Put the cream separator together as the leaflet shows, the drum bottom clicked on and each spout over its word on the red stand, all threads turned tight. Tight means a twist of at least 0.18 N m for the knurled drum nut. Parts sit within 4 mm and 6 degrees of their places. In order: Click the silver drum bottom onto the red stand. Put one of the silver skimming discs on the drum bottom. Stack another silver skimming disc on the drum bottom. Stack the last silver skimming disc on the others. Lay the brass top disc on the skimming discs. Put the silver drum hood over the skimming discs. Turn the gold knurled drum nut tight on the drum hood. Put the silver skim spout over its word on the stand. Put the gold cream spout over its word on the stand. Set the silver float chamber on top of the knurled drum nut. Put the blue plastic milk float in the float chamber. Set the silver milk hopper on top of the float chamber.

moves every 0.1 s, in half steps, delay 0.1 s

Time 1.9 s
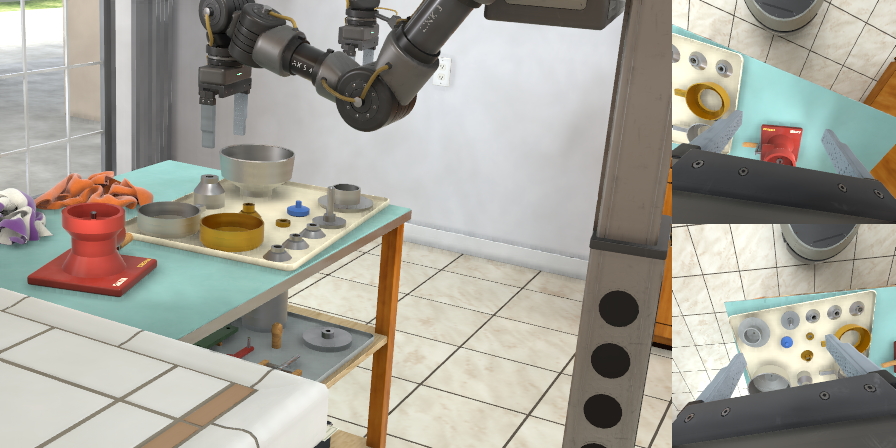C518 R516593777500600500466500406110e564498801 L456601668500600500466500406110e518570628

hold
B504500504
B516500516
B531501531
R486504500 L488508498 B543502544
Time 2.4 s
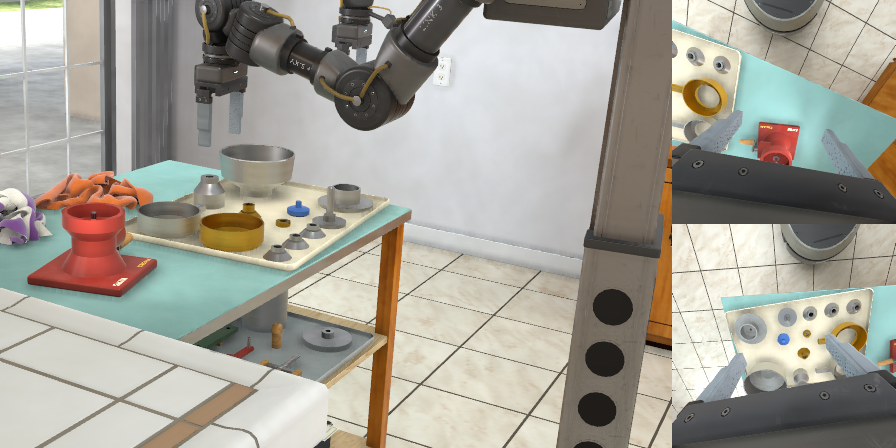C518 R505592775499600500470500405110e550498802 L451600663499600500470500405110e512570626

B551502551
B555503554
R499500496 B553503553
L508494497 B547502546
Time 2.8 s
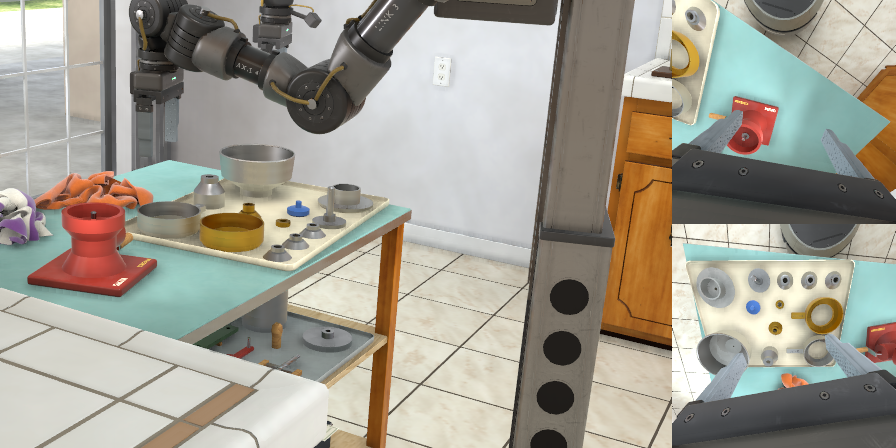C518 R461593763501600500486500401110e504498797 L425602644500600500486500401110e495570618

B536501534
R508496501 L506496501 B521501522
hold
R511496505 L509494505
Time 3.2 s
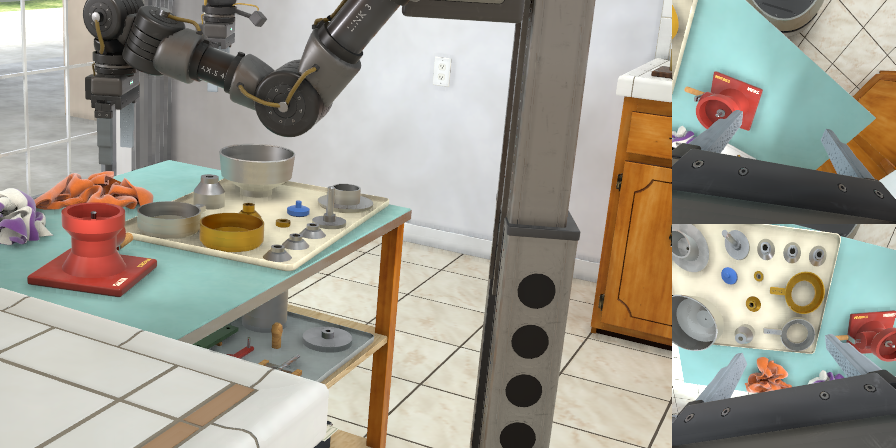C518 R443593756501600500493500400110e485498793 L416602635501600500493500400110e488570614

hold
R504498501
hold
hold
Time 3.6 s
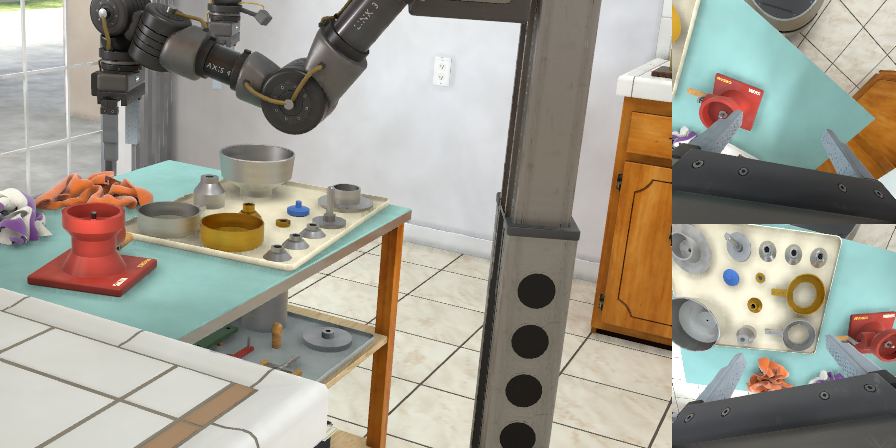C518 R446593757500600500493500400110e485498794 L418601636500600500493500400110e488570614

hold
hold
hold
hold
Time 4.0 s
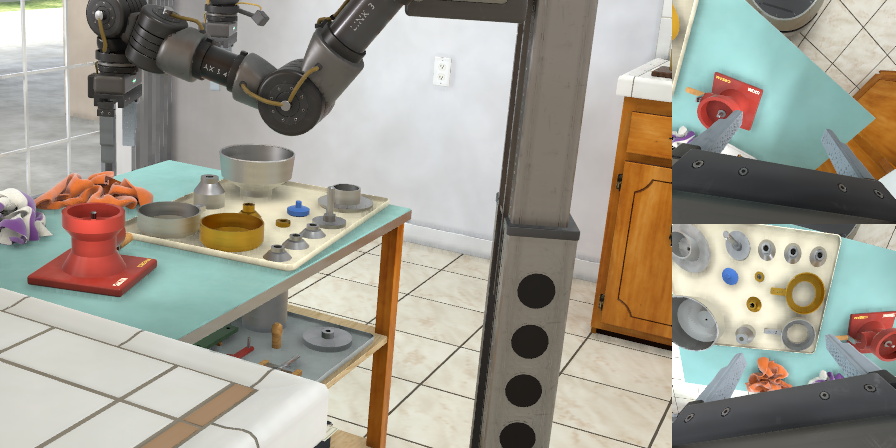C518 R445593757500600500493500400110e485498794 L418601636500600500493500400110e488570614

hold
R498506498e500506500 L498508498e500506500
R500518500e500518500 L500520500e500518500
R502534500e500534500 L502534500e500534500
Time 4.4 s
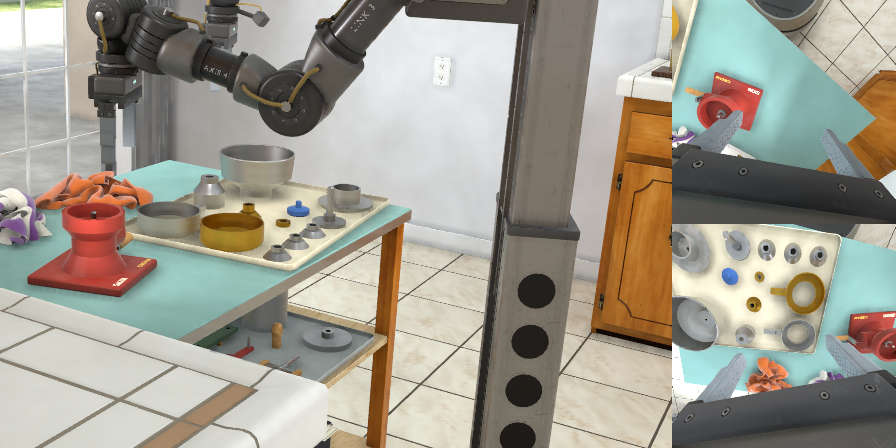C518 R445594756500600500493500400110e485498794 L417602636500600500493500400110e488571614

R502548500e500546500 L502546500e500544500
R500554500e500552498 L500554500e502548498
R498550500e500548498 L498552500e502544498
R498544500e500542500 L500544500e500542500
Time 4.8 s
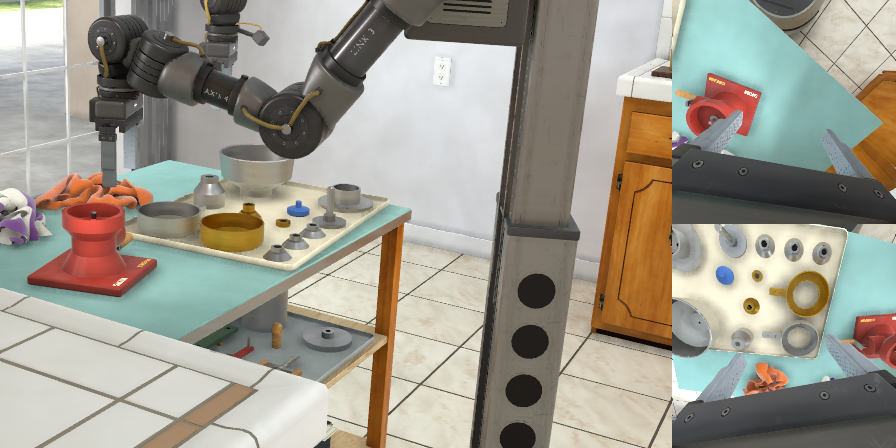C518 R445605757500600500493500400110e485510794 L417614636500600500493500400110e488581614

R500542500e500542500 L502542500e500542500
R502540500e500542500 L502540500e500542500
R502540500e500540500 L500540500e500542500
R500540500e500540500 L500540500e498542500
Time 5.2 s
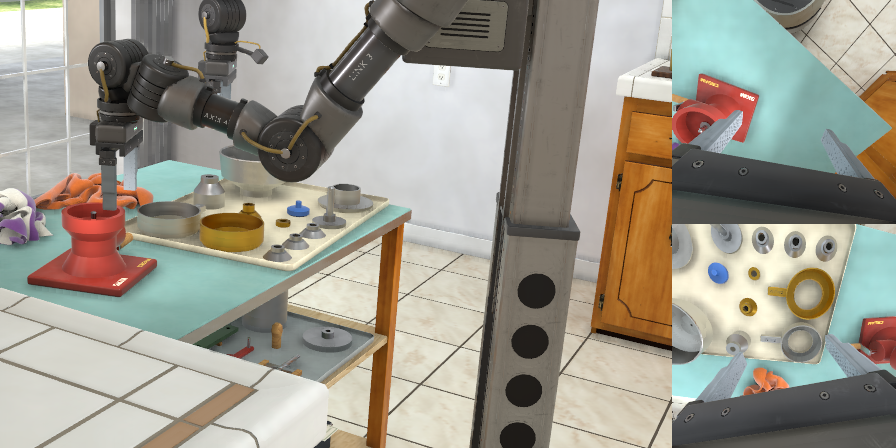C518 R445613757500600500493500400110e485516793 L418621636500600500493500400110e489588614

R500540500e500542500 L500540500e498542500
R500530500e500536502 L500532498e498540502
R502518500e502524502 L500518498e496528503
hold
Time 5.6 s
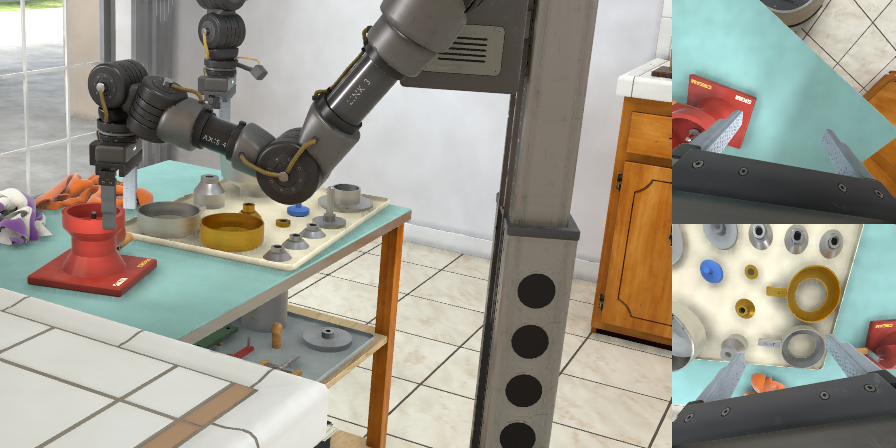C518 R445621757500600500493500400110e485526794 L417629635500600500493500400110e488598614

R500500498
hold
hold
hold
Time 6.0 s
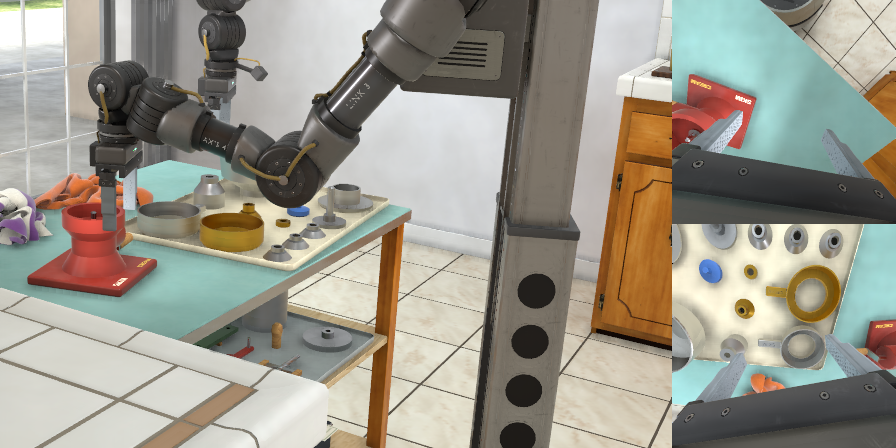C518 R445620756500600500493500400110e485526794 L417629636500600500493500400110e488598614

R525510509500494500460
R555520517500488500460
R578528526500484500460
R591534530500482500460
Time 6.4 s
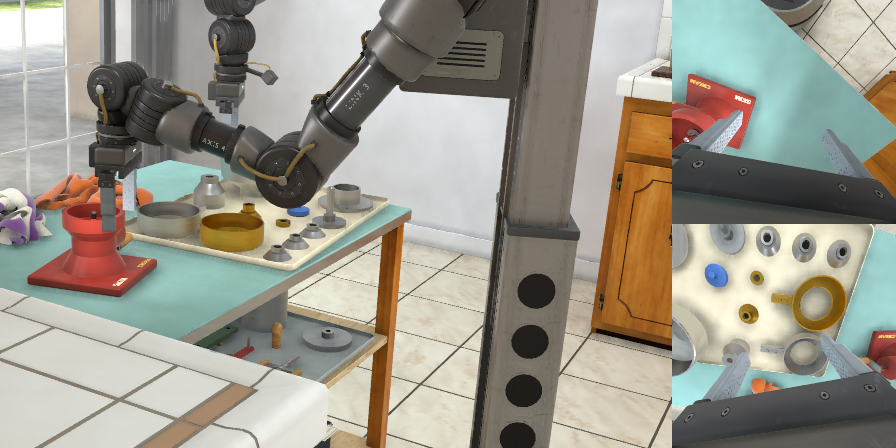C518 R454624760500600500500500400084e491528799 L417629635500600500493500400110e488598614

R597538531500480500460
R597536531500480500472 L500500500
R597536531500480500500e570510537
R597536529500480500500
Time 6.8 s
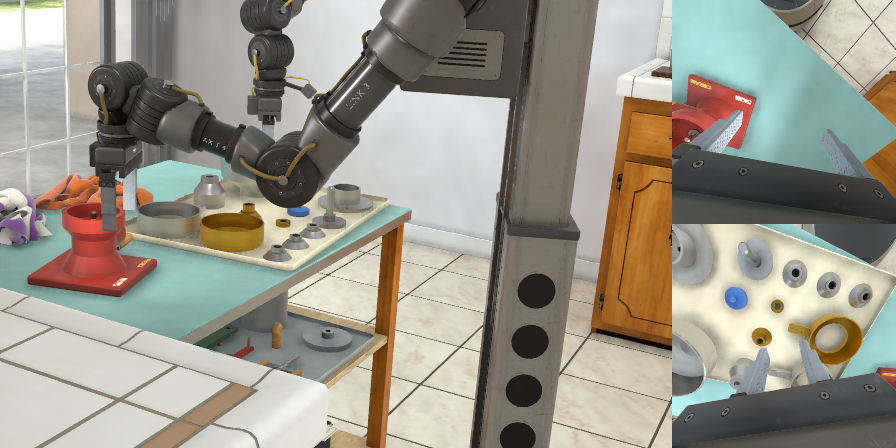C518 R472631765500600500513500401042e502531806 L417629636500600500493500400110e488598614

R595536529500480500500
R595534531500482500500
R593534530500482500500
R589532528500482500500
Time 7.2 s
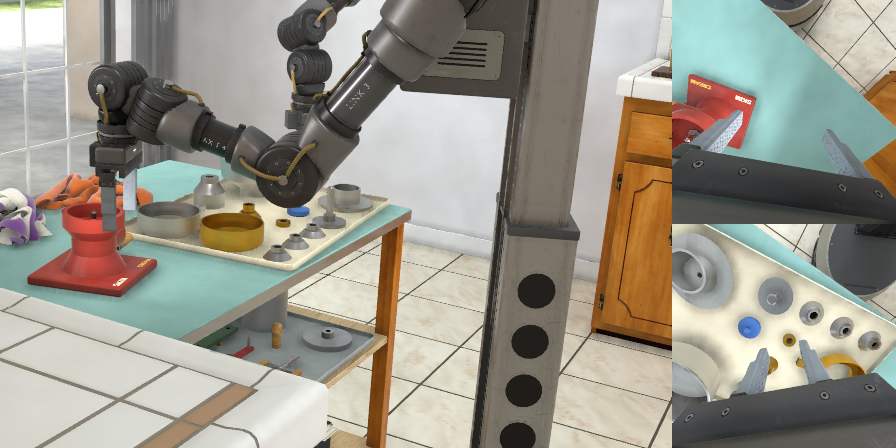C518 R494639773500600500528500404042e522533814 L417629636500600500493500400110e488598614

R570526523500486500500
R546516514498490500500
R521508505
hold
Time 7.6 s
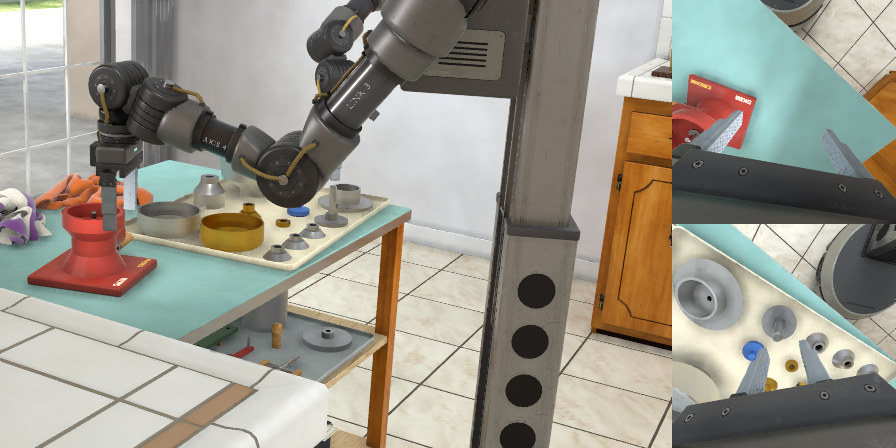C518 R505643776500600500536500407042e531534816 L418629636500600500493500400110e488598614

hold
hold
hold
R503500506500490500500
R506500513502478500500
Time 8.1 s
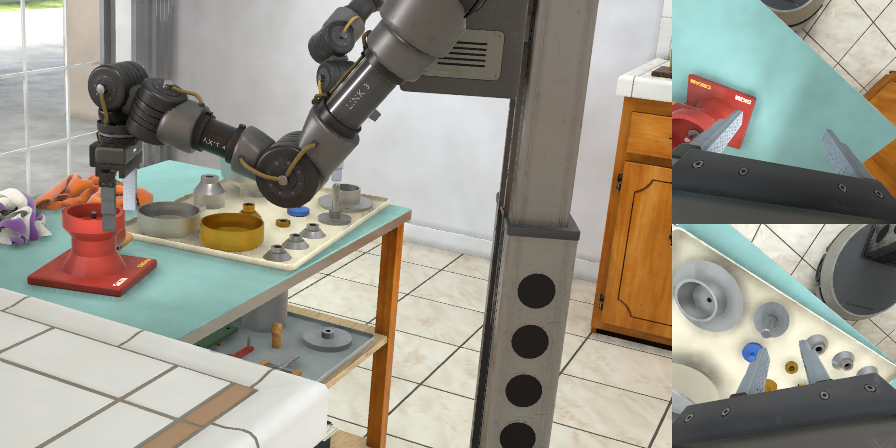C518 R505643776500600500536500407042e532534816 L417629636500600500493500400110e488598614

R508500517502468500500
R509500519500462500500
R509500521500460500500
R509500521500464500500
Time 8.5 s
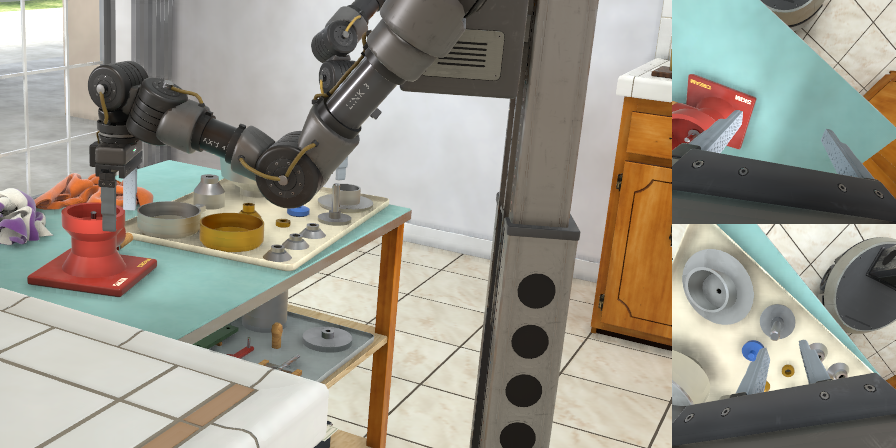C518 R506643779500600500554500416042e535533817 L417629636500600500493500400110e488598614

R508500517500472500500
R505500509500480500500
R503498504
hold
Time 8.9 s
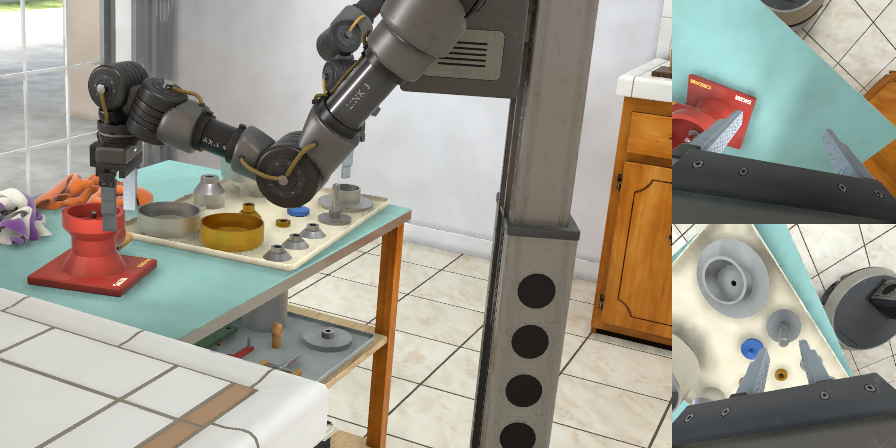C518 R508643783500600500571500430042e538532818 L418629636500600500493500400110e488598614

R500500500500500500500
hold
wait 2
R502518500
R502538500
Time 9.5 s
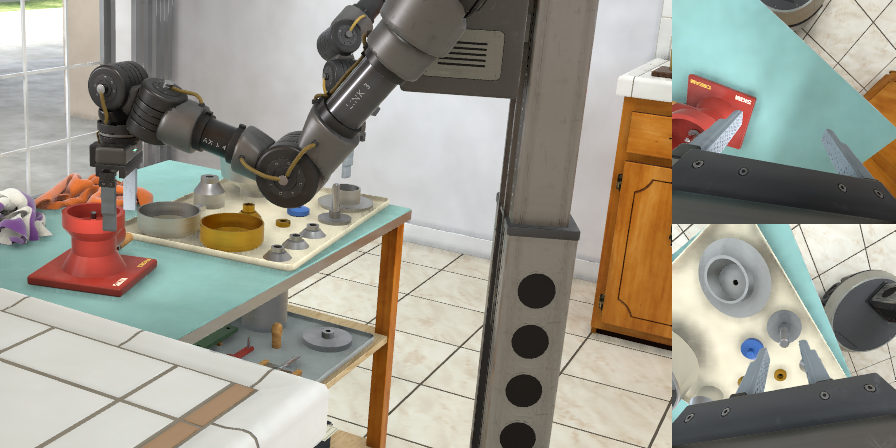C518 R508644783500600500572500430042e538532817 L418629636500600500493500400110e488598614

R500548500e469518494
R498544500
R498532500
R502520500
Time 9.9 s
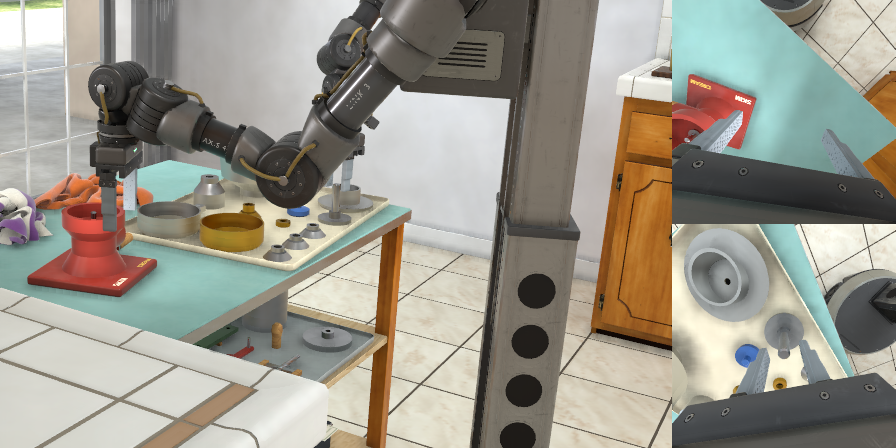C518 R508652783500600500572500430042e533535816 L417629636500600500493500400110e488598614

hold
hold
R500500500
R500500500500500500460
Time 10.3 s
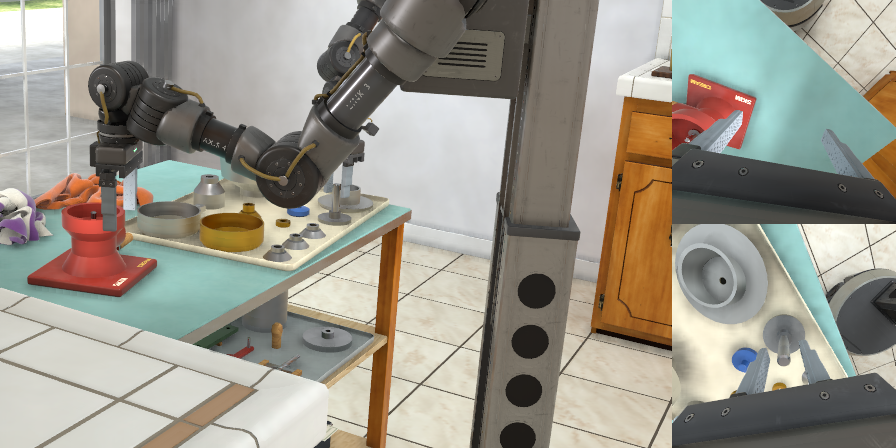C518 R508655783500600500572500430042e532537816 L418629636500600500493500400110e488598614

R500500500500500500460
R500500500500500500460
R500500500500500500471
hold
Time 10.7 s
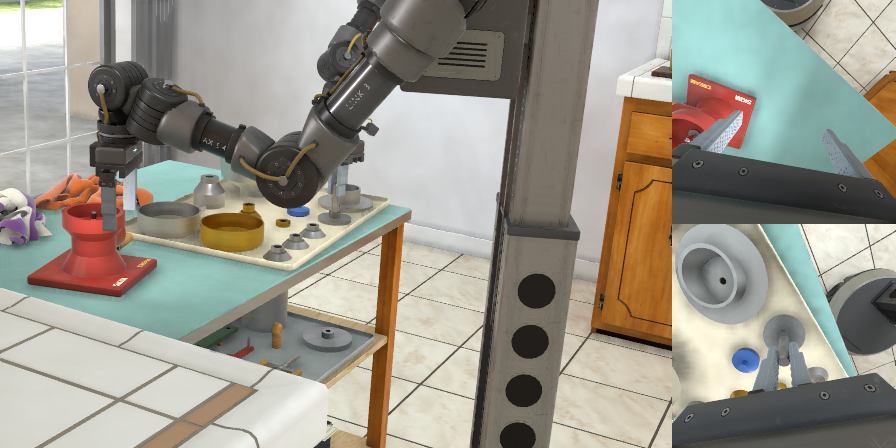C518 R508655783500600500572500430015e532537816 L418629636500600500493500400110e488598614

hold
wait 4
R495472497
R486446490500498500500
R462442475500496500500
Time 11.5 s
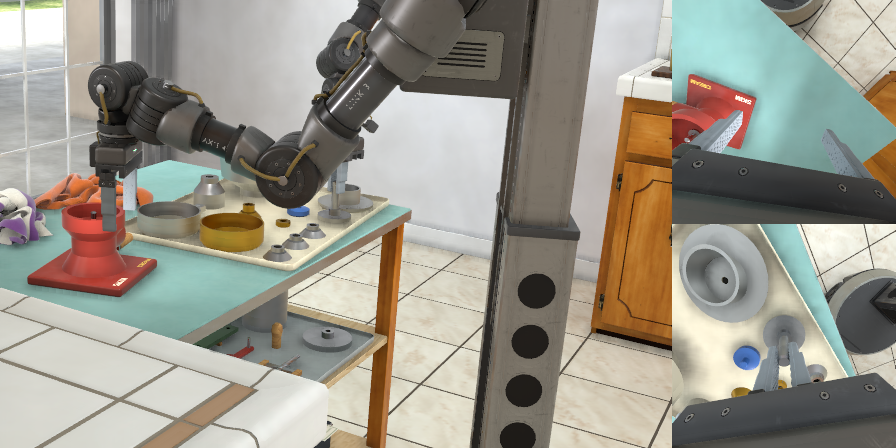C518 R507651783500600500572500431015e532536816 L417629636500600500493500400110e488598614

R438454458500492500500
R416466447500490500500
R407472440500490500500
R403474439500490500500e392498462
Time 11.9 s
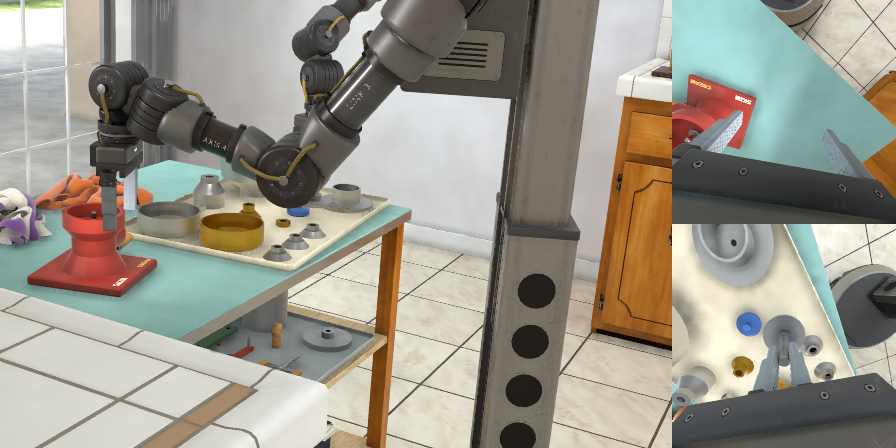C518 R494642774500600500576500435015e524534815 L418629636500600500493500400110e488598614

R407474440500488500500
R407472440500488502500
R409474440500490500500
R405474438500490500500
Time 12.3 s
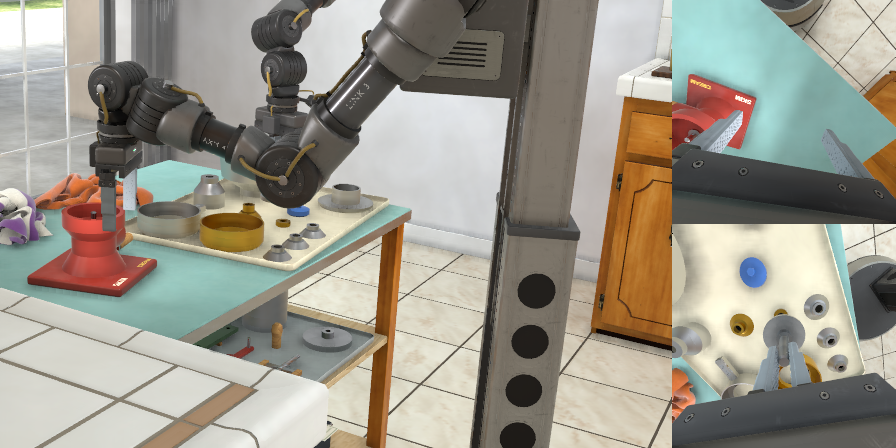C518 R472637760500600500581500442015e499534803 L418629636500600500493500400110e488598614

R405474438500488500500
R407474438500488502500
R407474440500490502500e422484430
R407472440500490502500
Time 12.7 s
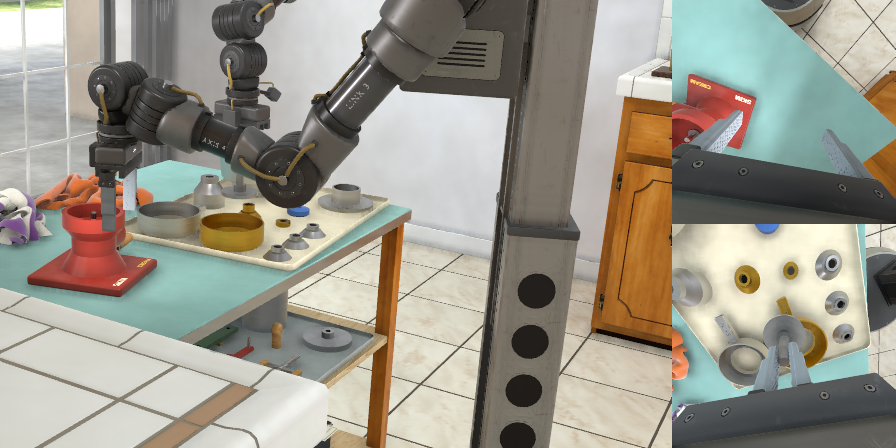C518 R454632749500600500585500448015e486533794 L417629636500600500493500400110e488598614

R407472440500490502500
R407474440500490502500
R407474440500488500500
R405472438500488500500
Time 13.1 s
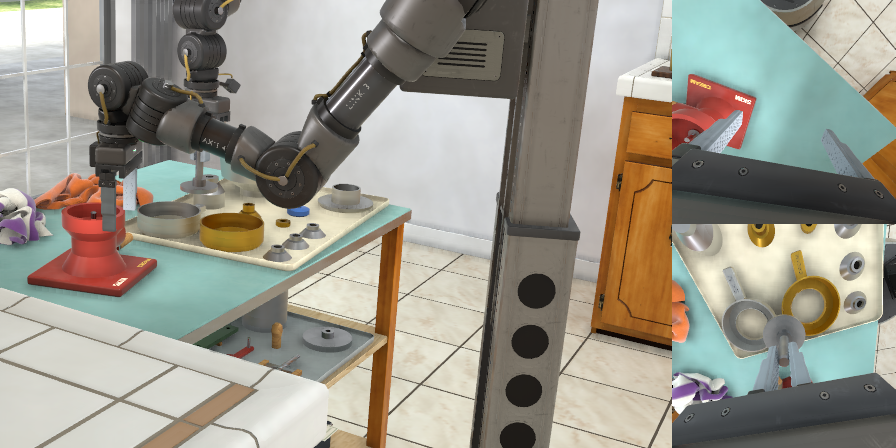C518 R432627735500600500590500455015e469529774 L417629636500600500493500400110e488598614

R407472438500490502500
R409474442500490502500
R414476443500490502500
R434480457502492502500
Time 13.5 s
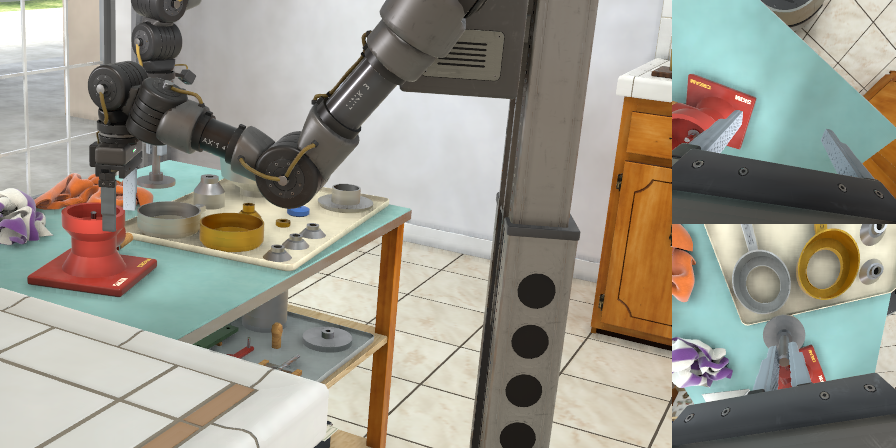C518 R415622723500600500592499462015e461528759 L417629636500600500493500400110e488598614

R454486470502494502500
R478492487
R494496497
hold
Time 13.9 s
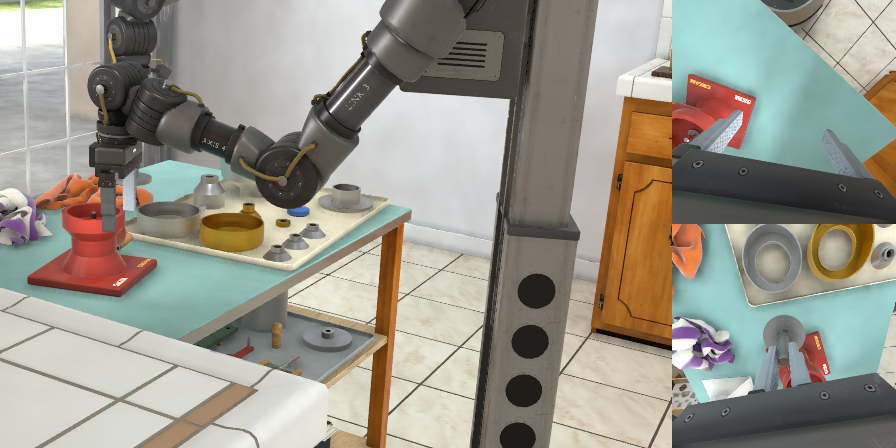C518 R407620718500600501594500465015e456527744 L417629635500600500493500400110e488598614

hold
hold
B500500505
B500500518
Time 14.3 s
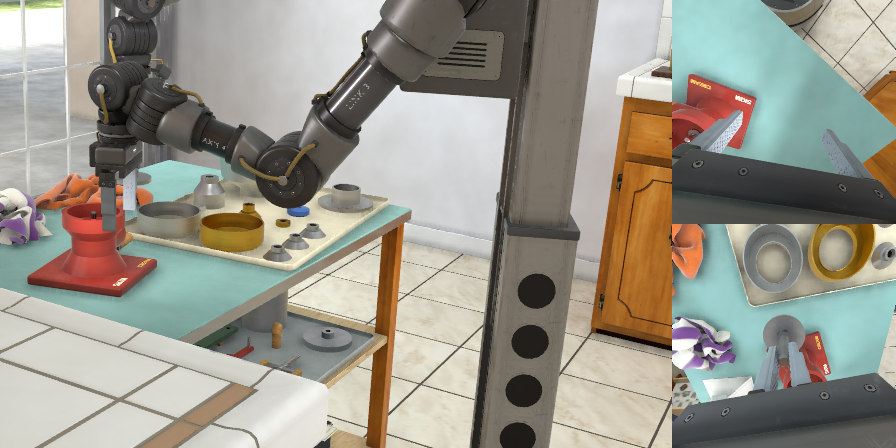C518 R407620718500600501594500465015e456527744 L417629635500600500493500400110e488598614

B500500537
R499496494 L501500496 B500500551
L501500492 B500500558
B500500557
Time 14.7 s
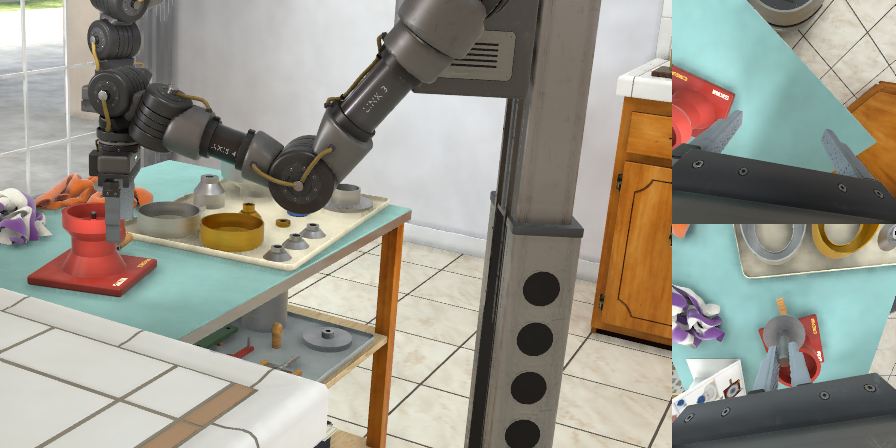C518 R399620695500600500598500479015e445527728 L422629615500600500507500400110e495598604

R502498500 B500500549
B499500533
R501498506 L501498506 B499500513
R501498508 L499498508
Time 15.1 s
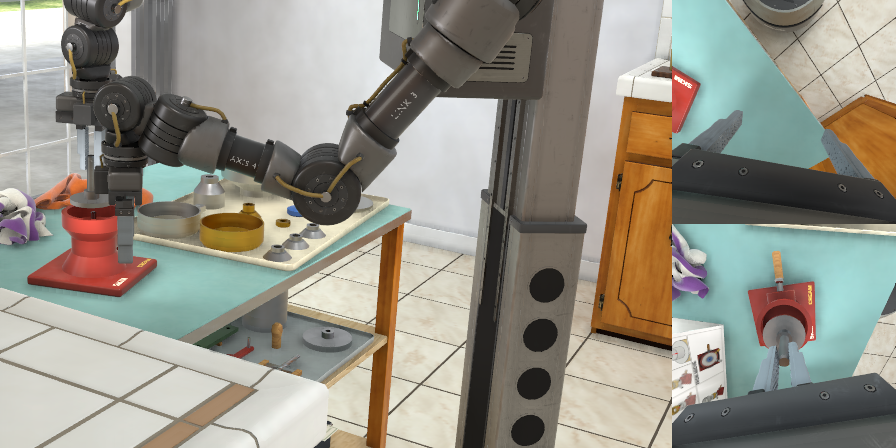C518 R396620677500600501599500489015e438527716 L427629600500600500518500402110e501598598

hold
hold
hold
L501500496
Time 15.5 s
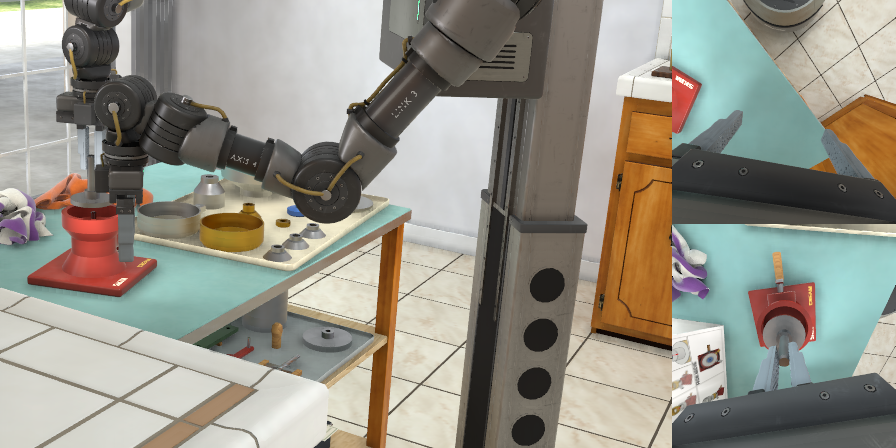C518 R396620679500600500599500489015e438527716 L427629602500600500517500402110e501598598

hold
hold
hold
hold
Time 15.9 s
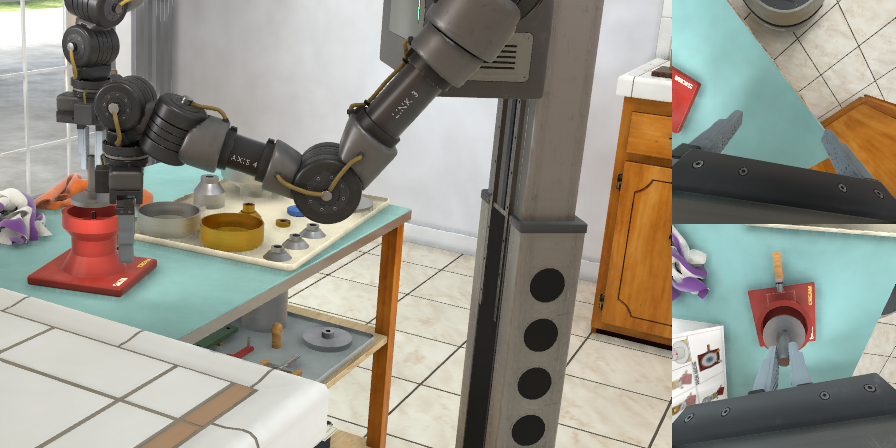C518 R397620679500600500599500489015e438527716 L427629601500600500517500402110e501598598

hold
R502512502
R503526504498500500500
R500528502
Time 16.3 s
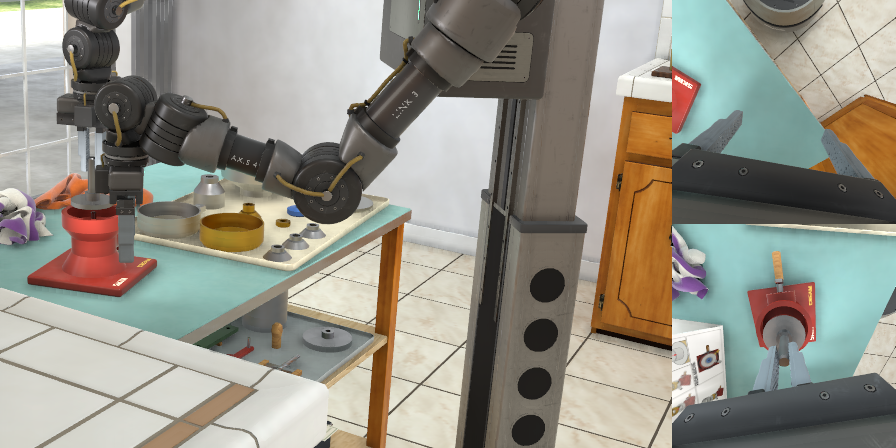C518 R397623679500600500599500489015e439529716 L427629601500600500517500402110e501598598

R498520500
R502520500
R502522500
R500522498
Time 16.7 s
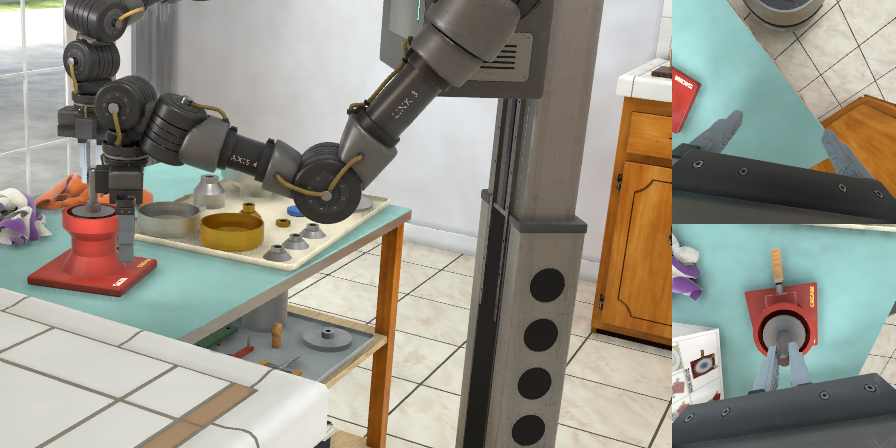C518 R397628679500600500599500489015e439532715 L427629601500600500517500402110e501598598

R500516498
hold
hold
R500508498
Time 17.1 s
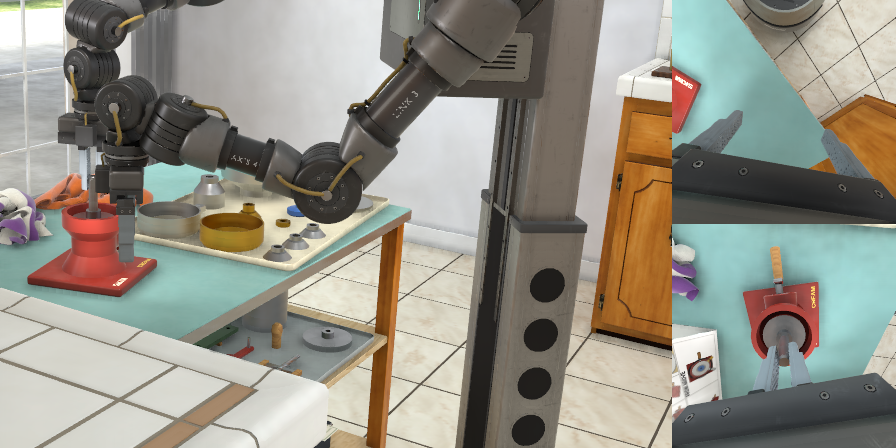C518 R397630679500600500599500489015e439534715 L427629601500600500517500402110e501598598

R500514500500500500500
R500520500
R500526500
R500530500
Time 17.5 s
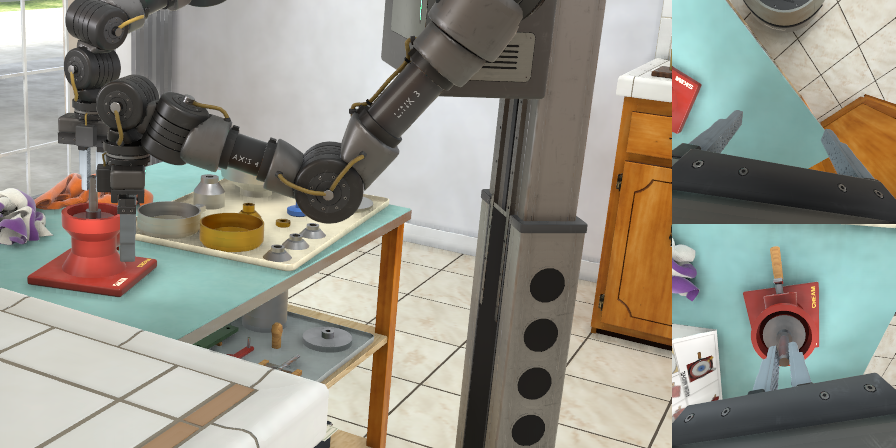C518 R397630679499600500599501489015e439534714 L428628601500600500517500402110e501598598

R500530500
hold
hold
R500522498
R500514498
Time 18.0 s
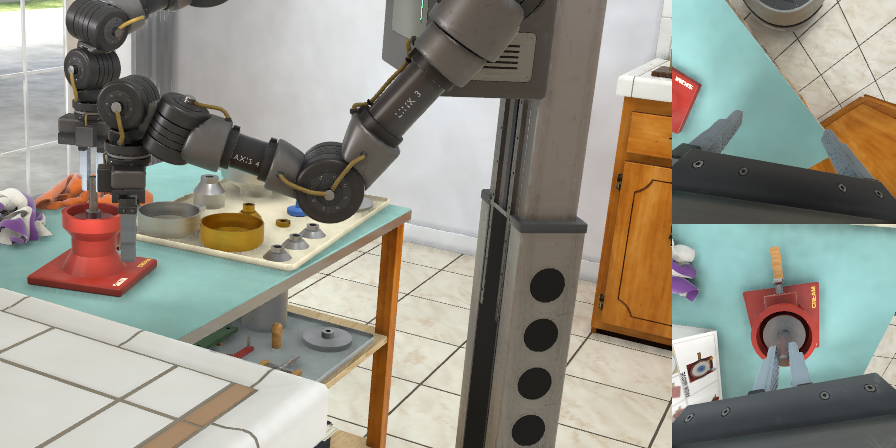C518 R397630679500600500599500488015e439534714 L428629601500600500517500402110e501598598

R502504498
R502496498
R502492498
R502490498
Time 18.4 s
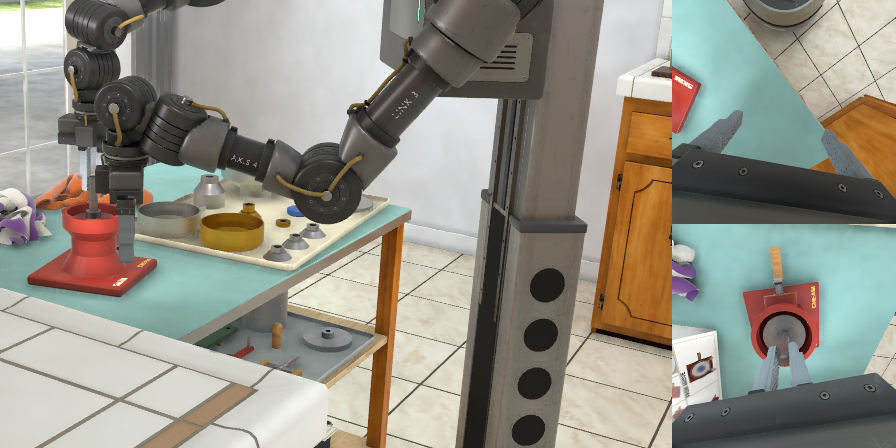C518 R397630679500600500599500488015e439534715 L427629601500600500517500402110e501598598

hold
hold
R500494498500500500521
R500498498
hold
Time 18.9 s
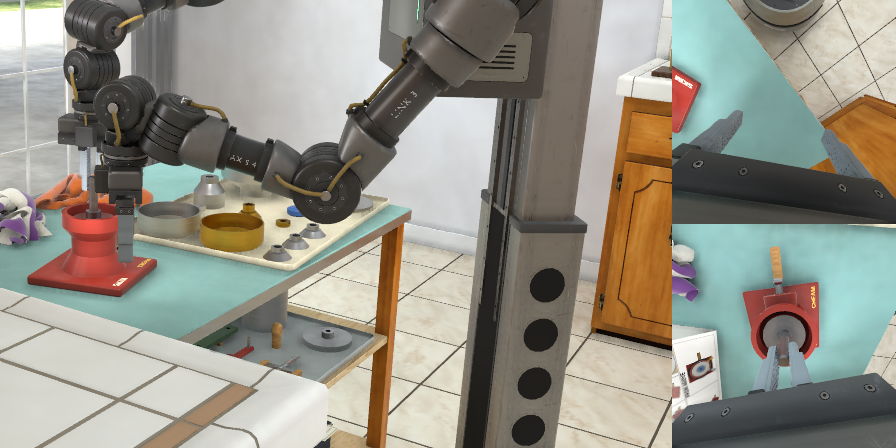C518 R397630679500600500599500488015e439534715 L427629601500600500517500402110e501598598

R502498502
R501472504
R505440503
R519420509500498500500
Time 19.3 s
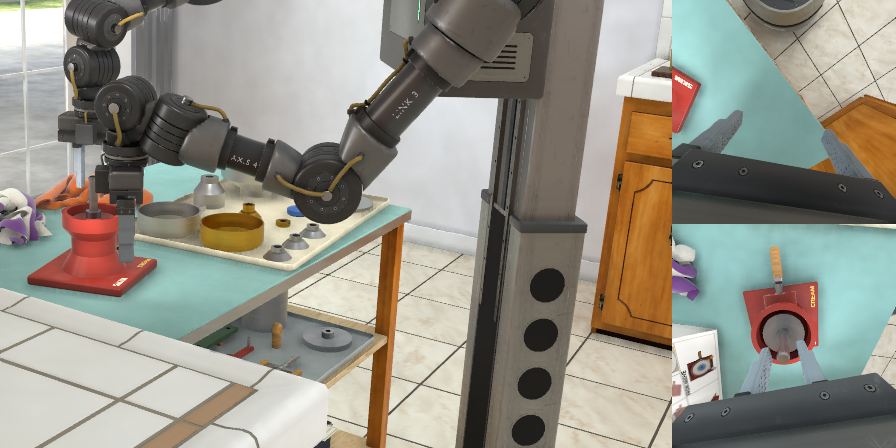C518 R397625679500600500599500488036e439530717 L427629601500600500517500402110e501598598

R536420515500496500500e495432555
R565448530500492500500e504438572 Le500500502
R590480540500488498514
R601512547500488498500
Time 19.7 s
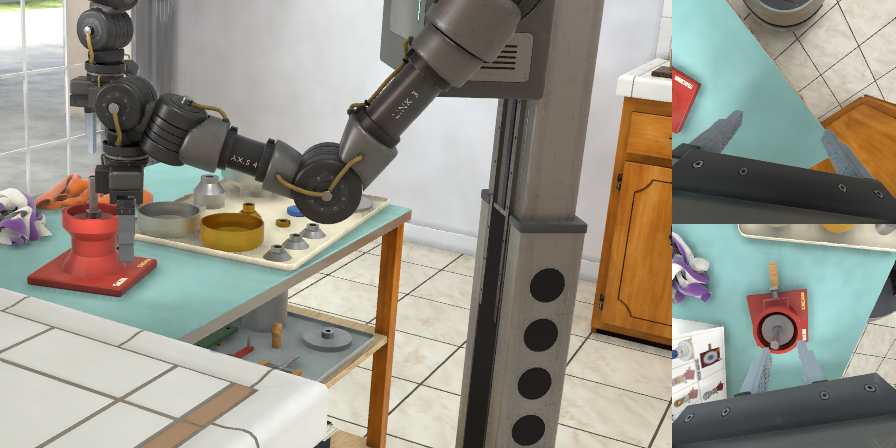C518 R404612682499600500600501491036e439520727 L427629601500600500517500402110e501598598

R599530547500488498500
R599548543500488498500
R594556542502488498500e515534552
R594560542502490498500e516538546
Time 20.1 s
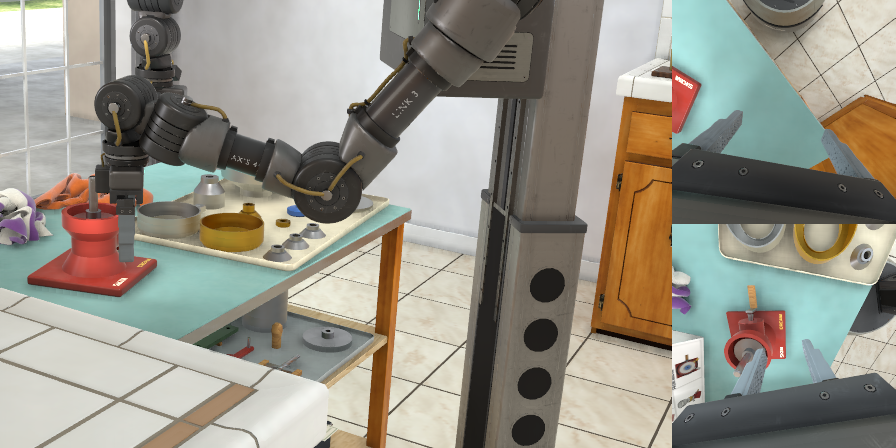C518 R424617692499600500600501500050e442522744 L427629601500600500517500402110e501598598

R592560540500490498500e518542544
R592560540500490500500e517542538
R592562540500488500500
R590560540500488500500
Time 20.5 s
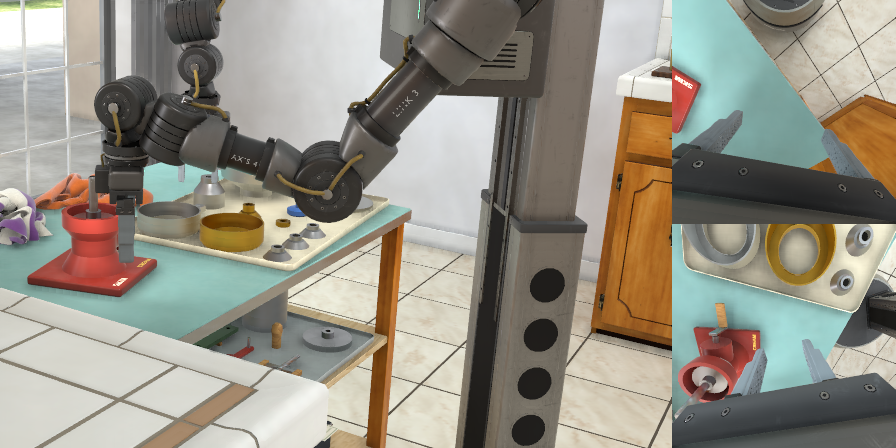C518 R444630700500600500600500508050e445531753 L427629601500600500517500402110e501598598

R590560540500488498500
R590558540500490498500
R590560538500490500500
R588564538500490500500e534558530
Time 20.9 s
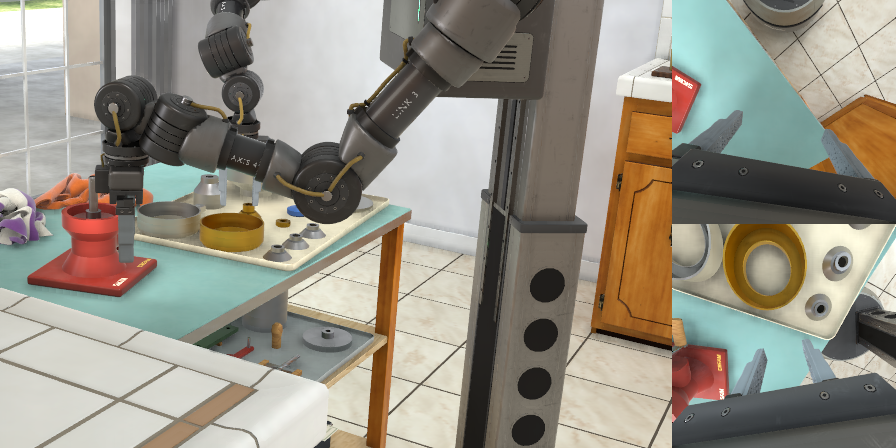C518 R462643709500600500599500516050e450542760 L427629601500600500517500402110e501598598

R577564534500490500500e534554530
R554556525e531546522
R528544514500496500500e522534513
R509524505
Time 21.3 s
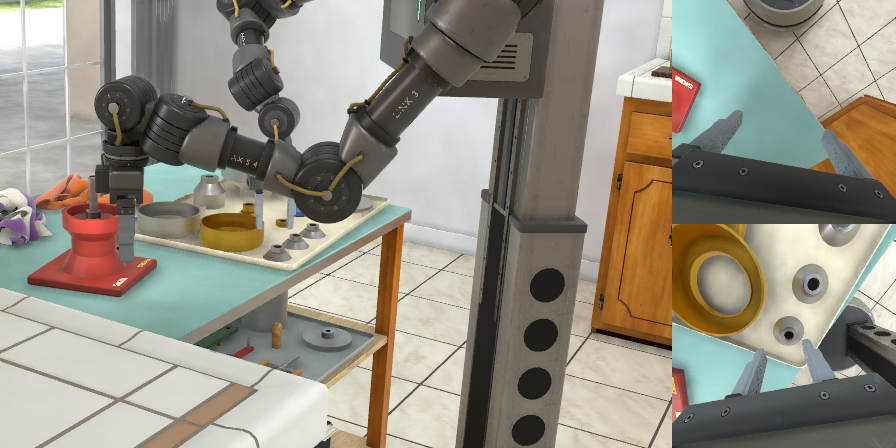C518 R478656716500600500597500522050e457554765 L427629601500600500517500402110e501598598

R502508500
hold
hold
hold
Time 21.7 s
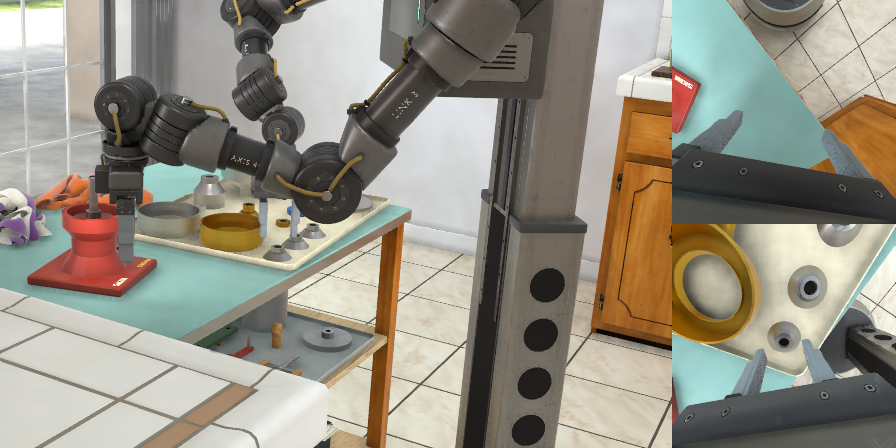C518 R479659716500600500597500523050e459556766 L427629601500600500517500402110e501598598

R500520500
R500538500
R500538500
R500524500
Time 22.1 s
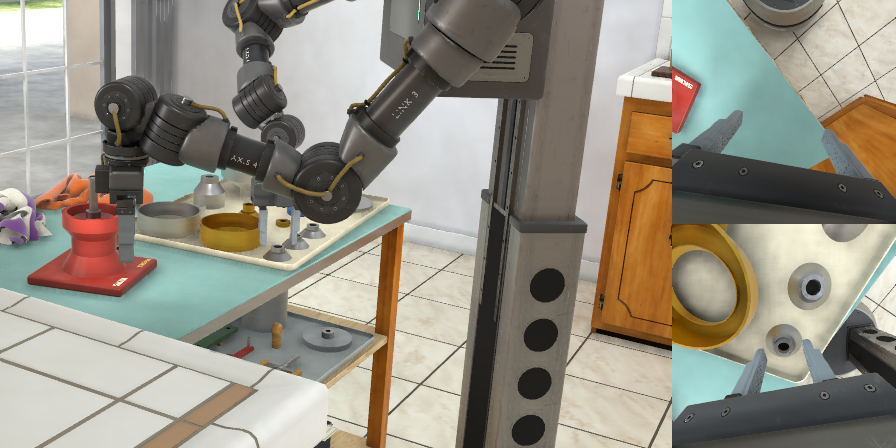C518 R479665716500600500597500523050e460560766 L427629601500600500517500402110e501598598

R500512500
hold
hold
R500500500500502500460
R500500500500502500460
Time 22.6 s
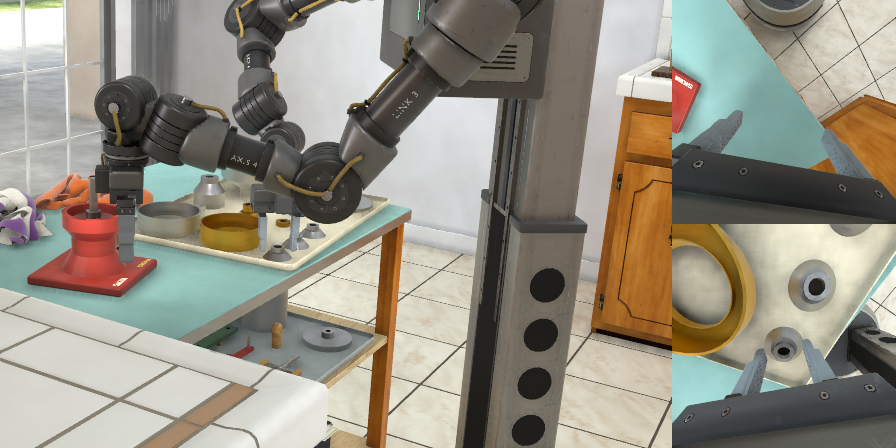C518 R479666716500600500597500523050e461561766 L427629601500600500517500402110e501598598

R500500500500500500460
R500498500500500500460
hold
hold
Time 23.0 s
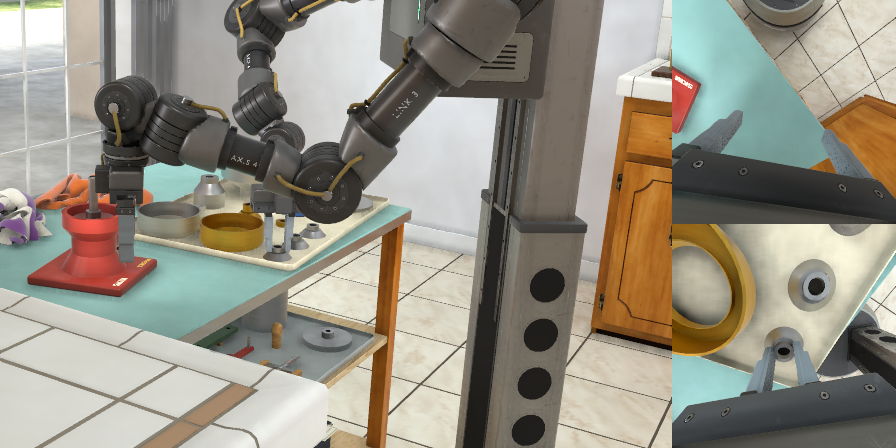C518 R479666716500600500597500523026e461561766 L427629601500600500517500402110e501598598

hold
hold
R497468496500498500500
R489436493
R466418484500496500500e464438489
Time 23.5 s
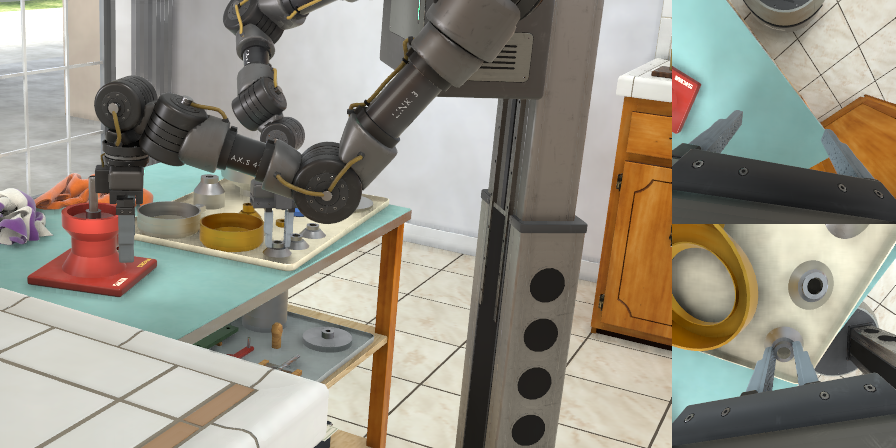C518 R478660716500600500597500523025e459557766 L427629601500600500517500402110e501598598

R442420474500492498500
R420428464502488500500
R410438460502488500500
R408444458500488500500
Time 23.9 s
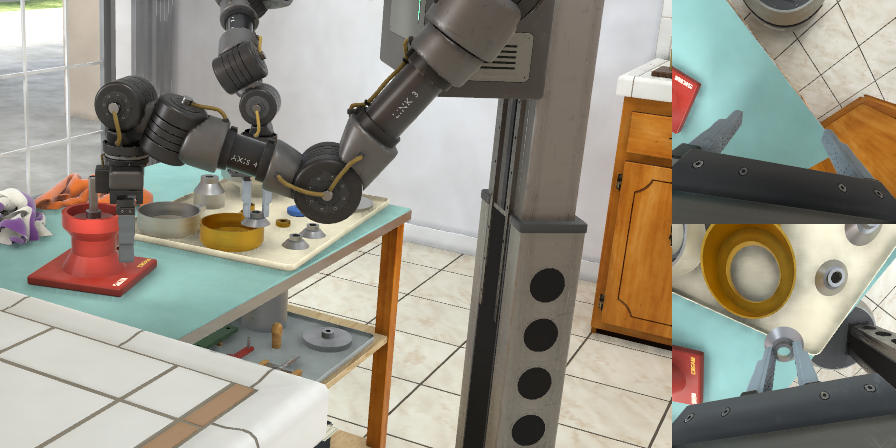C518 R463645709500600500595500530025e451543760 L427629601500600500517500402110e501598598

R406446458500488500500e469442462
R405446456500488500500
R405446456500488500500
R406448458500488500500
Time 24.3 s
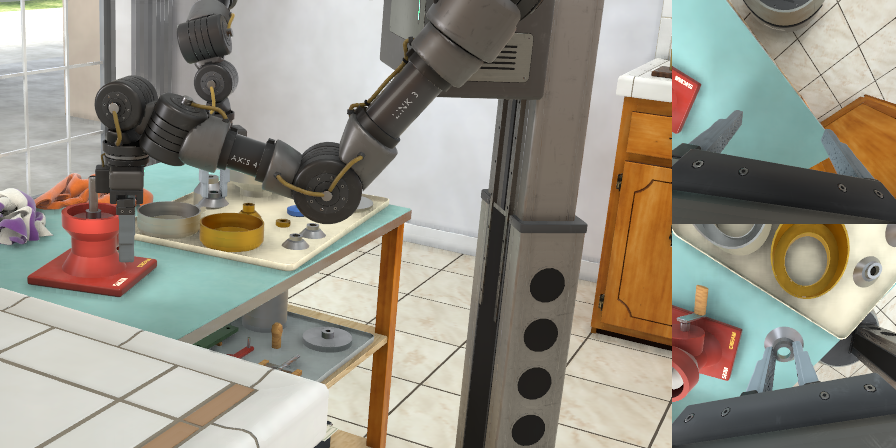C518 R443633700500600500592500538025e445532752 L427629601500600500517500402110e501598598

R406448458500488502500
R406446458500488502500
R405446456500488502500e480456440
R405448456500488500500
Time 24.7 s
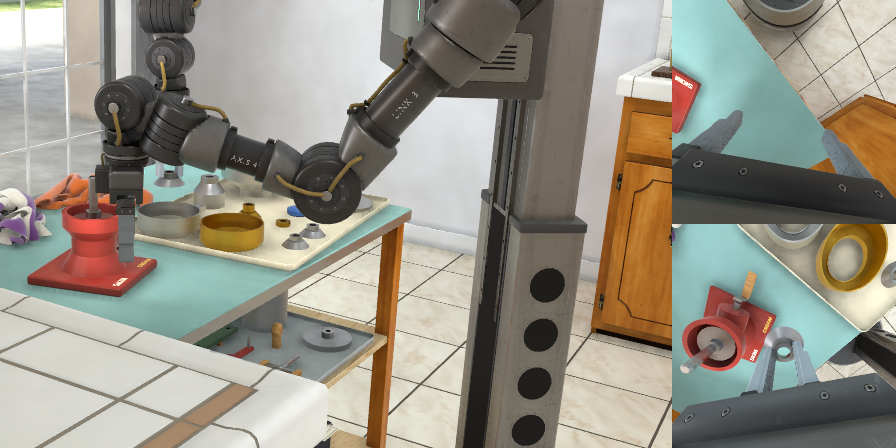C518 R426624692500600500589500545025e442526745 L427629601500600500517500402110e501598598

R405452456500486502500
R403464457500486502500
R406482458500488502500
R423500466500490502500
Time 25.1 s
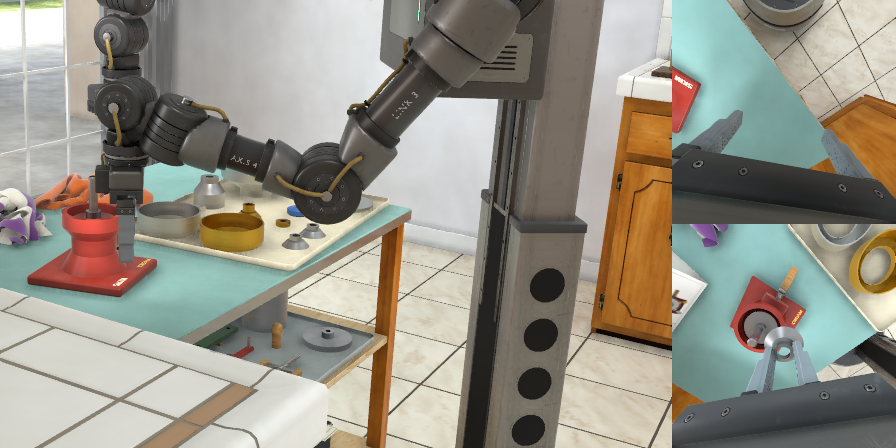C518 R406615683500600500584500554025e439520730 L427629601500600500517500402110e501598598

R450512476500494502500
R474512489
hold
hold
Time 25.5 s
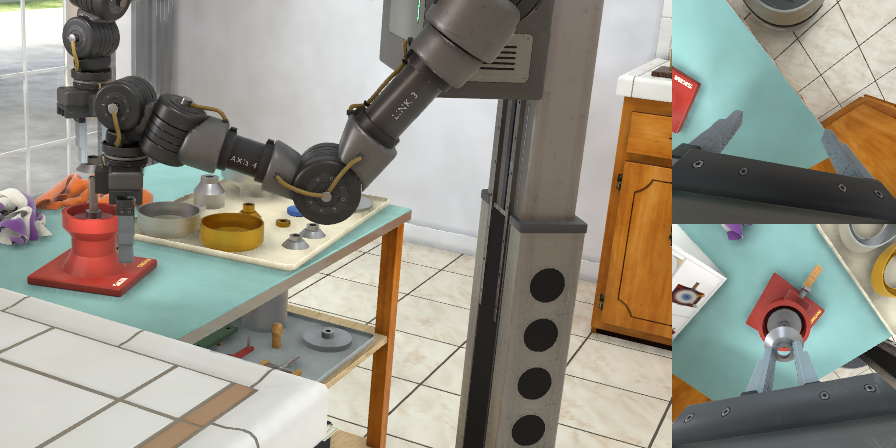C518 R397617679500600500582500557025e438522717 L427629601500600500517500402110e501598598

hold
hold
R502520500
R502538500
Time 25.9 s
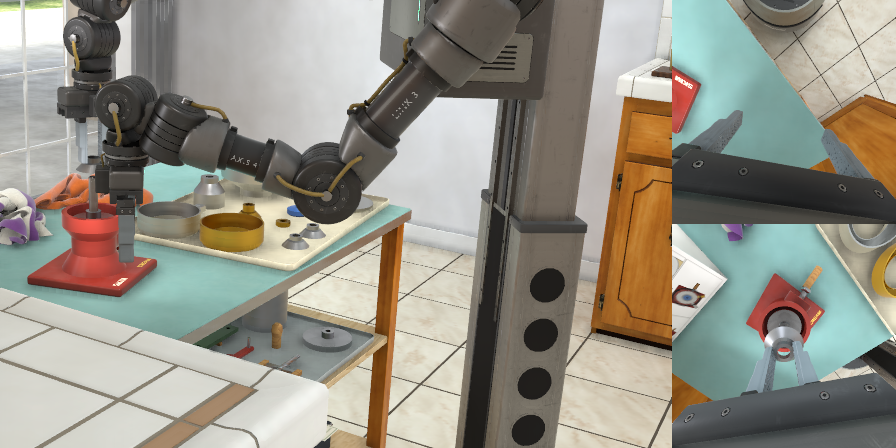C518 R397618679499600500582501557025e438523717 L427629601500600500517500402110e501598598

R502538500
R500530500
R500536500
R500550500
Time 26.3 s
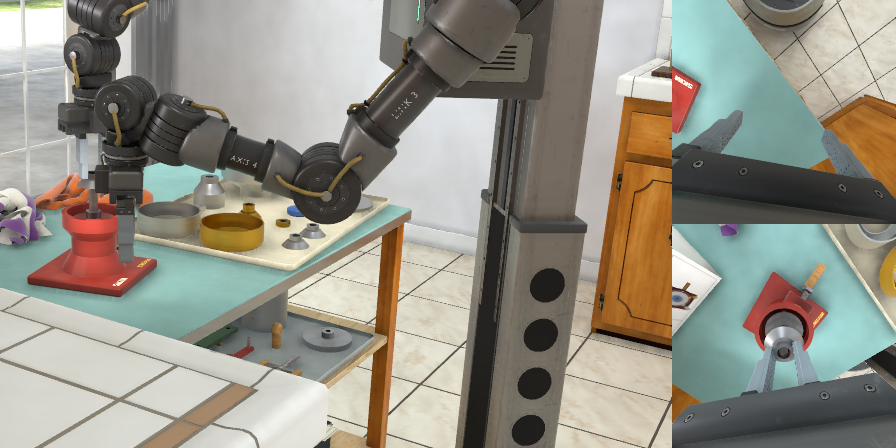C518 R397625679500600500582500557025e438527716 L427629601500600500517500402110e501598598

R500560498
R500560500
R500546500
R500528500
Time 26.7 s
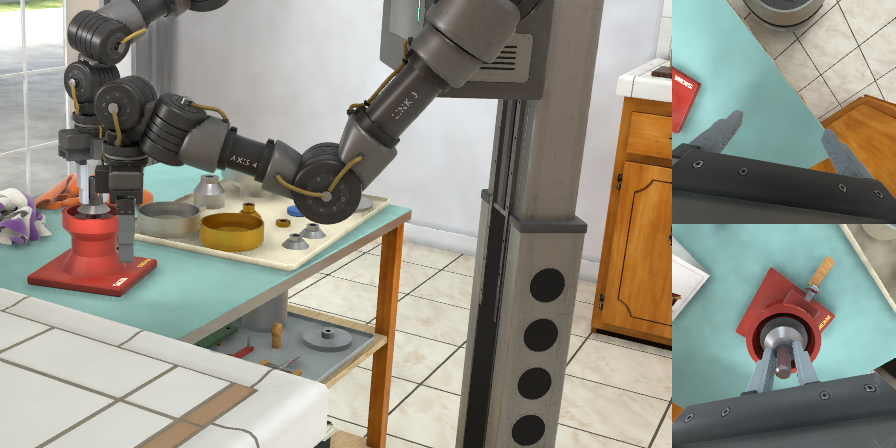C518 R397637679500600500582500557025e439536712 L427629601500600500517500402110e501598598

R500512500500500500500
hold
hold
hold
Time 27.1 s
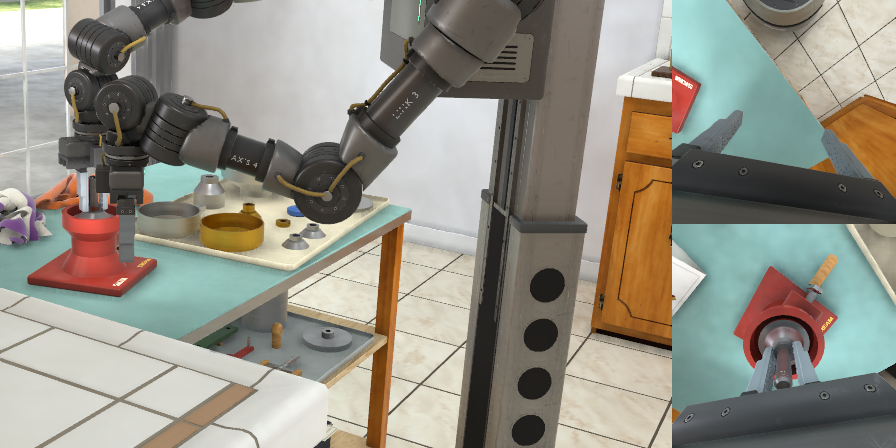C518 R397639679500600500582500557025e440538711 L427629601500600500517500402110e501598598

R500502500500500500518
R500500500
hold
R500496500
R500468500
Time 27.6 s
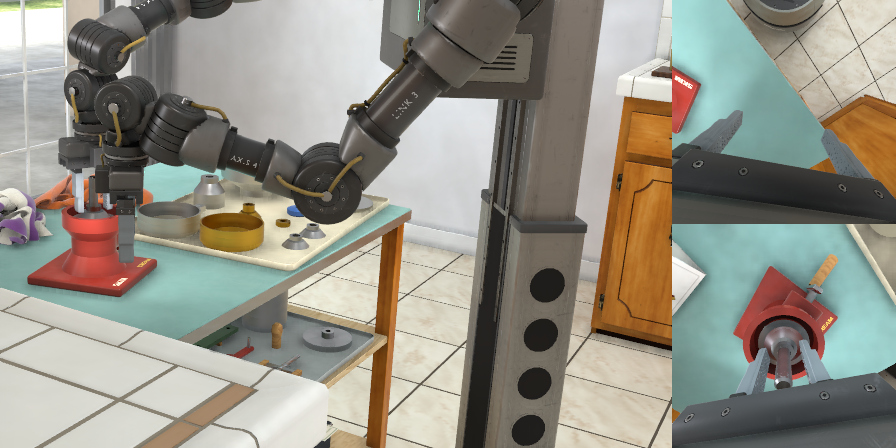C518 R397639679500600500582500557043e440538711 L427629601500600500517500402110e501598598

R502438500e491446519
R505410503
R511398507
R518400512500498498500
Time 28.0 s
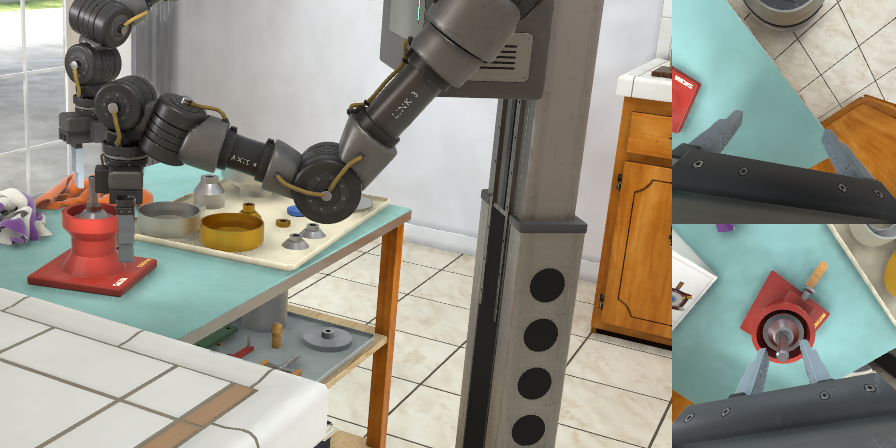C518 R397625679499600500582501557043e439529715 L427629601500600500517500402110e501598598

R529414518500496498507
R551444531500494498500
R573472545500492498500
R586496555500490498500
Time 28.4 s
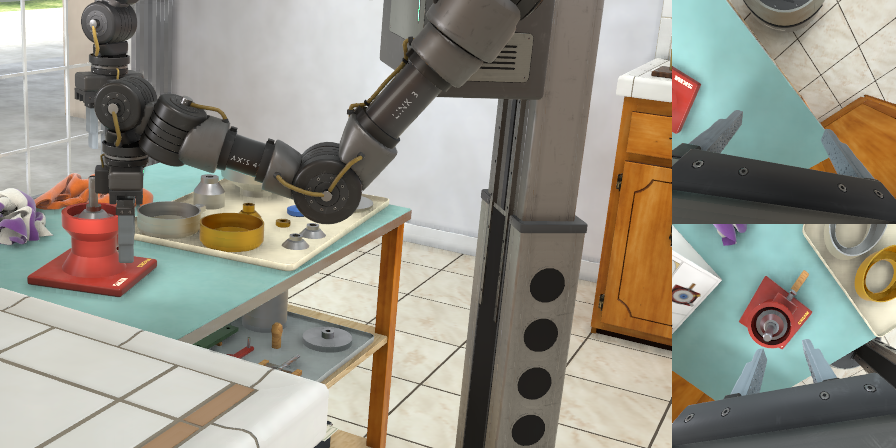C518 R405610684500600500580500560050e439516727 L427629601500600500517500402110e501598598

R593512558500490500500e518496588
R592530556500490500500
R588540553500490498500
R588548553500490498500
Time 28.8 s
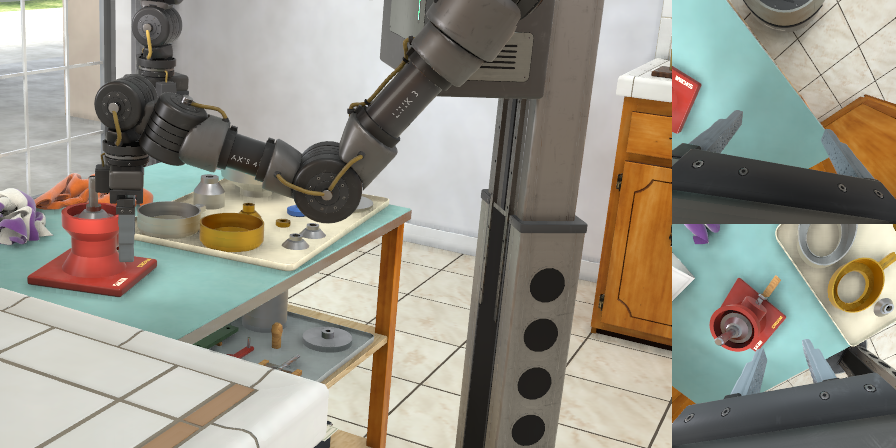C518 R424613696499600500576501565050e442515745 L427629601500600500517500402110e501598598

R584548553500490498500
R586548553500490498500
R586546553500492498500e525532549
R586548553500492500500e527532547
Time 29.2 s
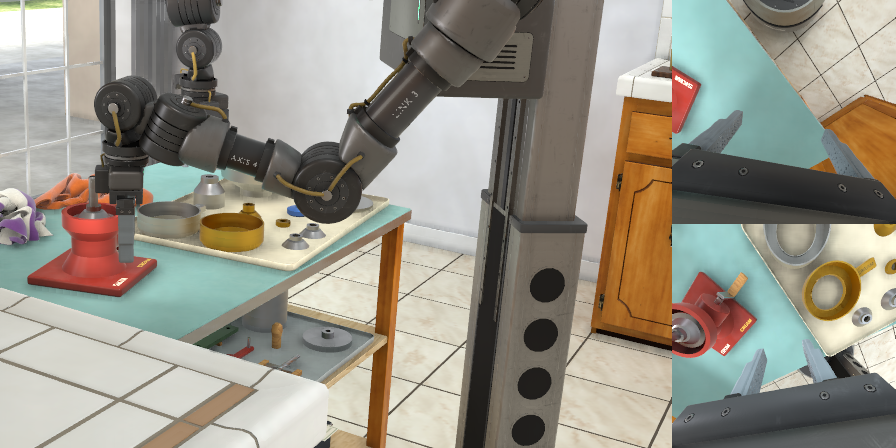C518 R442623707500600500571500571050e447523758 L427629601500600500517500402110e501598598

R584546553500490500500
R586546551500490498500
R586548553502490498500
R586548553500492500500
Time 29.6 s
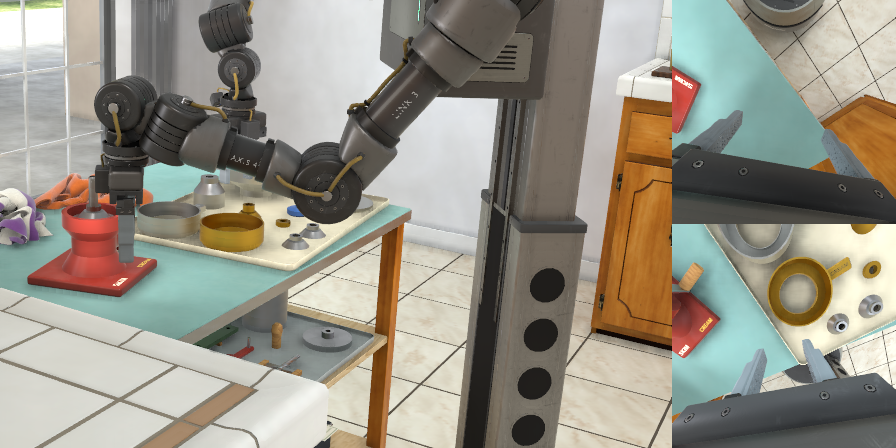C518 R460633718500600500566500575050e453530769 L427629601500600500517500402110e501598598

R586548553500492500500
R584548553500490500500e563552562
R582552551500490500500
R570564543500492500500
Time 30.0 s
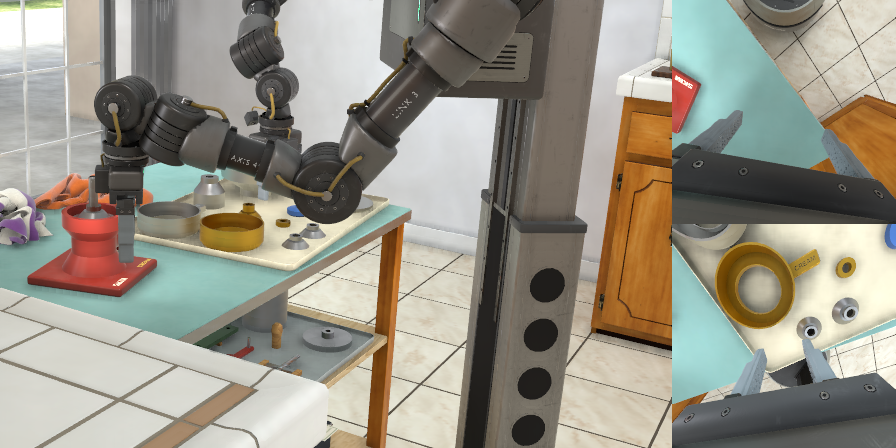C518 R477643729501600500561500579050e463540780 L427629601500600500517500402110e501598598

R557574535500494500500
R533564522
R516546512
R504524501
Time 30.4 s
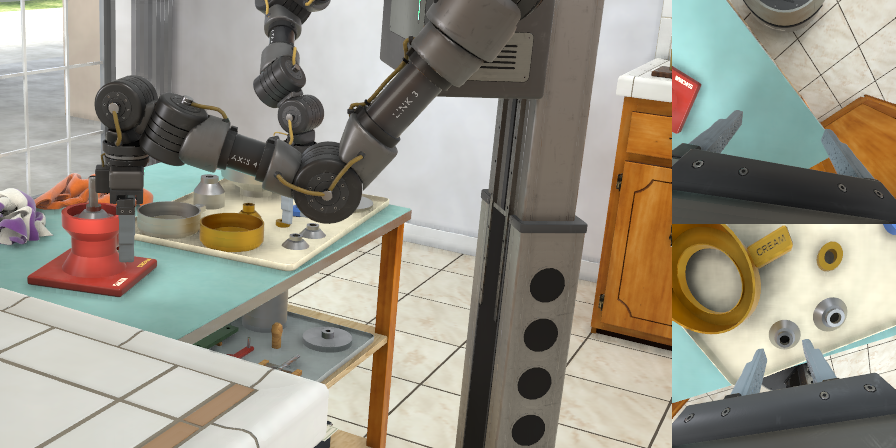C518 R488657736501600500558499582050e474550787 L427629601500600500517500402110e501598598

hold
hold
R500500500
hold
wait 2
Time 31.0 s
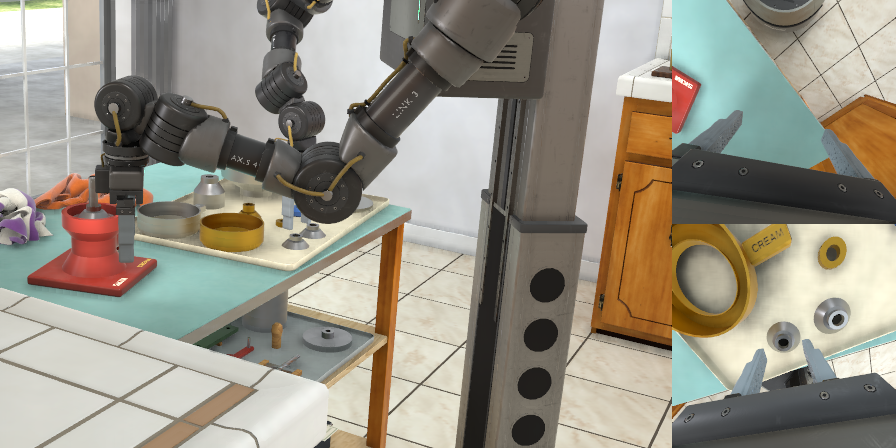C518 R488659736500600500558500582050e475552787 L427629601500600500517500402110e501598598

R500518500
R500536500
R500538500
R500524500
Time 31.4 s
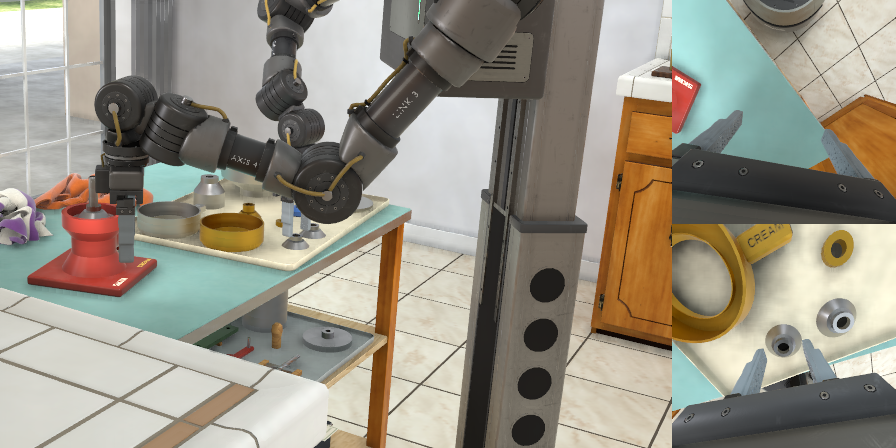C518 R488664736501600500558500581050e476554787 L427629601500600500517500402110e501598598

R500512500
hold
hold
R500498498500500500460
R500498498500500500460
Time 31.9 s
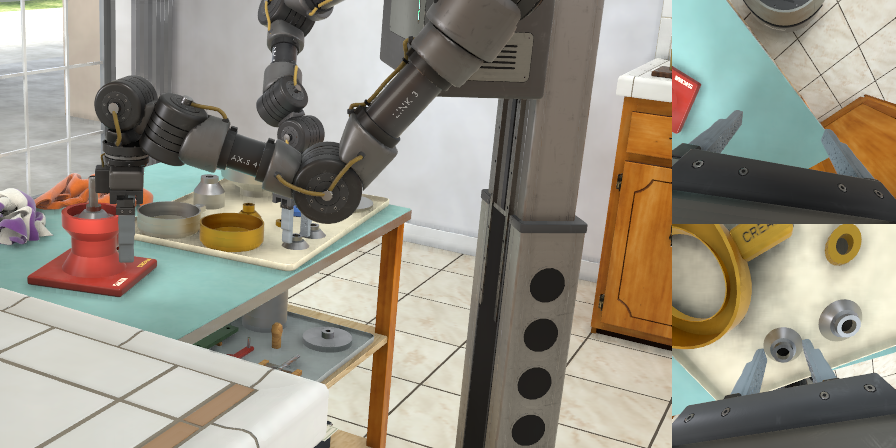C518 R488666736500600500558500581050e476556786 L427629601500600500517500402110e501598598

R500500500500498500460
R500500500500500500461
R500500500500500500500
R500500500
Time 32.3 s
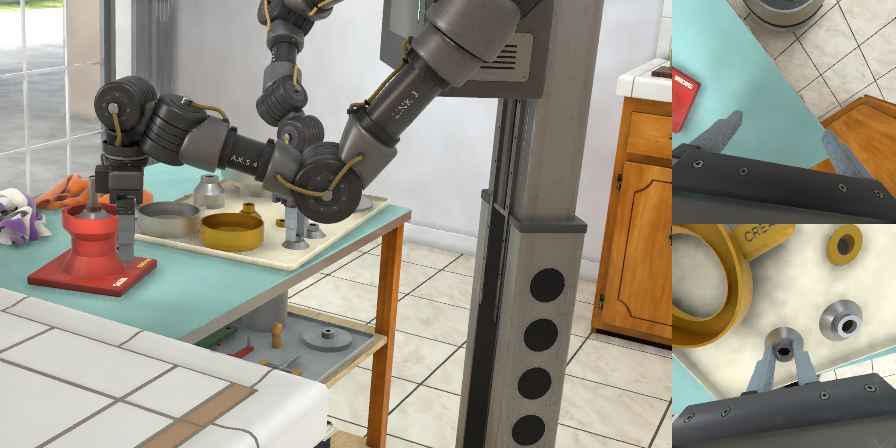C518 R488666736501600500558500582025e476556786 L427629601500600500517500402110e501598598

hold
hold
R498470498e492480503
R491440495e484462504
R471422482500496500500
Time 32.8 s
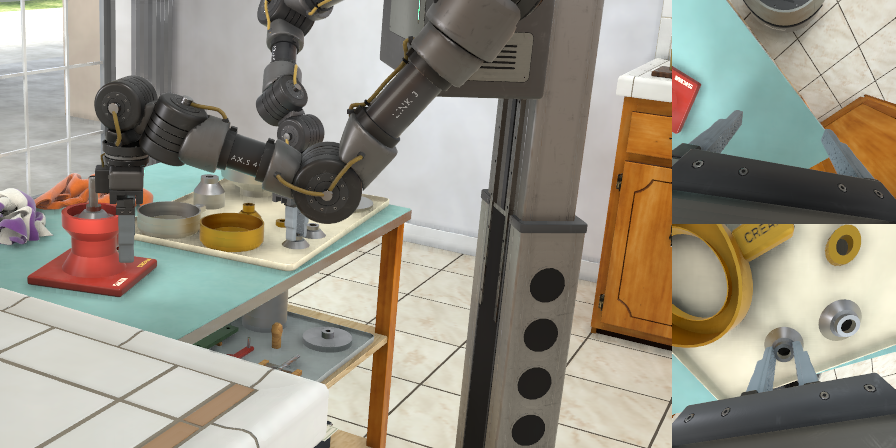C518 R488664736500600500558500582025e476555786 L427629601500600500517500402110e501598598

R451422468500494500500
R432432457502492500500
R421446452502490500500
R414454447502490500500
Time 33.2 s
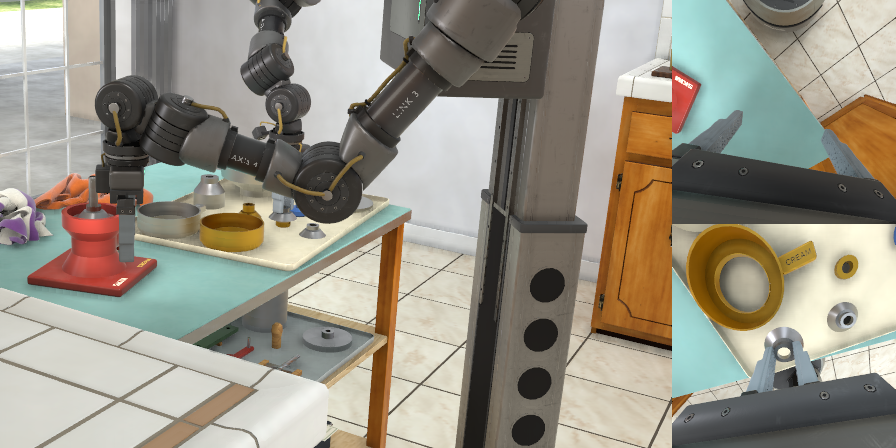C518 R479649730500600499554501584025e468546783 L427629601500600500517500402110e501598598

R414458447500490500500e444462441
R414458445500490500500
R416458445500490500500
R416456445500490500500
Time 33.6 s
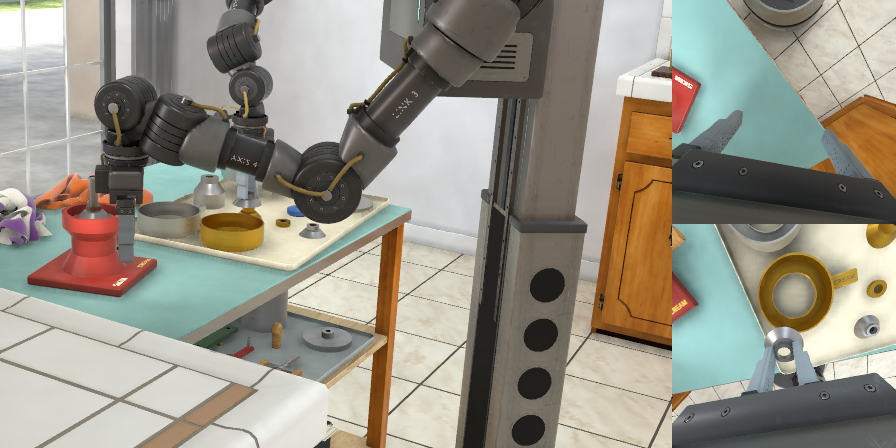C518 R461640719500600500548500588025e456538772 L427629601500600500517500402110e501598598

R416458447500490500500
R414458447500490500500
R414458447500490500500
R414458445500490500500e469466438
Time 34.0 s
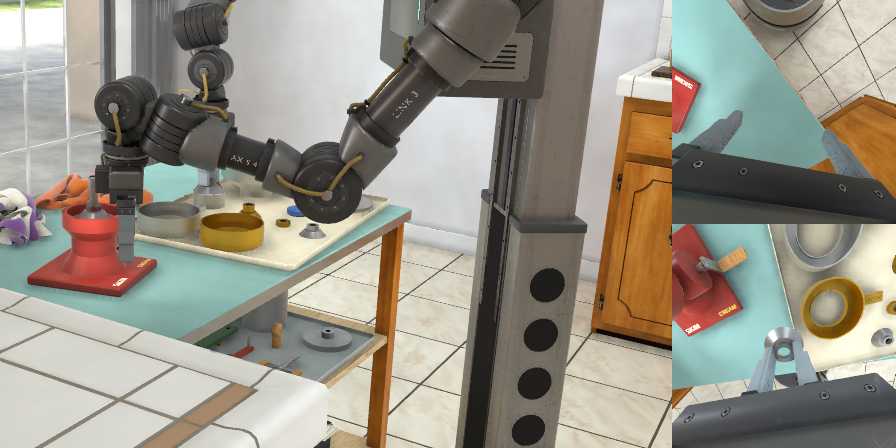C518 R443631708501600500542500591025e448531760 L427629601500600500517500402110e501598598

R416458447500490502500e471464435
R416456445500488502500e472466431
R416458447500490502500e477474433
R414458447500490500500e480474426
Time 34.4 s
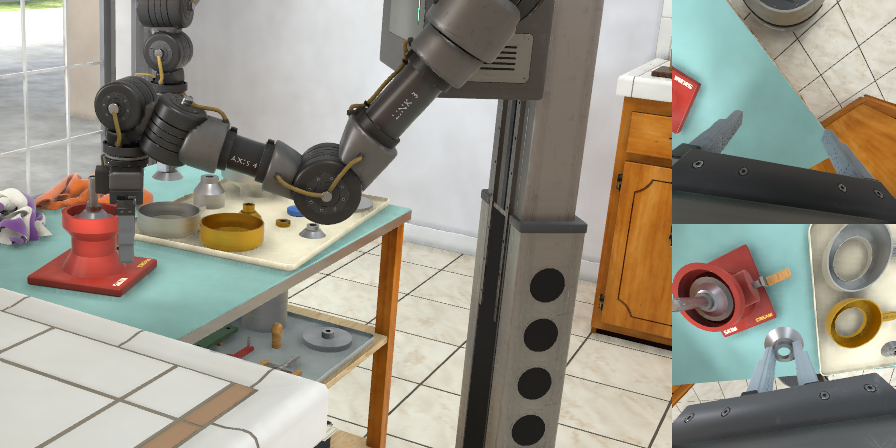C518 R423621695500600500533500594025e441523743 L427629601500600500517500402110e501598598

R414466447500490500500e481480420
R414478445500490502500e486486409
R418492449500490502500
R436504460500492502500
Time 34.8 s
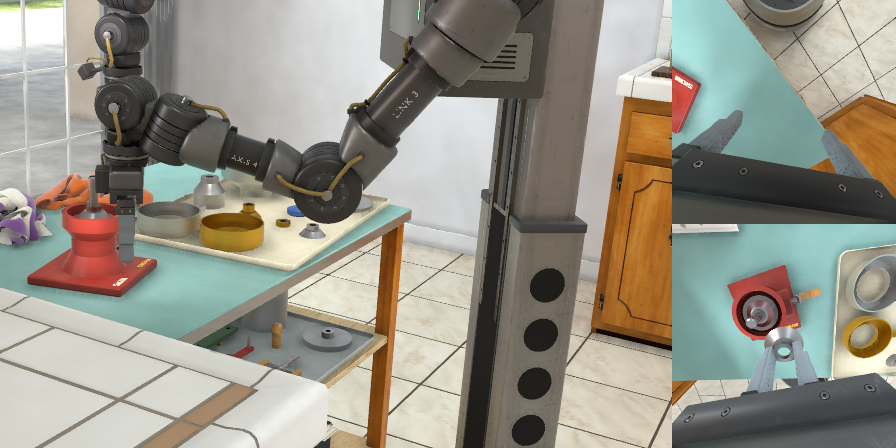C518 R405615684501600500526500596025e438520725 L427629601500600500517500402110e501598598

R458514475500494502500
R480512489
hold
R500500502
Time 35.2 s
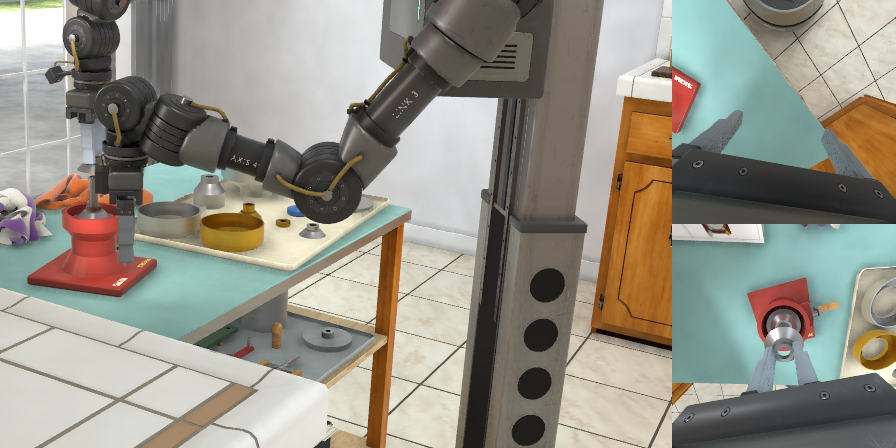C518 R397617679500600500523500597025e438522717 L427629601500600500517500402110e501598598

hold
hold
R500520500
R500536500
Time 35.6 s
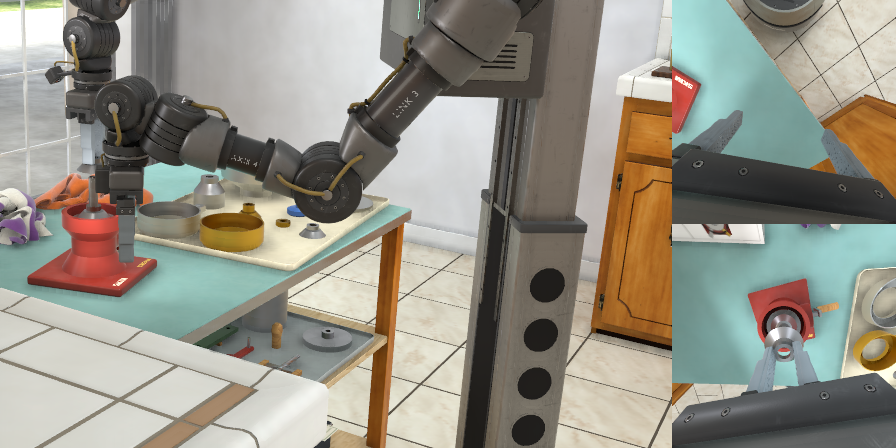C518 R397617679500600500523500597025e438522717 L427629601500600500517500402110e501598598

R500536500
R500526500
R500532500
R502542500
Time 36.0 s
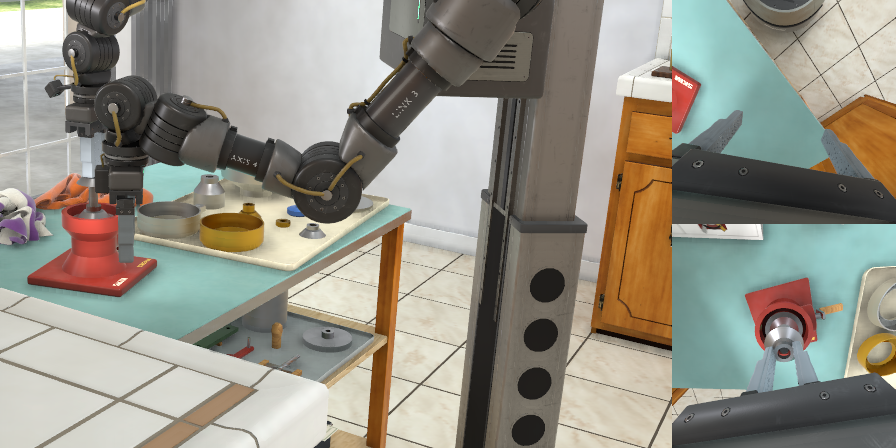C518 R397623679500600500523500597025e438527715 L427629601500600500517500402110e501598598

R500550500
R500552500
R500540500
R500524500
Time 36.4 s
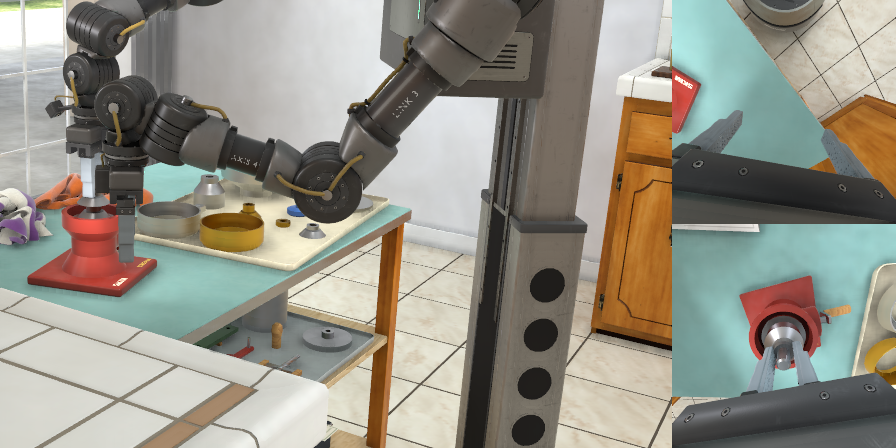C518 R397634679500600500523500597025e440536712 L427629601500600500517500402110e501598598

R500510500
hold
hold
R500502500500500500519
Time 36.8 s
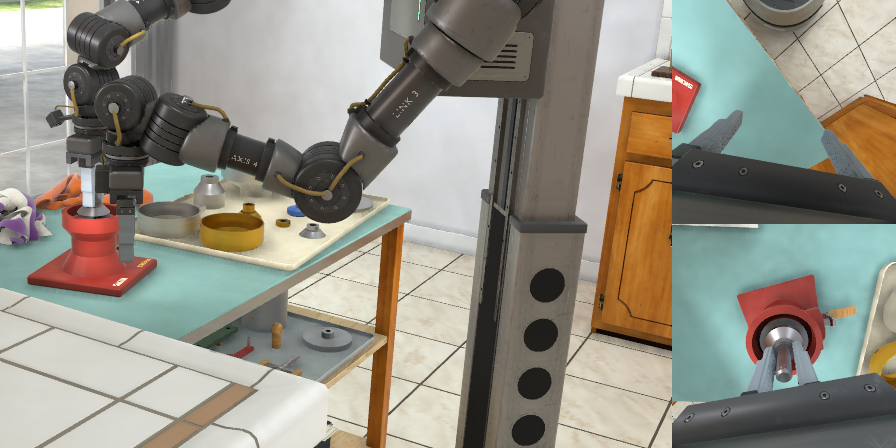C518 R397636679500600500523500597025e440537711 L427629601500600500517500402110e501598598

R500500500
hold
R500496500
R500470500
R502438502
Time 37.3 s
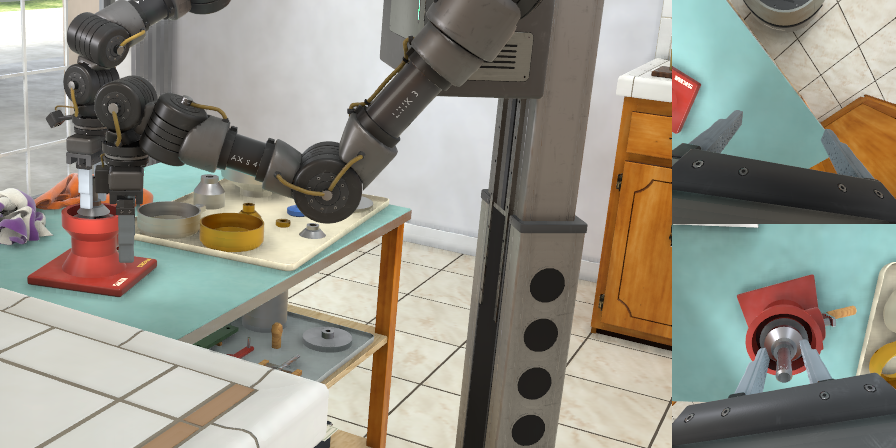C518 R397636679500600500523500597044e440536712 L427629601500600500517500402110e501598598

R509412507
R518402512500498500500
R527412521
R541432531500496498506
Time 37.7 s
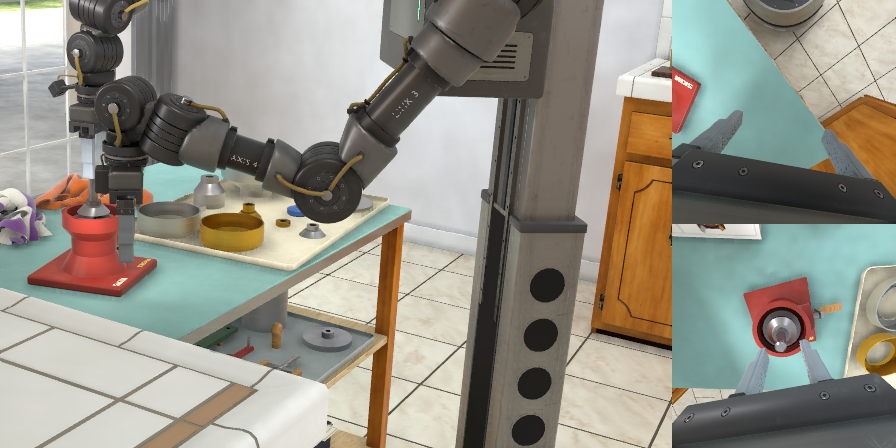C518 R398620680499600500523500597044e438525719 L427629601500600500517500402110e501598598

R559462547500494498500e509464582
R577490558500492498500e514476589
R586514565500492498500e518496590
R584528565500492498500e521516584
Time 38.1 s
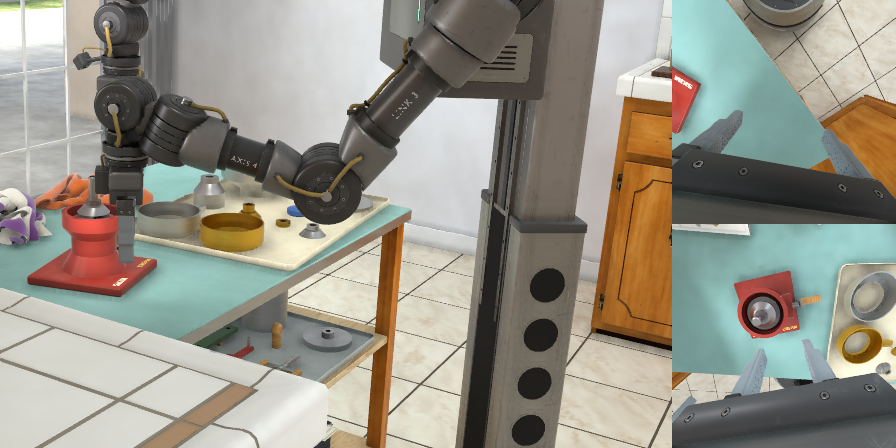C518 R410611689499600500519500598050e440517736 L427629601500600500517500402110e501598598

R583538563500492498500e523524582
R581540562500492500500e524522575
R583542561500492500500
R583540561500492498500
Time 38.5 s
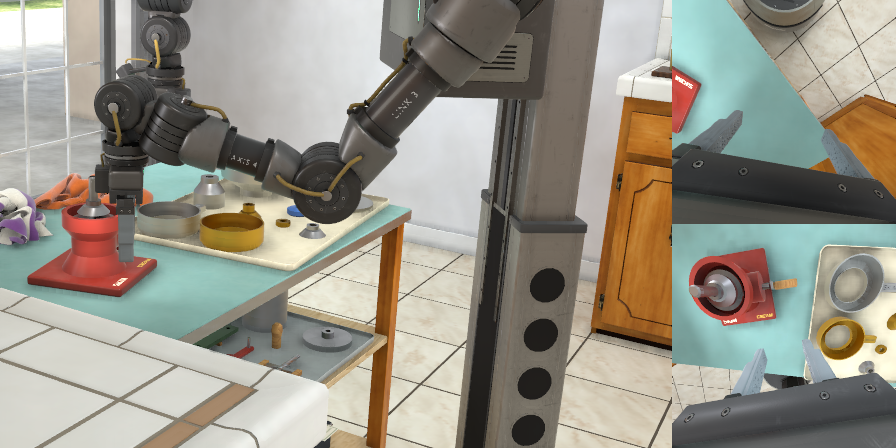C518 R429619704499600500512500599050e446521757 L427629601500600500517500402110e501598598

R583540563502492498500
R581540562500492500500
R581540560500492500500
R581540562500492498500
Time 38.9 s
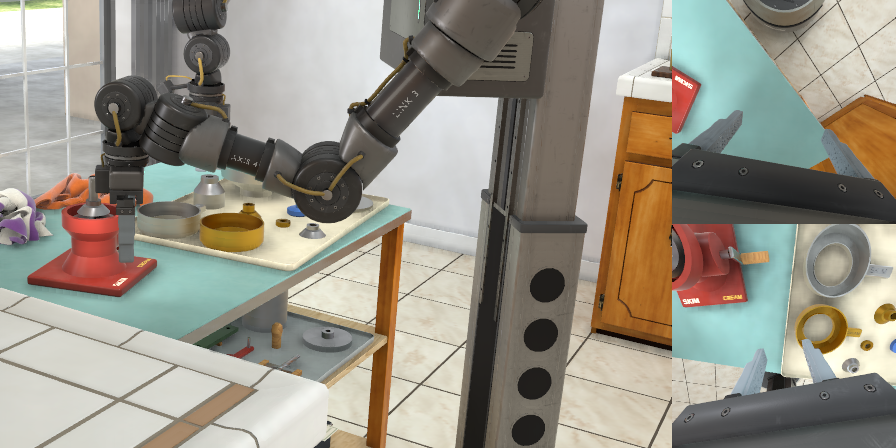C518 R444626715500600500507500600050e452526767 L427629601500600500517500402110e501598598

R581540564500490498500e546524558
R581540562500492500500
R581540560500492500500
R583540561500492500500
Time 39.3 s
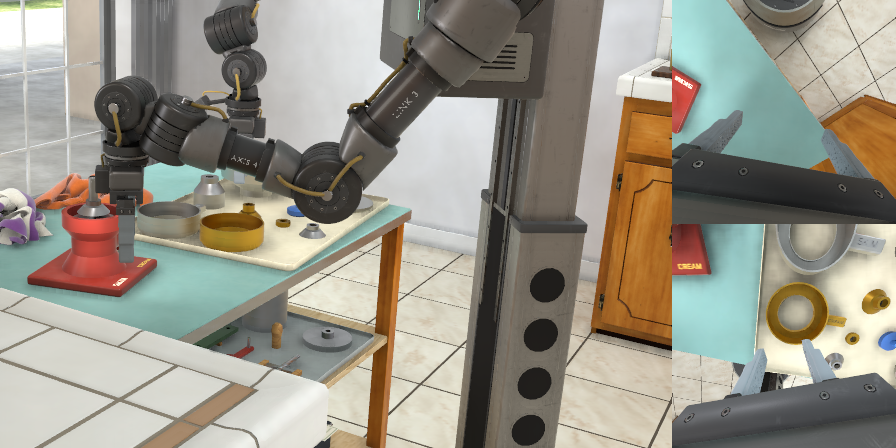C518 R461635728500600500501500600050e461532780 L427629601500600500517500402110e501598598

R581538562500492500500e580534566
R581540562500492500500
R581540564500492500500
R579540562500492500500
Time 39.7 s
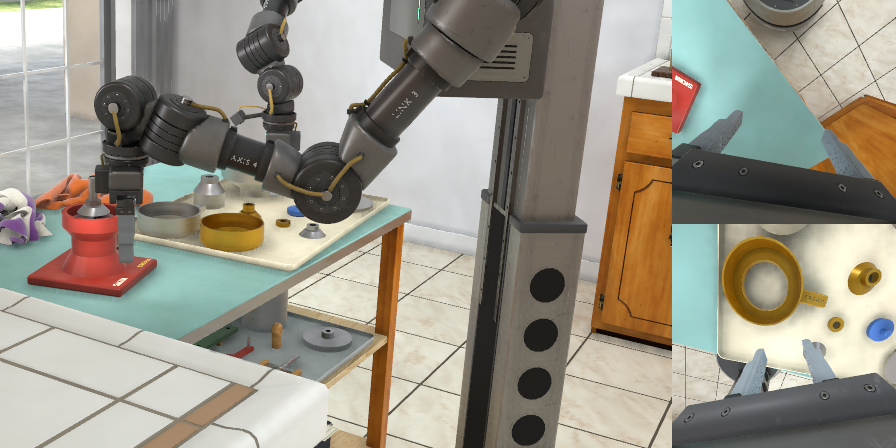C518 R478643741500600500495500600050e477539793 L427629601500600500517500402110e501598598

R572546555500492500500
R563554546500494500500
R541550531e541520517
R521540517498498500500e521518505
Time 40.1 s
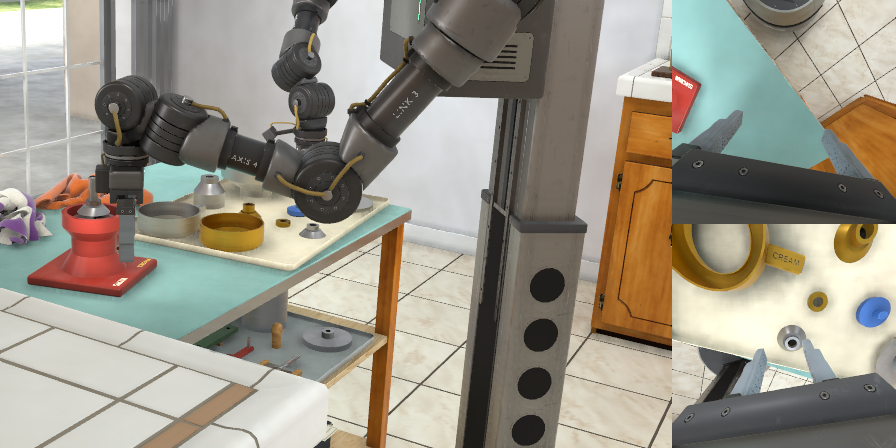C518 R495655754501600501489499599050e493543802 L427629601500600500517500402110e501598598

R507522505e506510499
Re504504499
hold
hold
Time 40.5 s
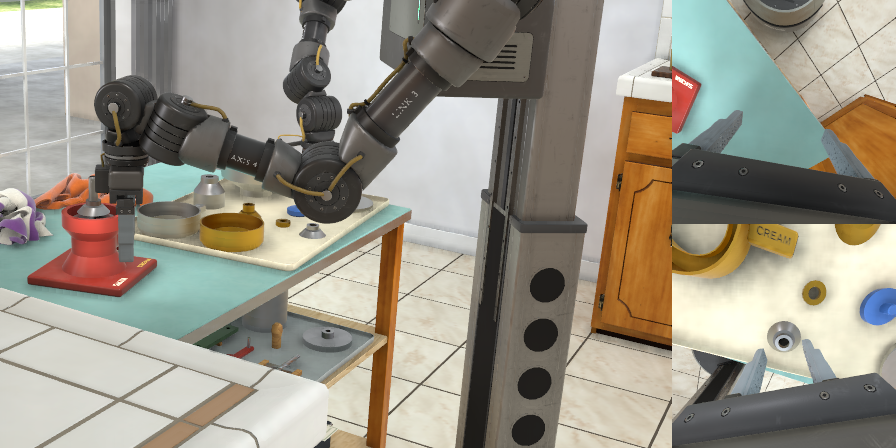C518 R496659755500600500488500599050e495544802 L427629601500600500517500402110e501598598

hold
R500500500
hold
hold
R500520500
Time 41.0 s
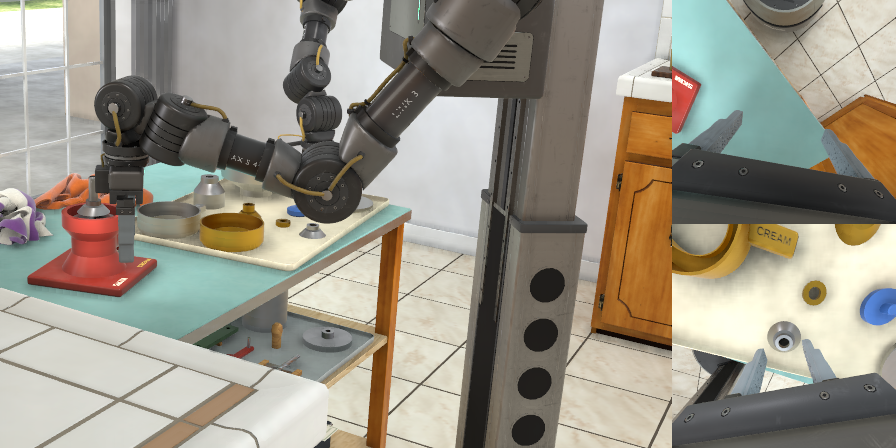C518 R496659755500600500488500599050e495544802 L427629601500600500517500402110e501598598

R500538500
R500538498
R500524500
R498510500502500502500
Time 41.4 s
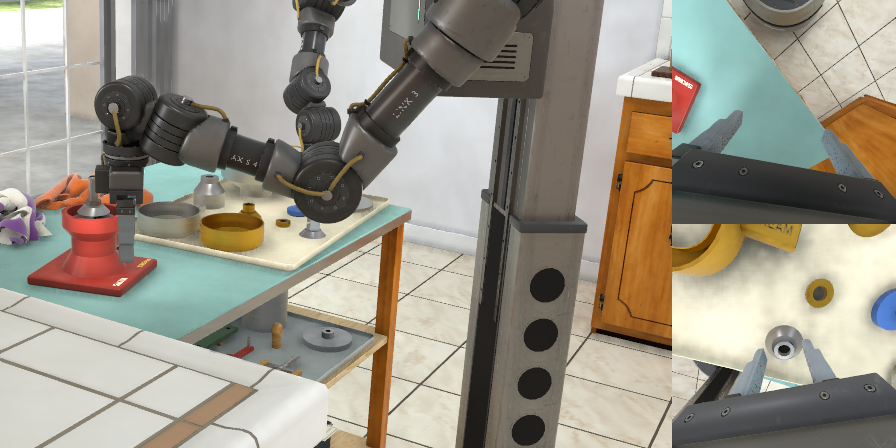C518 R496666755500600500488500599050e493549800 L427629601500600500517500402110e501598598

hold
R502500498500500500500
R502500500500500500460
R500500500500500500460
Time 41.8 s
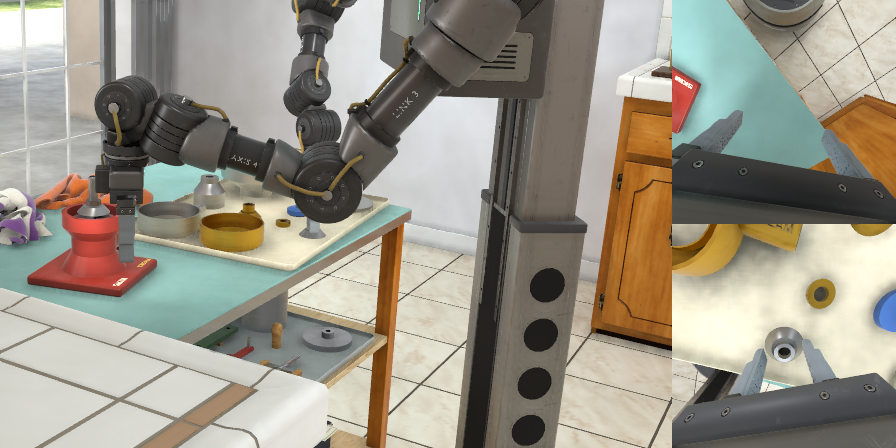C518 R496666755500600500488500599050e493549800 L427629601500600500517500402110e501598598

R500500500500500500460
R500500500500500500467
hold
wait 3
R495472497
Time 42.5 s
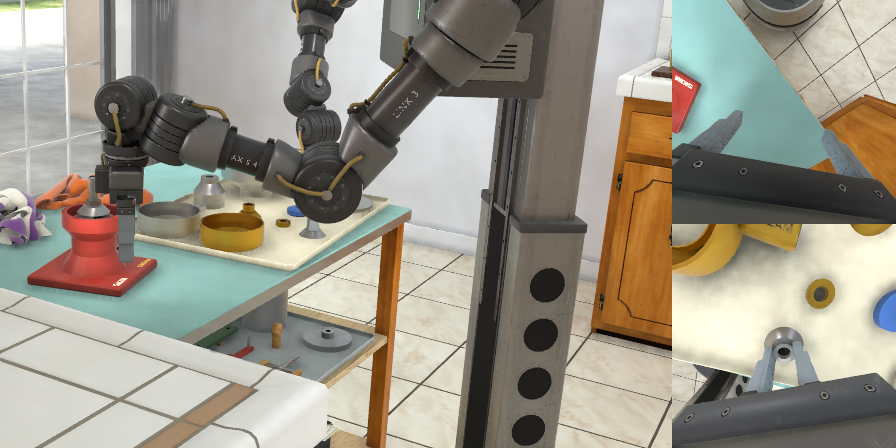C518 R496666755500600500488500599026e493549800 L427629601500600500517500402110e501598598

R486444490500498500500
R466438474500496500500
R444448457500494500500e453484480
R426454443500492500500
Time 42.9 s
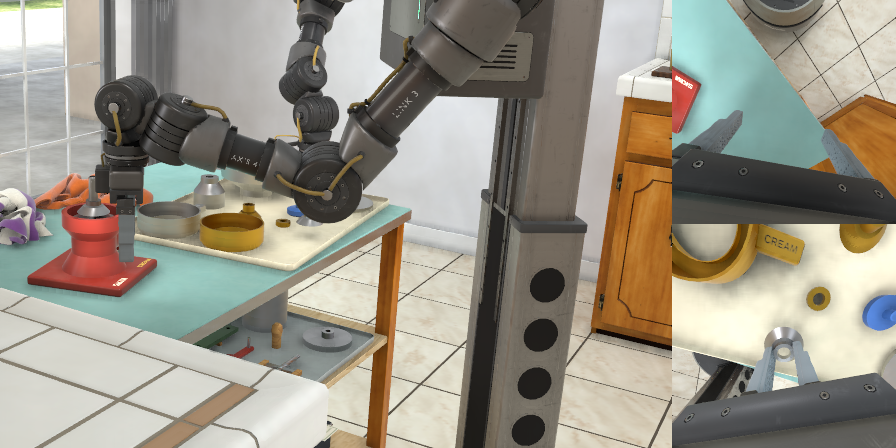C518 R491656752500600500486500599026e489544800 L427629601500600500517500402110e501598598

R417458437502492500500
R416460435502492498500
R416460435500492500500
R417460437500490500500
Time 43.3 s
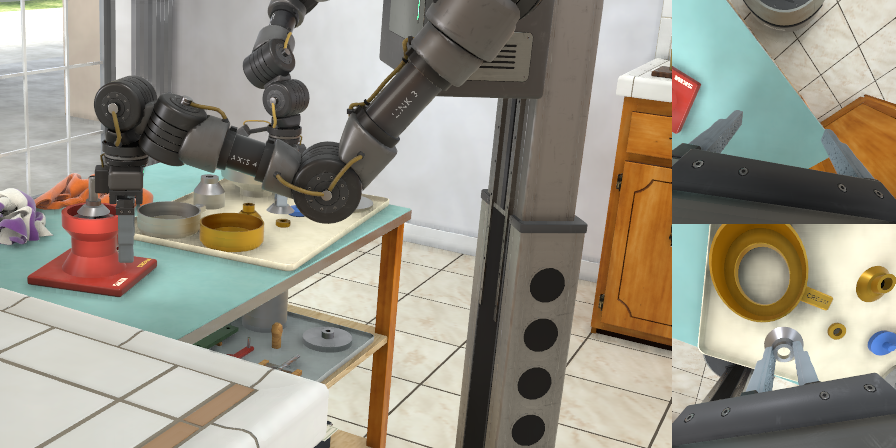C518 R477649740500600500481500598026e477543792 L427629601500600500517500402110e501598598

R417462437500490500500e426480433
R416462435502492500500
R416462435502492500500
R418460434500492500500
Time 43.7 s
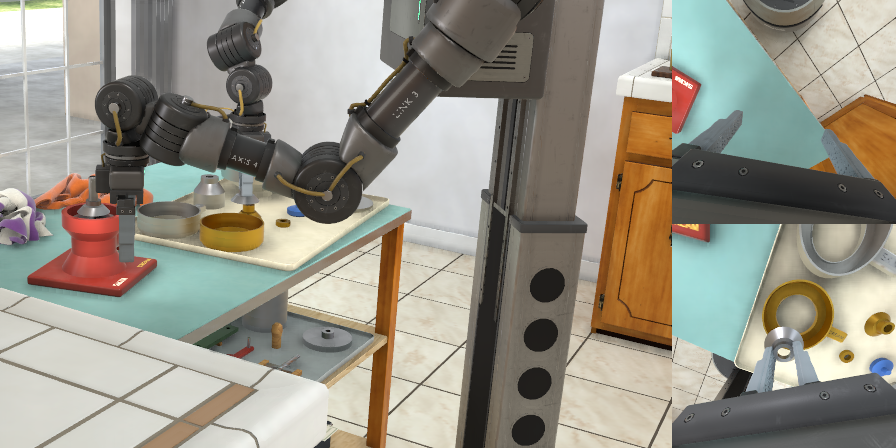C518 R459640727500600500475500597026e462540779 L427629601500600500517500402110e501598598

R419460436500490500500
R417460437500490502500
R417460437500492500500
R417460437500492500500
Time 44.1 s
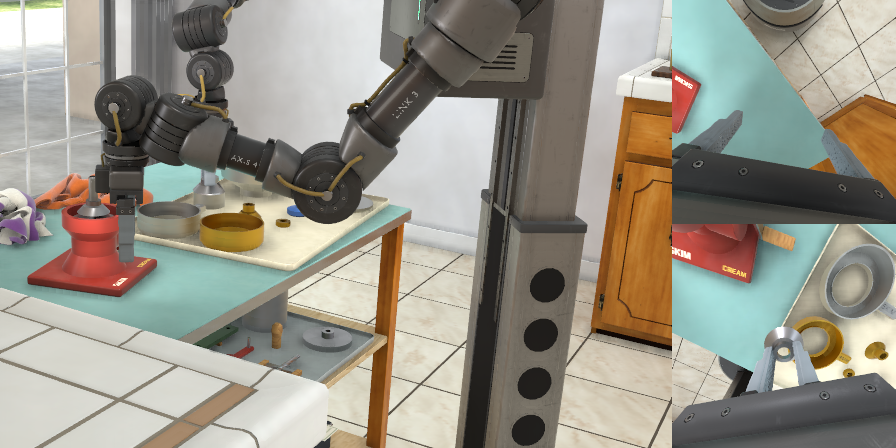C518 R442632714500600501469499595026e452535766 L427629601500600500517500402110e501598598

R419460436500492502500e464470430
R419462436500490502500e465470422
R416460435500490500500e469470417
R417462437500492500500e475476419
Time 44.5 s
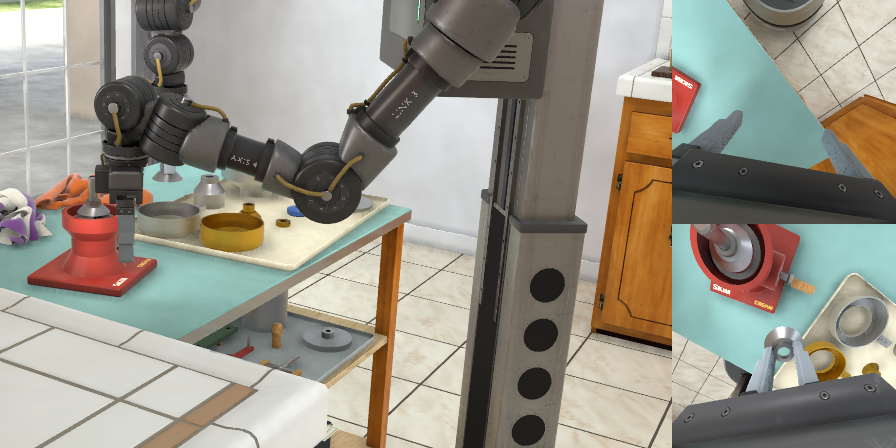C518 R424624700500600501463499593026e444529750 L427629601500600500517500402110e501598598

R417464437500492502500e478478414
R417472437500492502500e483480405
R419482438500492502500
R437496450500492502500
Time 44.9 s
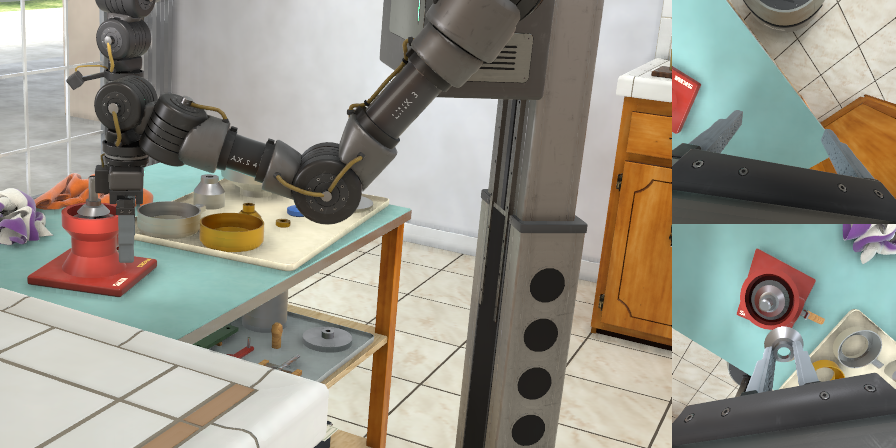C518 R407617687500600501457500590026e439524732 L427629601500600500517500402110e501598598

R457504467
R480504485
R494502497
hold
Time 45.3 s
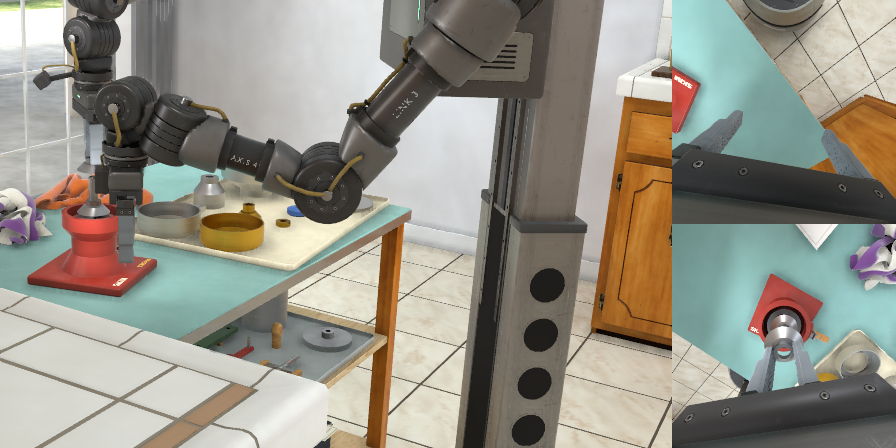C518 R397617679500600501454499589026e438525717 L427629601500600500517500402110e501598598

hold
hold
R500520500
R500538502
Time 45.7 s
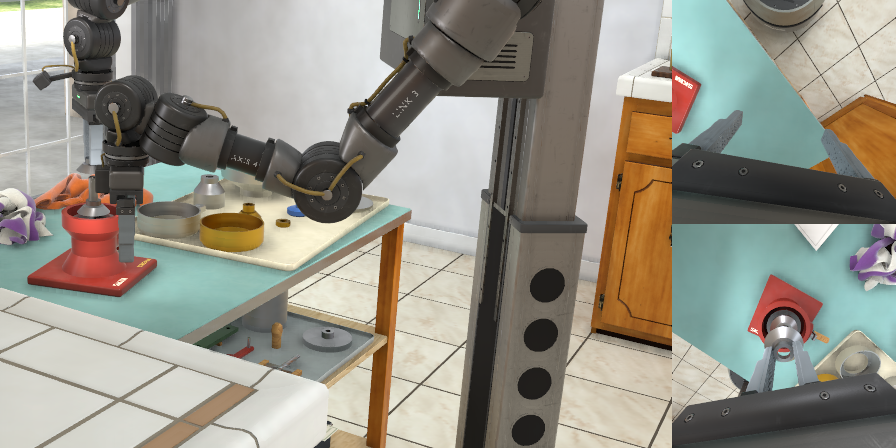C518 R397617679499600501454499589026e438526717 L427629601500600500517500402110e501598598

R500540502
R500534502
R500542498
R502554500
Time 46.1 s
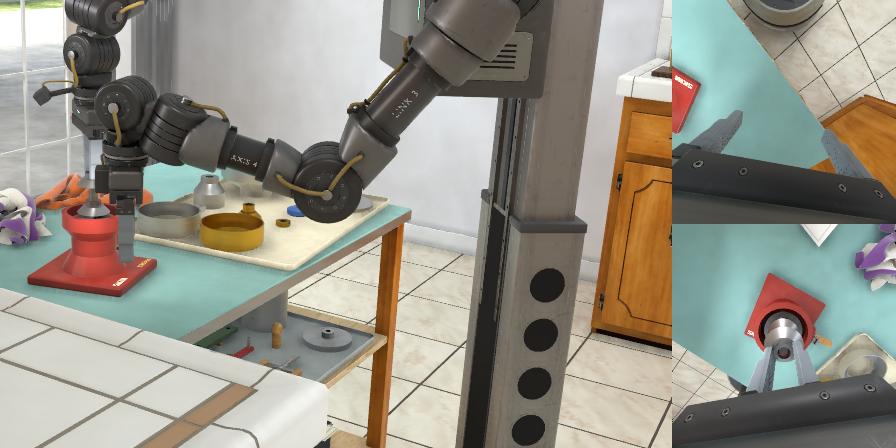C518 R397625679499600501454499589026e439531715 L427629601500600500517500402110e501598598

R502546500
R500532500
R500514500
hold
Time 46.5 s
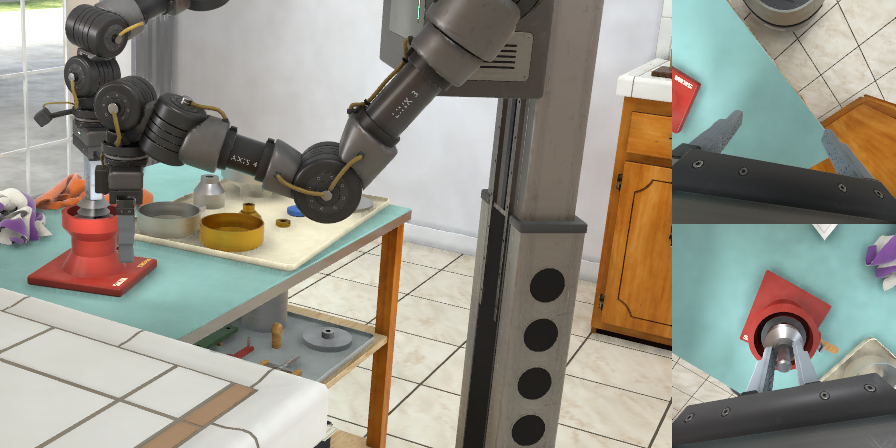C518 R397633679499600501454499589026e440536713 L427629601500600500517500402110e501598598

hold
hold
R500500500500500500518
hold
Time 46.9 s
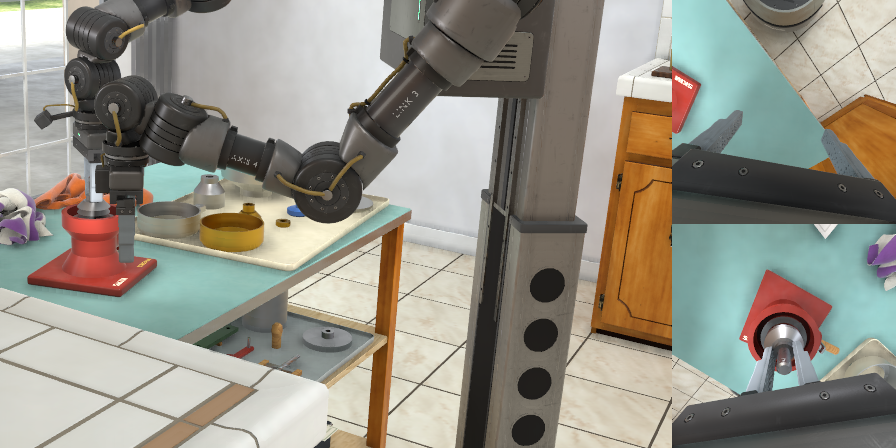C518 R397634679499600501454499589027e440536713 L427629601500600500517500402110e501598598

hold
R500494500
R502466502
R505436505
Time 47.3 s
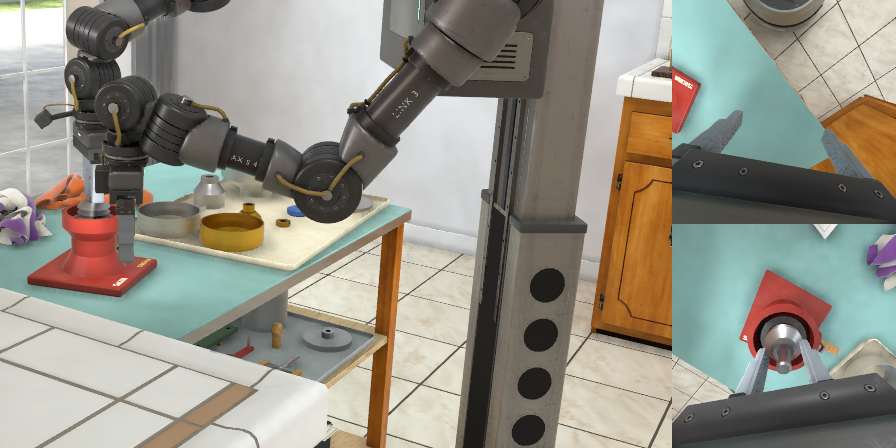C518 R397633679499600501454499589044e440536713 L427629601500600500517500402110e501598598

R511420519500498500500
R521420534500496500500
R536448558500494498500
R547482578500492498506
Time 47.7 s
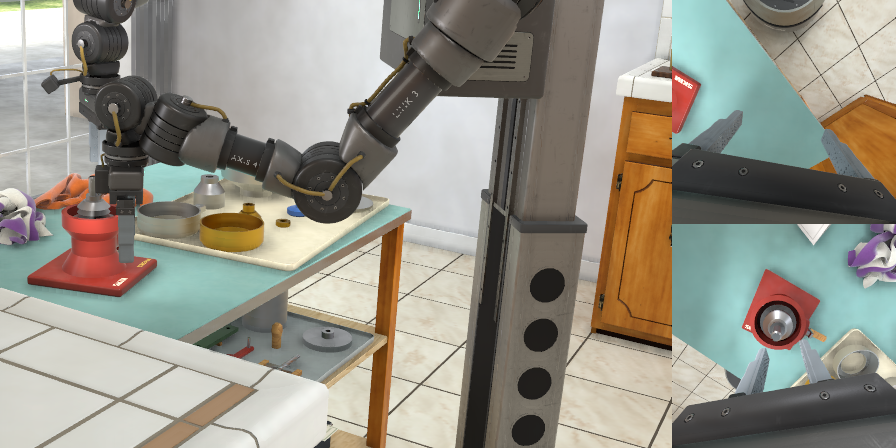C518 R401616686499600501452499588044e439524728 L427629601500600500517500402110e501598598

R555514589500492498500
R557532593500492498500
R557540593500492498500
R557540591500490500500
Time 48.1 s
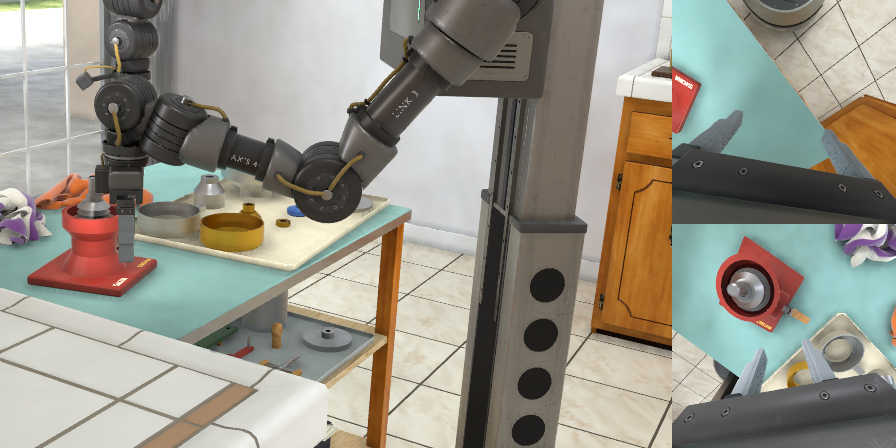C518 R413622705499600500446499584050e444526750 L427629601500600500517500402110e501598598

R557540589500490500500
R557540589500492498500e542512583
R557542591500492498500e545512579
R557540591500492500500e551512580
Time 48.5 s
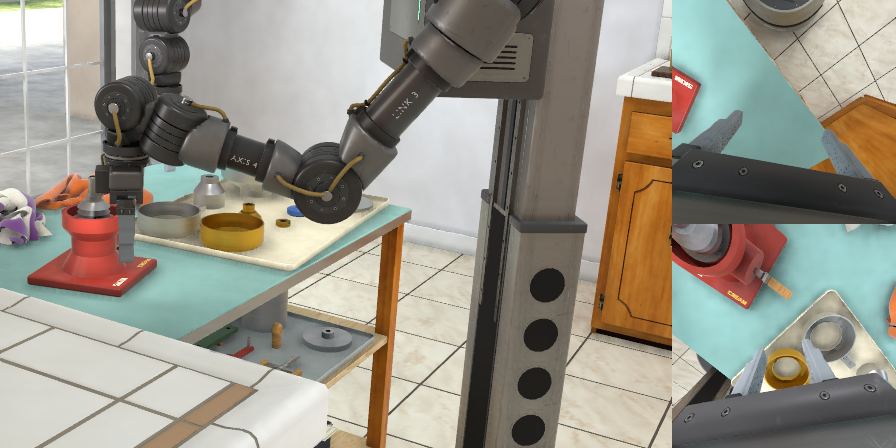C518 R424630724500600500441500581050e452529768 L427629601500600500517500402110e501598598

R557540593500490500500
R557540591500490500500
R555540591500492500500
R555540589500492500500
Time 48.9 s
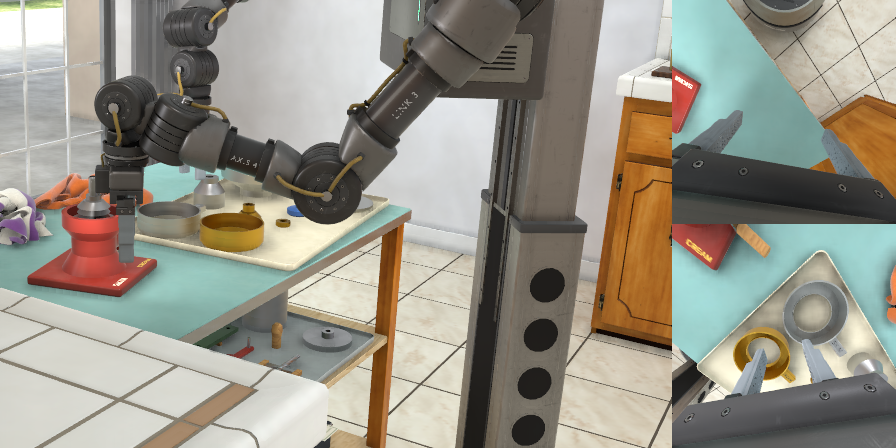C518 R435638741499600500436500577050e461531780 L427629601500600500517500402110e501598598

R557540591500492498500
R557540591500492500500
R557540591500492500500
R557540591500490500500
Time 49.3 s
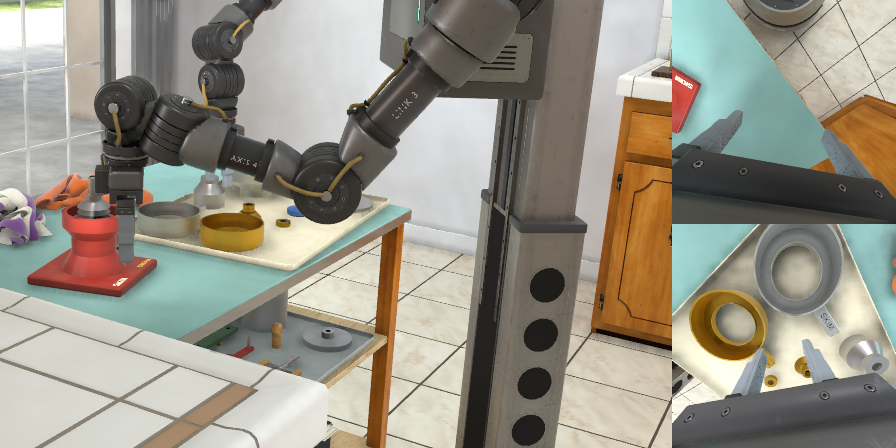C518 R448647762500600500431500572050e478535795 L427629601500600500517500402110e501598598

R555542589500490500500
R552542584500492500500
R539534563500494500500
R526524541
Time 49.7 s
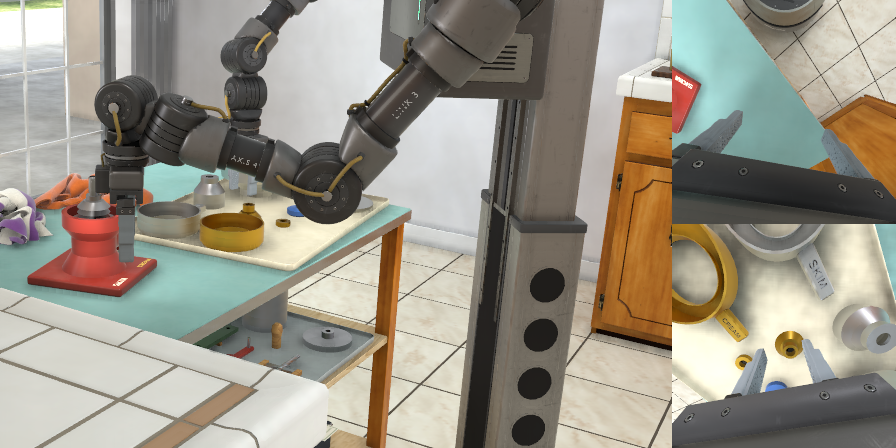C518 R457655778500600500427500568050e486536800 L427629601500600500517500402110e501598598

R513512520
R505504505
hold
hold
hold
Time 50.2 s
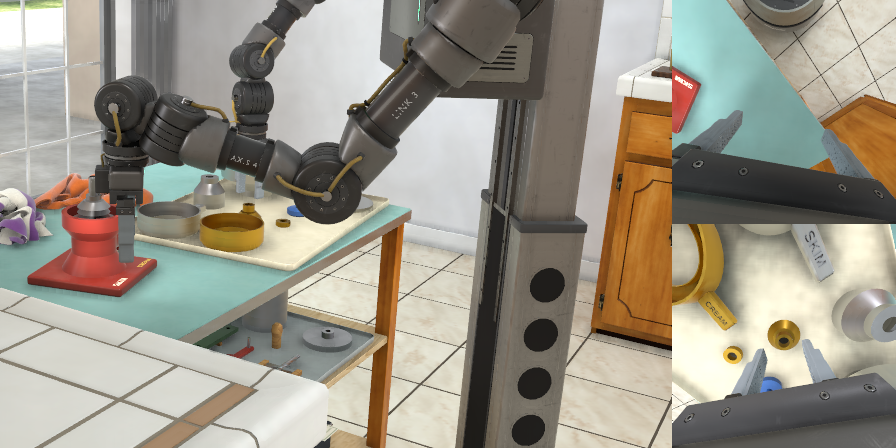C518 R460657782500600500427500568050e489537801 L427629601500600500517500402110e501598598

R498522498
R498544498
R500544498500498500500
R500530500
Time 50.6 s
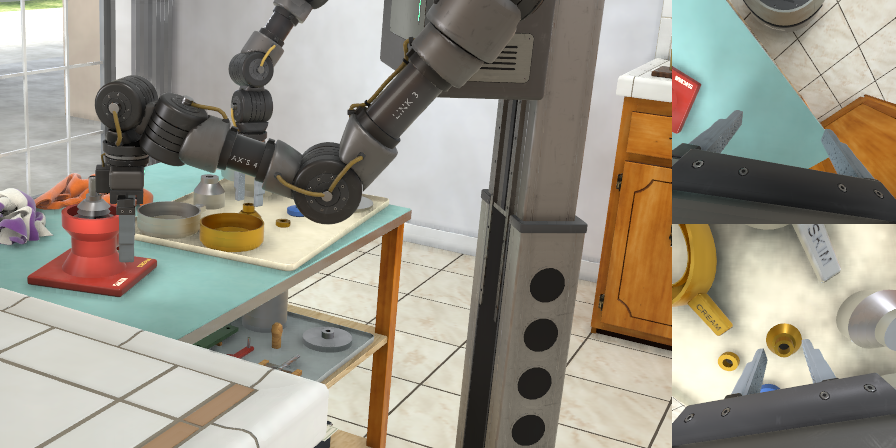C518 R460664782501600500426500567050e486541799 L427629601500600500517500402110e501598598

hold
R502504500
hold
R500500498500500500460
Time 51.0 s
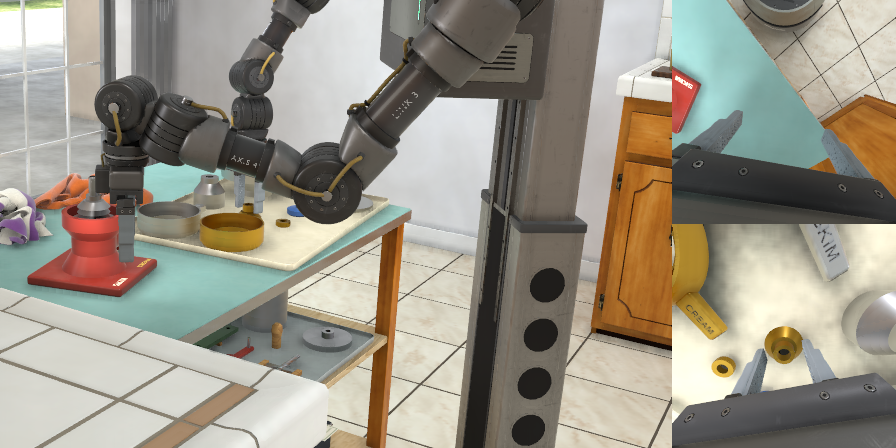C518 R460666782500600500426500567050e486542798 L427629601500600500517500402110e501598598

R500498498500500500460
R500498500500500500460
R500500500500500500460
R500500500
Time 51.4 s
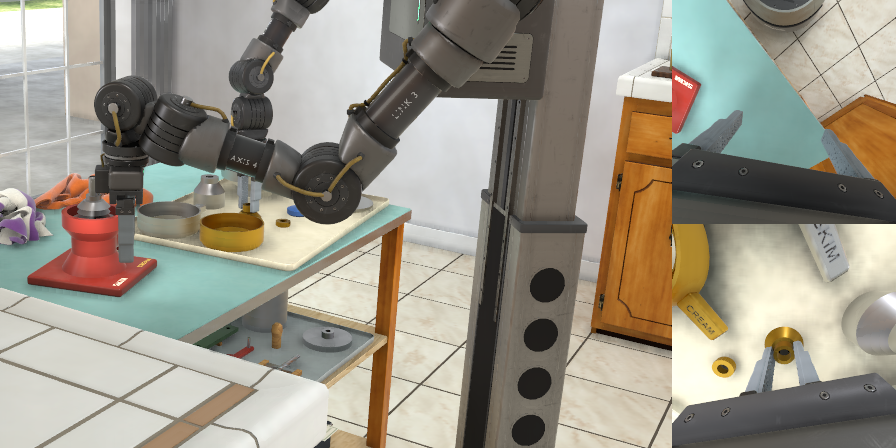C518 R460666782500600500426500567026e486542798 L427629601500600500517500402110e501598598

hold
hold
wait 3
R497472496
R492446487
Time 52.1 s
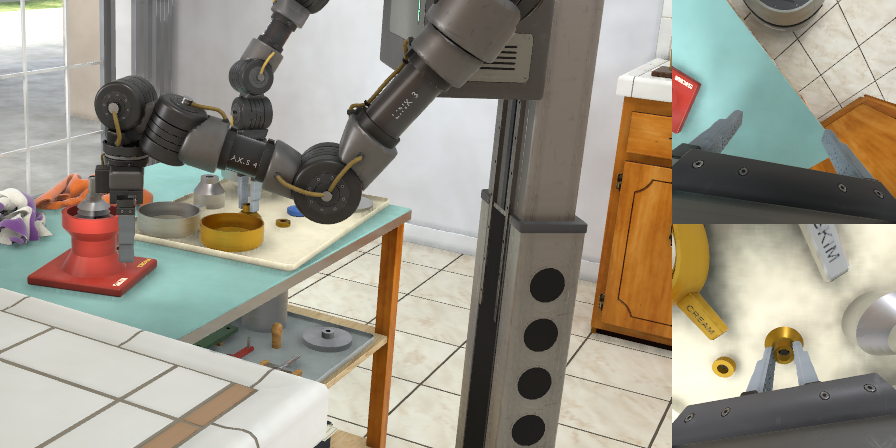C518 R460666782501600500426500567026e486542798 L427629601500600500517500402110e501598598

R479438465500498500500
R468448442500494500500
R456454425500492500500
R449460418500492498500
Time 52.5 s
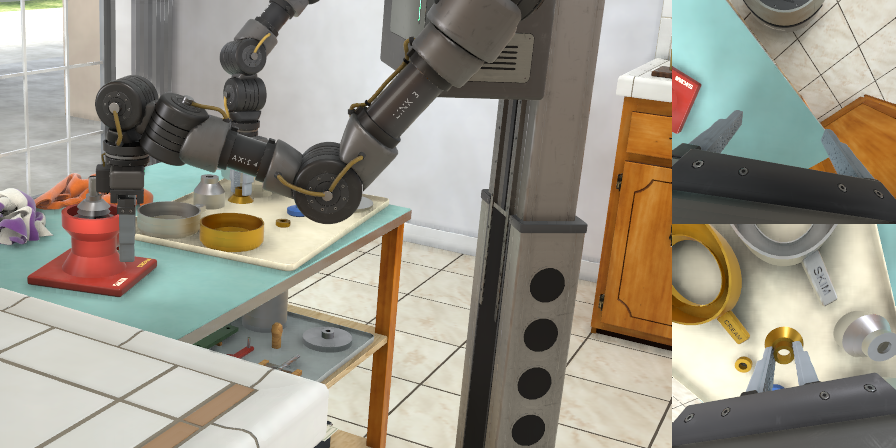C518 R454654773500600500424500565026e486537800 L427629601500600500517500402110e501598598

R446462414500492498500
R448460412500492500500
R448458412500492500500
R448460414500492500500
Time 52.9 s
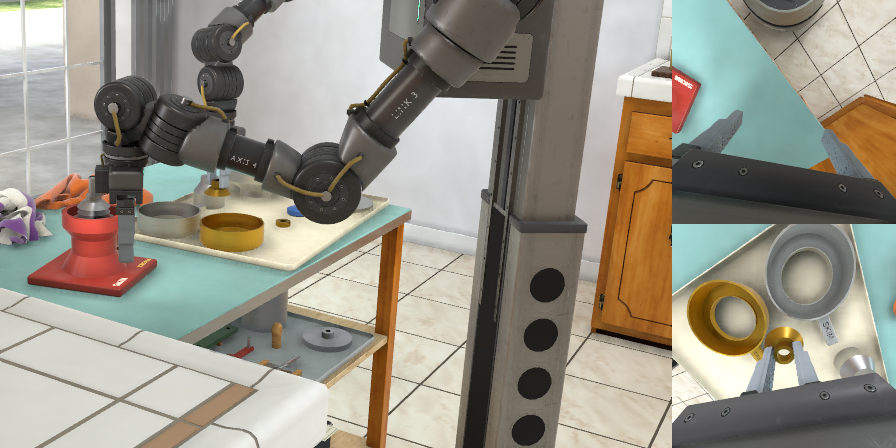C518 R443645755500600500421500561026e475536792 L427629601500600500517500402110e501598598

R446460413500492500500
R448462414500492500500e437484436
R448462412500492500500
R446460413500492500500
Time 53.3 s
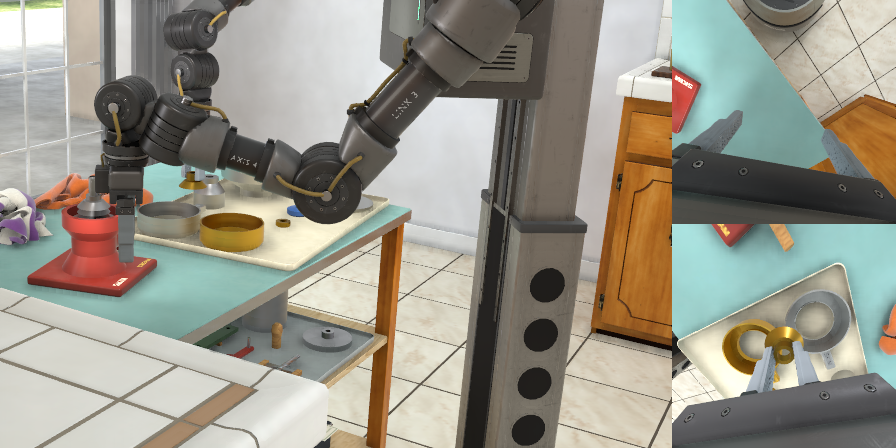C518 R431636735500600500417500555026e459532777 L427629601500600500517500402110e501598598

R448460414500492500500
R448460414500492500500
R448460414500492500500
R448460412500492500500
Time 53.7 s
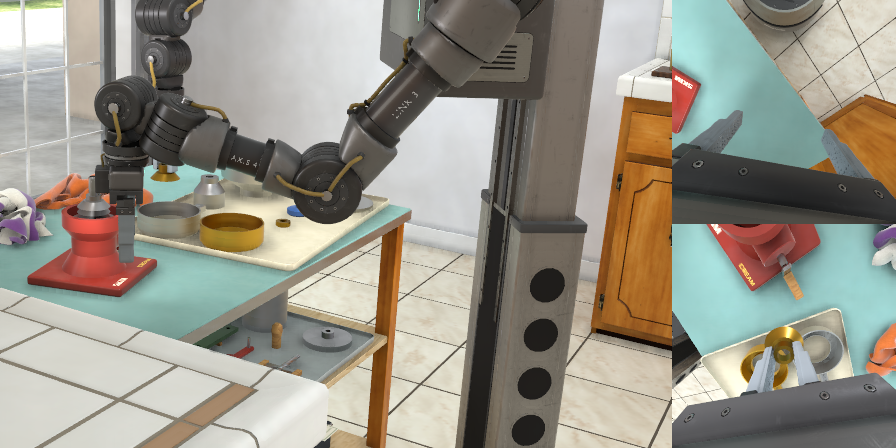C518 R421629719500600500414500551026e451530766 L427629601500600500517500402110e501598598

R446460413500492500500
R446460413500492500500
R448460414502492502500
R448464416500490502500
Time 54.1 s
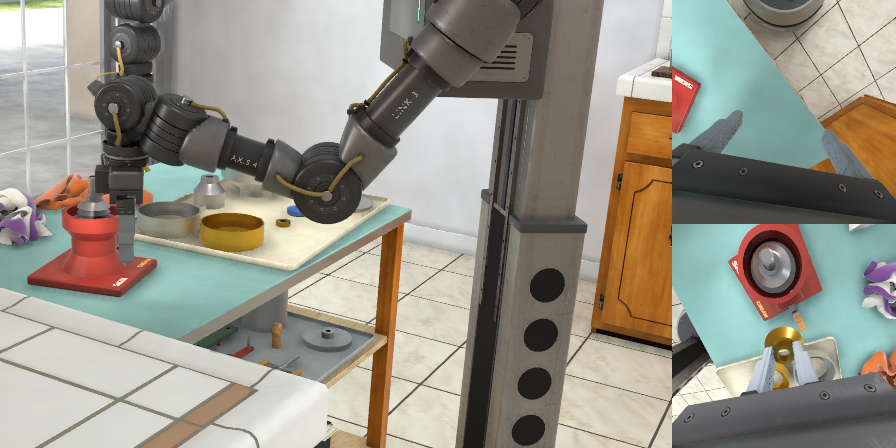C518 R410620701501600500411501546026e443526748 L427629601500600500517500402110e501598598

R448474414500490500500
R448484416500492500500
R461496435500494502500
R474502457500496502500
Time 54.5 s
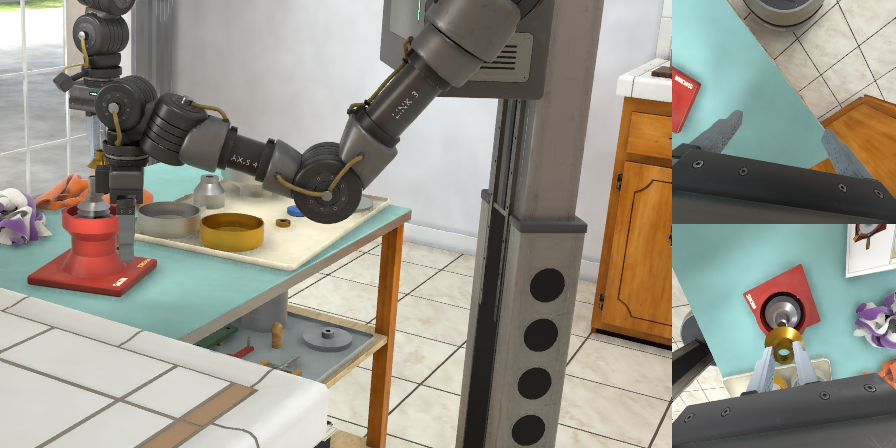C518 R398616682501600500408501540026e438524722 L427629601500600500517500402110e501598598

R487504480
hold
hold
hold
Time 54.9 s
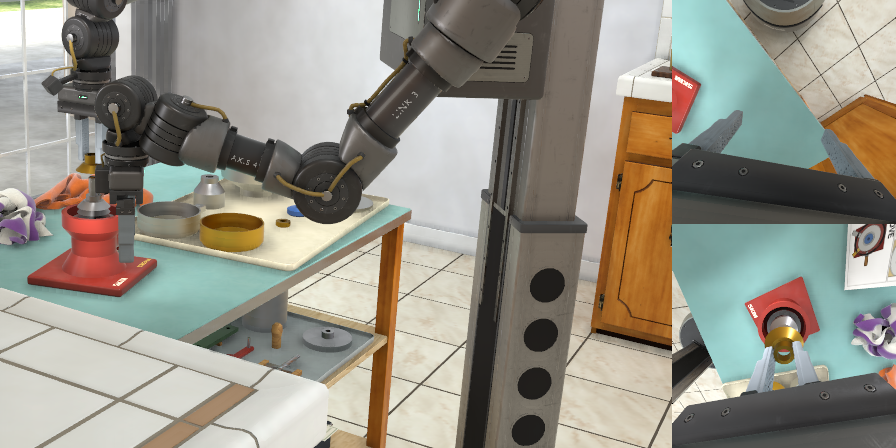C518 R397616679500600500408500539026e438525717 L427629601500600500517500402110e501598598

hold
R502518500
R502536500
R500538500
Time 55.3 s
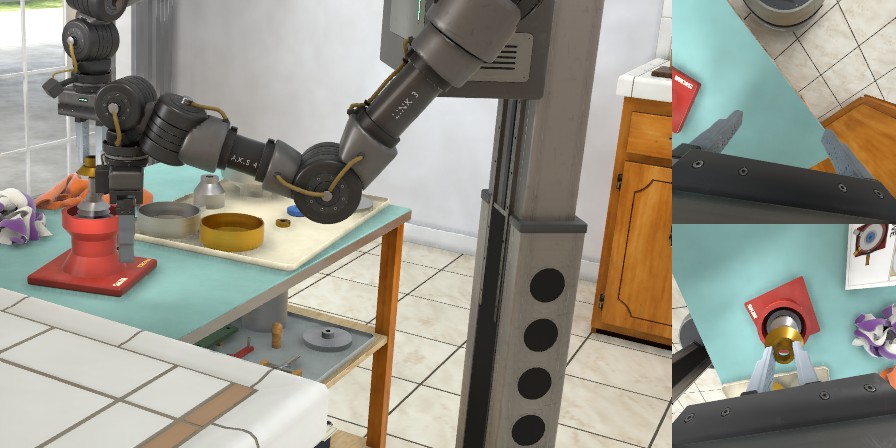C518 R397620679500600500408500539026e438527717 L427629601500600500517500402110e501598598

R498528500
R500532500
R502542500
R502538500
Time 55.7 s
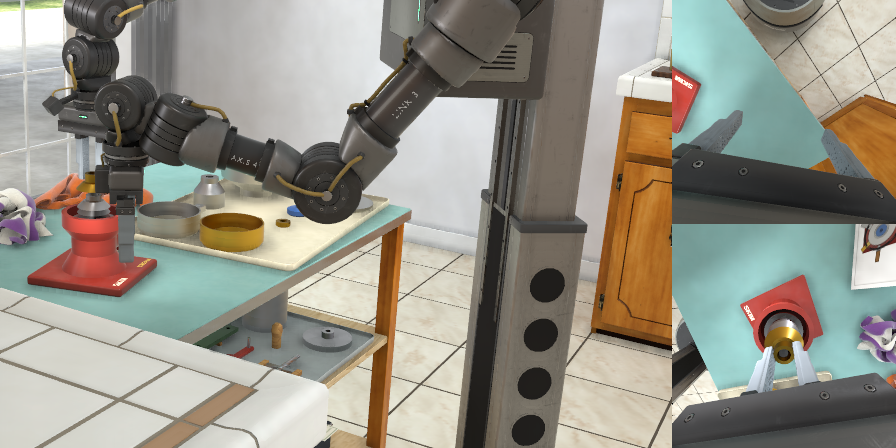C518 R397626679500600500408500539026e439530715 L427629601500600500517500402110e501598598

R498526500
R500512500
hold
hold
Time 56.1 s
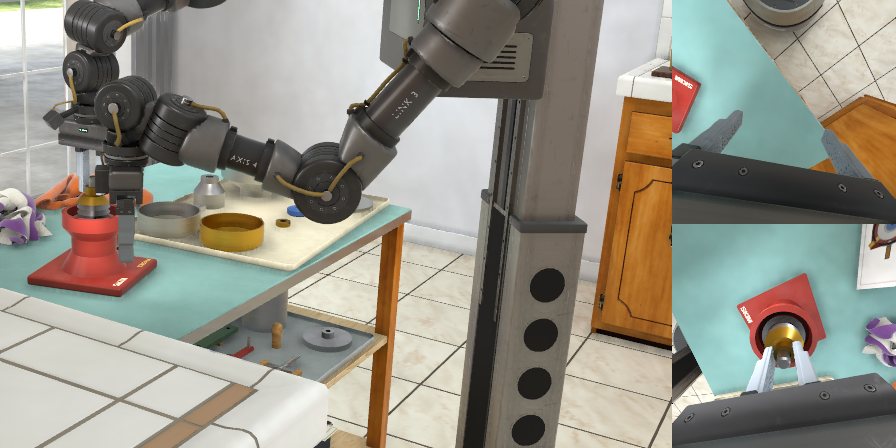C518 R397631679500600500408500539026e439534714 L427629601500600500517500402110e501598598

hold
R500500500500500500518
hold
hold
R500494500
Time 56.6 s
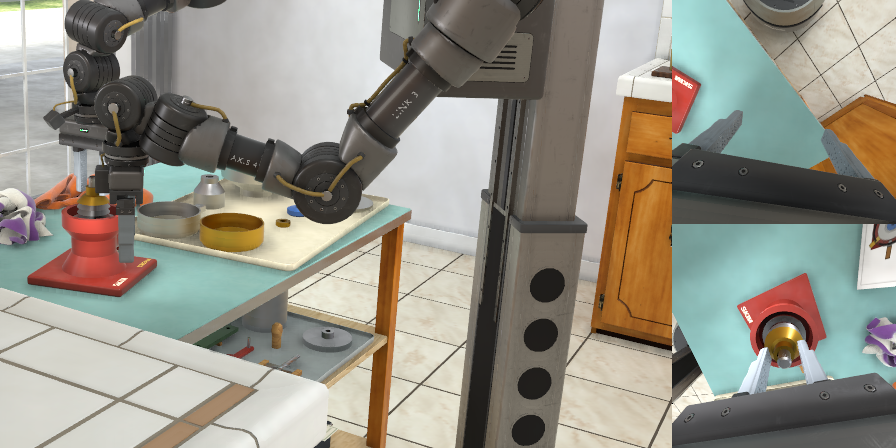C518 R397631679500600500408500539044e439535714 L427629601500600500517500402110e501598598

R501474504
R504454512
R511460535
R520482558
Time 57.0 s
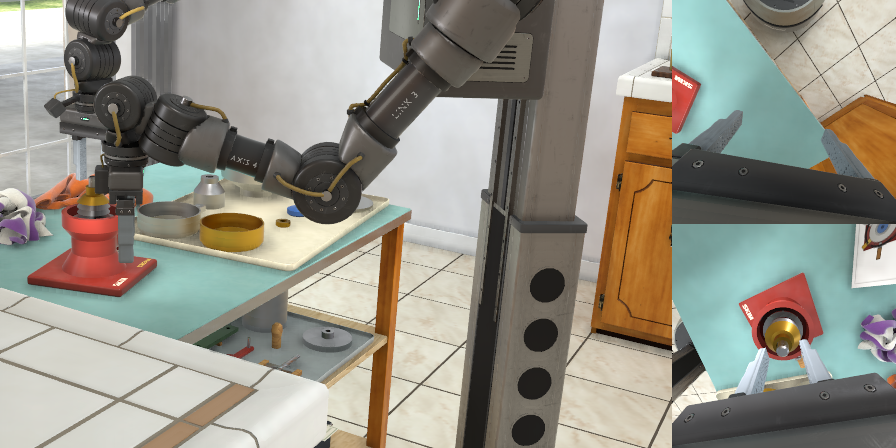C518 R398624682500600500408500539044e439529720 L427629601500600500517500402110e501598598

R527504583
R531516597500500500518
R534522604e518498601
R534522602
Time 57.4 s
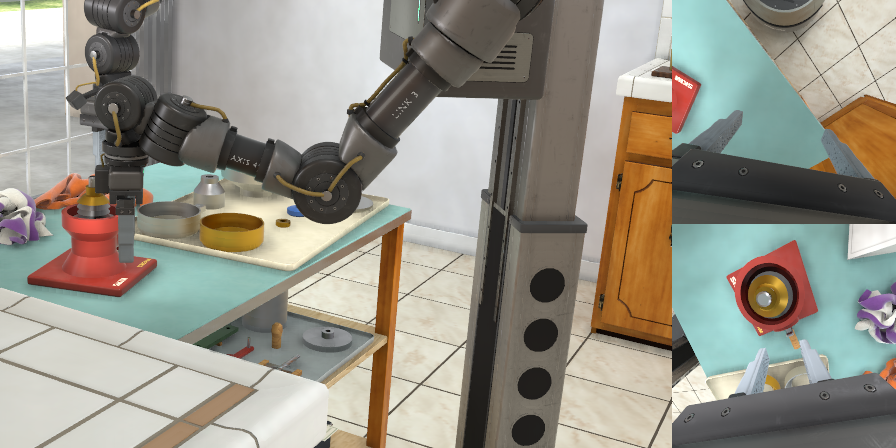C518 R404627701499600500408499539052e441529740 L427629601500600500517500402110e501598598

R534520602
R534522602
R534522604
R534522604
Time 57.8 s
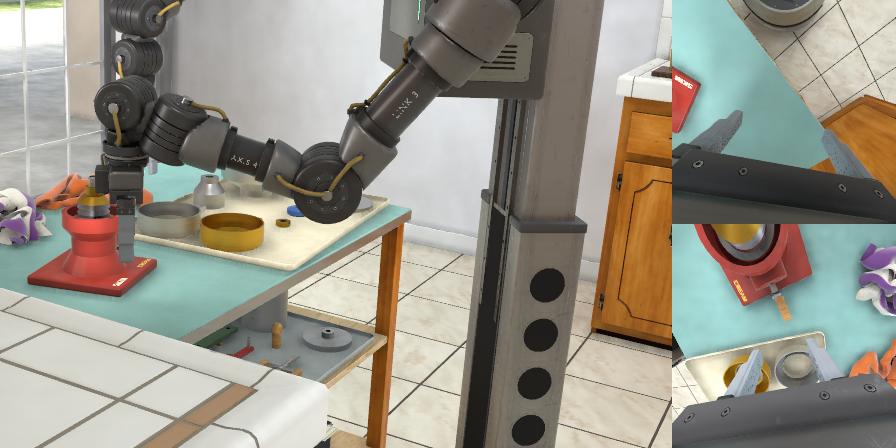C518 R410631720500600500408500539062e446529755 L427629601500600500517500402110e501598598

R534522604
R534522604
R532520601
R532522603
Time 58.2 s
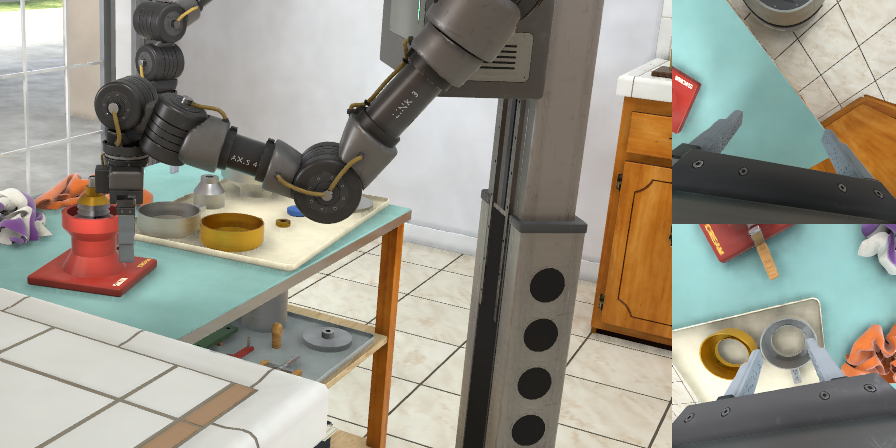C518 R418636745500600500408500539062e457531775 L427629601500600500517500402110e501598598

R534522604
R534522602
R534520602
R534520602
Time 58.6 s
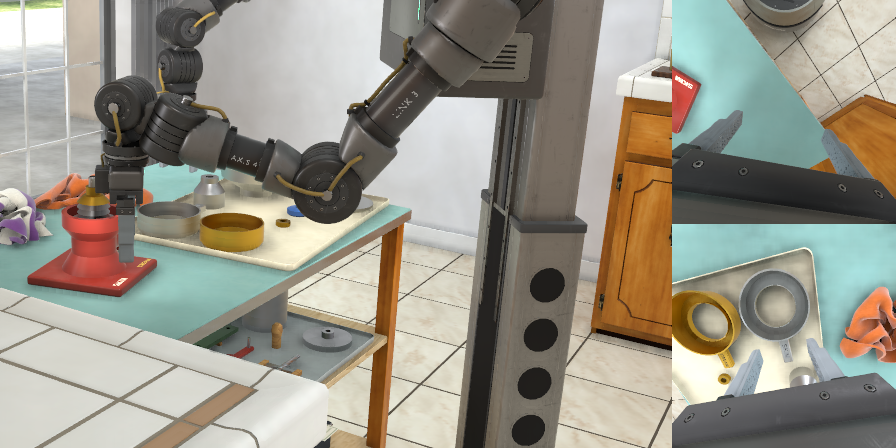C518 R425640766500600500408500539062e468532787 L427629601500600500517500402110e501598598

R532520605e541500537
R532522603
R534522600
R533520596
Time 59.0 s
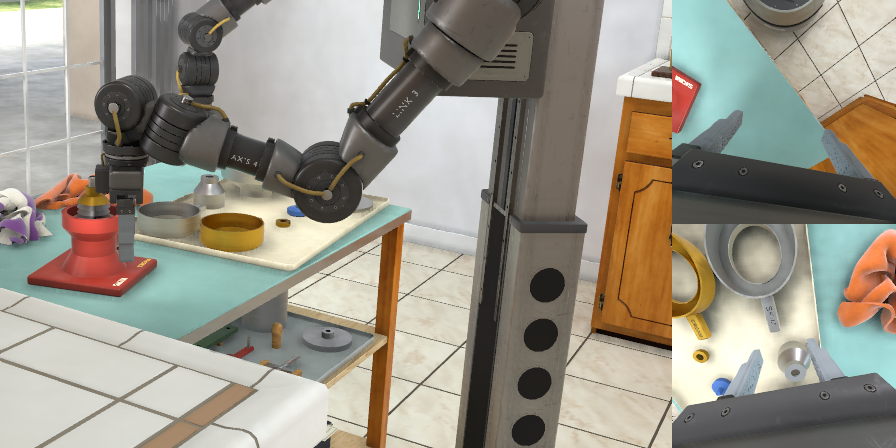C518 R431644785500600500408500539062e474532792 L427629601500600500517500402110e501598598

R524514575500500500500
R515510550
R507504525
hold
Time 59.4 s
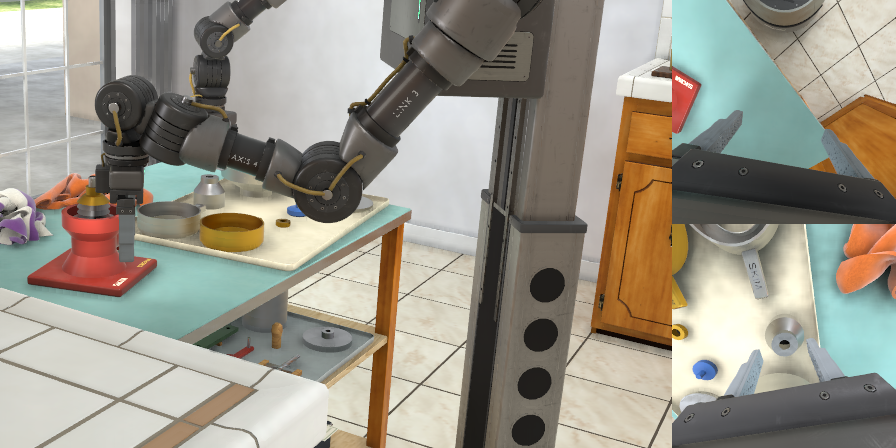C518 R435647800500600500408500539062e479534796 L427629601500600500517500402110e501598598

hold
hold
hold
R500522498
R499544496
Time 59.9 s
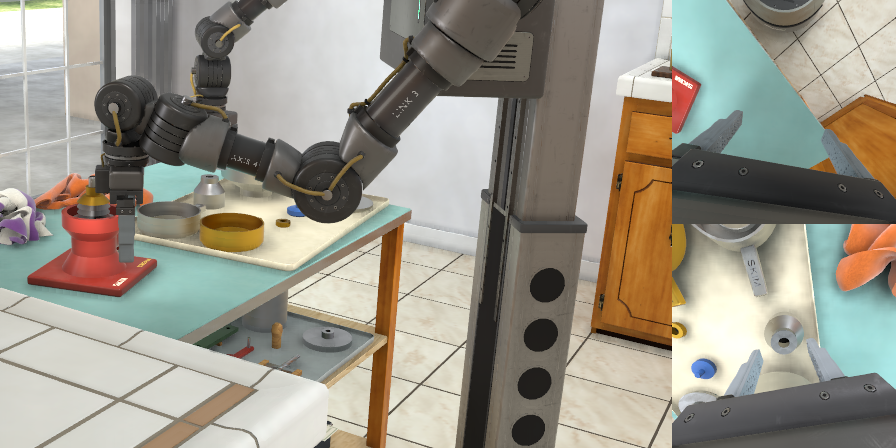C518 R435648800500600500408500539062e479535796 L427629601500600500517500402110e501598598

R500544498
R500528500
R500512500
hold
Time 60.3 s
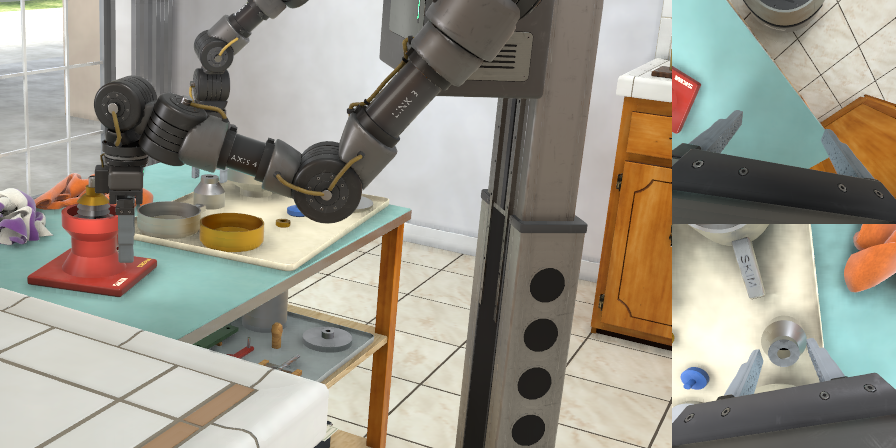C518 R435655800500600500408500539062e477539793 L427629601500600500517500402110e501598598

hold
R500500500500500500460
R500500500500500500460
R500500500500500500460
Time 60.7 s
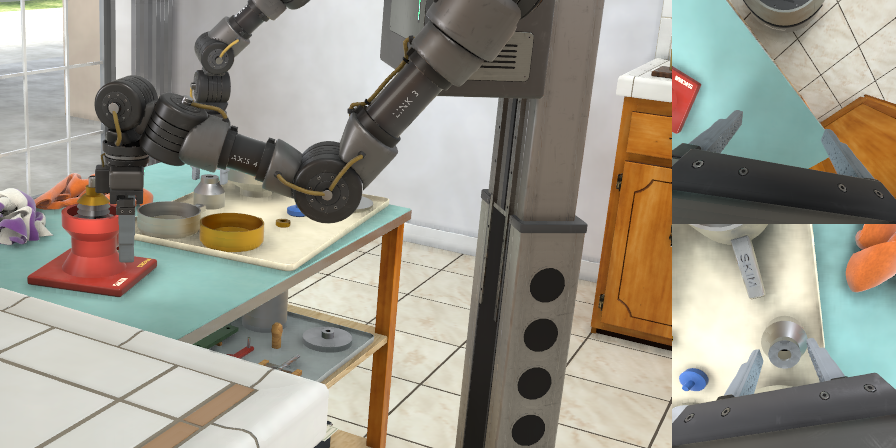C518 R435656800500600500408500539052e477540793 L427629601500600500517500402110e501598598

R500498500500500500460
R500498500500500500490
R500498500500500500490
R500498498500500500490
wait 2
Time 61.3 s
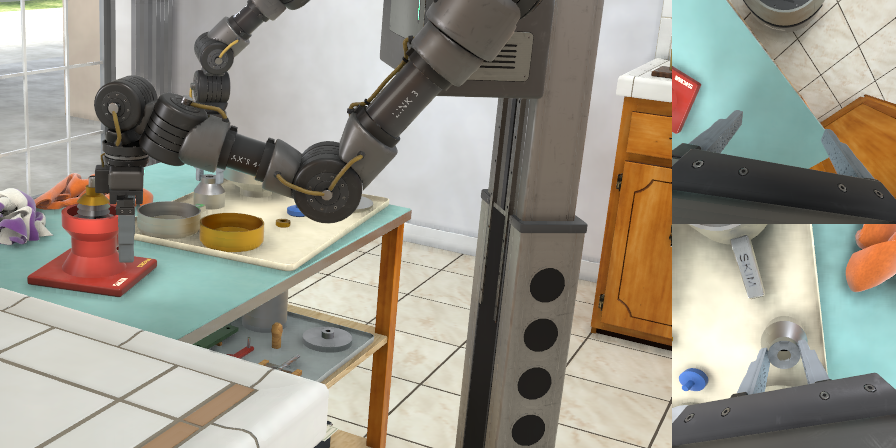C518 R435656800500600500408500539040e477540793 L427629601500600500517500402110e501598598

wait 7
R499468496
R496440486
R488430457500496500500
R480438430500492500500
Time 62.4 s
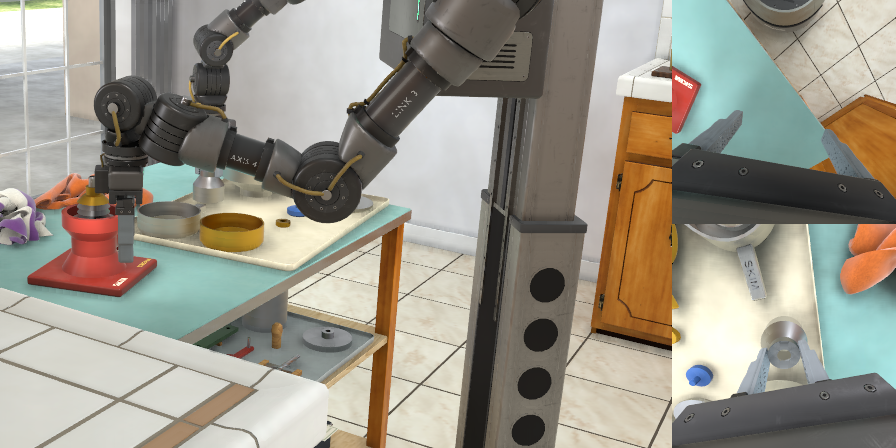C518 R435650798500600500408500539040e479535795 L427629601500600500517500402110e501598598

R472448411500490500500
R466456400500490500500e467476478
R468460399500492498500e457476469
R468458397500490498500
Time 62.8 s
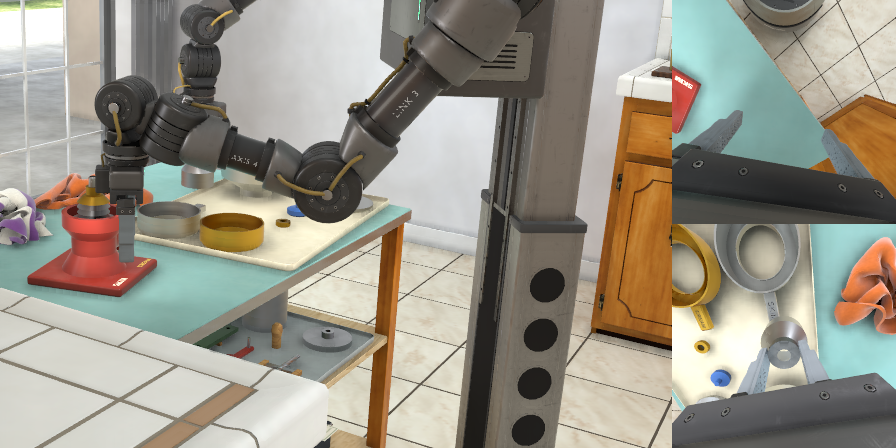C518 R430639781500600500406500533040e476529794 L427629601500600500517500402110e501598598

R468458397500490500500
R468458397500490500500
R468460399500490500500
R468460397498490500500
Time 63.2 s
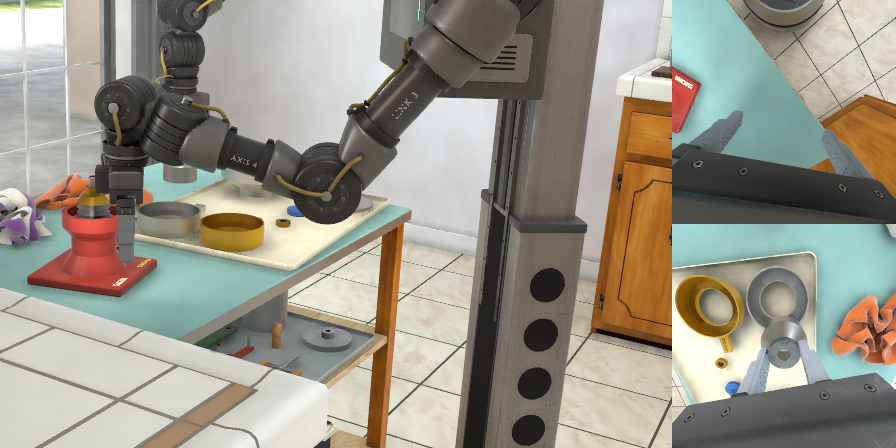C518 R423630760500600500404500526040e466526786 L427629601500600500517500402110e501598598

R468460399498490500500
R468458397500490500500
R466458398500490500500
R468458397500490500500
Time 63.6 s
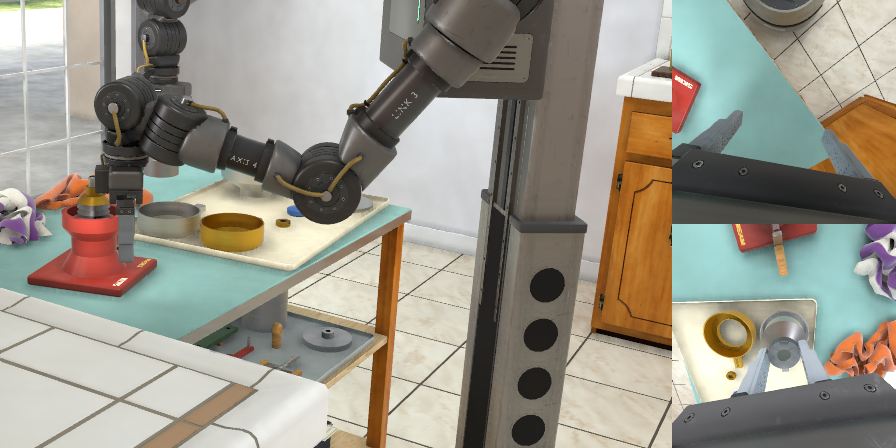C518 R416622739500600500402500519040e456522774 L427629601500600500517500402110e501598598

R468458397500490500500
R468458397500490500500e458474415
R468458399500490500500e462470412
R466458400500490500500e468476410
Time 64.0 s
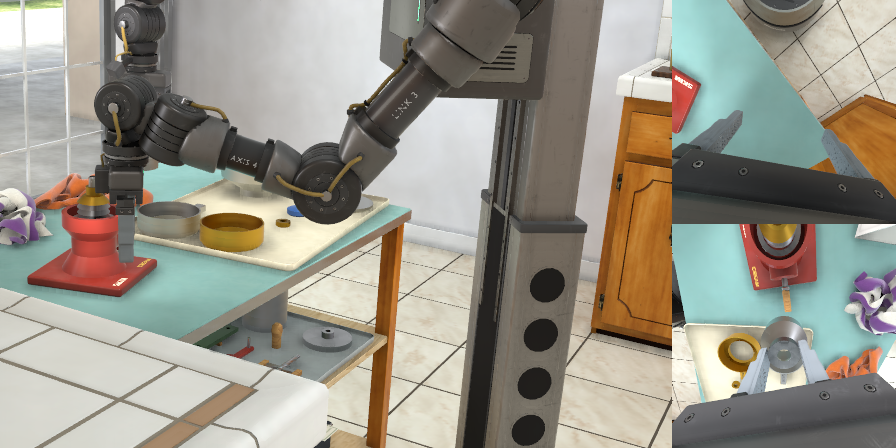C518 R409613718500600500401500512040e447518758 L427629601500600500517500402110e501598598

R468460399500490500500e471484409
R468464399500490500500e477482402
R468474395500490500500
R471492403500492500500
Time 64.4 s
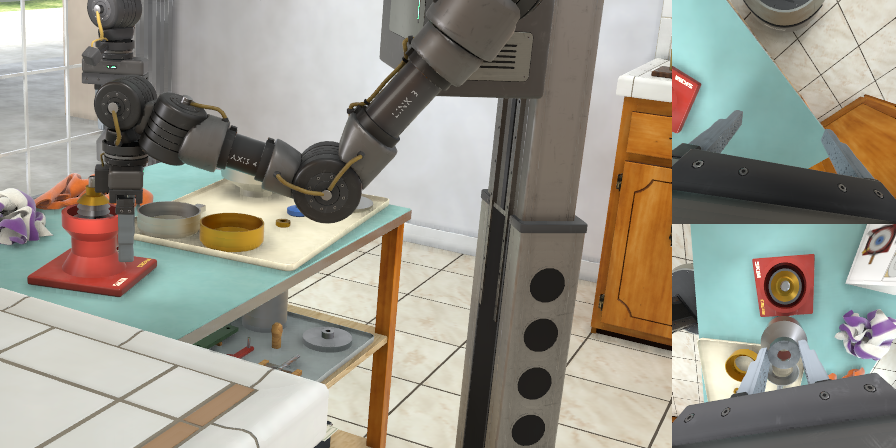C518 R402605696501600500400501505040e440513738 L427629601500600500517500402110e501598598

R475504423500494502500
R485514450500494502500
R493510479
R497502496
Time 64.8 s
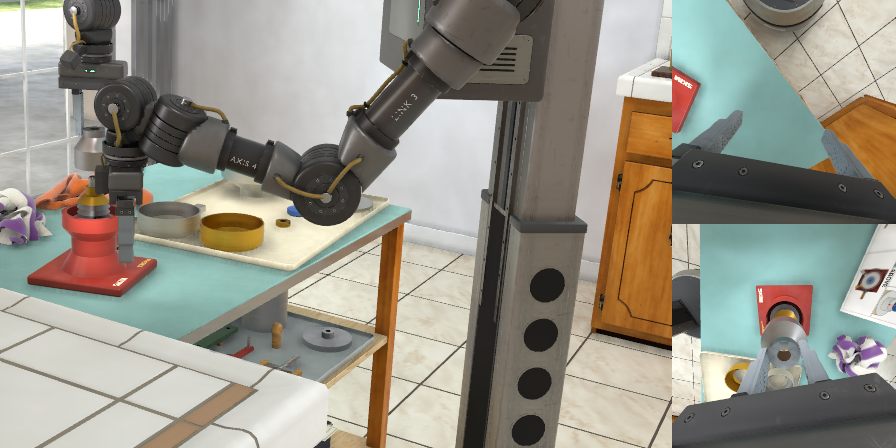C518 R397606679500600500400500499040e438515718 L427629601500600500517500402110e501599598

hold
hold
hold
R500522498
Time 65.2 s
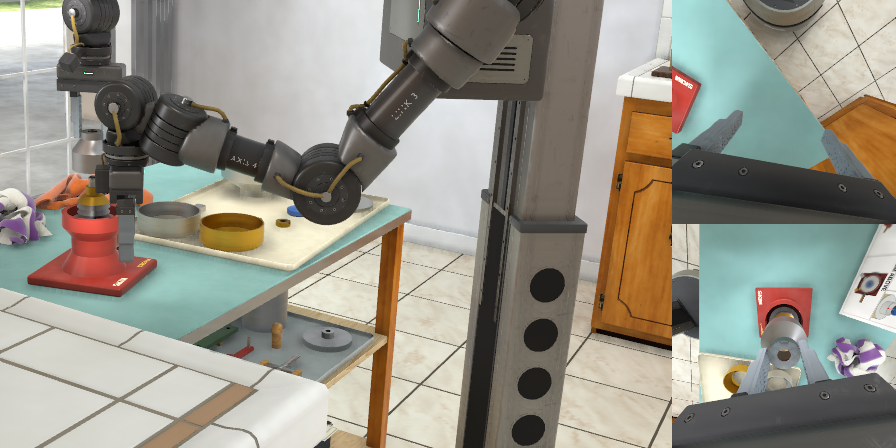C518 R397606679500600500400500499040e438515719 L427629601500600500517500402110e501599598

R500548500
R500562502
R498560500
R500554500
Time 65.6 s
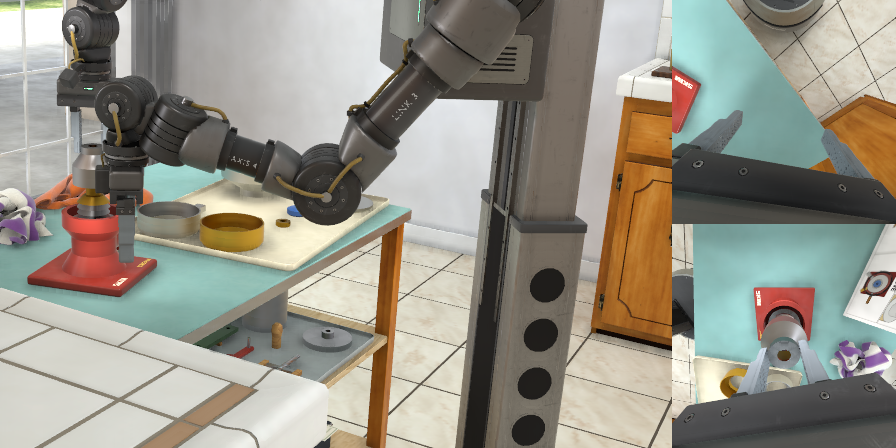C518 R397614679500600500400500499040e438521717 L427629601500600500517500402110e501599598

R502546500
R502536500
R502532500
R500526500
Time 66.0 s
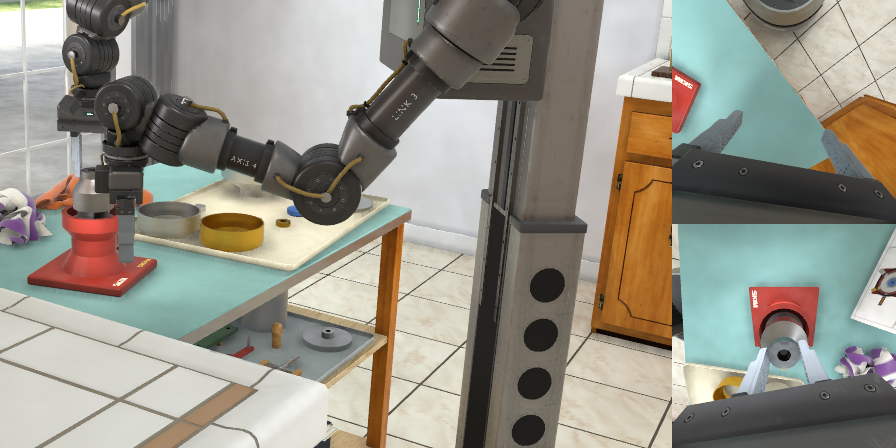C518 R397625679500600500400500499040e439529715 L427629601500600500517500402110e501599598

R500520500
R500510500
hold
hold
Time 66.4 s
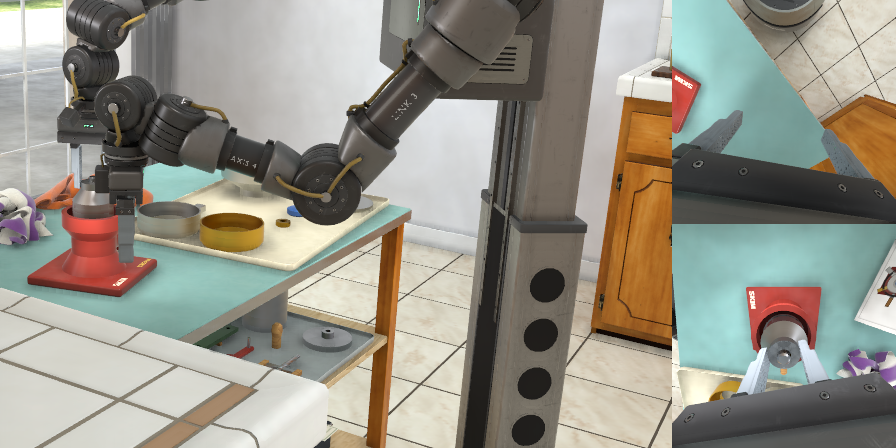C518 R397629679500600500400500499040e439531714 L427629601500600500517500402110e501599598

hold
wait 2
R500500500500500500516
R500498500
hold
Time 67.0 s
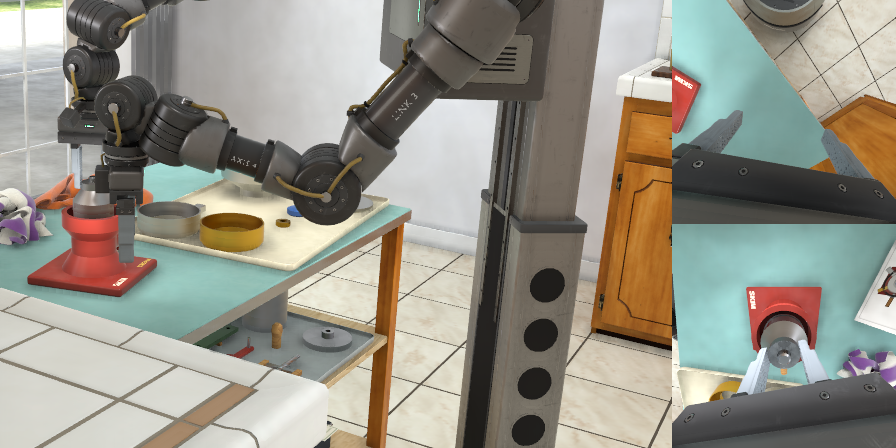C518 R397629679500600500400500499043e439531714 L427629601500600500517500402110e501599598

R500494500
R502468500
R505440505
R519432522500502500500
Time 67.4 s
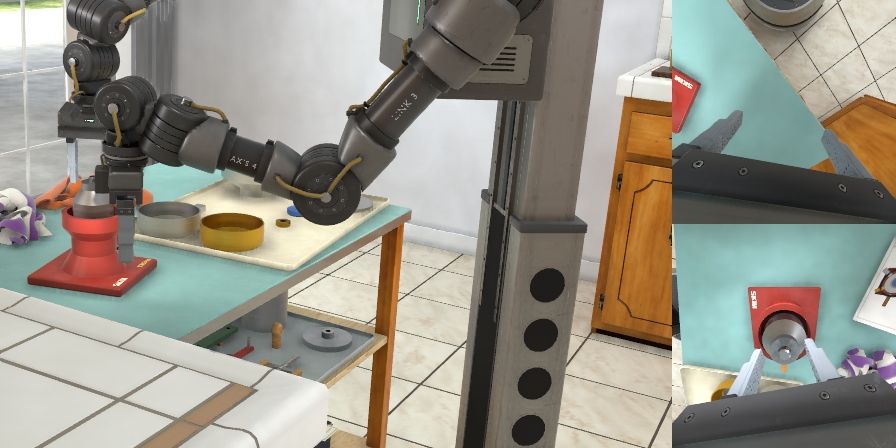C518 R397624679500600500400500499056e439529715 L427629601500600500517500402110e501599598

R540446539
R559472563500504500500
R571498577500504500494
R576522583500504498500
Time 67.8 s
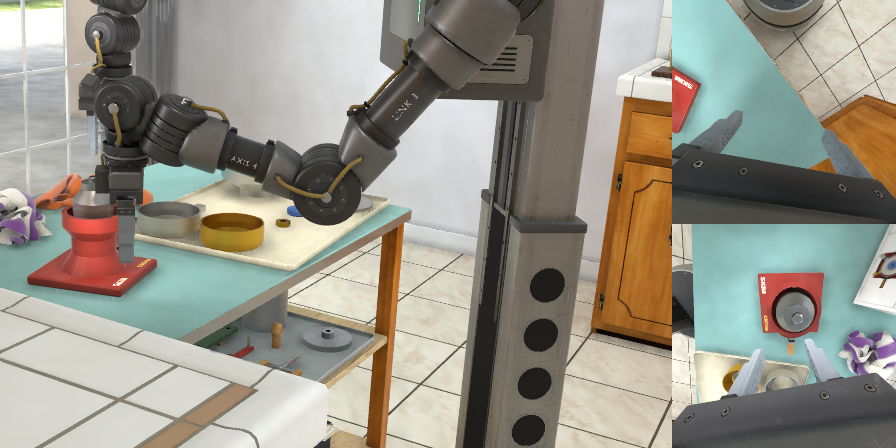C518 R406616689499600500400499501056e439520730 L427629601500600500517500402110e501599598

R576536581500504498500
R575542579500506498500
R573542577
R573542579500504498500
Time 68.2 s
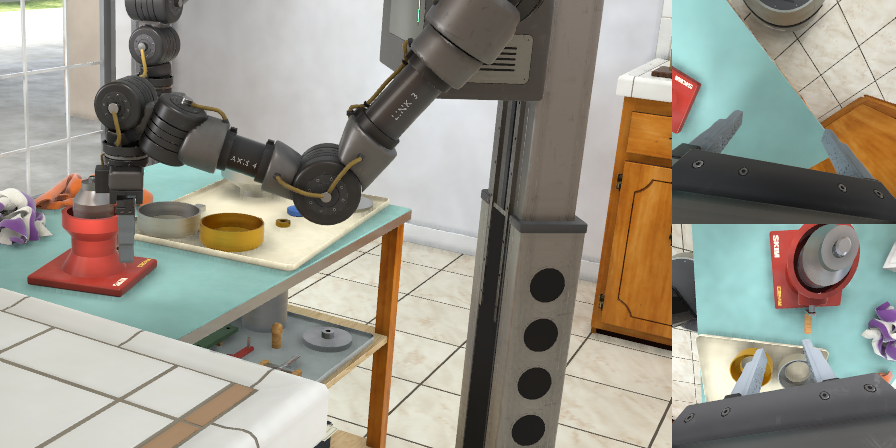C518 R422623705500600500400500504050e444523751 L427629601500600500517500402110e501599598

R573540577500504500500
R573540577500504500500
R575542579500504498500
R573542577500506500500e554520573
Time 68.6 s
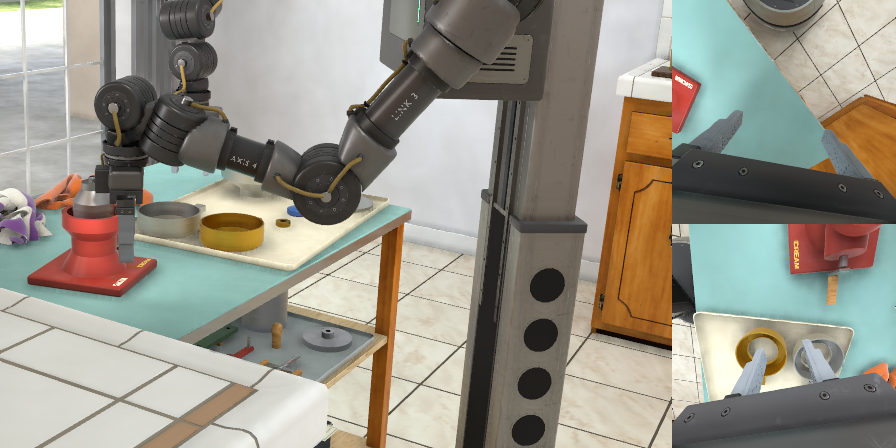C518 R437631722500600500400500507050e453529769 L427629601500600500517500402110e501599598

R573542579500506500500e558516569
R573540577500504500500
R573540577500504500500
R573540577500504500500
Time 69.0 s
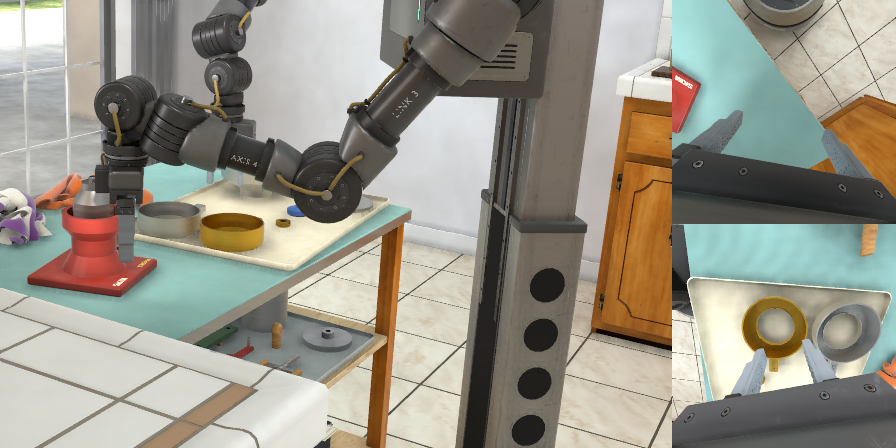C518 R454641740500600500401500511050e468534787 L427629601500600500517500402110e501598598

R576542581500504498500
R573542577500504500500
R573544577500504500500
R570548573500504500500
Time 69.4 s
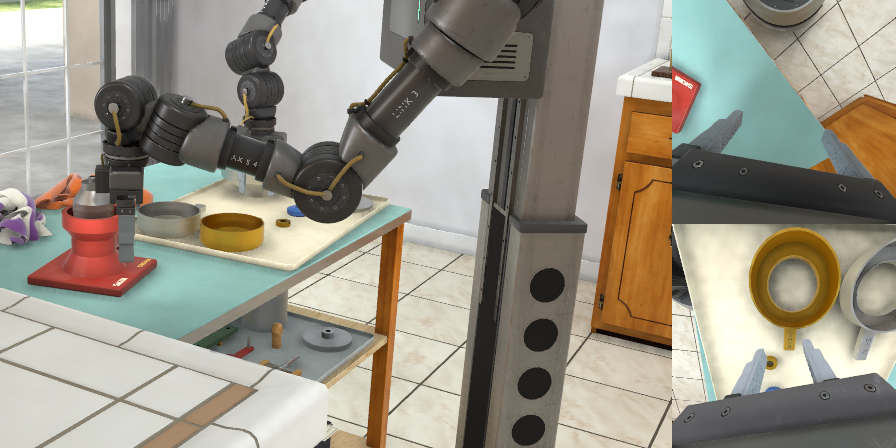C518 R470650757500600500401500514050e484537799 L427629601500600500517500402110e501598598

R561552566500504500500
R543548549
R526538529
R512522511
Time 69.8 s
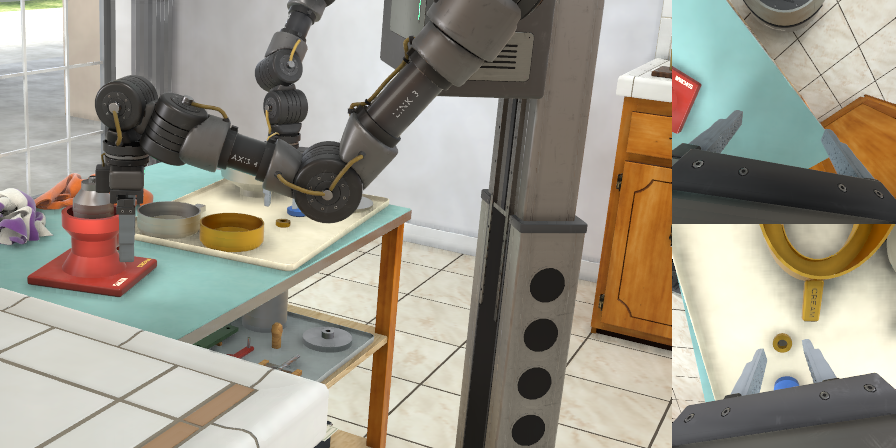C518 R479659767500600500401500516050e491538802 L427629601500600500517500402110e501598598

hold
hold
hold
hold
R498522500500502500500
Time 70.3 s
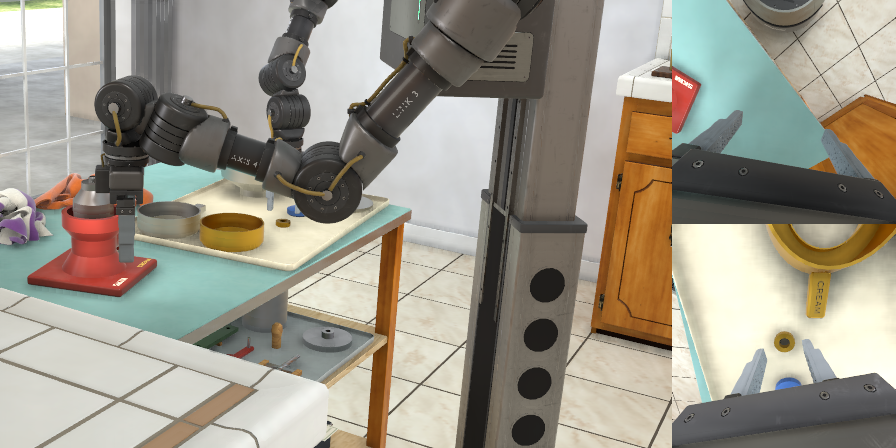C518 R480661768500600500401500516050e492540802 L427629601500600500517500402110e501598598

R498542498
R500542498
R500526500e501520496
R502512500
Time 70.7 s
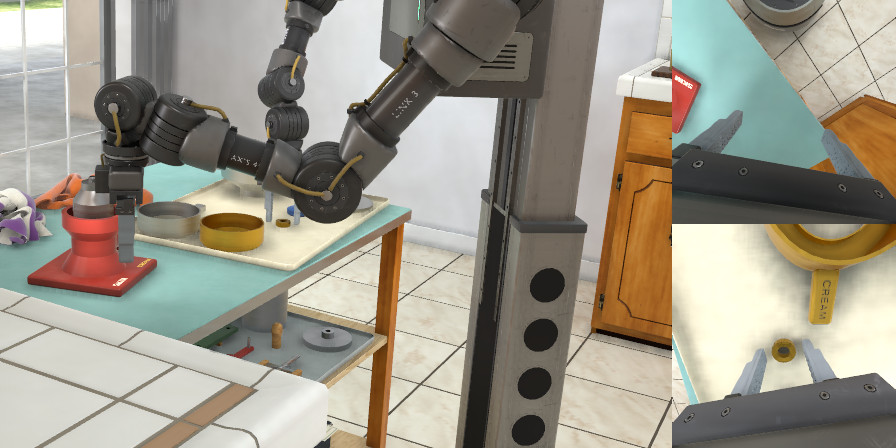C518 R479668768500600500401500517050e489544799 L427629601500600500517500402110e501598598

hold
hold
R500500500500500500460
R500500500500500500460
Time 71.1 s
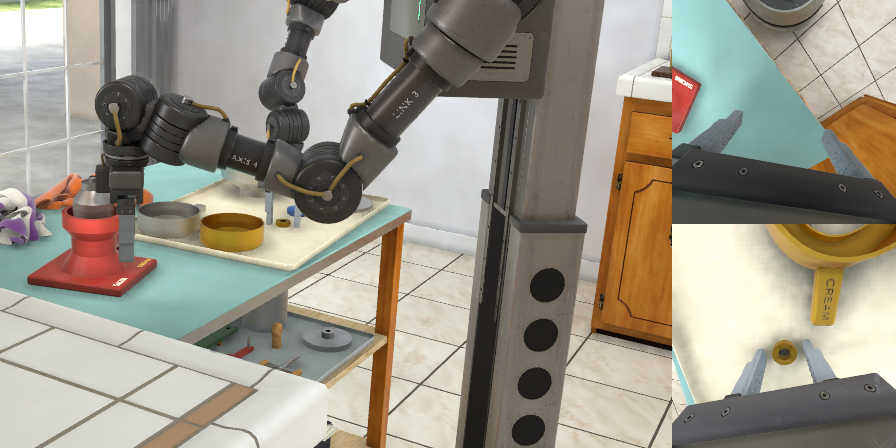C518 R480669768500600500401500517050e490546799 L427629601500600500517500402110e501598598

R500500500500500500460
R500498500500500500468
hold
R500500500
hold
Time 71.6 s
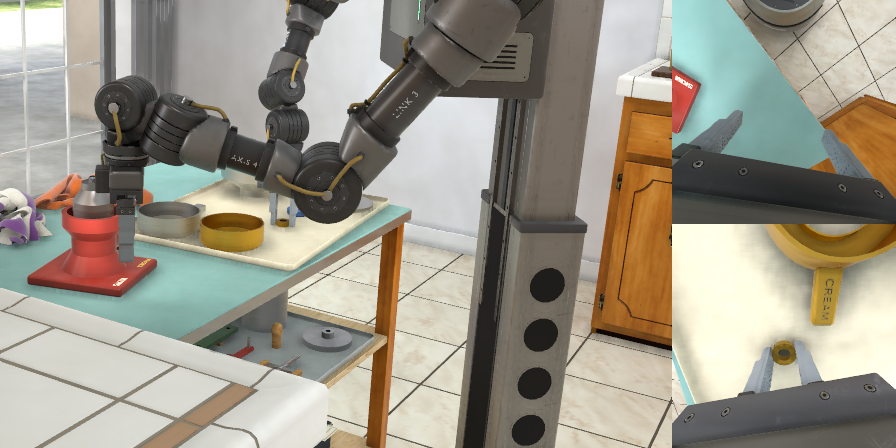C518 R480669768500600500401500517030e490546799 L427629601500600500517500402110e501598598

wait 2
R498468498
R493438491500498500500
R476426473500492500500
R457430453500488500500
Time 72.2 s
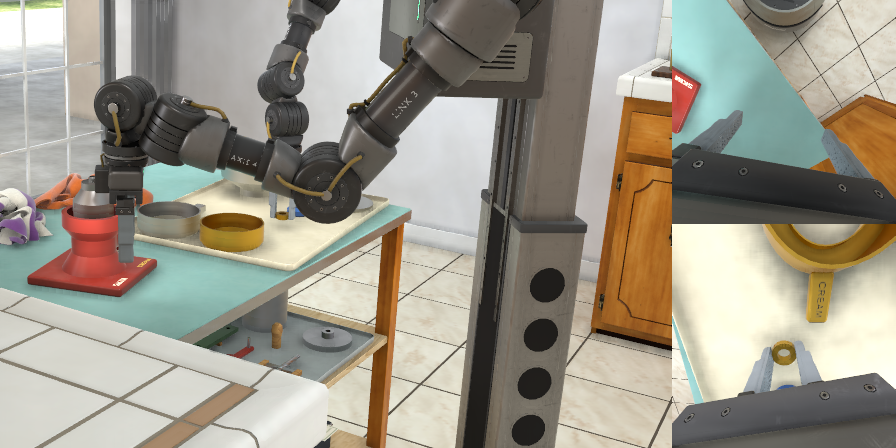C518 R479663767500600500401500516030e492542802 L427629601500600500517500402110e501598598

R439438436500484500500
R430448427500482500500
R429456423500480500500
R429458423500480500500e420490446
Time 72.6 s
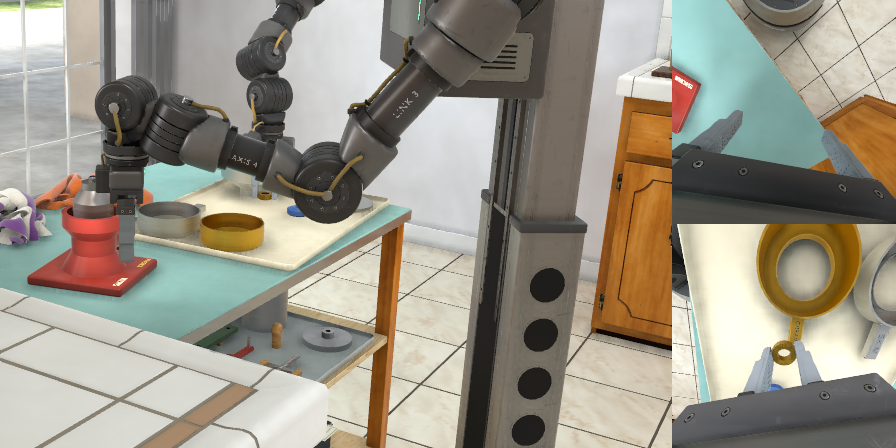C518 R466649753500600499400500504030e481538796 L427629601500600500517500402110e501598598

R429460423502480500500e417486441
R429460423502480500500
R429460421500480500500
R429462425500480500500
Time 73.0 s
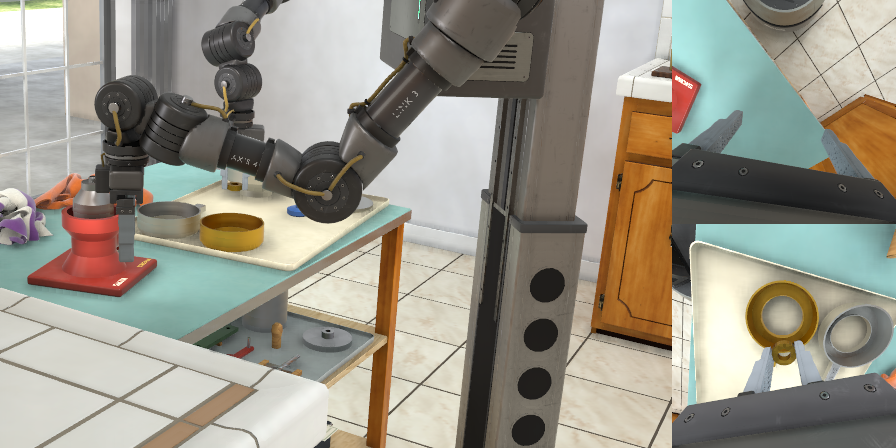C518 R453642739500600500400500491030e469536787 L427629601500600500517500402110e501598598

R429462425500480500500
R429460425500480500500
R431460425500480500500
R431460423500482500500
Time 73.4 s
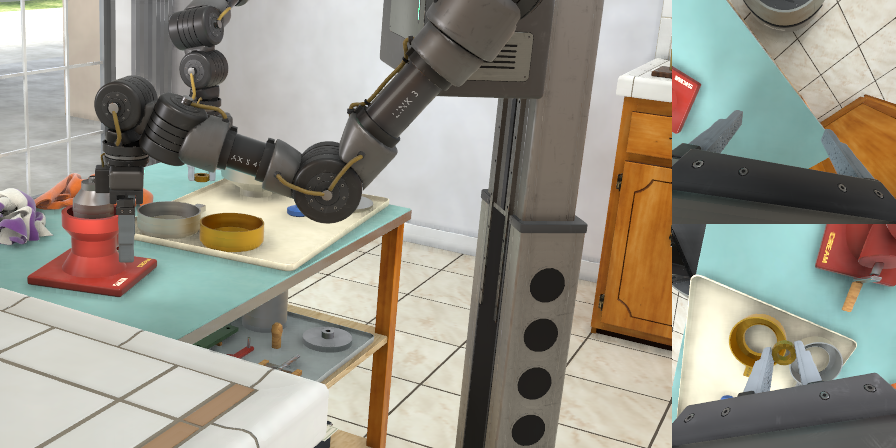C518 R438634723500600500403500476030e456533773 L427629601500600500517500402110e501598598

R429460423500482500500
R429460425500480502500
R431462425500480502500
R429460423500480500500e463468406
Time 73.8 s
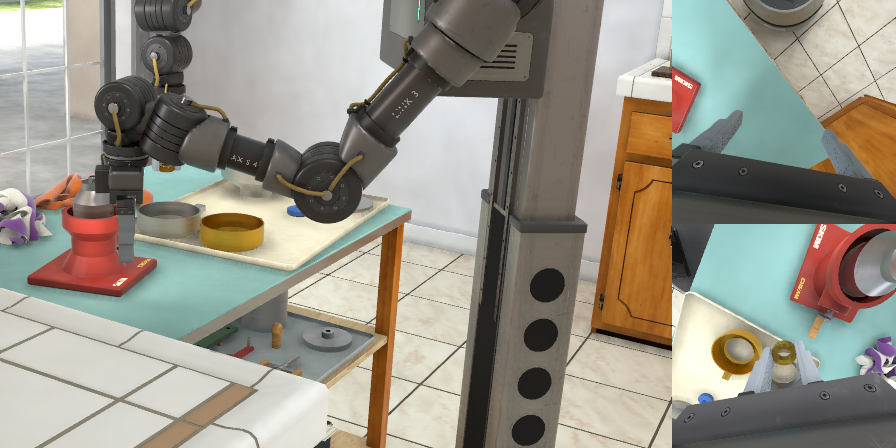C518 R423625707500600500407500463030e446529756 L427629601500600500517500402110e501598598

R429462423500480500500
R427464423500480502500
R429478425500480502500
R432492429500482500500
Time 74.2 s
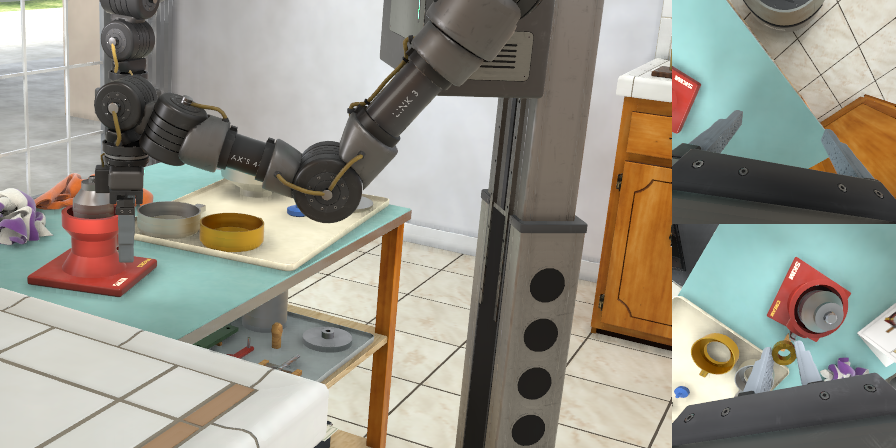C518 R408618691500600500413500450030e440523736 L427629601500600500517500402110e501598598

R450510446500486500500
R471522468500492502500
R488518487500496502500
hold
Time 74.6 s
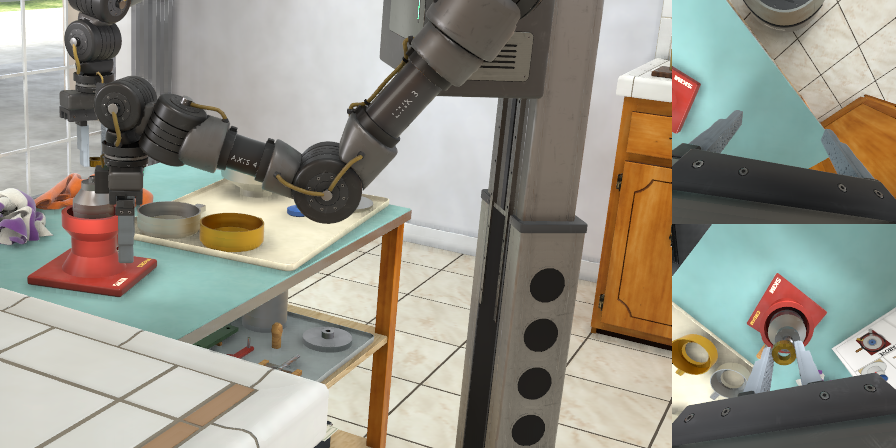C518 R397619679501600500419501441030e438525718 L427629601500600500517500402110e501598598

hold
R500500500
hold
hold
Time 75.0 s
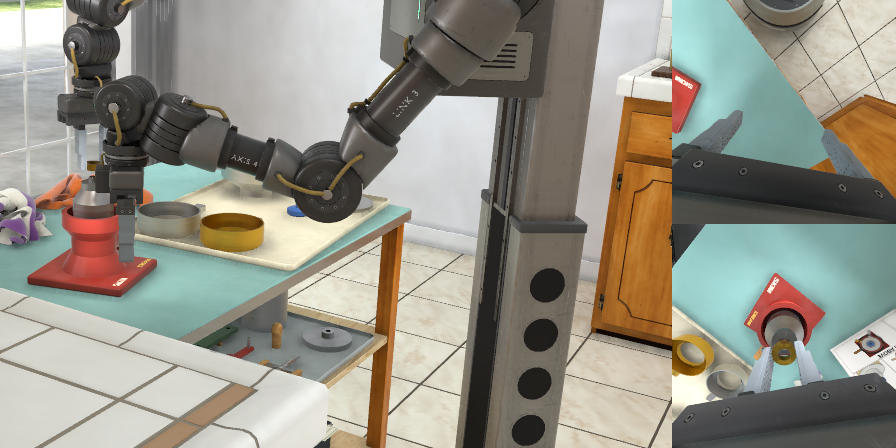C518 R397620679500600500419500441030e438526716 L427629601500600500517500402110e501598598

R500508500
R502518502
R502520500
R500516500
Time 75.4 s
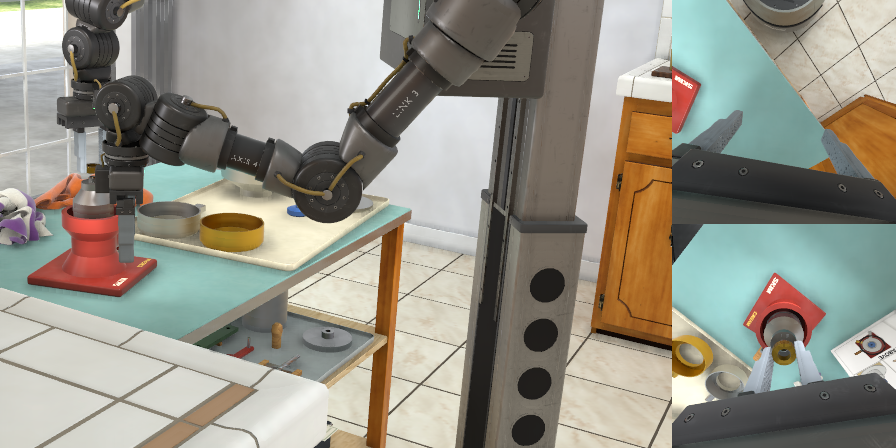C518 R397622679500600500419500441030e438527716 L427629601500600500517500402110e501598598

hold
R500502500
hold
hold
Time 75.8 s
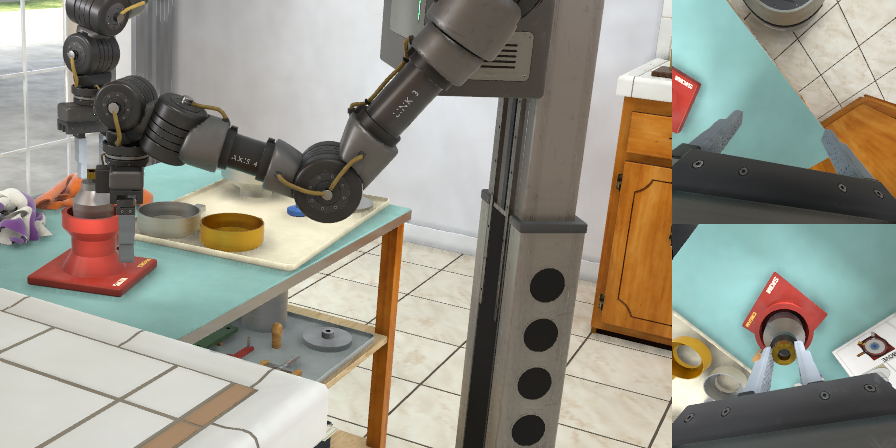C518 R397623679500600500419500441030e439528716 L427629601500600500517500402110e501598598

hold
R500502500500508500500
R500504500500546500500
R500504500500588500500
R500504500500610500500
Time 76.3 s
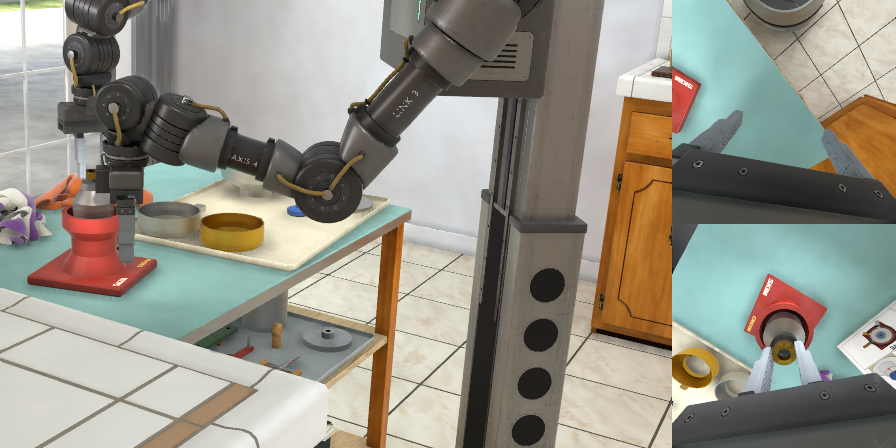C518 R397623679500600500409500459030e439529716 L427629601500600500517500402110e501598598

R500502500500616500500e503516506
R502502500500616500500e503506506
R502502500500616500500e500500502
R502502500500616500500e500502500
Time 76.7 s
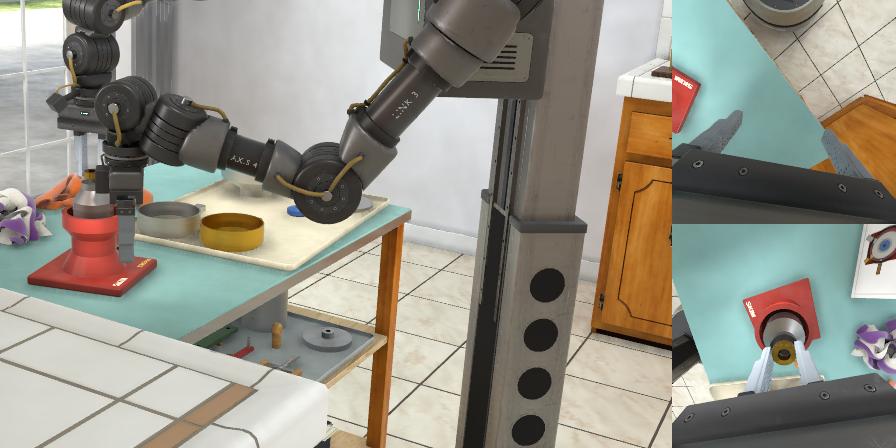C518 R397623679500600500413500549030e439532716 L427629601500600500517500402110e501598598

R502502500500614500500e500504500
R502502500500614500500e500504500
R502502500500616500500e502502502
R504502499500616500500e498498498
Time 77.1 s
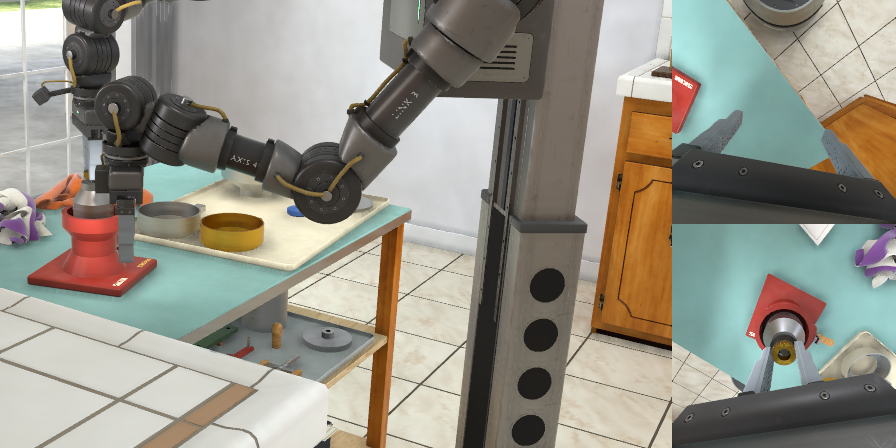C518 R397624679500600500466500594030e439532716 L427629601500600500517500402110e501598598

R504502499500616500500e498498498
R504502497500616500500
R504502497500616500500e500504498
R504502497500614500500e502498500
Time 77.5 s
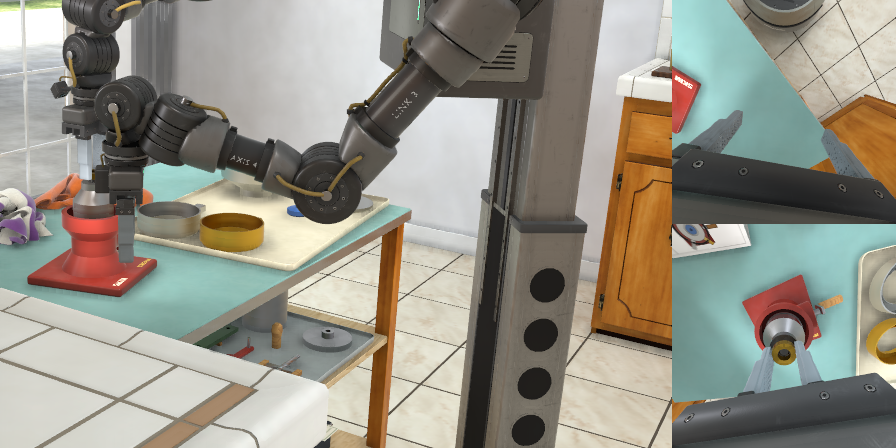C518 R397624679500600500557500582030e439532716 L427629601500600500517500402110e501598598

R504502497500614500500e500498498
R504502497500616500500e500500498
R502502498498616500500e498500500
R501500496498616500500e500500502
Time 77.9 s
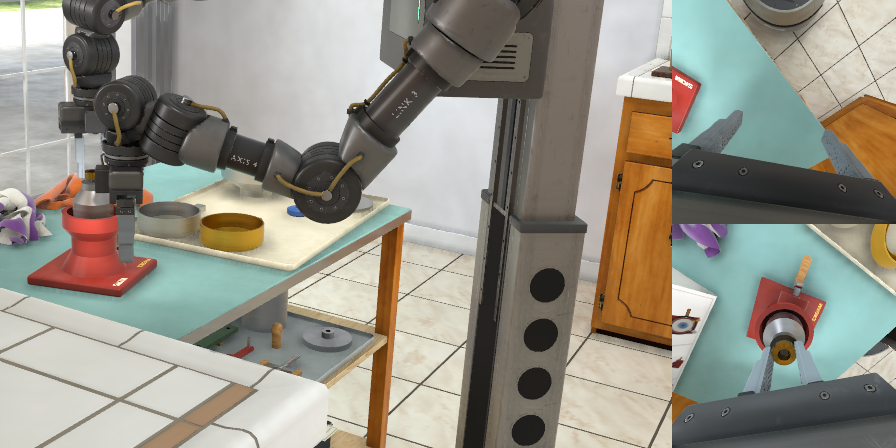C518 R397624679500600501597500525030e439532716 L427629601500600500517500402110e501598598

R501500496500616500500e502504500
R501500496500616500500e502502500
R501500496498616500500e498500502
R501500496498614500500e498500502
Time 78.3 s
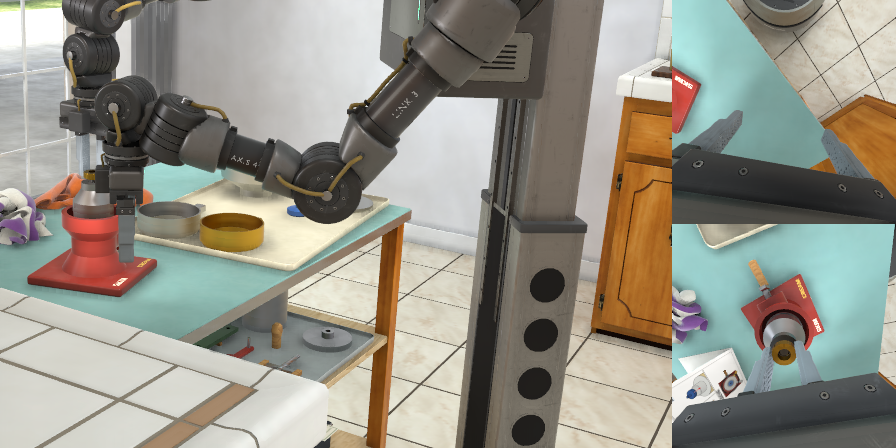C518 R397624679500600500583500445030e439532716 L427629601500600500517500402110e501598598

R499500496500612500500e502502498
R500500498500614500500e500502498
R500500498500616500500
R500500498500614500500e503512504
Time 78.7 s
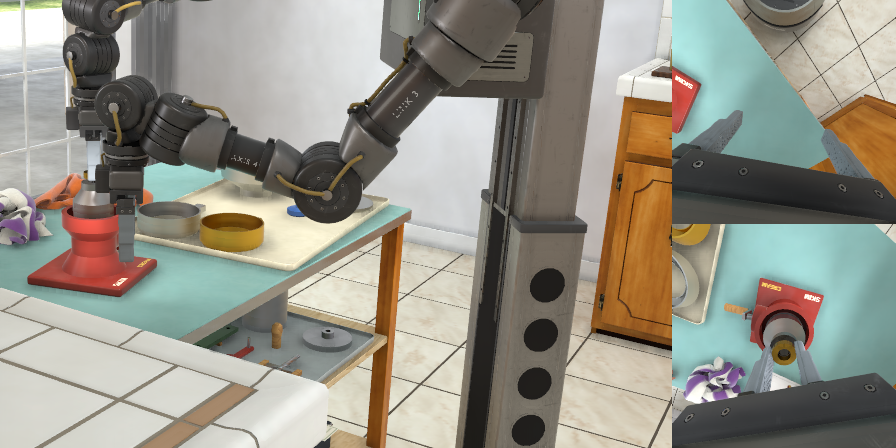C518 R397624679501600500506500400030e439533716 L427629601500600500517500402110e501598598

R500500498500608502500
R500500498500568502500
R500500498500526500500
hold
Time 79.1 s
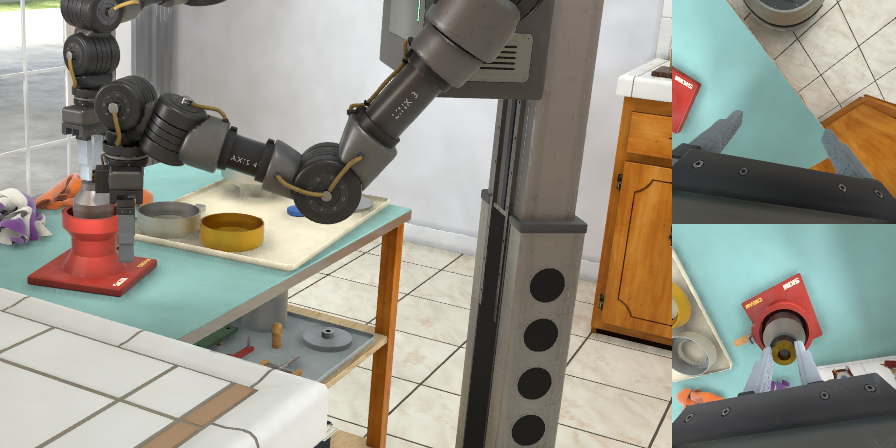C518 R397624679500600500456500410030e439535717 L427629601500600500517500402110e501598598

hold
hold
R500500498500500500514
hold
R500500500
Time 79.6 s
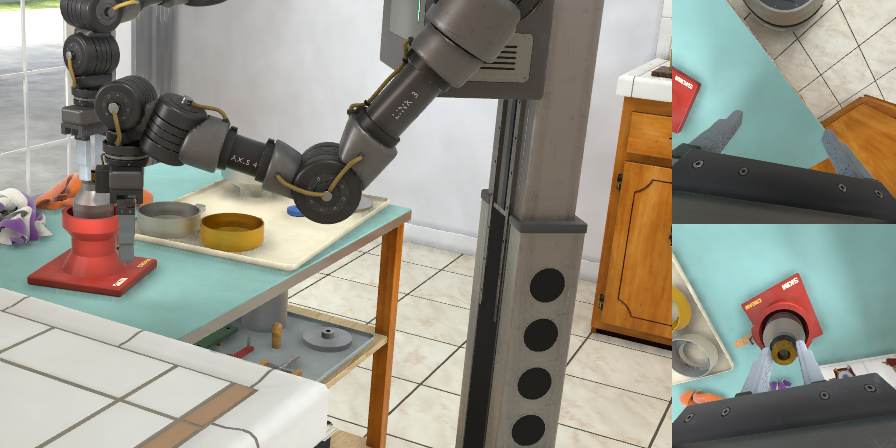C518 R397624679500600500456500410041e439535716 L427629601500600500517500402110e501598598

hold
hold
hold
R500498500500474500500
R500498500500430500500
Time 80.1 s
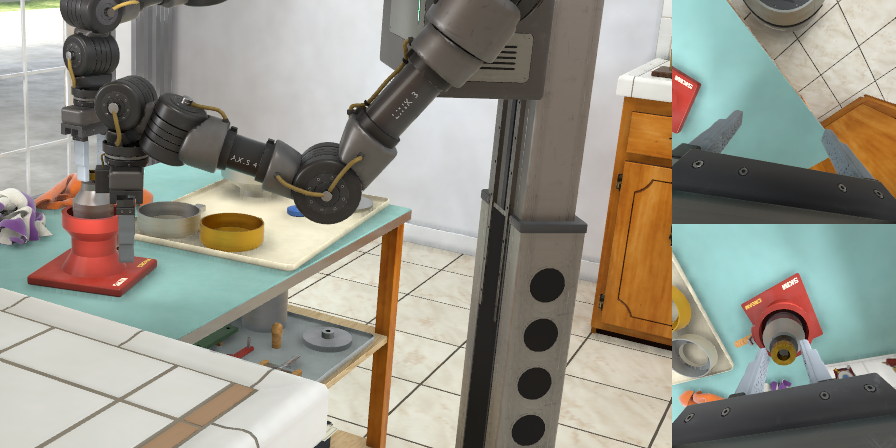C518 R397624679500600500456500410044e439535716 L427629601500600500517500402110e501598598

R500498500500398500500
R502500500500386500500e495474495
R500500500500386500500
R500498500500386500500
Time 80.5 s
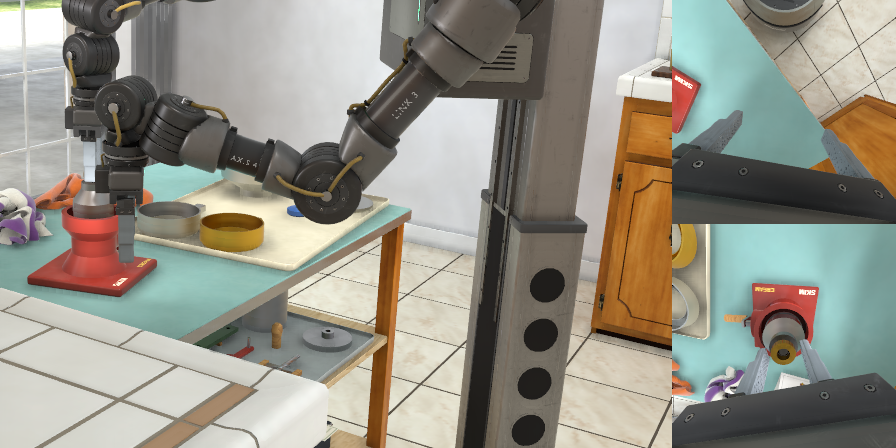C518 R397624679500600500527500404044e439530716 L427629601500600500517500402110e501598598

R500498500500386500500
R500500500500386500500e499472492
R500500500500386500500
R502500500500388500500
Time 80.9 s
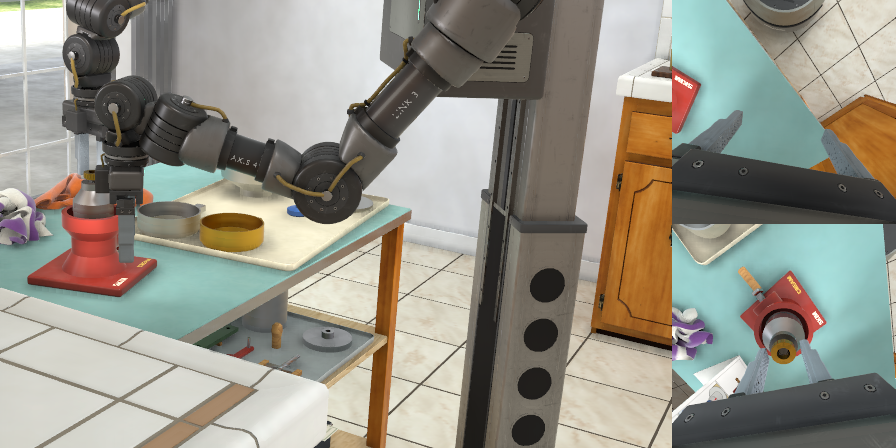C518 R397624679500600500584500446044e438526715 L427629601500600500517500402110e501598598

R502498500500388500500e497488496
R500498500500388500500e502496500
R500500500500386500500e502498500
R500500500500386500500e500496498
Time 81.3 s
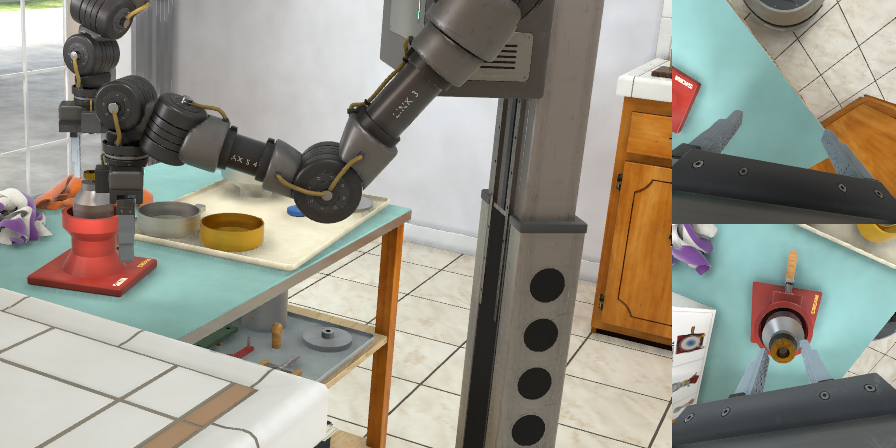C518 R397624679500600500597500525044e438523714 L427629601500600500517500402110e501598598

R500500500500386500500e502502502
R500500500500386500500e500502500
R500500500500388500500e500502500
R500498500500386502500e499498504
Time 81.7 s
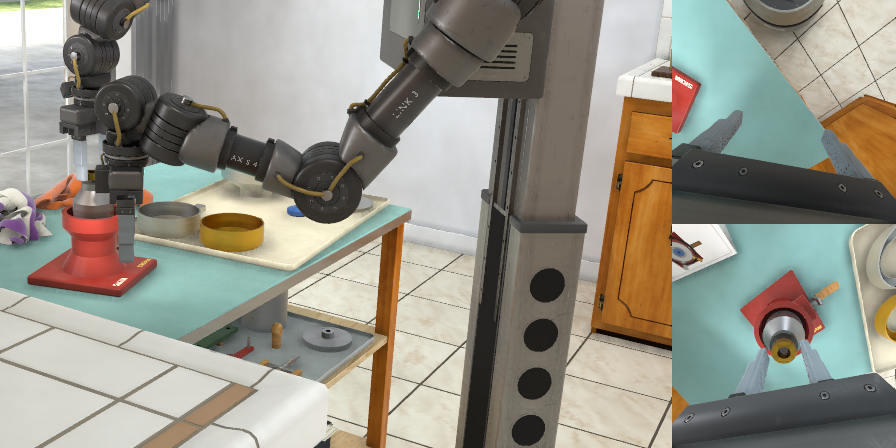C518 R397624679500600500547500588044e438523714 L427629601500600500517500402110e501598598

R500500500500386500500e500504502
R500500500500384500500
R500500500500386500500e500498500
R500498500500386500500e503502504
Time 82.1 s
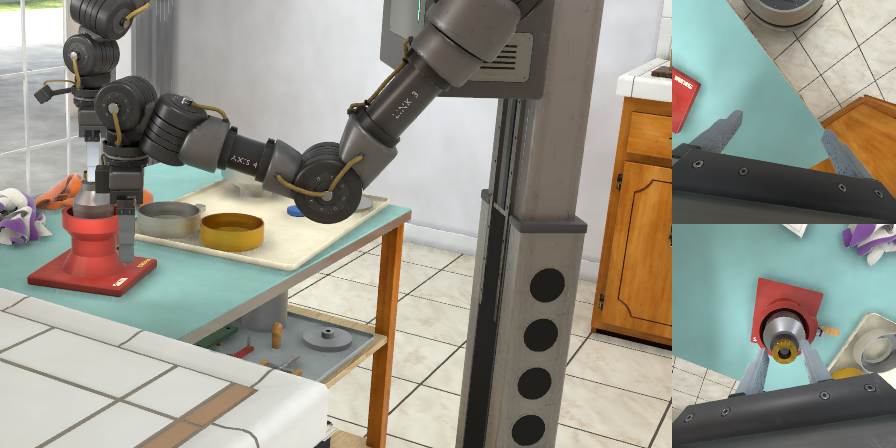C518 R397624679500600500467500594044e438523714 L427629601500600500517500402110e501598598

R502500500500388500500e501504504
R500500500500386500500e502502502
R500500500500386500500e502498500
R500500500500386500500e500500500
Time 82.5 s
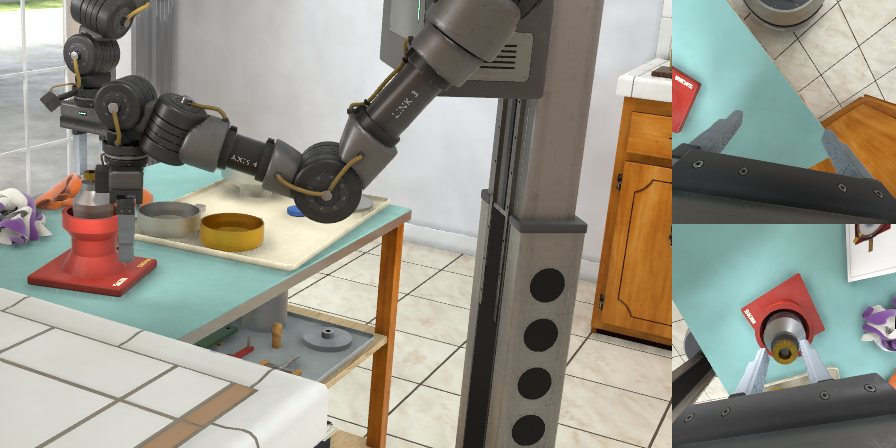C518 R397624679500600500405500530044e438523714 L427629601500600500517500402110e501598598

R500500500500386500500e500500500
R500500500500388500500
R500500500500386500500
R502498500500386500500
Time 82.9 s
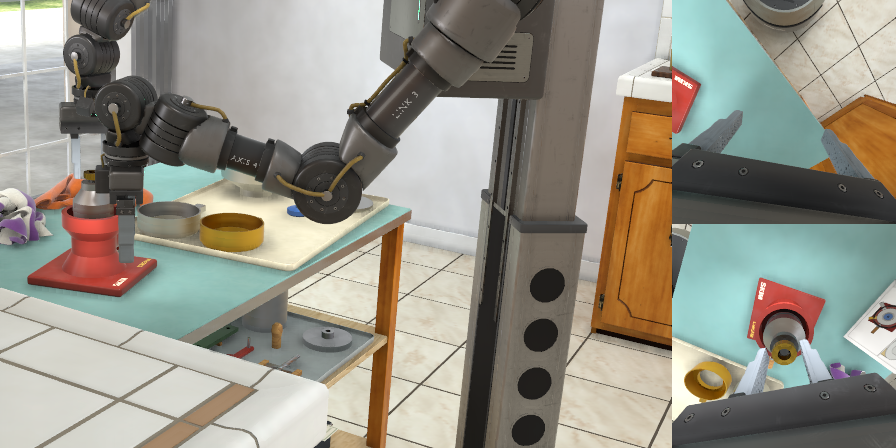C518 R397624679500600500408500460044e438522714 L427629601500600500517500402110e501598598

R502498500500410500500
R502500500500456500500
R500500500500488500500
hold
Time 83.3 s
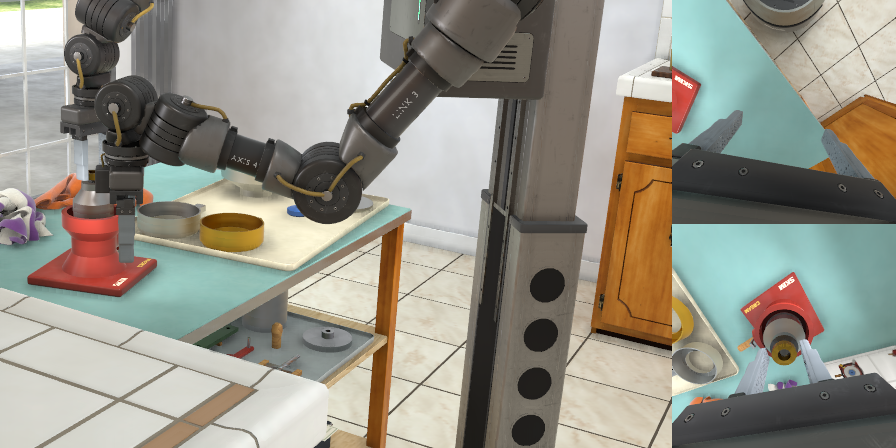C518 R397624679500600500449500414044e439518711 L427629601500600500517500402110e501598598

R498500500500500500460
R500500500500500500460
R502500500500502500460
R500498498500502500469
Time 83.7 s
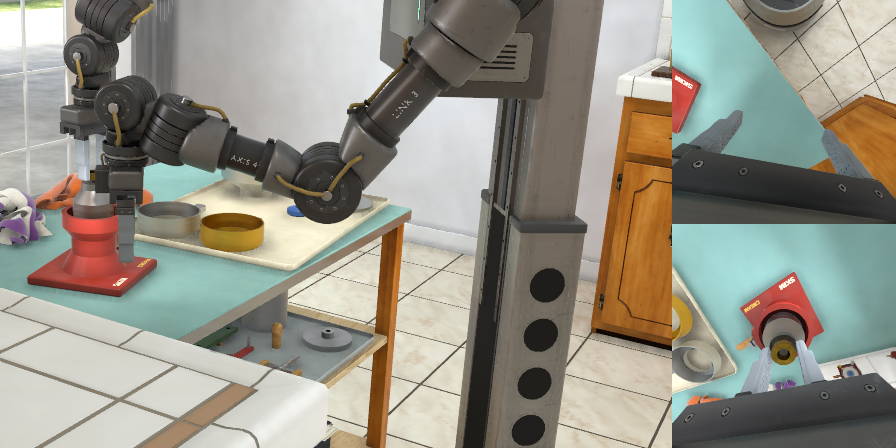C518 R397624679500600500449500414031e439518711 L427629601500600500517500402110e501598598

hold
hold
R500500498
hold
R500502498500524500500
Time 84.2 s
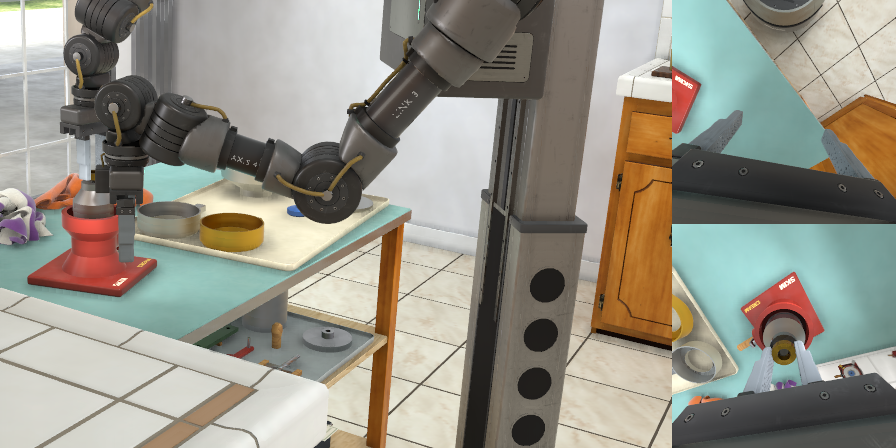C518 R397624679500600500448500414030e439519711 L427629601500600500517500402110e501598598

R500502498500568500500
R500502498500600500500
R500502500500612500500
R500502500500616500500
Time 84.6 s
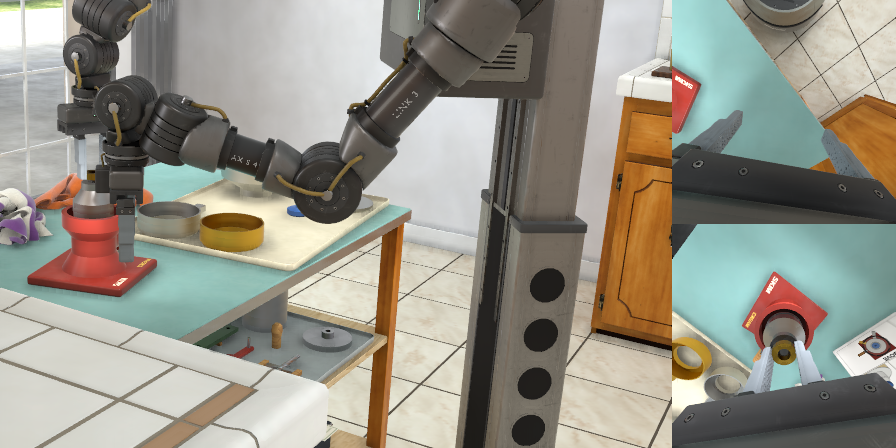C518 R397624679500600500408500460030e438523713 L427629601500600500517500402110e501598598

R502502500498616500500
R502502500498616500500
R502500500500616500500
R502500500500614500500
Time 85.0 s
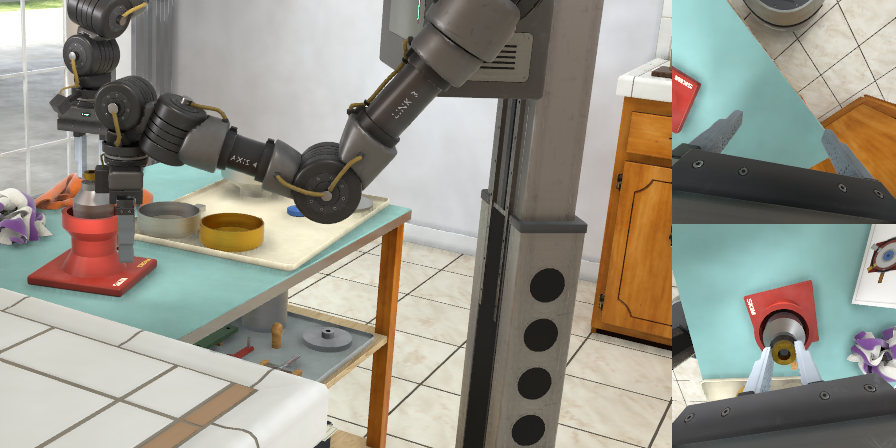C518 R397624679500600500409500541030e438528716 L427629601500600500517500402110e501598598

R502500500500614500500
R502500500500614500500
R502500500500614500500e502512502
R502500498500614500500e502502498
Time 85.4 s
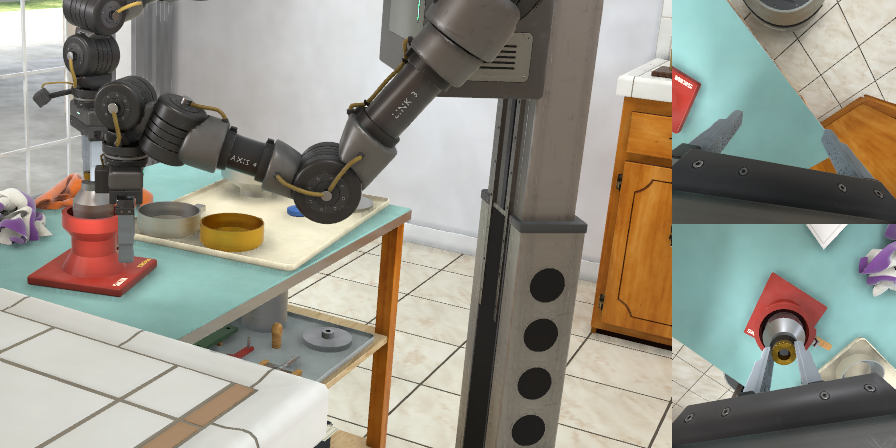C518 R397624679500600500459500591030e439532717 L427629601500600500517500402110e501598598

R502500498500612500500e502498498
R502500498500614500500e502502500
R504500497500616500500e502502502
R504500497498616500500e499500504
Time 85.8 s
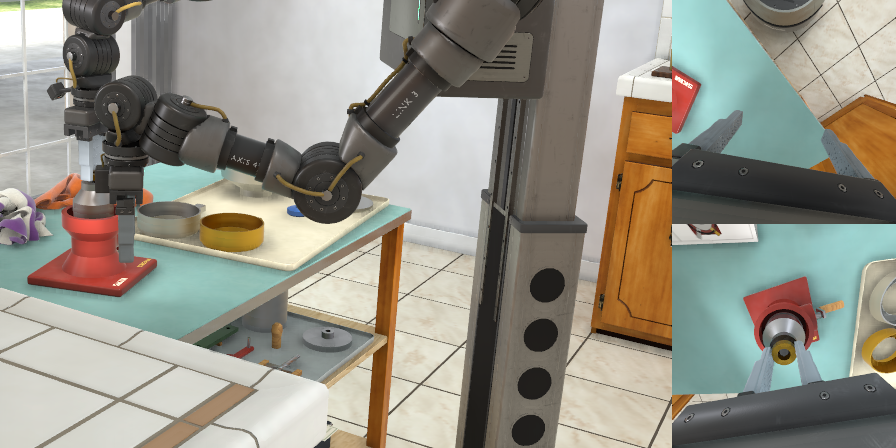C518 R397624679500600501539500592030e439532716 L427629601500600500517500402110e501598598

R502500498498612500500e498500500
R502500498500614500500e502500498
R502500498500612500500e502498498
R502500498498614500500e498498502
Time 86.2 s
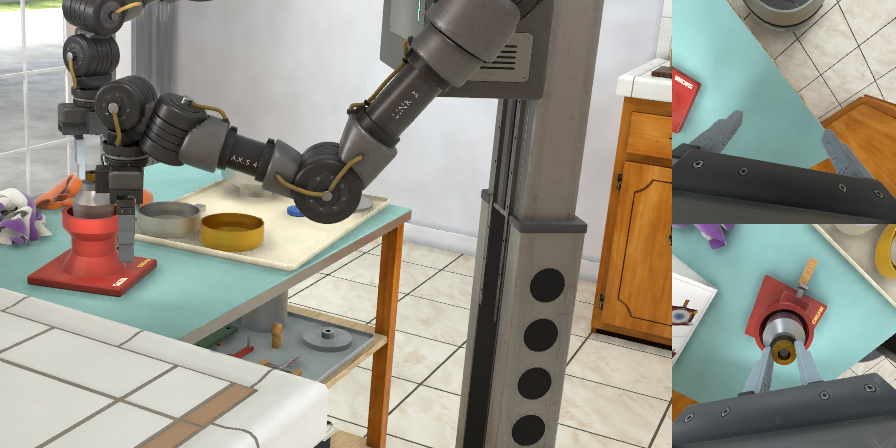C518 R397624679500600501594500534030e439532716 L427629601500600500517500402110e501598598

R502500498498614500500
R502498498500614500500e500502500
R502498498500616500500e500496500
R502498498500616500500e500496500
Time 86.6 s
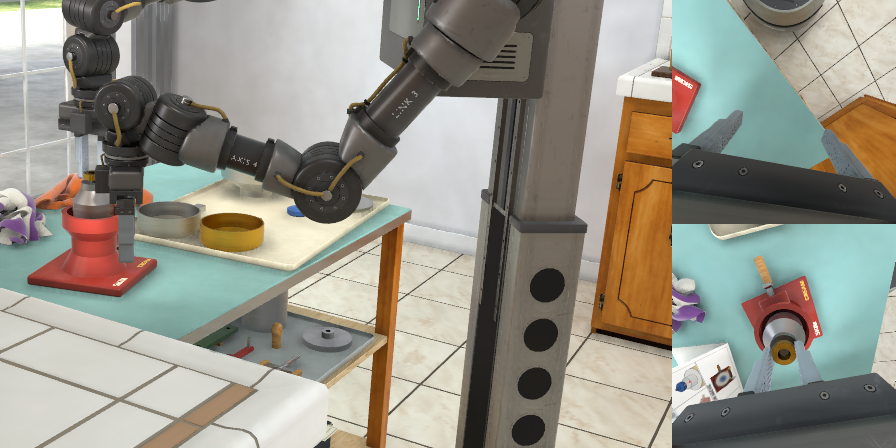C518 R397624679500600500583500445030e439532716 L427629601500600500517500402110e501598598

R502498498500614500500e502498502
R500498498500614500500e502500500
R500498498500614500500e502504500
R500498498500614500500
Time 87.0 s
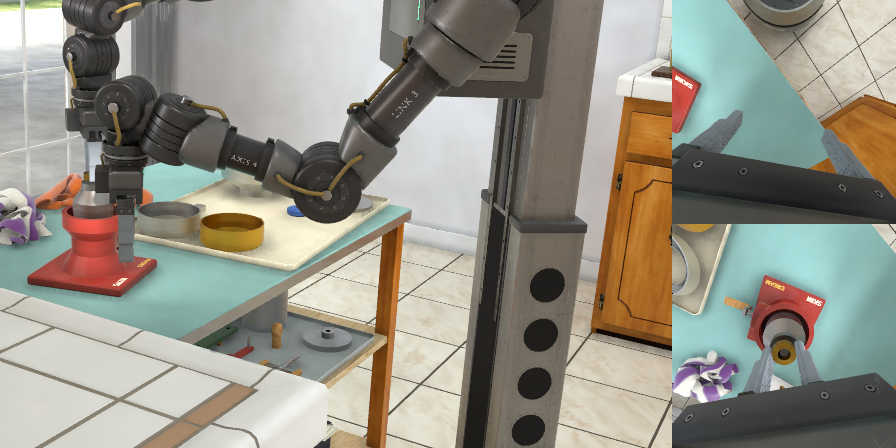C518 R397624679501600500516500401030e439533716 L427629601500600500517500402110e501598598

R500498498500614500500
R500498498500590500500
R500498498500546500500
R500498498500514500500
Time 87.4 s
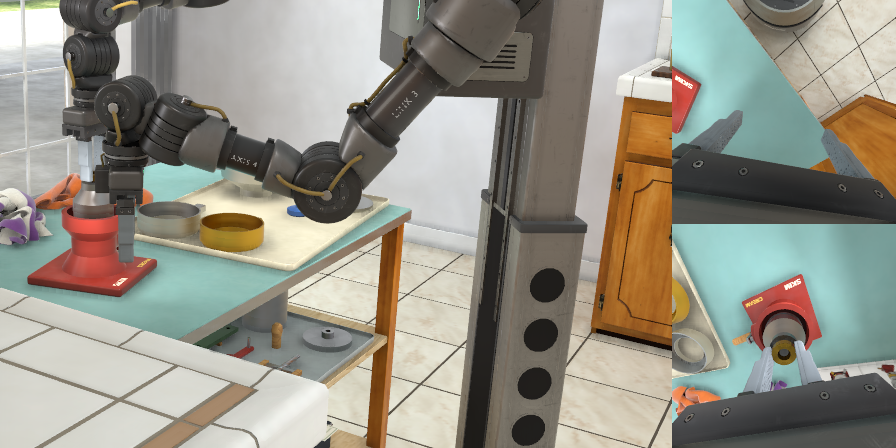C518 R397624679500600500457500410030e439536716 L427629601500600500517500402110e501598598

hold
hold
R500498500500498500514
hold
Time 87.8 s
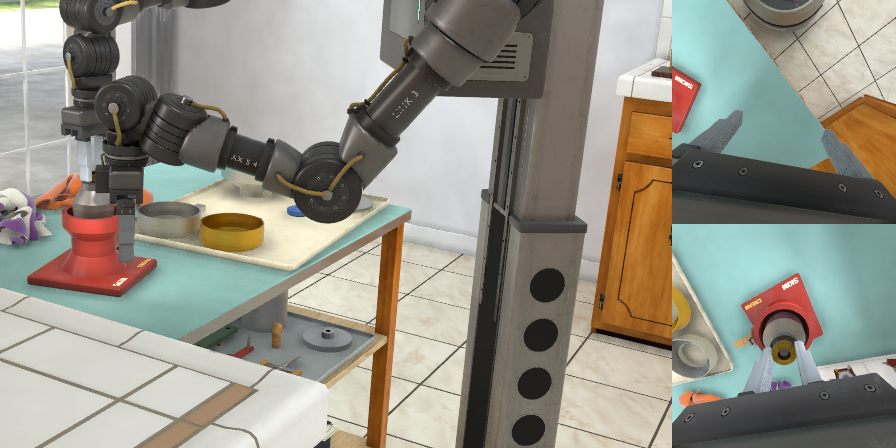C518 R397624679500600500456500410030e439536717 L427629601500600500517500402110e501598598

hold
R502500500500500500500
hold
hold
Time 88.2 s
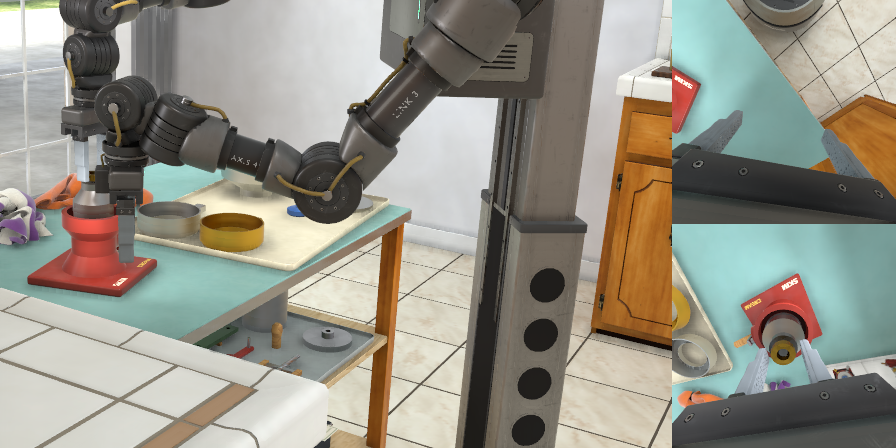C518 R397624679500600500456500410044e439536717 L427629601500600500517500402110e501598598

R500500500500492500500
R500500500500454500500e498486498
R500500500500412500500
R500498500500390500500
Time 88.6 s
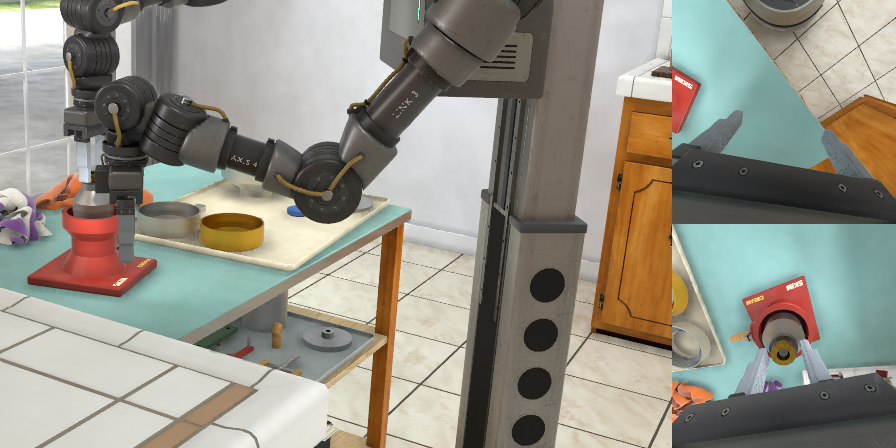C518 R397624679500600500476500403044e439535717 L427629601500600500517500402110e501598598

R500500500500386500500
R500500500500388500500e499476496
R502500500500388500500
R500498500500386500500
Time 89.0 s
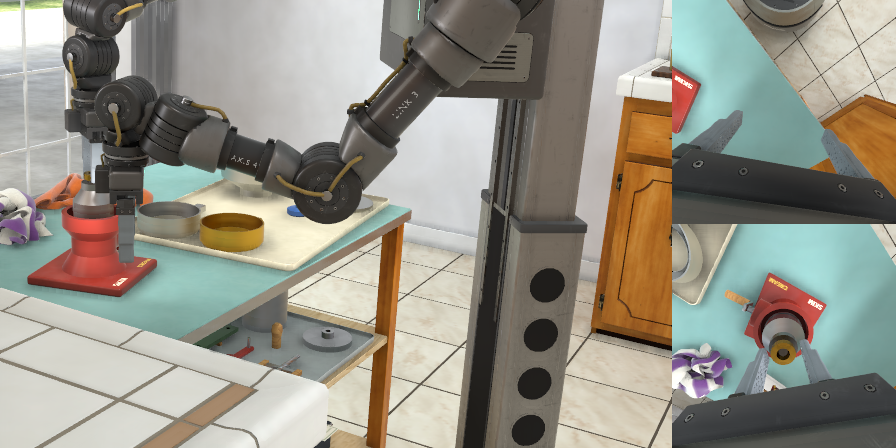C518 R397624679500600500563500422044e439529715 L427629601500600500517500402110e501598598

R500498500500386500500e499470490
R500498500500386502500
R502500500500386502500
R502500500500386500500e500492498
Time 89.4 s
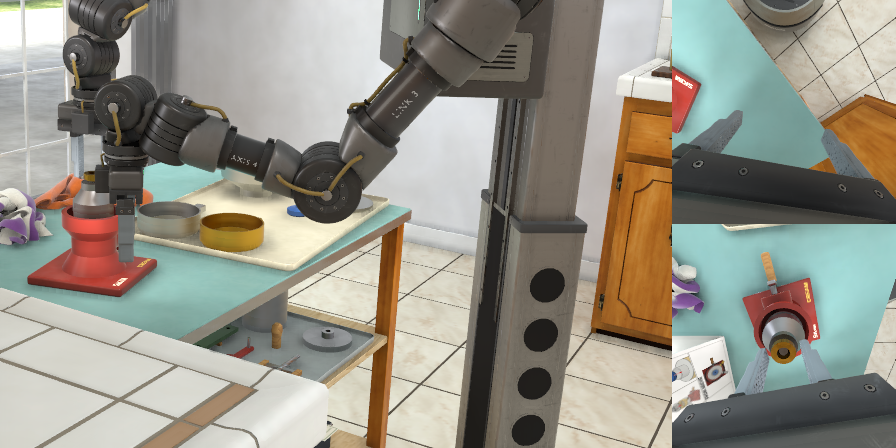C518 R397624679500600500599500484044e438525714 L427629601500600500517500402110e501598598

R500500500500386500500
R498500500500386500500e500502500
R500498500500386500500e500502502
R502500500500386500500e501506504
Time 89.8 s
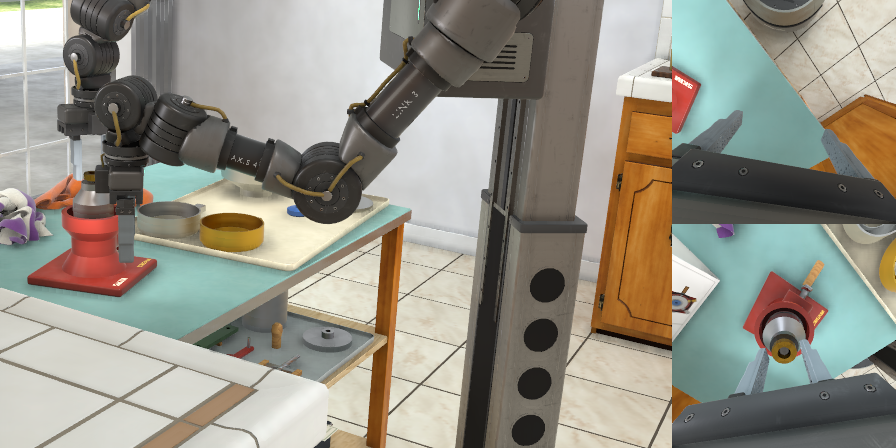C518 R397624679500600500579500562044e438523714 L427629601500600500517500402110e501598598

R500498500500386500500
R500500500500386500500e502496498
R500500500500386502500e498498502
R500500500500388502500e499506506
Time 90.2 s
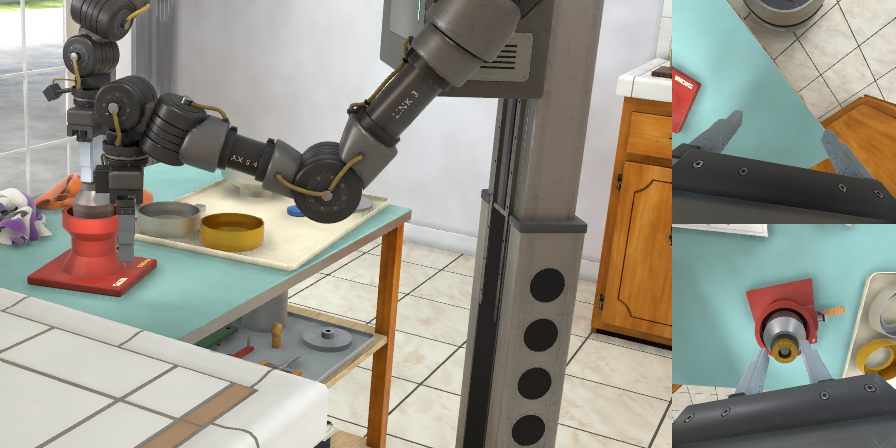C518 R397624679500600500497500600044e438523714 L427629601500600500517500402110e501598598

R500498500500386500500e500502502
R500500500500386500500e500500500
R500500500500386500500e500500500
R500500500500386500500e500504502
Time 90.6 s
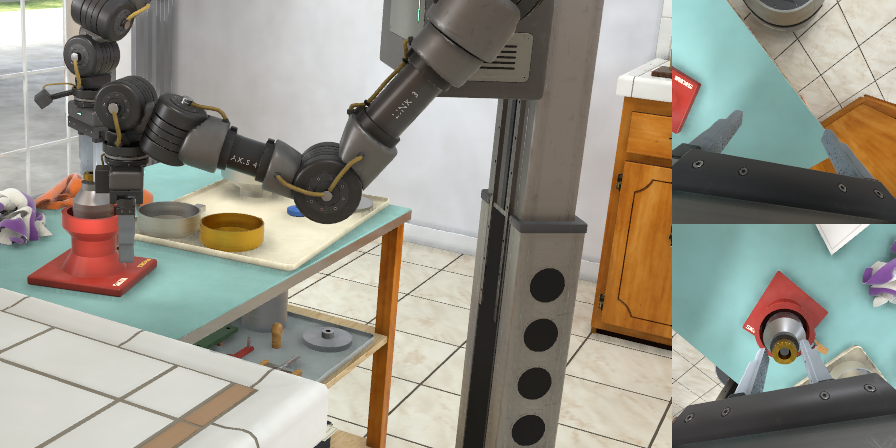C518 R397624679500600500432500573044e438523714 L427629601500600500517500402110e501598598

R500500500500386500500e500502500
R500500500500388500500e500500498
R500498500500388500500e502494498
R502500500500386500500e500496498
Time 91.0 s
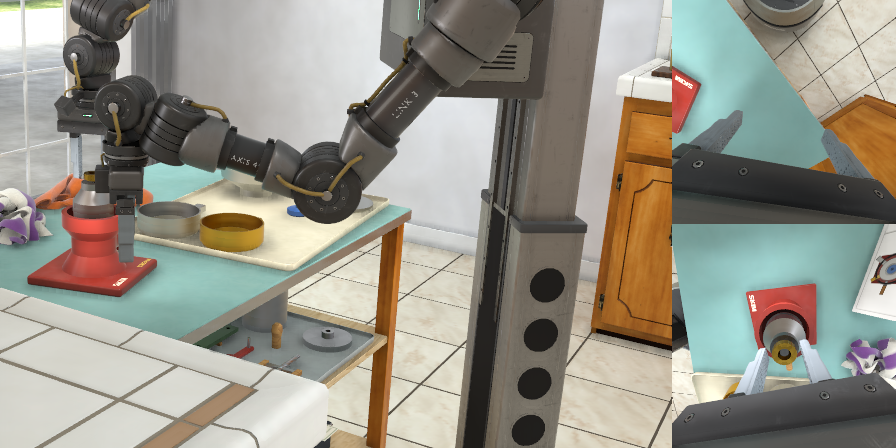C518 R397624679500600500400500500044e438524714 L427629601500600500517500402110e501598598

R502500500500384500500
R500500500500386500500
R500500500500394500500
R500498500500432500500
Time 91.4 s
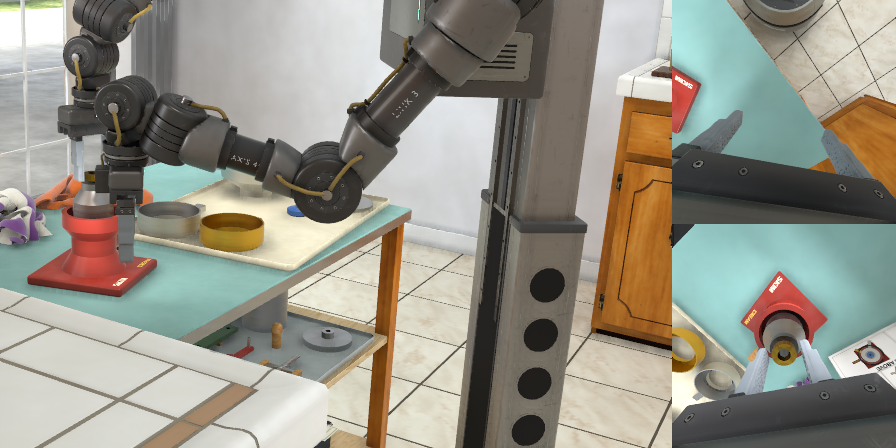C518 R397624679500600500432500427044e438521712 L427629601500600500517500402110e501598598

hold
R500500500500496500500
R500500500500500500460
R500500500500500500460
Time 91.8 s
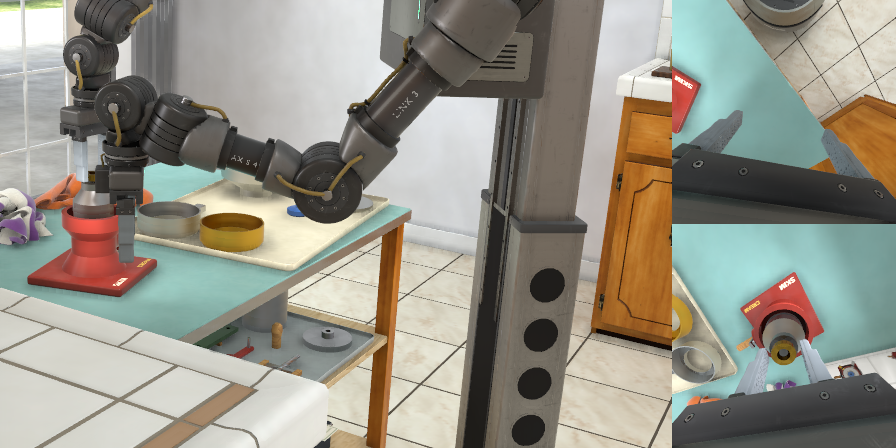C518 R397624679500600500449500414044e439519711 L427629601500600500517500402110e501598598

R500500500500502500460
R500498498500502500469
hold
R500500498
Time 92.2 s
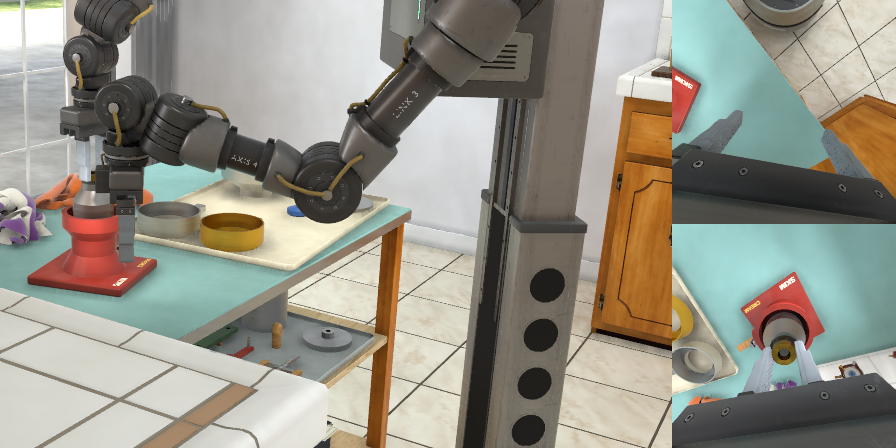C518 R397624679501600500448500414031e439519711 L427629601500600500517500402110e501598598

R500502500500506500500
R500502498500544500500
R500502498500588500500
R500502500500610500500
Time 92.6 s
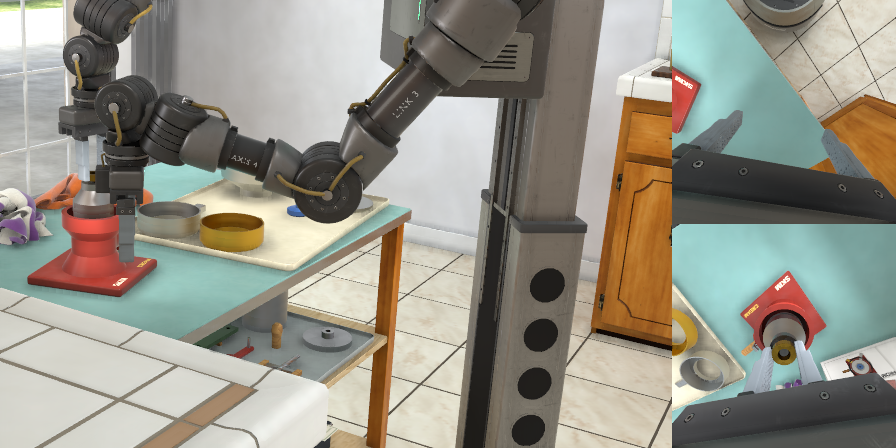C518 R397624679500600500424500435031e438521712 L427629601500600500517500402110e501598598

R500502500500614500500
R500502500500614500500
R500502500500614500500
R502502500500614500500
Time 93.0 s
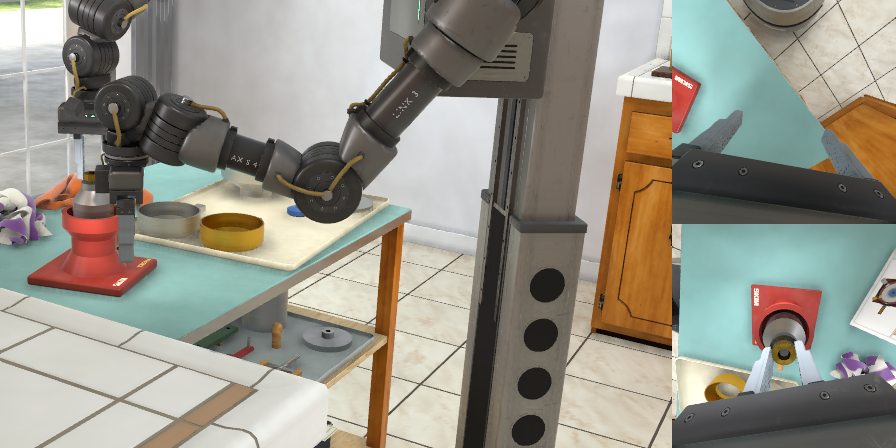C518 R397624679500600500400500501031e438525714 L427629601500600500517500402110e501598598

R502502500500614500500
R502500500500614500500
R502500500500614500500
R502500500500614500500e503516504
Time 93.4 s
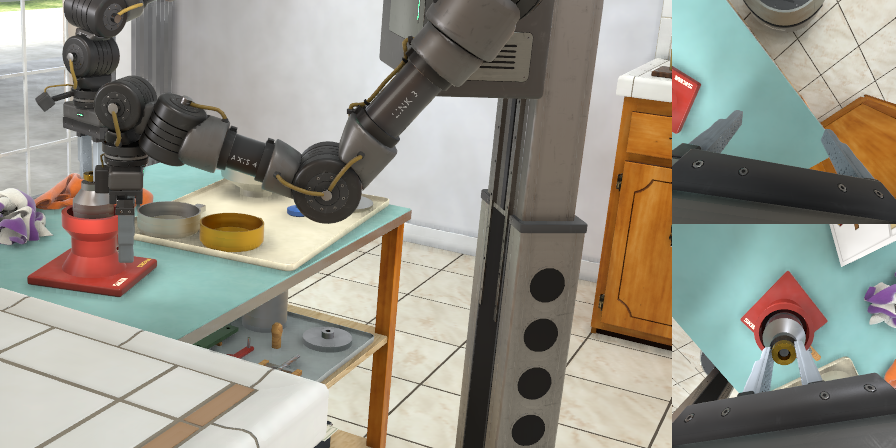C518 R397624679500600500433500574031e439530716 L427629601500600500517500402110e501598598

R502500500500614500500
R502500500500614500500e500504500
R504500497500614500500e500496500
R504500497500612500500e497494496
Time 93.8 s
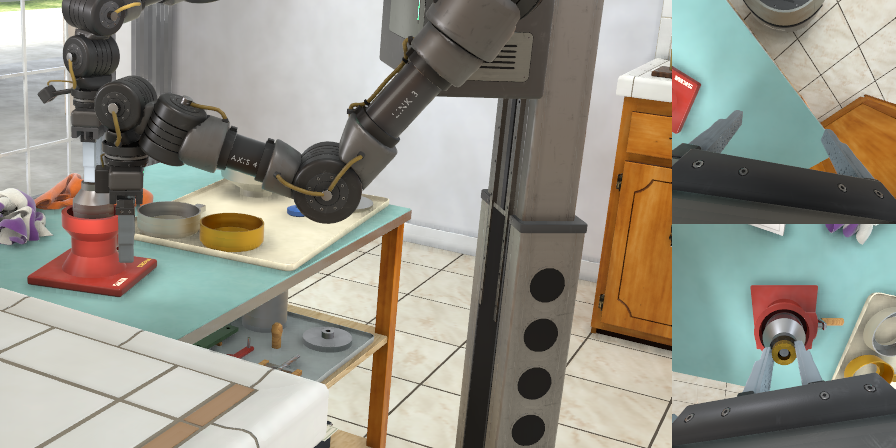C518 R397624679500600500509500600031e439533716 L427629601500600500517500402110e501598598

R504500497500614500500e500498498
R504500497500614500500e500502498
R504500497500614500500e500502498
R502500498500614500500e502502498
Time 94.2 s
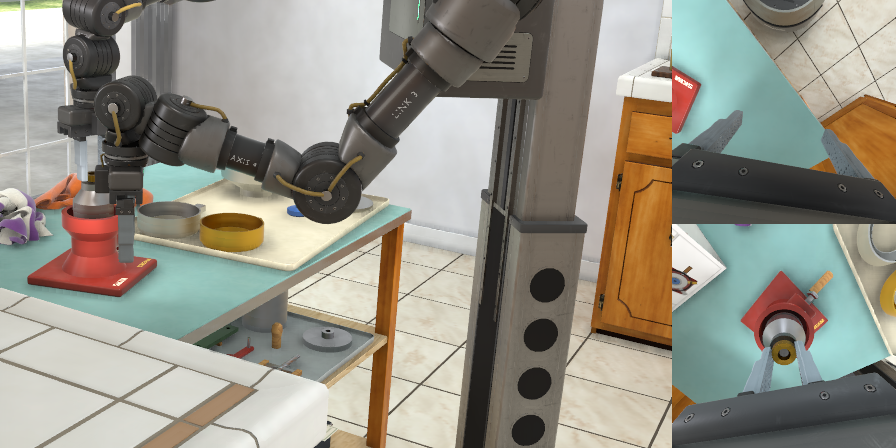C518 R397625679500600500580500561031e439532716 L427629601500600500517500402110e501598598

R502500498500612500500e502502498
R502500498498614500500e498498502
R502500498498616500500e498496502
R501500496500616500500
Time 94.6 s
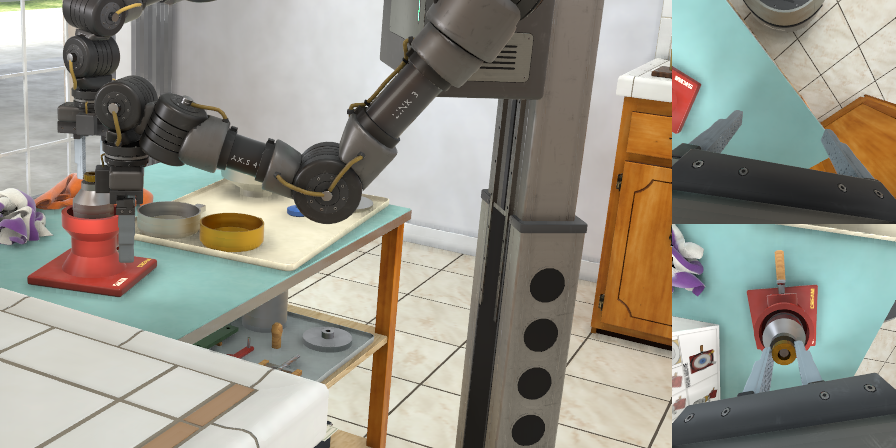C518 R397625679500600500599500483031e439533716 L427629601500600500517500402110e501598598

R501500496500614500500e502504498
R501498496498614500500e498498502
R500498498500612500500e502496502
R500498498500614500500e502500502
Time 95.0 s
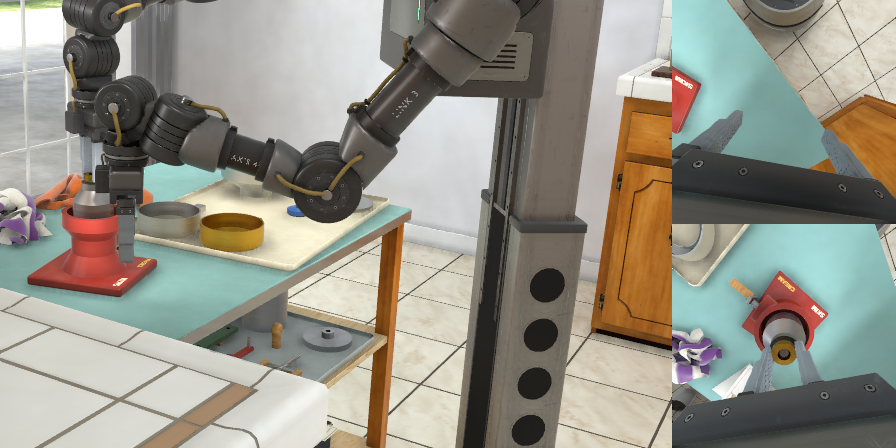C518 R397625679501600500546500411031e439533716 L427629601500600500517500402110e501598598

R500498498500614500500
R500498498500616500500
R500498498500608500500
R500498498500568500500
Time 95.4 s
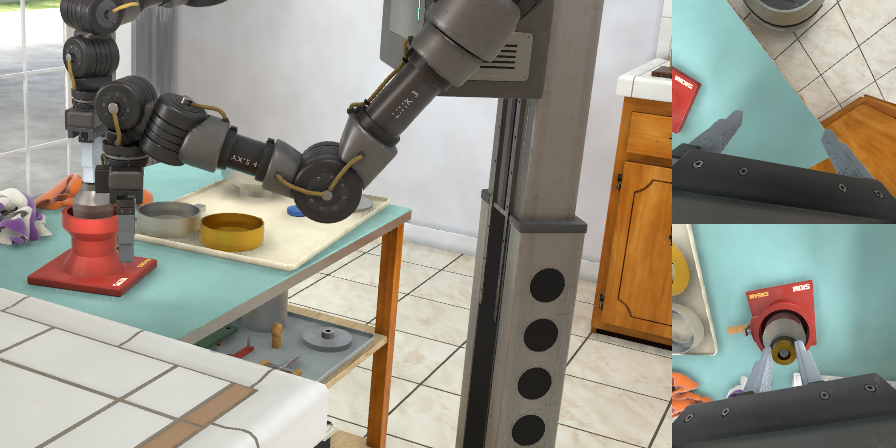C518 R397625679501600500475500403031e439535716 L427629601500600500517500402110e501598598

hold
hold
hold
R500498498500500500513
hold
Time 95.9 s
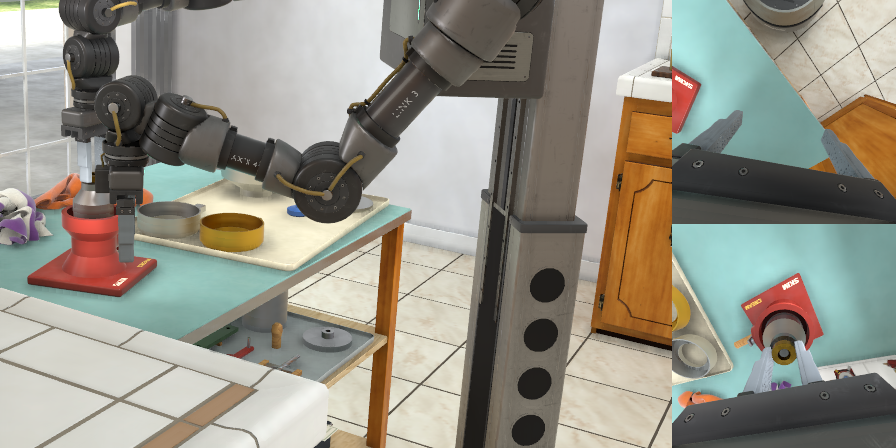C518 R397625679501600500456500410031e440537716 L427629601500600500517500402110e501598598

hold
hold
hold
hold
R500500502500474500500e501488504
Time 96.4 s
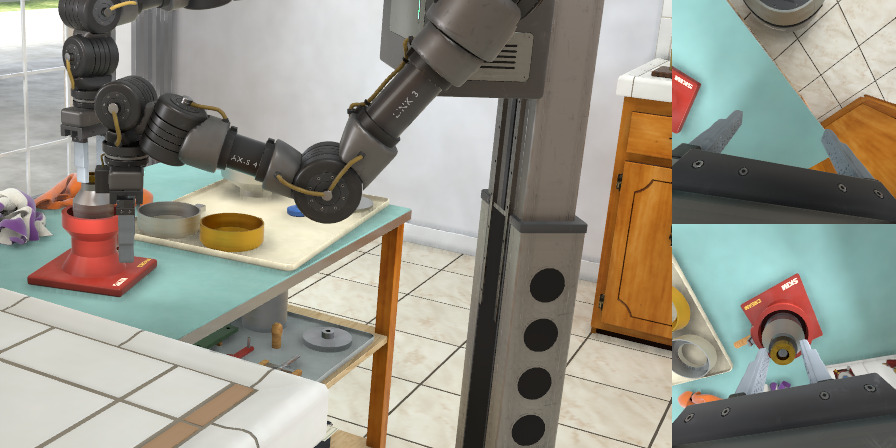C518 R397625679501600500456500410044e440537716 L427629601500600500517500402110e501598598

R500500502500430502500
R502500500500400500500
R502500500500390500500
R500500500500386500500e497474496
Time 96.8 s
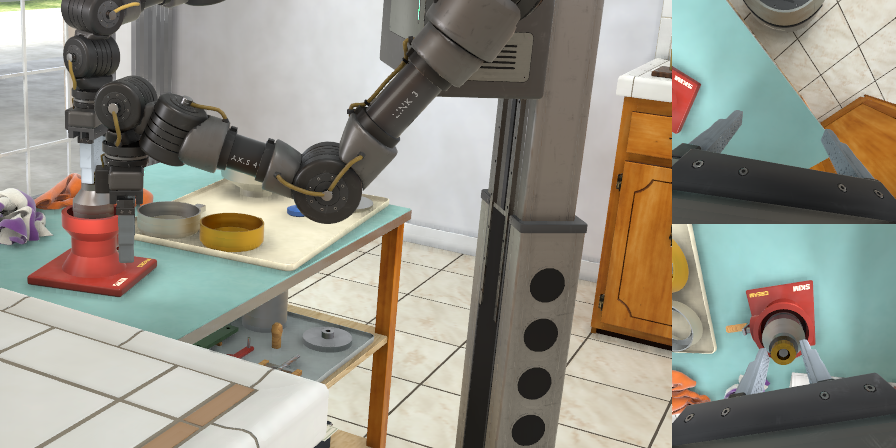C518 R397625679500600500496500400044e439534716 L427629601500600500517500402110e501598598

R500500500500384500500
R500498500500386500500
R500498500500386500500
R500500500500388500500
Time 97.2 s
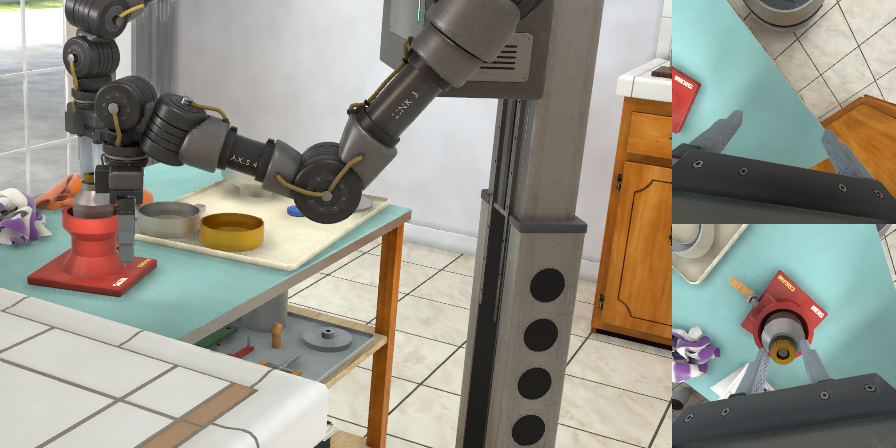C518 R397625679500600500572500430044e439529715 L427629601500600500517500402110e501598598

R500500500500386500500e498470488
R502500500500388500500e499478492
R500498500500388500500
R502500500500386500500e500502502
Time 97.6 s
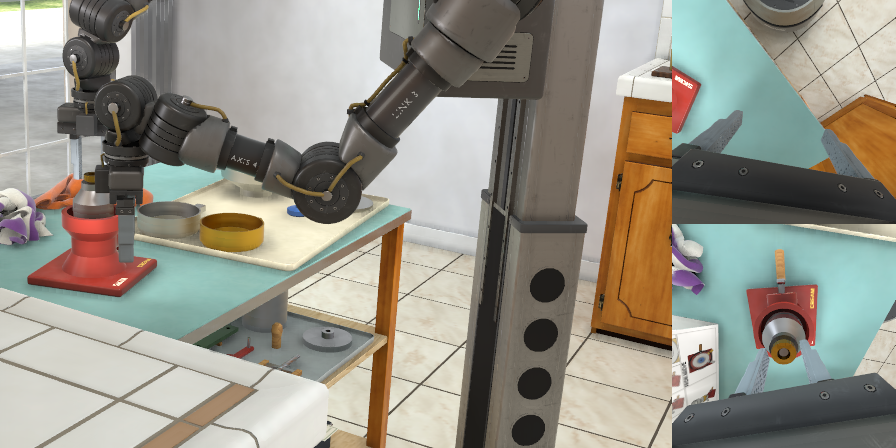C518 R397625679500600500600500505044e438524714 L427629601500600500517500402110e501598598

R500498500500386502500
R498500500500386502500e498500502
R498498500500386500500e500502500
R502500500500388500500e499506504
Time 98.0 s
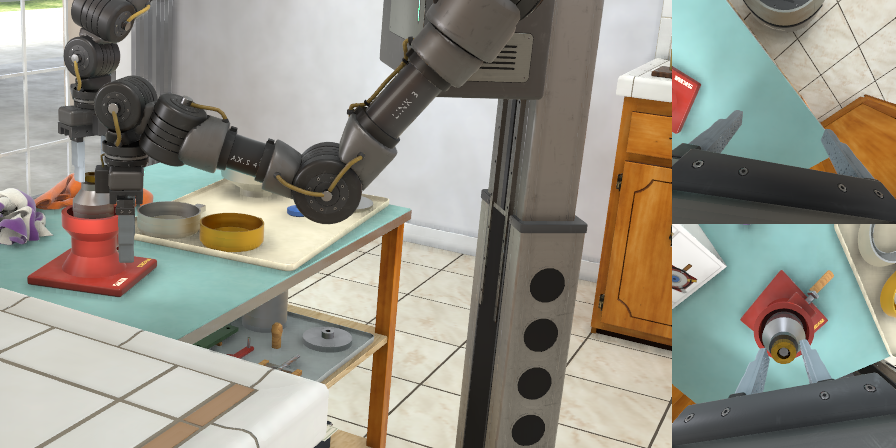C518 R397625679500600500555500583044e438524714 L427629601500600500517500402110e501598598

R500500500500388500500e500500500
R500500500500386500500e500498498
R500500500500386500500e500496498
R500498500500386500500e502498502
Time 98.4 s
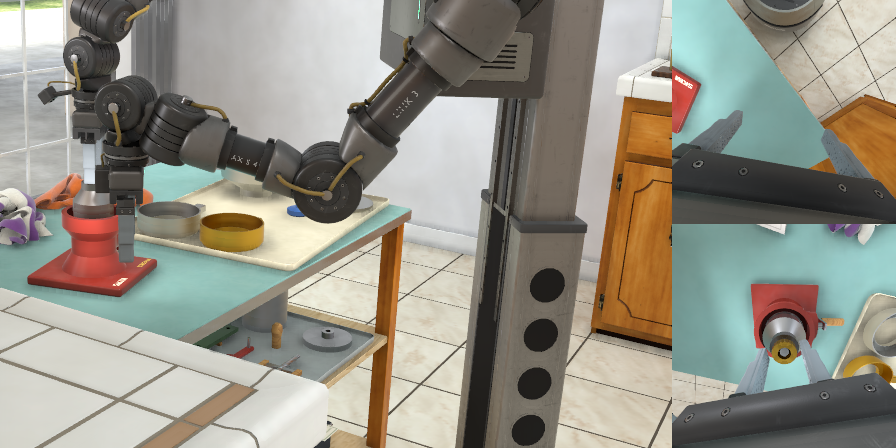C518 R397625679500600500487500599044e438524714 L427629601500600500517500402110e501598598

R502500500500386500500e501506504
R500500500500386500500e502504502
R500500500500384500500e500500498
R500500500500384500500e500498498
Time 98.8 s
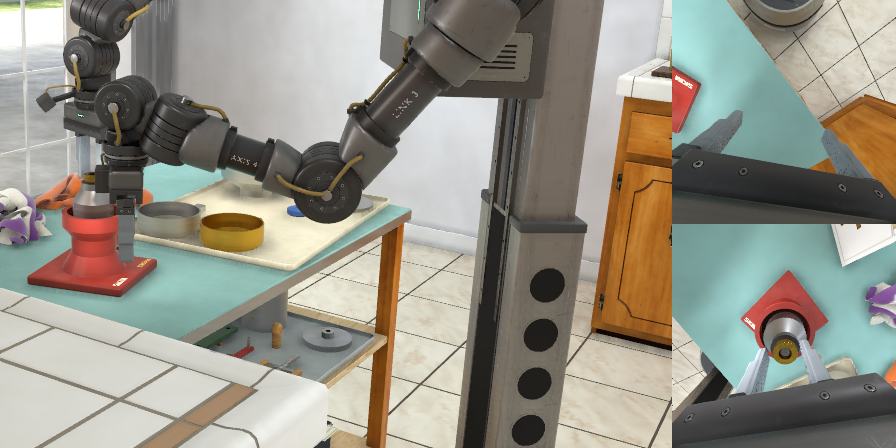C518 R397625679500600500419500558044e438524714 L427629601500600500517500402110e501598598

R500500500500388500500e500502500
R500500500500388500500e500502500
R500498500500386500500
R502500500500386500500
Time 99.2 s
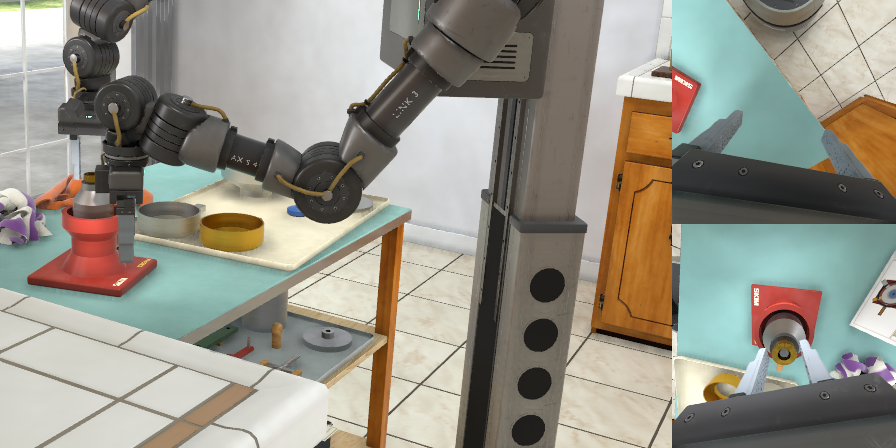C518 R397625679500600500402500479044e438524714 L427629601500600500517500402110e501598598

R500498498500386500500
R502500500500410500500
R500498500500456500500
R502500502500488500500
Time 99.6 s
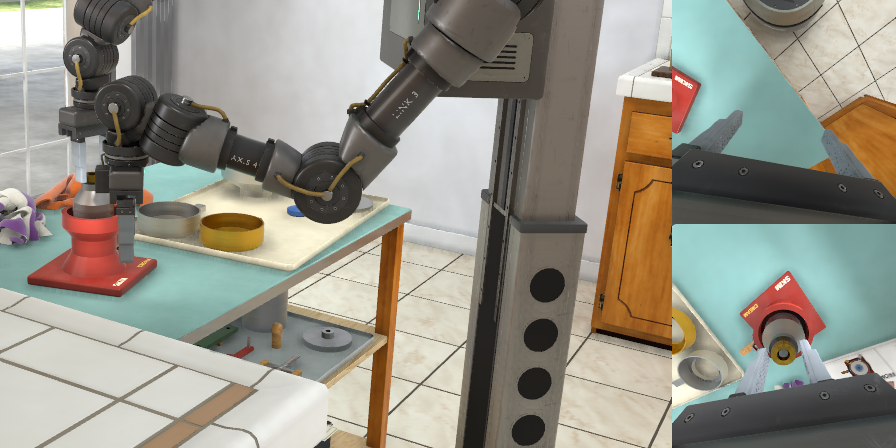C518 R397625679500600500444500417044e439520711 L427629601500600500517500402110e501598598

hold
R500500500500500500460
R500500500500500500460
R500500500500502500460
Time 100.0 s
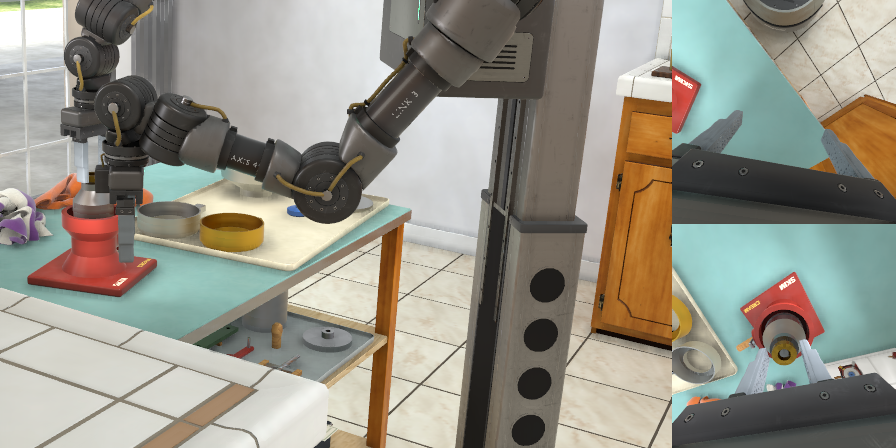C518 R397625679500600500449500414043e439519711 L427629601500600500517500402110e501598598

R500500500500502500469
hold
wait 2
R500502500
R500502498500524500500
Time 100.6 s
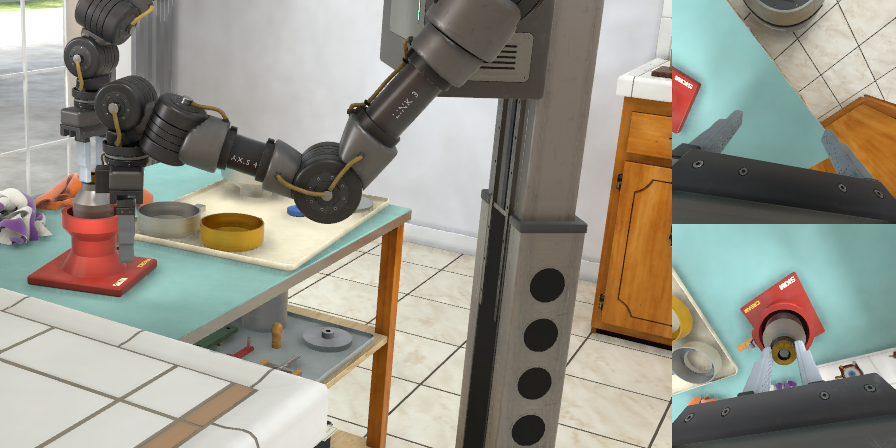C518 R397625679500600500448500414031e439519711 L427629601500600500517500402110e501598598

R500502498500568500500
R500502500498600500500
R500502500498612500500
R500502500500616500500
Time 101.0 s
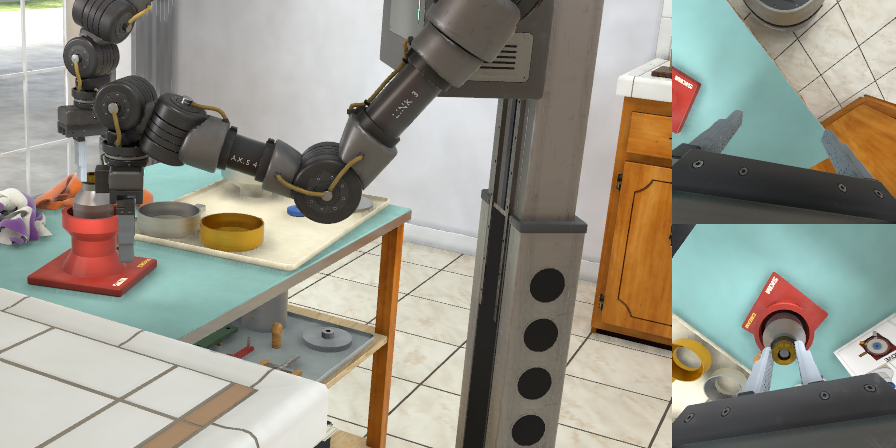C518 R397625679500600500413500451031e438522713 L427629601500600500517500402110e501598598

R500502500500614500500
R500502500500614500500
R502502500500616500500
R502502500500616500500
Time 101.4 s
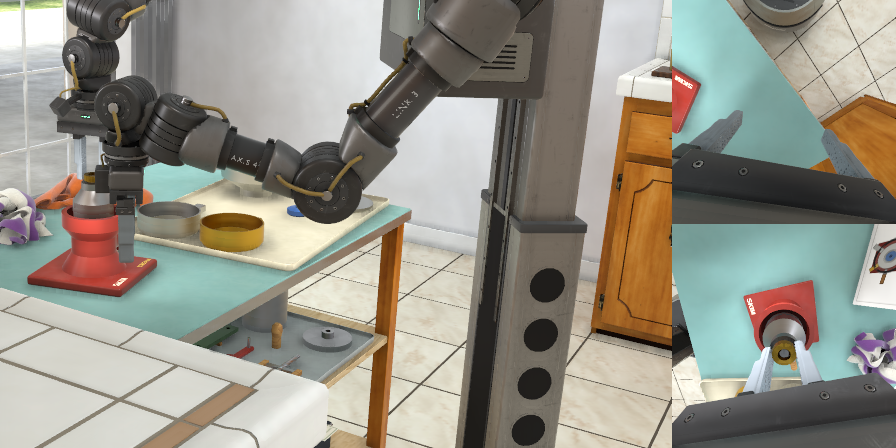C518 R397625679500600500408500540031e439529715 L427629601500600500517500402110e501598598

R502502500500616500500
R502502500500616500500
R504502499500614500500e503514506
R504502499500614500500e500502502
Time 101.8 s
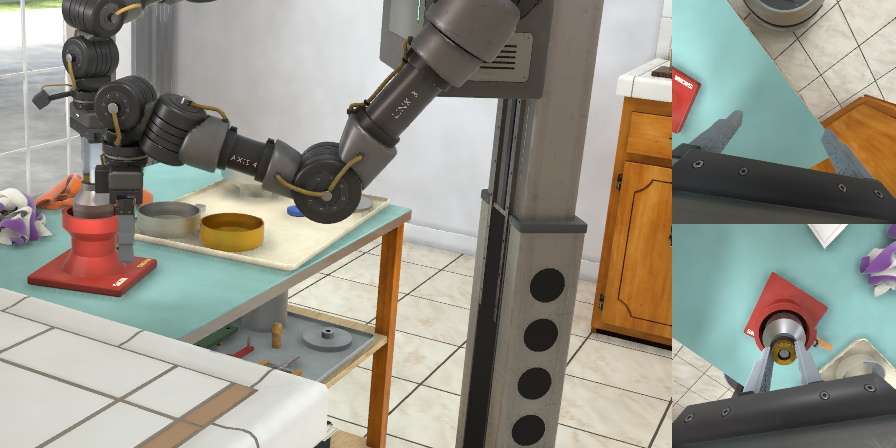C518 R397625679500600500459500591031e439533716 L427629601500600500517500402110e501598598

R504500499500612500500
R504500499500614500500e500504502
R504500497500616500500e500498498
R504500497500614500500e502496500
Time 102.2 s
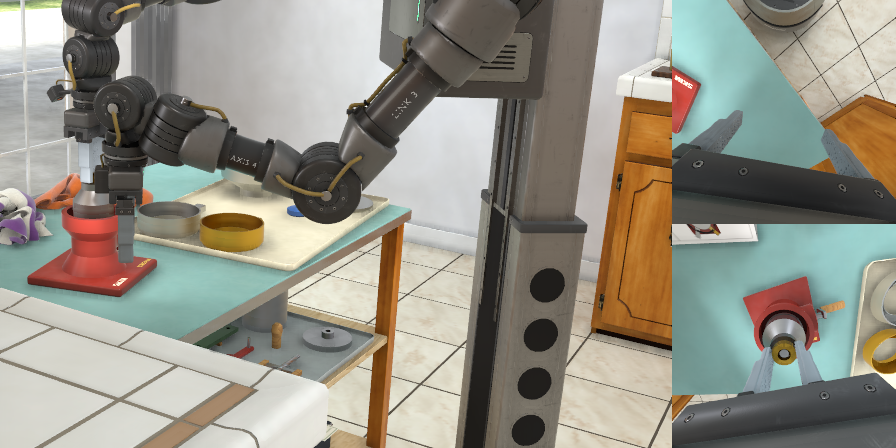C518 R397625679500600500539500592031e439534716 L427629601500600500517500402110e501598598

R504500497500614500500e500498498
R504500497500614500500e500500498
R503500495500616500500e502500498
R503500495500616500500e502502498
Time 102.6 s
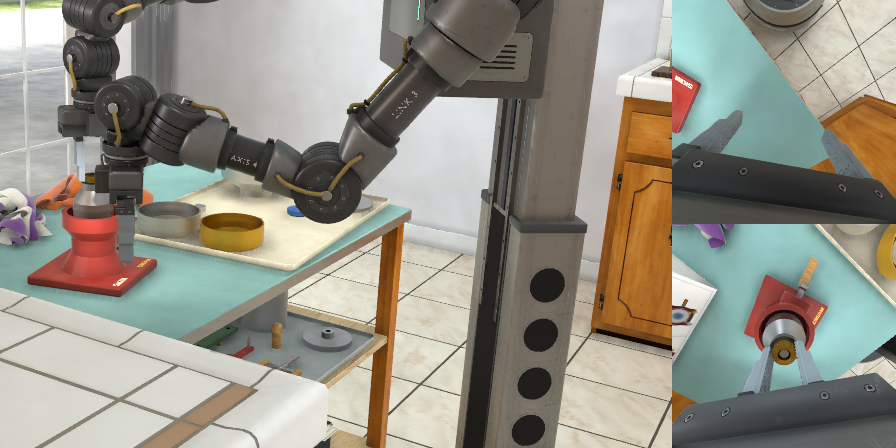C518 R397625679500600501594500534031e439533716 L427629601500600500517500402110e501598598

R501500496500616500500e502502498
R501500496498614500500e498500502
R501500496500616500500e502498500
R501500496500614500500e502498500
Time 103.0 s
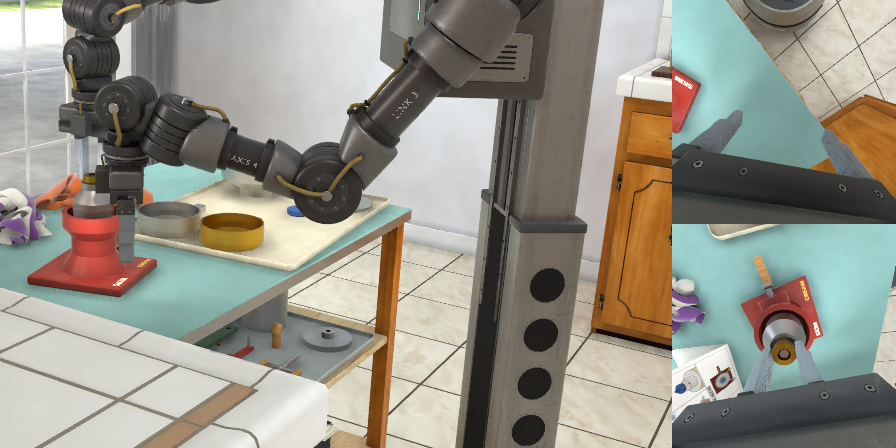C518 R397625679500600500589500454031e439533716 L427629601500600500517500402110e501598598

R499500496500614500500e502502500
R499500496500614500500e502500500
R499500496500614500500
R500498498500614500500
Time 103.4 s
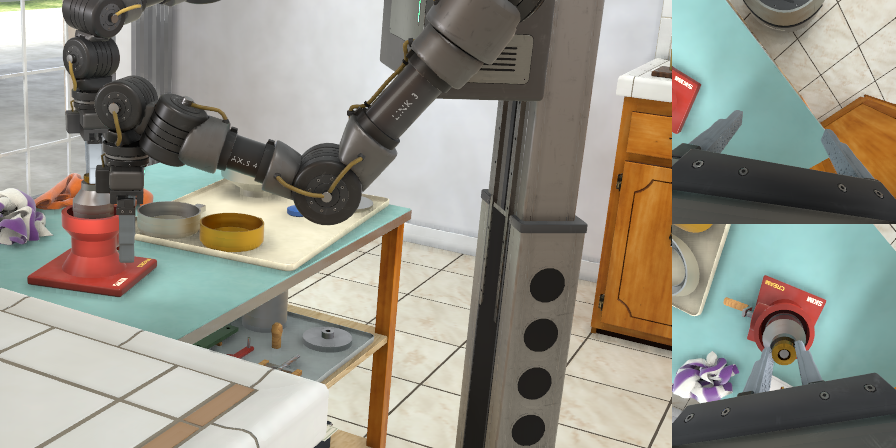C518 R397625679501600500526500403031e439533716 L427629601500600500517500402110e501599598

R500498498500616502500e503516504
R500498498500590502500
R500498498500546500500
hold
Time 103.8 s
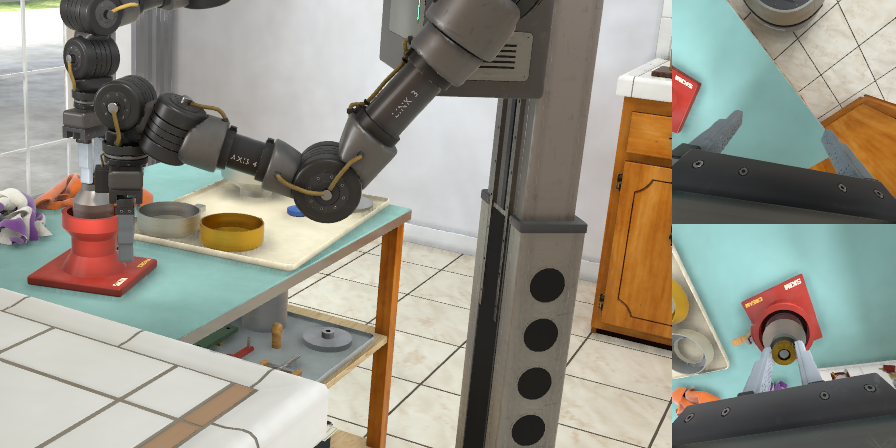C518 R397625679500600500458500409031e439536716 L427629601500600500517500402110e501598598

hold
R500498498500500500513
hold
hold
R500498500500498500500
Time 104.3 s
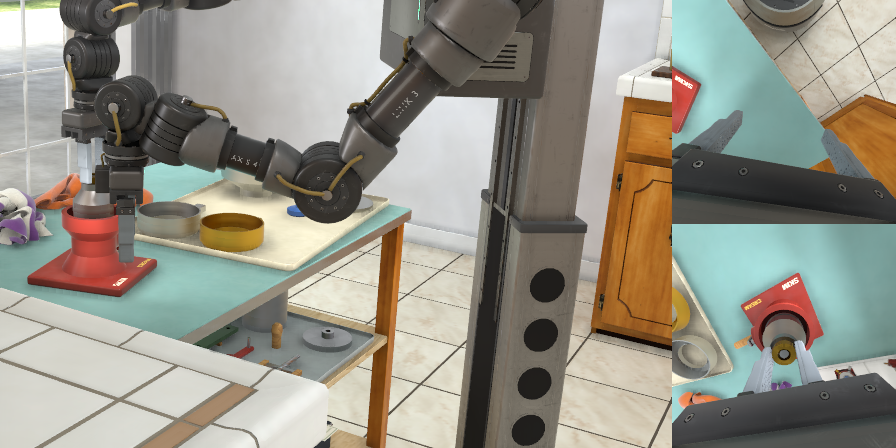C518 R397625679500600500455500411036e440537716 L427629601500600500517500402110e501598598

hold
R500502502
R500502502500492500500
R502502500500456500500
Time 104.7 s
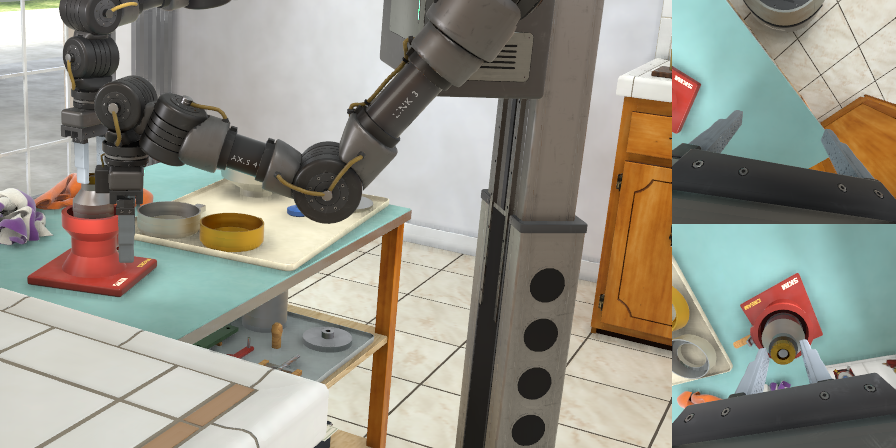C518 R397625679500600500456500410044e440537716 L427629601500600500517500402110e501598598

R500500500500416500500
R500498500500394500500
R500498500500390500500
R500500500500392500500e500474498
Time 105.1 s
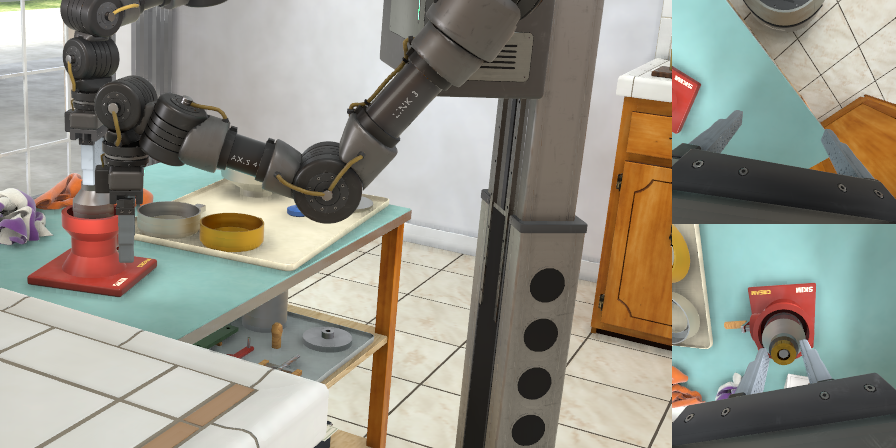C518 R397625679500600500515500401044e439534716 L427629601500600500517500402110e501598598

R502500500500390500500
R500498500500390500500
R500498500500392500500
R500500500500392500500e501472492
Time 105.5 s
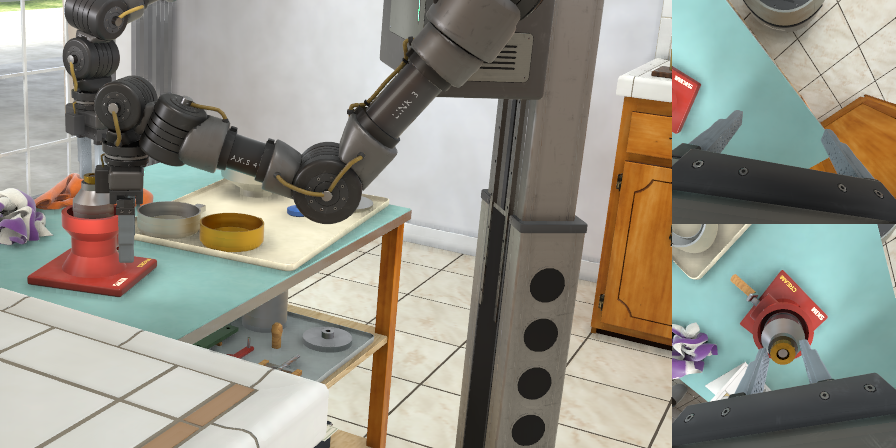C518 R397625679500600500575500433044e439530715 L427629601500600500517500402110e501598598

R500500500500400500500
R500500500500434500500
hold
hold
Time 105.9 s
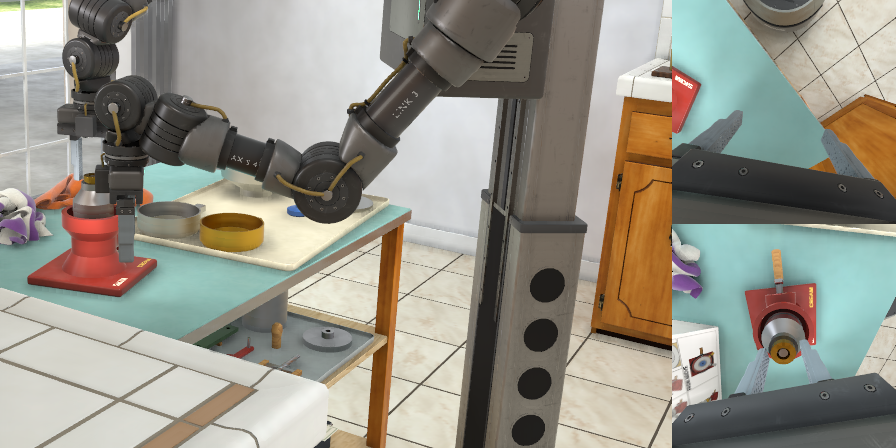C518 R397625679500600500600500496044e438525713 L427629601500600500517500402110e501598598

R502500500500500500460
R502500500500500500460
R500498500500500502460
R500498500500502500467
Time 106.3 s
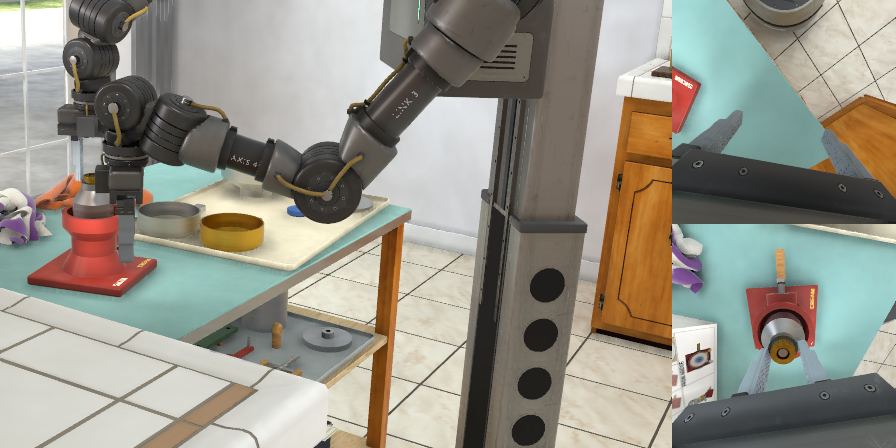C518 R397625679500600500600500496033e438525713 L427629601500600500517500402110e501598598

hold
R502500500500500500500
R502502500500506500500
R502502500500534500500
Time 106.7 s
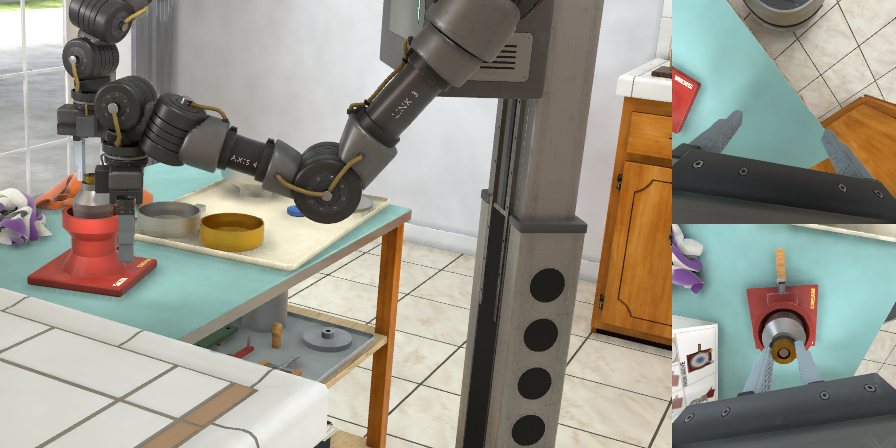C518 R397625679500600500600500496031e438525713 L427629601500600500517500402110e501598598

R502502500500566500500
R502502500500582500500
R502502500500586500500
R502502500500588500500
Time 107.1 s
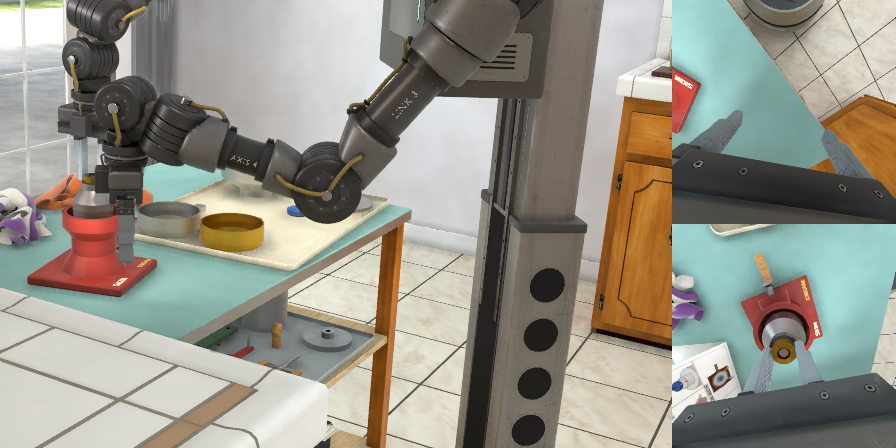C518 R397625679500600500591500458031e439528714 L427629601500600500517500402110e501598598

R502500500500586500500e503512506
R502500500500582500500
R502500500500580500500
R502500498500568500500
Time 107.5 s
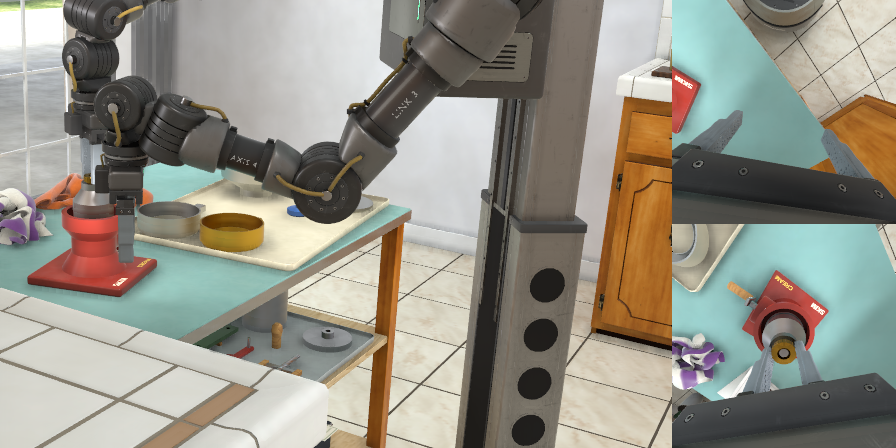C518 R397625679500600500545500411030e439532715 L427629601500600500517500402110e501598598

R502500498500554500500
R502500498498534500500
R502500498498518500500
hold
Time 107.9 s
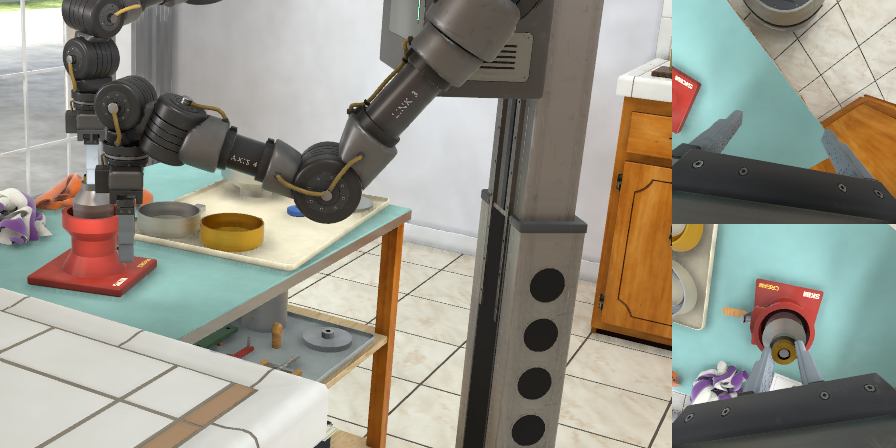C518 R397625679500600500518500402031e439534716 L427629601500600500517500402110e501598598

hold
R500500498500502500515
R500500500500500500500
hold
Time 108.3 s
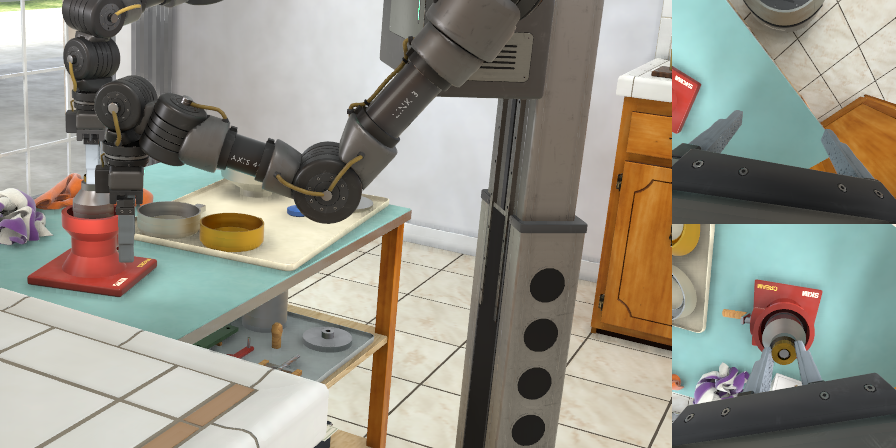C518 R397625679500600500516500401036e439534716 L427629601500600500517500402110e501598598

R500496502
R501476504500498500500e497474508
R502456512500492500500e492454517
R503460524500482500500
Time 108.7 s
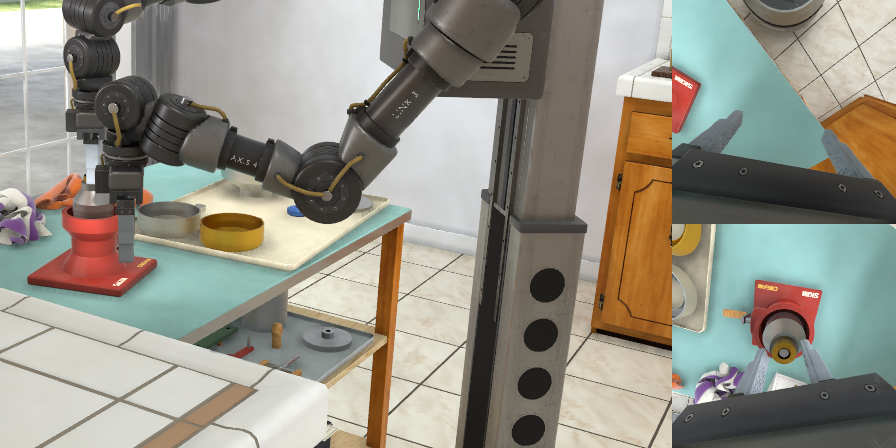C518 R397624679500600500517500401046e439532717 L427629601500600500517500402110e501598598

R507478537500472500500
R506496546500466500500
R505504550500464498474
R507514552500462498500
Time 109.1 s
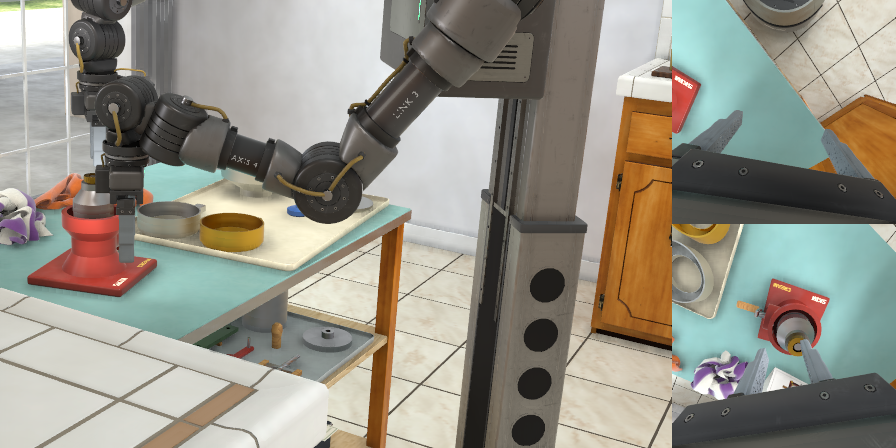C518 R398618686499600500534500406046e439526725 L427629601500600500517500402110e501598598

R507518550500462500500
R507524550500462500500
R507528550500462500500
R507532552500462500500
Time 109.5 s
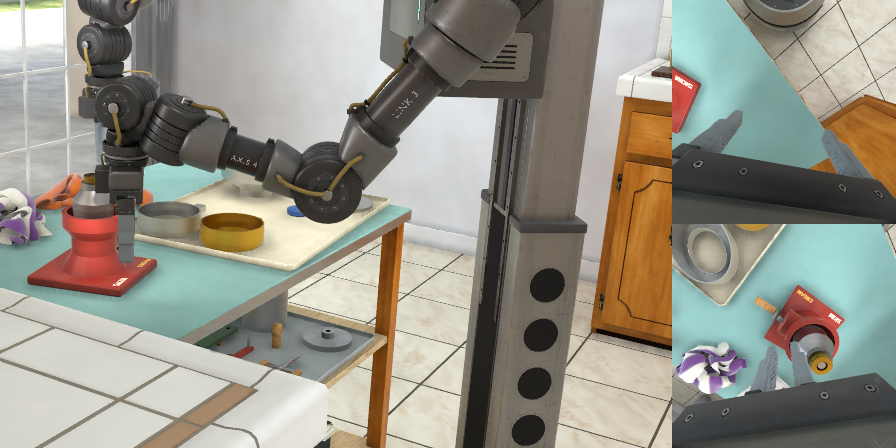C518 R399622697500600500559500419020e440526734 L427629601500600500517500402110e501598598

R507534550500462500500e506502529
R507534550500460500500e506504527
R507530550500462502500
R507532550500462500500
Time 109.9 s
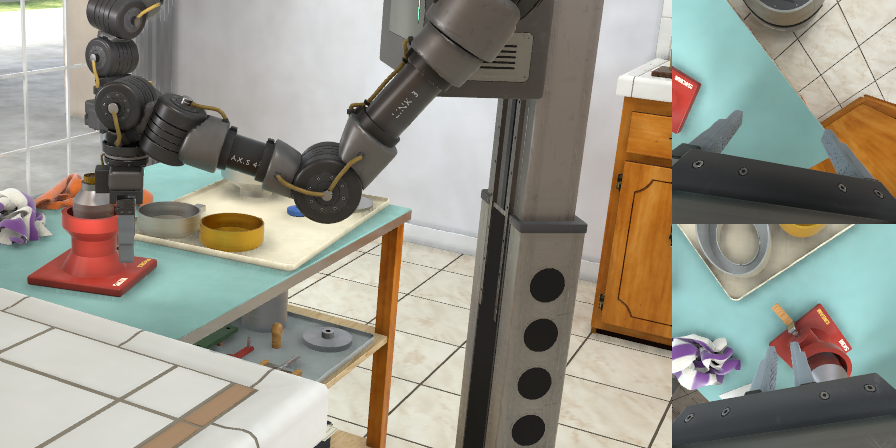C518 R400629707500600500579500439020e441527740 L427629601500600500517500402110e501598598

R507534552500462500500
R507532550500462500500
R507532550500462500500
R507532550500462500500
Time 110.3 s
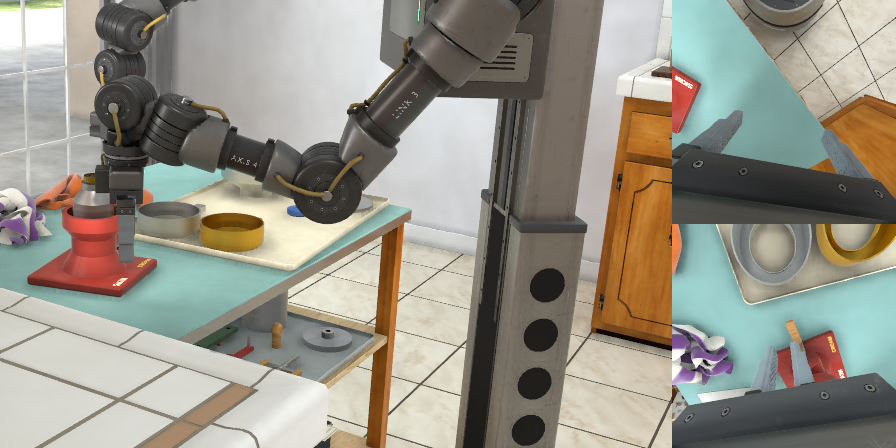C518 R402636718500600500593500463020e443530746 L427629601500600500517500402110e501598598

R507532552500462502500e510518527
R505532552500462502500e514526530
R505532552500462500500e514530526
R507534550500462500500
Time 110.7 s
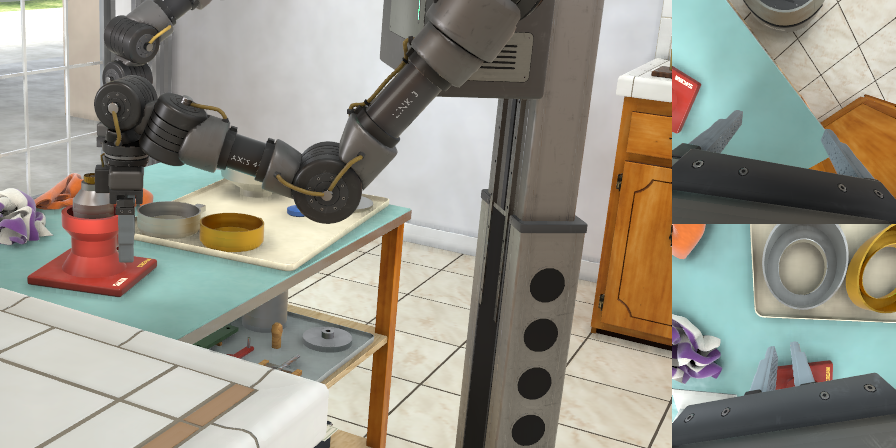C518 R403643728500600500600500490020e445534752 L427629601500600500517500402110e501598598

R506532548500462500500
R506530548500462500500e513522518
R506528546500466502500e513524520
R505524538500472502500e512518516
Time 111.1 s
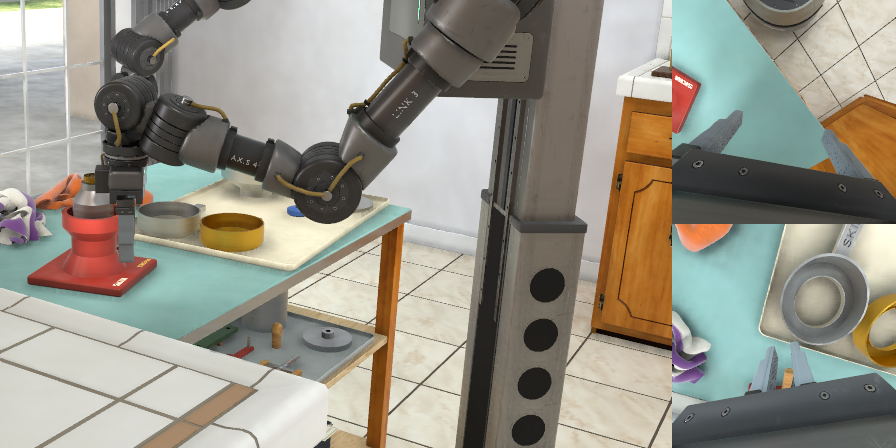C518 R404650739500600500598500518020e447539756 L427629601500600500517500402110e501598598

R504516526500482500500e507514509
R502508512500490500500
hold
hold
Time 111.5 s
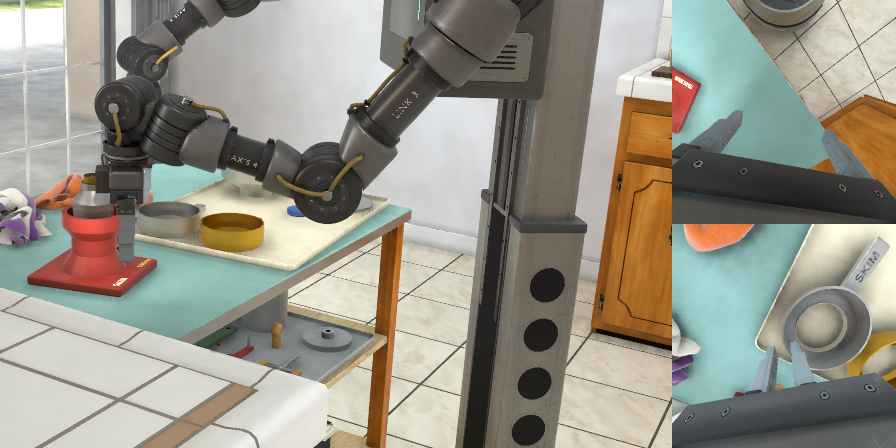C518 R405654745500600500595500532020e449542758 L427629601500600500517500402110e501598598

hold
hold
R500518500
R500536498
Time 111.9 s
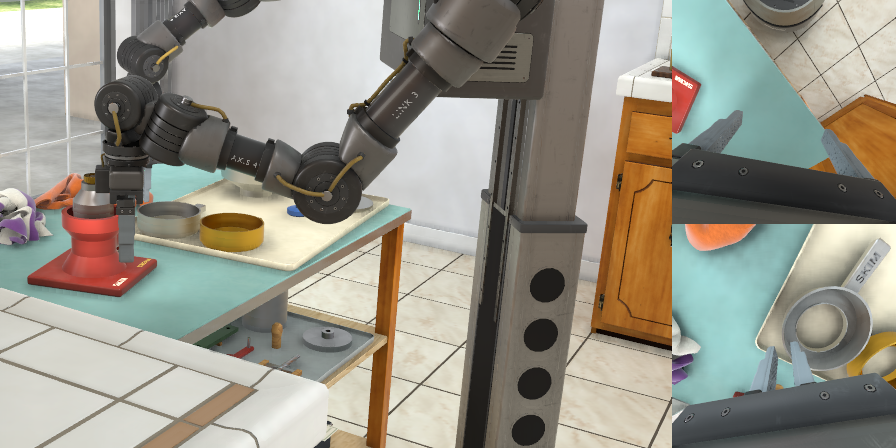C518 R405654745500600500595500533020e449542758 L427629601500600500517500402110e501598598

R500544498
R498538500
R500530500
R502520500e505524491
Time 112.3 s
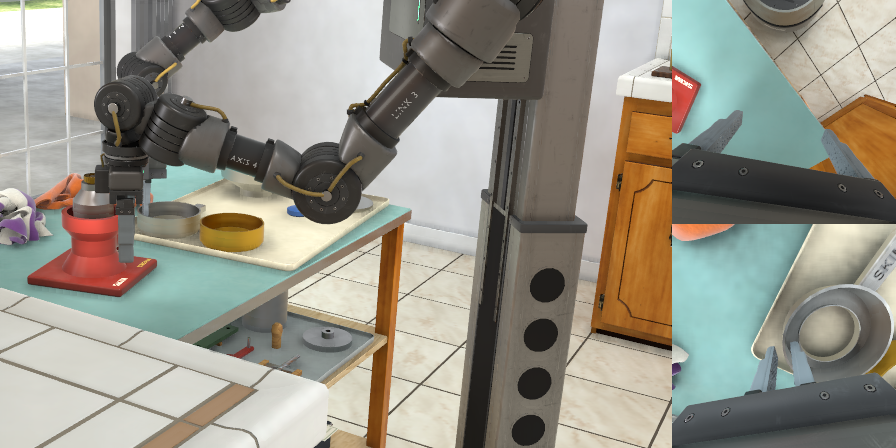C518 R405663744500600500594500533020e449550753 L427629601500600500517500402110e501598598

Re506516499
hold
hold
R500500500502500500480
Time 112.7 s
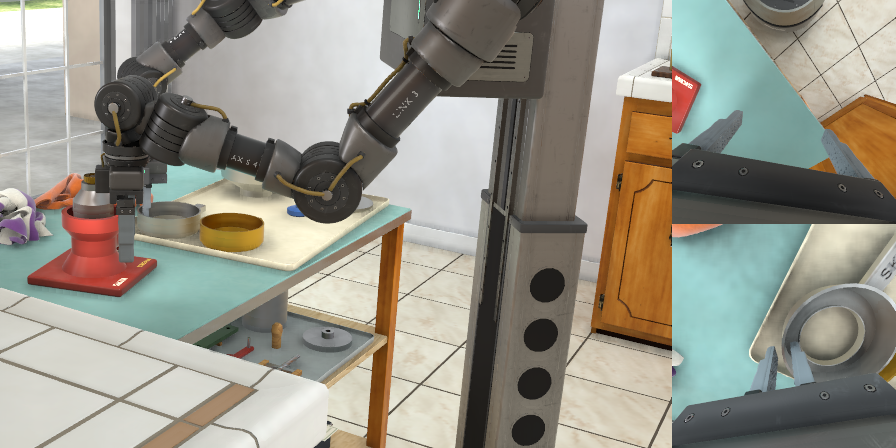C518 R405664744500600500595500533020e450552753 L427629601500600500517500402110e501598598

hold
R500500500500500500500
hold
hold
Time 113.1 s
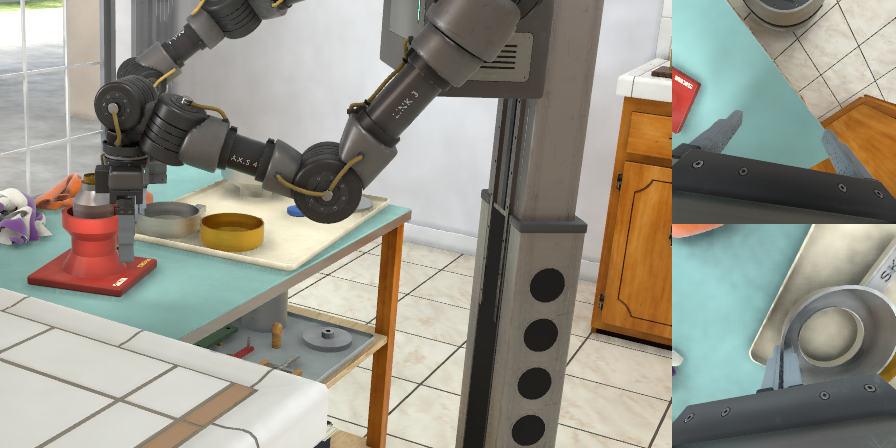C518 R405664744500600500595500533002e450552753 L427629601500600500517500402110e501598598

hold
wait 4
R502470498500504500500
R501440494500508500500
R496422484500518500500
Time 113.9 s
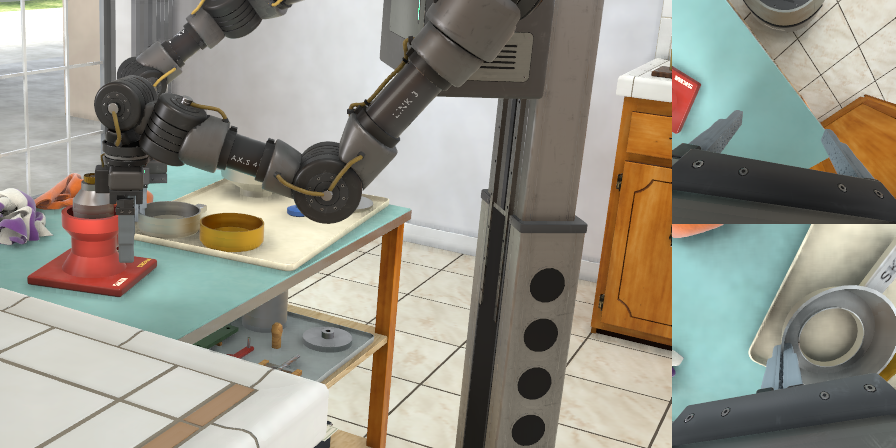C518 R405662744500600501595500532002e450550754 L427629601500600500517500402110e501598598

R498424474500528498500
R496432468500536498500
R496444468500538500500
R495450466500538500500
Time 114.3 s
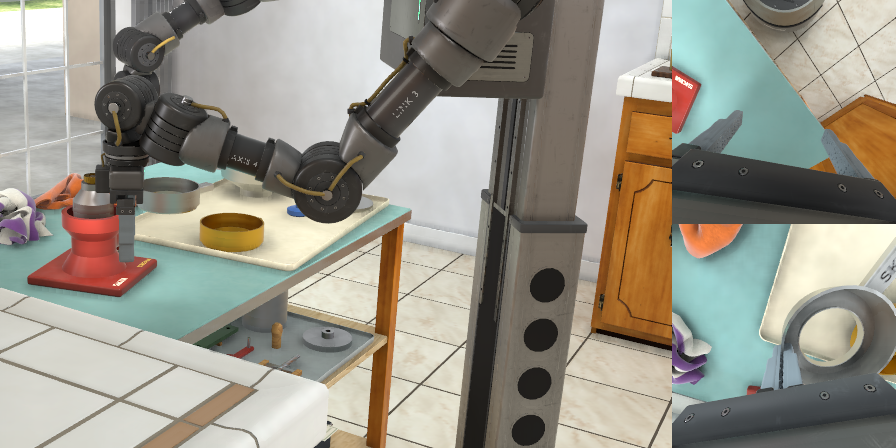C518 R404647740500600500599500514002e450541759 L427629601500600500517500402110e501598598

R496452468500536498500
R498454468500536498500e491476491
R498456468500536500500e491478493
R495454466500538500500e493480493
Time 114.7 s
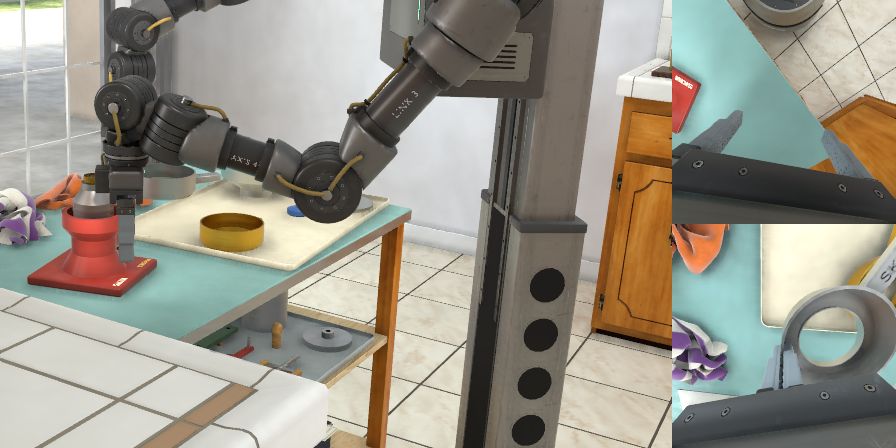C518 R403637733500600500599500486002e449536759 L427629601500600500517500402110e501598598

R495454466500538498500e492480487
R495456466500536498500
R497456466500536500500
R498456468500538500500
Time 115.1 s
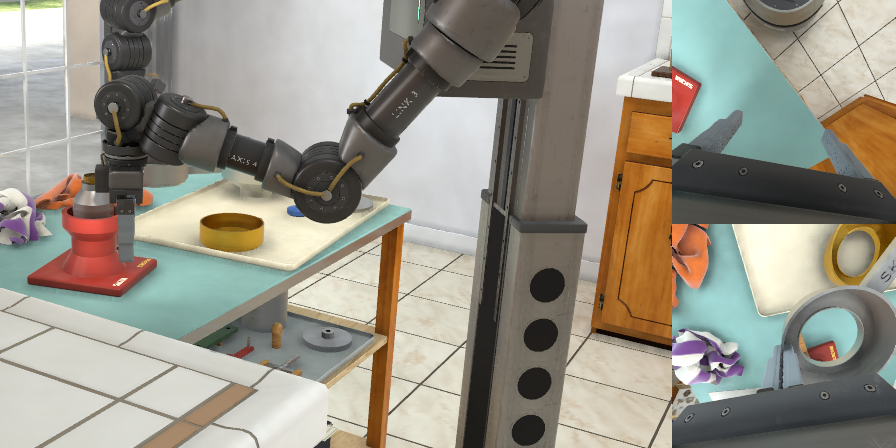C518 R402627725500600500590500457002e447531757 L427629601500600500517500402110e501598598

R496454468500538498500e492474483
R496456468500536498500e487468478
R497456466500536498500e489462477
R498460468500538500500e489464479
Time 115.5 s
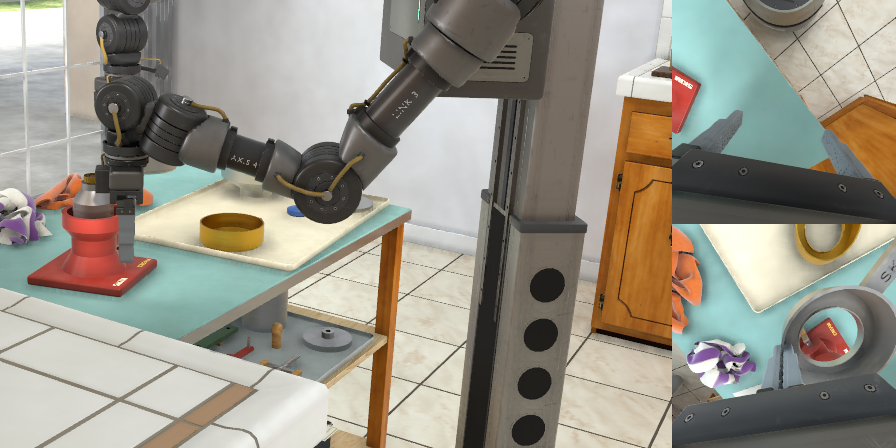C518 R401619719500600500577500436002e445527754 L427629601500600500517500402110e501598598

R497466466500538500500e491466475
R498476468500536498500e488474473
R495484466500536498500e490480471 Le500504500
R496490468500538498500e490482471
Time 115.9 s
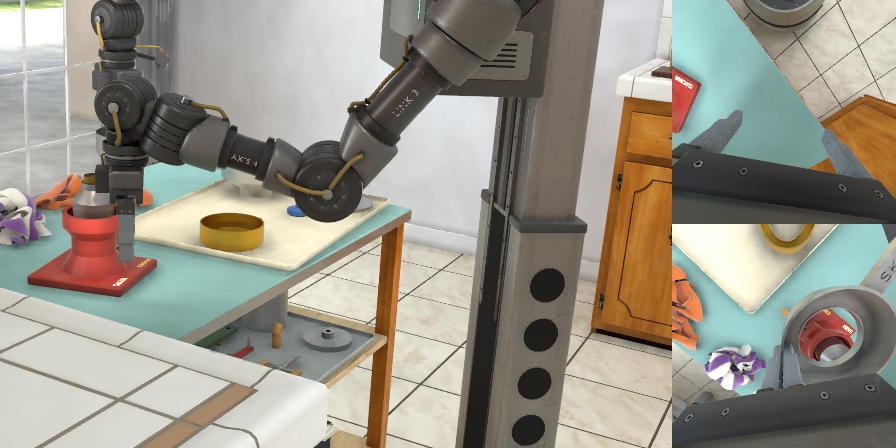C518 R401612712500600500557500418002e443520749 L427629601500600500517500402110e501598598

R495492466500536500500
R498496468500536500500
R498500468498538500500e495502476
R496502468498538500500e494496473
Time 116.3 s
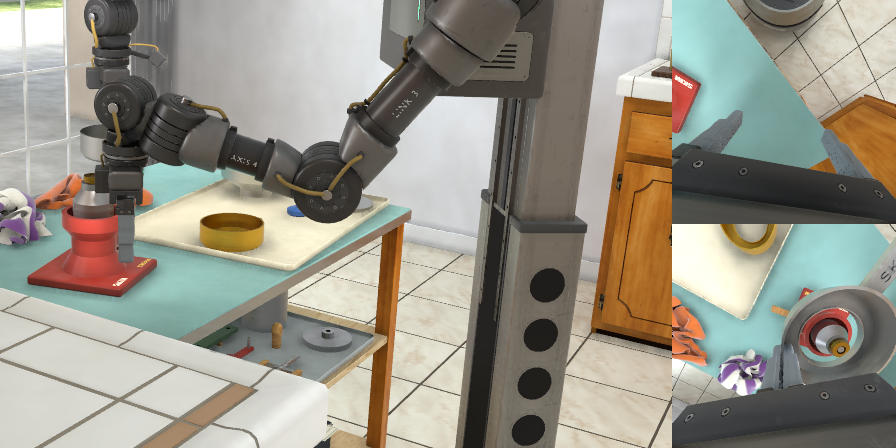C518 R400610706500600500533500406002e441518743 L427629601500600500517500402110e501598598

R496502468500536498500e492500469
R495506466500536498500e492510469
R498514470500534500500e495516475
R497514476498526502500
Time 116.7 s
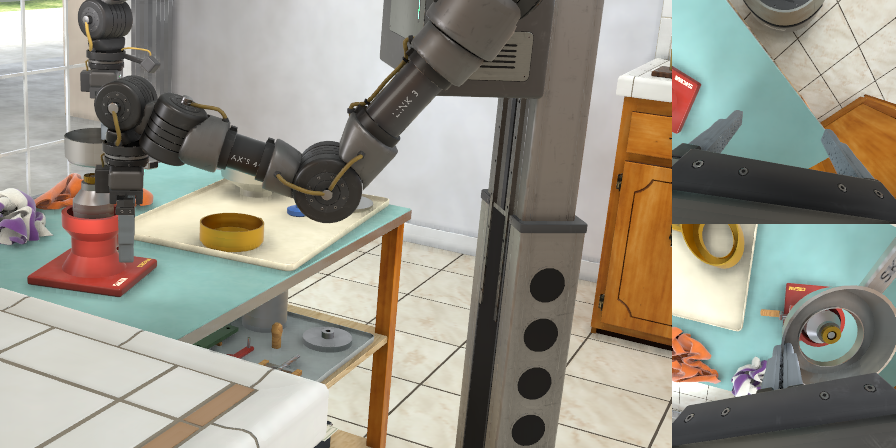C518 R399611699501600500506500400002e440519737 L427629601500600500517500402110e501598598

R498514484498518500500
R501510492
R502504498500504500500
hold
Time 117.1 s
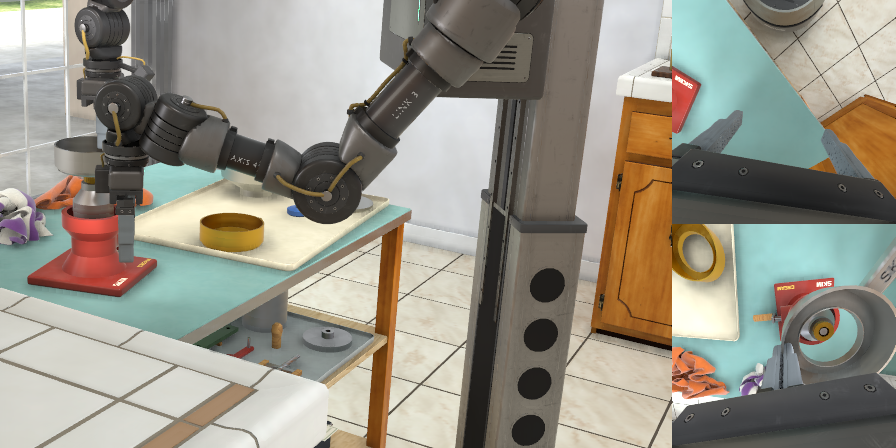C518 R398614695501600500491500400002e439522734 L427629601500600500517500402110e501598598

hold
hold
R500520498498498500500
R497544496498496502500
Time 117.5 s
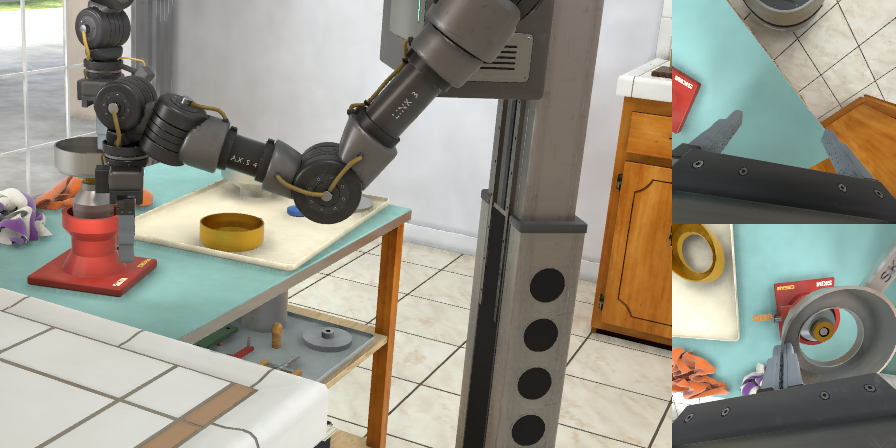C518 R398615695500600500491500400002e439522734 L427629601500600500517500402110e501598598

R497558496
R498560500500498500500
R500558500
R502554500
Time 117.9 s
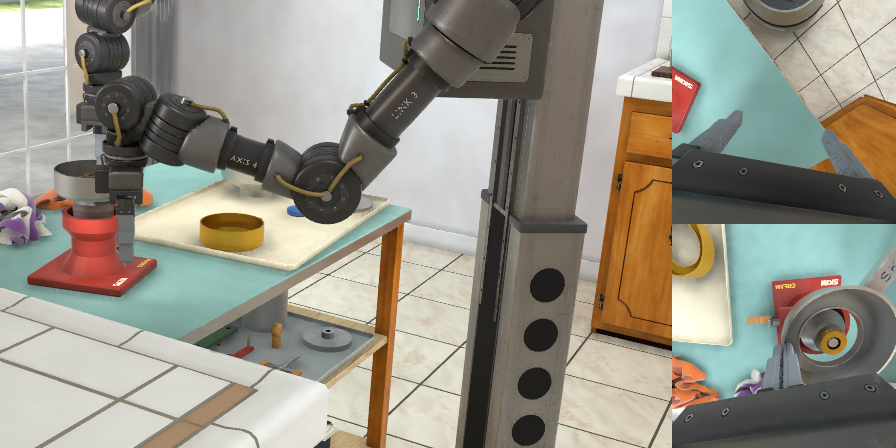C518 R398628695501600500493500400002e439531730 L427629601500600500517500402110e501598598

R502540498
R500526500
R500516500
R502514500
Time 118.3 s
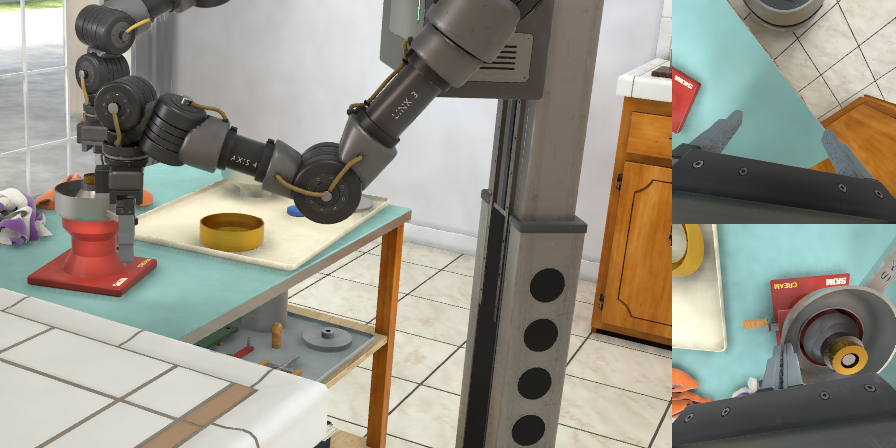C518 R398635695500600500493500400002e440536729 L427629601500600500517500402110e501598598

R500508500
R500502500
hold
hold
R500502500500500500513
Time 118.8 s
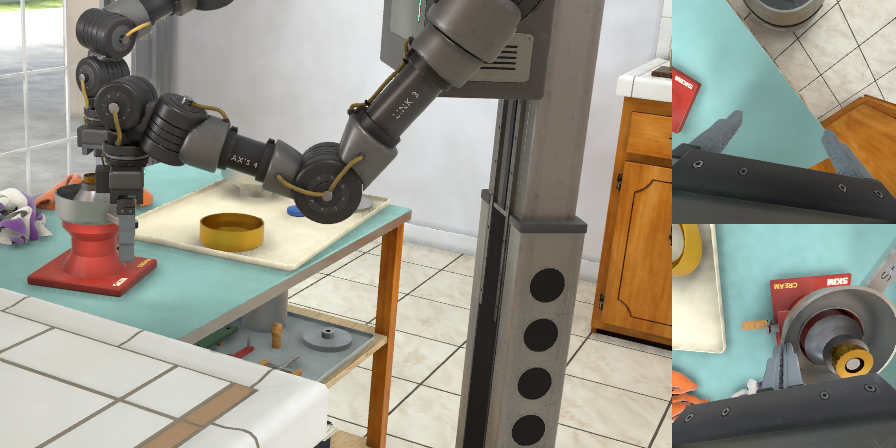C518 R398636695500600500493500400002e440537728 L427629601500600500517500402110e501598598

R500500500
hold
R500494500
R502472500
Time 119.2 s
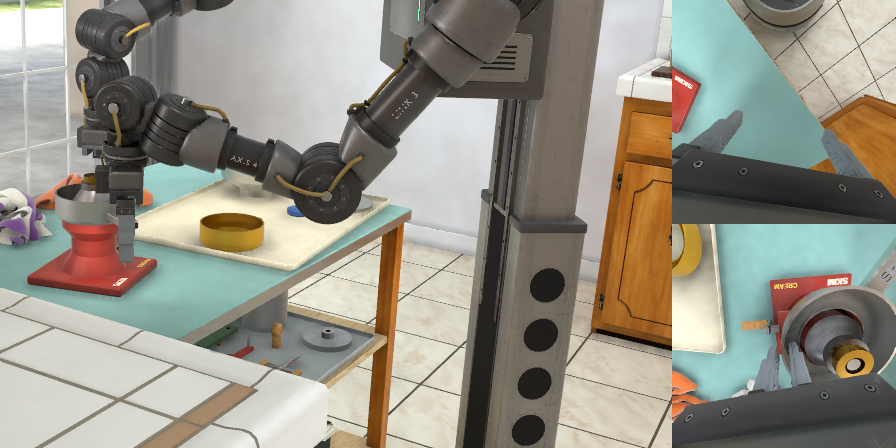C518 R398636695500600500493500400015e440537728 L427629601500600500517500402110e501598598

R505450503500498500500e499460520
R514450516500492500500
R528468530500486500500
R543494549500478500500
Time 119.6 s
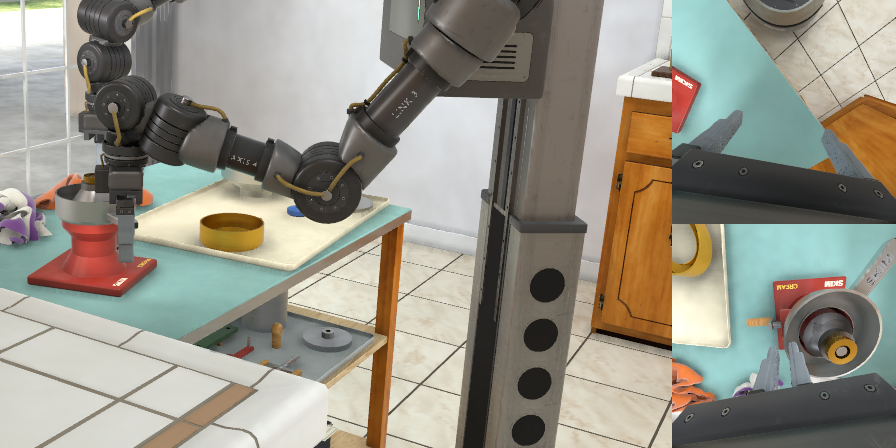C518 R399628696500600500495500400015e440531733 L427629601500600500517500402110e501598598

R553516563500470500505
R562534570500466500500
R564542570500464500500
R564544572500464498500e528510569
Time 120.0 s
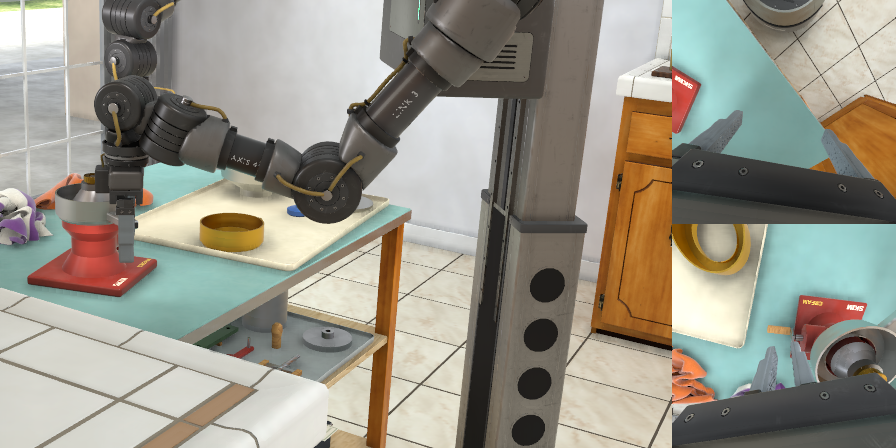C518 R410630708500600500515500401020e444530749 L427629601500600500517500402110e501598598

R562542572500466498500
R564544572500466500500
R562544570500466500500
R565544574500464500500
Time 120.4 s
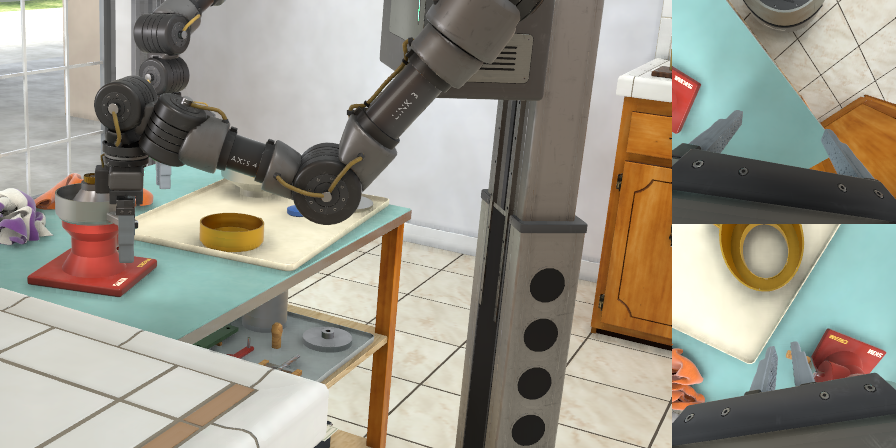C518 R423639723500600500540500408020e450533764 L427629601500600500517500402110e501598598

R564542572500464500500
R564542570500466500500e548524558
R557540565500470500500e547522552
R543530551500476500500
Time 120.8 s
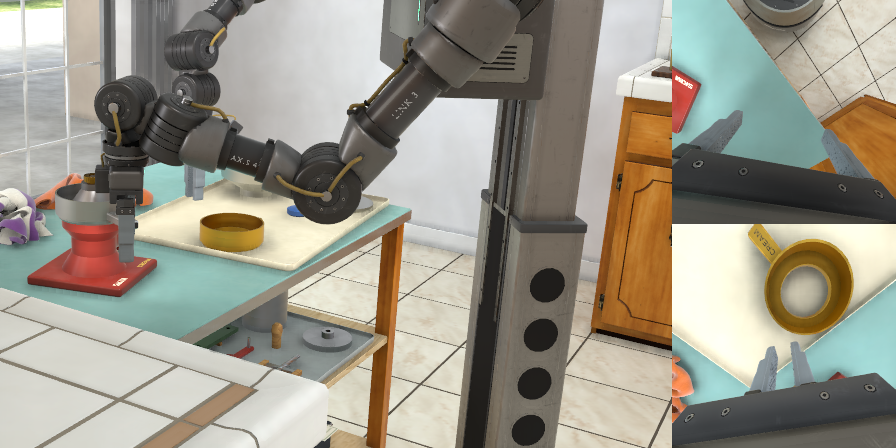C518 R437649738500600500562500422020e460537777 L427629601500600500517500402110e501598598

R529520532500484500500
R514510514500492500500
hold
R500498500
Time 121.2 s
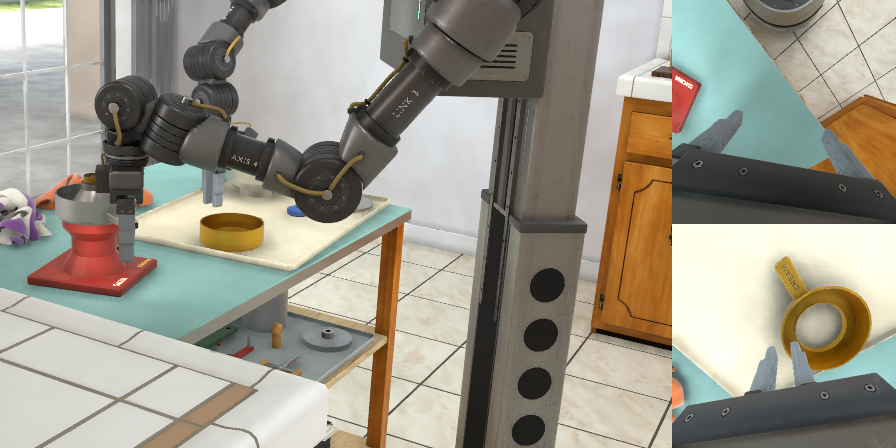C518 R443654746500600500572499430020e465539782 L427629601500600500517500402110e501598598

hold
hold
hold
R500518500
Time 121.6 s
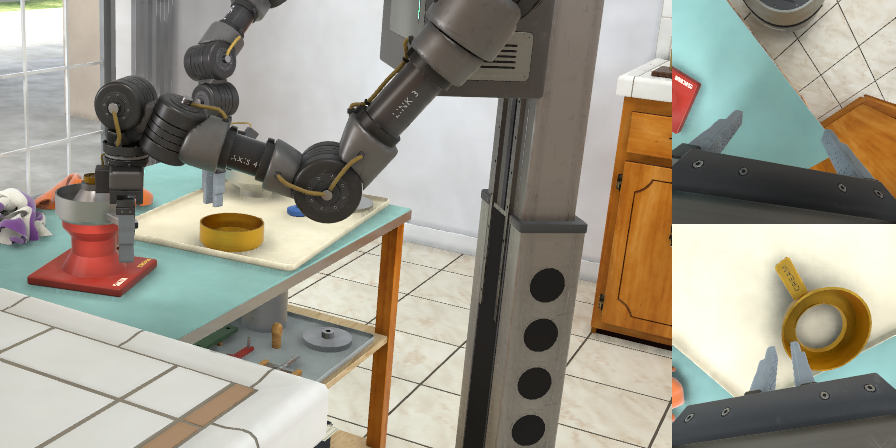C518 R443653746500600500572500430020e465539783 L427629601500600500517500402110e501598598

R500536500
R500544500
R498540500
R500530500
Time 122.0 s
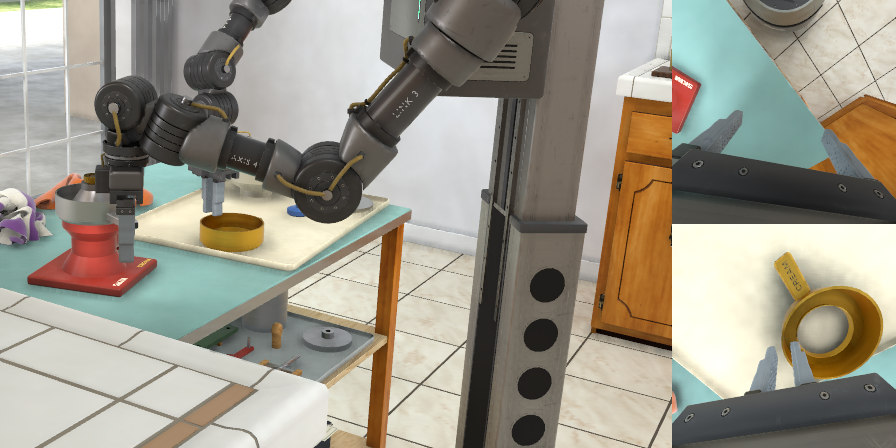C518 R443660746500600500572499430020e465543781 L427629601500600500517500402110e501598598

R502518500
hold
hold
hold
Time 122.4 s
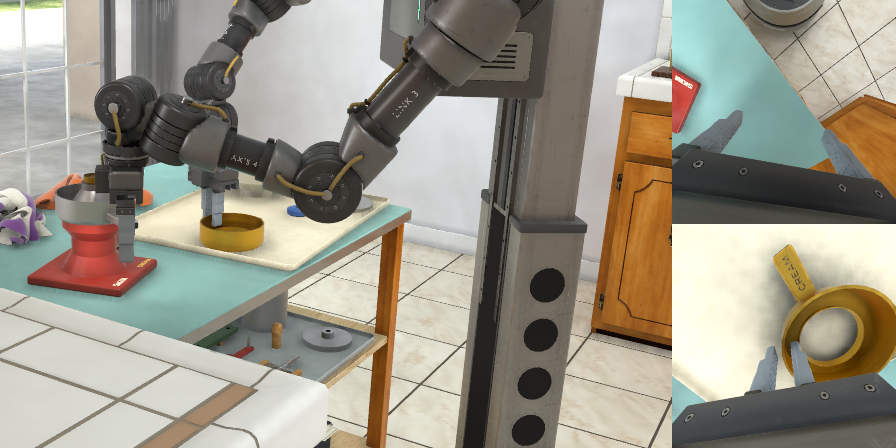C518 R443664746500600500572500430020e464546779 L427629601500600500517500402110e501598598

R500500500500500500480
hold
hold
hold
hold
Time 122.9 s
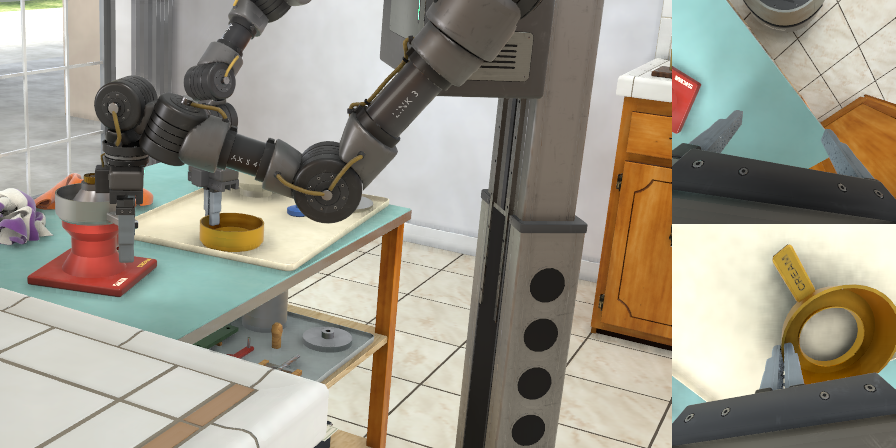C518 R443664746500600500572500430003e464546779 L427629601500600500517500402110e501598598

hold
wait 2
R497470496
R493438491500504500500
R476418475500512500500e488452504
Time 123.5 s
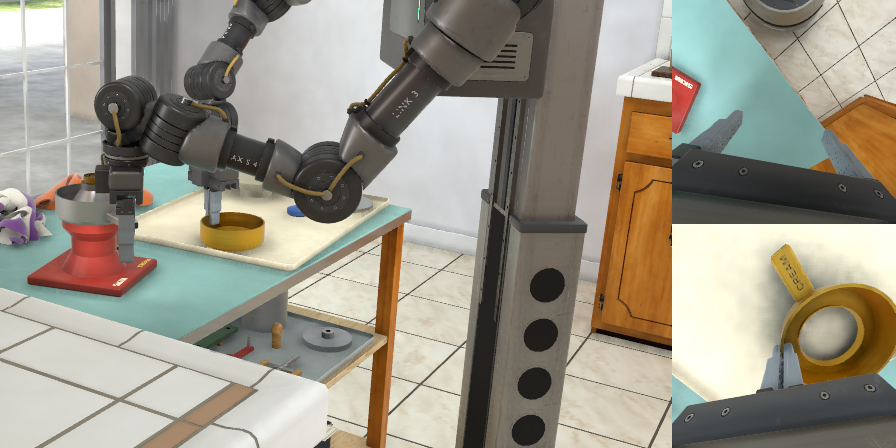C518 R443662746500600500572500430003e464545780 L427629601500600500517500402110e501598598

R462414457500518500500e471452482
R450416444502522500500
R445418439500526500500
R446422441500526498500
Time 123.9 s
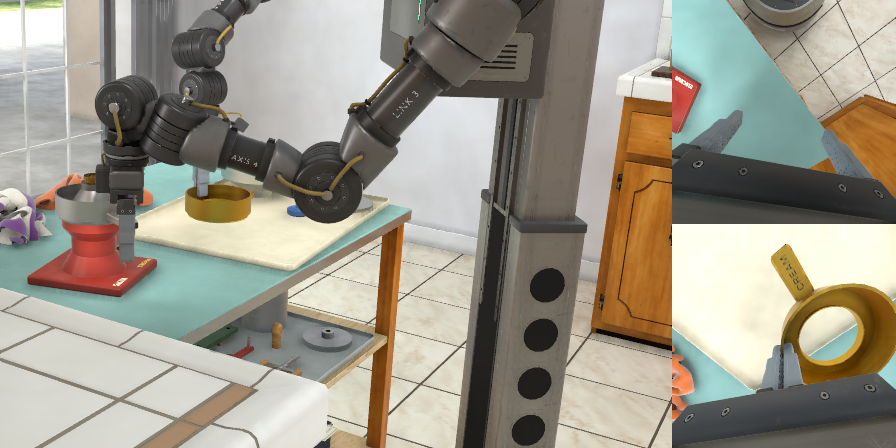C518 R435643737499600500561500421003e459533776 L427629601500600500517500402110e501598598

R446420441500526498500
R446422441500526500500
R445424439500526500500
R443426437500526500500e464458442
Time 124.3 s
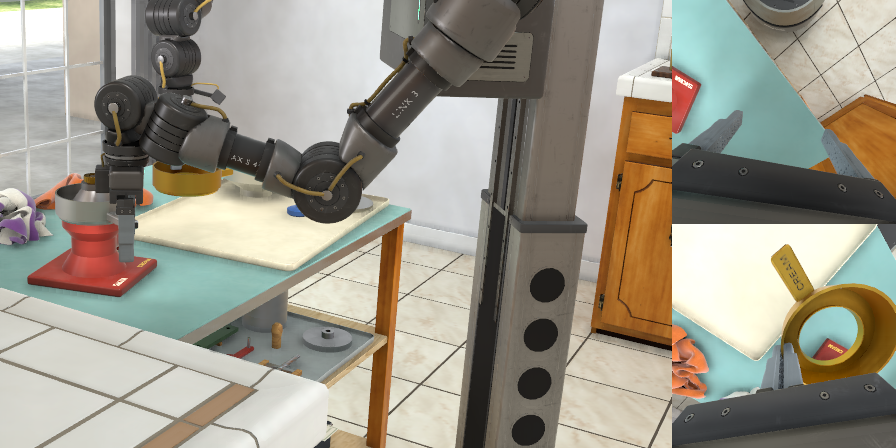C518 R425628726500600500547500412003e453527770 L427629601500600500517500402110e501598598

R440430433500528500500
R438444430500530500500
R433460426500532498500
R429480423500532500500
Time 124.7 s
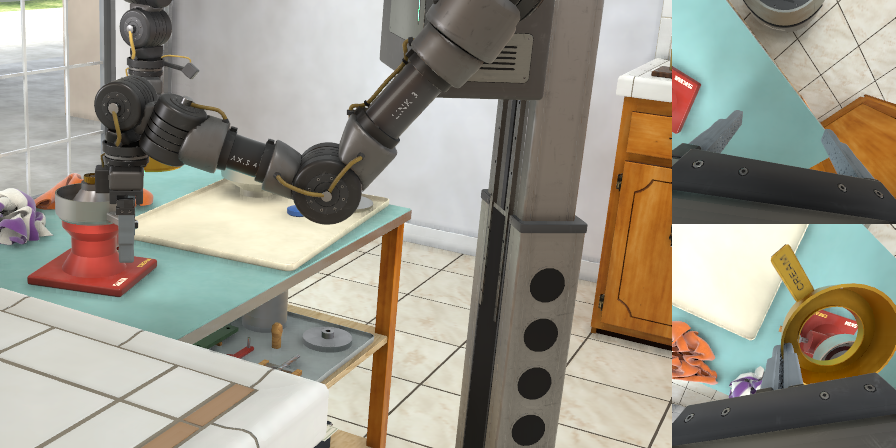C518 R412614712500600500528500404003e446520756 L427629601500600500517500402110e501598598

R431496423500532500500
R447510439500524502500
R467514462500516502500
R484512484
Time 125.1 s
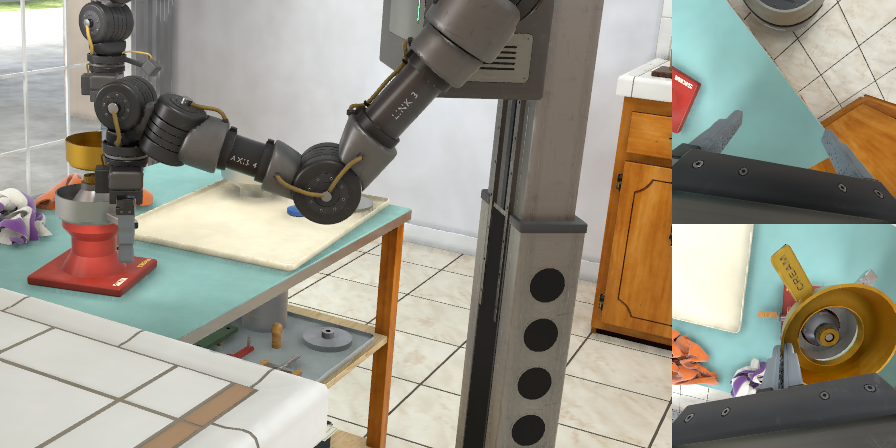C518 R399613697501600500506500400003e440522736 L427629601500600500517500402110e501598598

hold
R500500502
hold
hold
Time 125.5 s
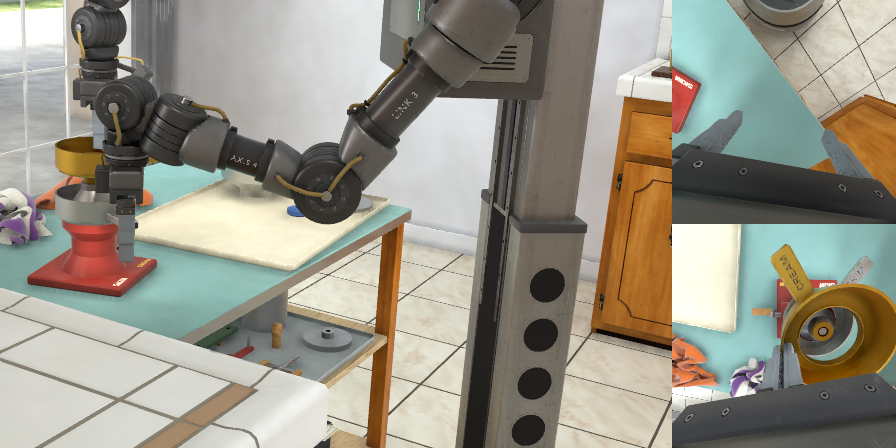C518 R396614695500600500503500400003e439523732 L427629601500600500517500402110e501598598

R500520500498502500500
R500540500498504498500
R500548500
R500542500e501522490
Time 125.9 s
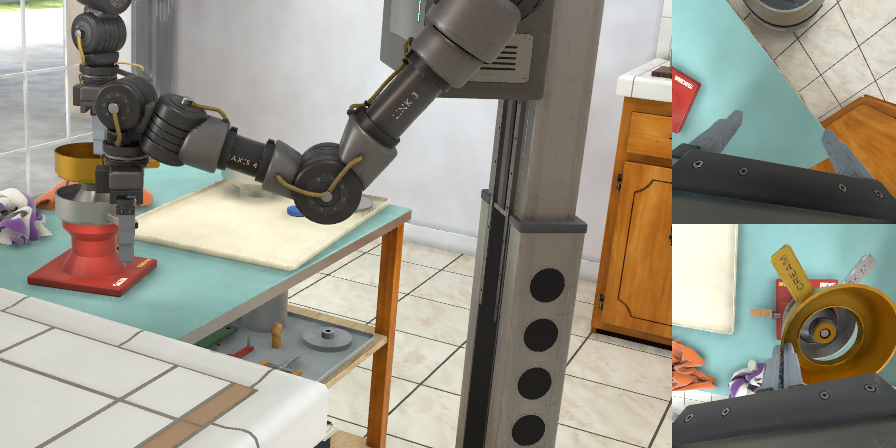C518 R396618695500600499502499400003e439526732 L427629601500600500517500402110e501598598

R500532500e501516494
R502520500e499508494
R502514498e499506494
R502512500e500508498
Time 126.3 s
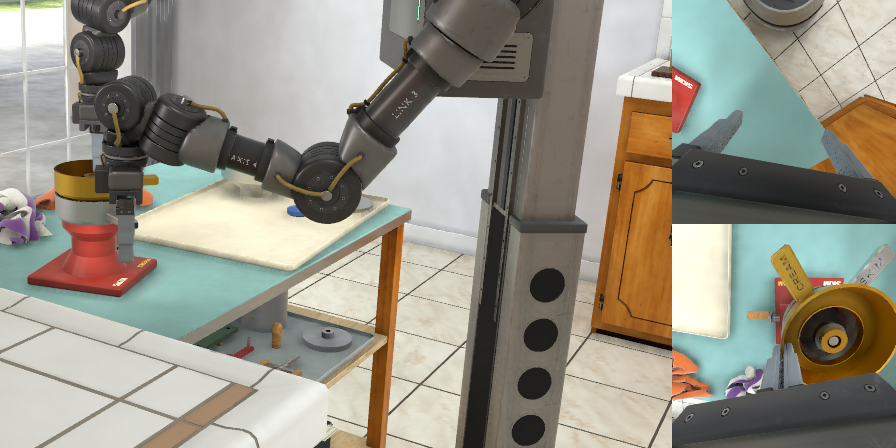C518 R396625695501600499502499400003e439530730 L427629601500600500517500402110e501598598

R500508500
hold
hold
R500500500500500500512
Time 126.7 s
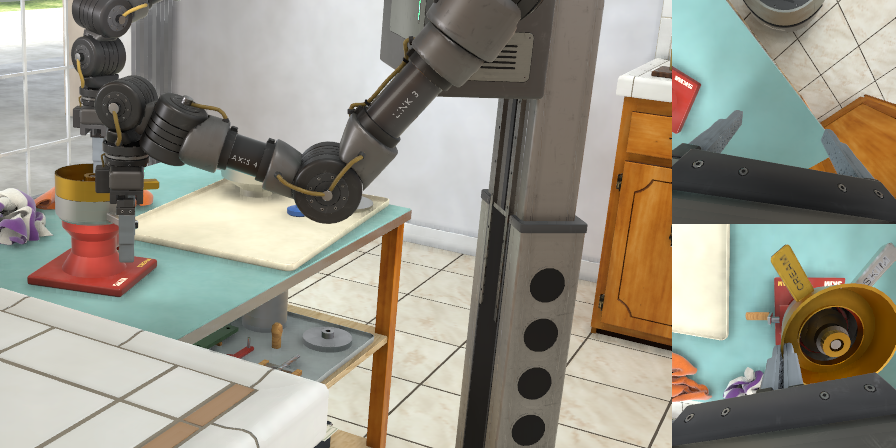C518 R396627695500600499502499400003e439531729 L427629601500600500517500402110e501598598

hold
hold
R500496500
R500474500
R500450500
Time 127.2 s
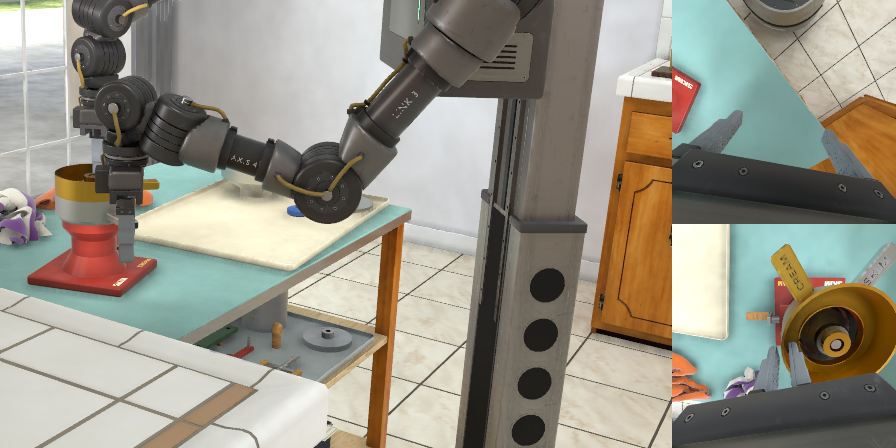C518 R396627695500600499502499400015e439531730 L427629601500600500517500402110e501598598

R502446500
R502458500
R500478500502500500500
hold
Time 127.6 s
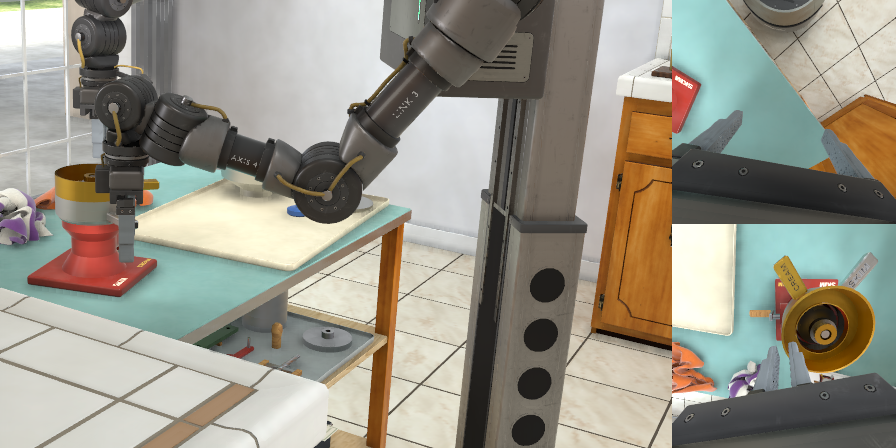C518 R396617695500600499502499400015e439525732 L427629601500600500517500402110e501598598

R500500500
hold
hold
B500500503
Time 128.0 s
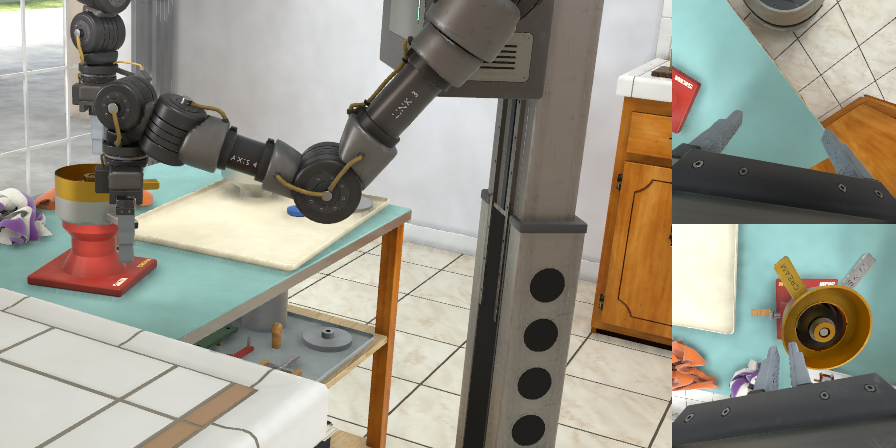C518 R396616695500600500502500400015e439524732 L427629601500600500517500402110e501598598

B499500512
B498500526
R501500496 L501500496 B497500539
R501498494 B496500550
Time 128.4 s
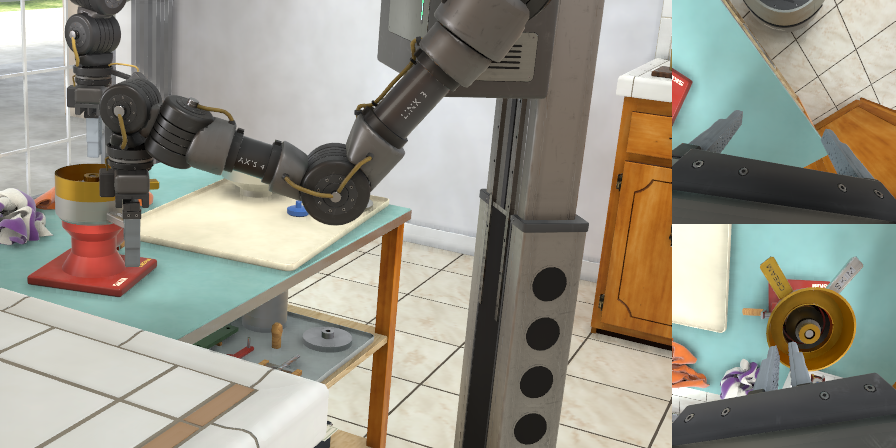C518 R395616684500600500509500400015e435524723 L432629592500600500524500403110e506598594

R501498494 B495500560
L502500498 B494500568
B494500572
B494500574
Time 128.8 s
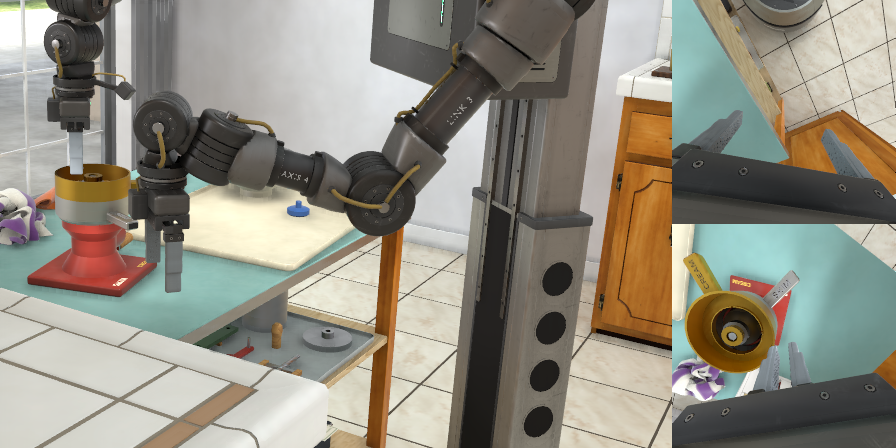C518 R395616655500600500525500403015e429524704 L447629571500600500541500409110e517598587

B494500574
B494500571
R500500500 B494500568
B495500560
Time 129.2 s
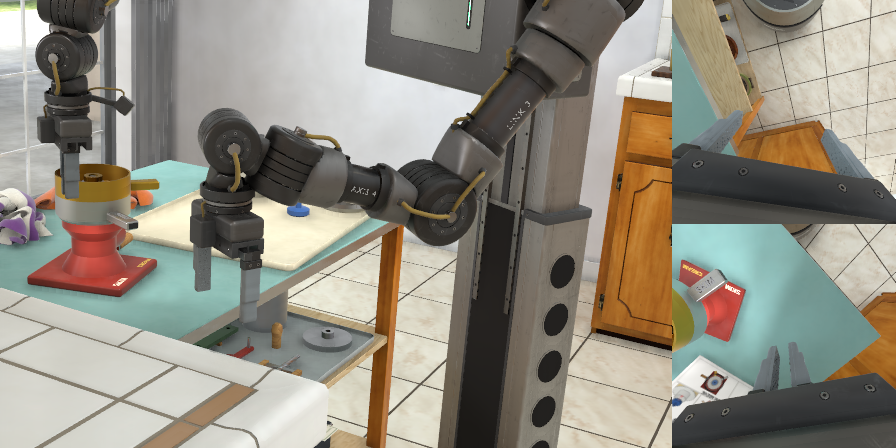C518 R402616619500600500546500411015e424524674 L472629549500600500560500420110e537598580

B496500549
R498500502 B497500537
R499500504 B498500524
L497498505 B498500512
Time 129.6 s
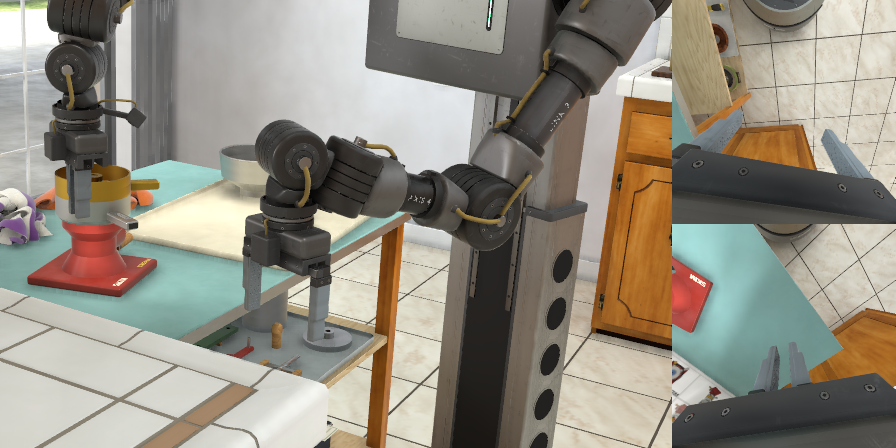C518 R411616597500600500558500418015e425524653 L490629538500600500570500429110e551598577

R497500505 B493500510
B481500521
R504496501 L504498501 B466499540
B454498555
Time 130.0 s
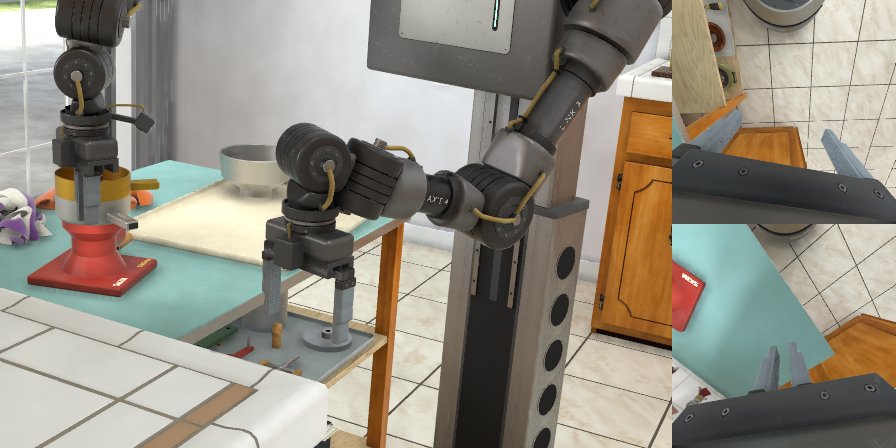C518 R417618594501600500562500422015e428524650 L498629538501600500574500433110e557598579

L514494502 B448497562
R508492503 B447497563
B453497556
B462498543
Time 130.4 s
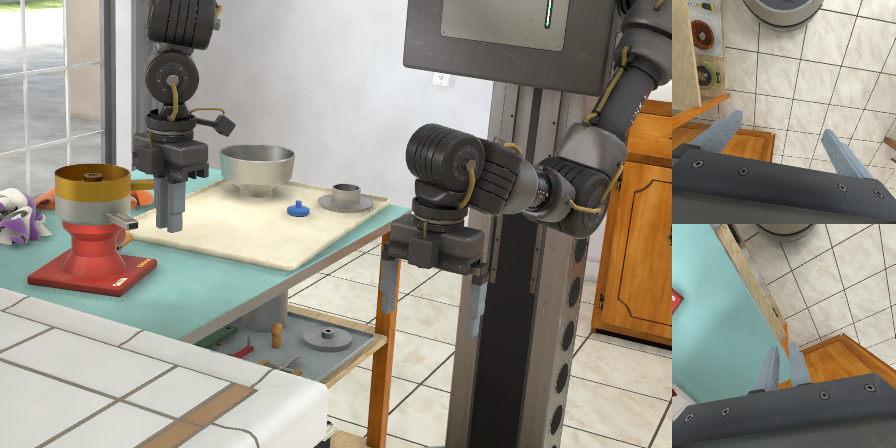C518 R449615584500600500576500435015e447524641 L539628545499600500585500447110e586598595

L492504497 B475499526
R494504499
R494504499 L494502499
L494504497
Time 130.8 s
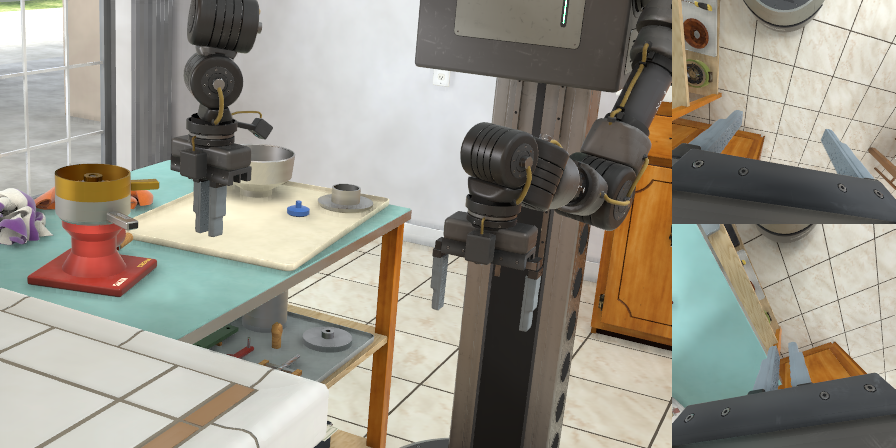C518 R459616583500600500580500440015e456524639 L552628550500600500588500453110e599598606

hold
hold
hold
hold
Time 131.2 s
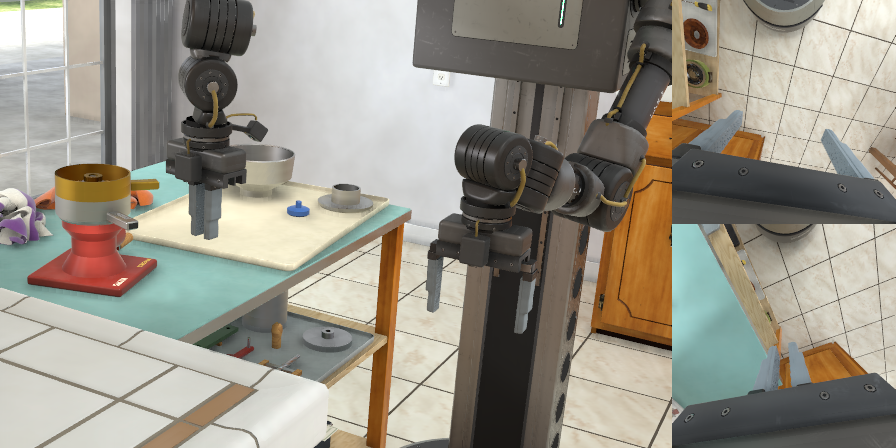C518 R458616583500600500580500440015e456524639 L551629549500600500588500453110e599598605

hold
R506514527500500500540
R514524561500500500540
R522534590500500500540
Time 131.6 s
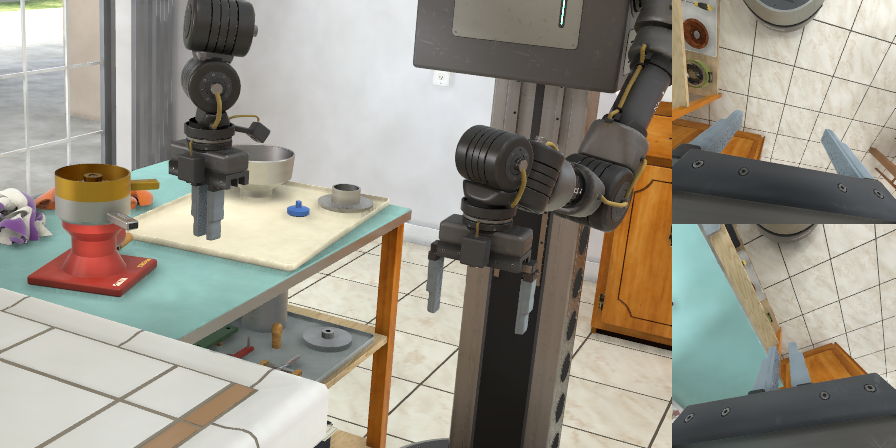C518 R459618587500600500580500440015e454525641 L551629549500600500588500453110e599598605

R526538599500500500540
R526544605500500500540e453524573
R526544603500500498540e459520570
R526542603500500498529
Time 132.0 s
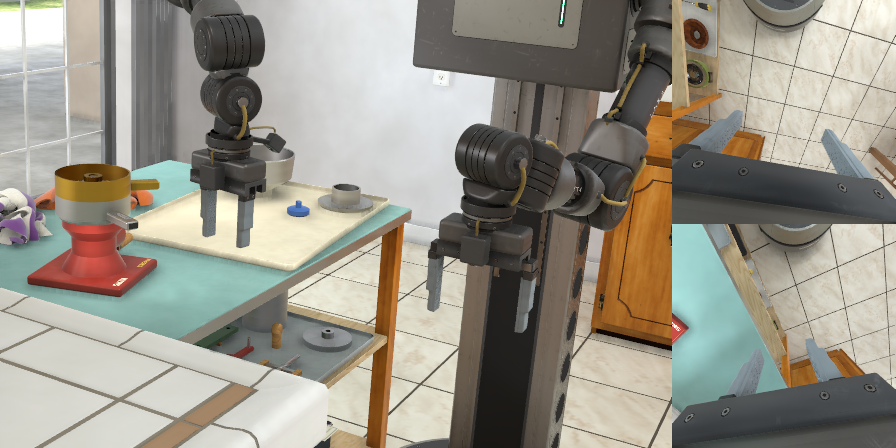C518 R464626607499600500580500440066e444530655 L551629549500600500588500453110e599598605

R526542605
R524542604
R526544605
R526544605
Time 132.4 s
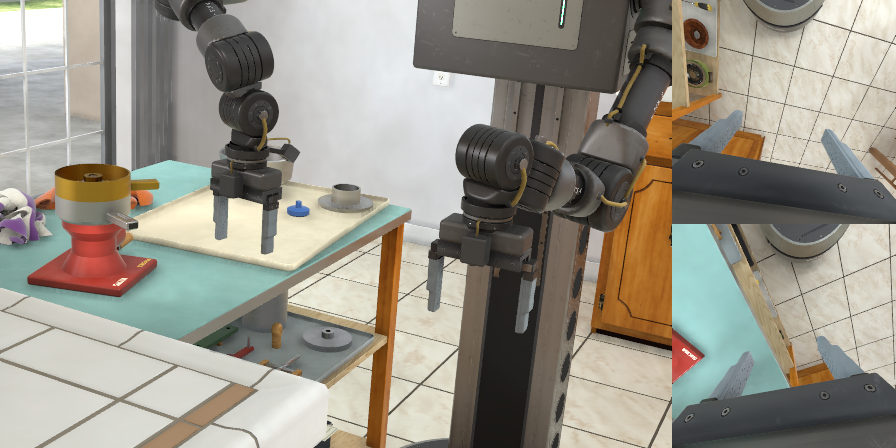C518 R469635629500600500580500440088e437536669 L551629549500600500588500453110e599598605

R526544605e486528562
R526544605e490526560
R527542607
R526542605
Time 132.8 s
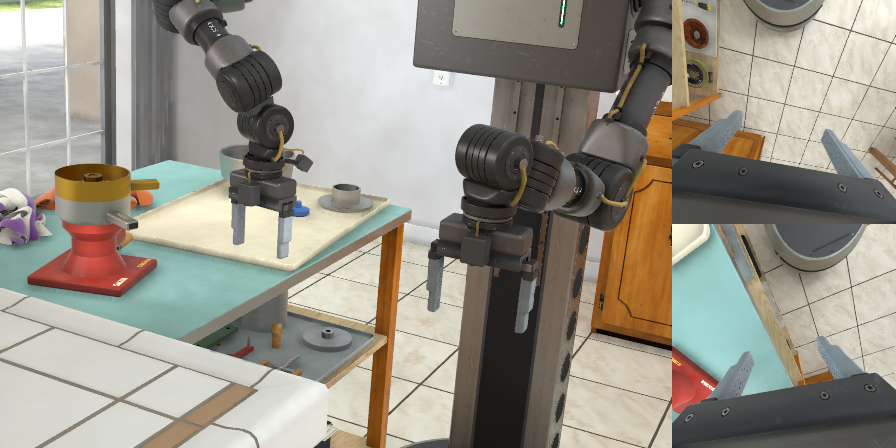C518 R476646654500600500580500440088e434544686 L551629549500600500588500453110e599598605

R526540603
R526534605
R527524607
R527514611e502506587
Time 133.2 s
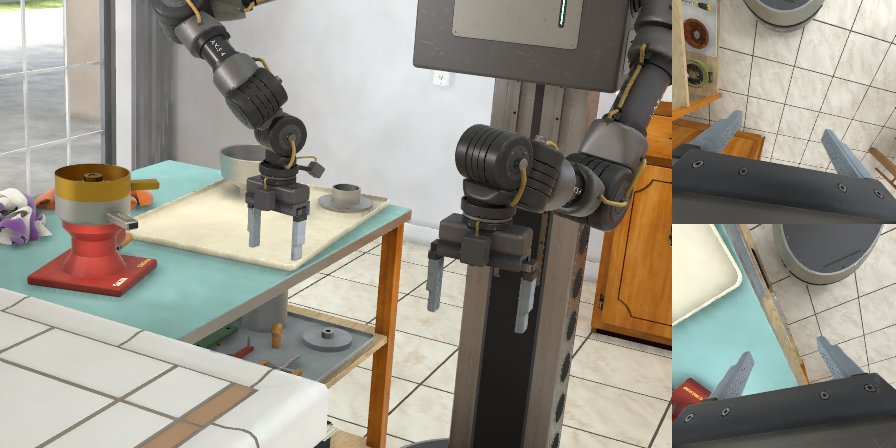C518 R480652674500600500580500440088e433549698 L551629549500600500588500453110e599598605

R528504613
R528500613
R529500613
R529500613
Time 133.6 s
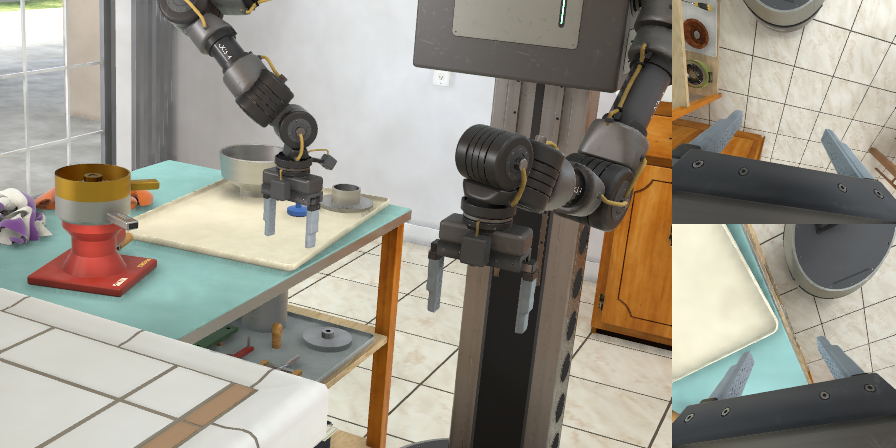C518 R487654700500600500580500440088e435549724 L551629549500600500588500453110e599598605

R528500613
R528500613
R527500611
R525500610
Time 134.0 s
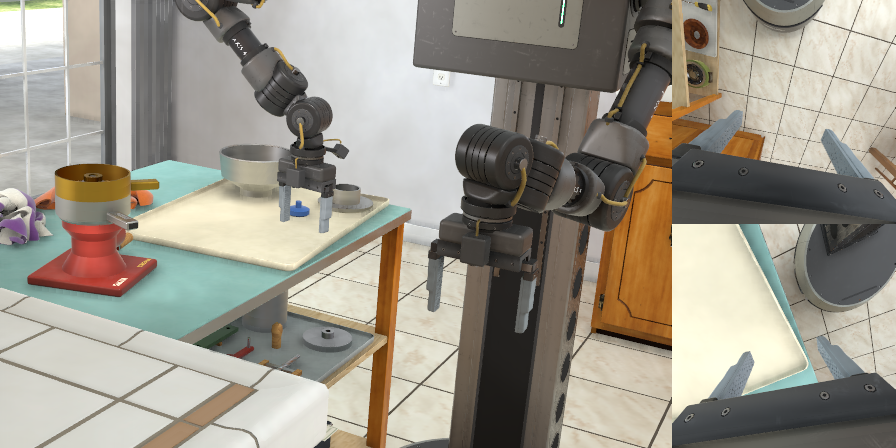C518 R492654721500600501580500440088e439545739 L551629549500600500588500453110e599598605

R525500610
R527500611e526514543
R527500611
R528500613
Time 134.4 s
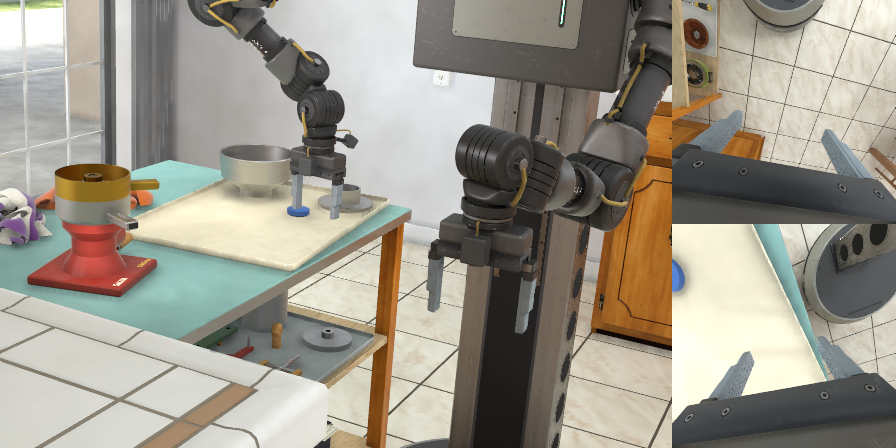C518 R498653745501600500580500440088e444546749 L551629549500600500588500453110e599598605

R528500613e531524538
R528500613
R527500611
R529500611e542524541
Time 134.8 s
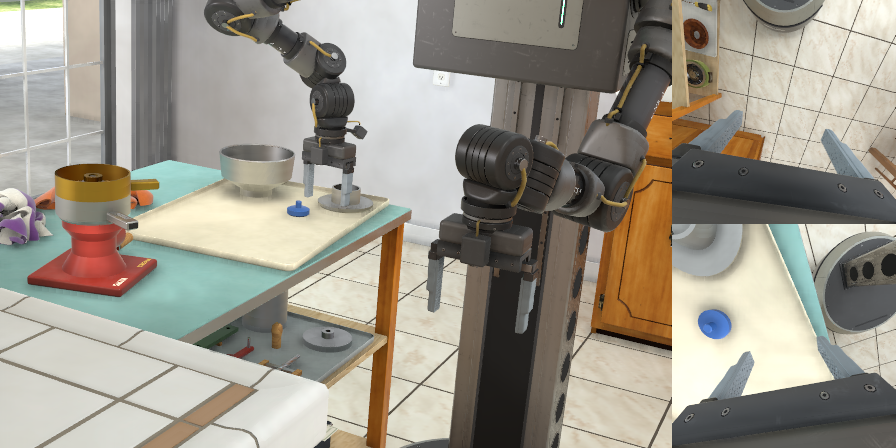C518 R503653768500600500580499440088e450551757 L551629549500600500588500453110e599598605

R529500613
R529500613
R529500613
R527500611e559514548
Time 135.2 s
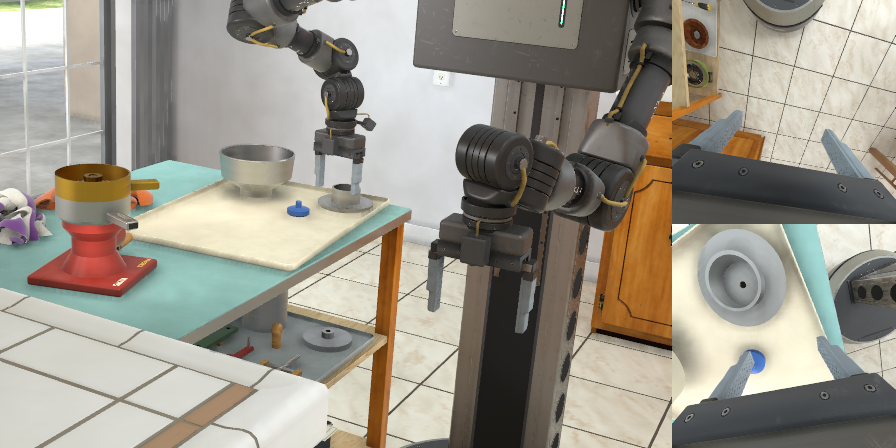C518 R509654792501600499580499440088e459556765 L551629549500600500588500453110e599598605

R526500605
R522498586
R516498556
R506500527
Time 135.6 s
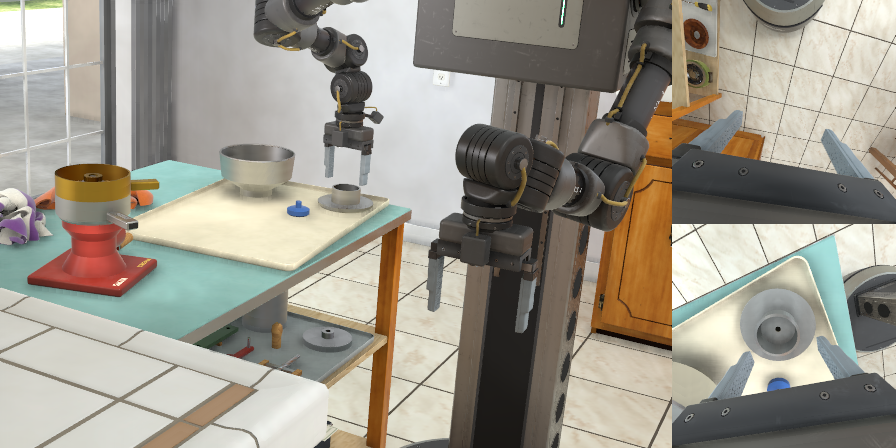C518 R514653812501600499580499440088e472559775 L551629550500600500588500453110e599598605

R501500508
hold
hold
hold
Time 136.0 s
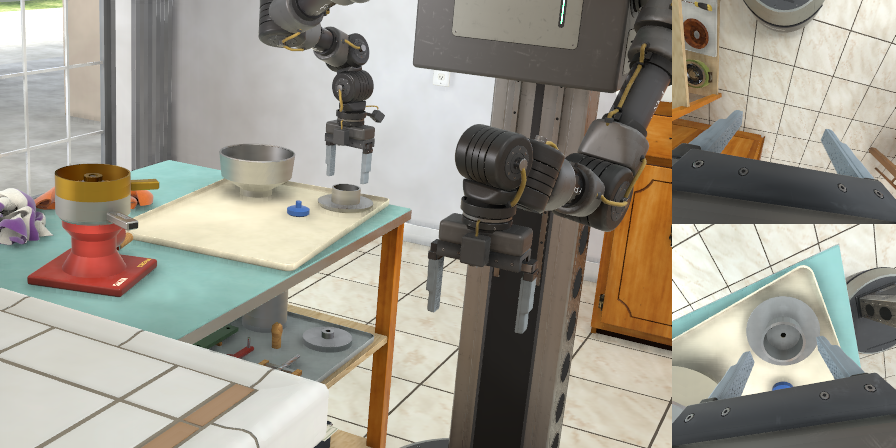C518 R514653814500600500580499440088e474559776 L551629549500600500588500453110e599598605

R500518502
R498536502502500500500
R498544500
R500540500
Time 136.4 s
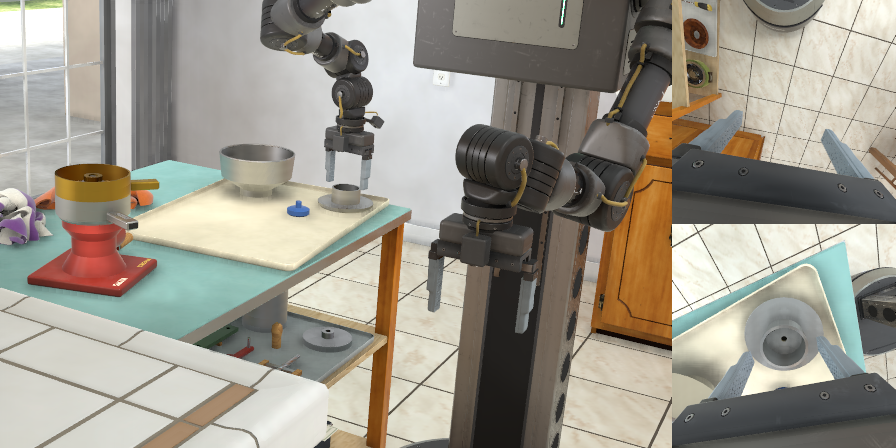C518 R514658814500600500580500440088e475561776 L551629549500600500588500453110e599598605

R502530500
R500518500
R500508498
hold
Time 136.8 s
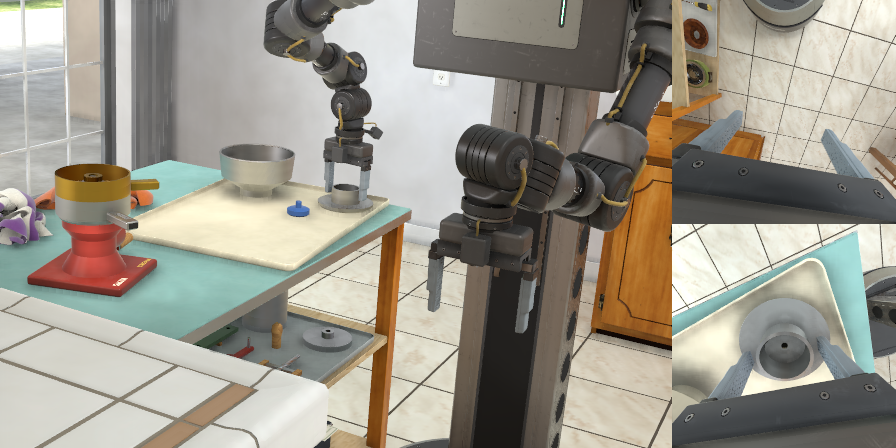C518 R514664814500600500580500440088e477564776 L551629549500600500588500453110e599598605

hold
R500500500500500500460
R500500500500500500460
R500498500500500500460
R500498500500500500460
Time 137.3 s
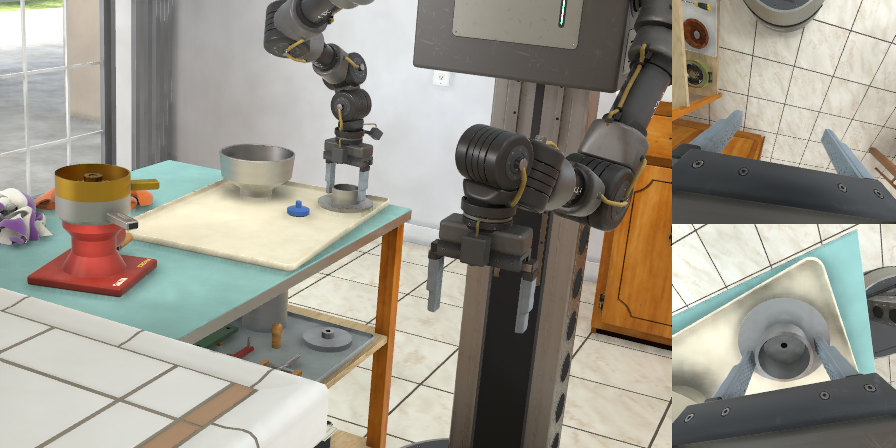C518 R514664814500600500580500440067e477564776 L551629549500600500588500453110e599598605

R500500502500500500490
R502500500500500500490
R502498500500500500490
hold
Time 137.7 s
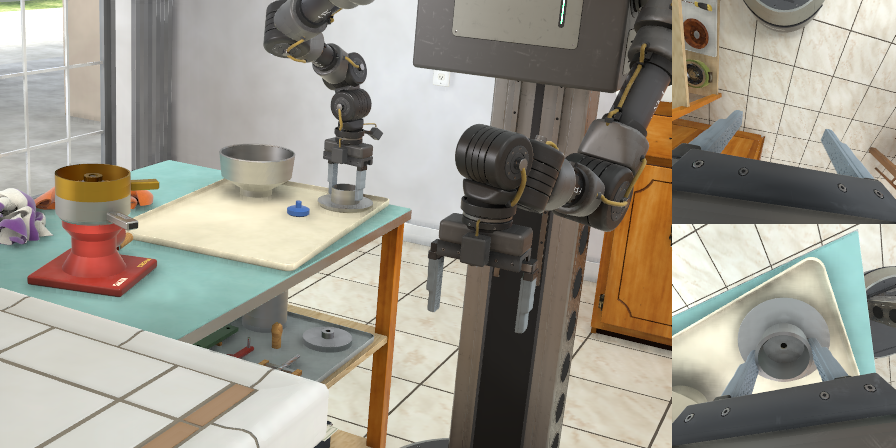C518 R514664814500600500580500440066e477564776 L551629549500600500588500453110e599598605

hold
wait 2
R499474494
R496452484
R489452461e457476484
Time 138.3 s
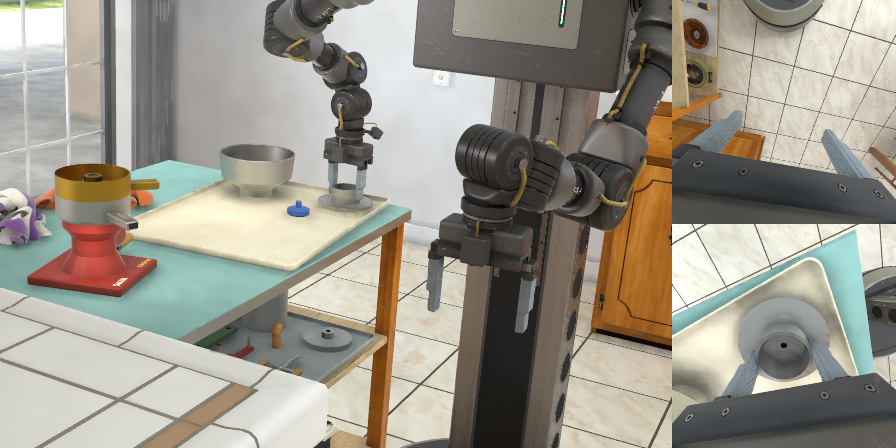C518 R514661813500600501580500440066e474561776 L551629550500600500588500453110e599598605

R485468433e450480473
R478470410e441474466
R472468401
R468478397
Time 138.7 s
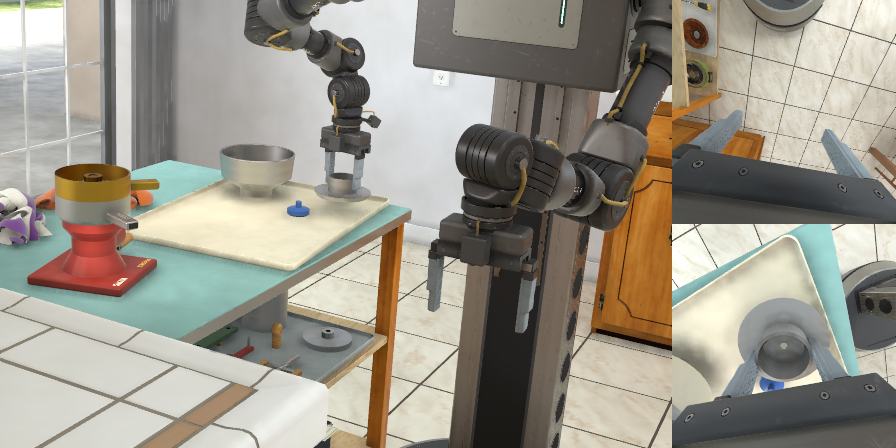C518 R511654801500600501580500440066e466558771 L551629549500600500588500453110e599598605

R465488394
R464496396
R458498397
R454500397
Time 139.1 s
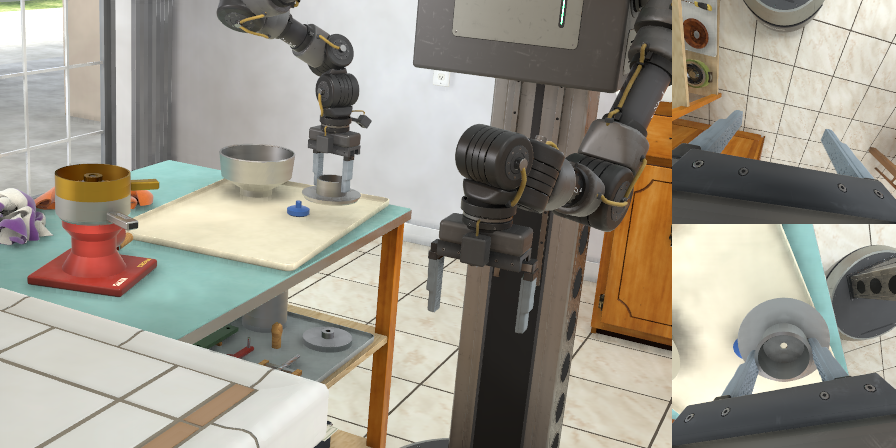C518 R504651780500600501580500440066e454549763 L551629549500600500588500453110e599598605

R452498398
R448498400
R444498403
R443500405
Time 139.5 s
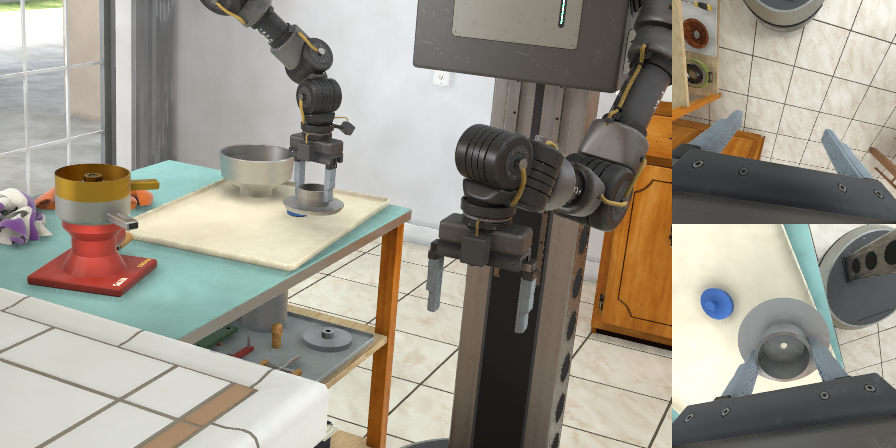C518 R494651759500600501580500440066e446540756 L551629549500600500588500453110e599598605

R439498405
R435492410
R434484414
R435466420
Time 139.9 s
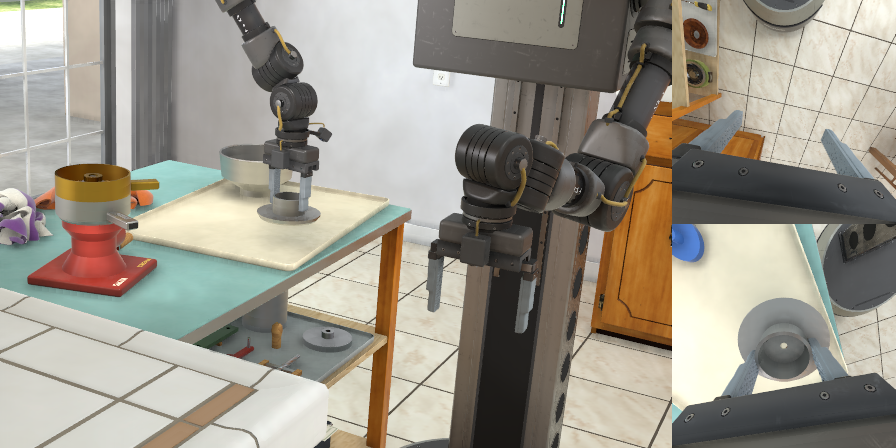C518 R481650739500600500580500440066e441530751 L551629549500600500588500453110e599598605

R438446428
R441434435
R439432440
R438432442e507458507
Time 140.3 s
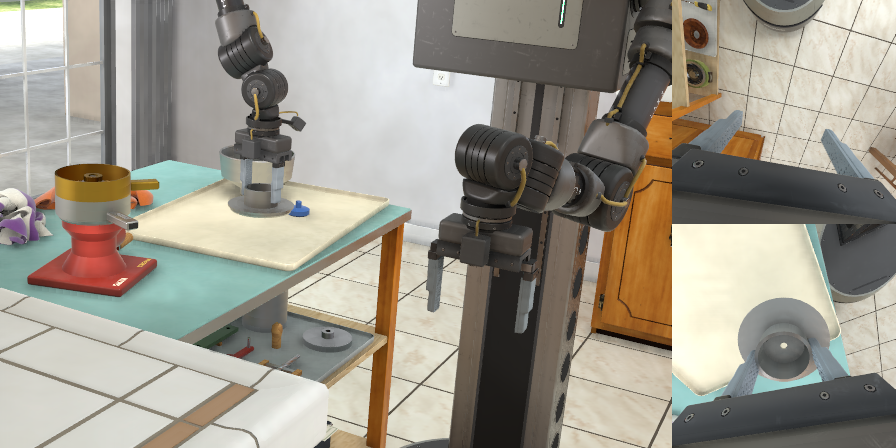C518 R468640723500600500580500440066e440518749 L551629549500600500588500453110e599598605

R436432444
R436432444
R434432446
R428438447
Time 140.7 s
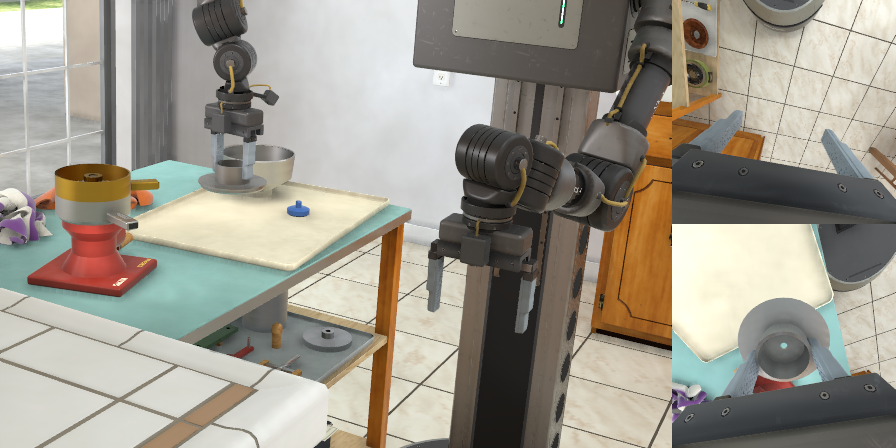C518 R454626711500600500580500440066e441510751 L551629549500600500588500453110e599598605

R422444446
R418456445
R412466443
R408476446
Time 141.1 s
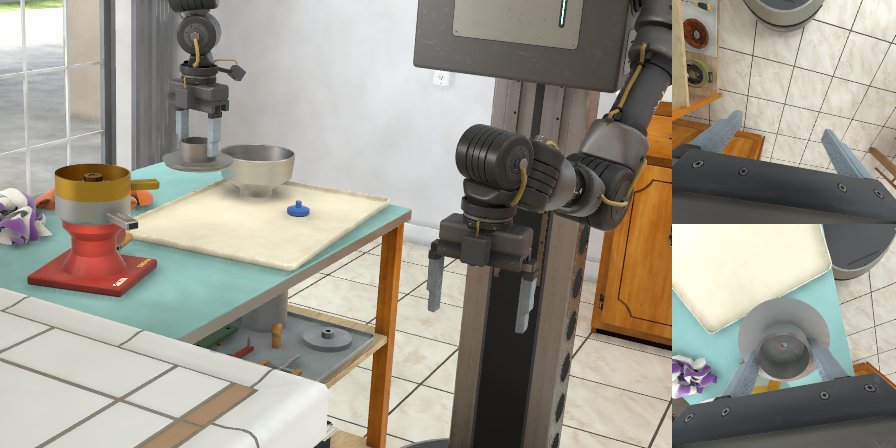C518 R438614699501600500580500440066e441511750 L551629549500600500588500453110e599598605

R408482448500500502500
R426490460
R446498473
R459500481
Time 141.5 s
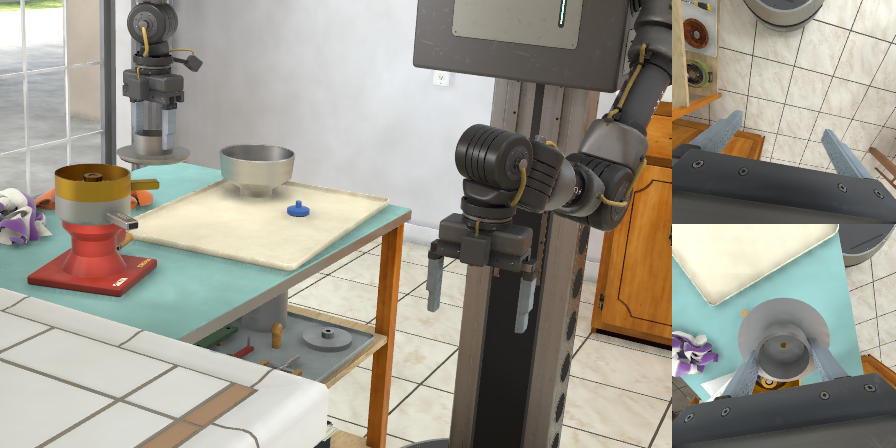C518 R419610688501600500580499440066e436524742 L551629549500600500588500453110e599598605

R461500481
R459500479e488516469
R448502477e484504460
R438502474e483502452
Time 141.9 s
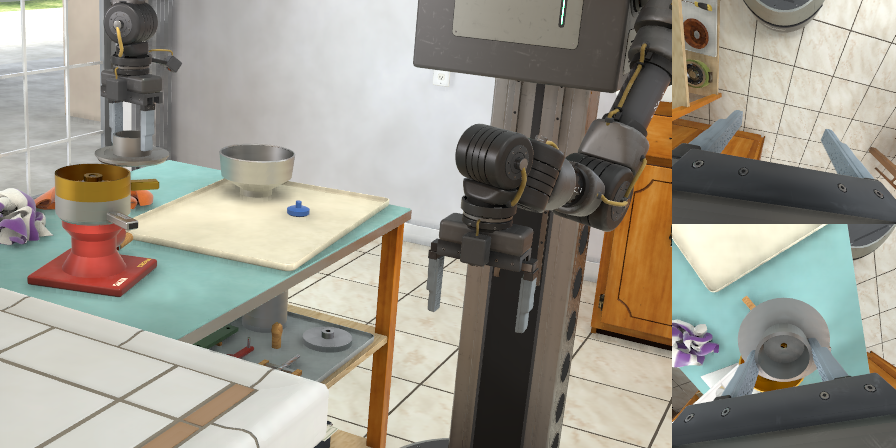C518 R412610685501600500580500440066e435529737 L551629549500600500588500453110e599598605

R438504474e483506446
R451508478e488504455
R462512485e491504465
R479508493e495502480
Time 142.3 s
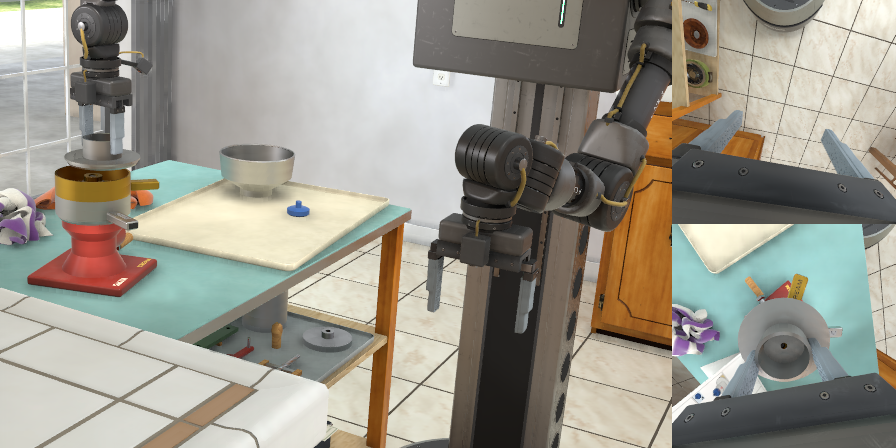C518 R399612679501600501580500440066e432530726 L551629549500600500588500453110e599598605

hold
R500498500
hold
hold
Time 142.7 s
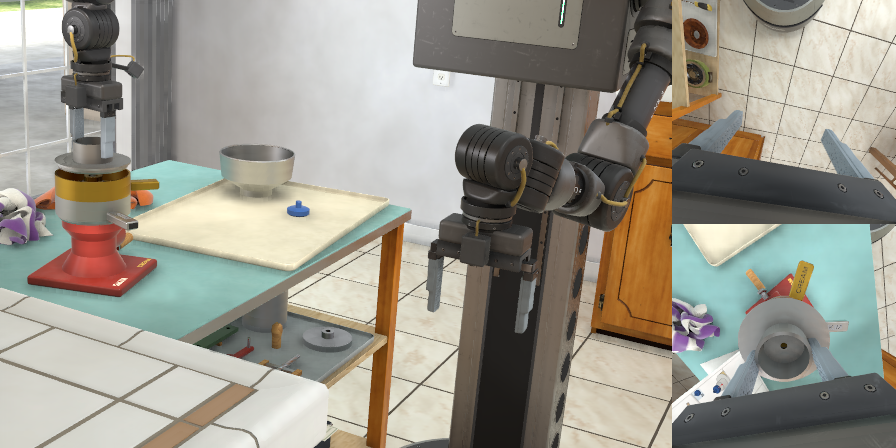C518 R397613679500600501580500440066e431530725 L551629549500600500588500453110e599598605

R500508498
R500518498
R500520500
R500516500
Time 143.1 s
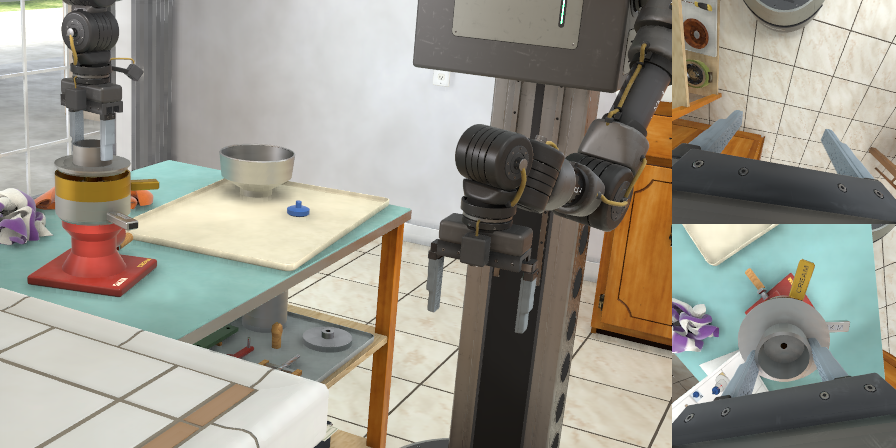C518 R397615679500600501580500440066e431531724 L551629549500600500588500453110e599598605

R502512500
R502510500
R500506500
hold
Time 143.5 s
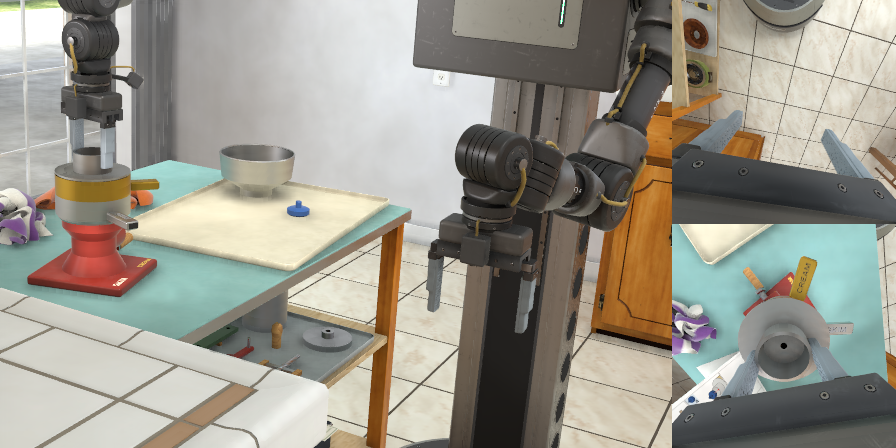C518 R397618679500600500580500440066e431532724 L551629549500600500588500453110e599598605

hold
R500500500500500500518
hold
hold
R500496500
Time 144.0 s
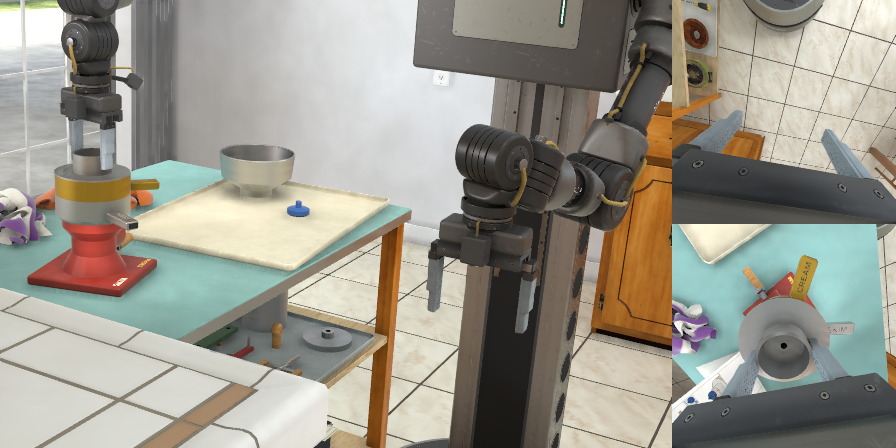C518 R396618679500600500580500440075e431532724 L551629549500600500588500453110e599598605

R500472500
R502448500
R502446500e499476506
R502458500e501472506
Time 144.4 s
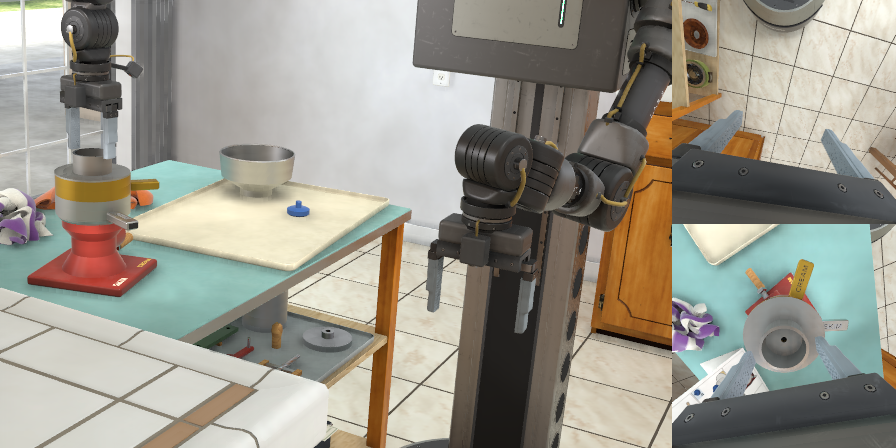C518 R397611679500600500580500440084e431530725 L551629549500600500588500453110e599598605

R500476500e498478500
R500492500e502492502
R500500500500500500500
R500500500
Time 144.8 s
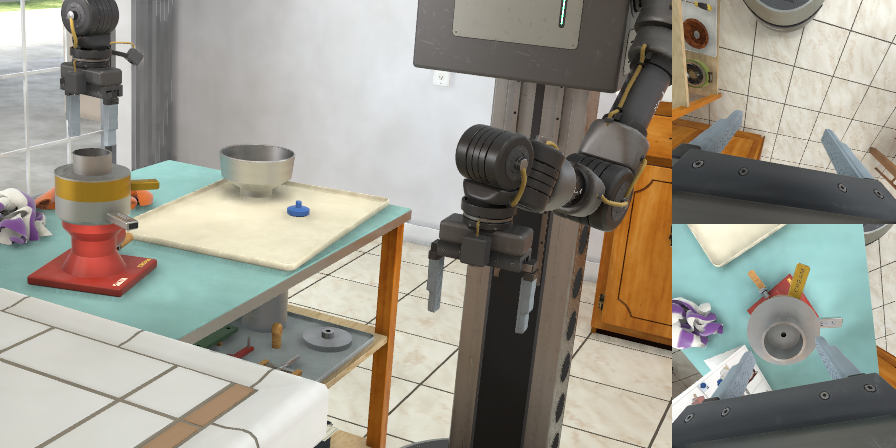C518 R397607679500600500580500440084e431526725 L551629549500600500588500453110e599598605

hold
hold
B501500499
B507500492
B520500480
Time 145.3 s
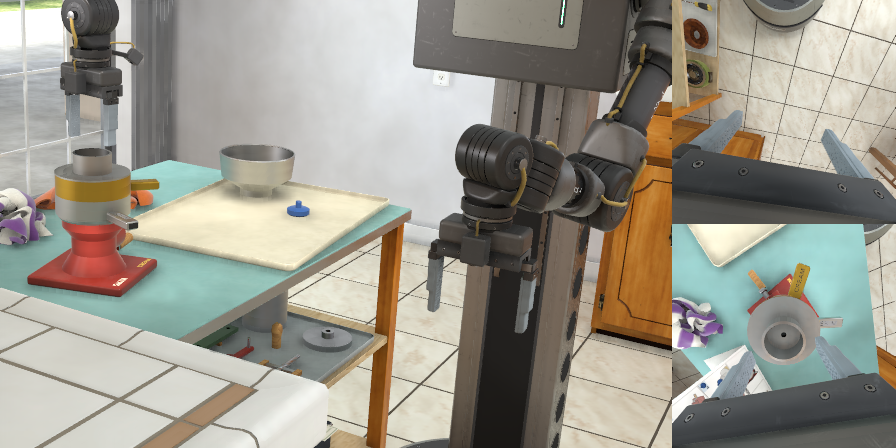C518 R396607679500600500579500439084e431526726 L550629549500600500588500453110e597598604

R496502501 B534499470
R494506497 L494504497 B546499463
L493506495 B554499456
R497502496 B557499451
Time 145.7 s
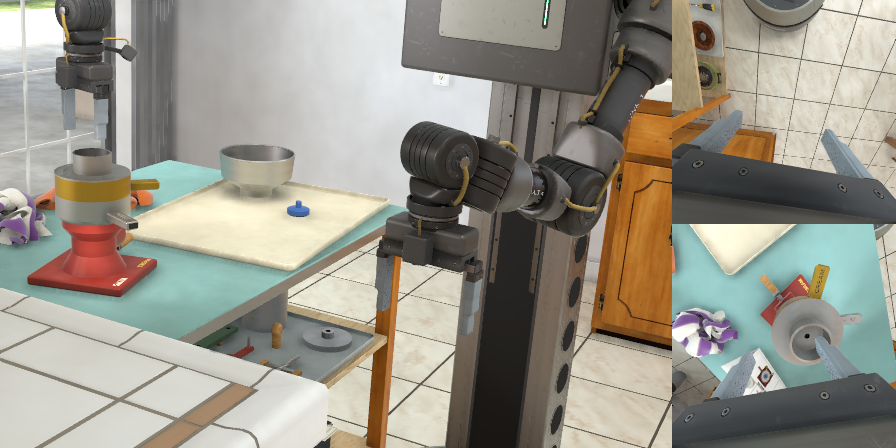C518 R388607689500600500571500430084e427526731 L525629542500600500582500442110e576598588

B558498446
B555498447
B547499455
B536500466
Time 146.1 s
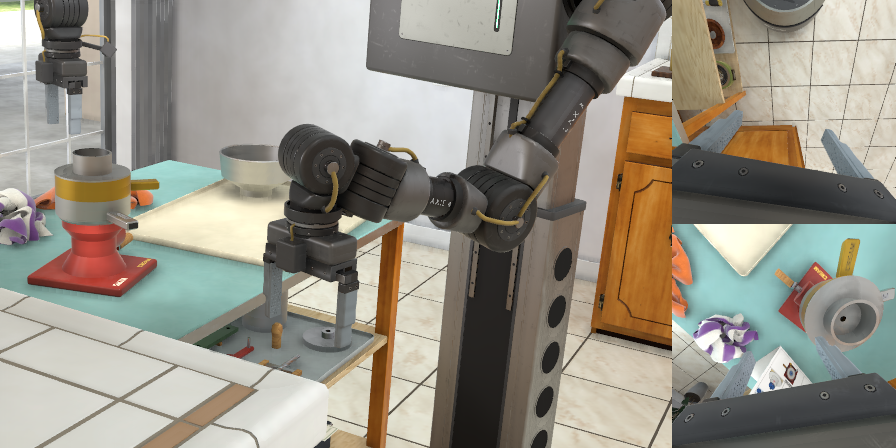C518 R376607702500600500559500419084e423526737 L487629533500600500571500430110e547598572

R506496499 B524500477
B510501489
R506494499 L508496501 B502501491
B499501482
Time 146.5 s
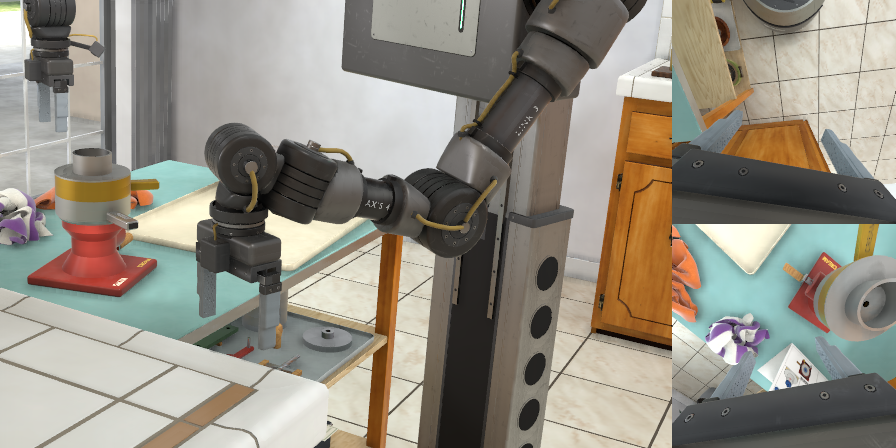C518 R372608705500600500555500416084e422526737 L474629531501600500567500426110e539598568

R503498504 B500501469
L496500503 B501501458
R499504504 B502501449
L498498502 B502501441
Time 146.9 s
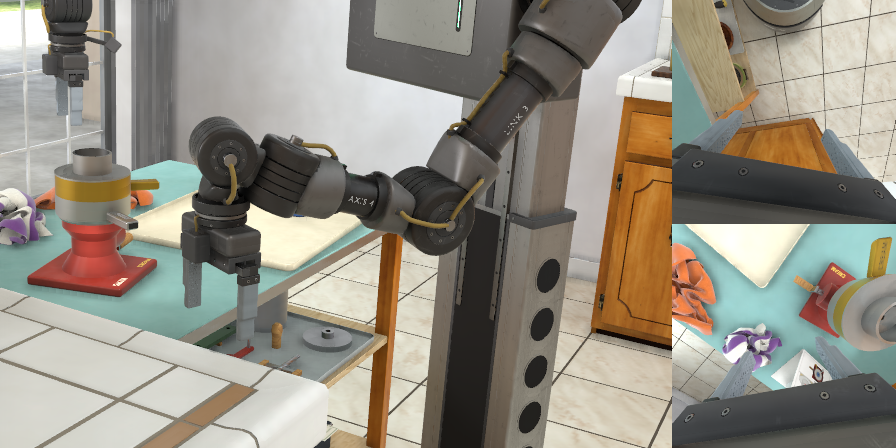C518 R378607720500600500548500412084e429526748 L466629538500600500561500421110e532598570

R502498502 B502501434
B502501429
R502498502 L500500500 B502501424
B502501424
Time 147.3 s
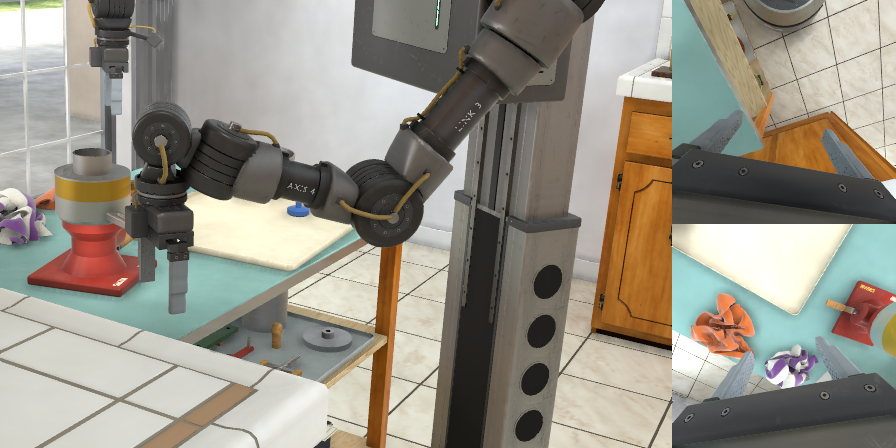C518 R397607758500600500527500404084e457526777 L442629562500600500542500409110e512598578

B503501423
B503501424
B503501427
B502501433
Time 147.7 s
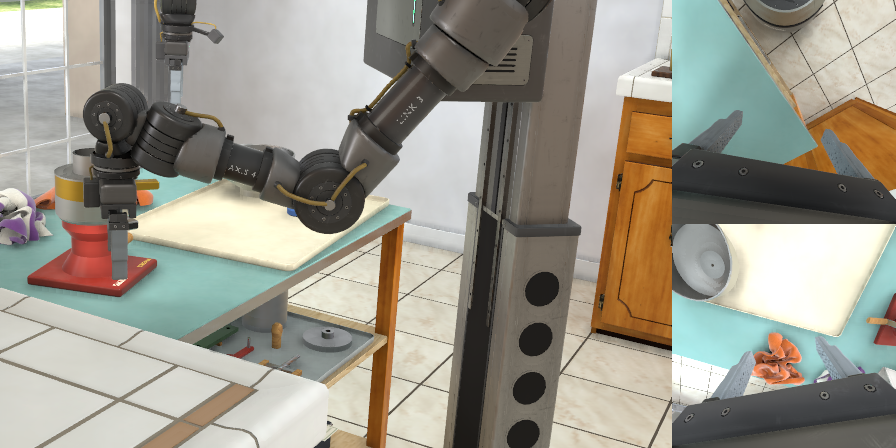C518 R422607789500600500507500400084e480526793 L425629587500600500522500403110e499598587

B502501439
B502501448
B502501457
R497500496 B502501467
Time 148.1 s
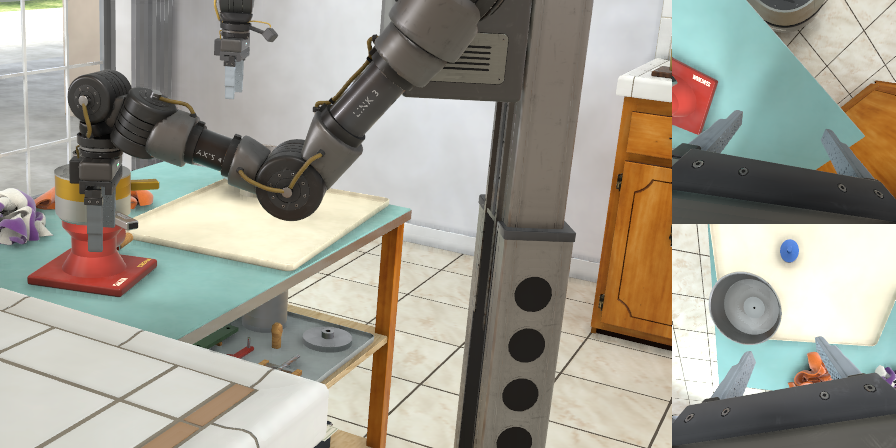C518 R450607812500600500488500401084e507526805 L415629613500600500504500400110e487598599

L501500496 B501501479
R495498497 B500501490
L501500496
hold
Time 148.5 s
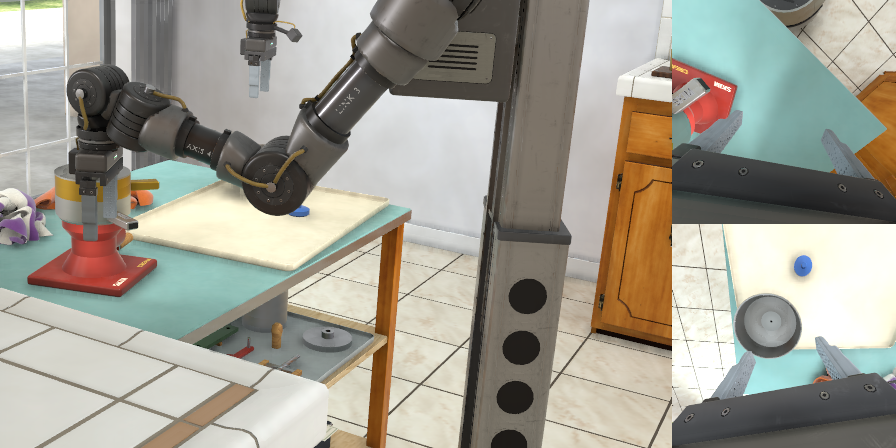C518 R461607819500600500481500402084e518526808 L413629623500600500497500400110e484598604

hold
hold
L500500500
R500500500 L500500500
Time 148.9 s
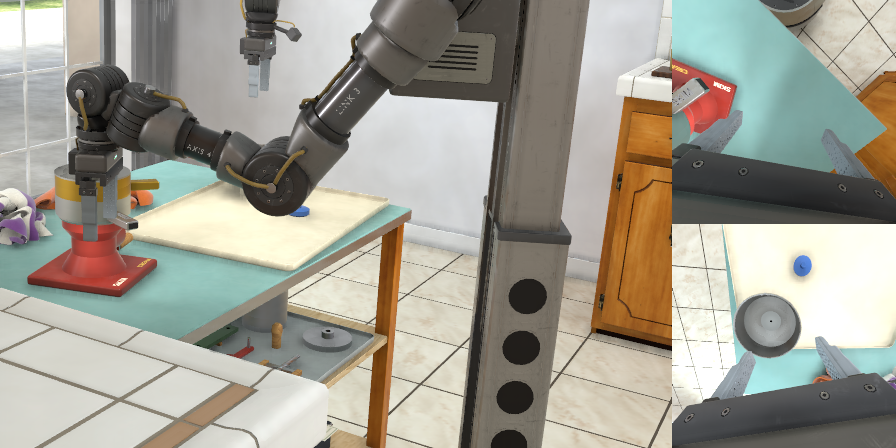C518 R460607818500600500481500402084e518526808 L412629622500600500497500400110e484598604

hold
hold
hold
hold
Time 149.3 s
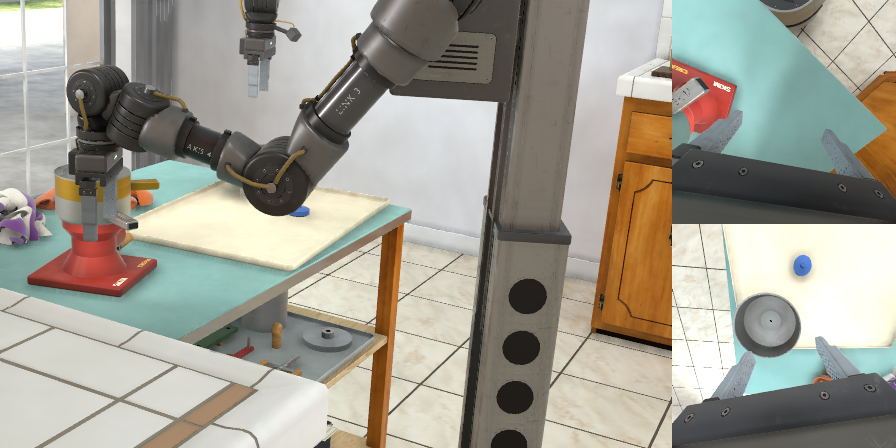C518 R460607818500600500481500402084e517526807 L412629622500600500497500400110e484598604

R513520488500500500460 B500500500
R525544476500500500460
R536564465500500500460
R539572460500500500460
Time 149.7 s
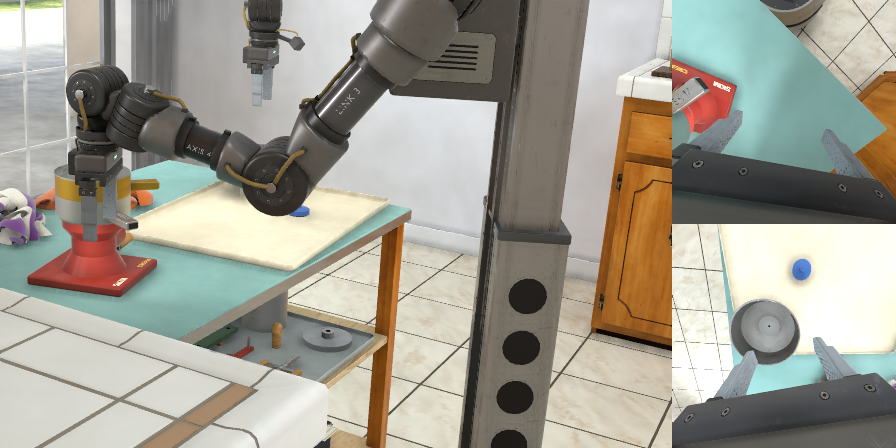C518 R463613815500600500481500402072e520527808 L412629622500600500497500400110e484598604

R545578458500500500470
R544580456
R545580458
R543578458
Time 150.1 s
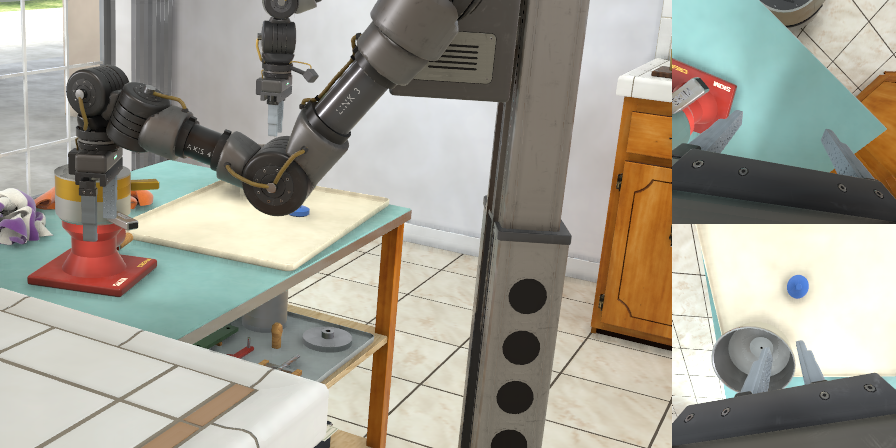C518 R472630806501600501481501402034e524530809 L412629622500600500497500400110e484598604

R543578458
R543578458498500502500
R543576458
R539570460
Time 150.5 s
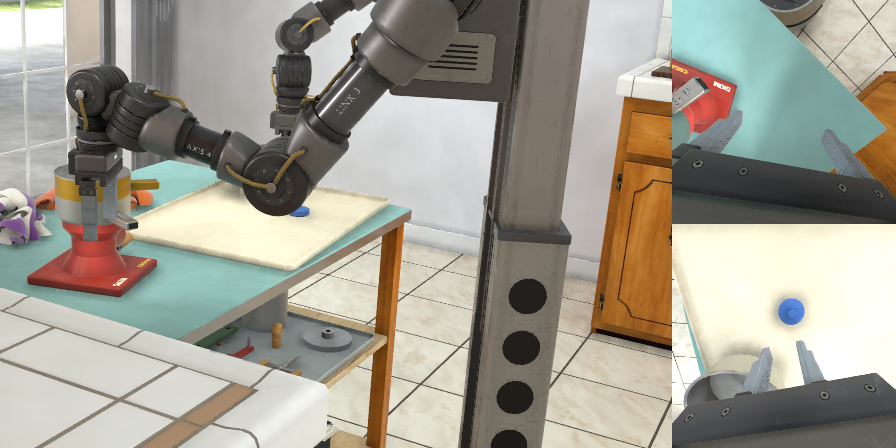C518 R482646798500600500481500402034e525534808 L412629622500600500497500400110e484598604

R530554470
R520534481
R509516489
hold
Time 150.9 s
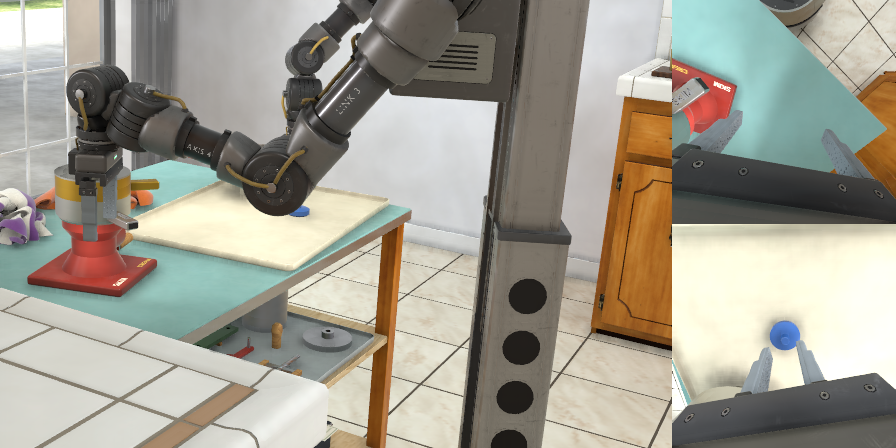C518 R487657792500600500481500402034e525540807 L412629622500600500497500400110e484598604

hold
hold
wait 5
R500524500
R500546500e474526489
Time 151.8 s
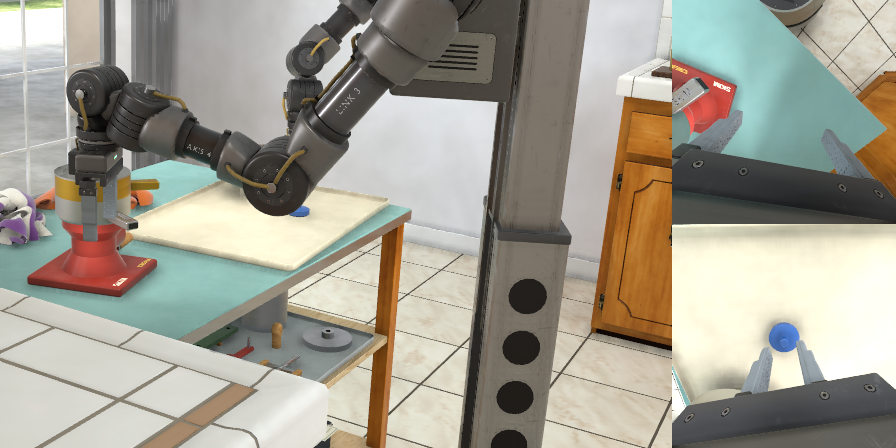C518 R487657792500600500481500402034e525540807 L412629622500600500497500400110e484598604

R500546500
R498530500
R502516498
hold
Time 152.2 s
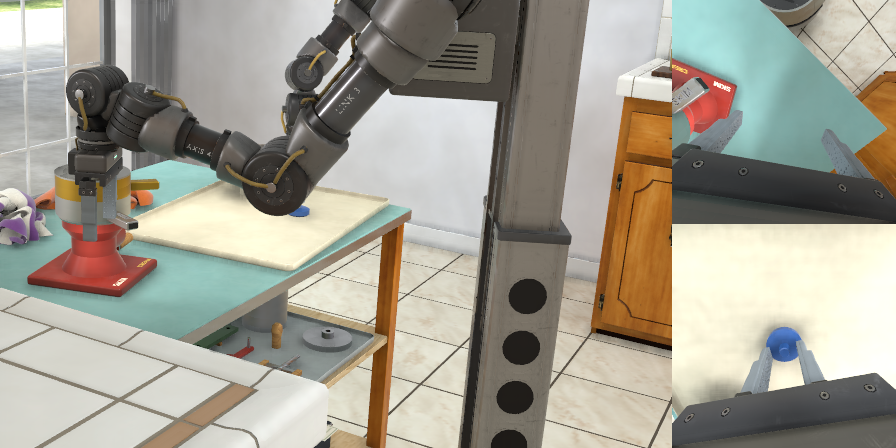C518 R487665792500600500481500402034e521544805 L412629622500600500497500400110e484598604

hold
R500498500500500500466
hold
hold
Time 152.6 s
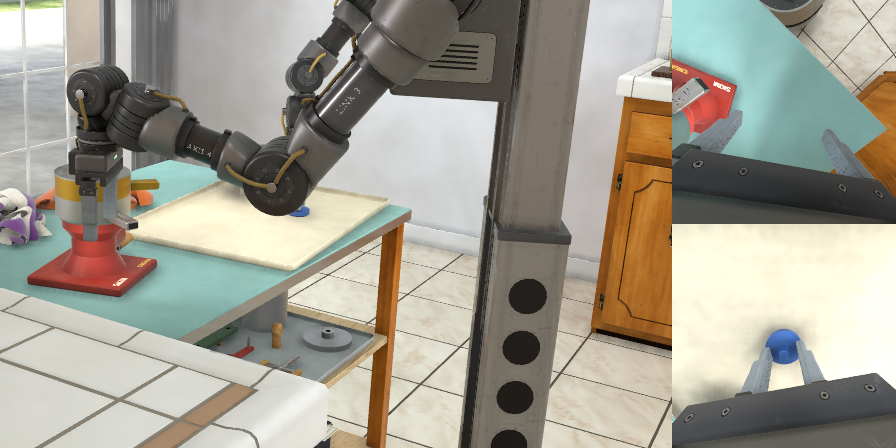C518 R487666792500600500481500402030e520545805 L412629622500600500497500400110e484598604

hold
hold
hold
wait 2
R497472496
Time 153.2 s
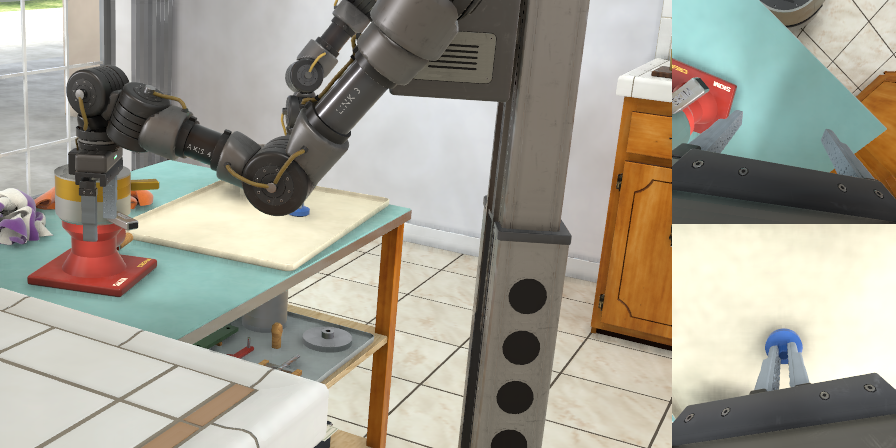C518 R487666792500600500481500402012e520545805 L412629622500600500497500400110e484598604

R492444487
R475438467500498500500
R456444445500496498500
R442452429500494498500
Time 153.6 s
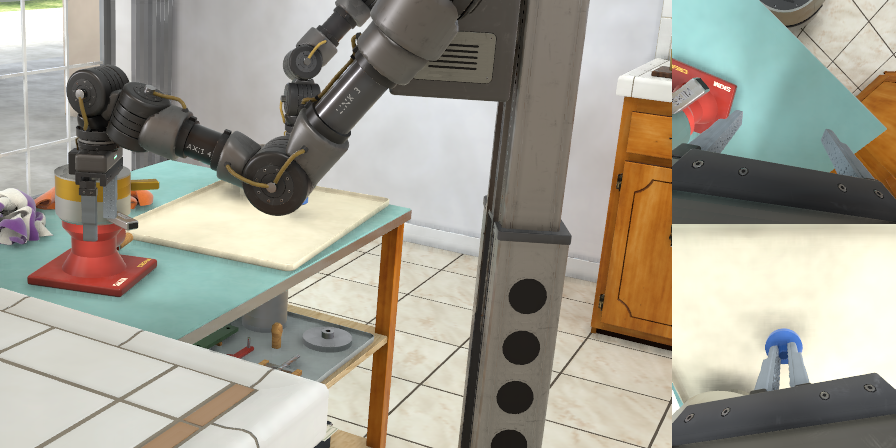C518 R485657789499600500481500402012e522541807 L413629622500600500497500400110e484598604

R435456424500494500500
R434458418500494500500
R437458420500494498500
R436456418500494500500e421506468
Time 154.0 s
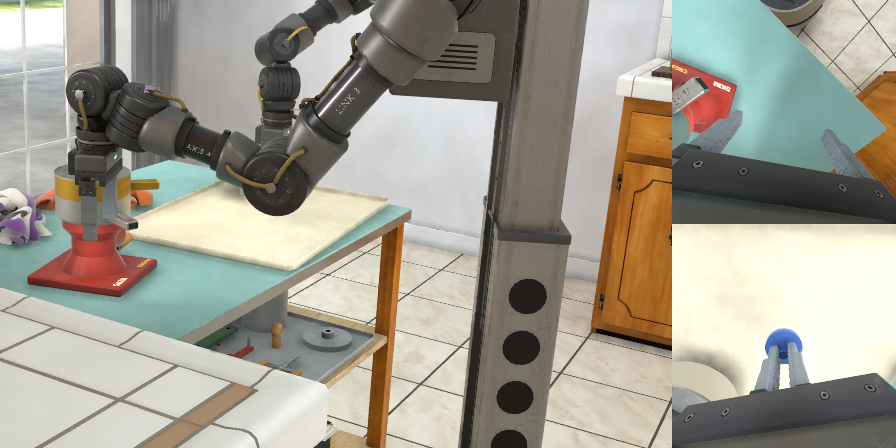C518 R470646771500600500486500401012e509543802 L412629622500600500497500400110e484598604

R437458420500494500500
R437458422502494500500
R434458418500494498500
R434458418500494500500e410482448
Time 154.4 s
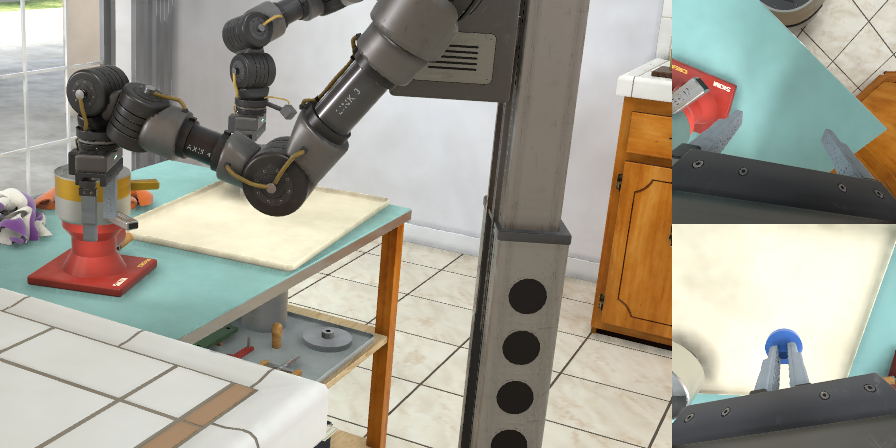C518 R459638757500600500490500401012e496543797 L412629622500600500497500400110e484598604

R434458418500494500500e405460442
R435456420500492500500e409452438
R437456420500492500500e418456434
R439456420500494500500e424456430
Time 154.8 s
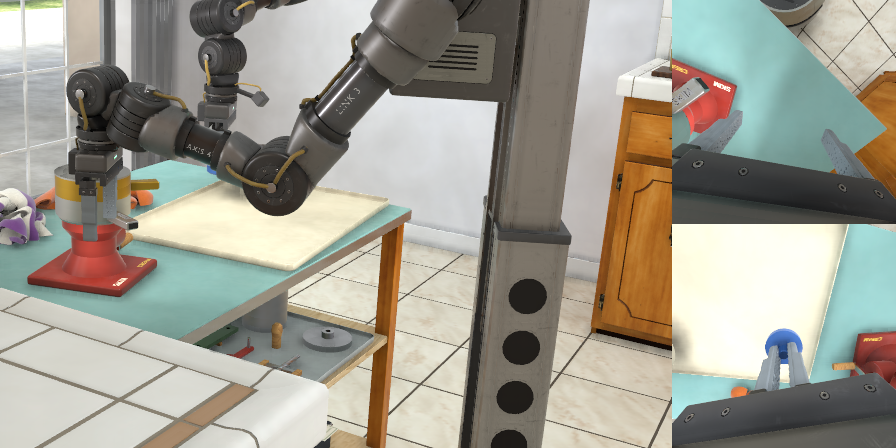C518 R445629740500600500495500400012e477537785 L412629622500600500497500400110e484598604

R437456420500494500500e429456425
R437458422500494500500e437460424
R437458420500494500500e440456417
R435458420500494500500e444456413
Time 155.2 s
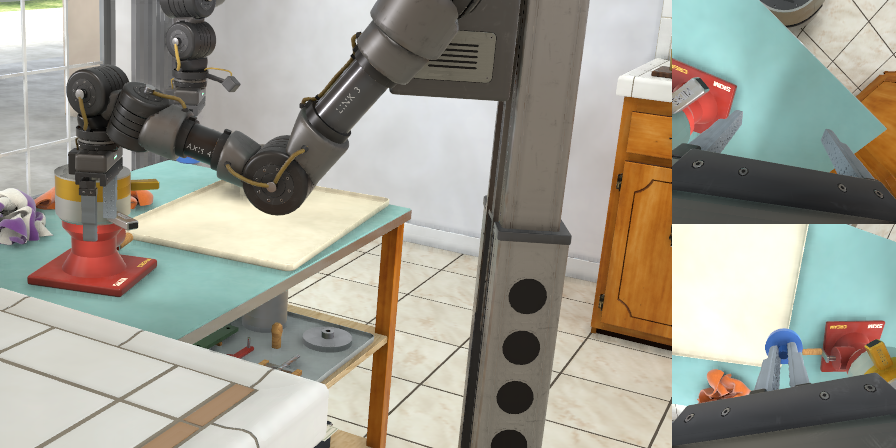C518 R432620723500600500499500400012e462528769 L412629622500600500497500400110e484598604

R437456422500494500500e452460416
R437456420500494502500e459458409
R434456418500494502500e463456404
R435460420500494502500e470468401
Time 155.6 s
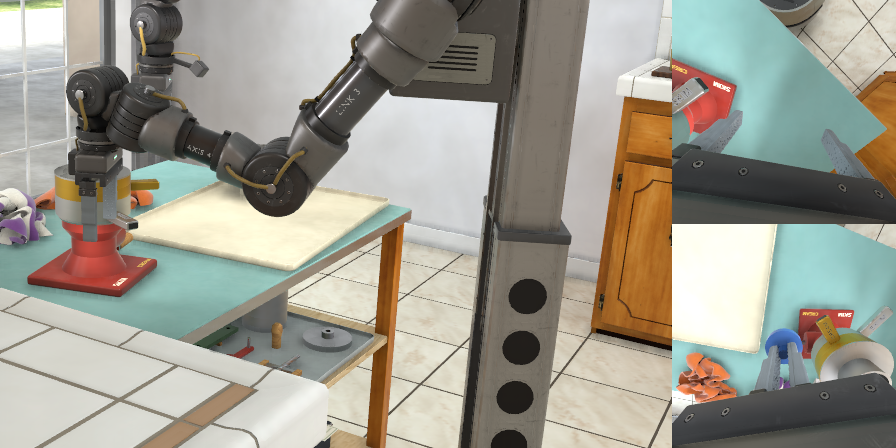C518 R418611706500600500504500400012e452519750 L412629622500600500497500400110e484598604

R434466418500494500500e474482397
R434480418500494500500e479496388
R437490422500494500500e484502383
R451504438500494502500
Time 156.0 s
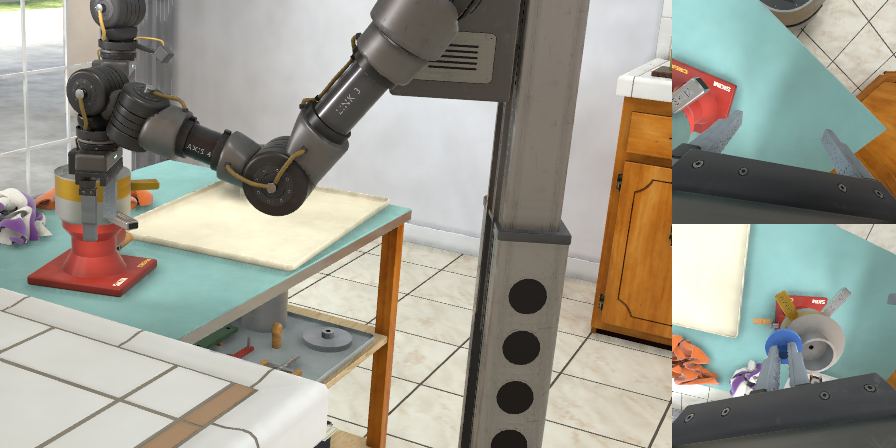C518 R404604689500600500508500400012e446514728 L412629622500600500497500400110e484598604

R466504456
R483504480
hold
hold
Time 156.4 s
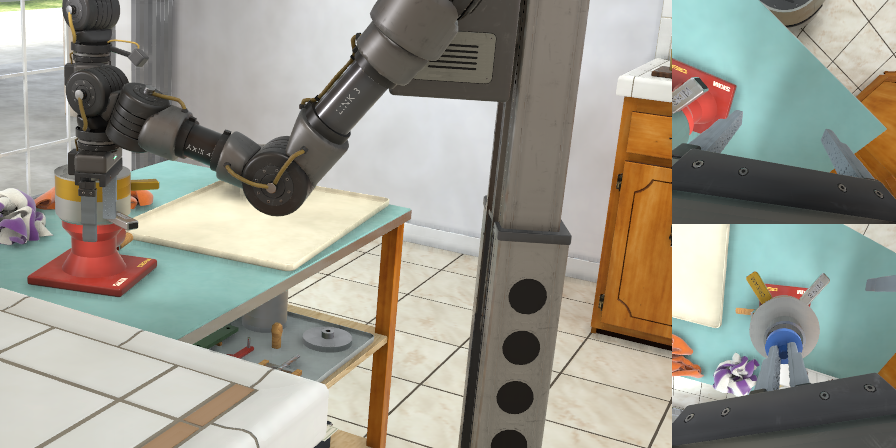C518 R397605679500600500510500401012e446517712 L412629622500600500497500400110e484598604

hold
hold
hold
R500516500
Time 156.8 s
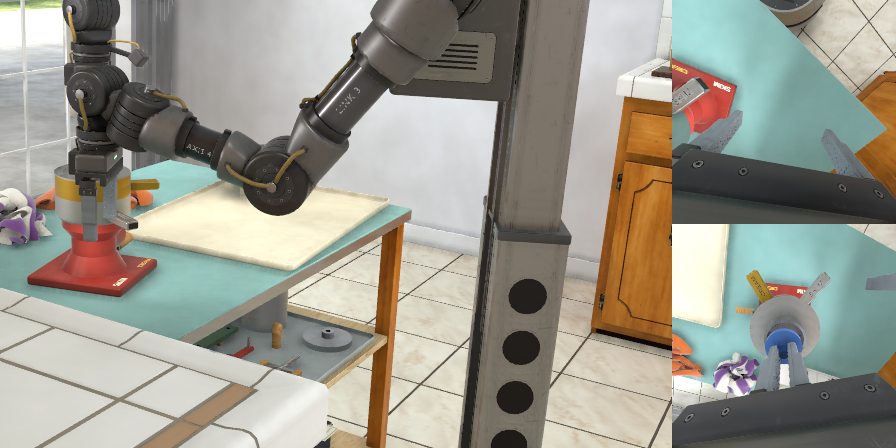C518 R397605679499600500510500401012e446517712 L412629622500600500497500400110e484598604

R500528500
R500530500
R500524500
R500528498
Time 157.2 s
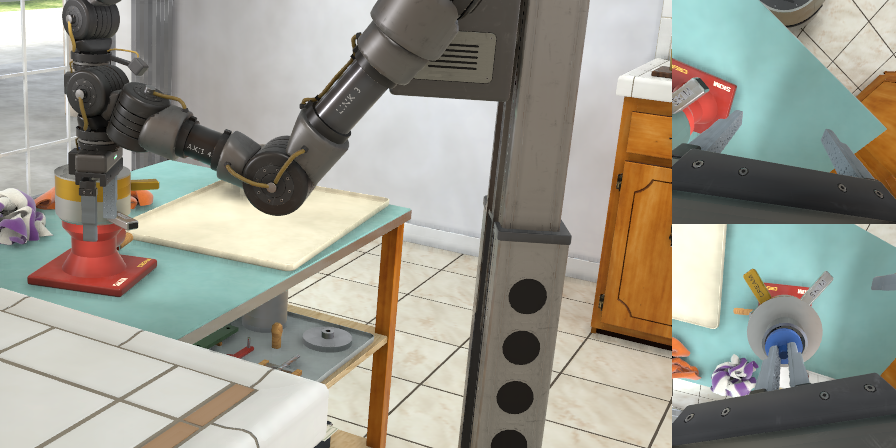C518 R397609679500600500511500401012e446520711 L412629622500600500497500400110e484598604

R502534498
R502530500
R500518502
R500510500
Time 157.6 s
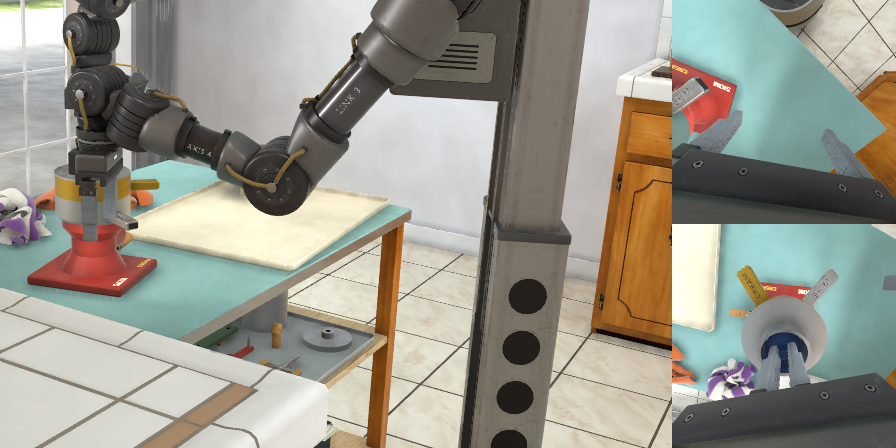C518 R397616679500600500510500401012e446524710 L412629622500600500497500400110e484598604

hold
R500500500
hold
hold
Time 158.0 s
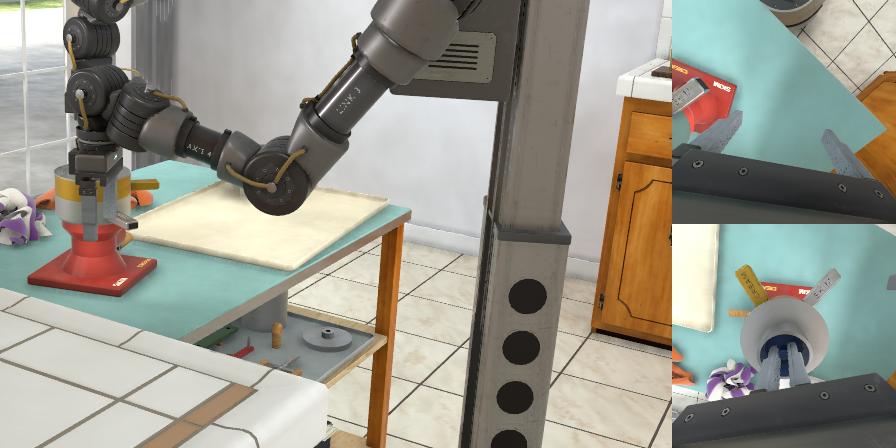C518 R397617679500600500510500401012e446525709 L412629622500600500497500400110e484598604

R500500500500500500513
hold
hold
R500496500
R503474504
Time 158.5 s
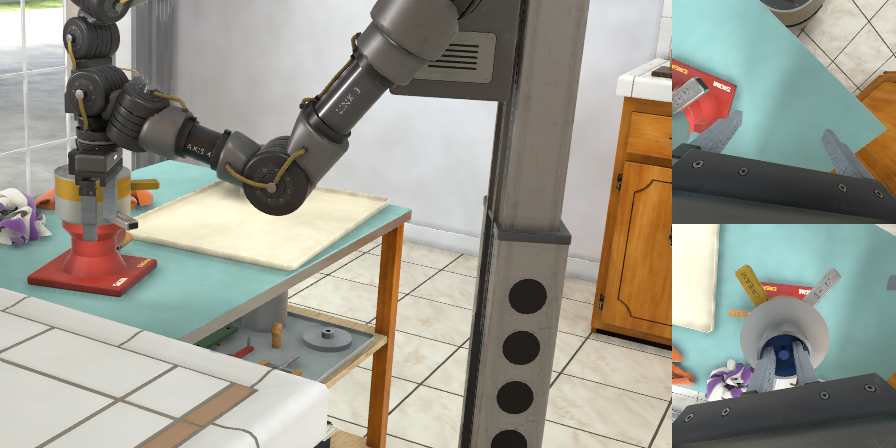C518 R397617679500600500510500401025e446525709 L412629622500600500497500400110e484598604

R505450509
R516452530502498500500
R529472553e502466574
R541494577502498500500e508476600
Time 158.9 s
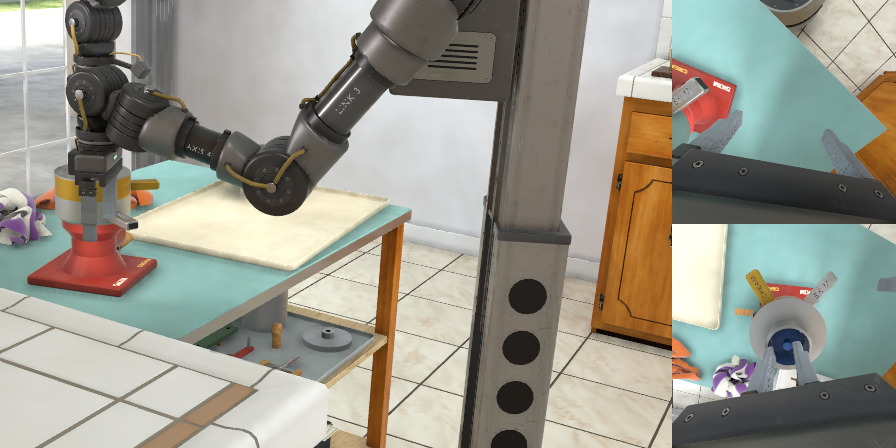C518 R398609682499600501511501401025e445520715 L412629622500600500497500400110e484598604

R549506592502496500500
R551516596
R551520594502496500500
R553526596
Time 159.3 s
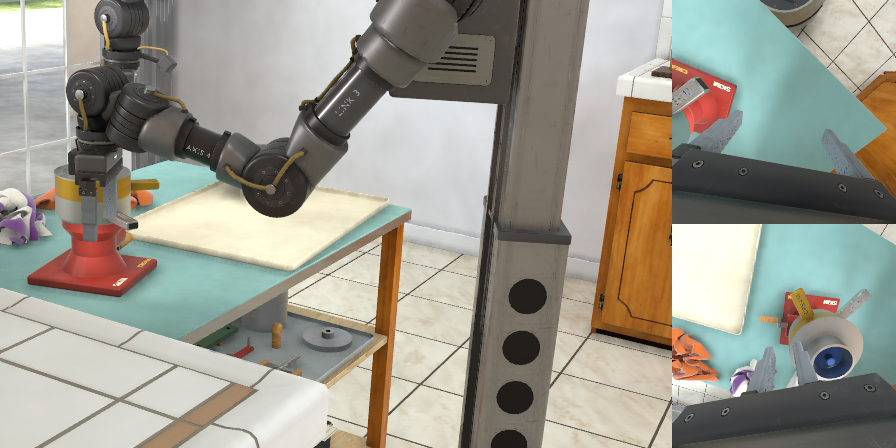C518 R409610702499600502514502401025e450517743 L412629622500600500497500400110e484599604

R553526594504496497500e532506586
R551526594e535504582
R549524594502496500500e542506583
R551524594502496500500e546508583
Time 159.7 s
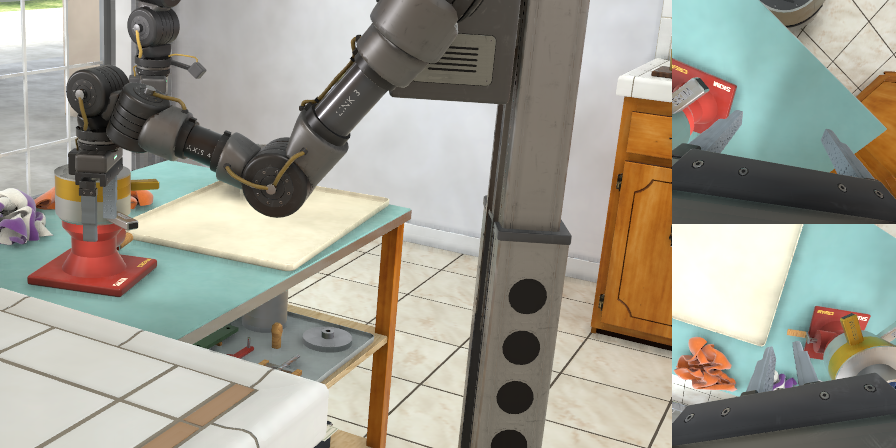C518 R418615719499600504516504401025e455518757 L412629622500600500497500400110e484599604

R551524596504496499500e547504576
R551524596
R551526594502496500500
R551526596502496500500
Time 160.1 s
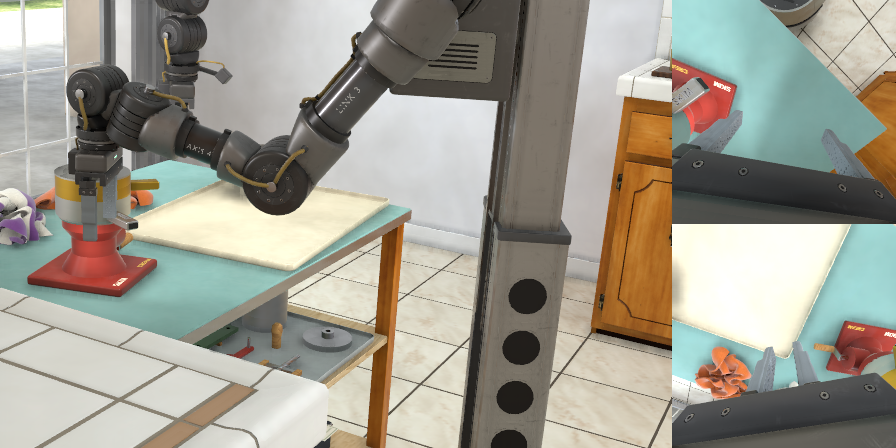C518 R430621742499600506519506402025e468520777 L412629622500600500497500400110e484598604

R551526594502496502500
R551524594504498501500
R553524594504496499500
R551524592502496500500
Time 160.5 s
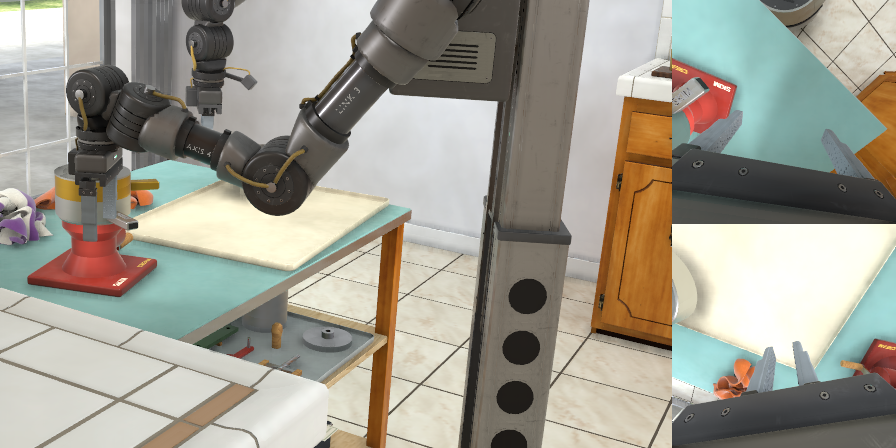C518 R439626760498600507521508403025e479523788 L412629622500600500497500400110e484598604

R549524594502496502500
R549524596504498501500
R551524596504498499500
R551526594502496500500
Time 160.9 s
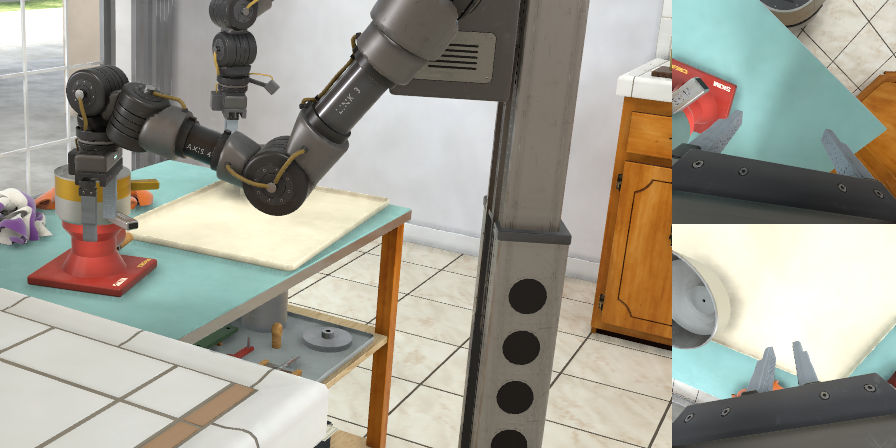C518 R450631779498600509524509403025e493525798 L412629622500600500497500400110e484598604

R551524592502496502500e575518532
R551524592504496501500
R548522588
R536516570502498502500
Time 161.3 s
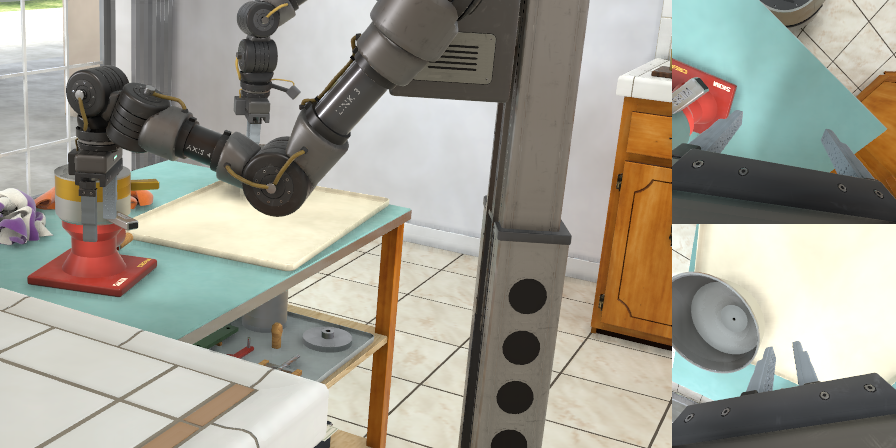C518 R461636799497599511526511404025e508528804 L412629622500600500497500400110e484598604

R525512547
R511504521
hold
hold
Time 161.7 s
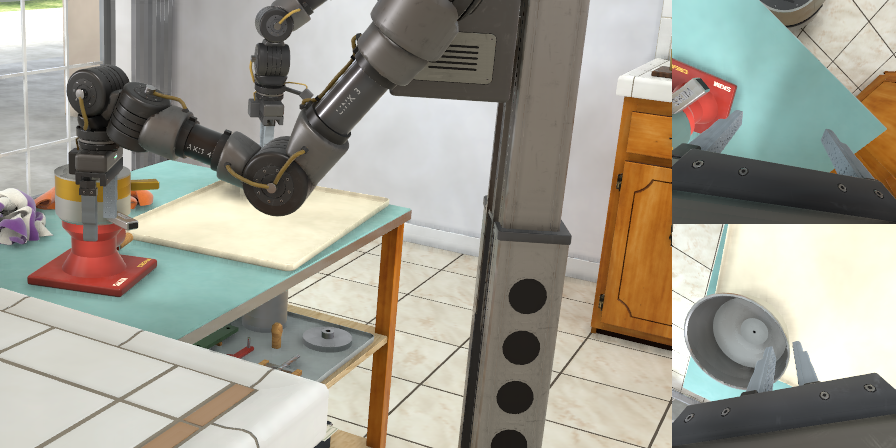C518 R466639810497599512527512405025e514529806 L412629622500600500497500400110e484598604

hold
R500500500
hold
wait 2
R500518498
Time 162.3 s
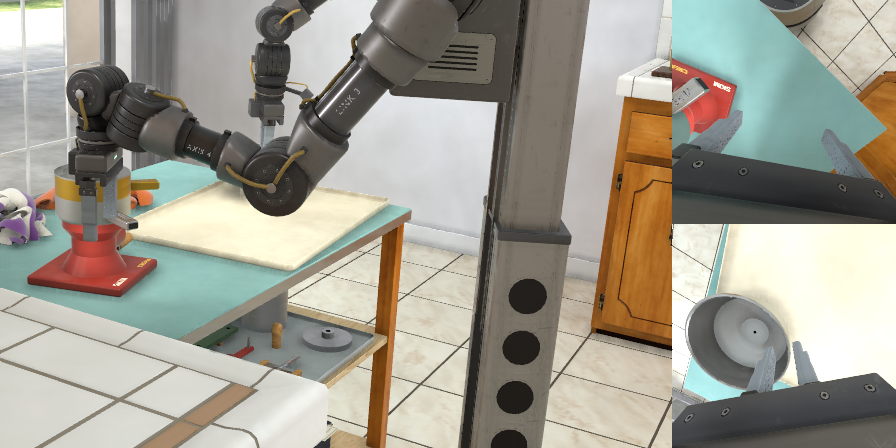C518 R466639810497599512527512405025e514529806 L412629622500600500497500400110e484598604

R500538498
R500548500
R500544500500498500500
R500532500
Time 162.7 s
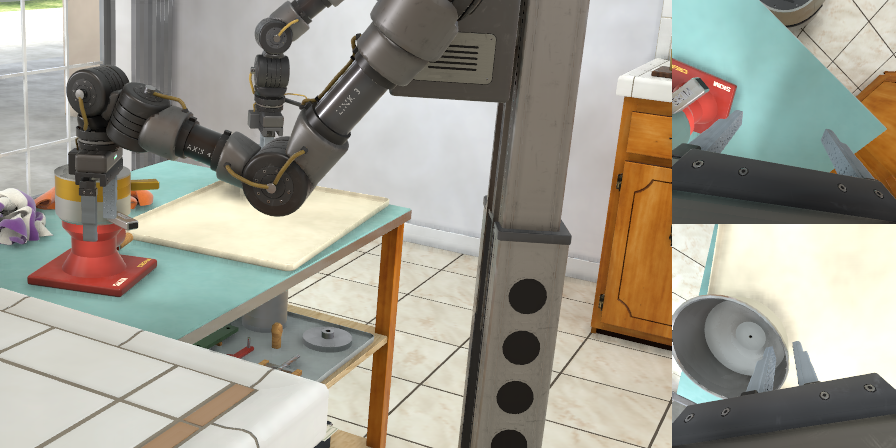C518 R466648810497599512528512405025e510533805 L412629622500600500497500400110e484598604

R502520500
R500508498
hold
hold
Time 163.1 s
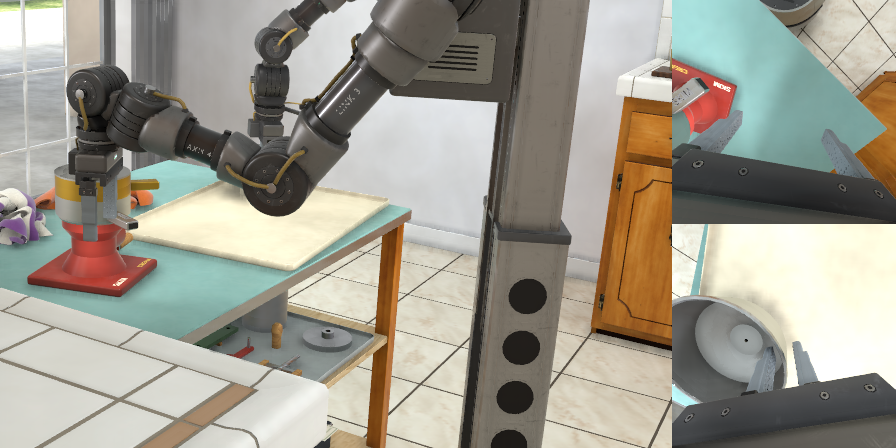C518 R466651810497599512528512405025e509535804 L412629622500600500497500400110e484598604

R500500500500500500475
hold
hold
hold
hold
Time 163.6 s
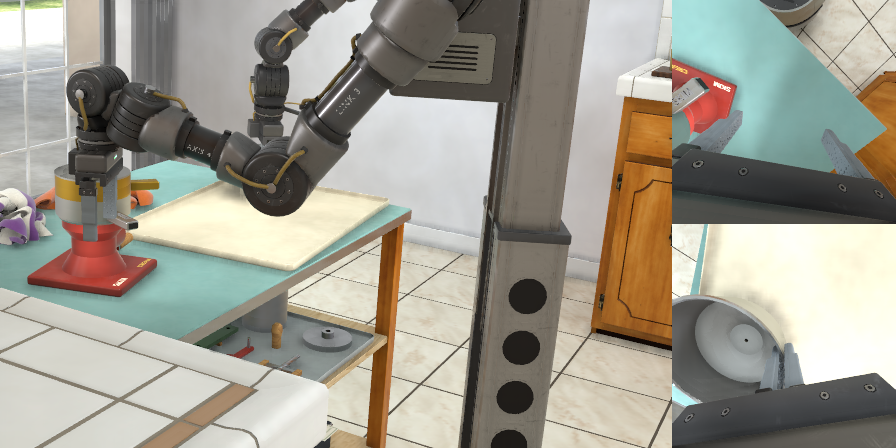C518 R466651810497599512528512405003e509535804 L412629622500600500497500400110e484598604

hold
R500498500
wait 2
R497470494
R494442485
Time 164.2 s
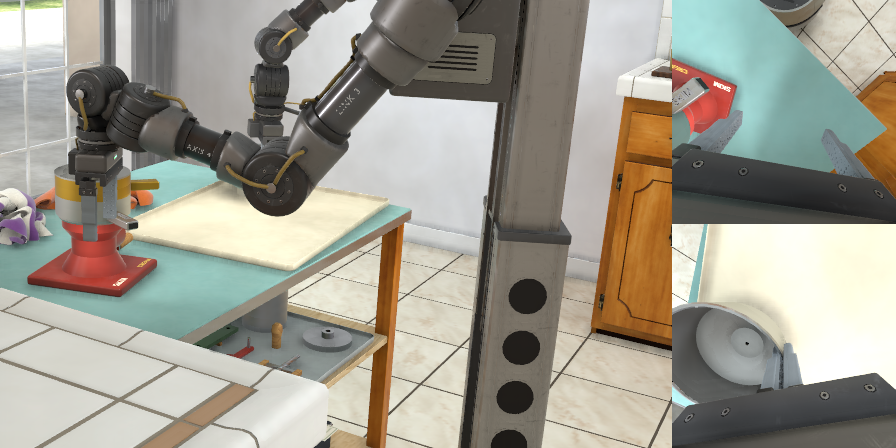C518 R466650810497599511528512405002e509535804 L412629622500600500497500400110e484598604

R482434458
R472442429e481474496
R461452408
R457458403
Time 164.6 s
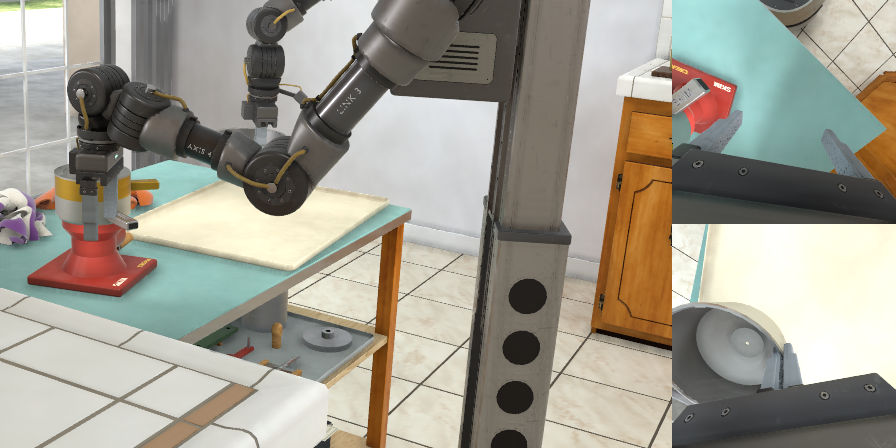C518 R461637797497599512528512405002e508528804 L413629622500600500497500400110e484598604

R456460397
R458460399
R458458399
R458458399e424482458
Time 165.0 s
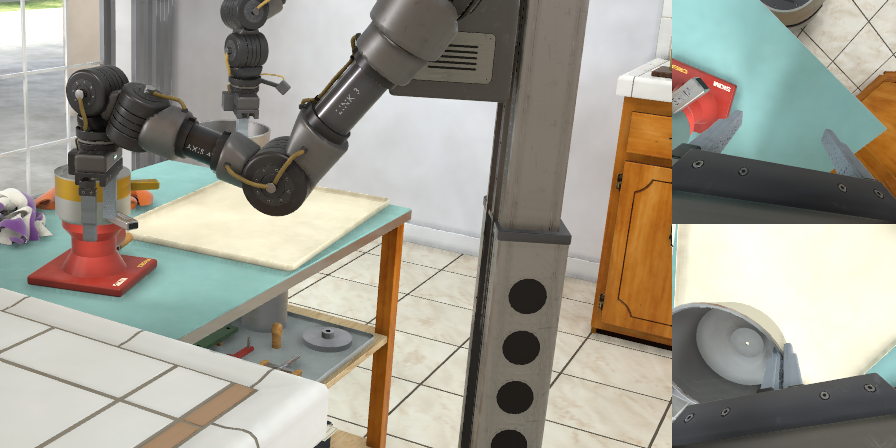C518 R452629776497599512528512405002e495527799 L412629622500600500497500400110e484598604

R456458397
R458460401
R458460401
R460460400e423478436
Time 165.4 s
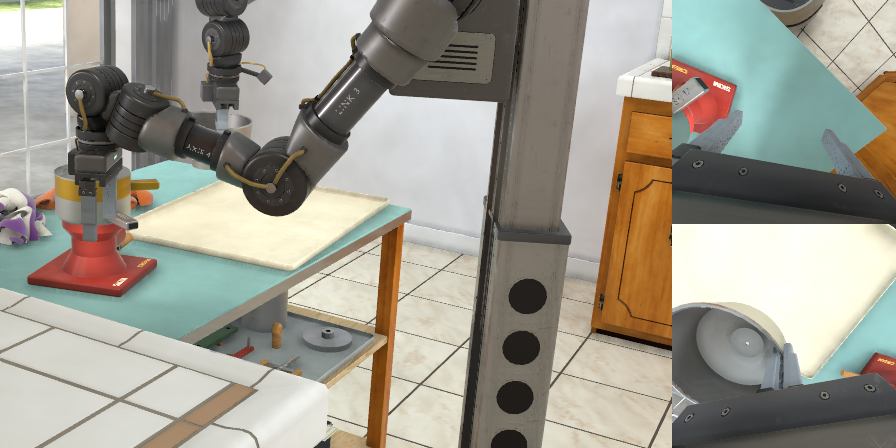C518 R444621757497599512528512405002e483524791 L412629622500600500497500400110e484598604

R458458399e423460424
R458458399e426460417
R458458399e431456410
R458460401e439452409
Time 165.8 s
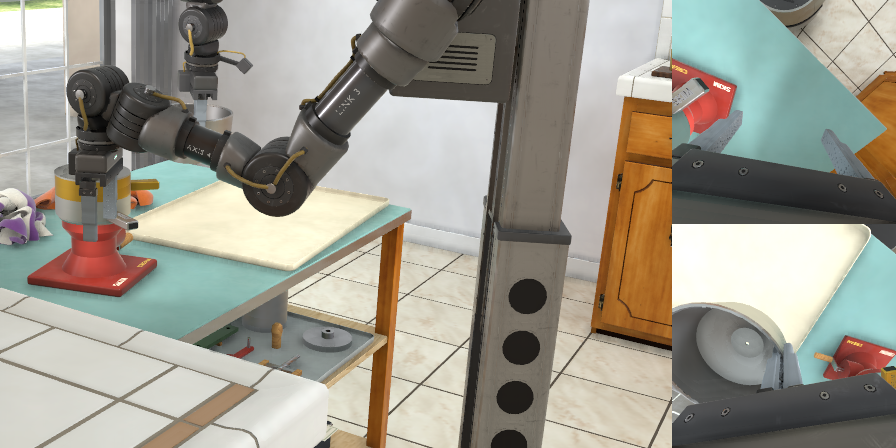C518 R434612734497599512528512405002e464515771 L412629622500600500497500400110e484599604

R458458401e445460405
R460458398e453460404
R458458399e460454400
R456458401e466462400
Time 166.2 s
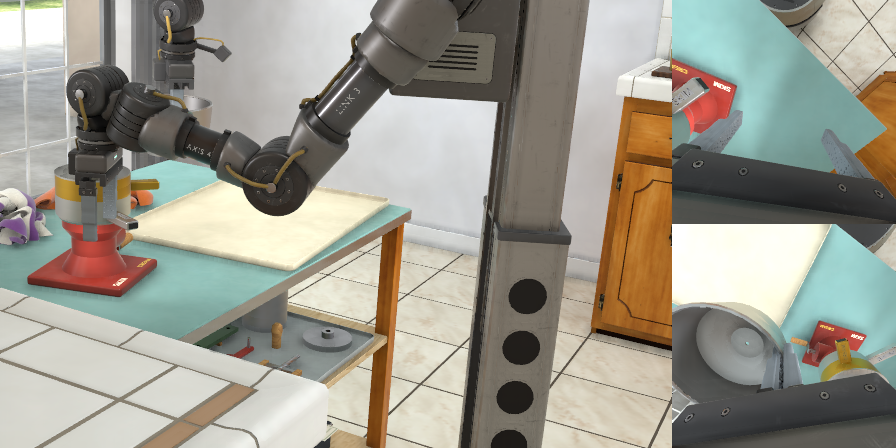C518 R426604713497599511528512405002e454506751 L412629622500600500497500400110e484598604

R458458401e470476399
R460458398e476480400
R458460401e482480397
R458460399e489474388
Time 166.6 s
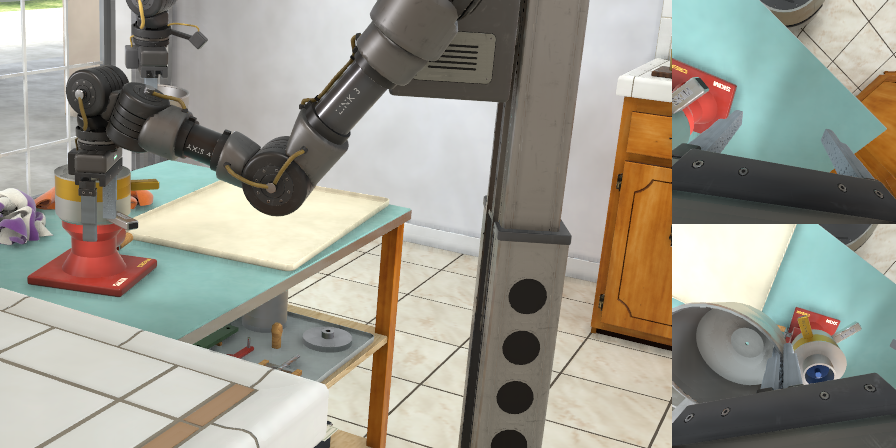C518 R418596694497599511528512405002e449503736 L412629622500600500497500400110e484598604

R458462401e496472381
R458468399e502484379
R456480397e507502374
R459494403e511522371
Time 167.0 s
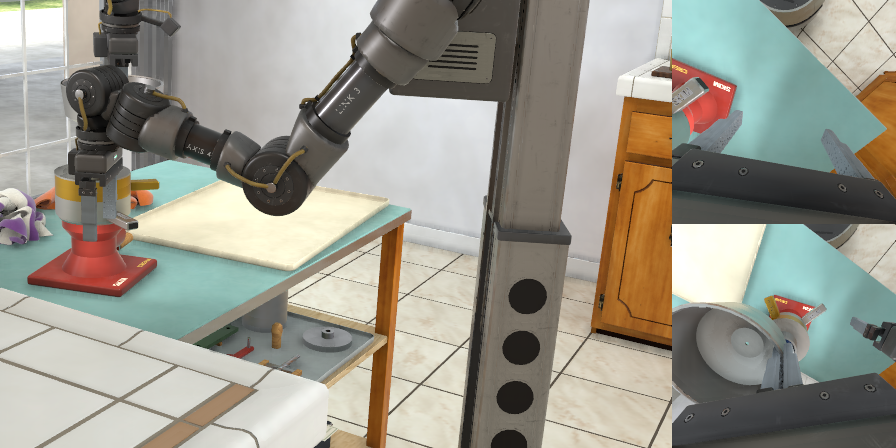C518 R409589673498599511528512405002e448498712 L412629622500600500497500400110e484598604

R467502422e514528393
R479504448e514522423
R489502477
hold
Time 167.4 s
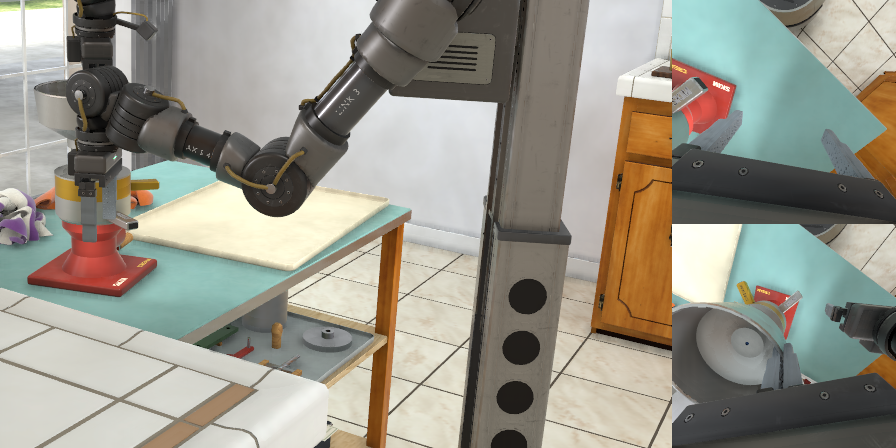C518 R403590658497599511528512405002e451503690 L412629622500600500497500400110e484598604

hold
hold
hold
R508508501
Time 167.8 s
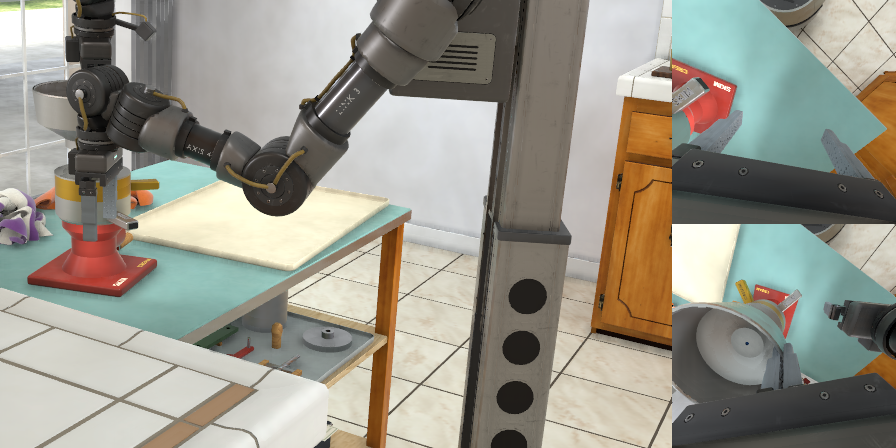C518 R403590658497599511528512405002e451504688 L412629622500600500497500400110e484598604

R515516504500500502500
R511520507
R505518505
R502518502
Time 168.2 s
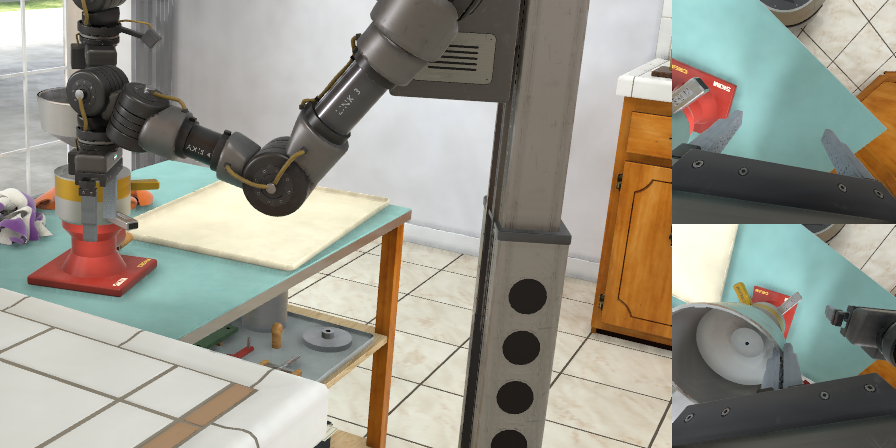C518 R404594659496599511528511405002e450504691 L412629622500600500497500400110e484598604

R502514498
hold
R500500500
hold
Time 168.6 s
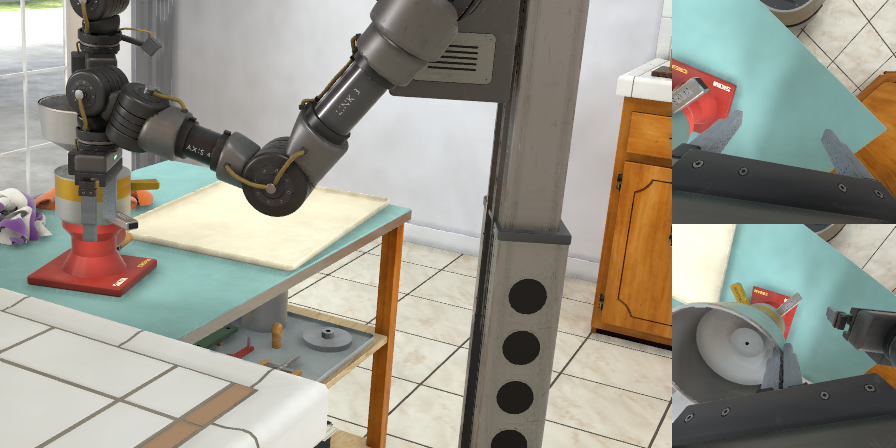C518 R405596659496599511528512405002e450507691 L412629622500600500497500400110e484598604

hold
hold
R500500500500500500518
hold
R502500498
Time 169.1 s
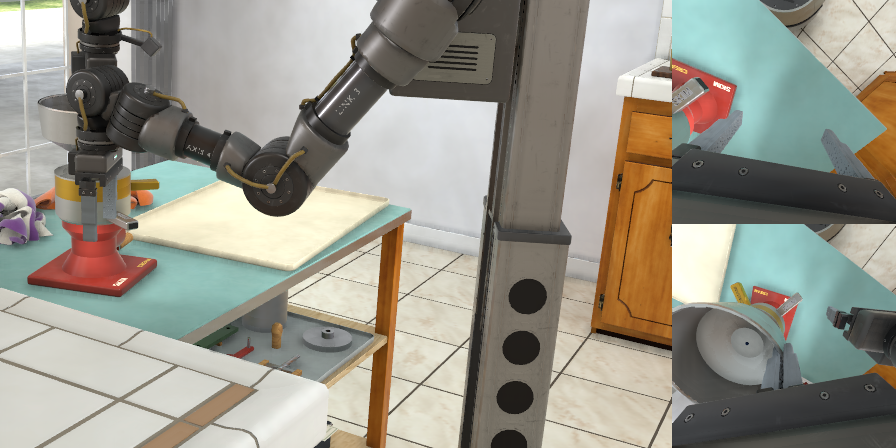C518 R404596659496599511528511405003e450507692 L412629622500600500497500400110e484598604

R502494498
R500470500
R502444500
R518428498496500499500
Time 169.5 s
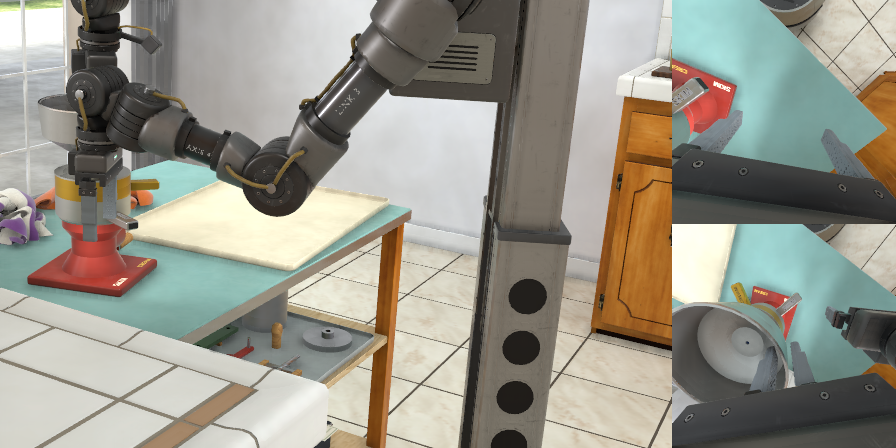C518 R404592659496599511528512405020e450503692 L412629622500600500497500400110e484598604

R538426495492500497500
R560428494491500495500e509428553
R578432491491500495500e515424552
R584434491491500495500e517432552
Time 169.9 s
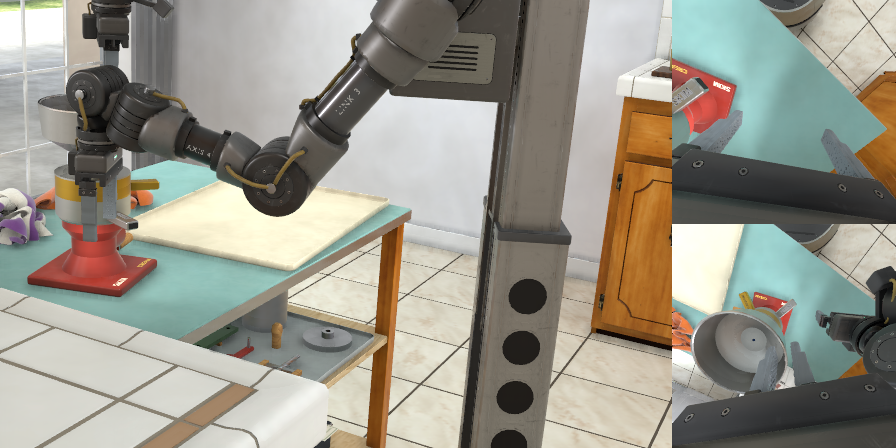C518 R411579657497600506528507404020e451493699 L412629622500600500497500400110e484598604

R582436491492500497500e515450550
R564450493494500497500e511464537
R544468496e511472521
R522484499e509480507
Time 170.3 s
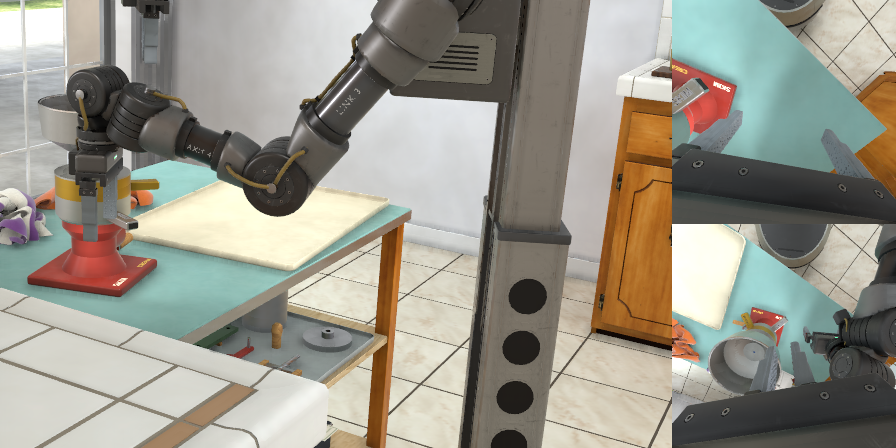C518 R427566656499600501528501404020e454482709 L413629622500600500497500400110e484598604

hold
R502500498500500498500
hold
hold
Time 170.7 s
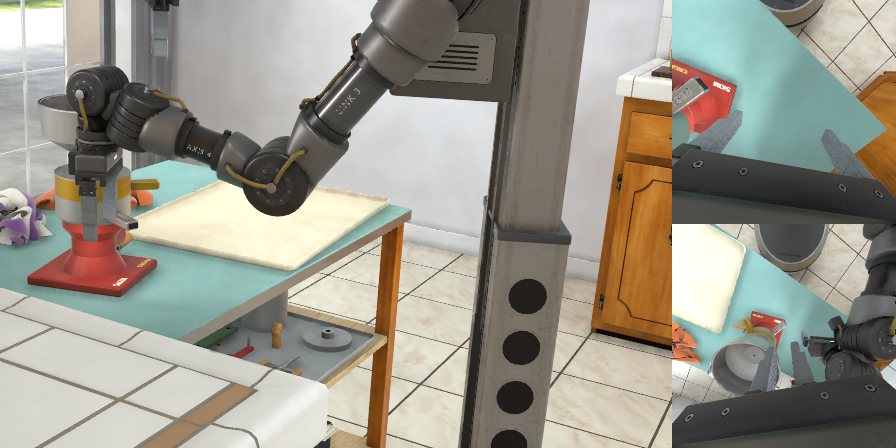C518 R430564655500600501528501404020e455479710 L412629622500600500497500400110e484598604

R500500502
hold
hold
hold
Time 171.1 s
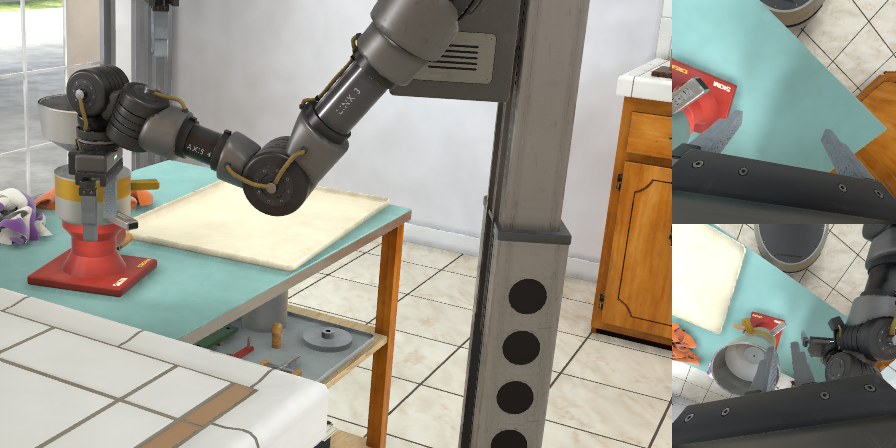C518 R430564656500600500528500404020e455479710 L412629622500600500497500400110e484598604

hold
hold
hold
hold
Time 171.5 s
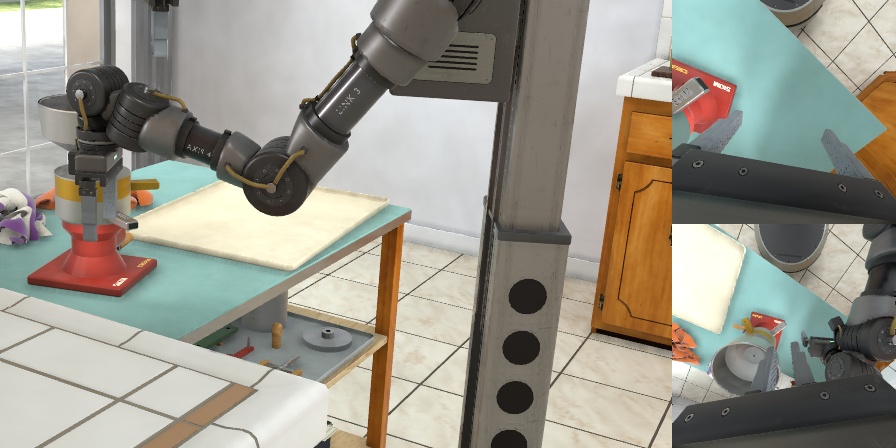C518 R430564656500600500528500404020e455479710 L412629622500600500497500400110e484598604

hold
hold
hold
hold
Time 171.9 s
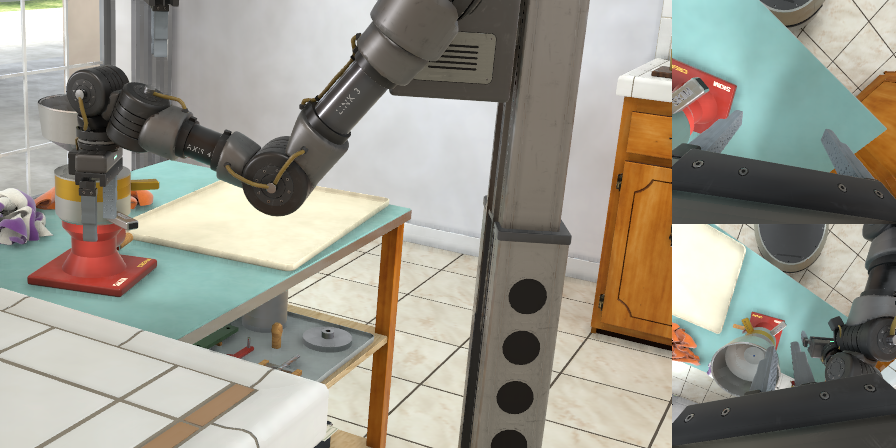C518 R430564656500600500528500404020e455479710 L412629622500600500497500400110e484598604

done
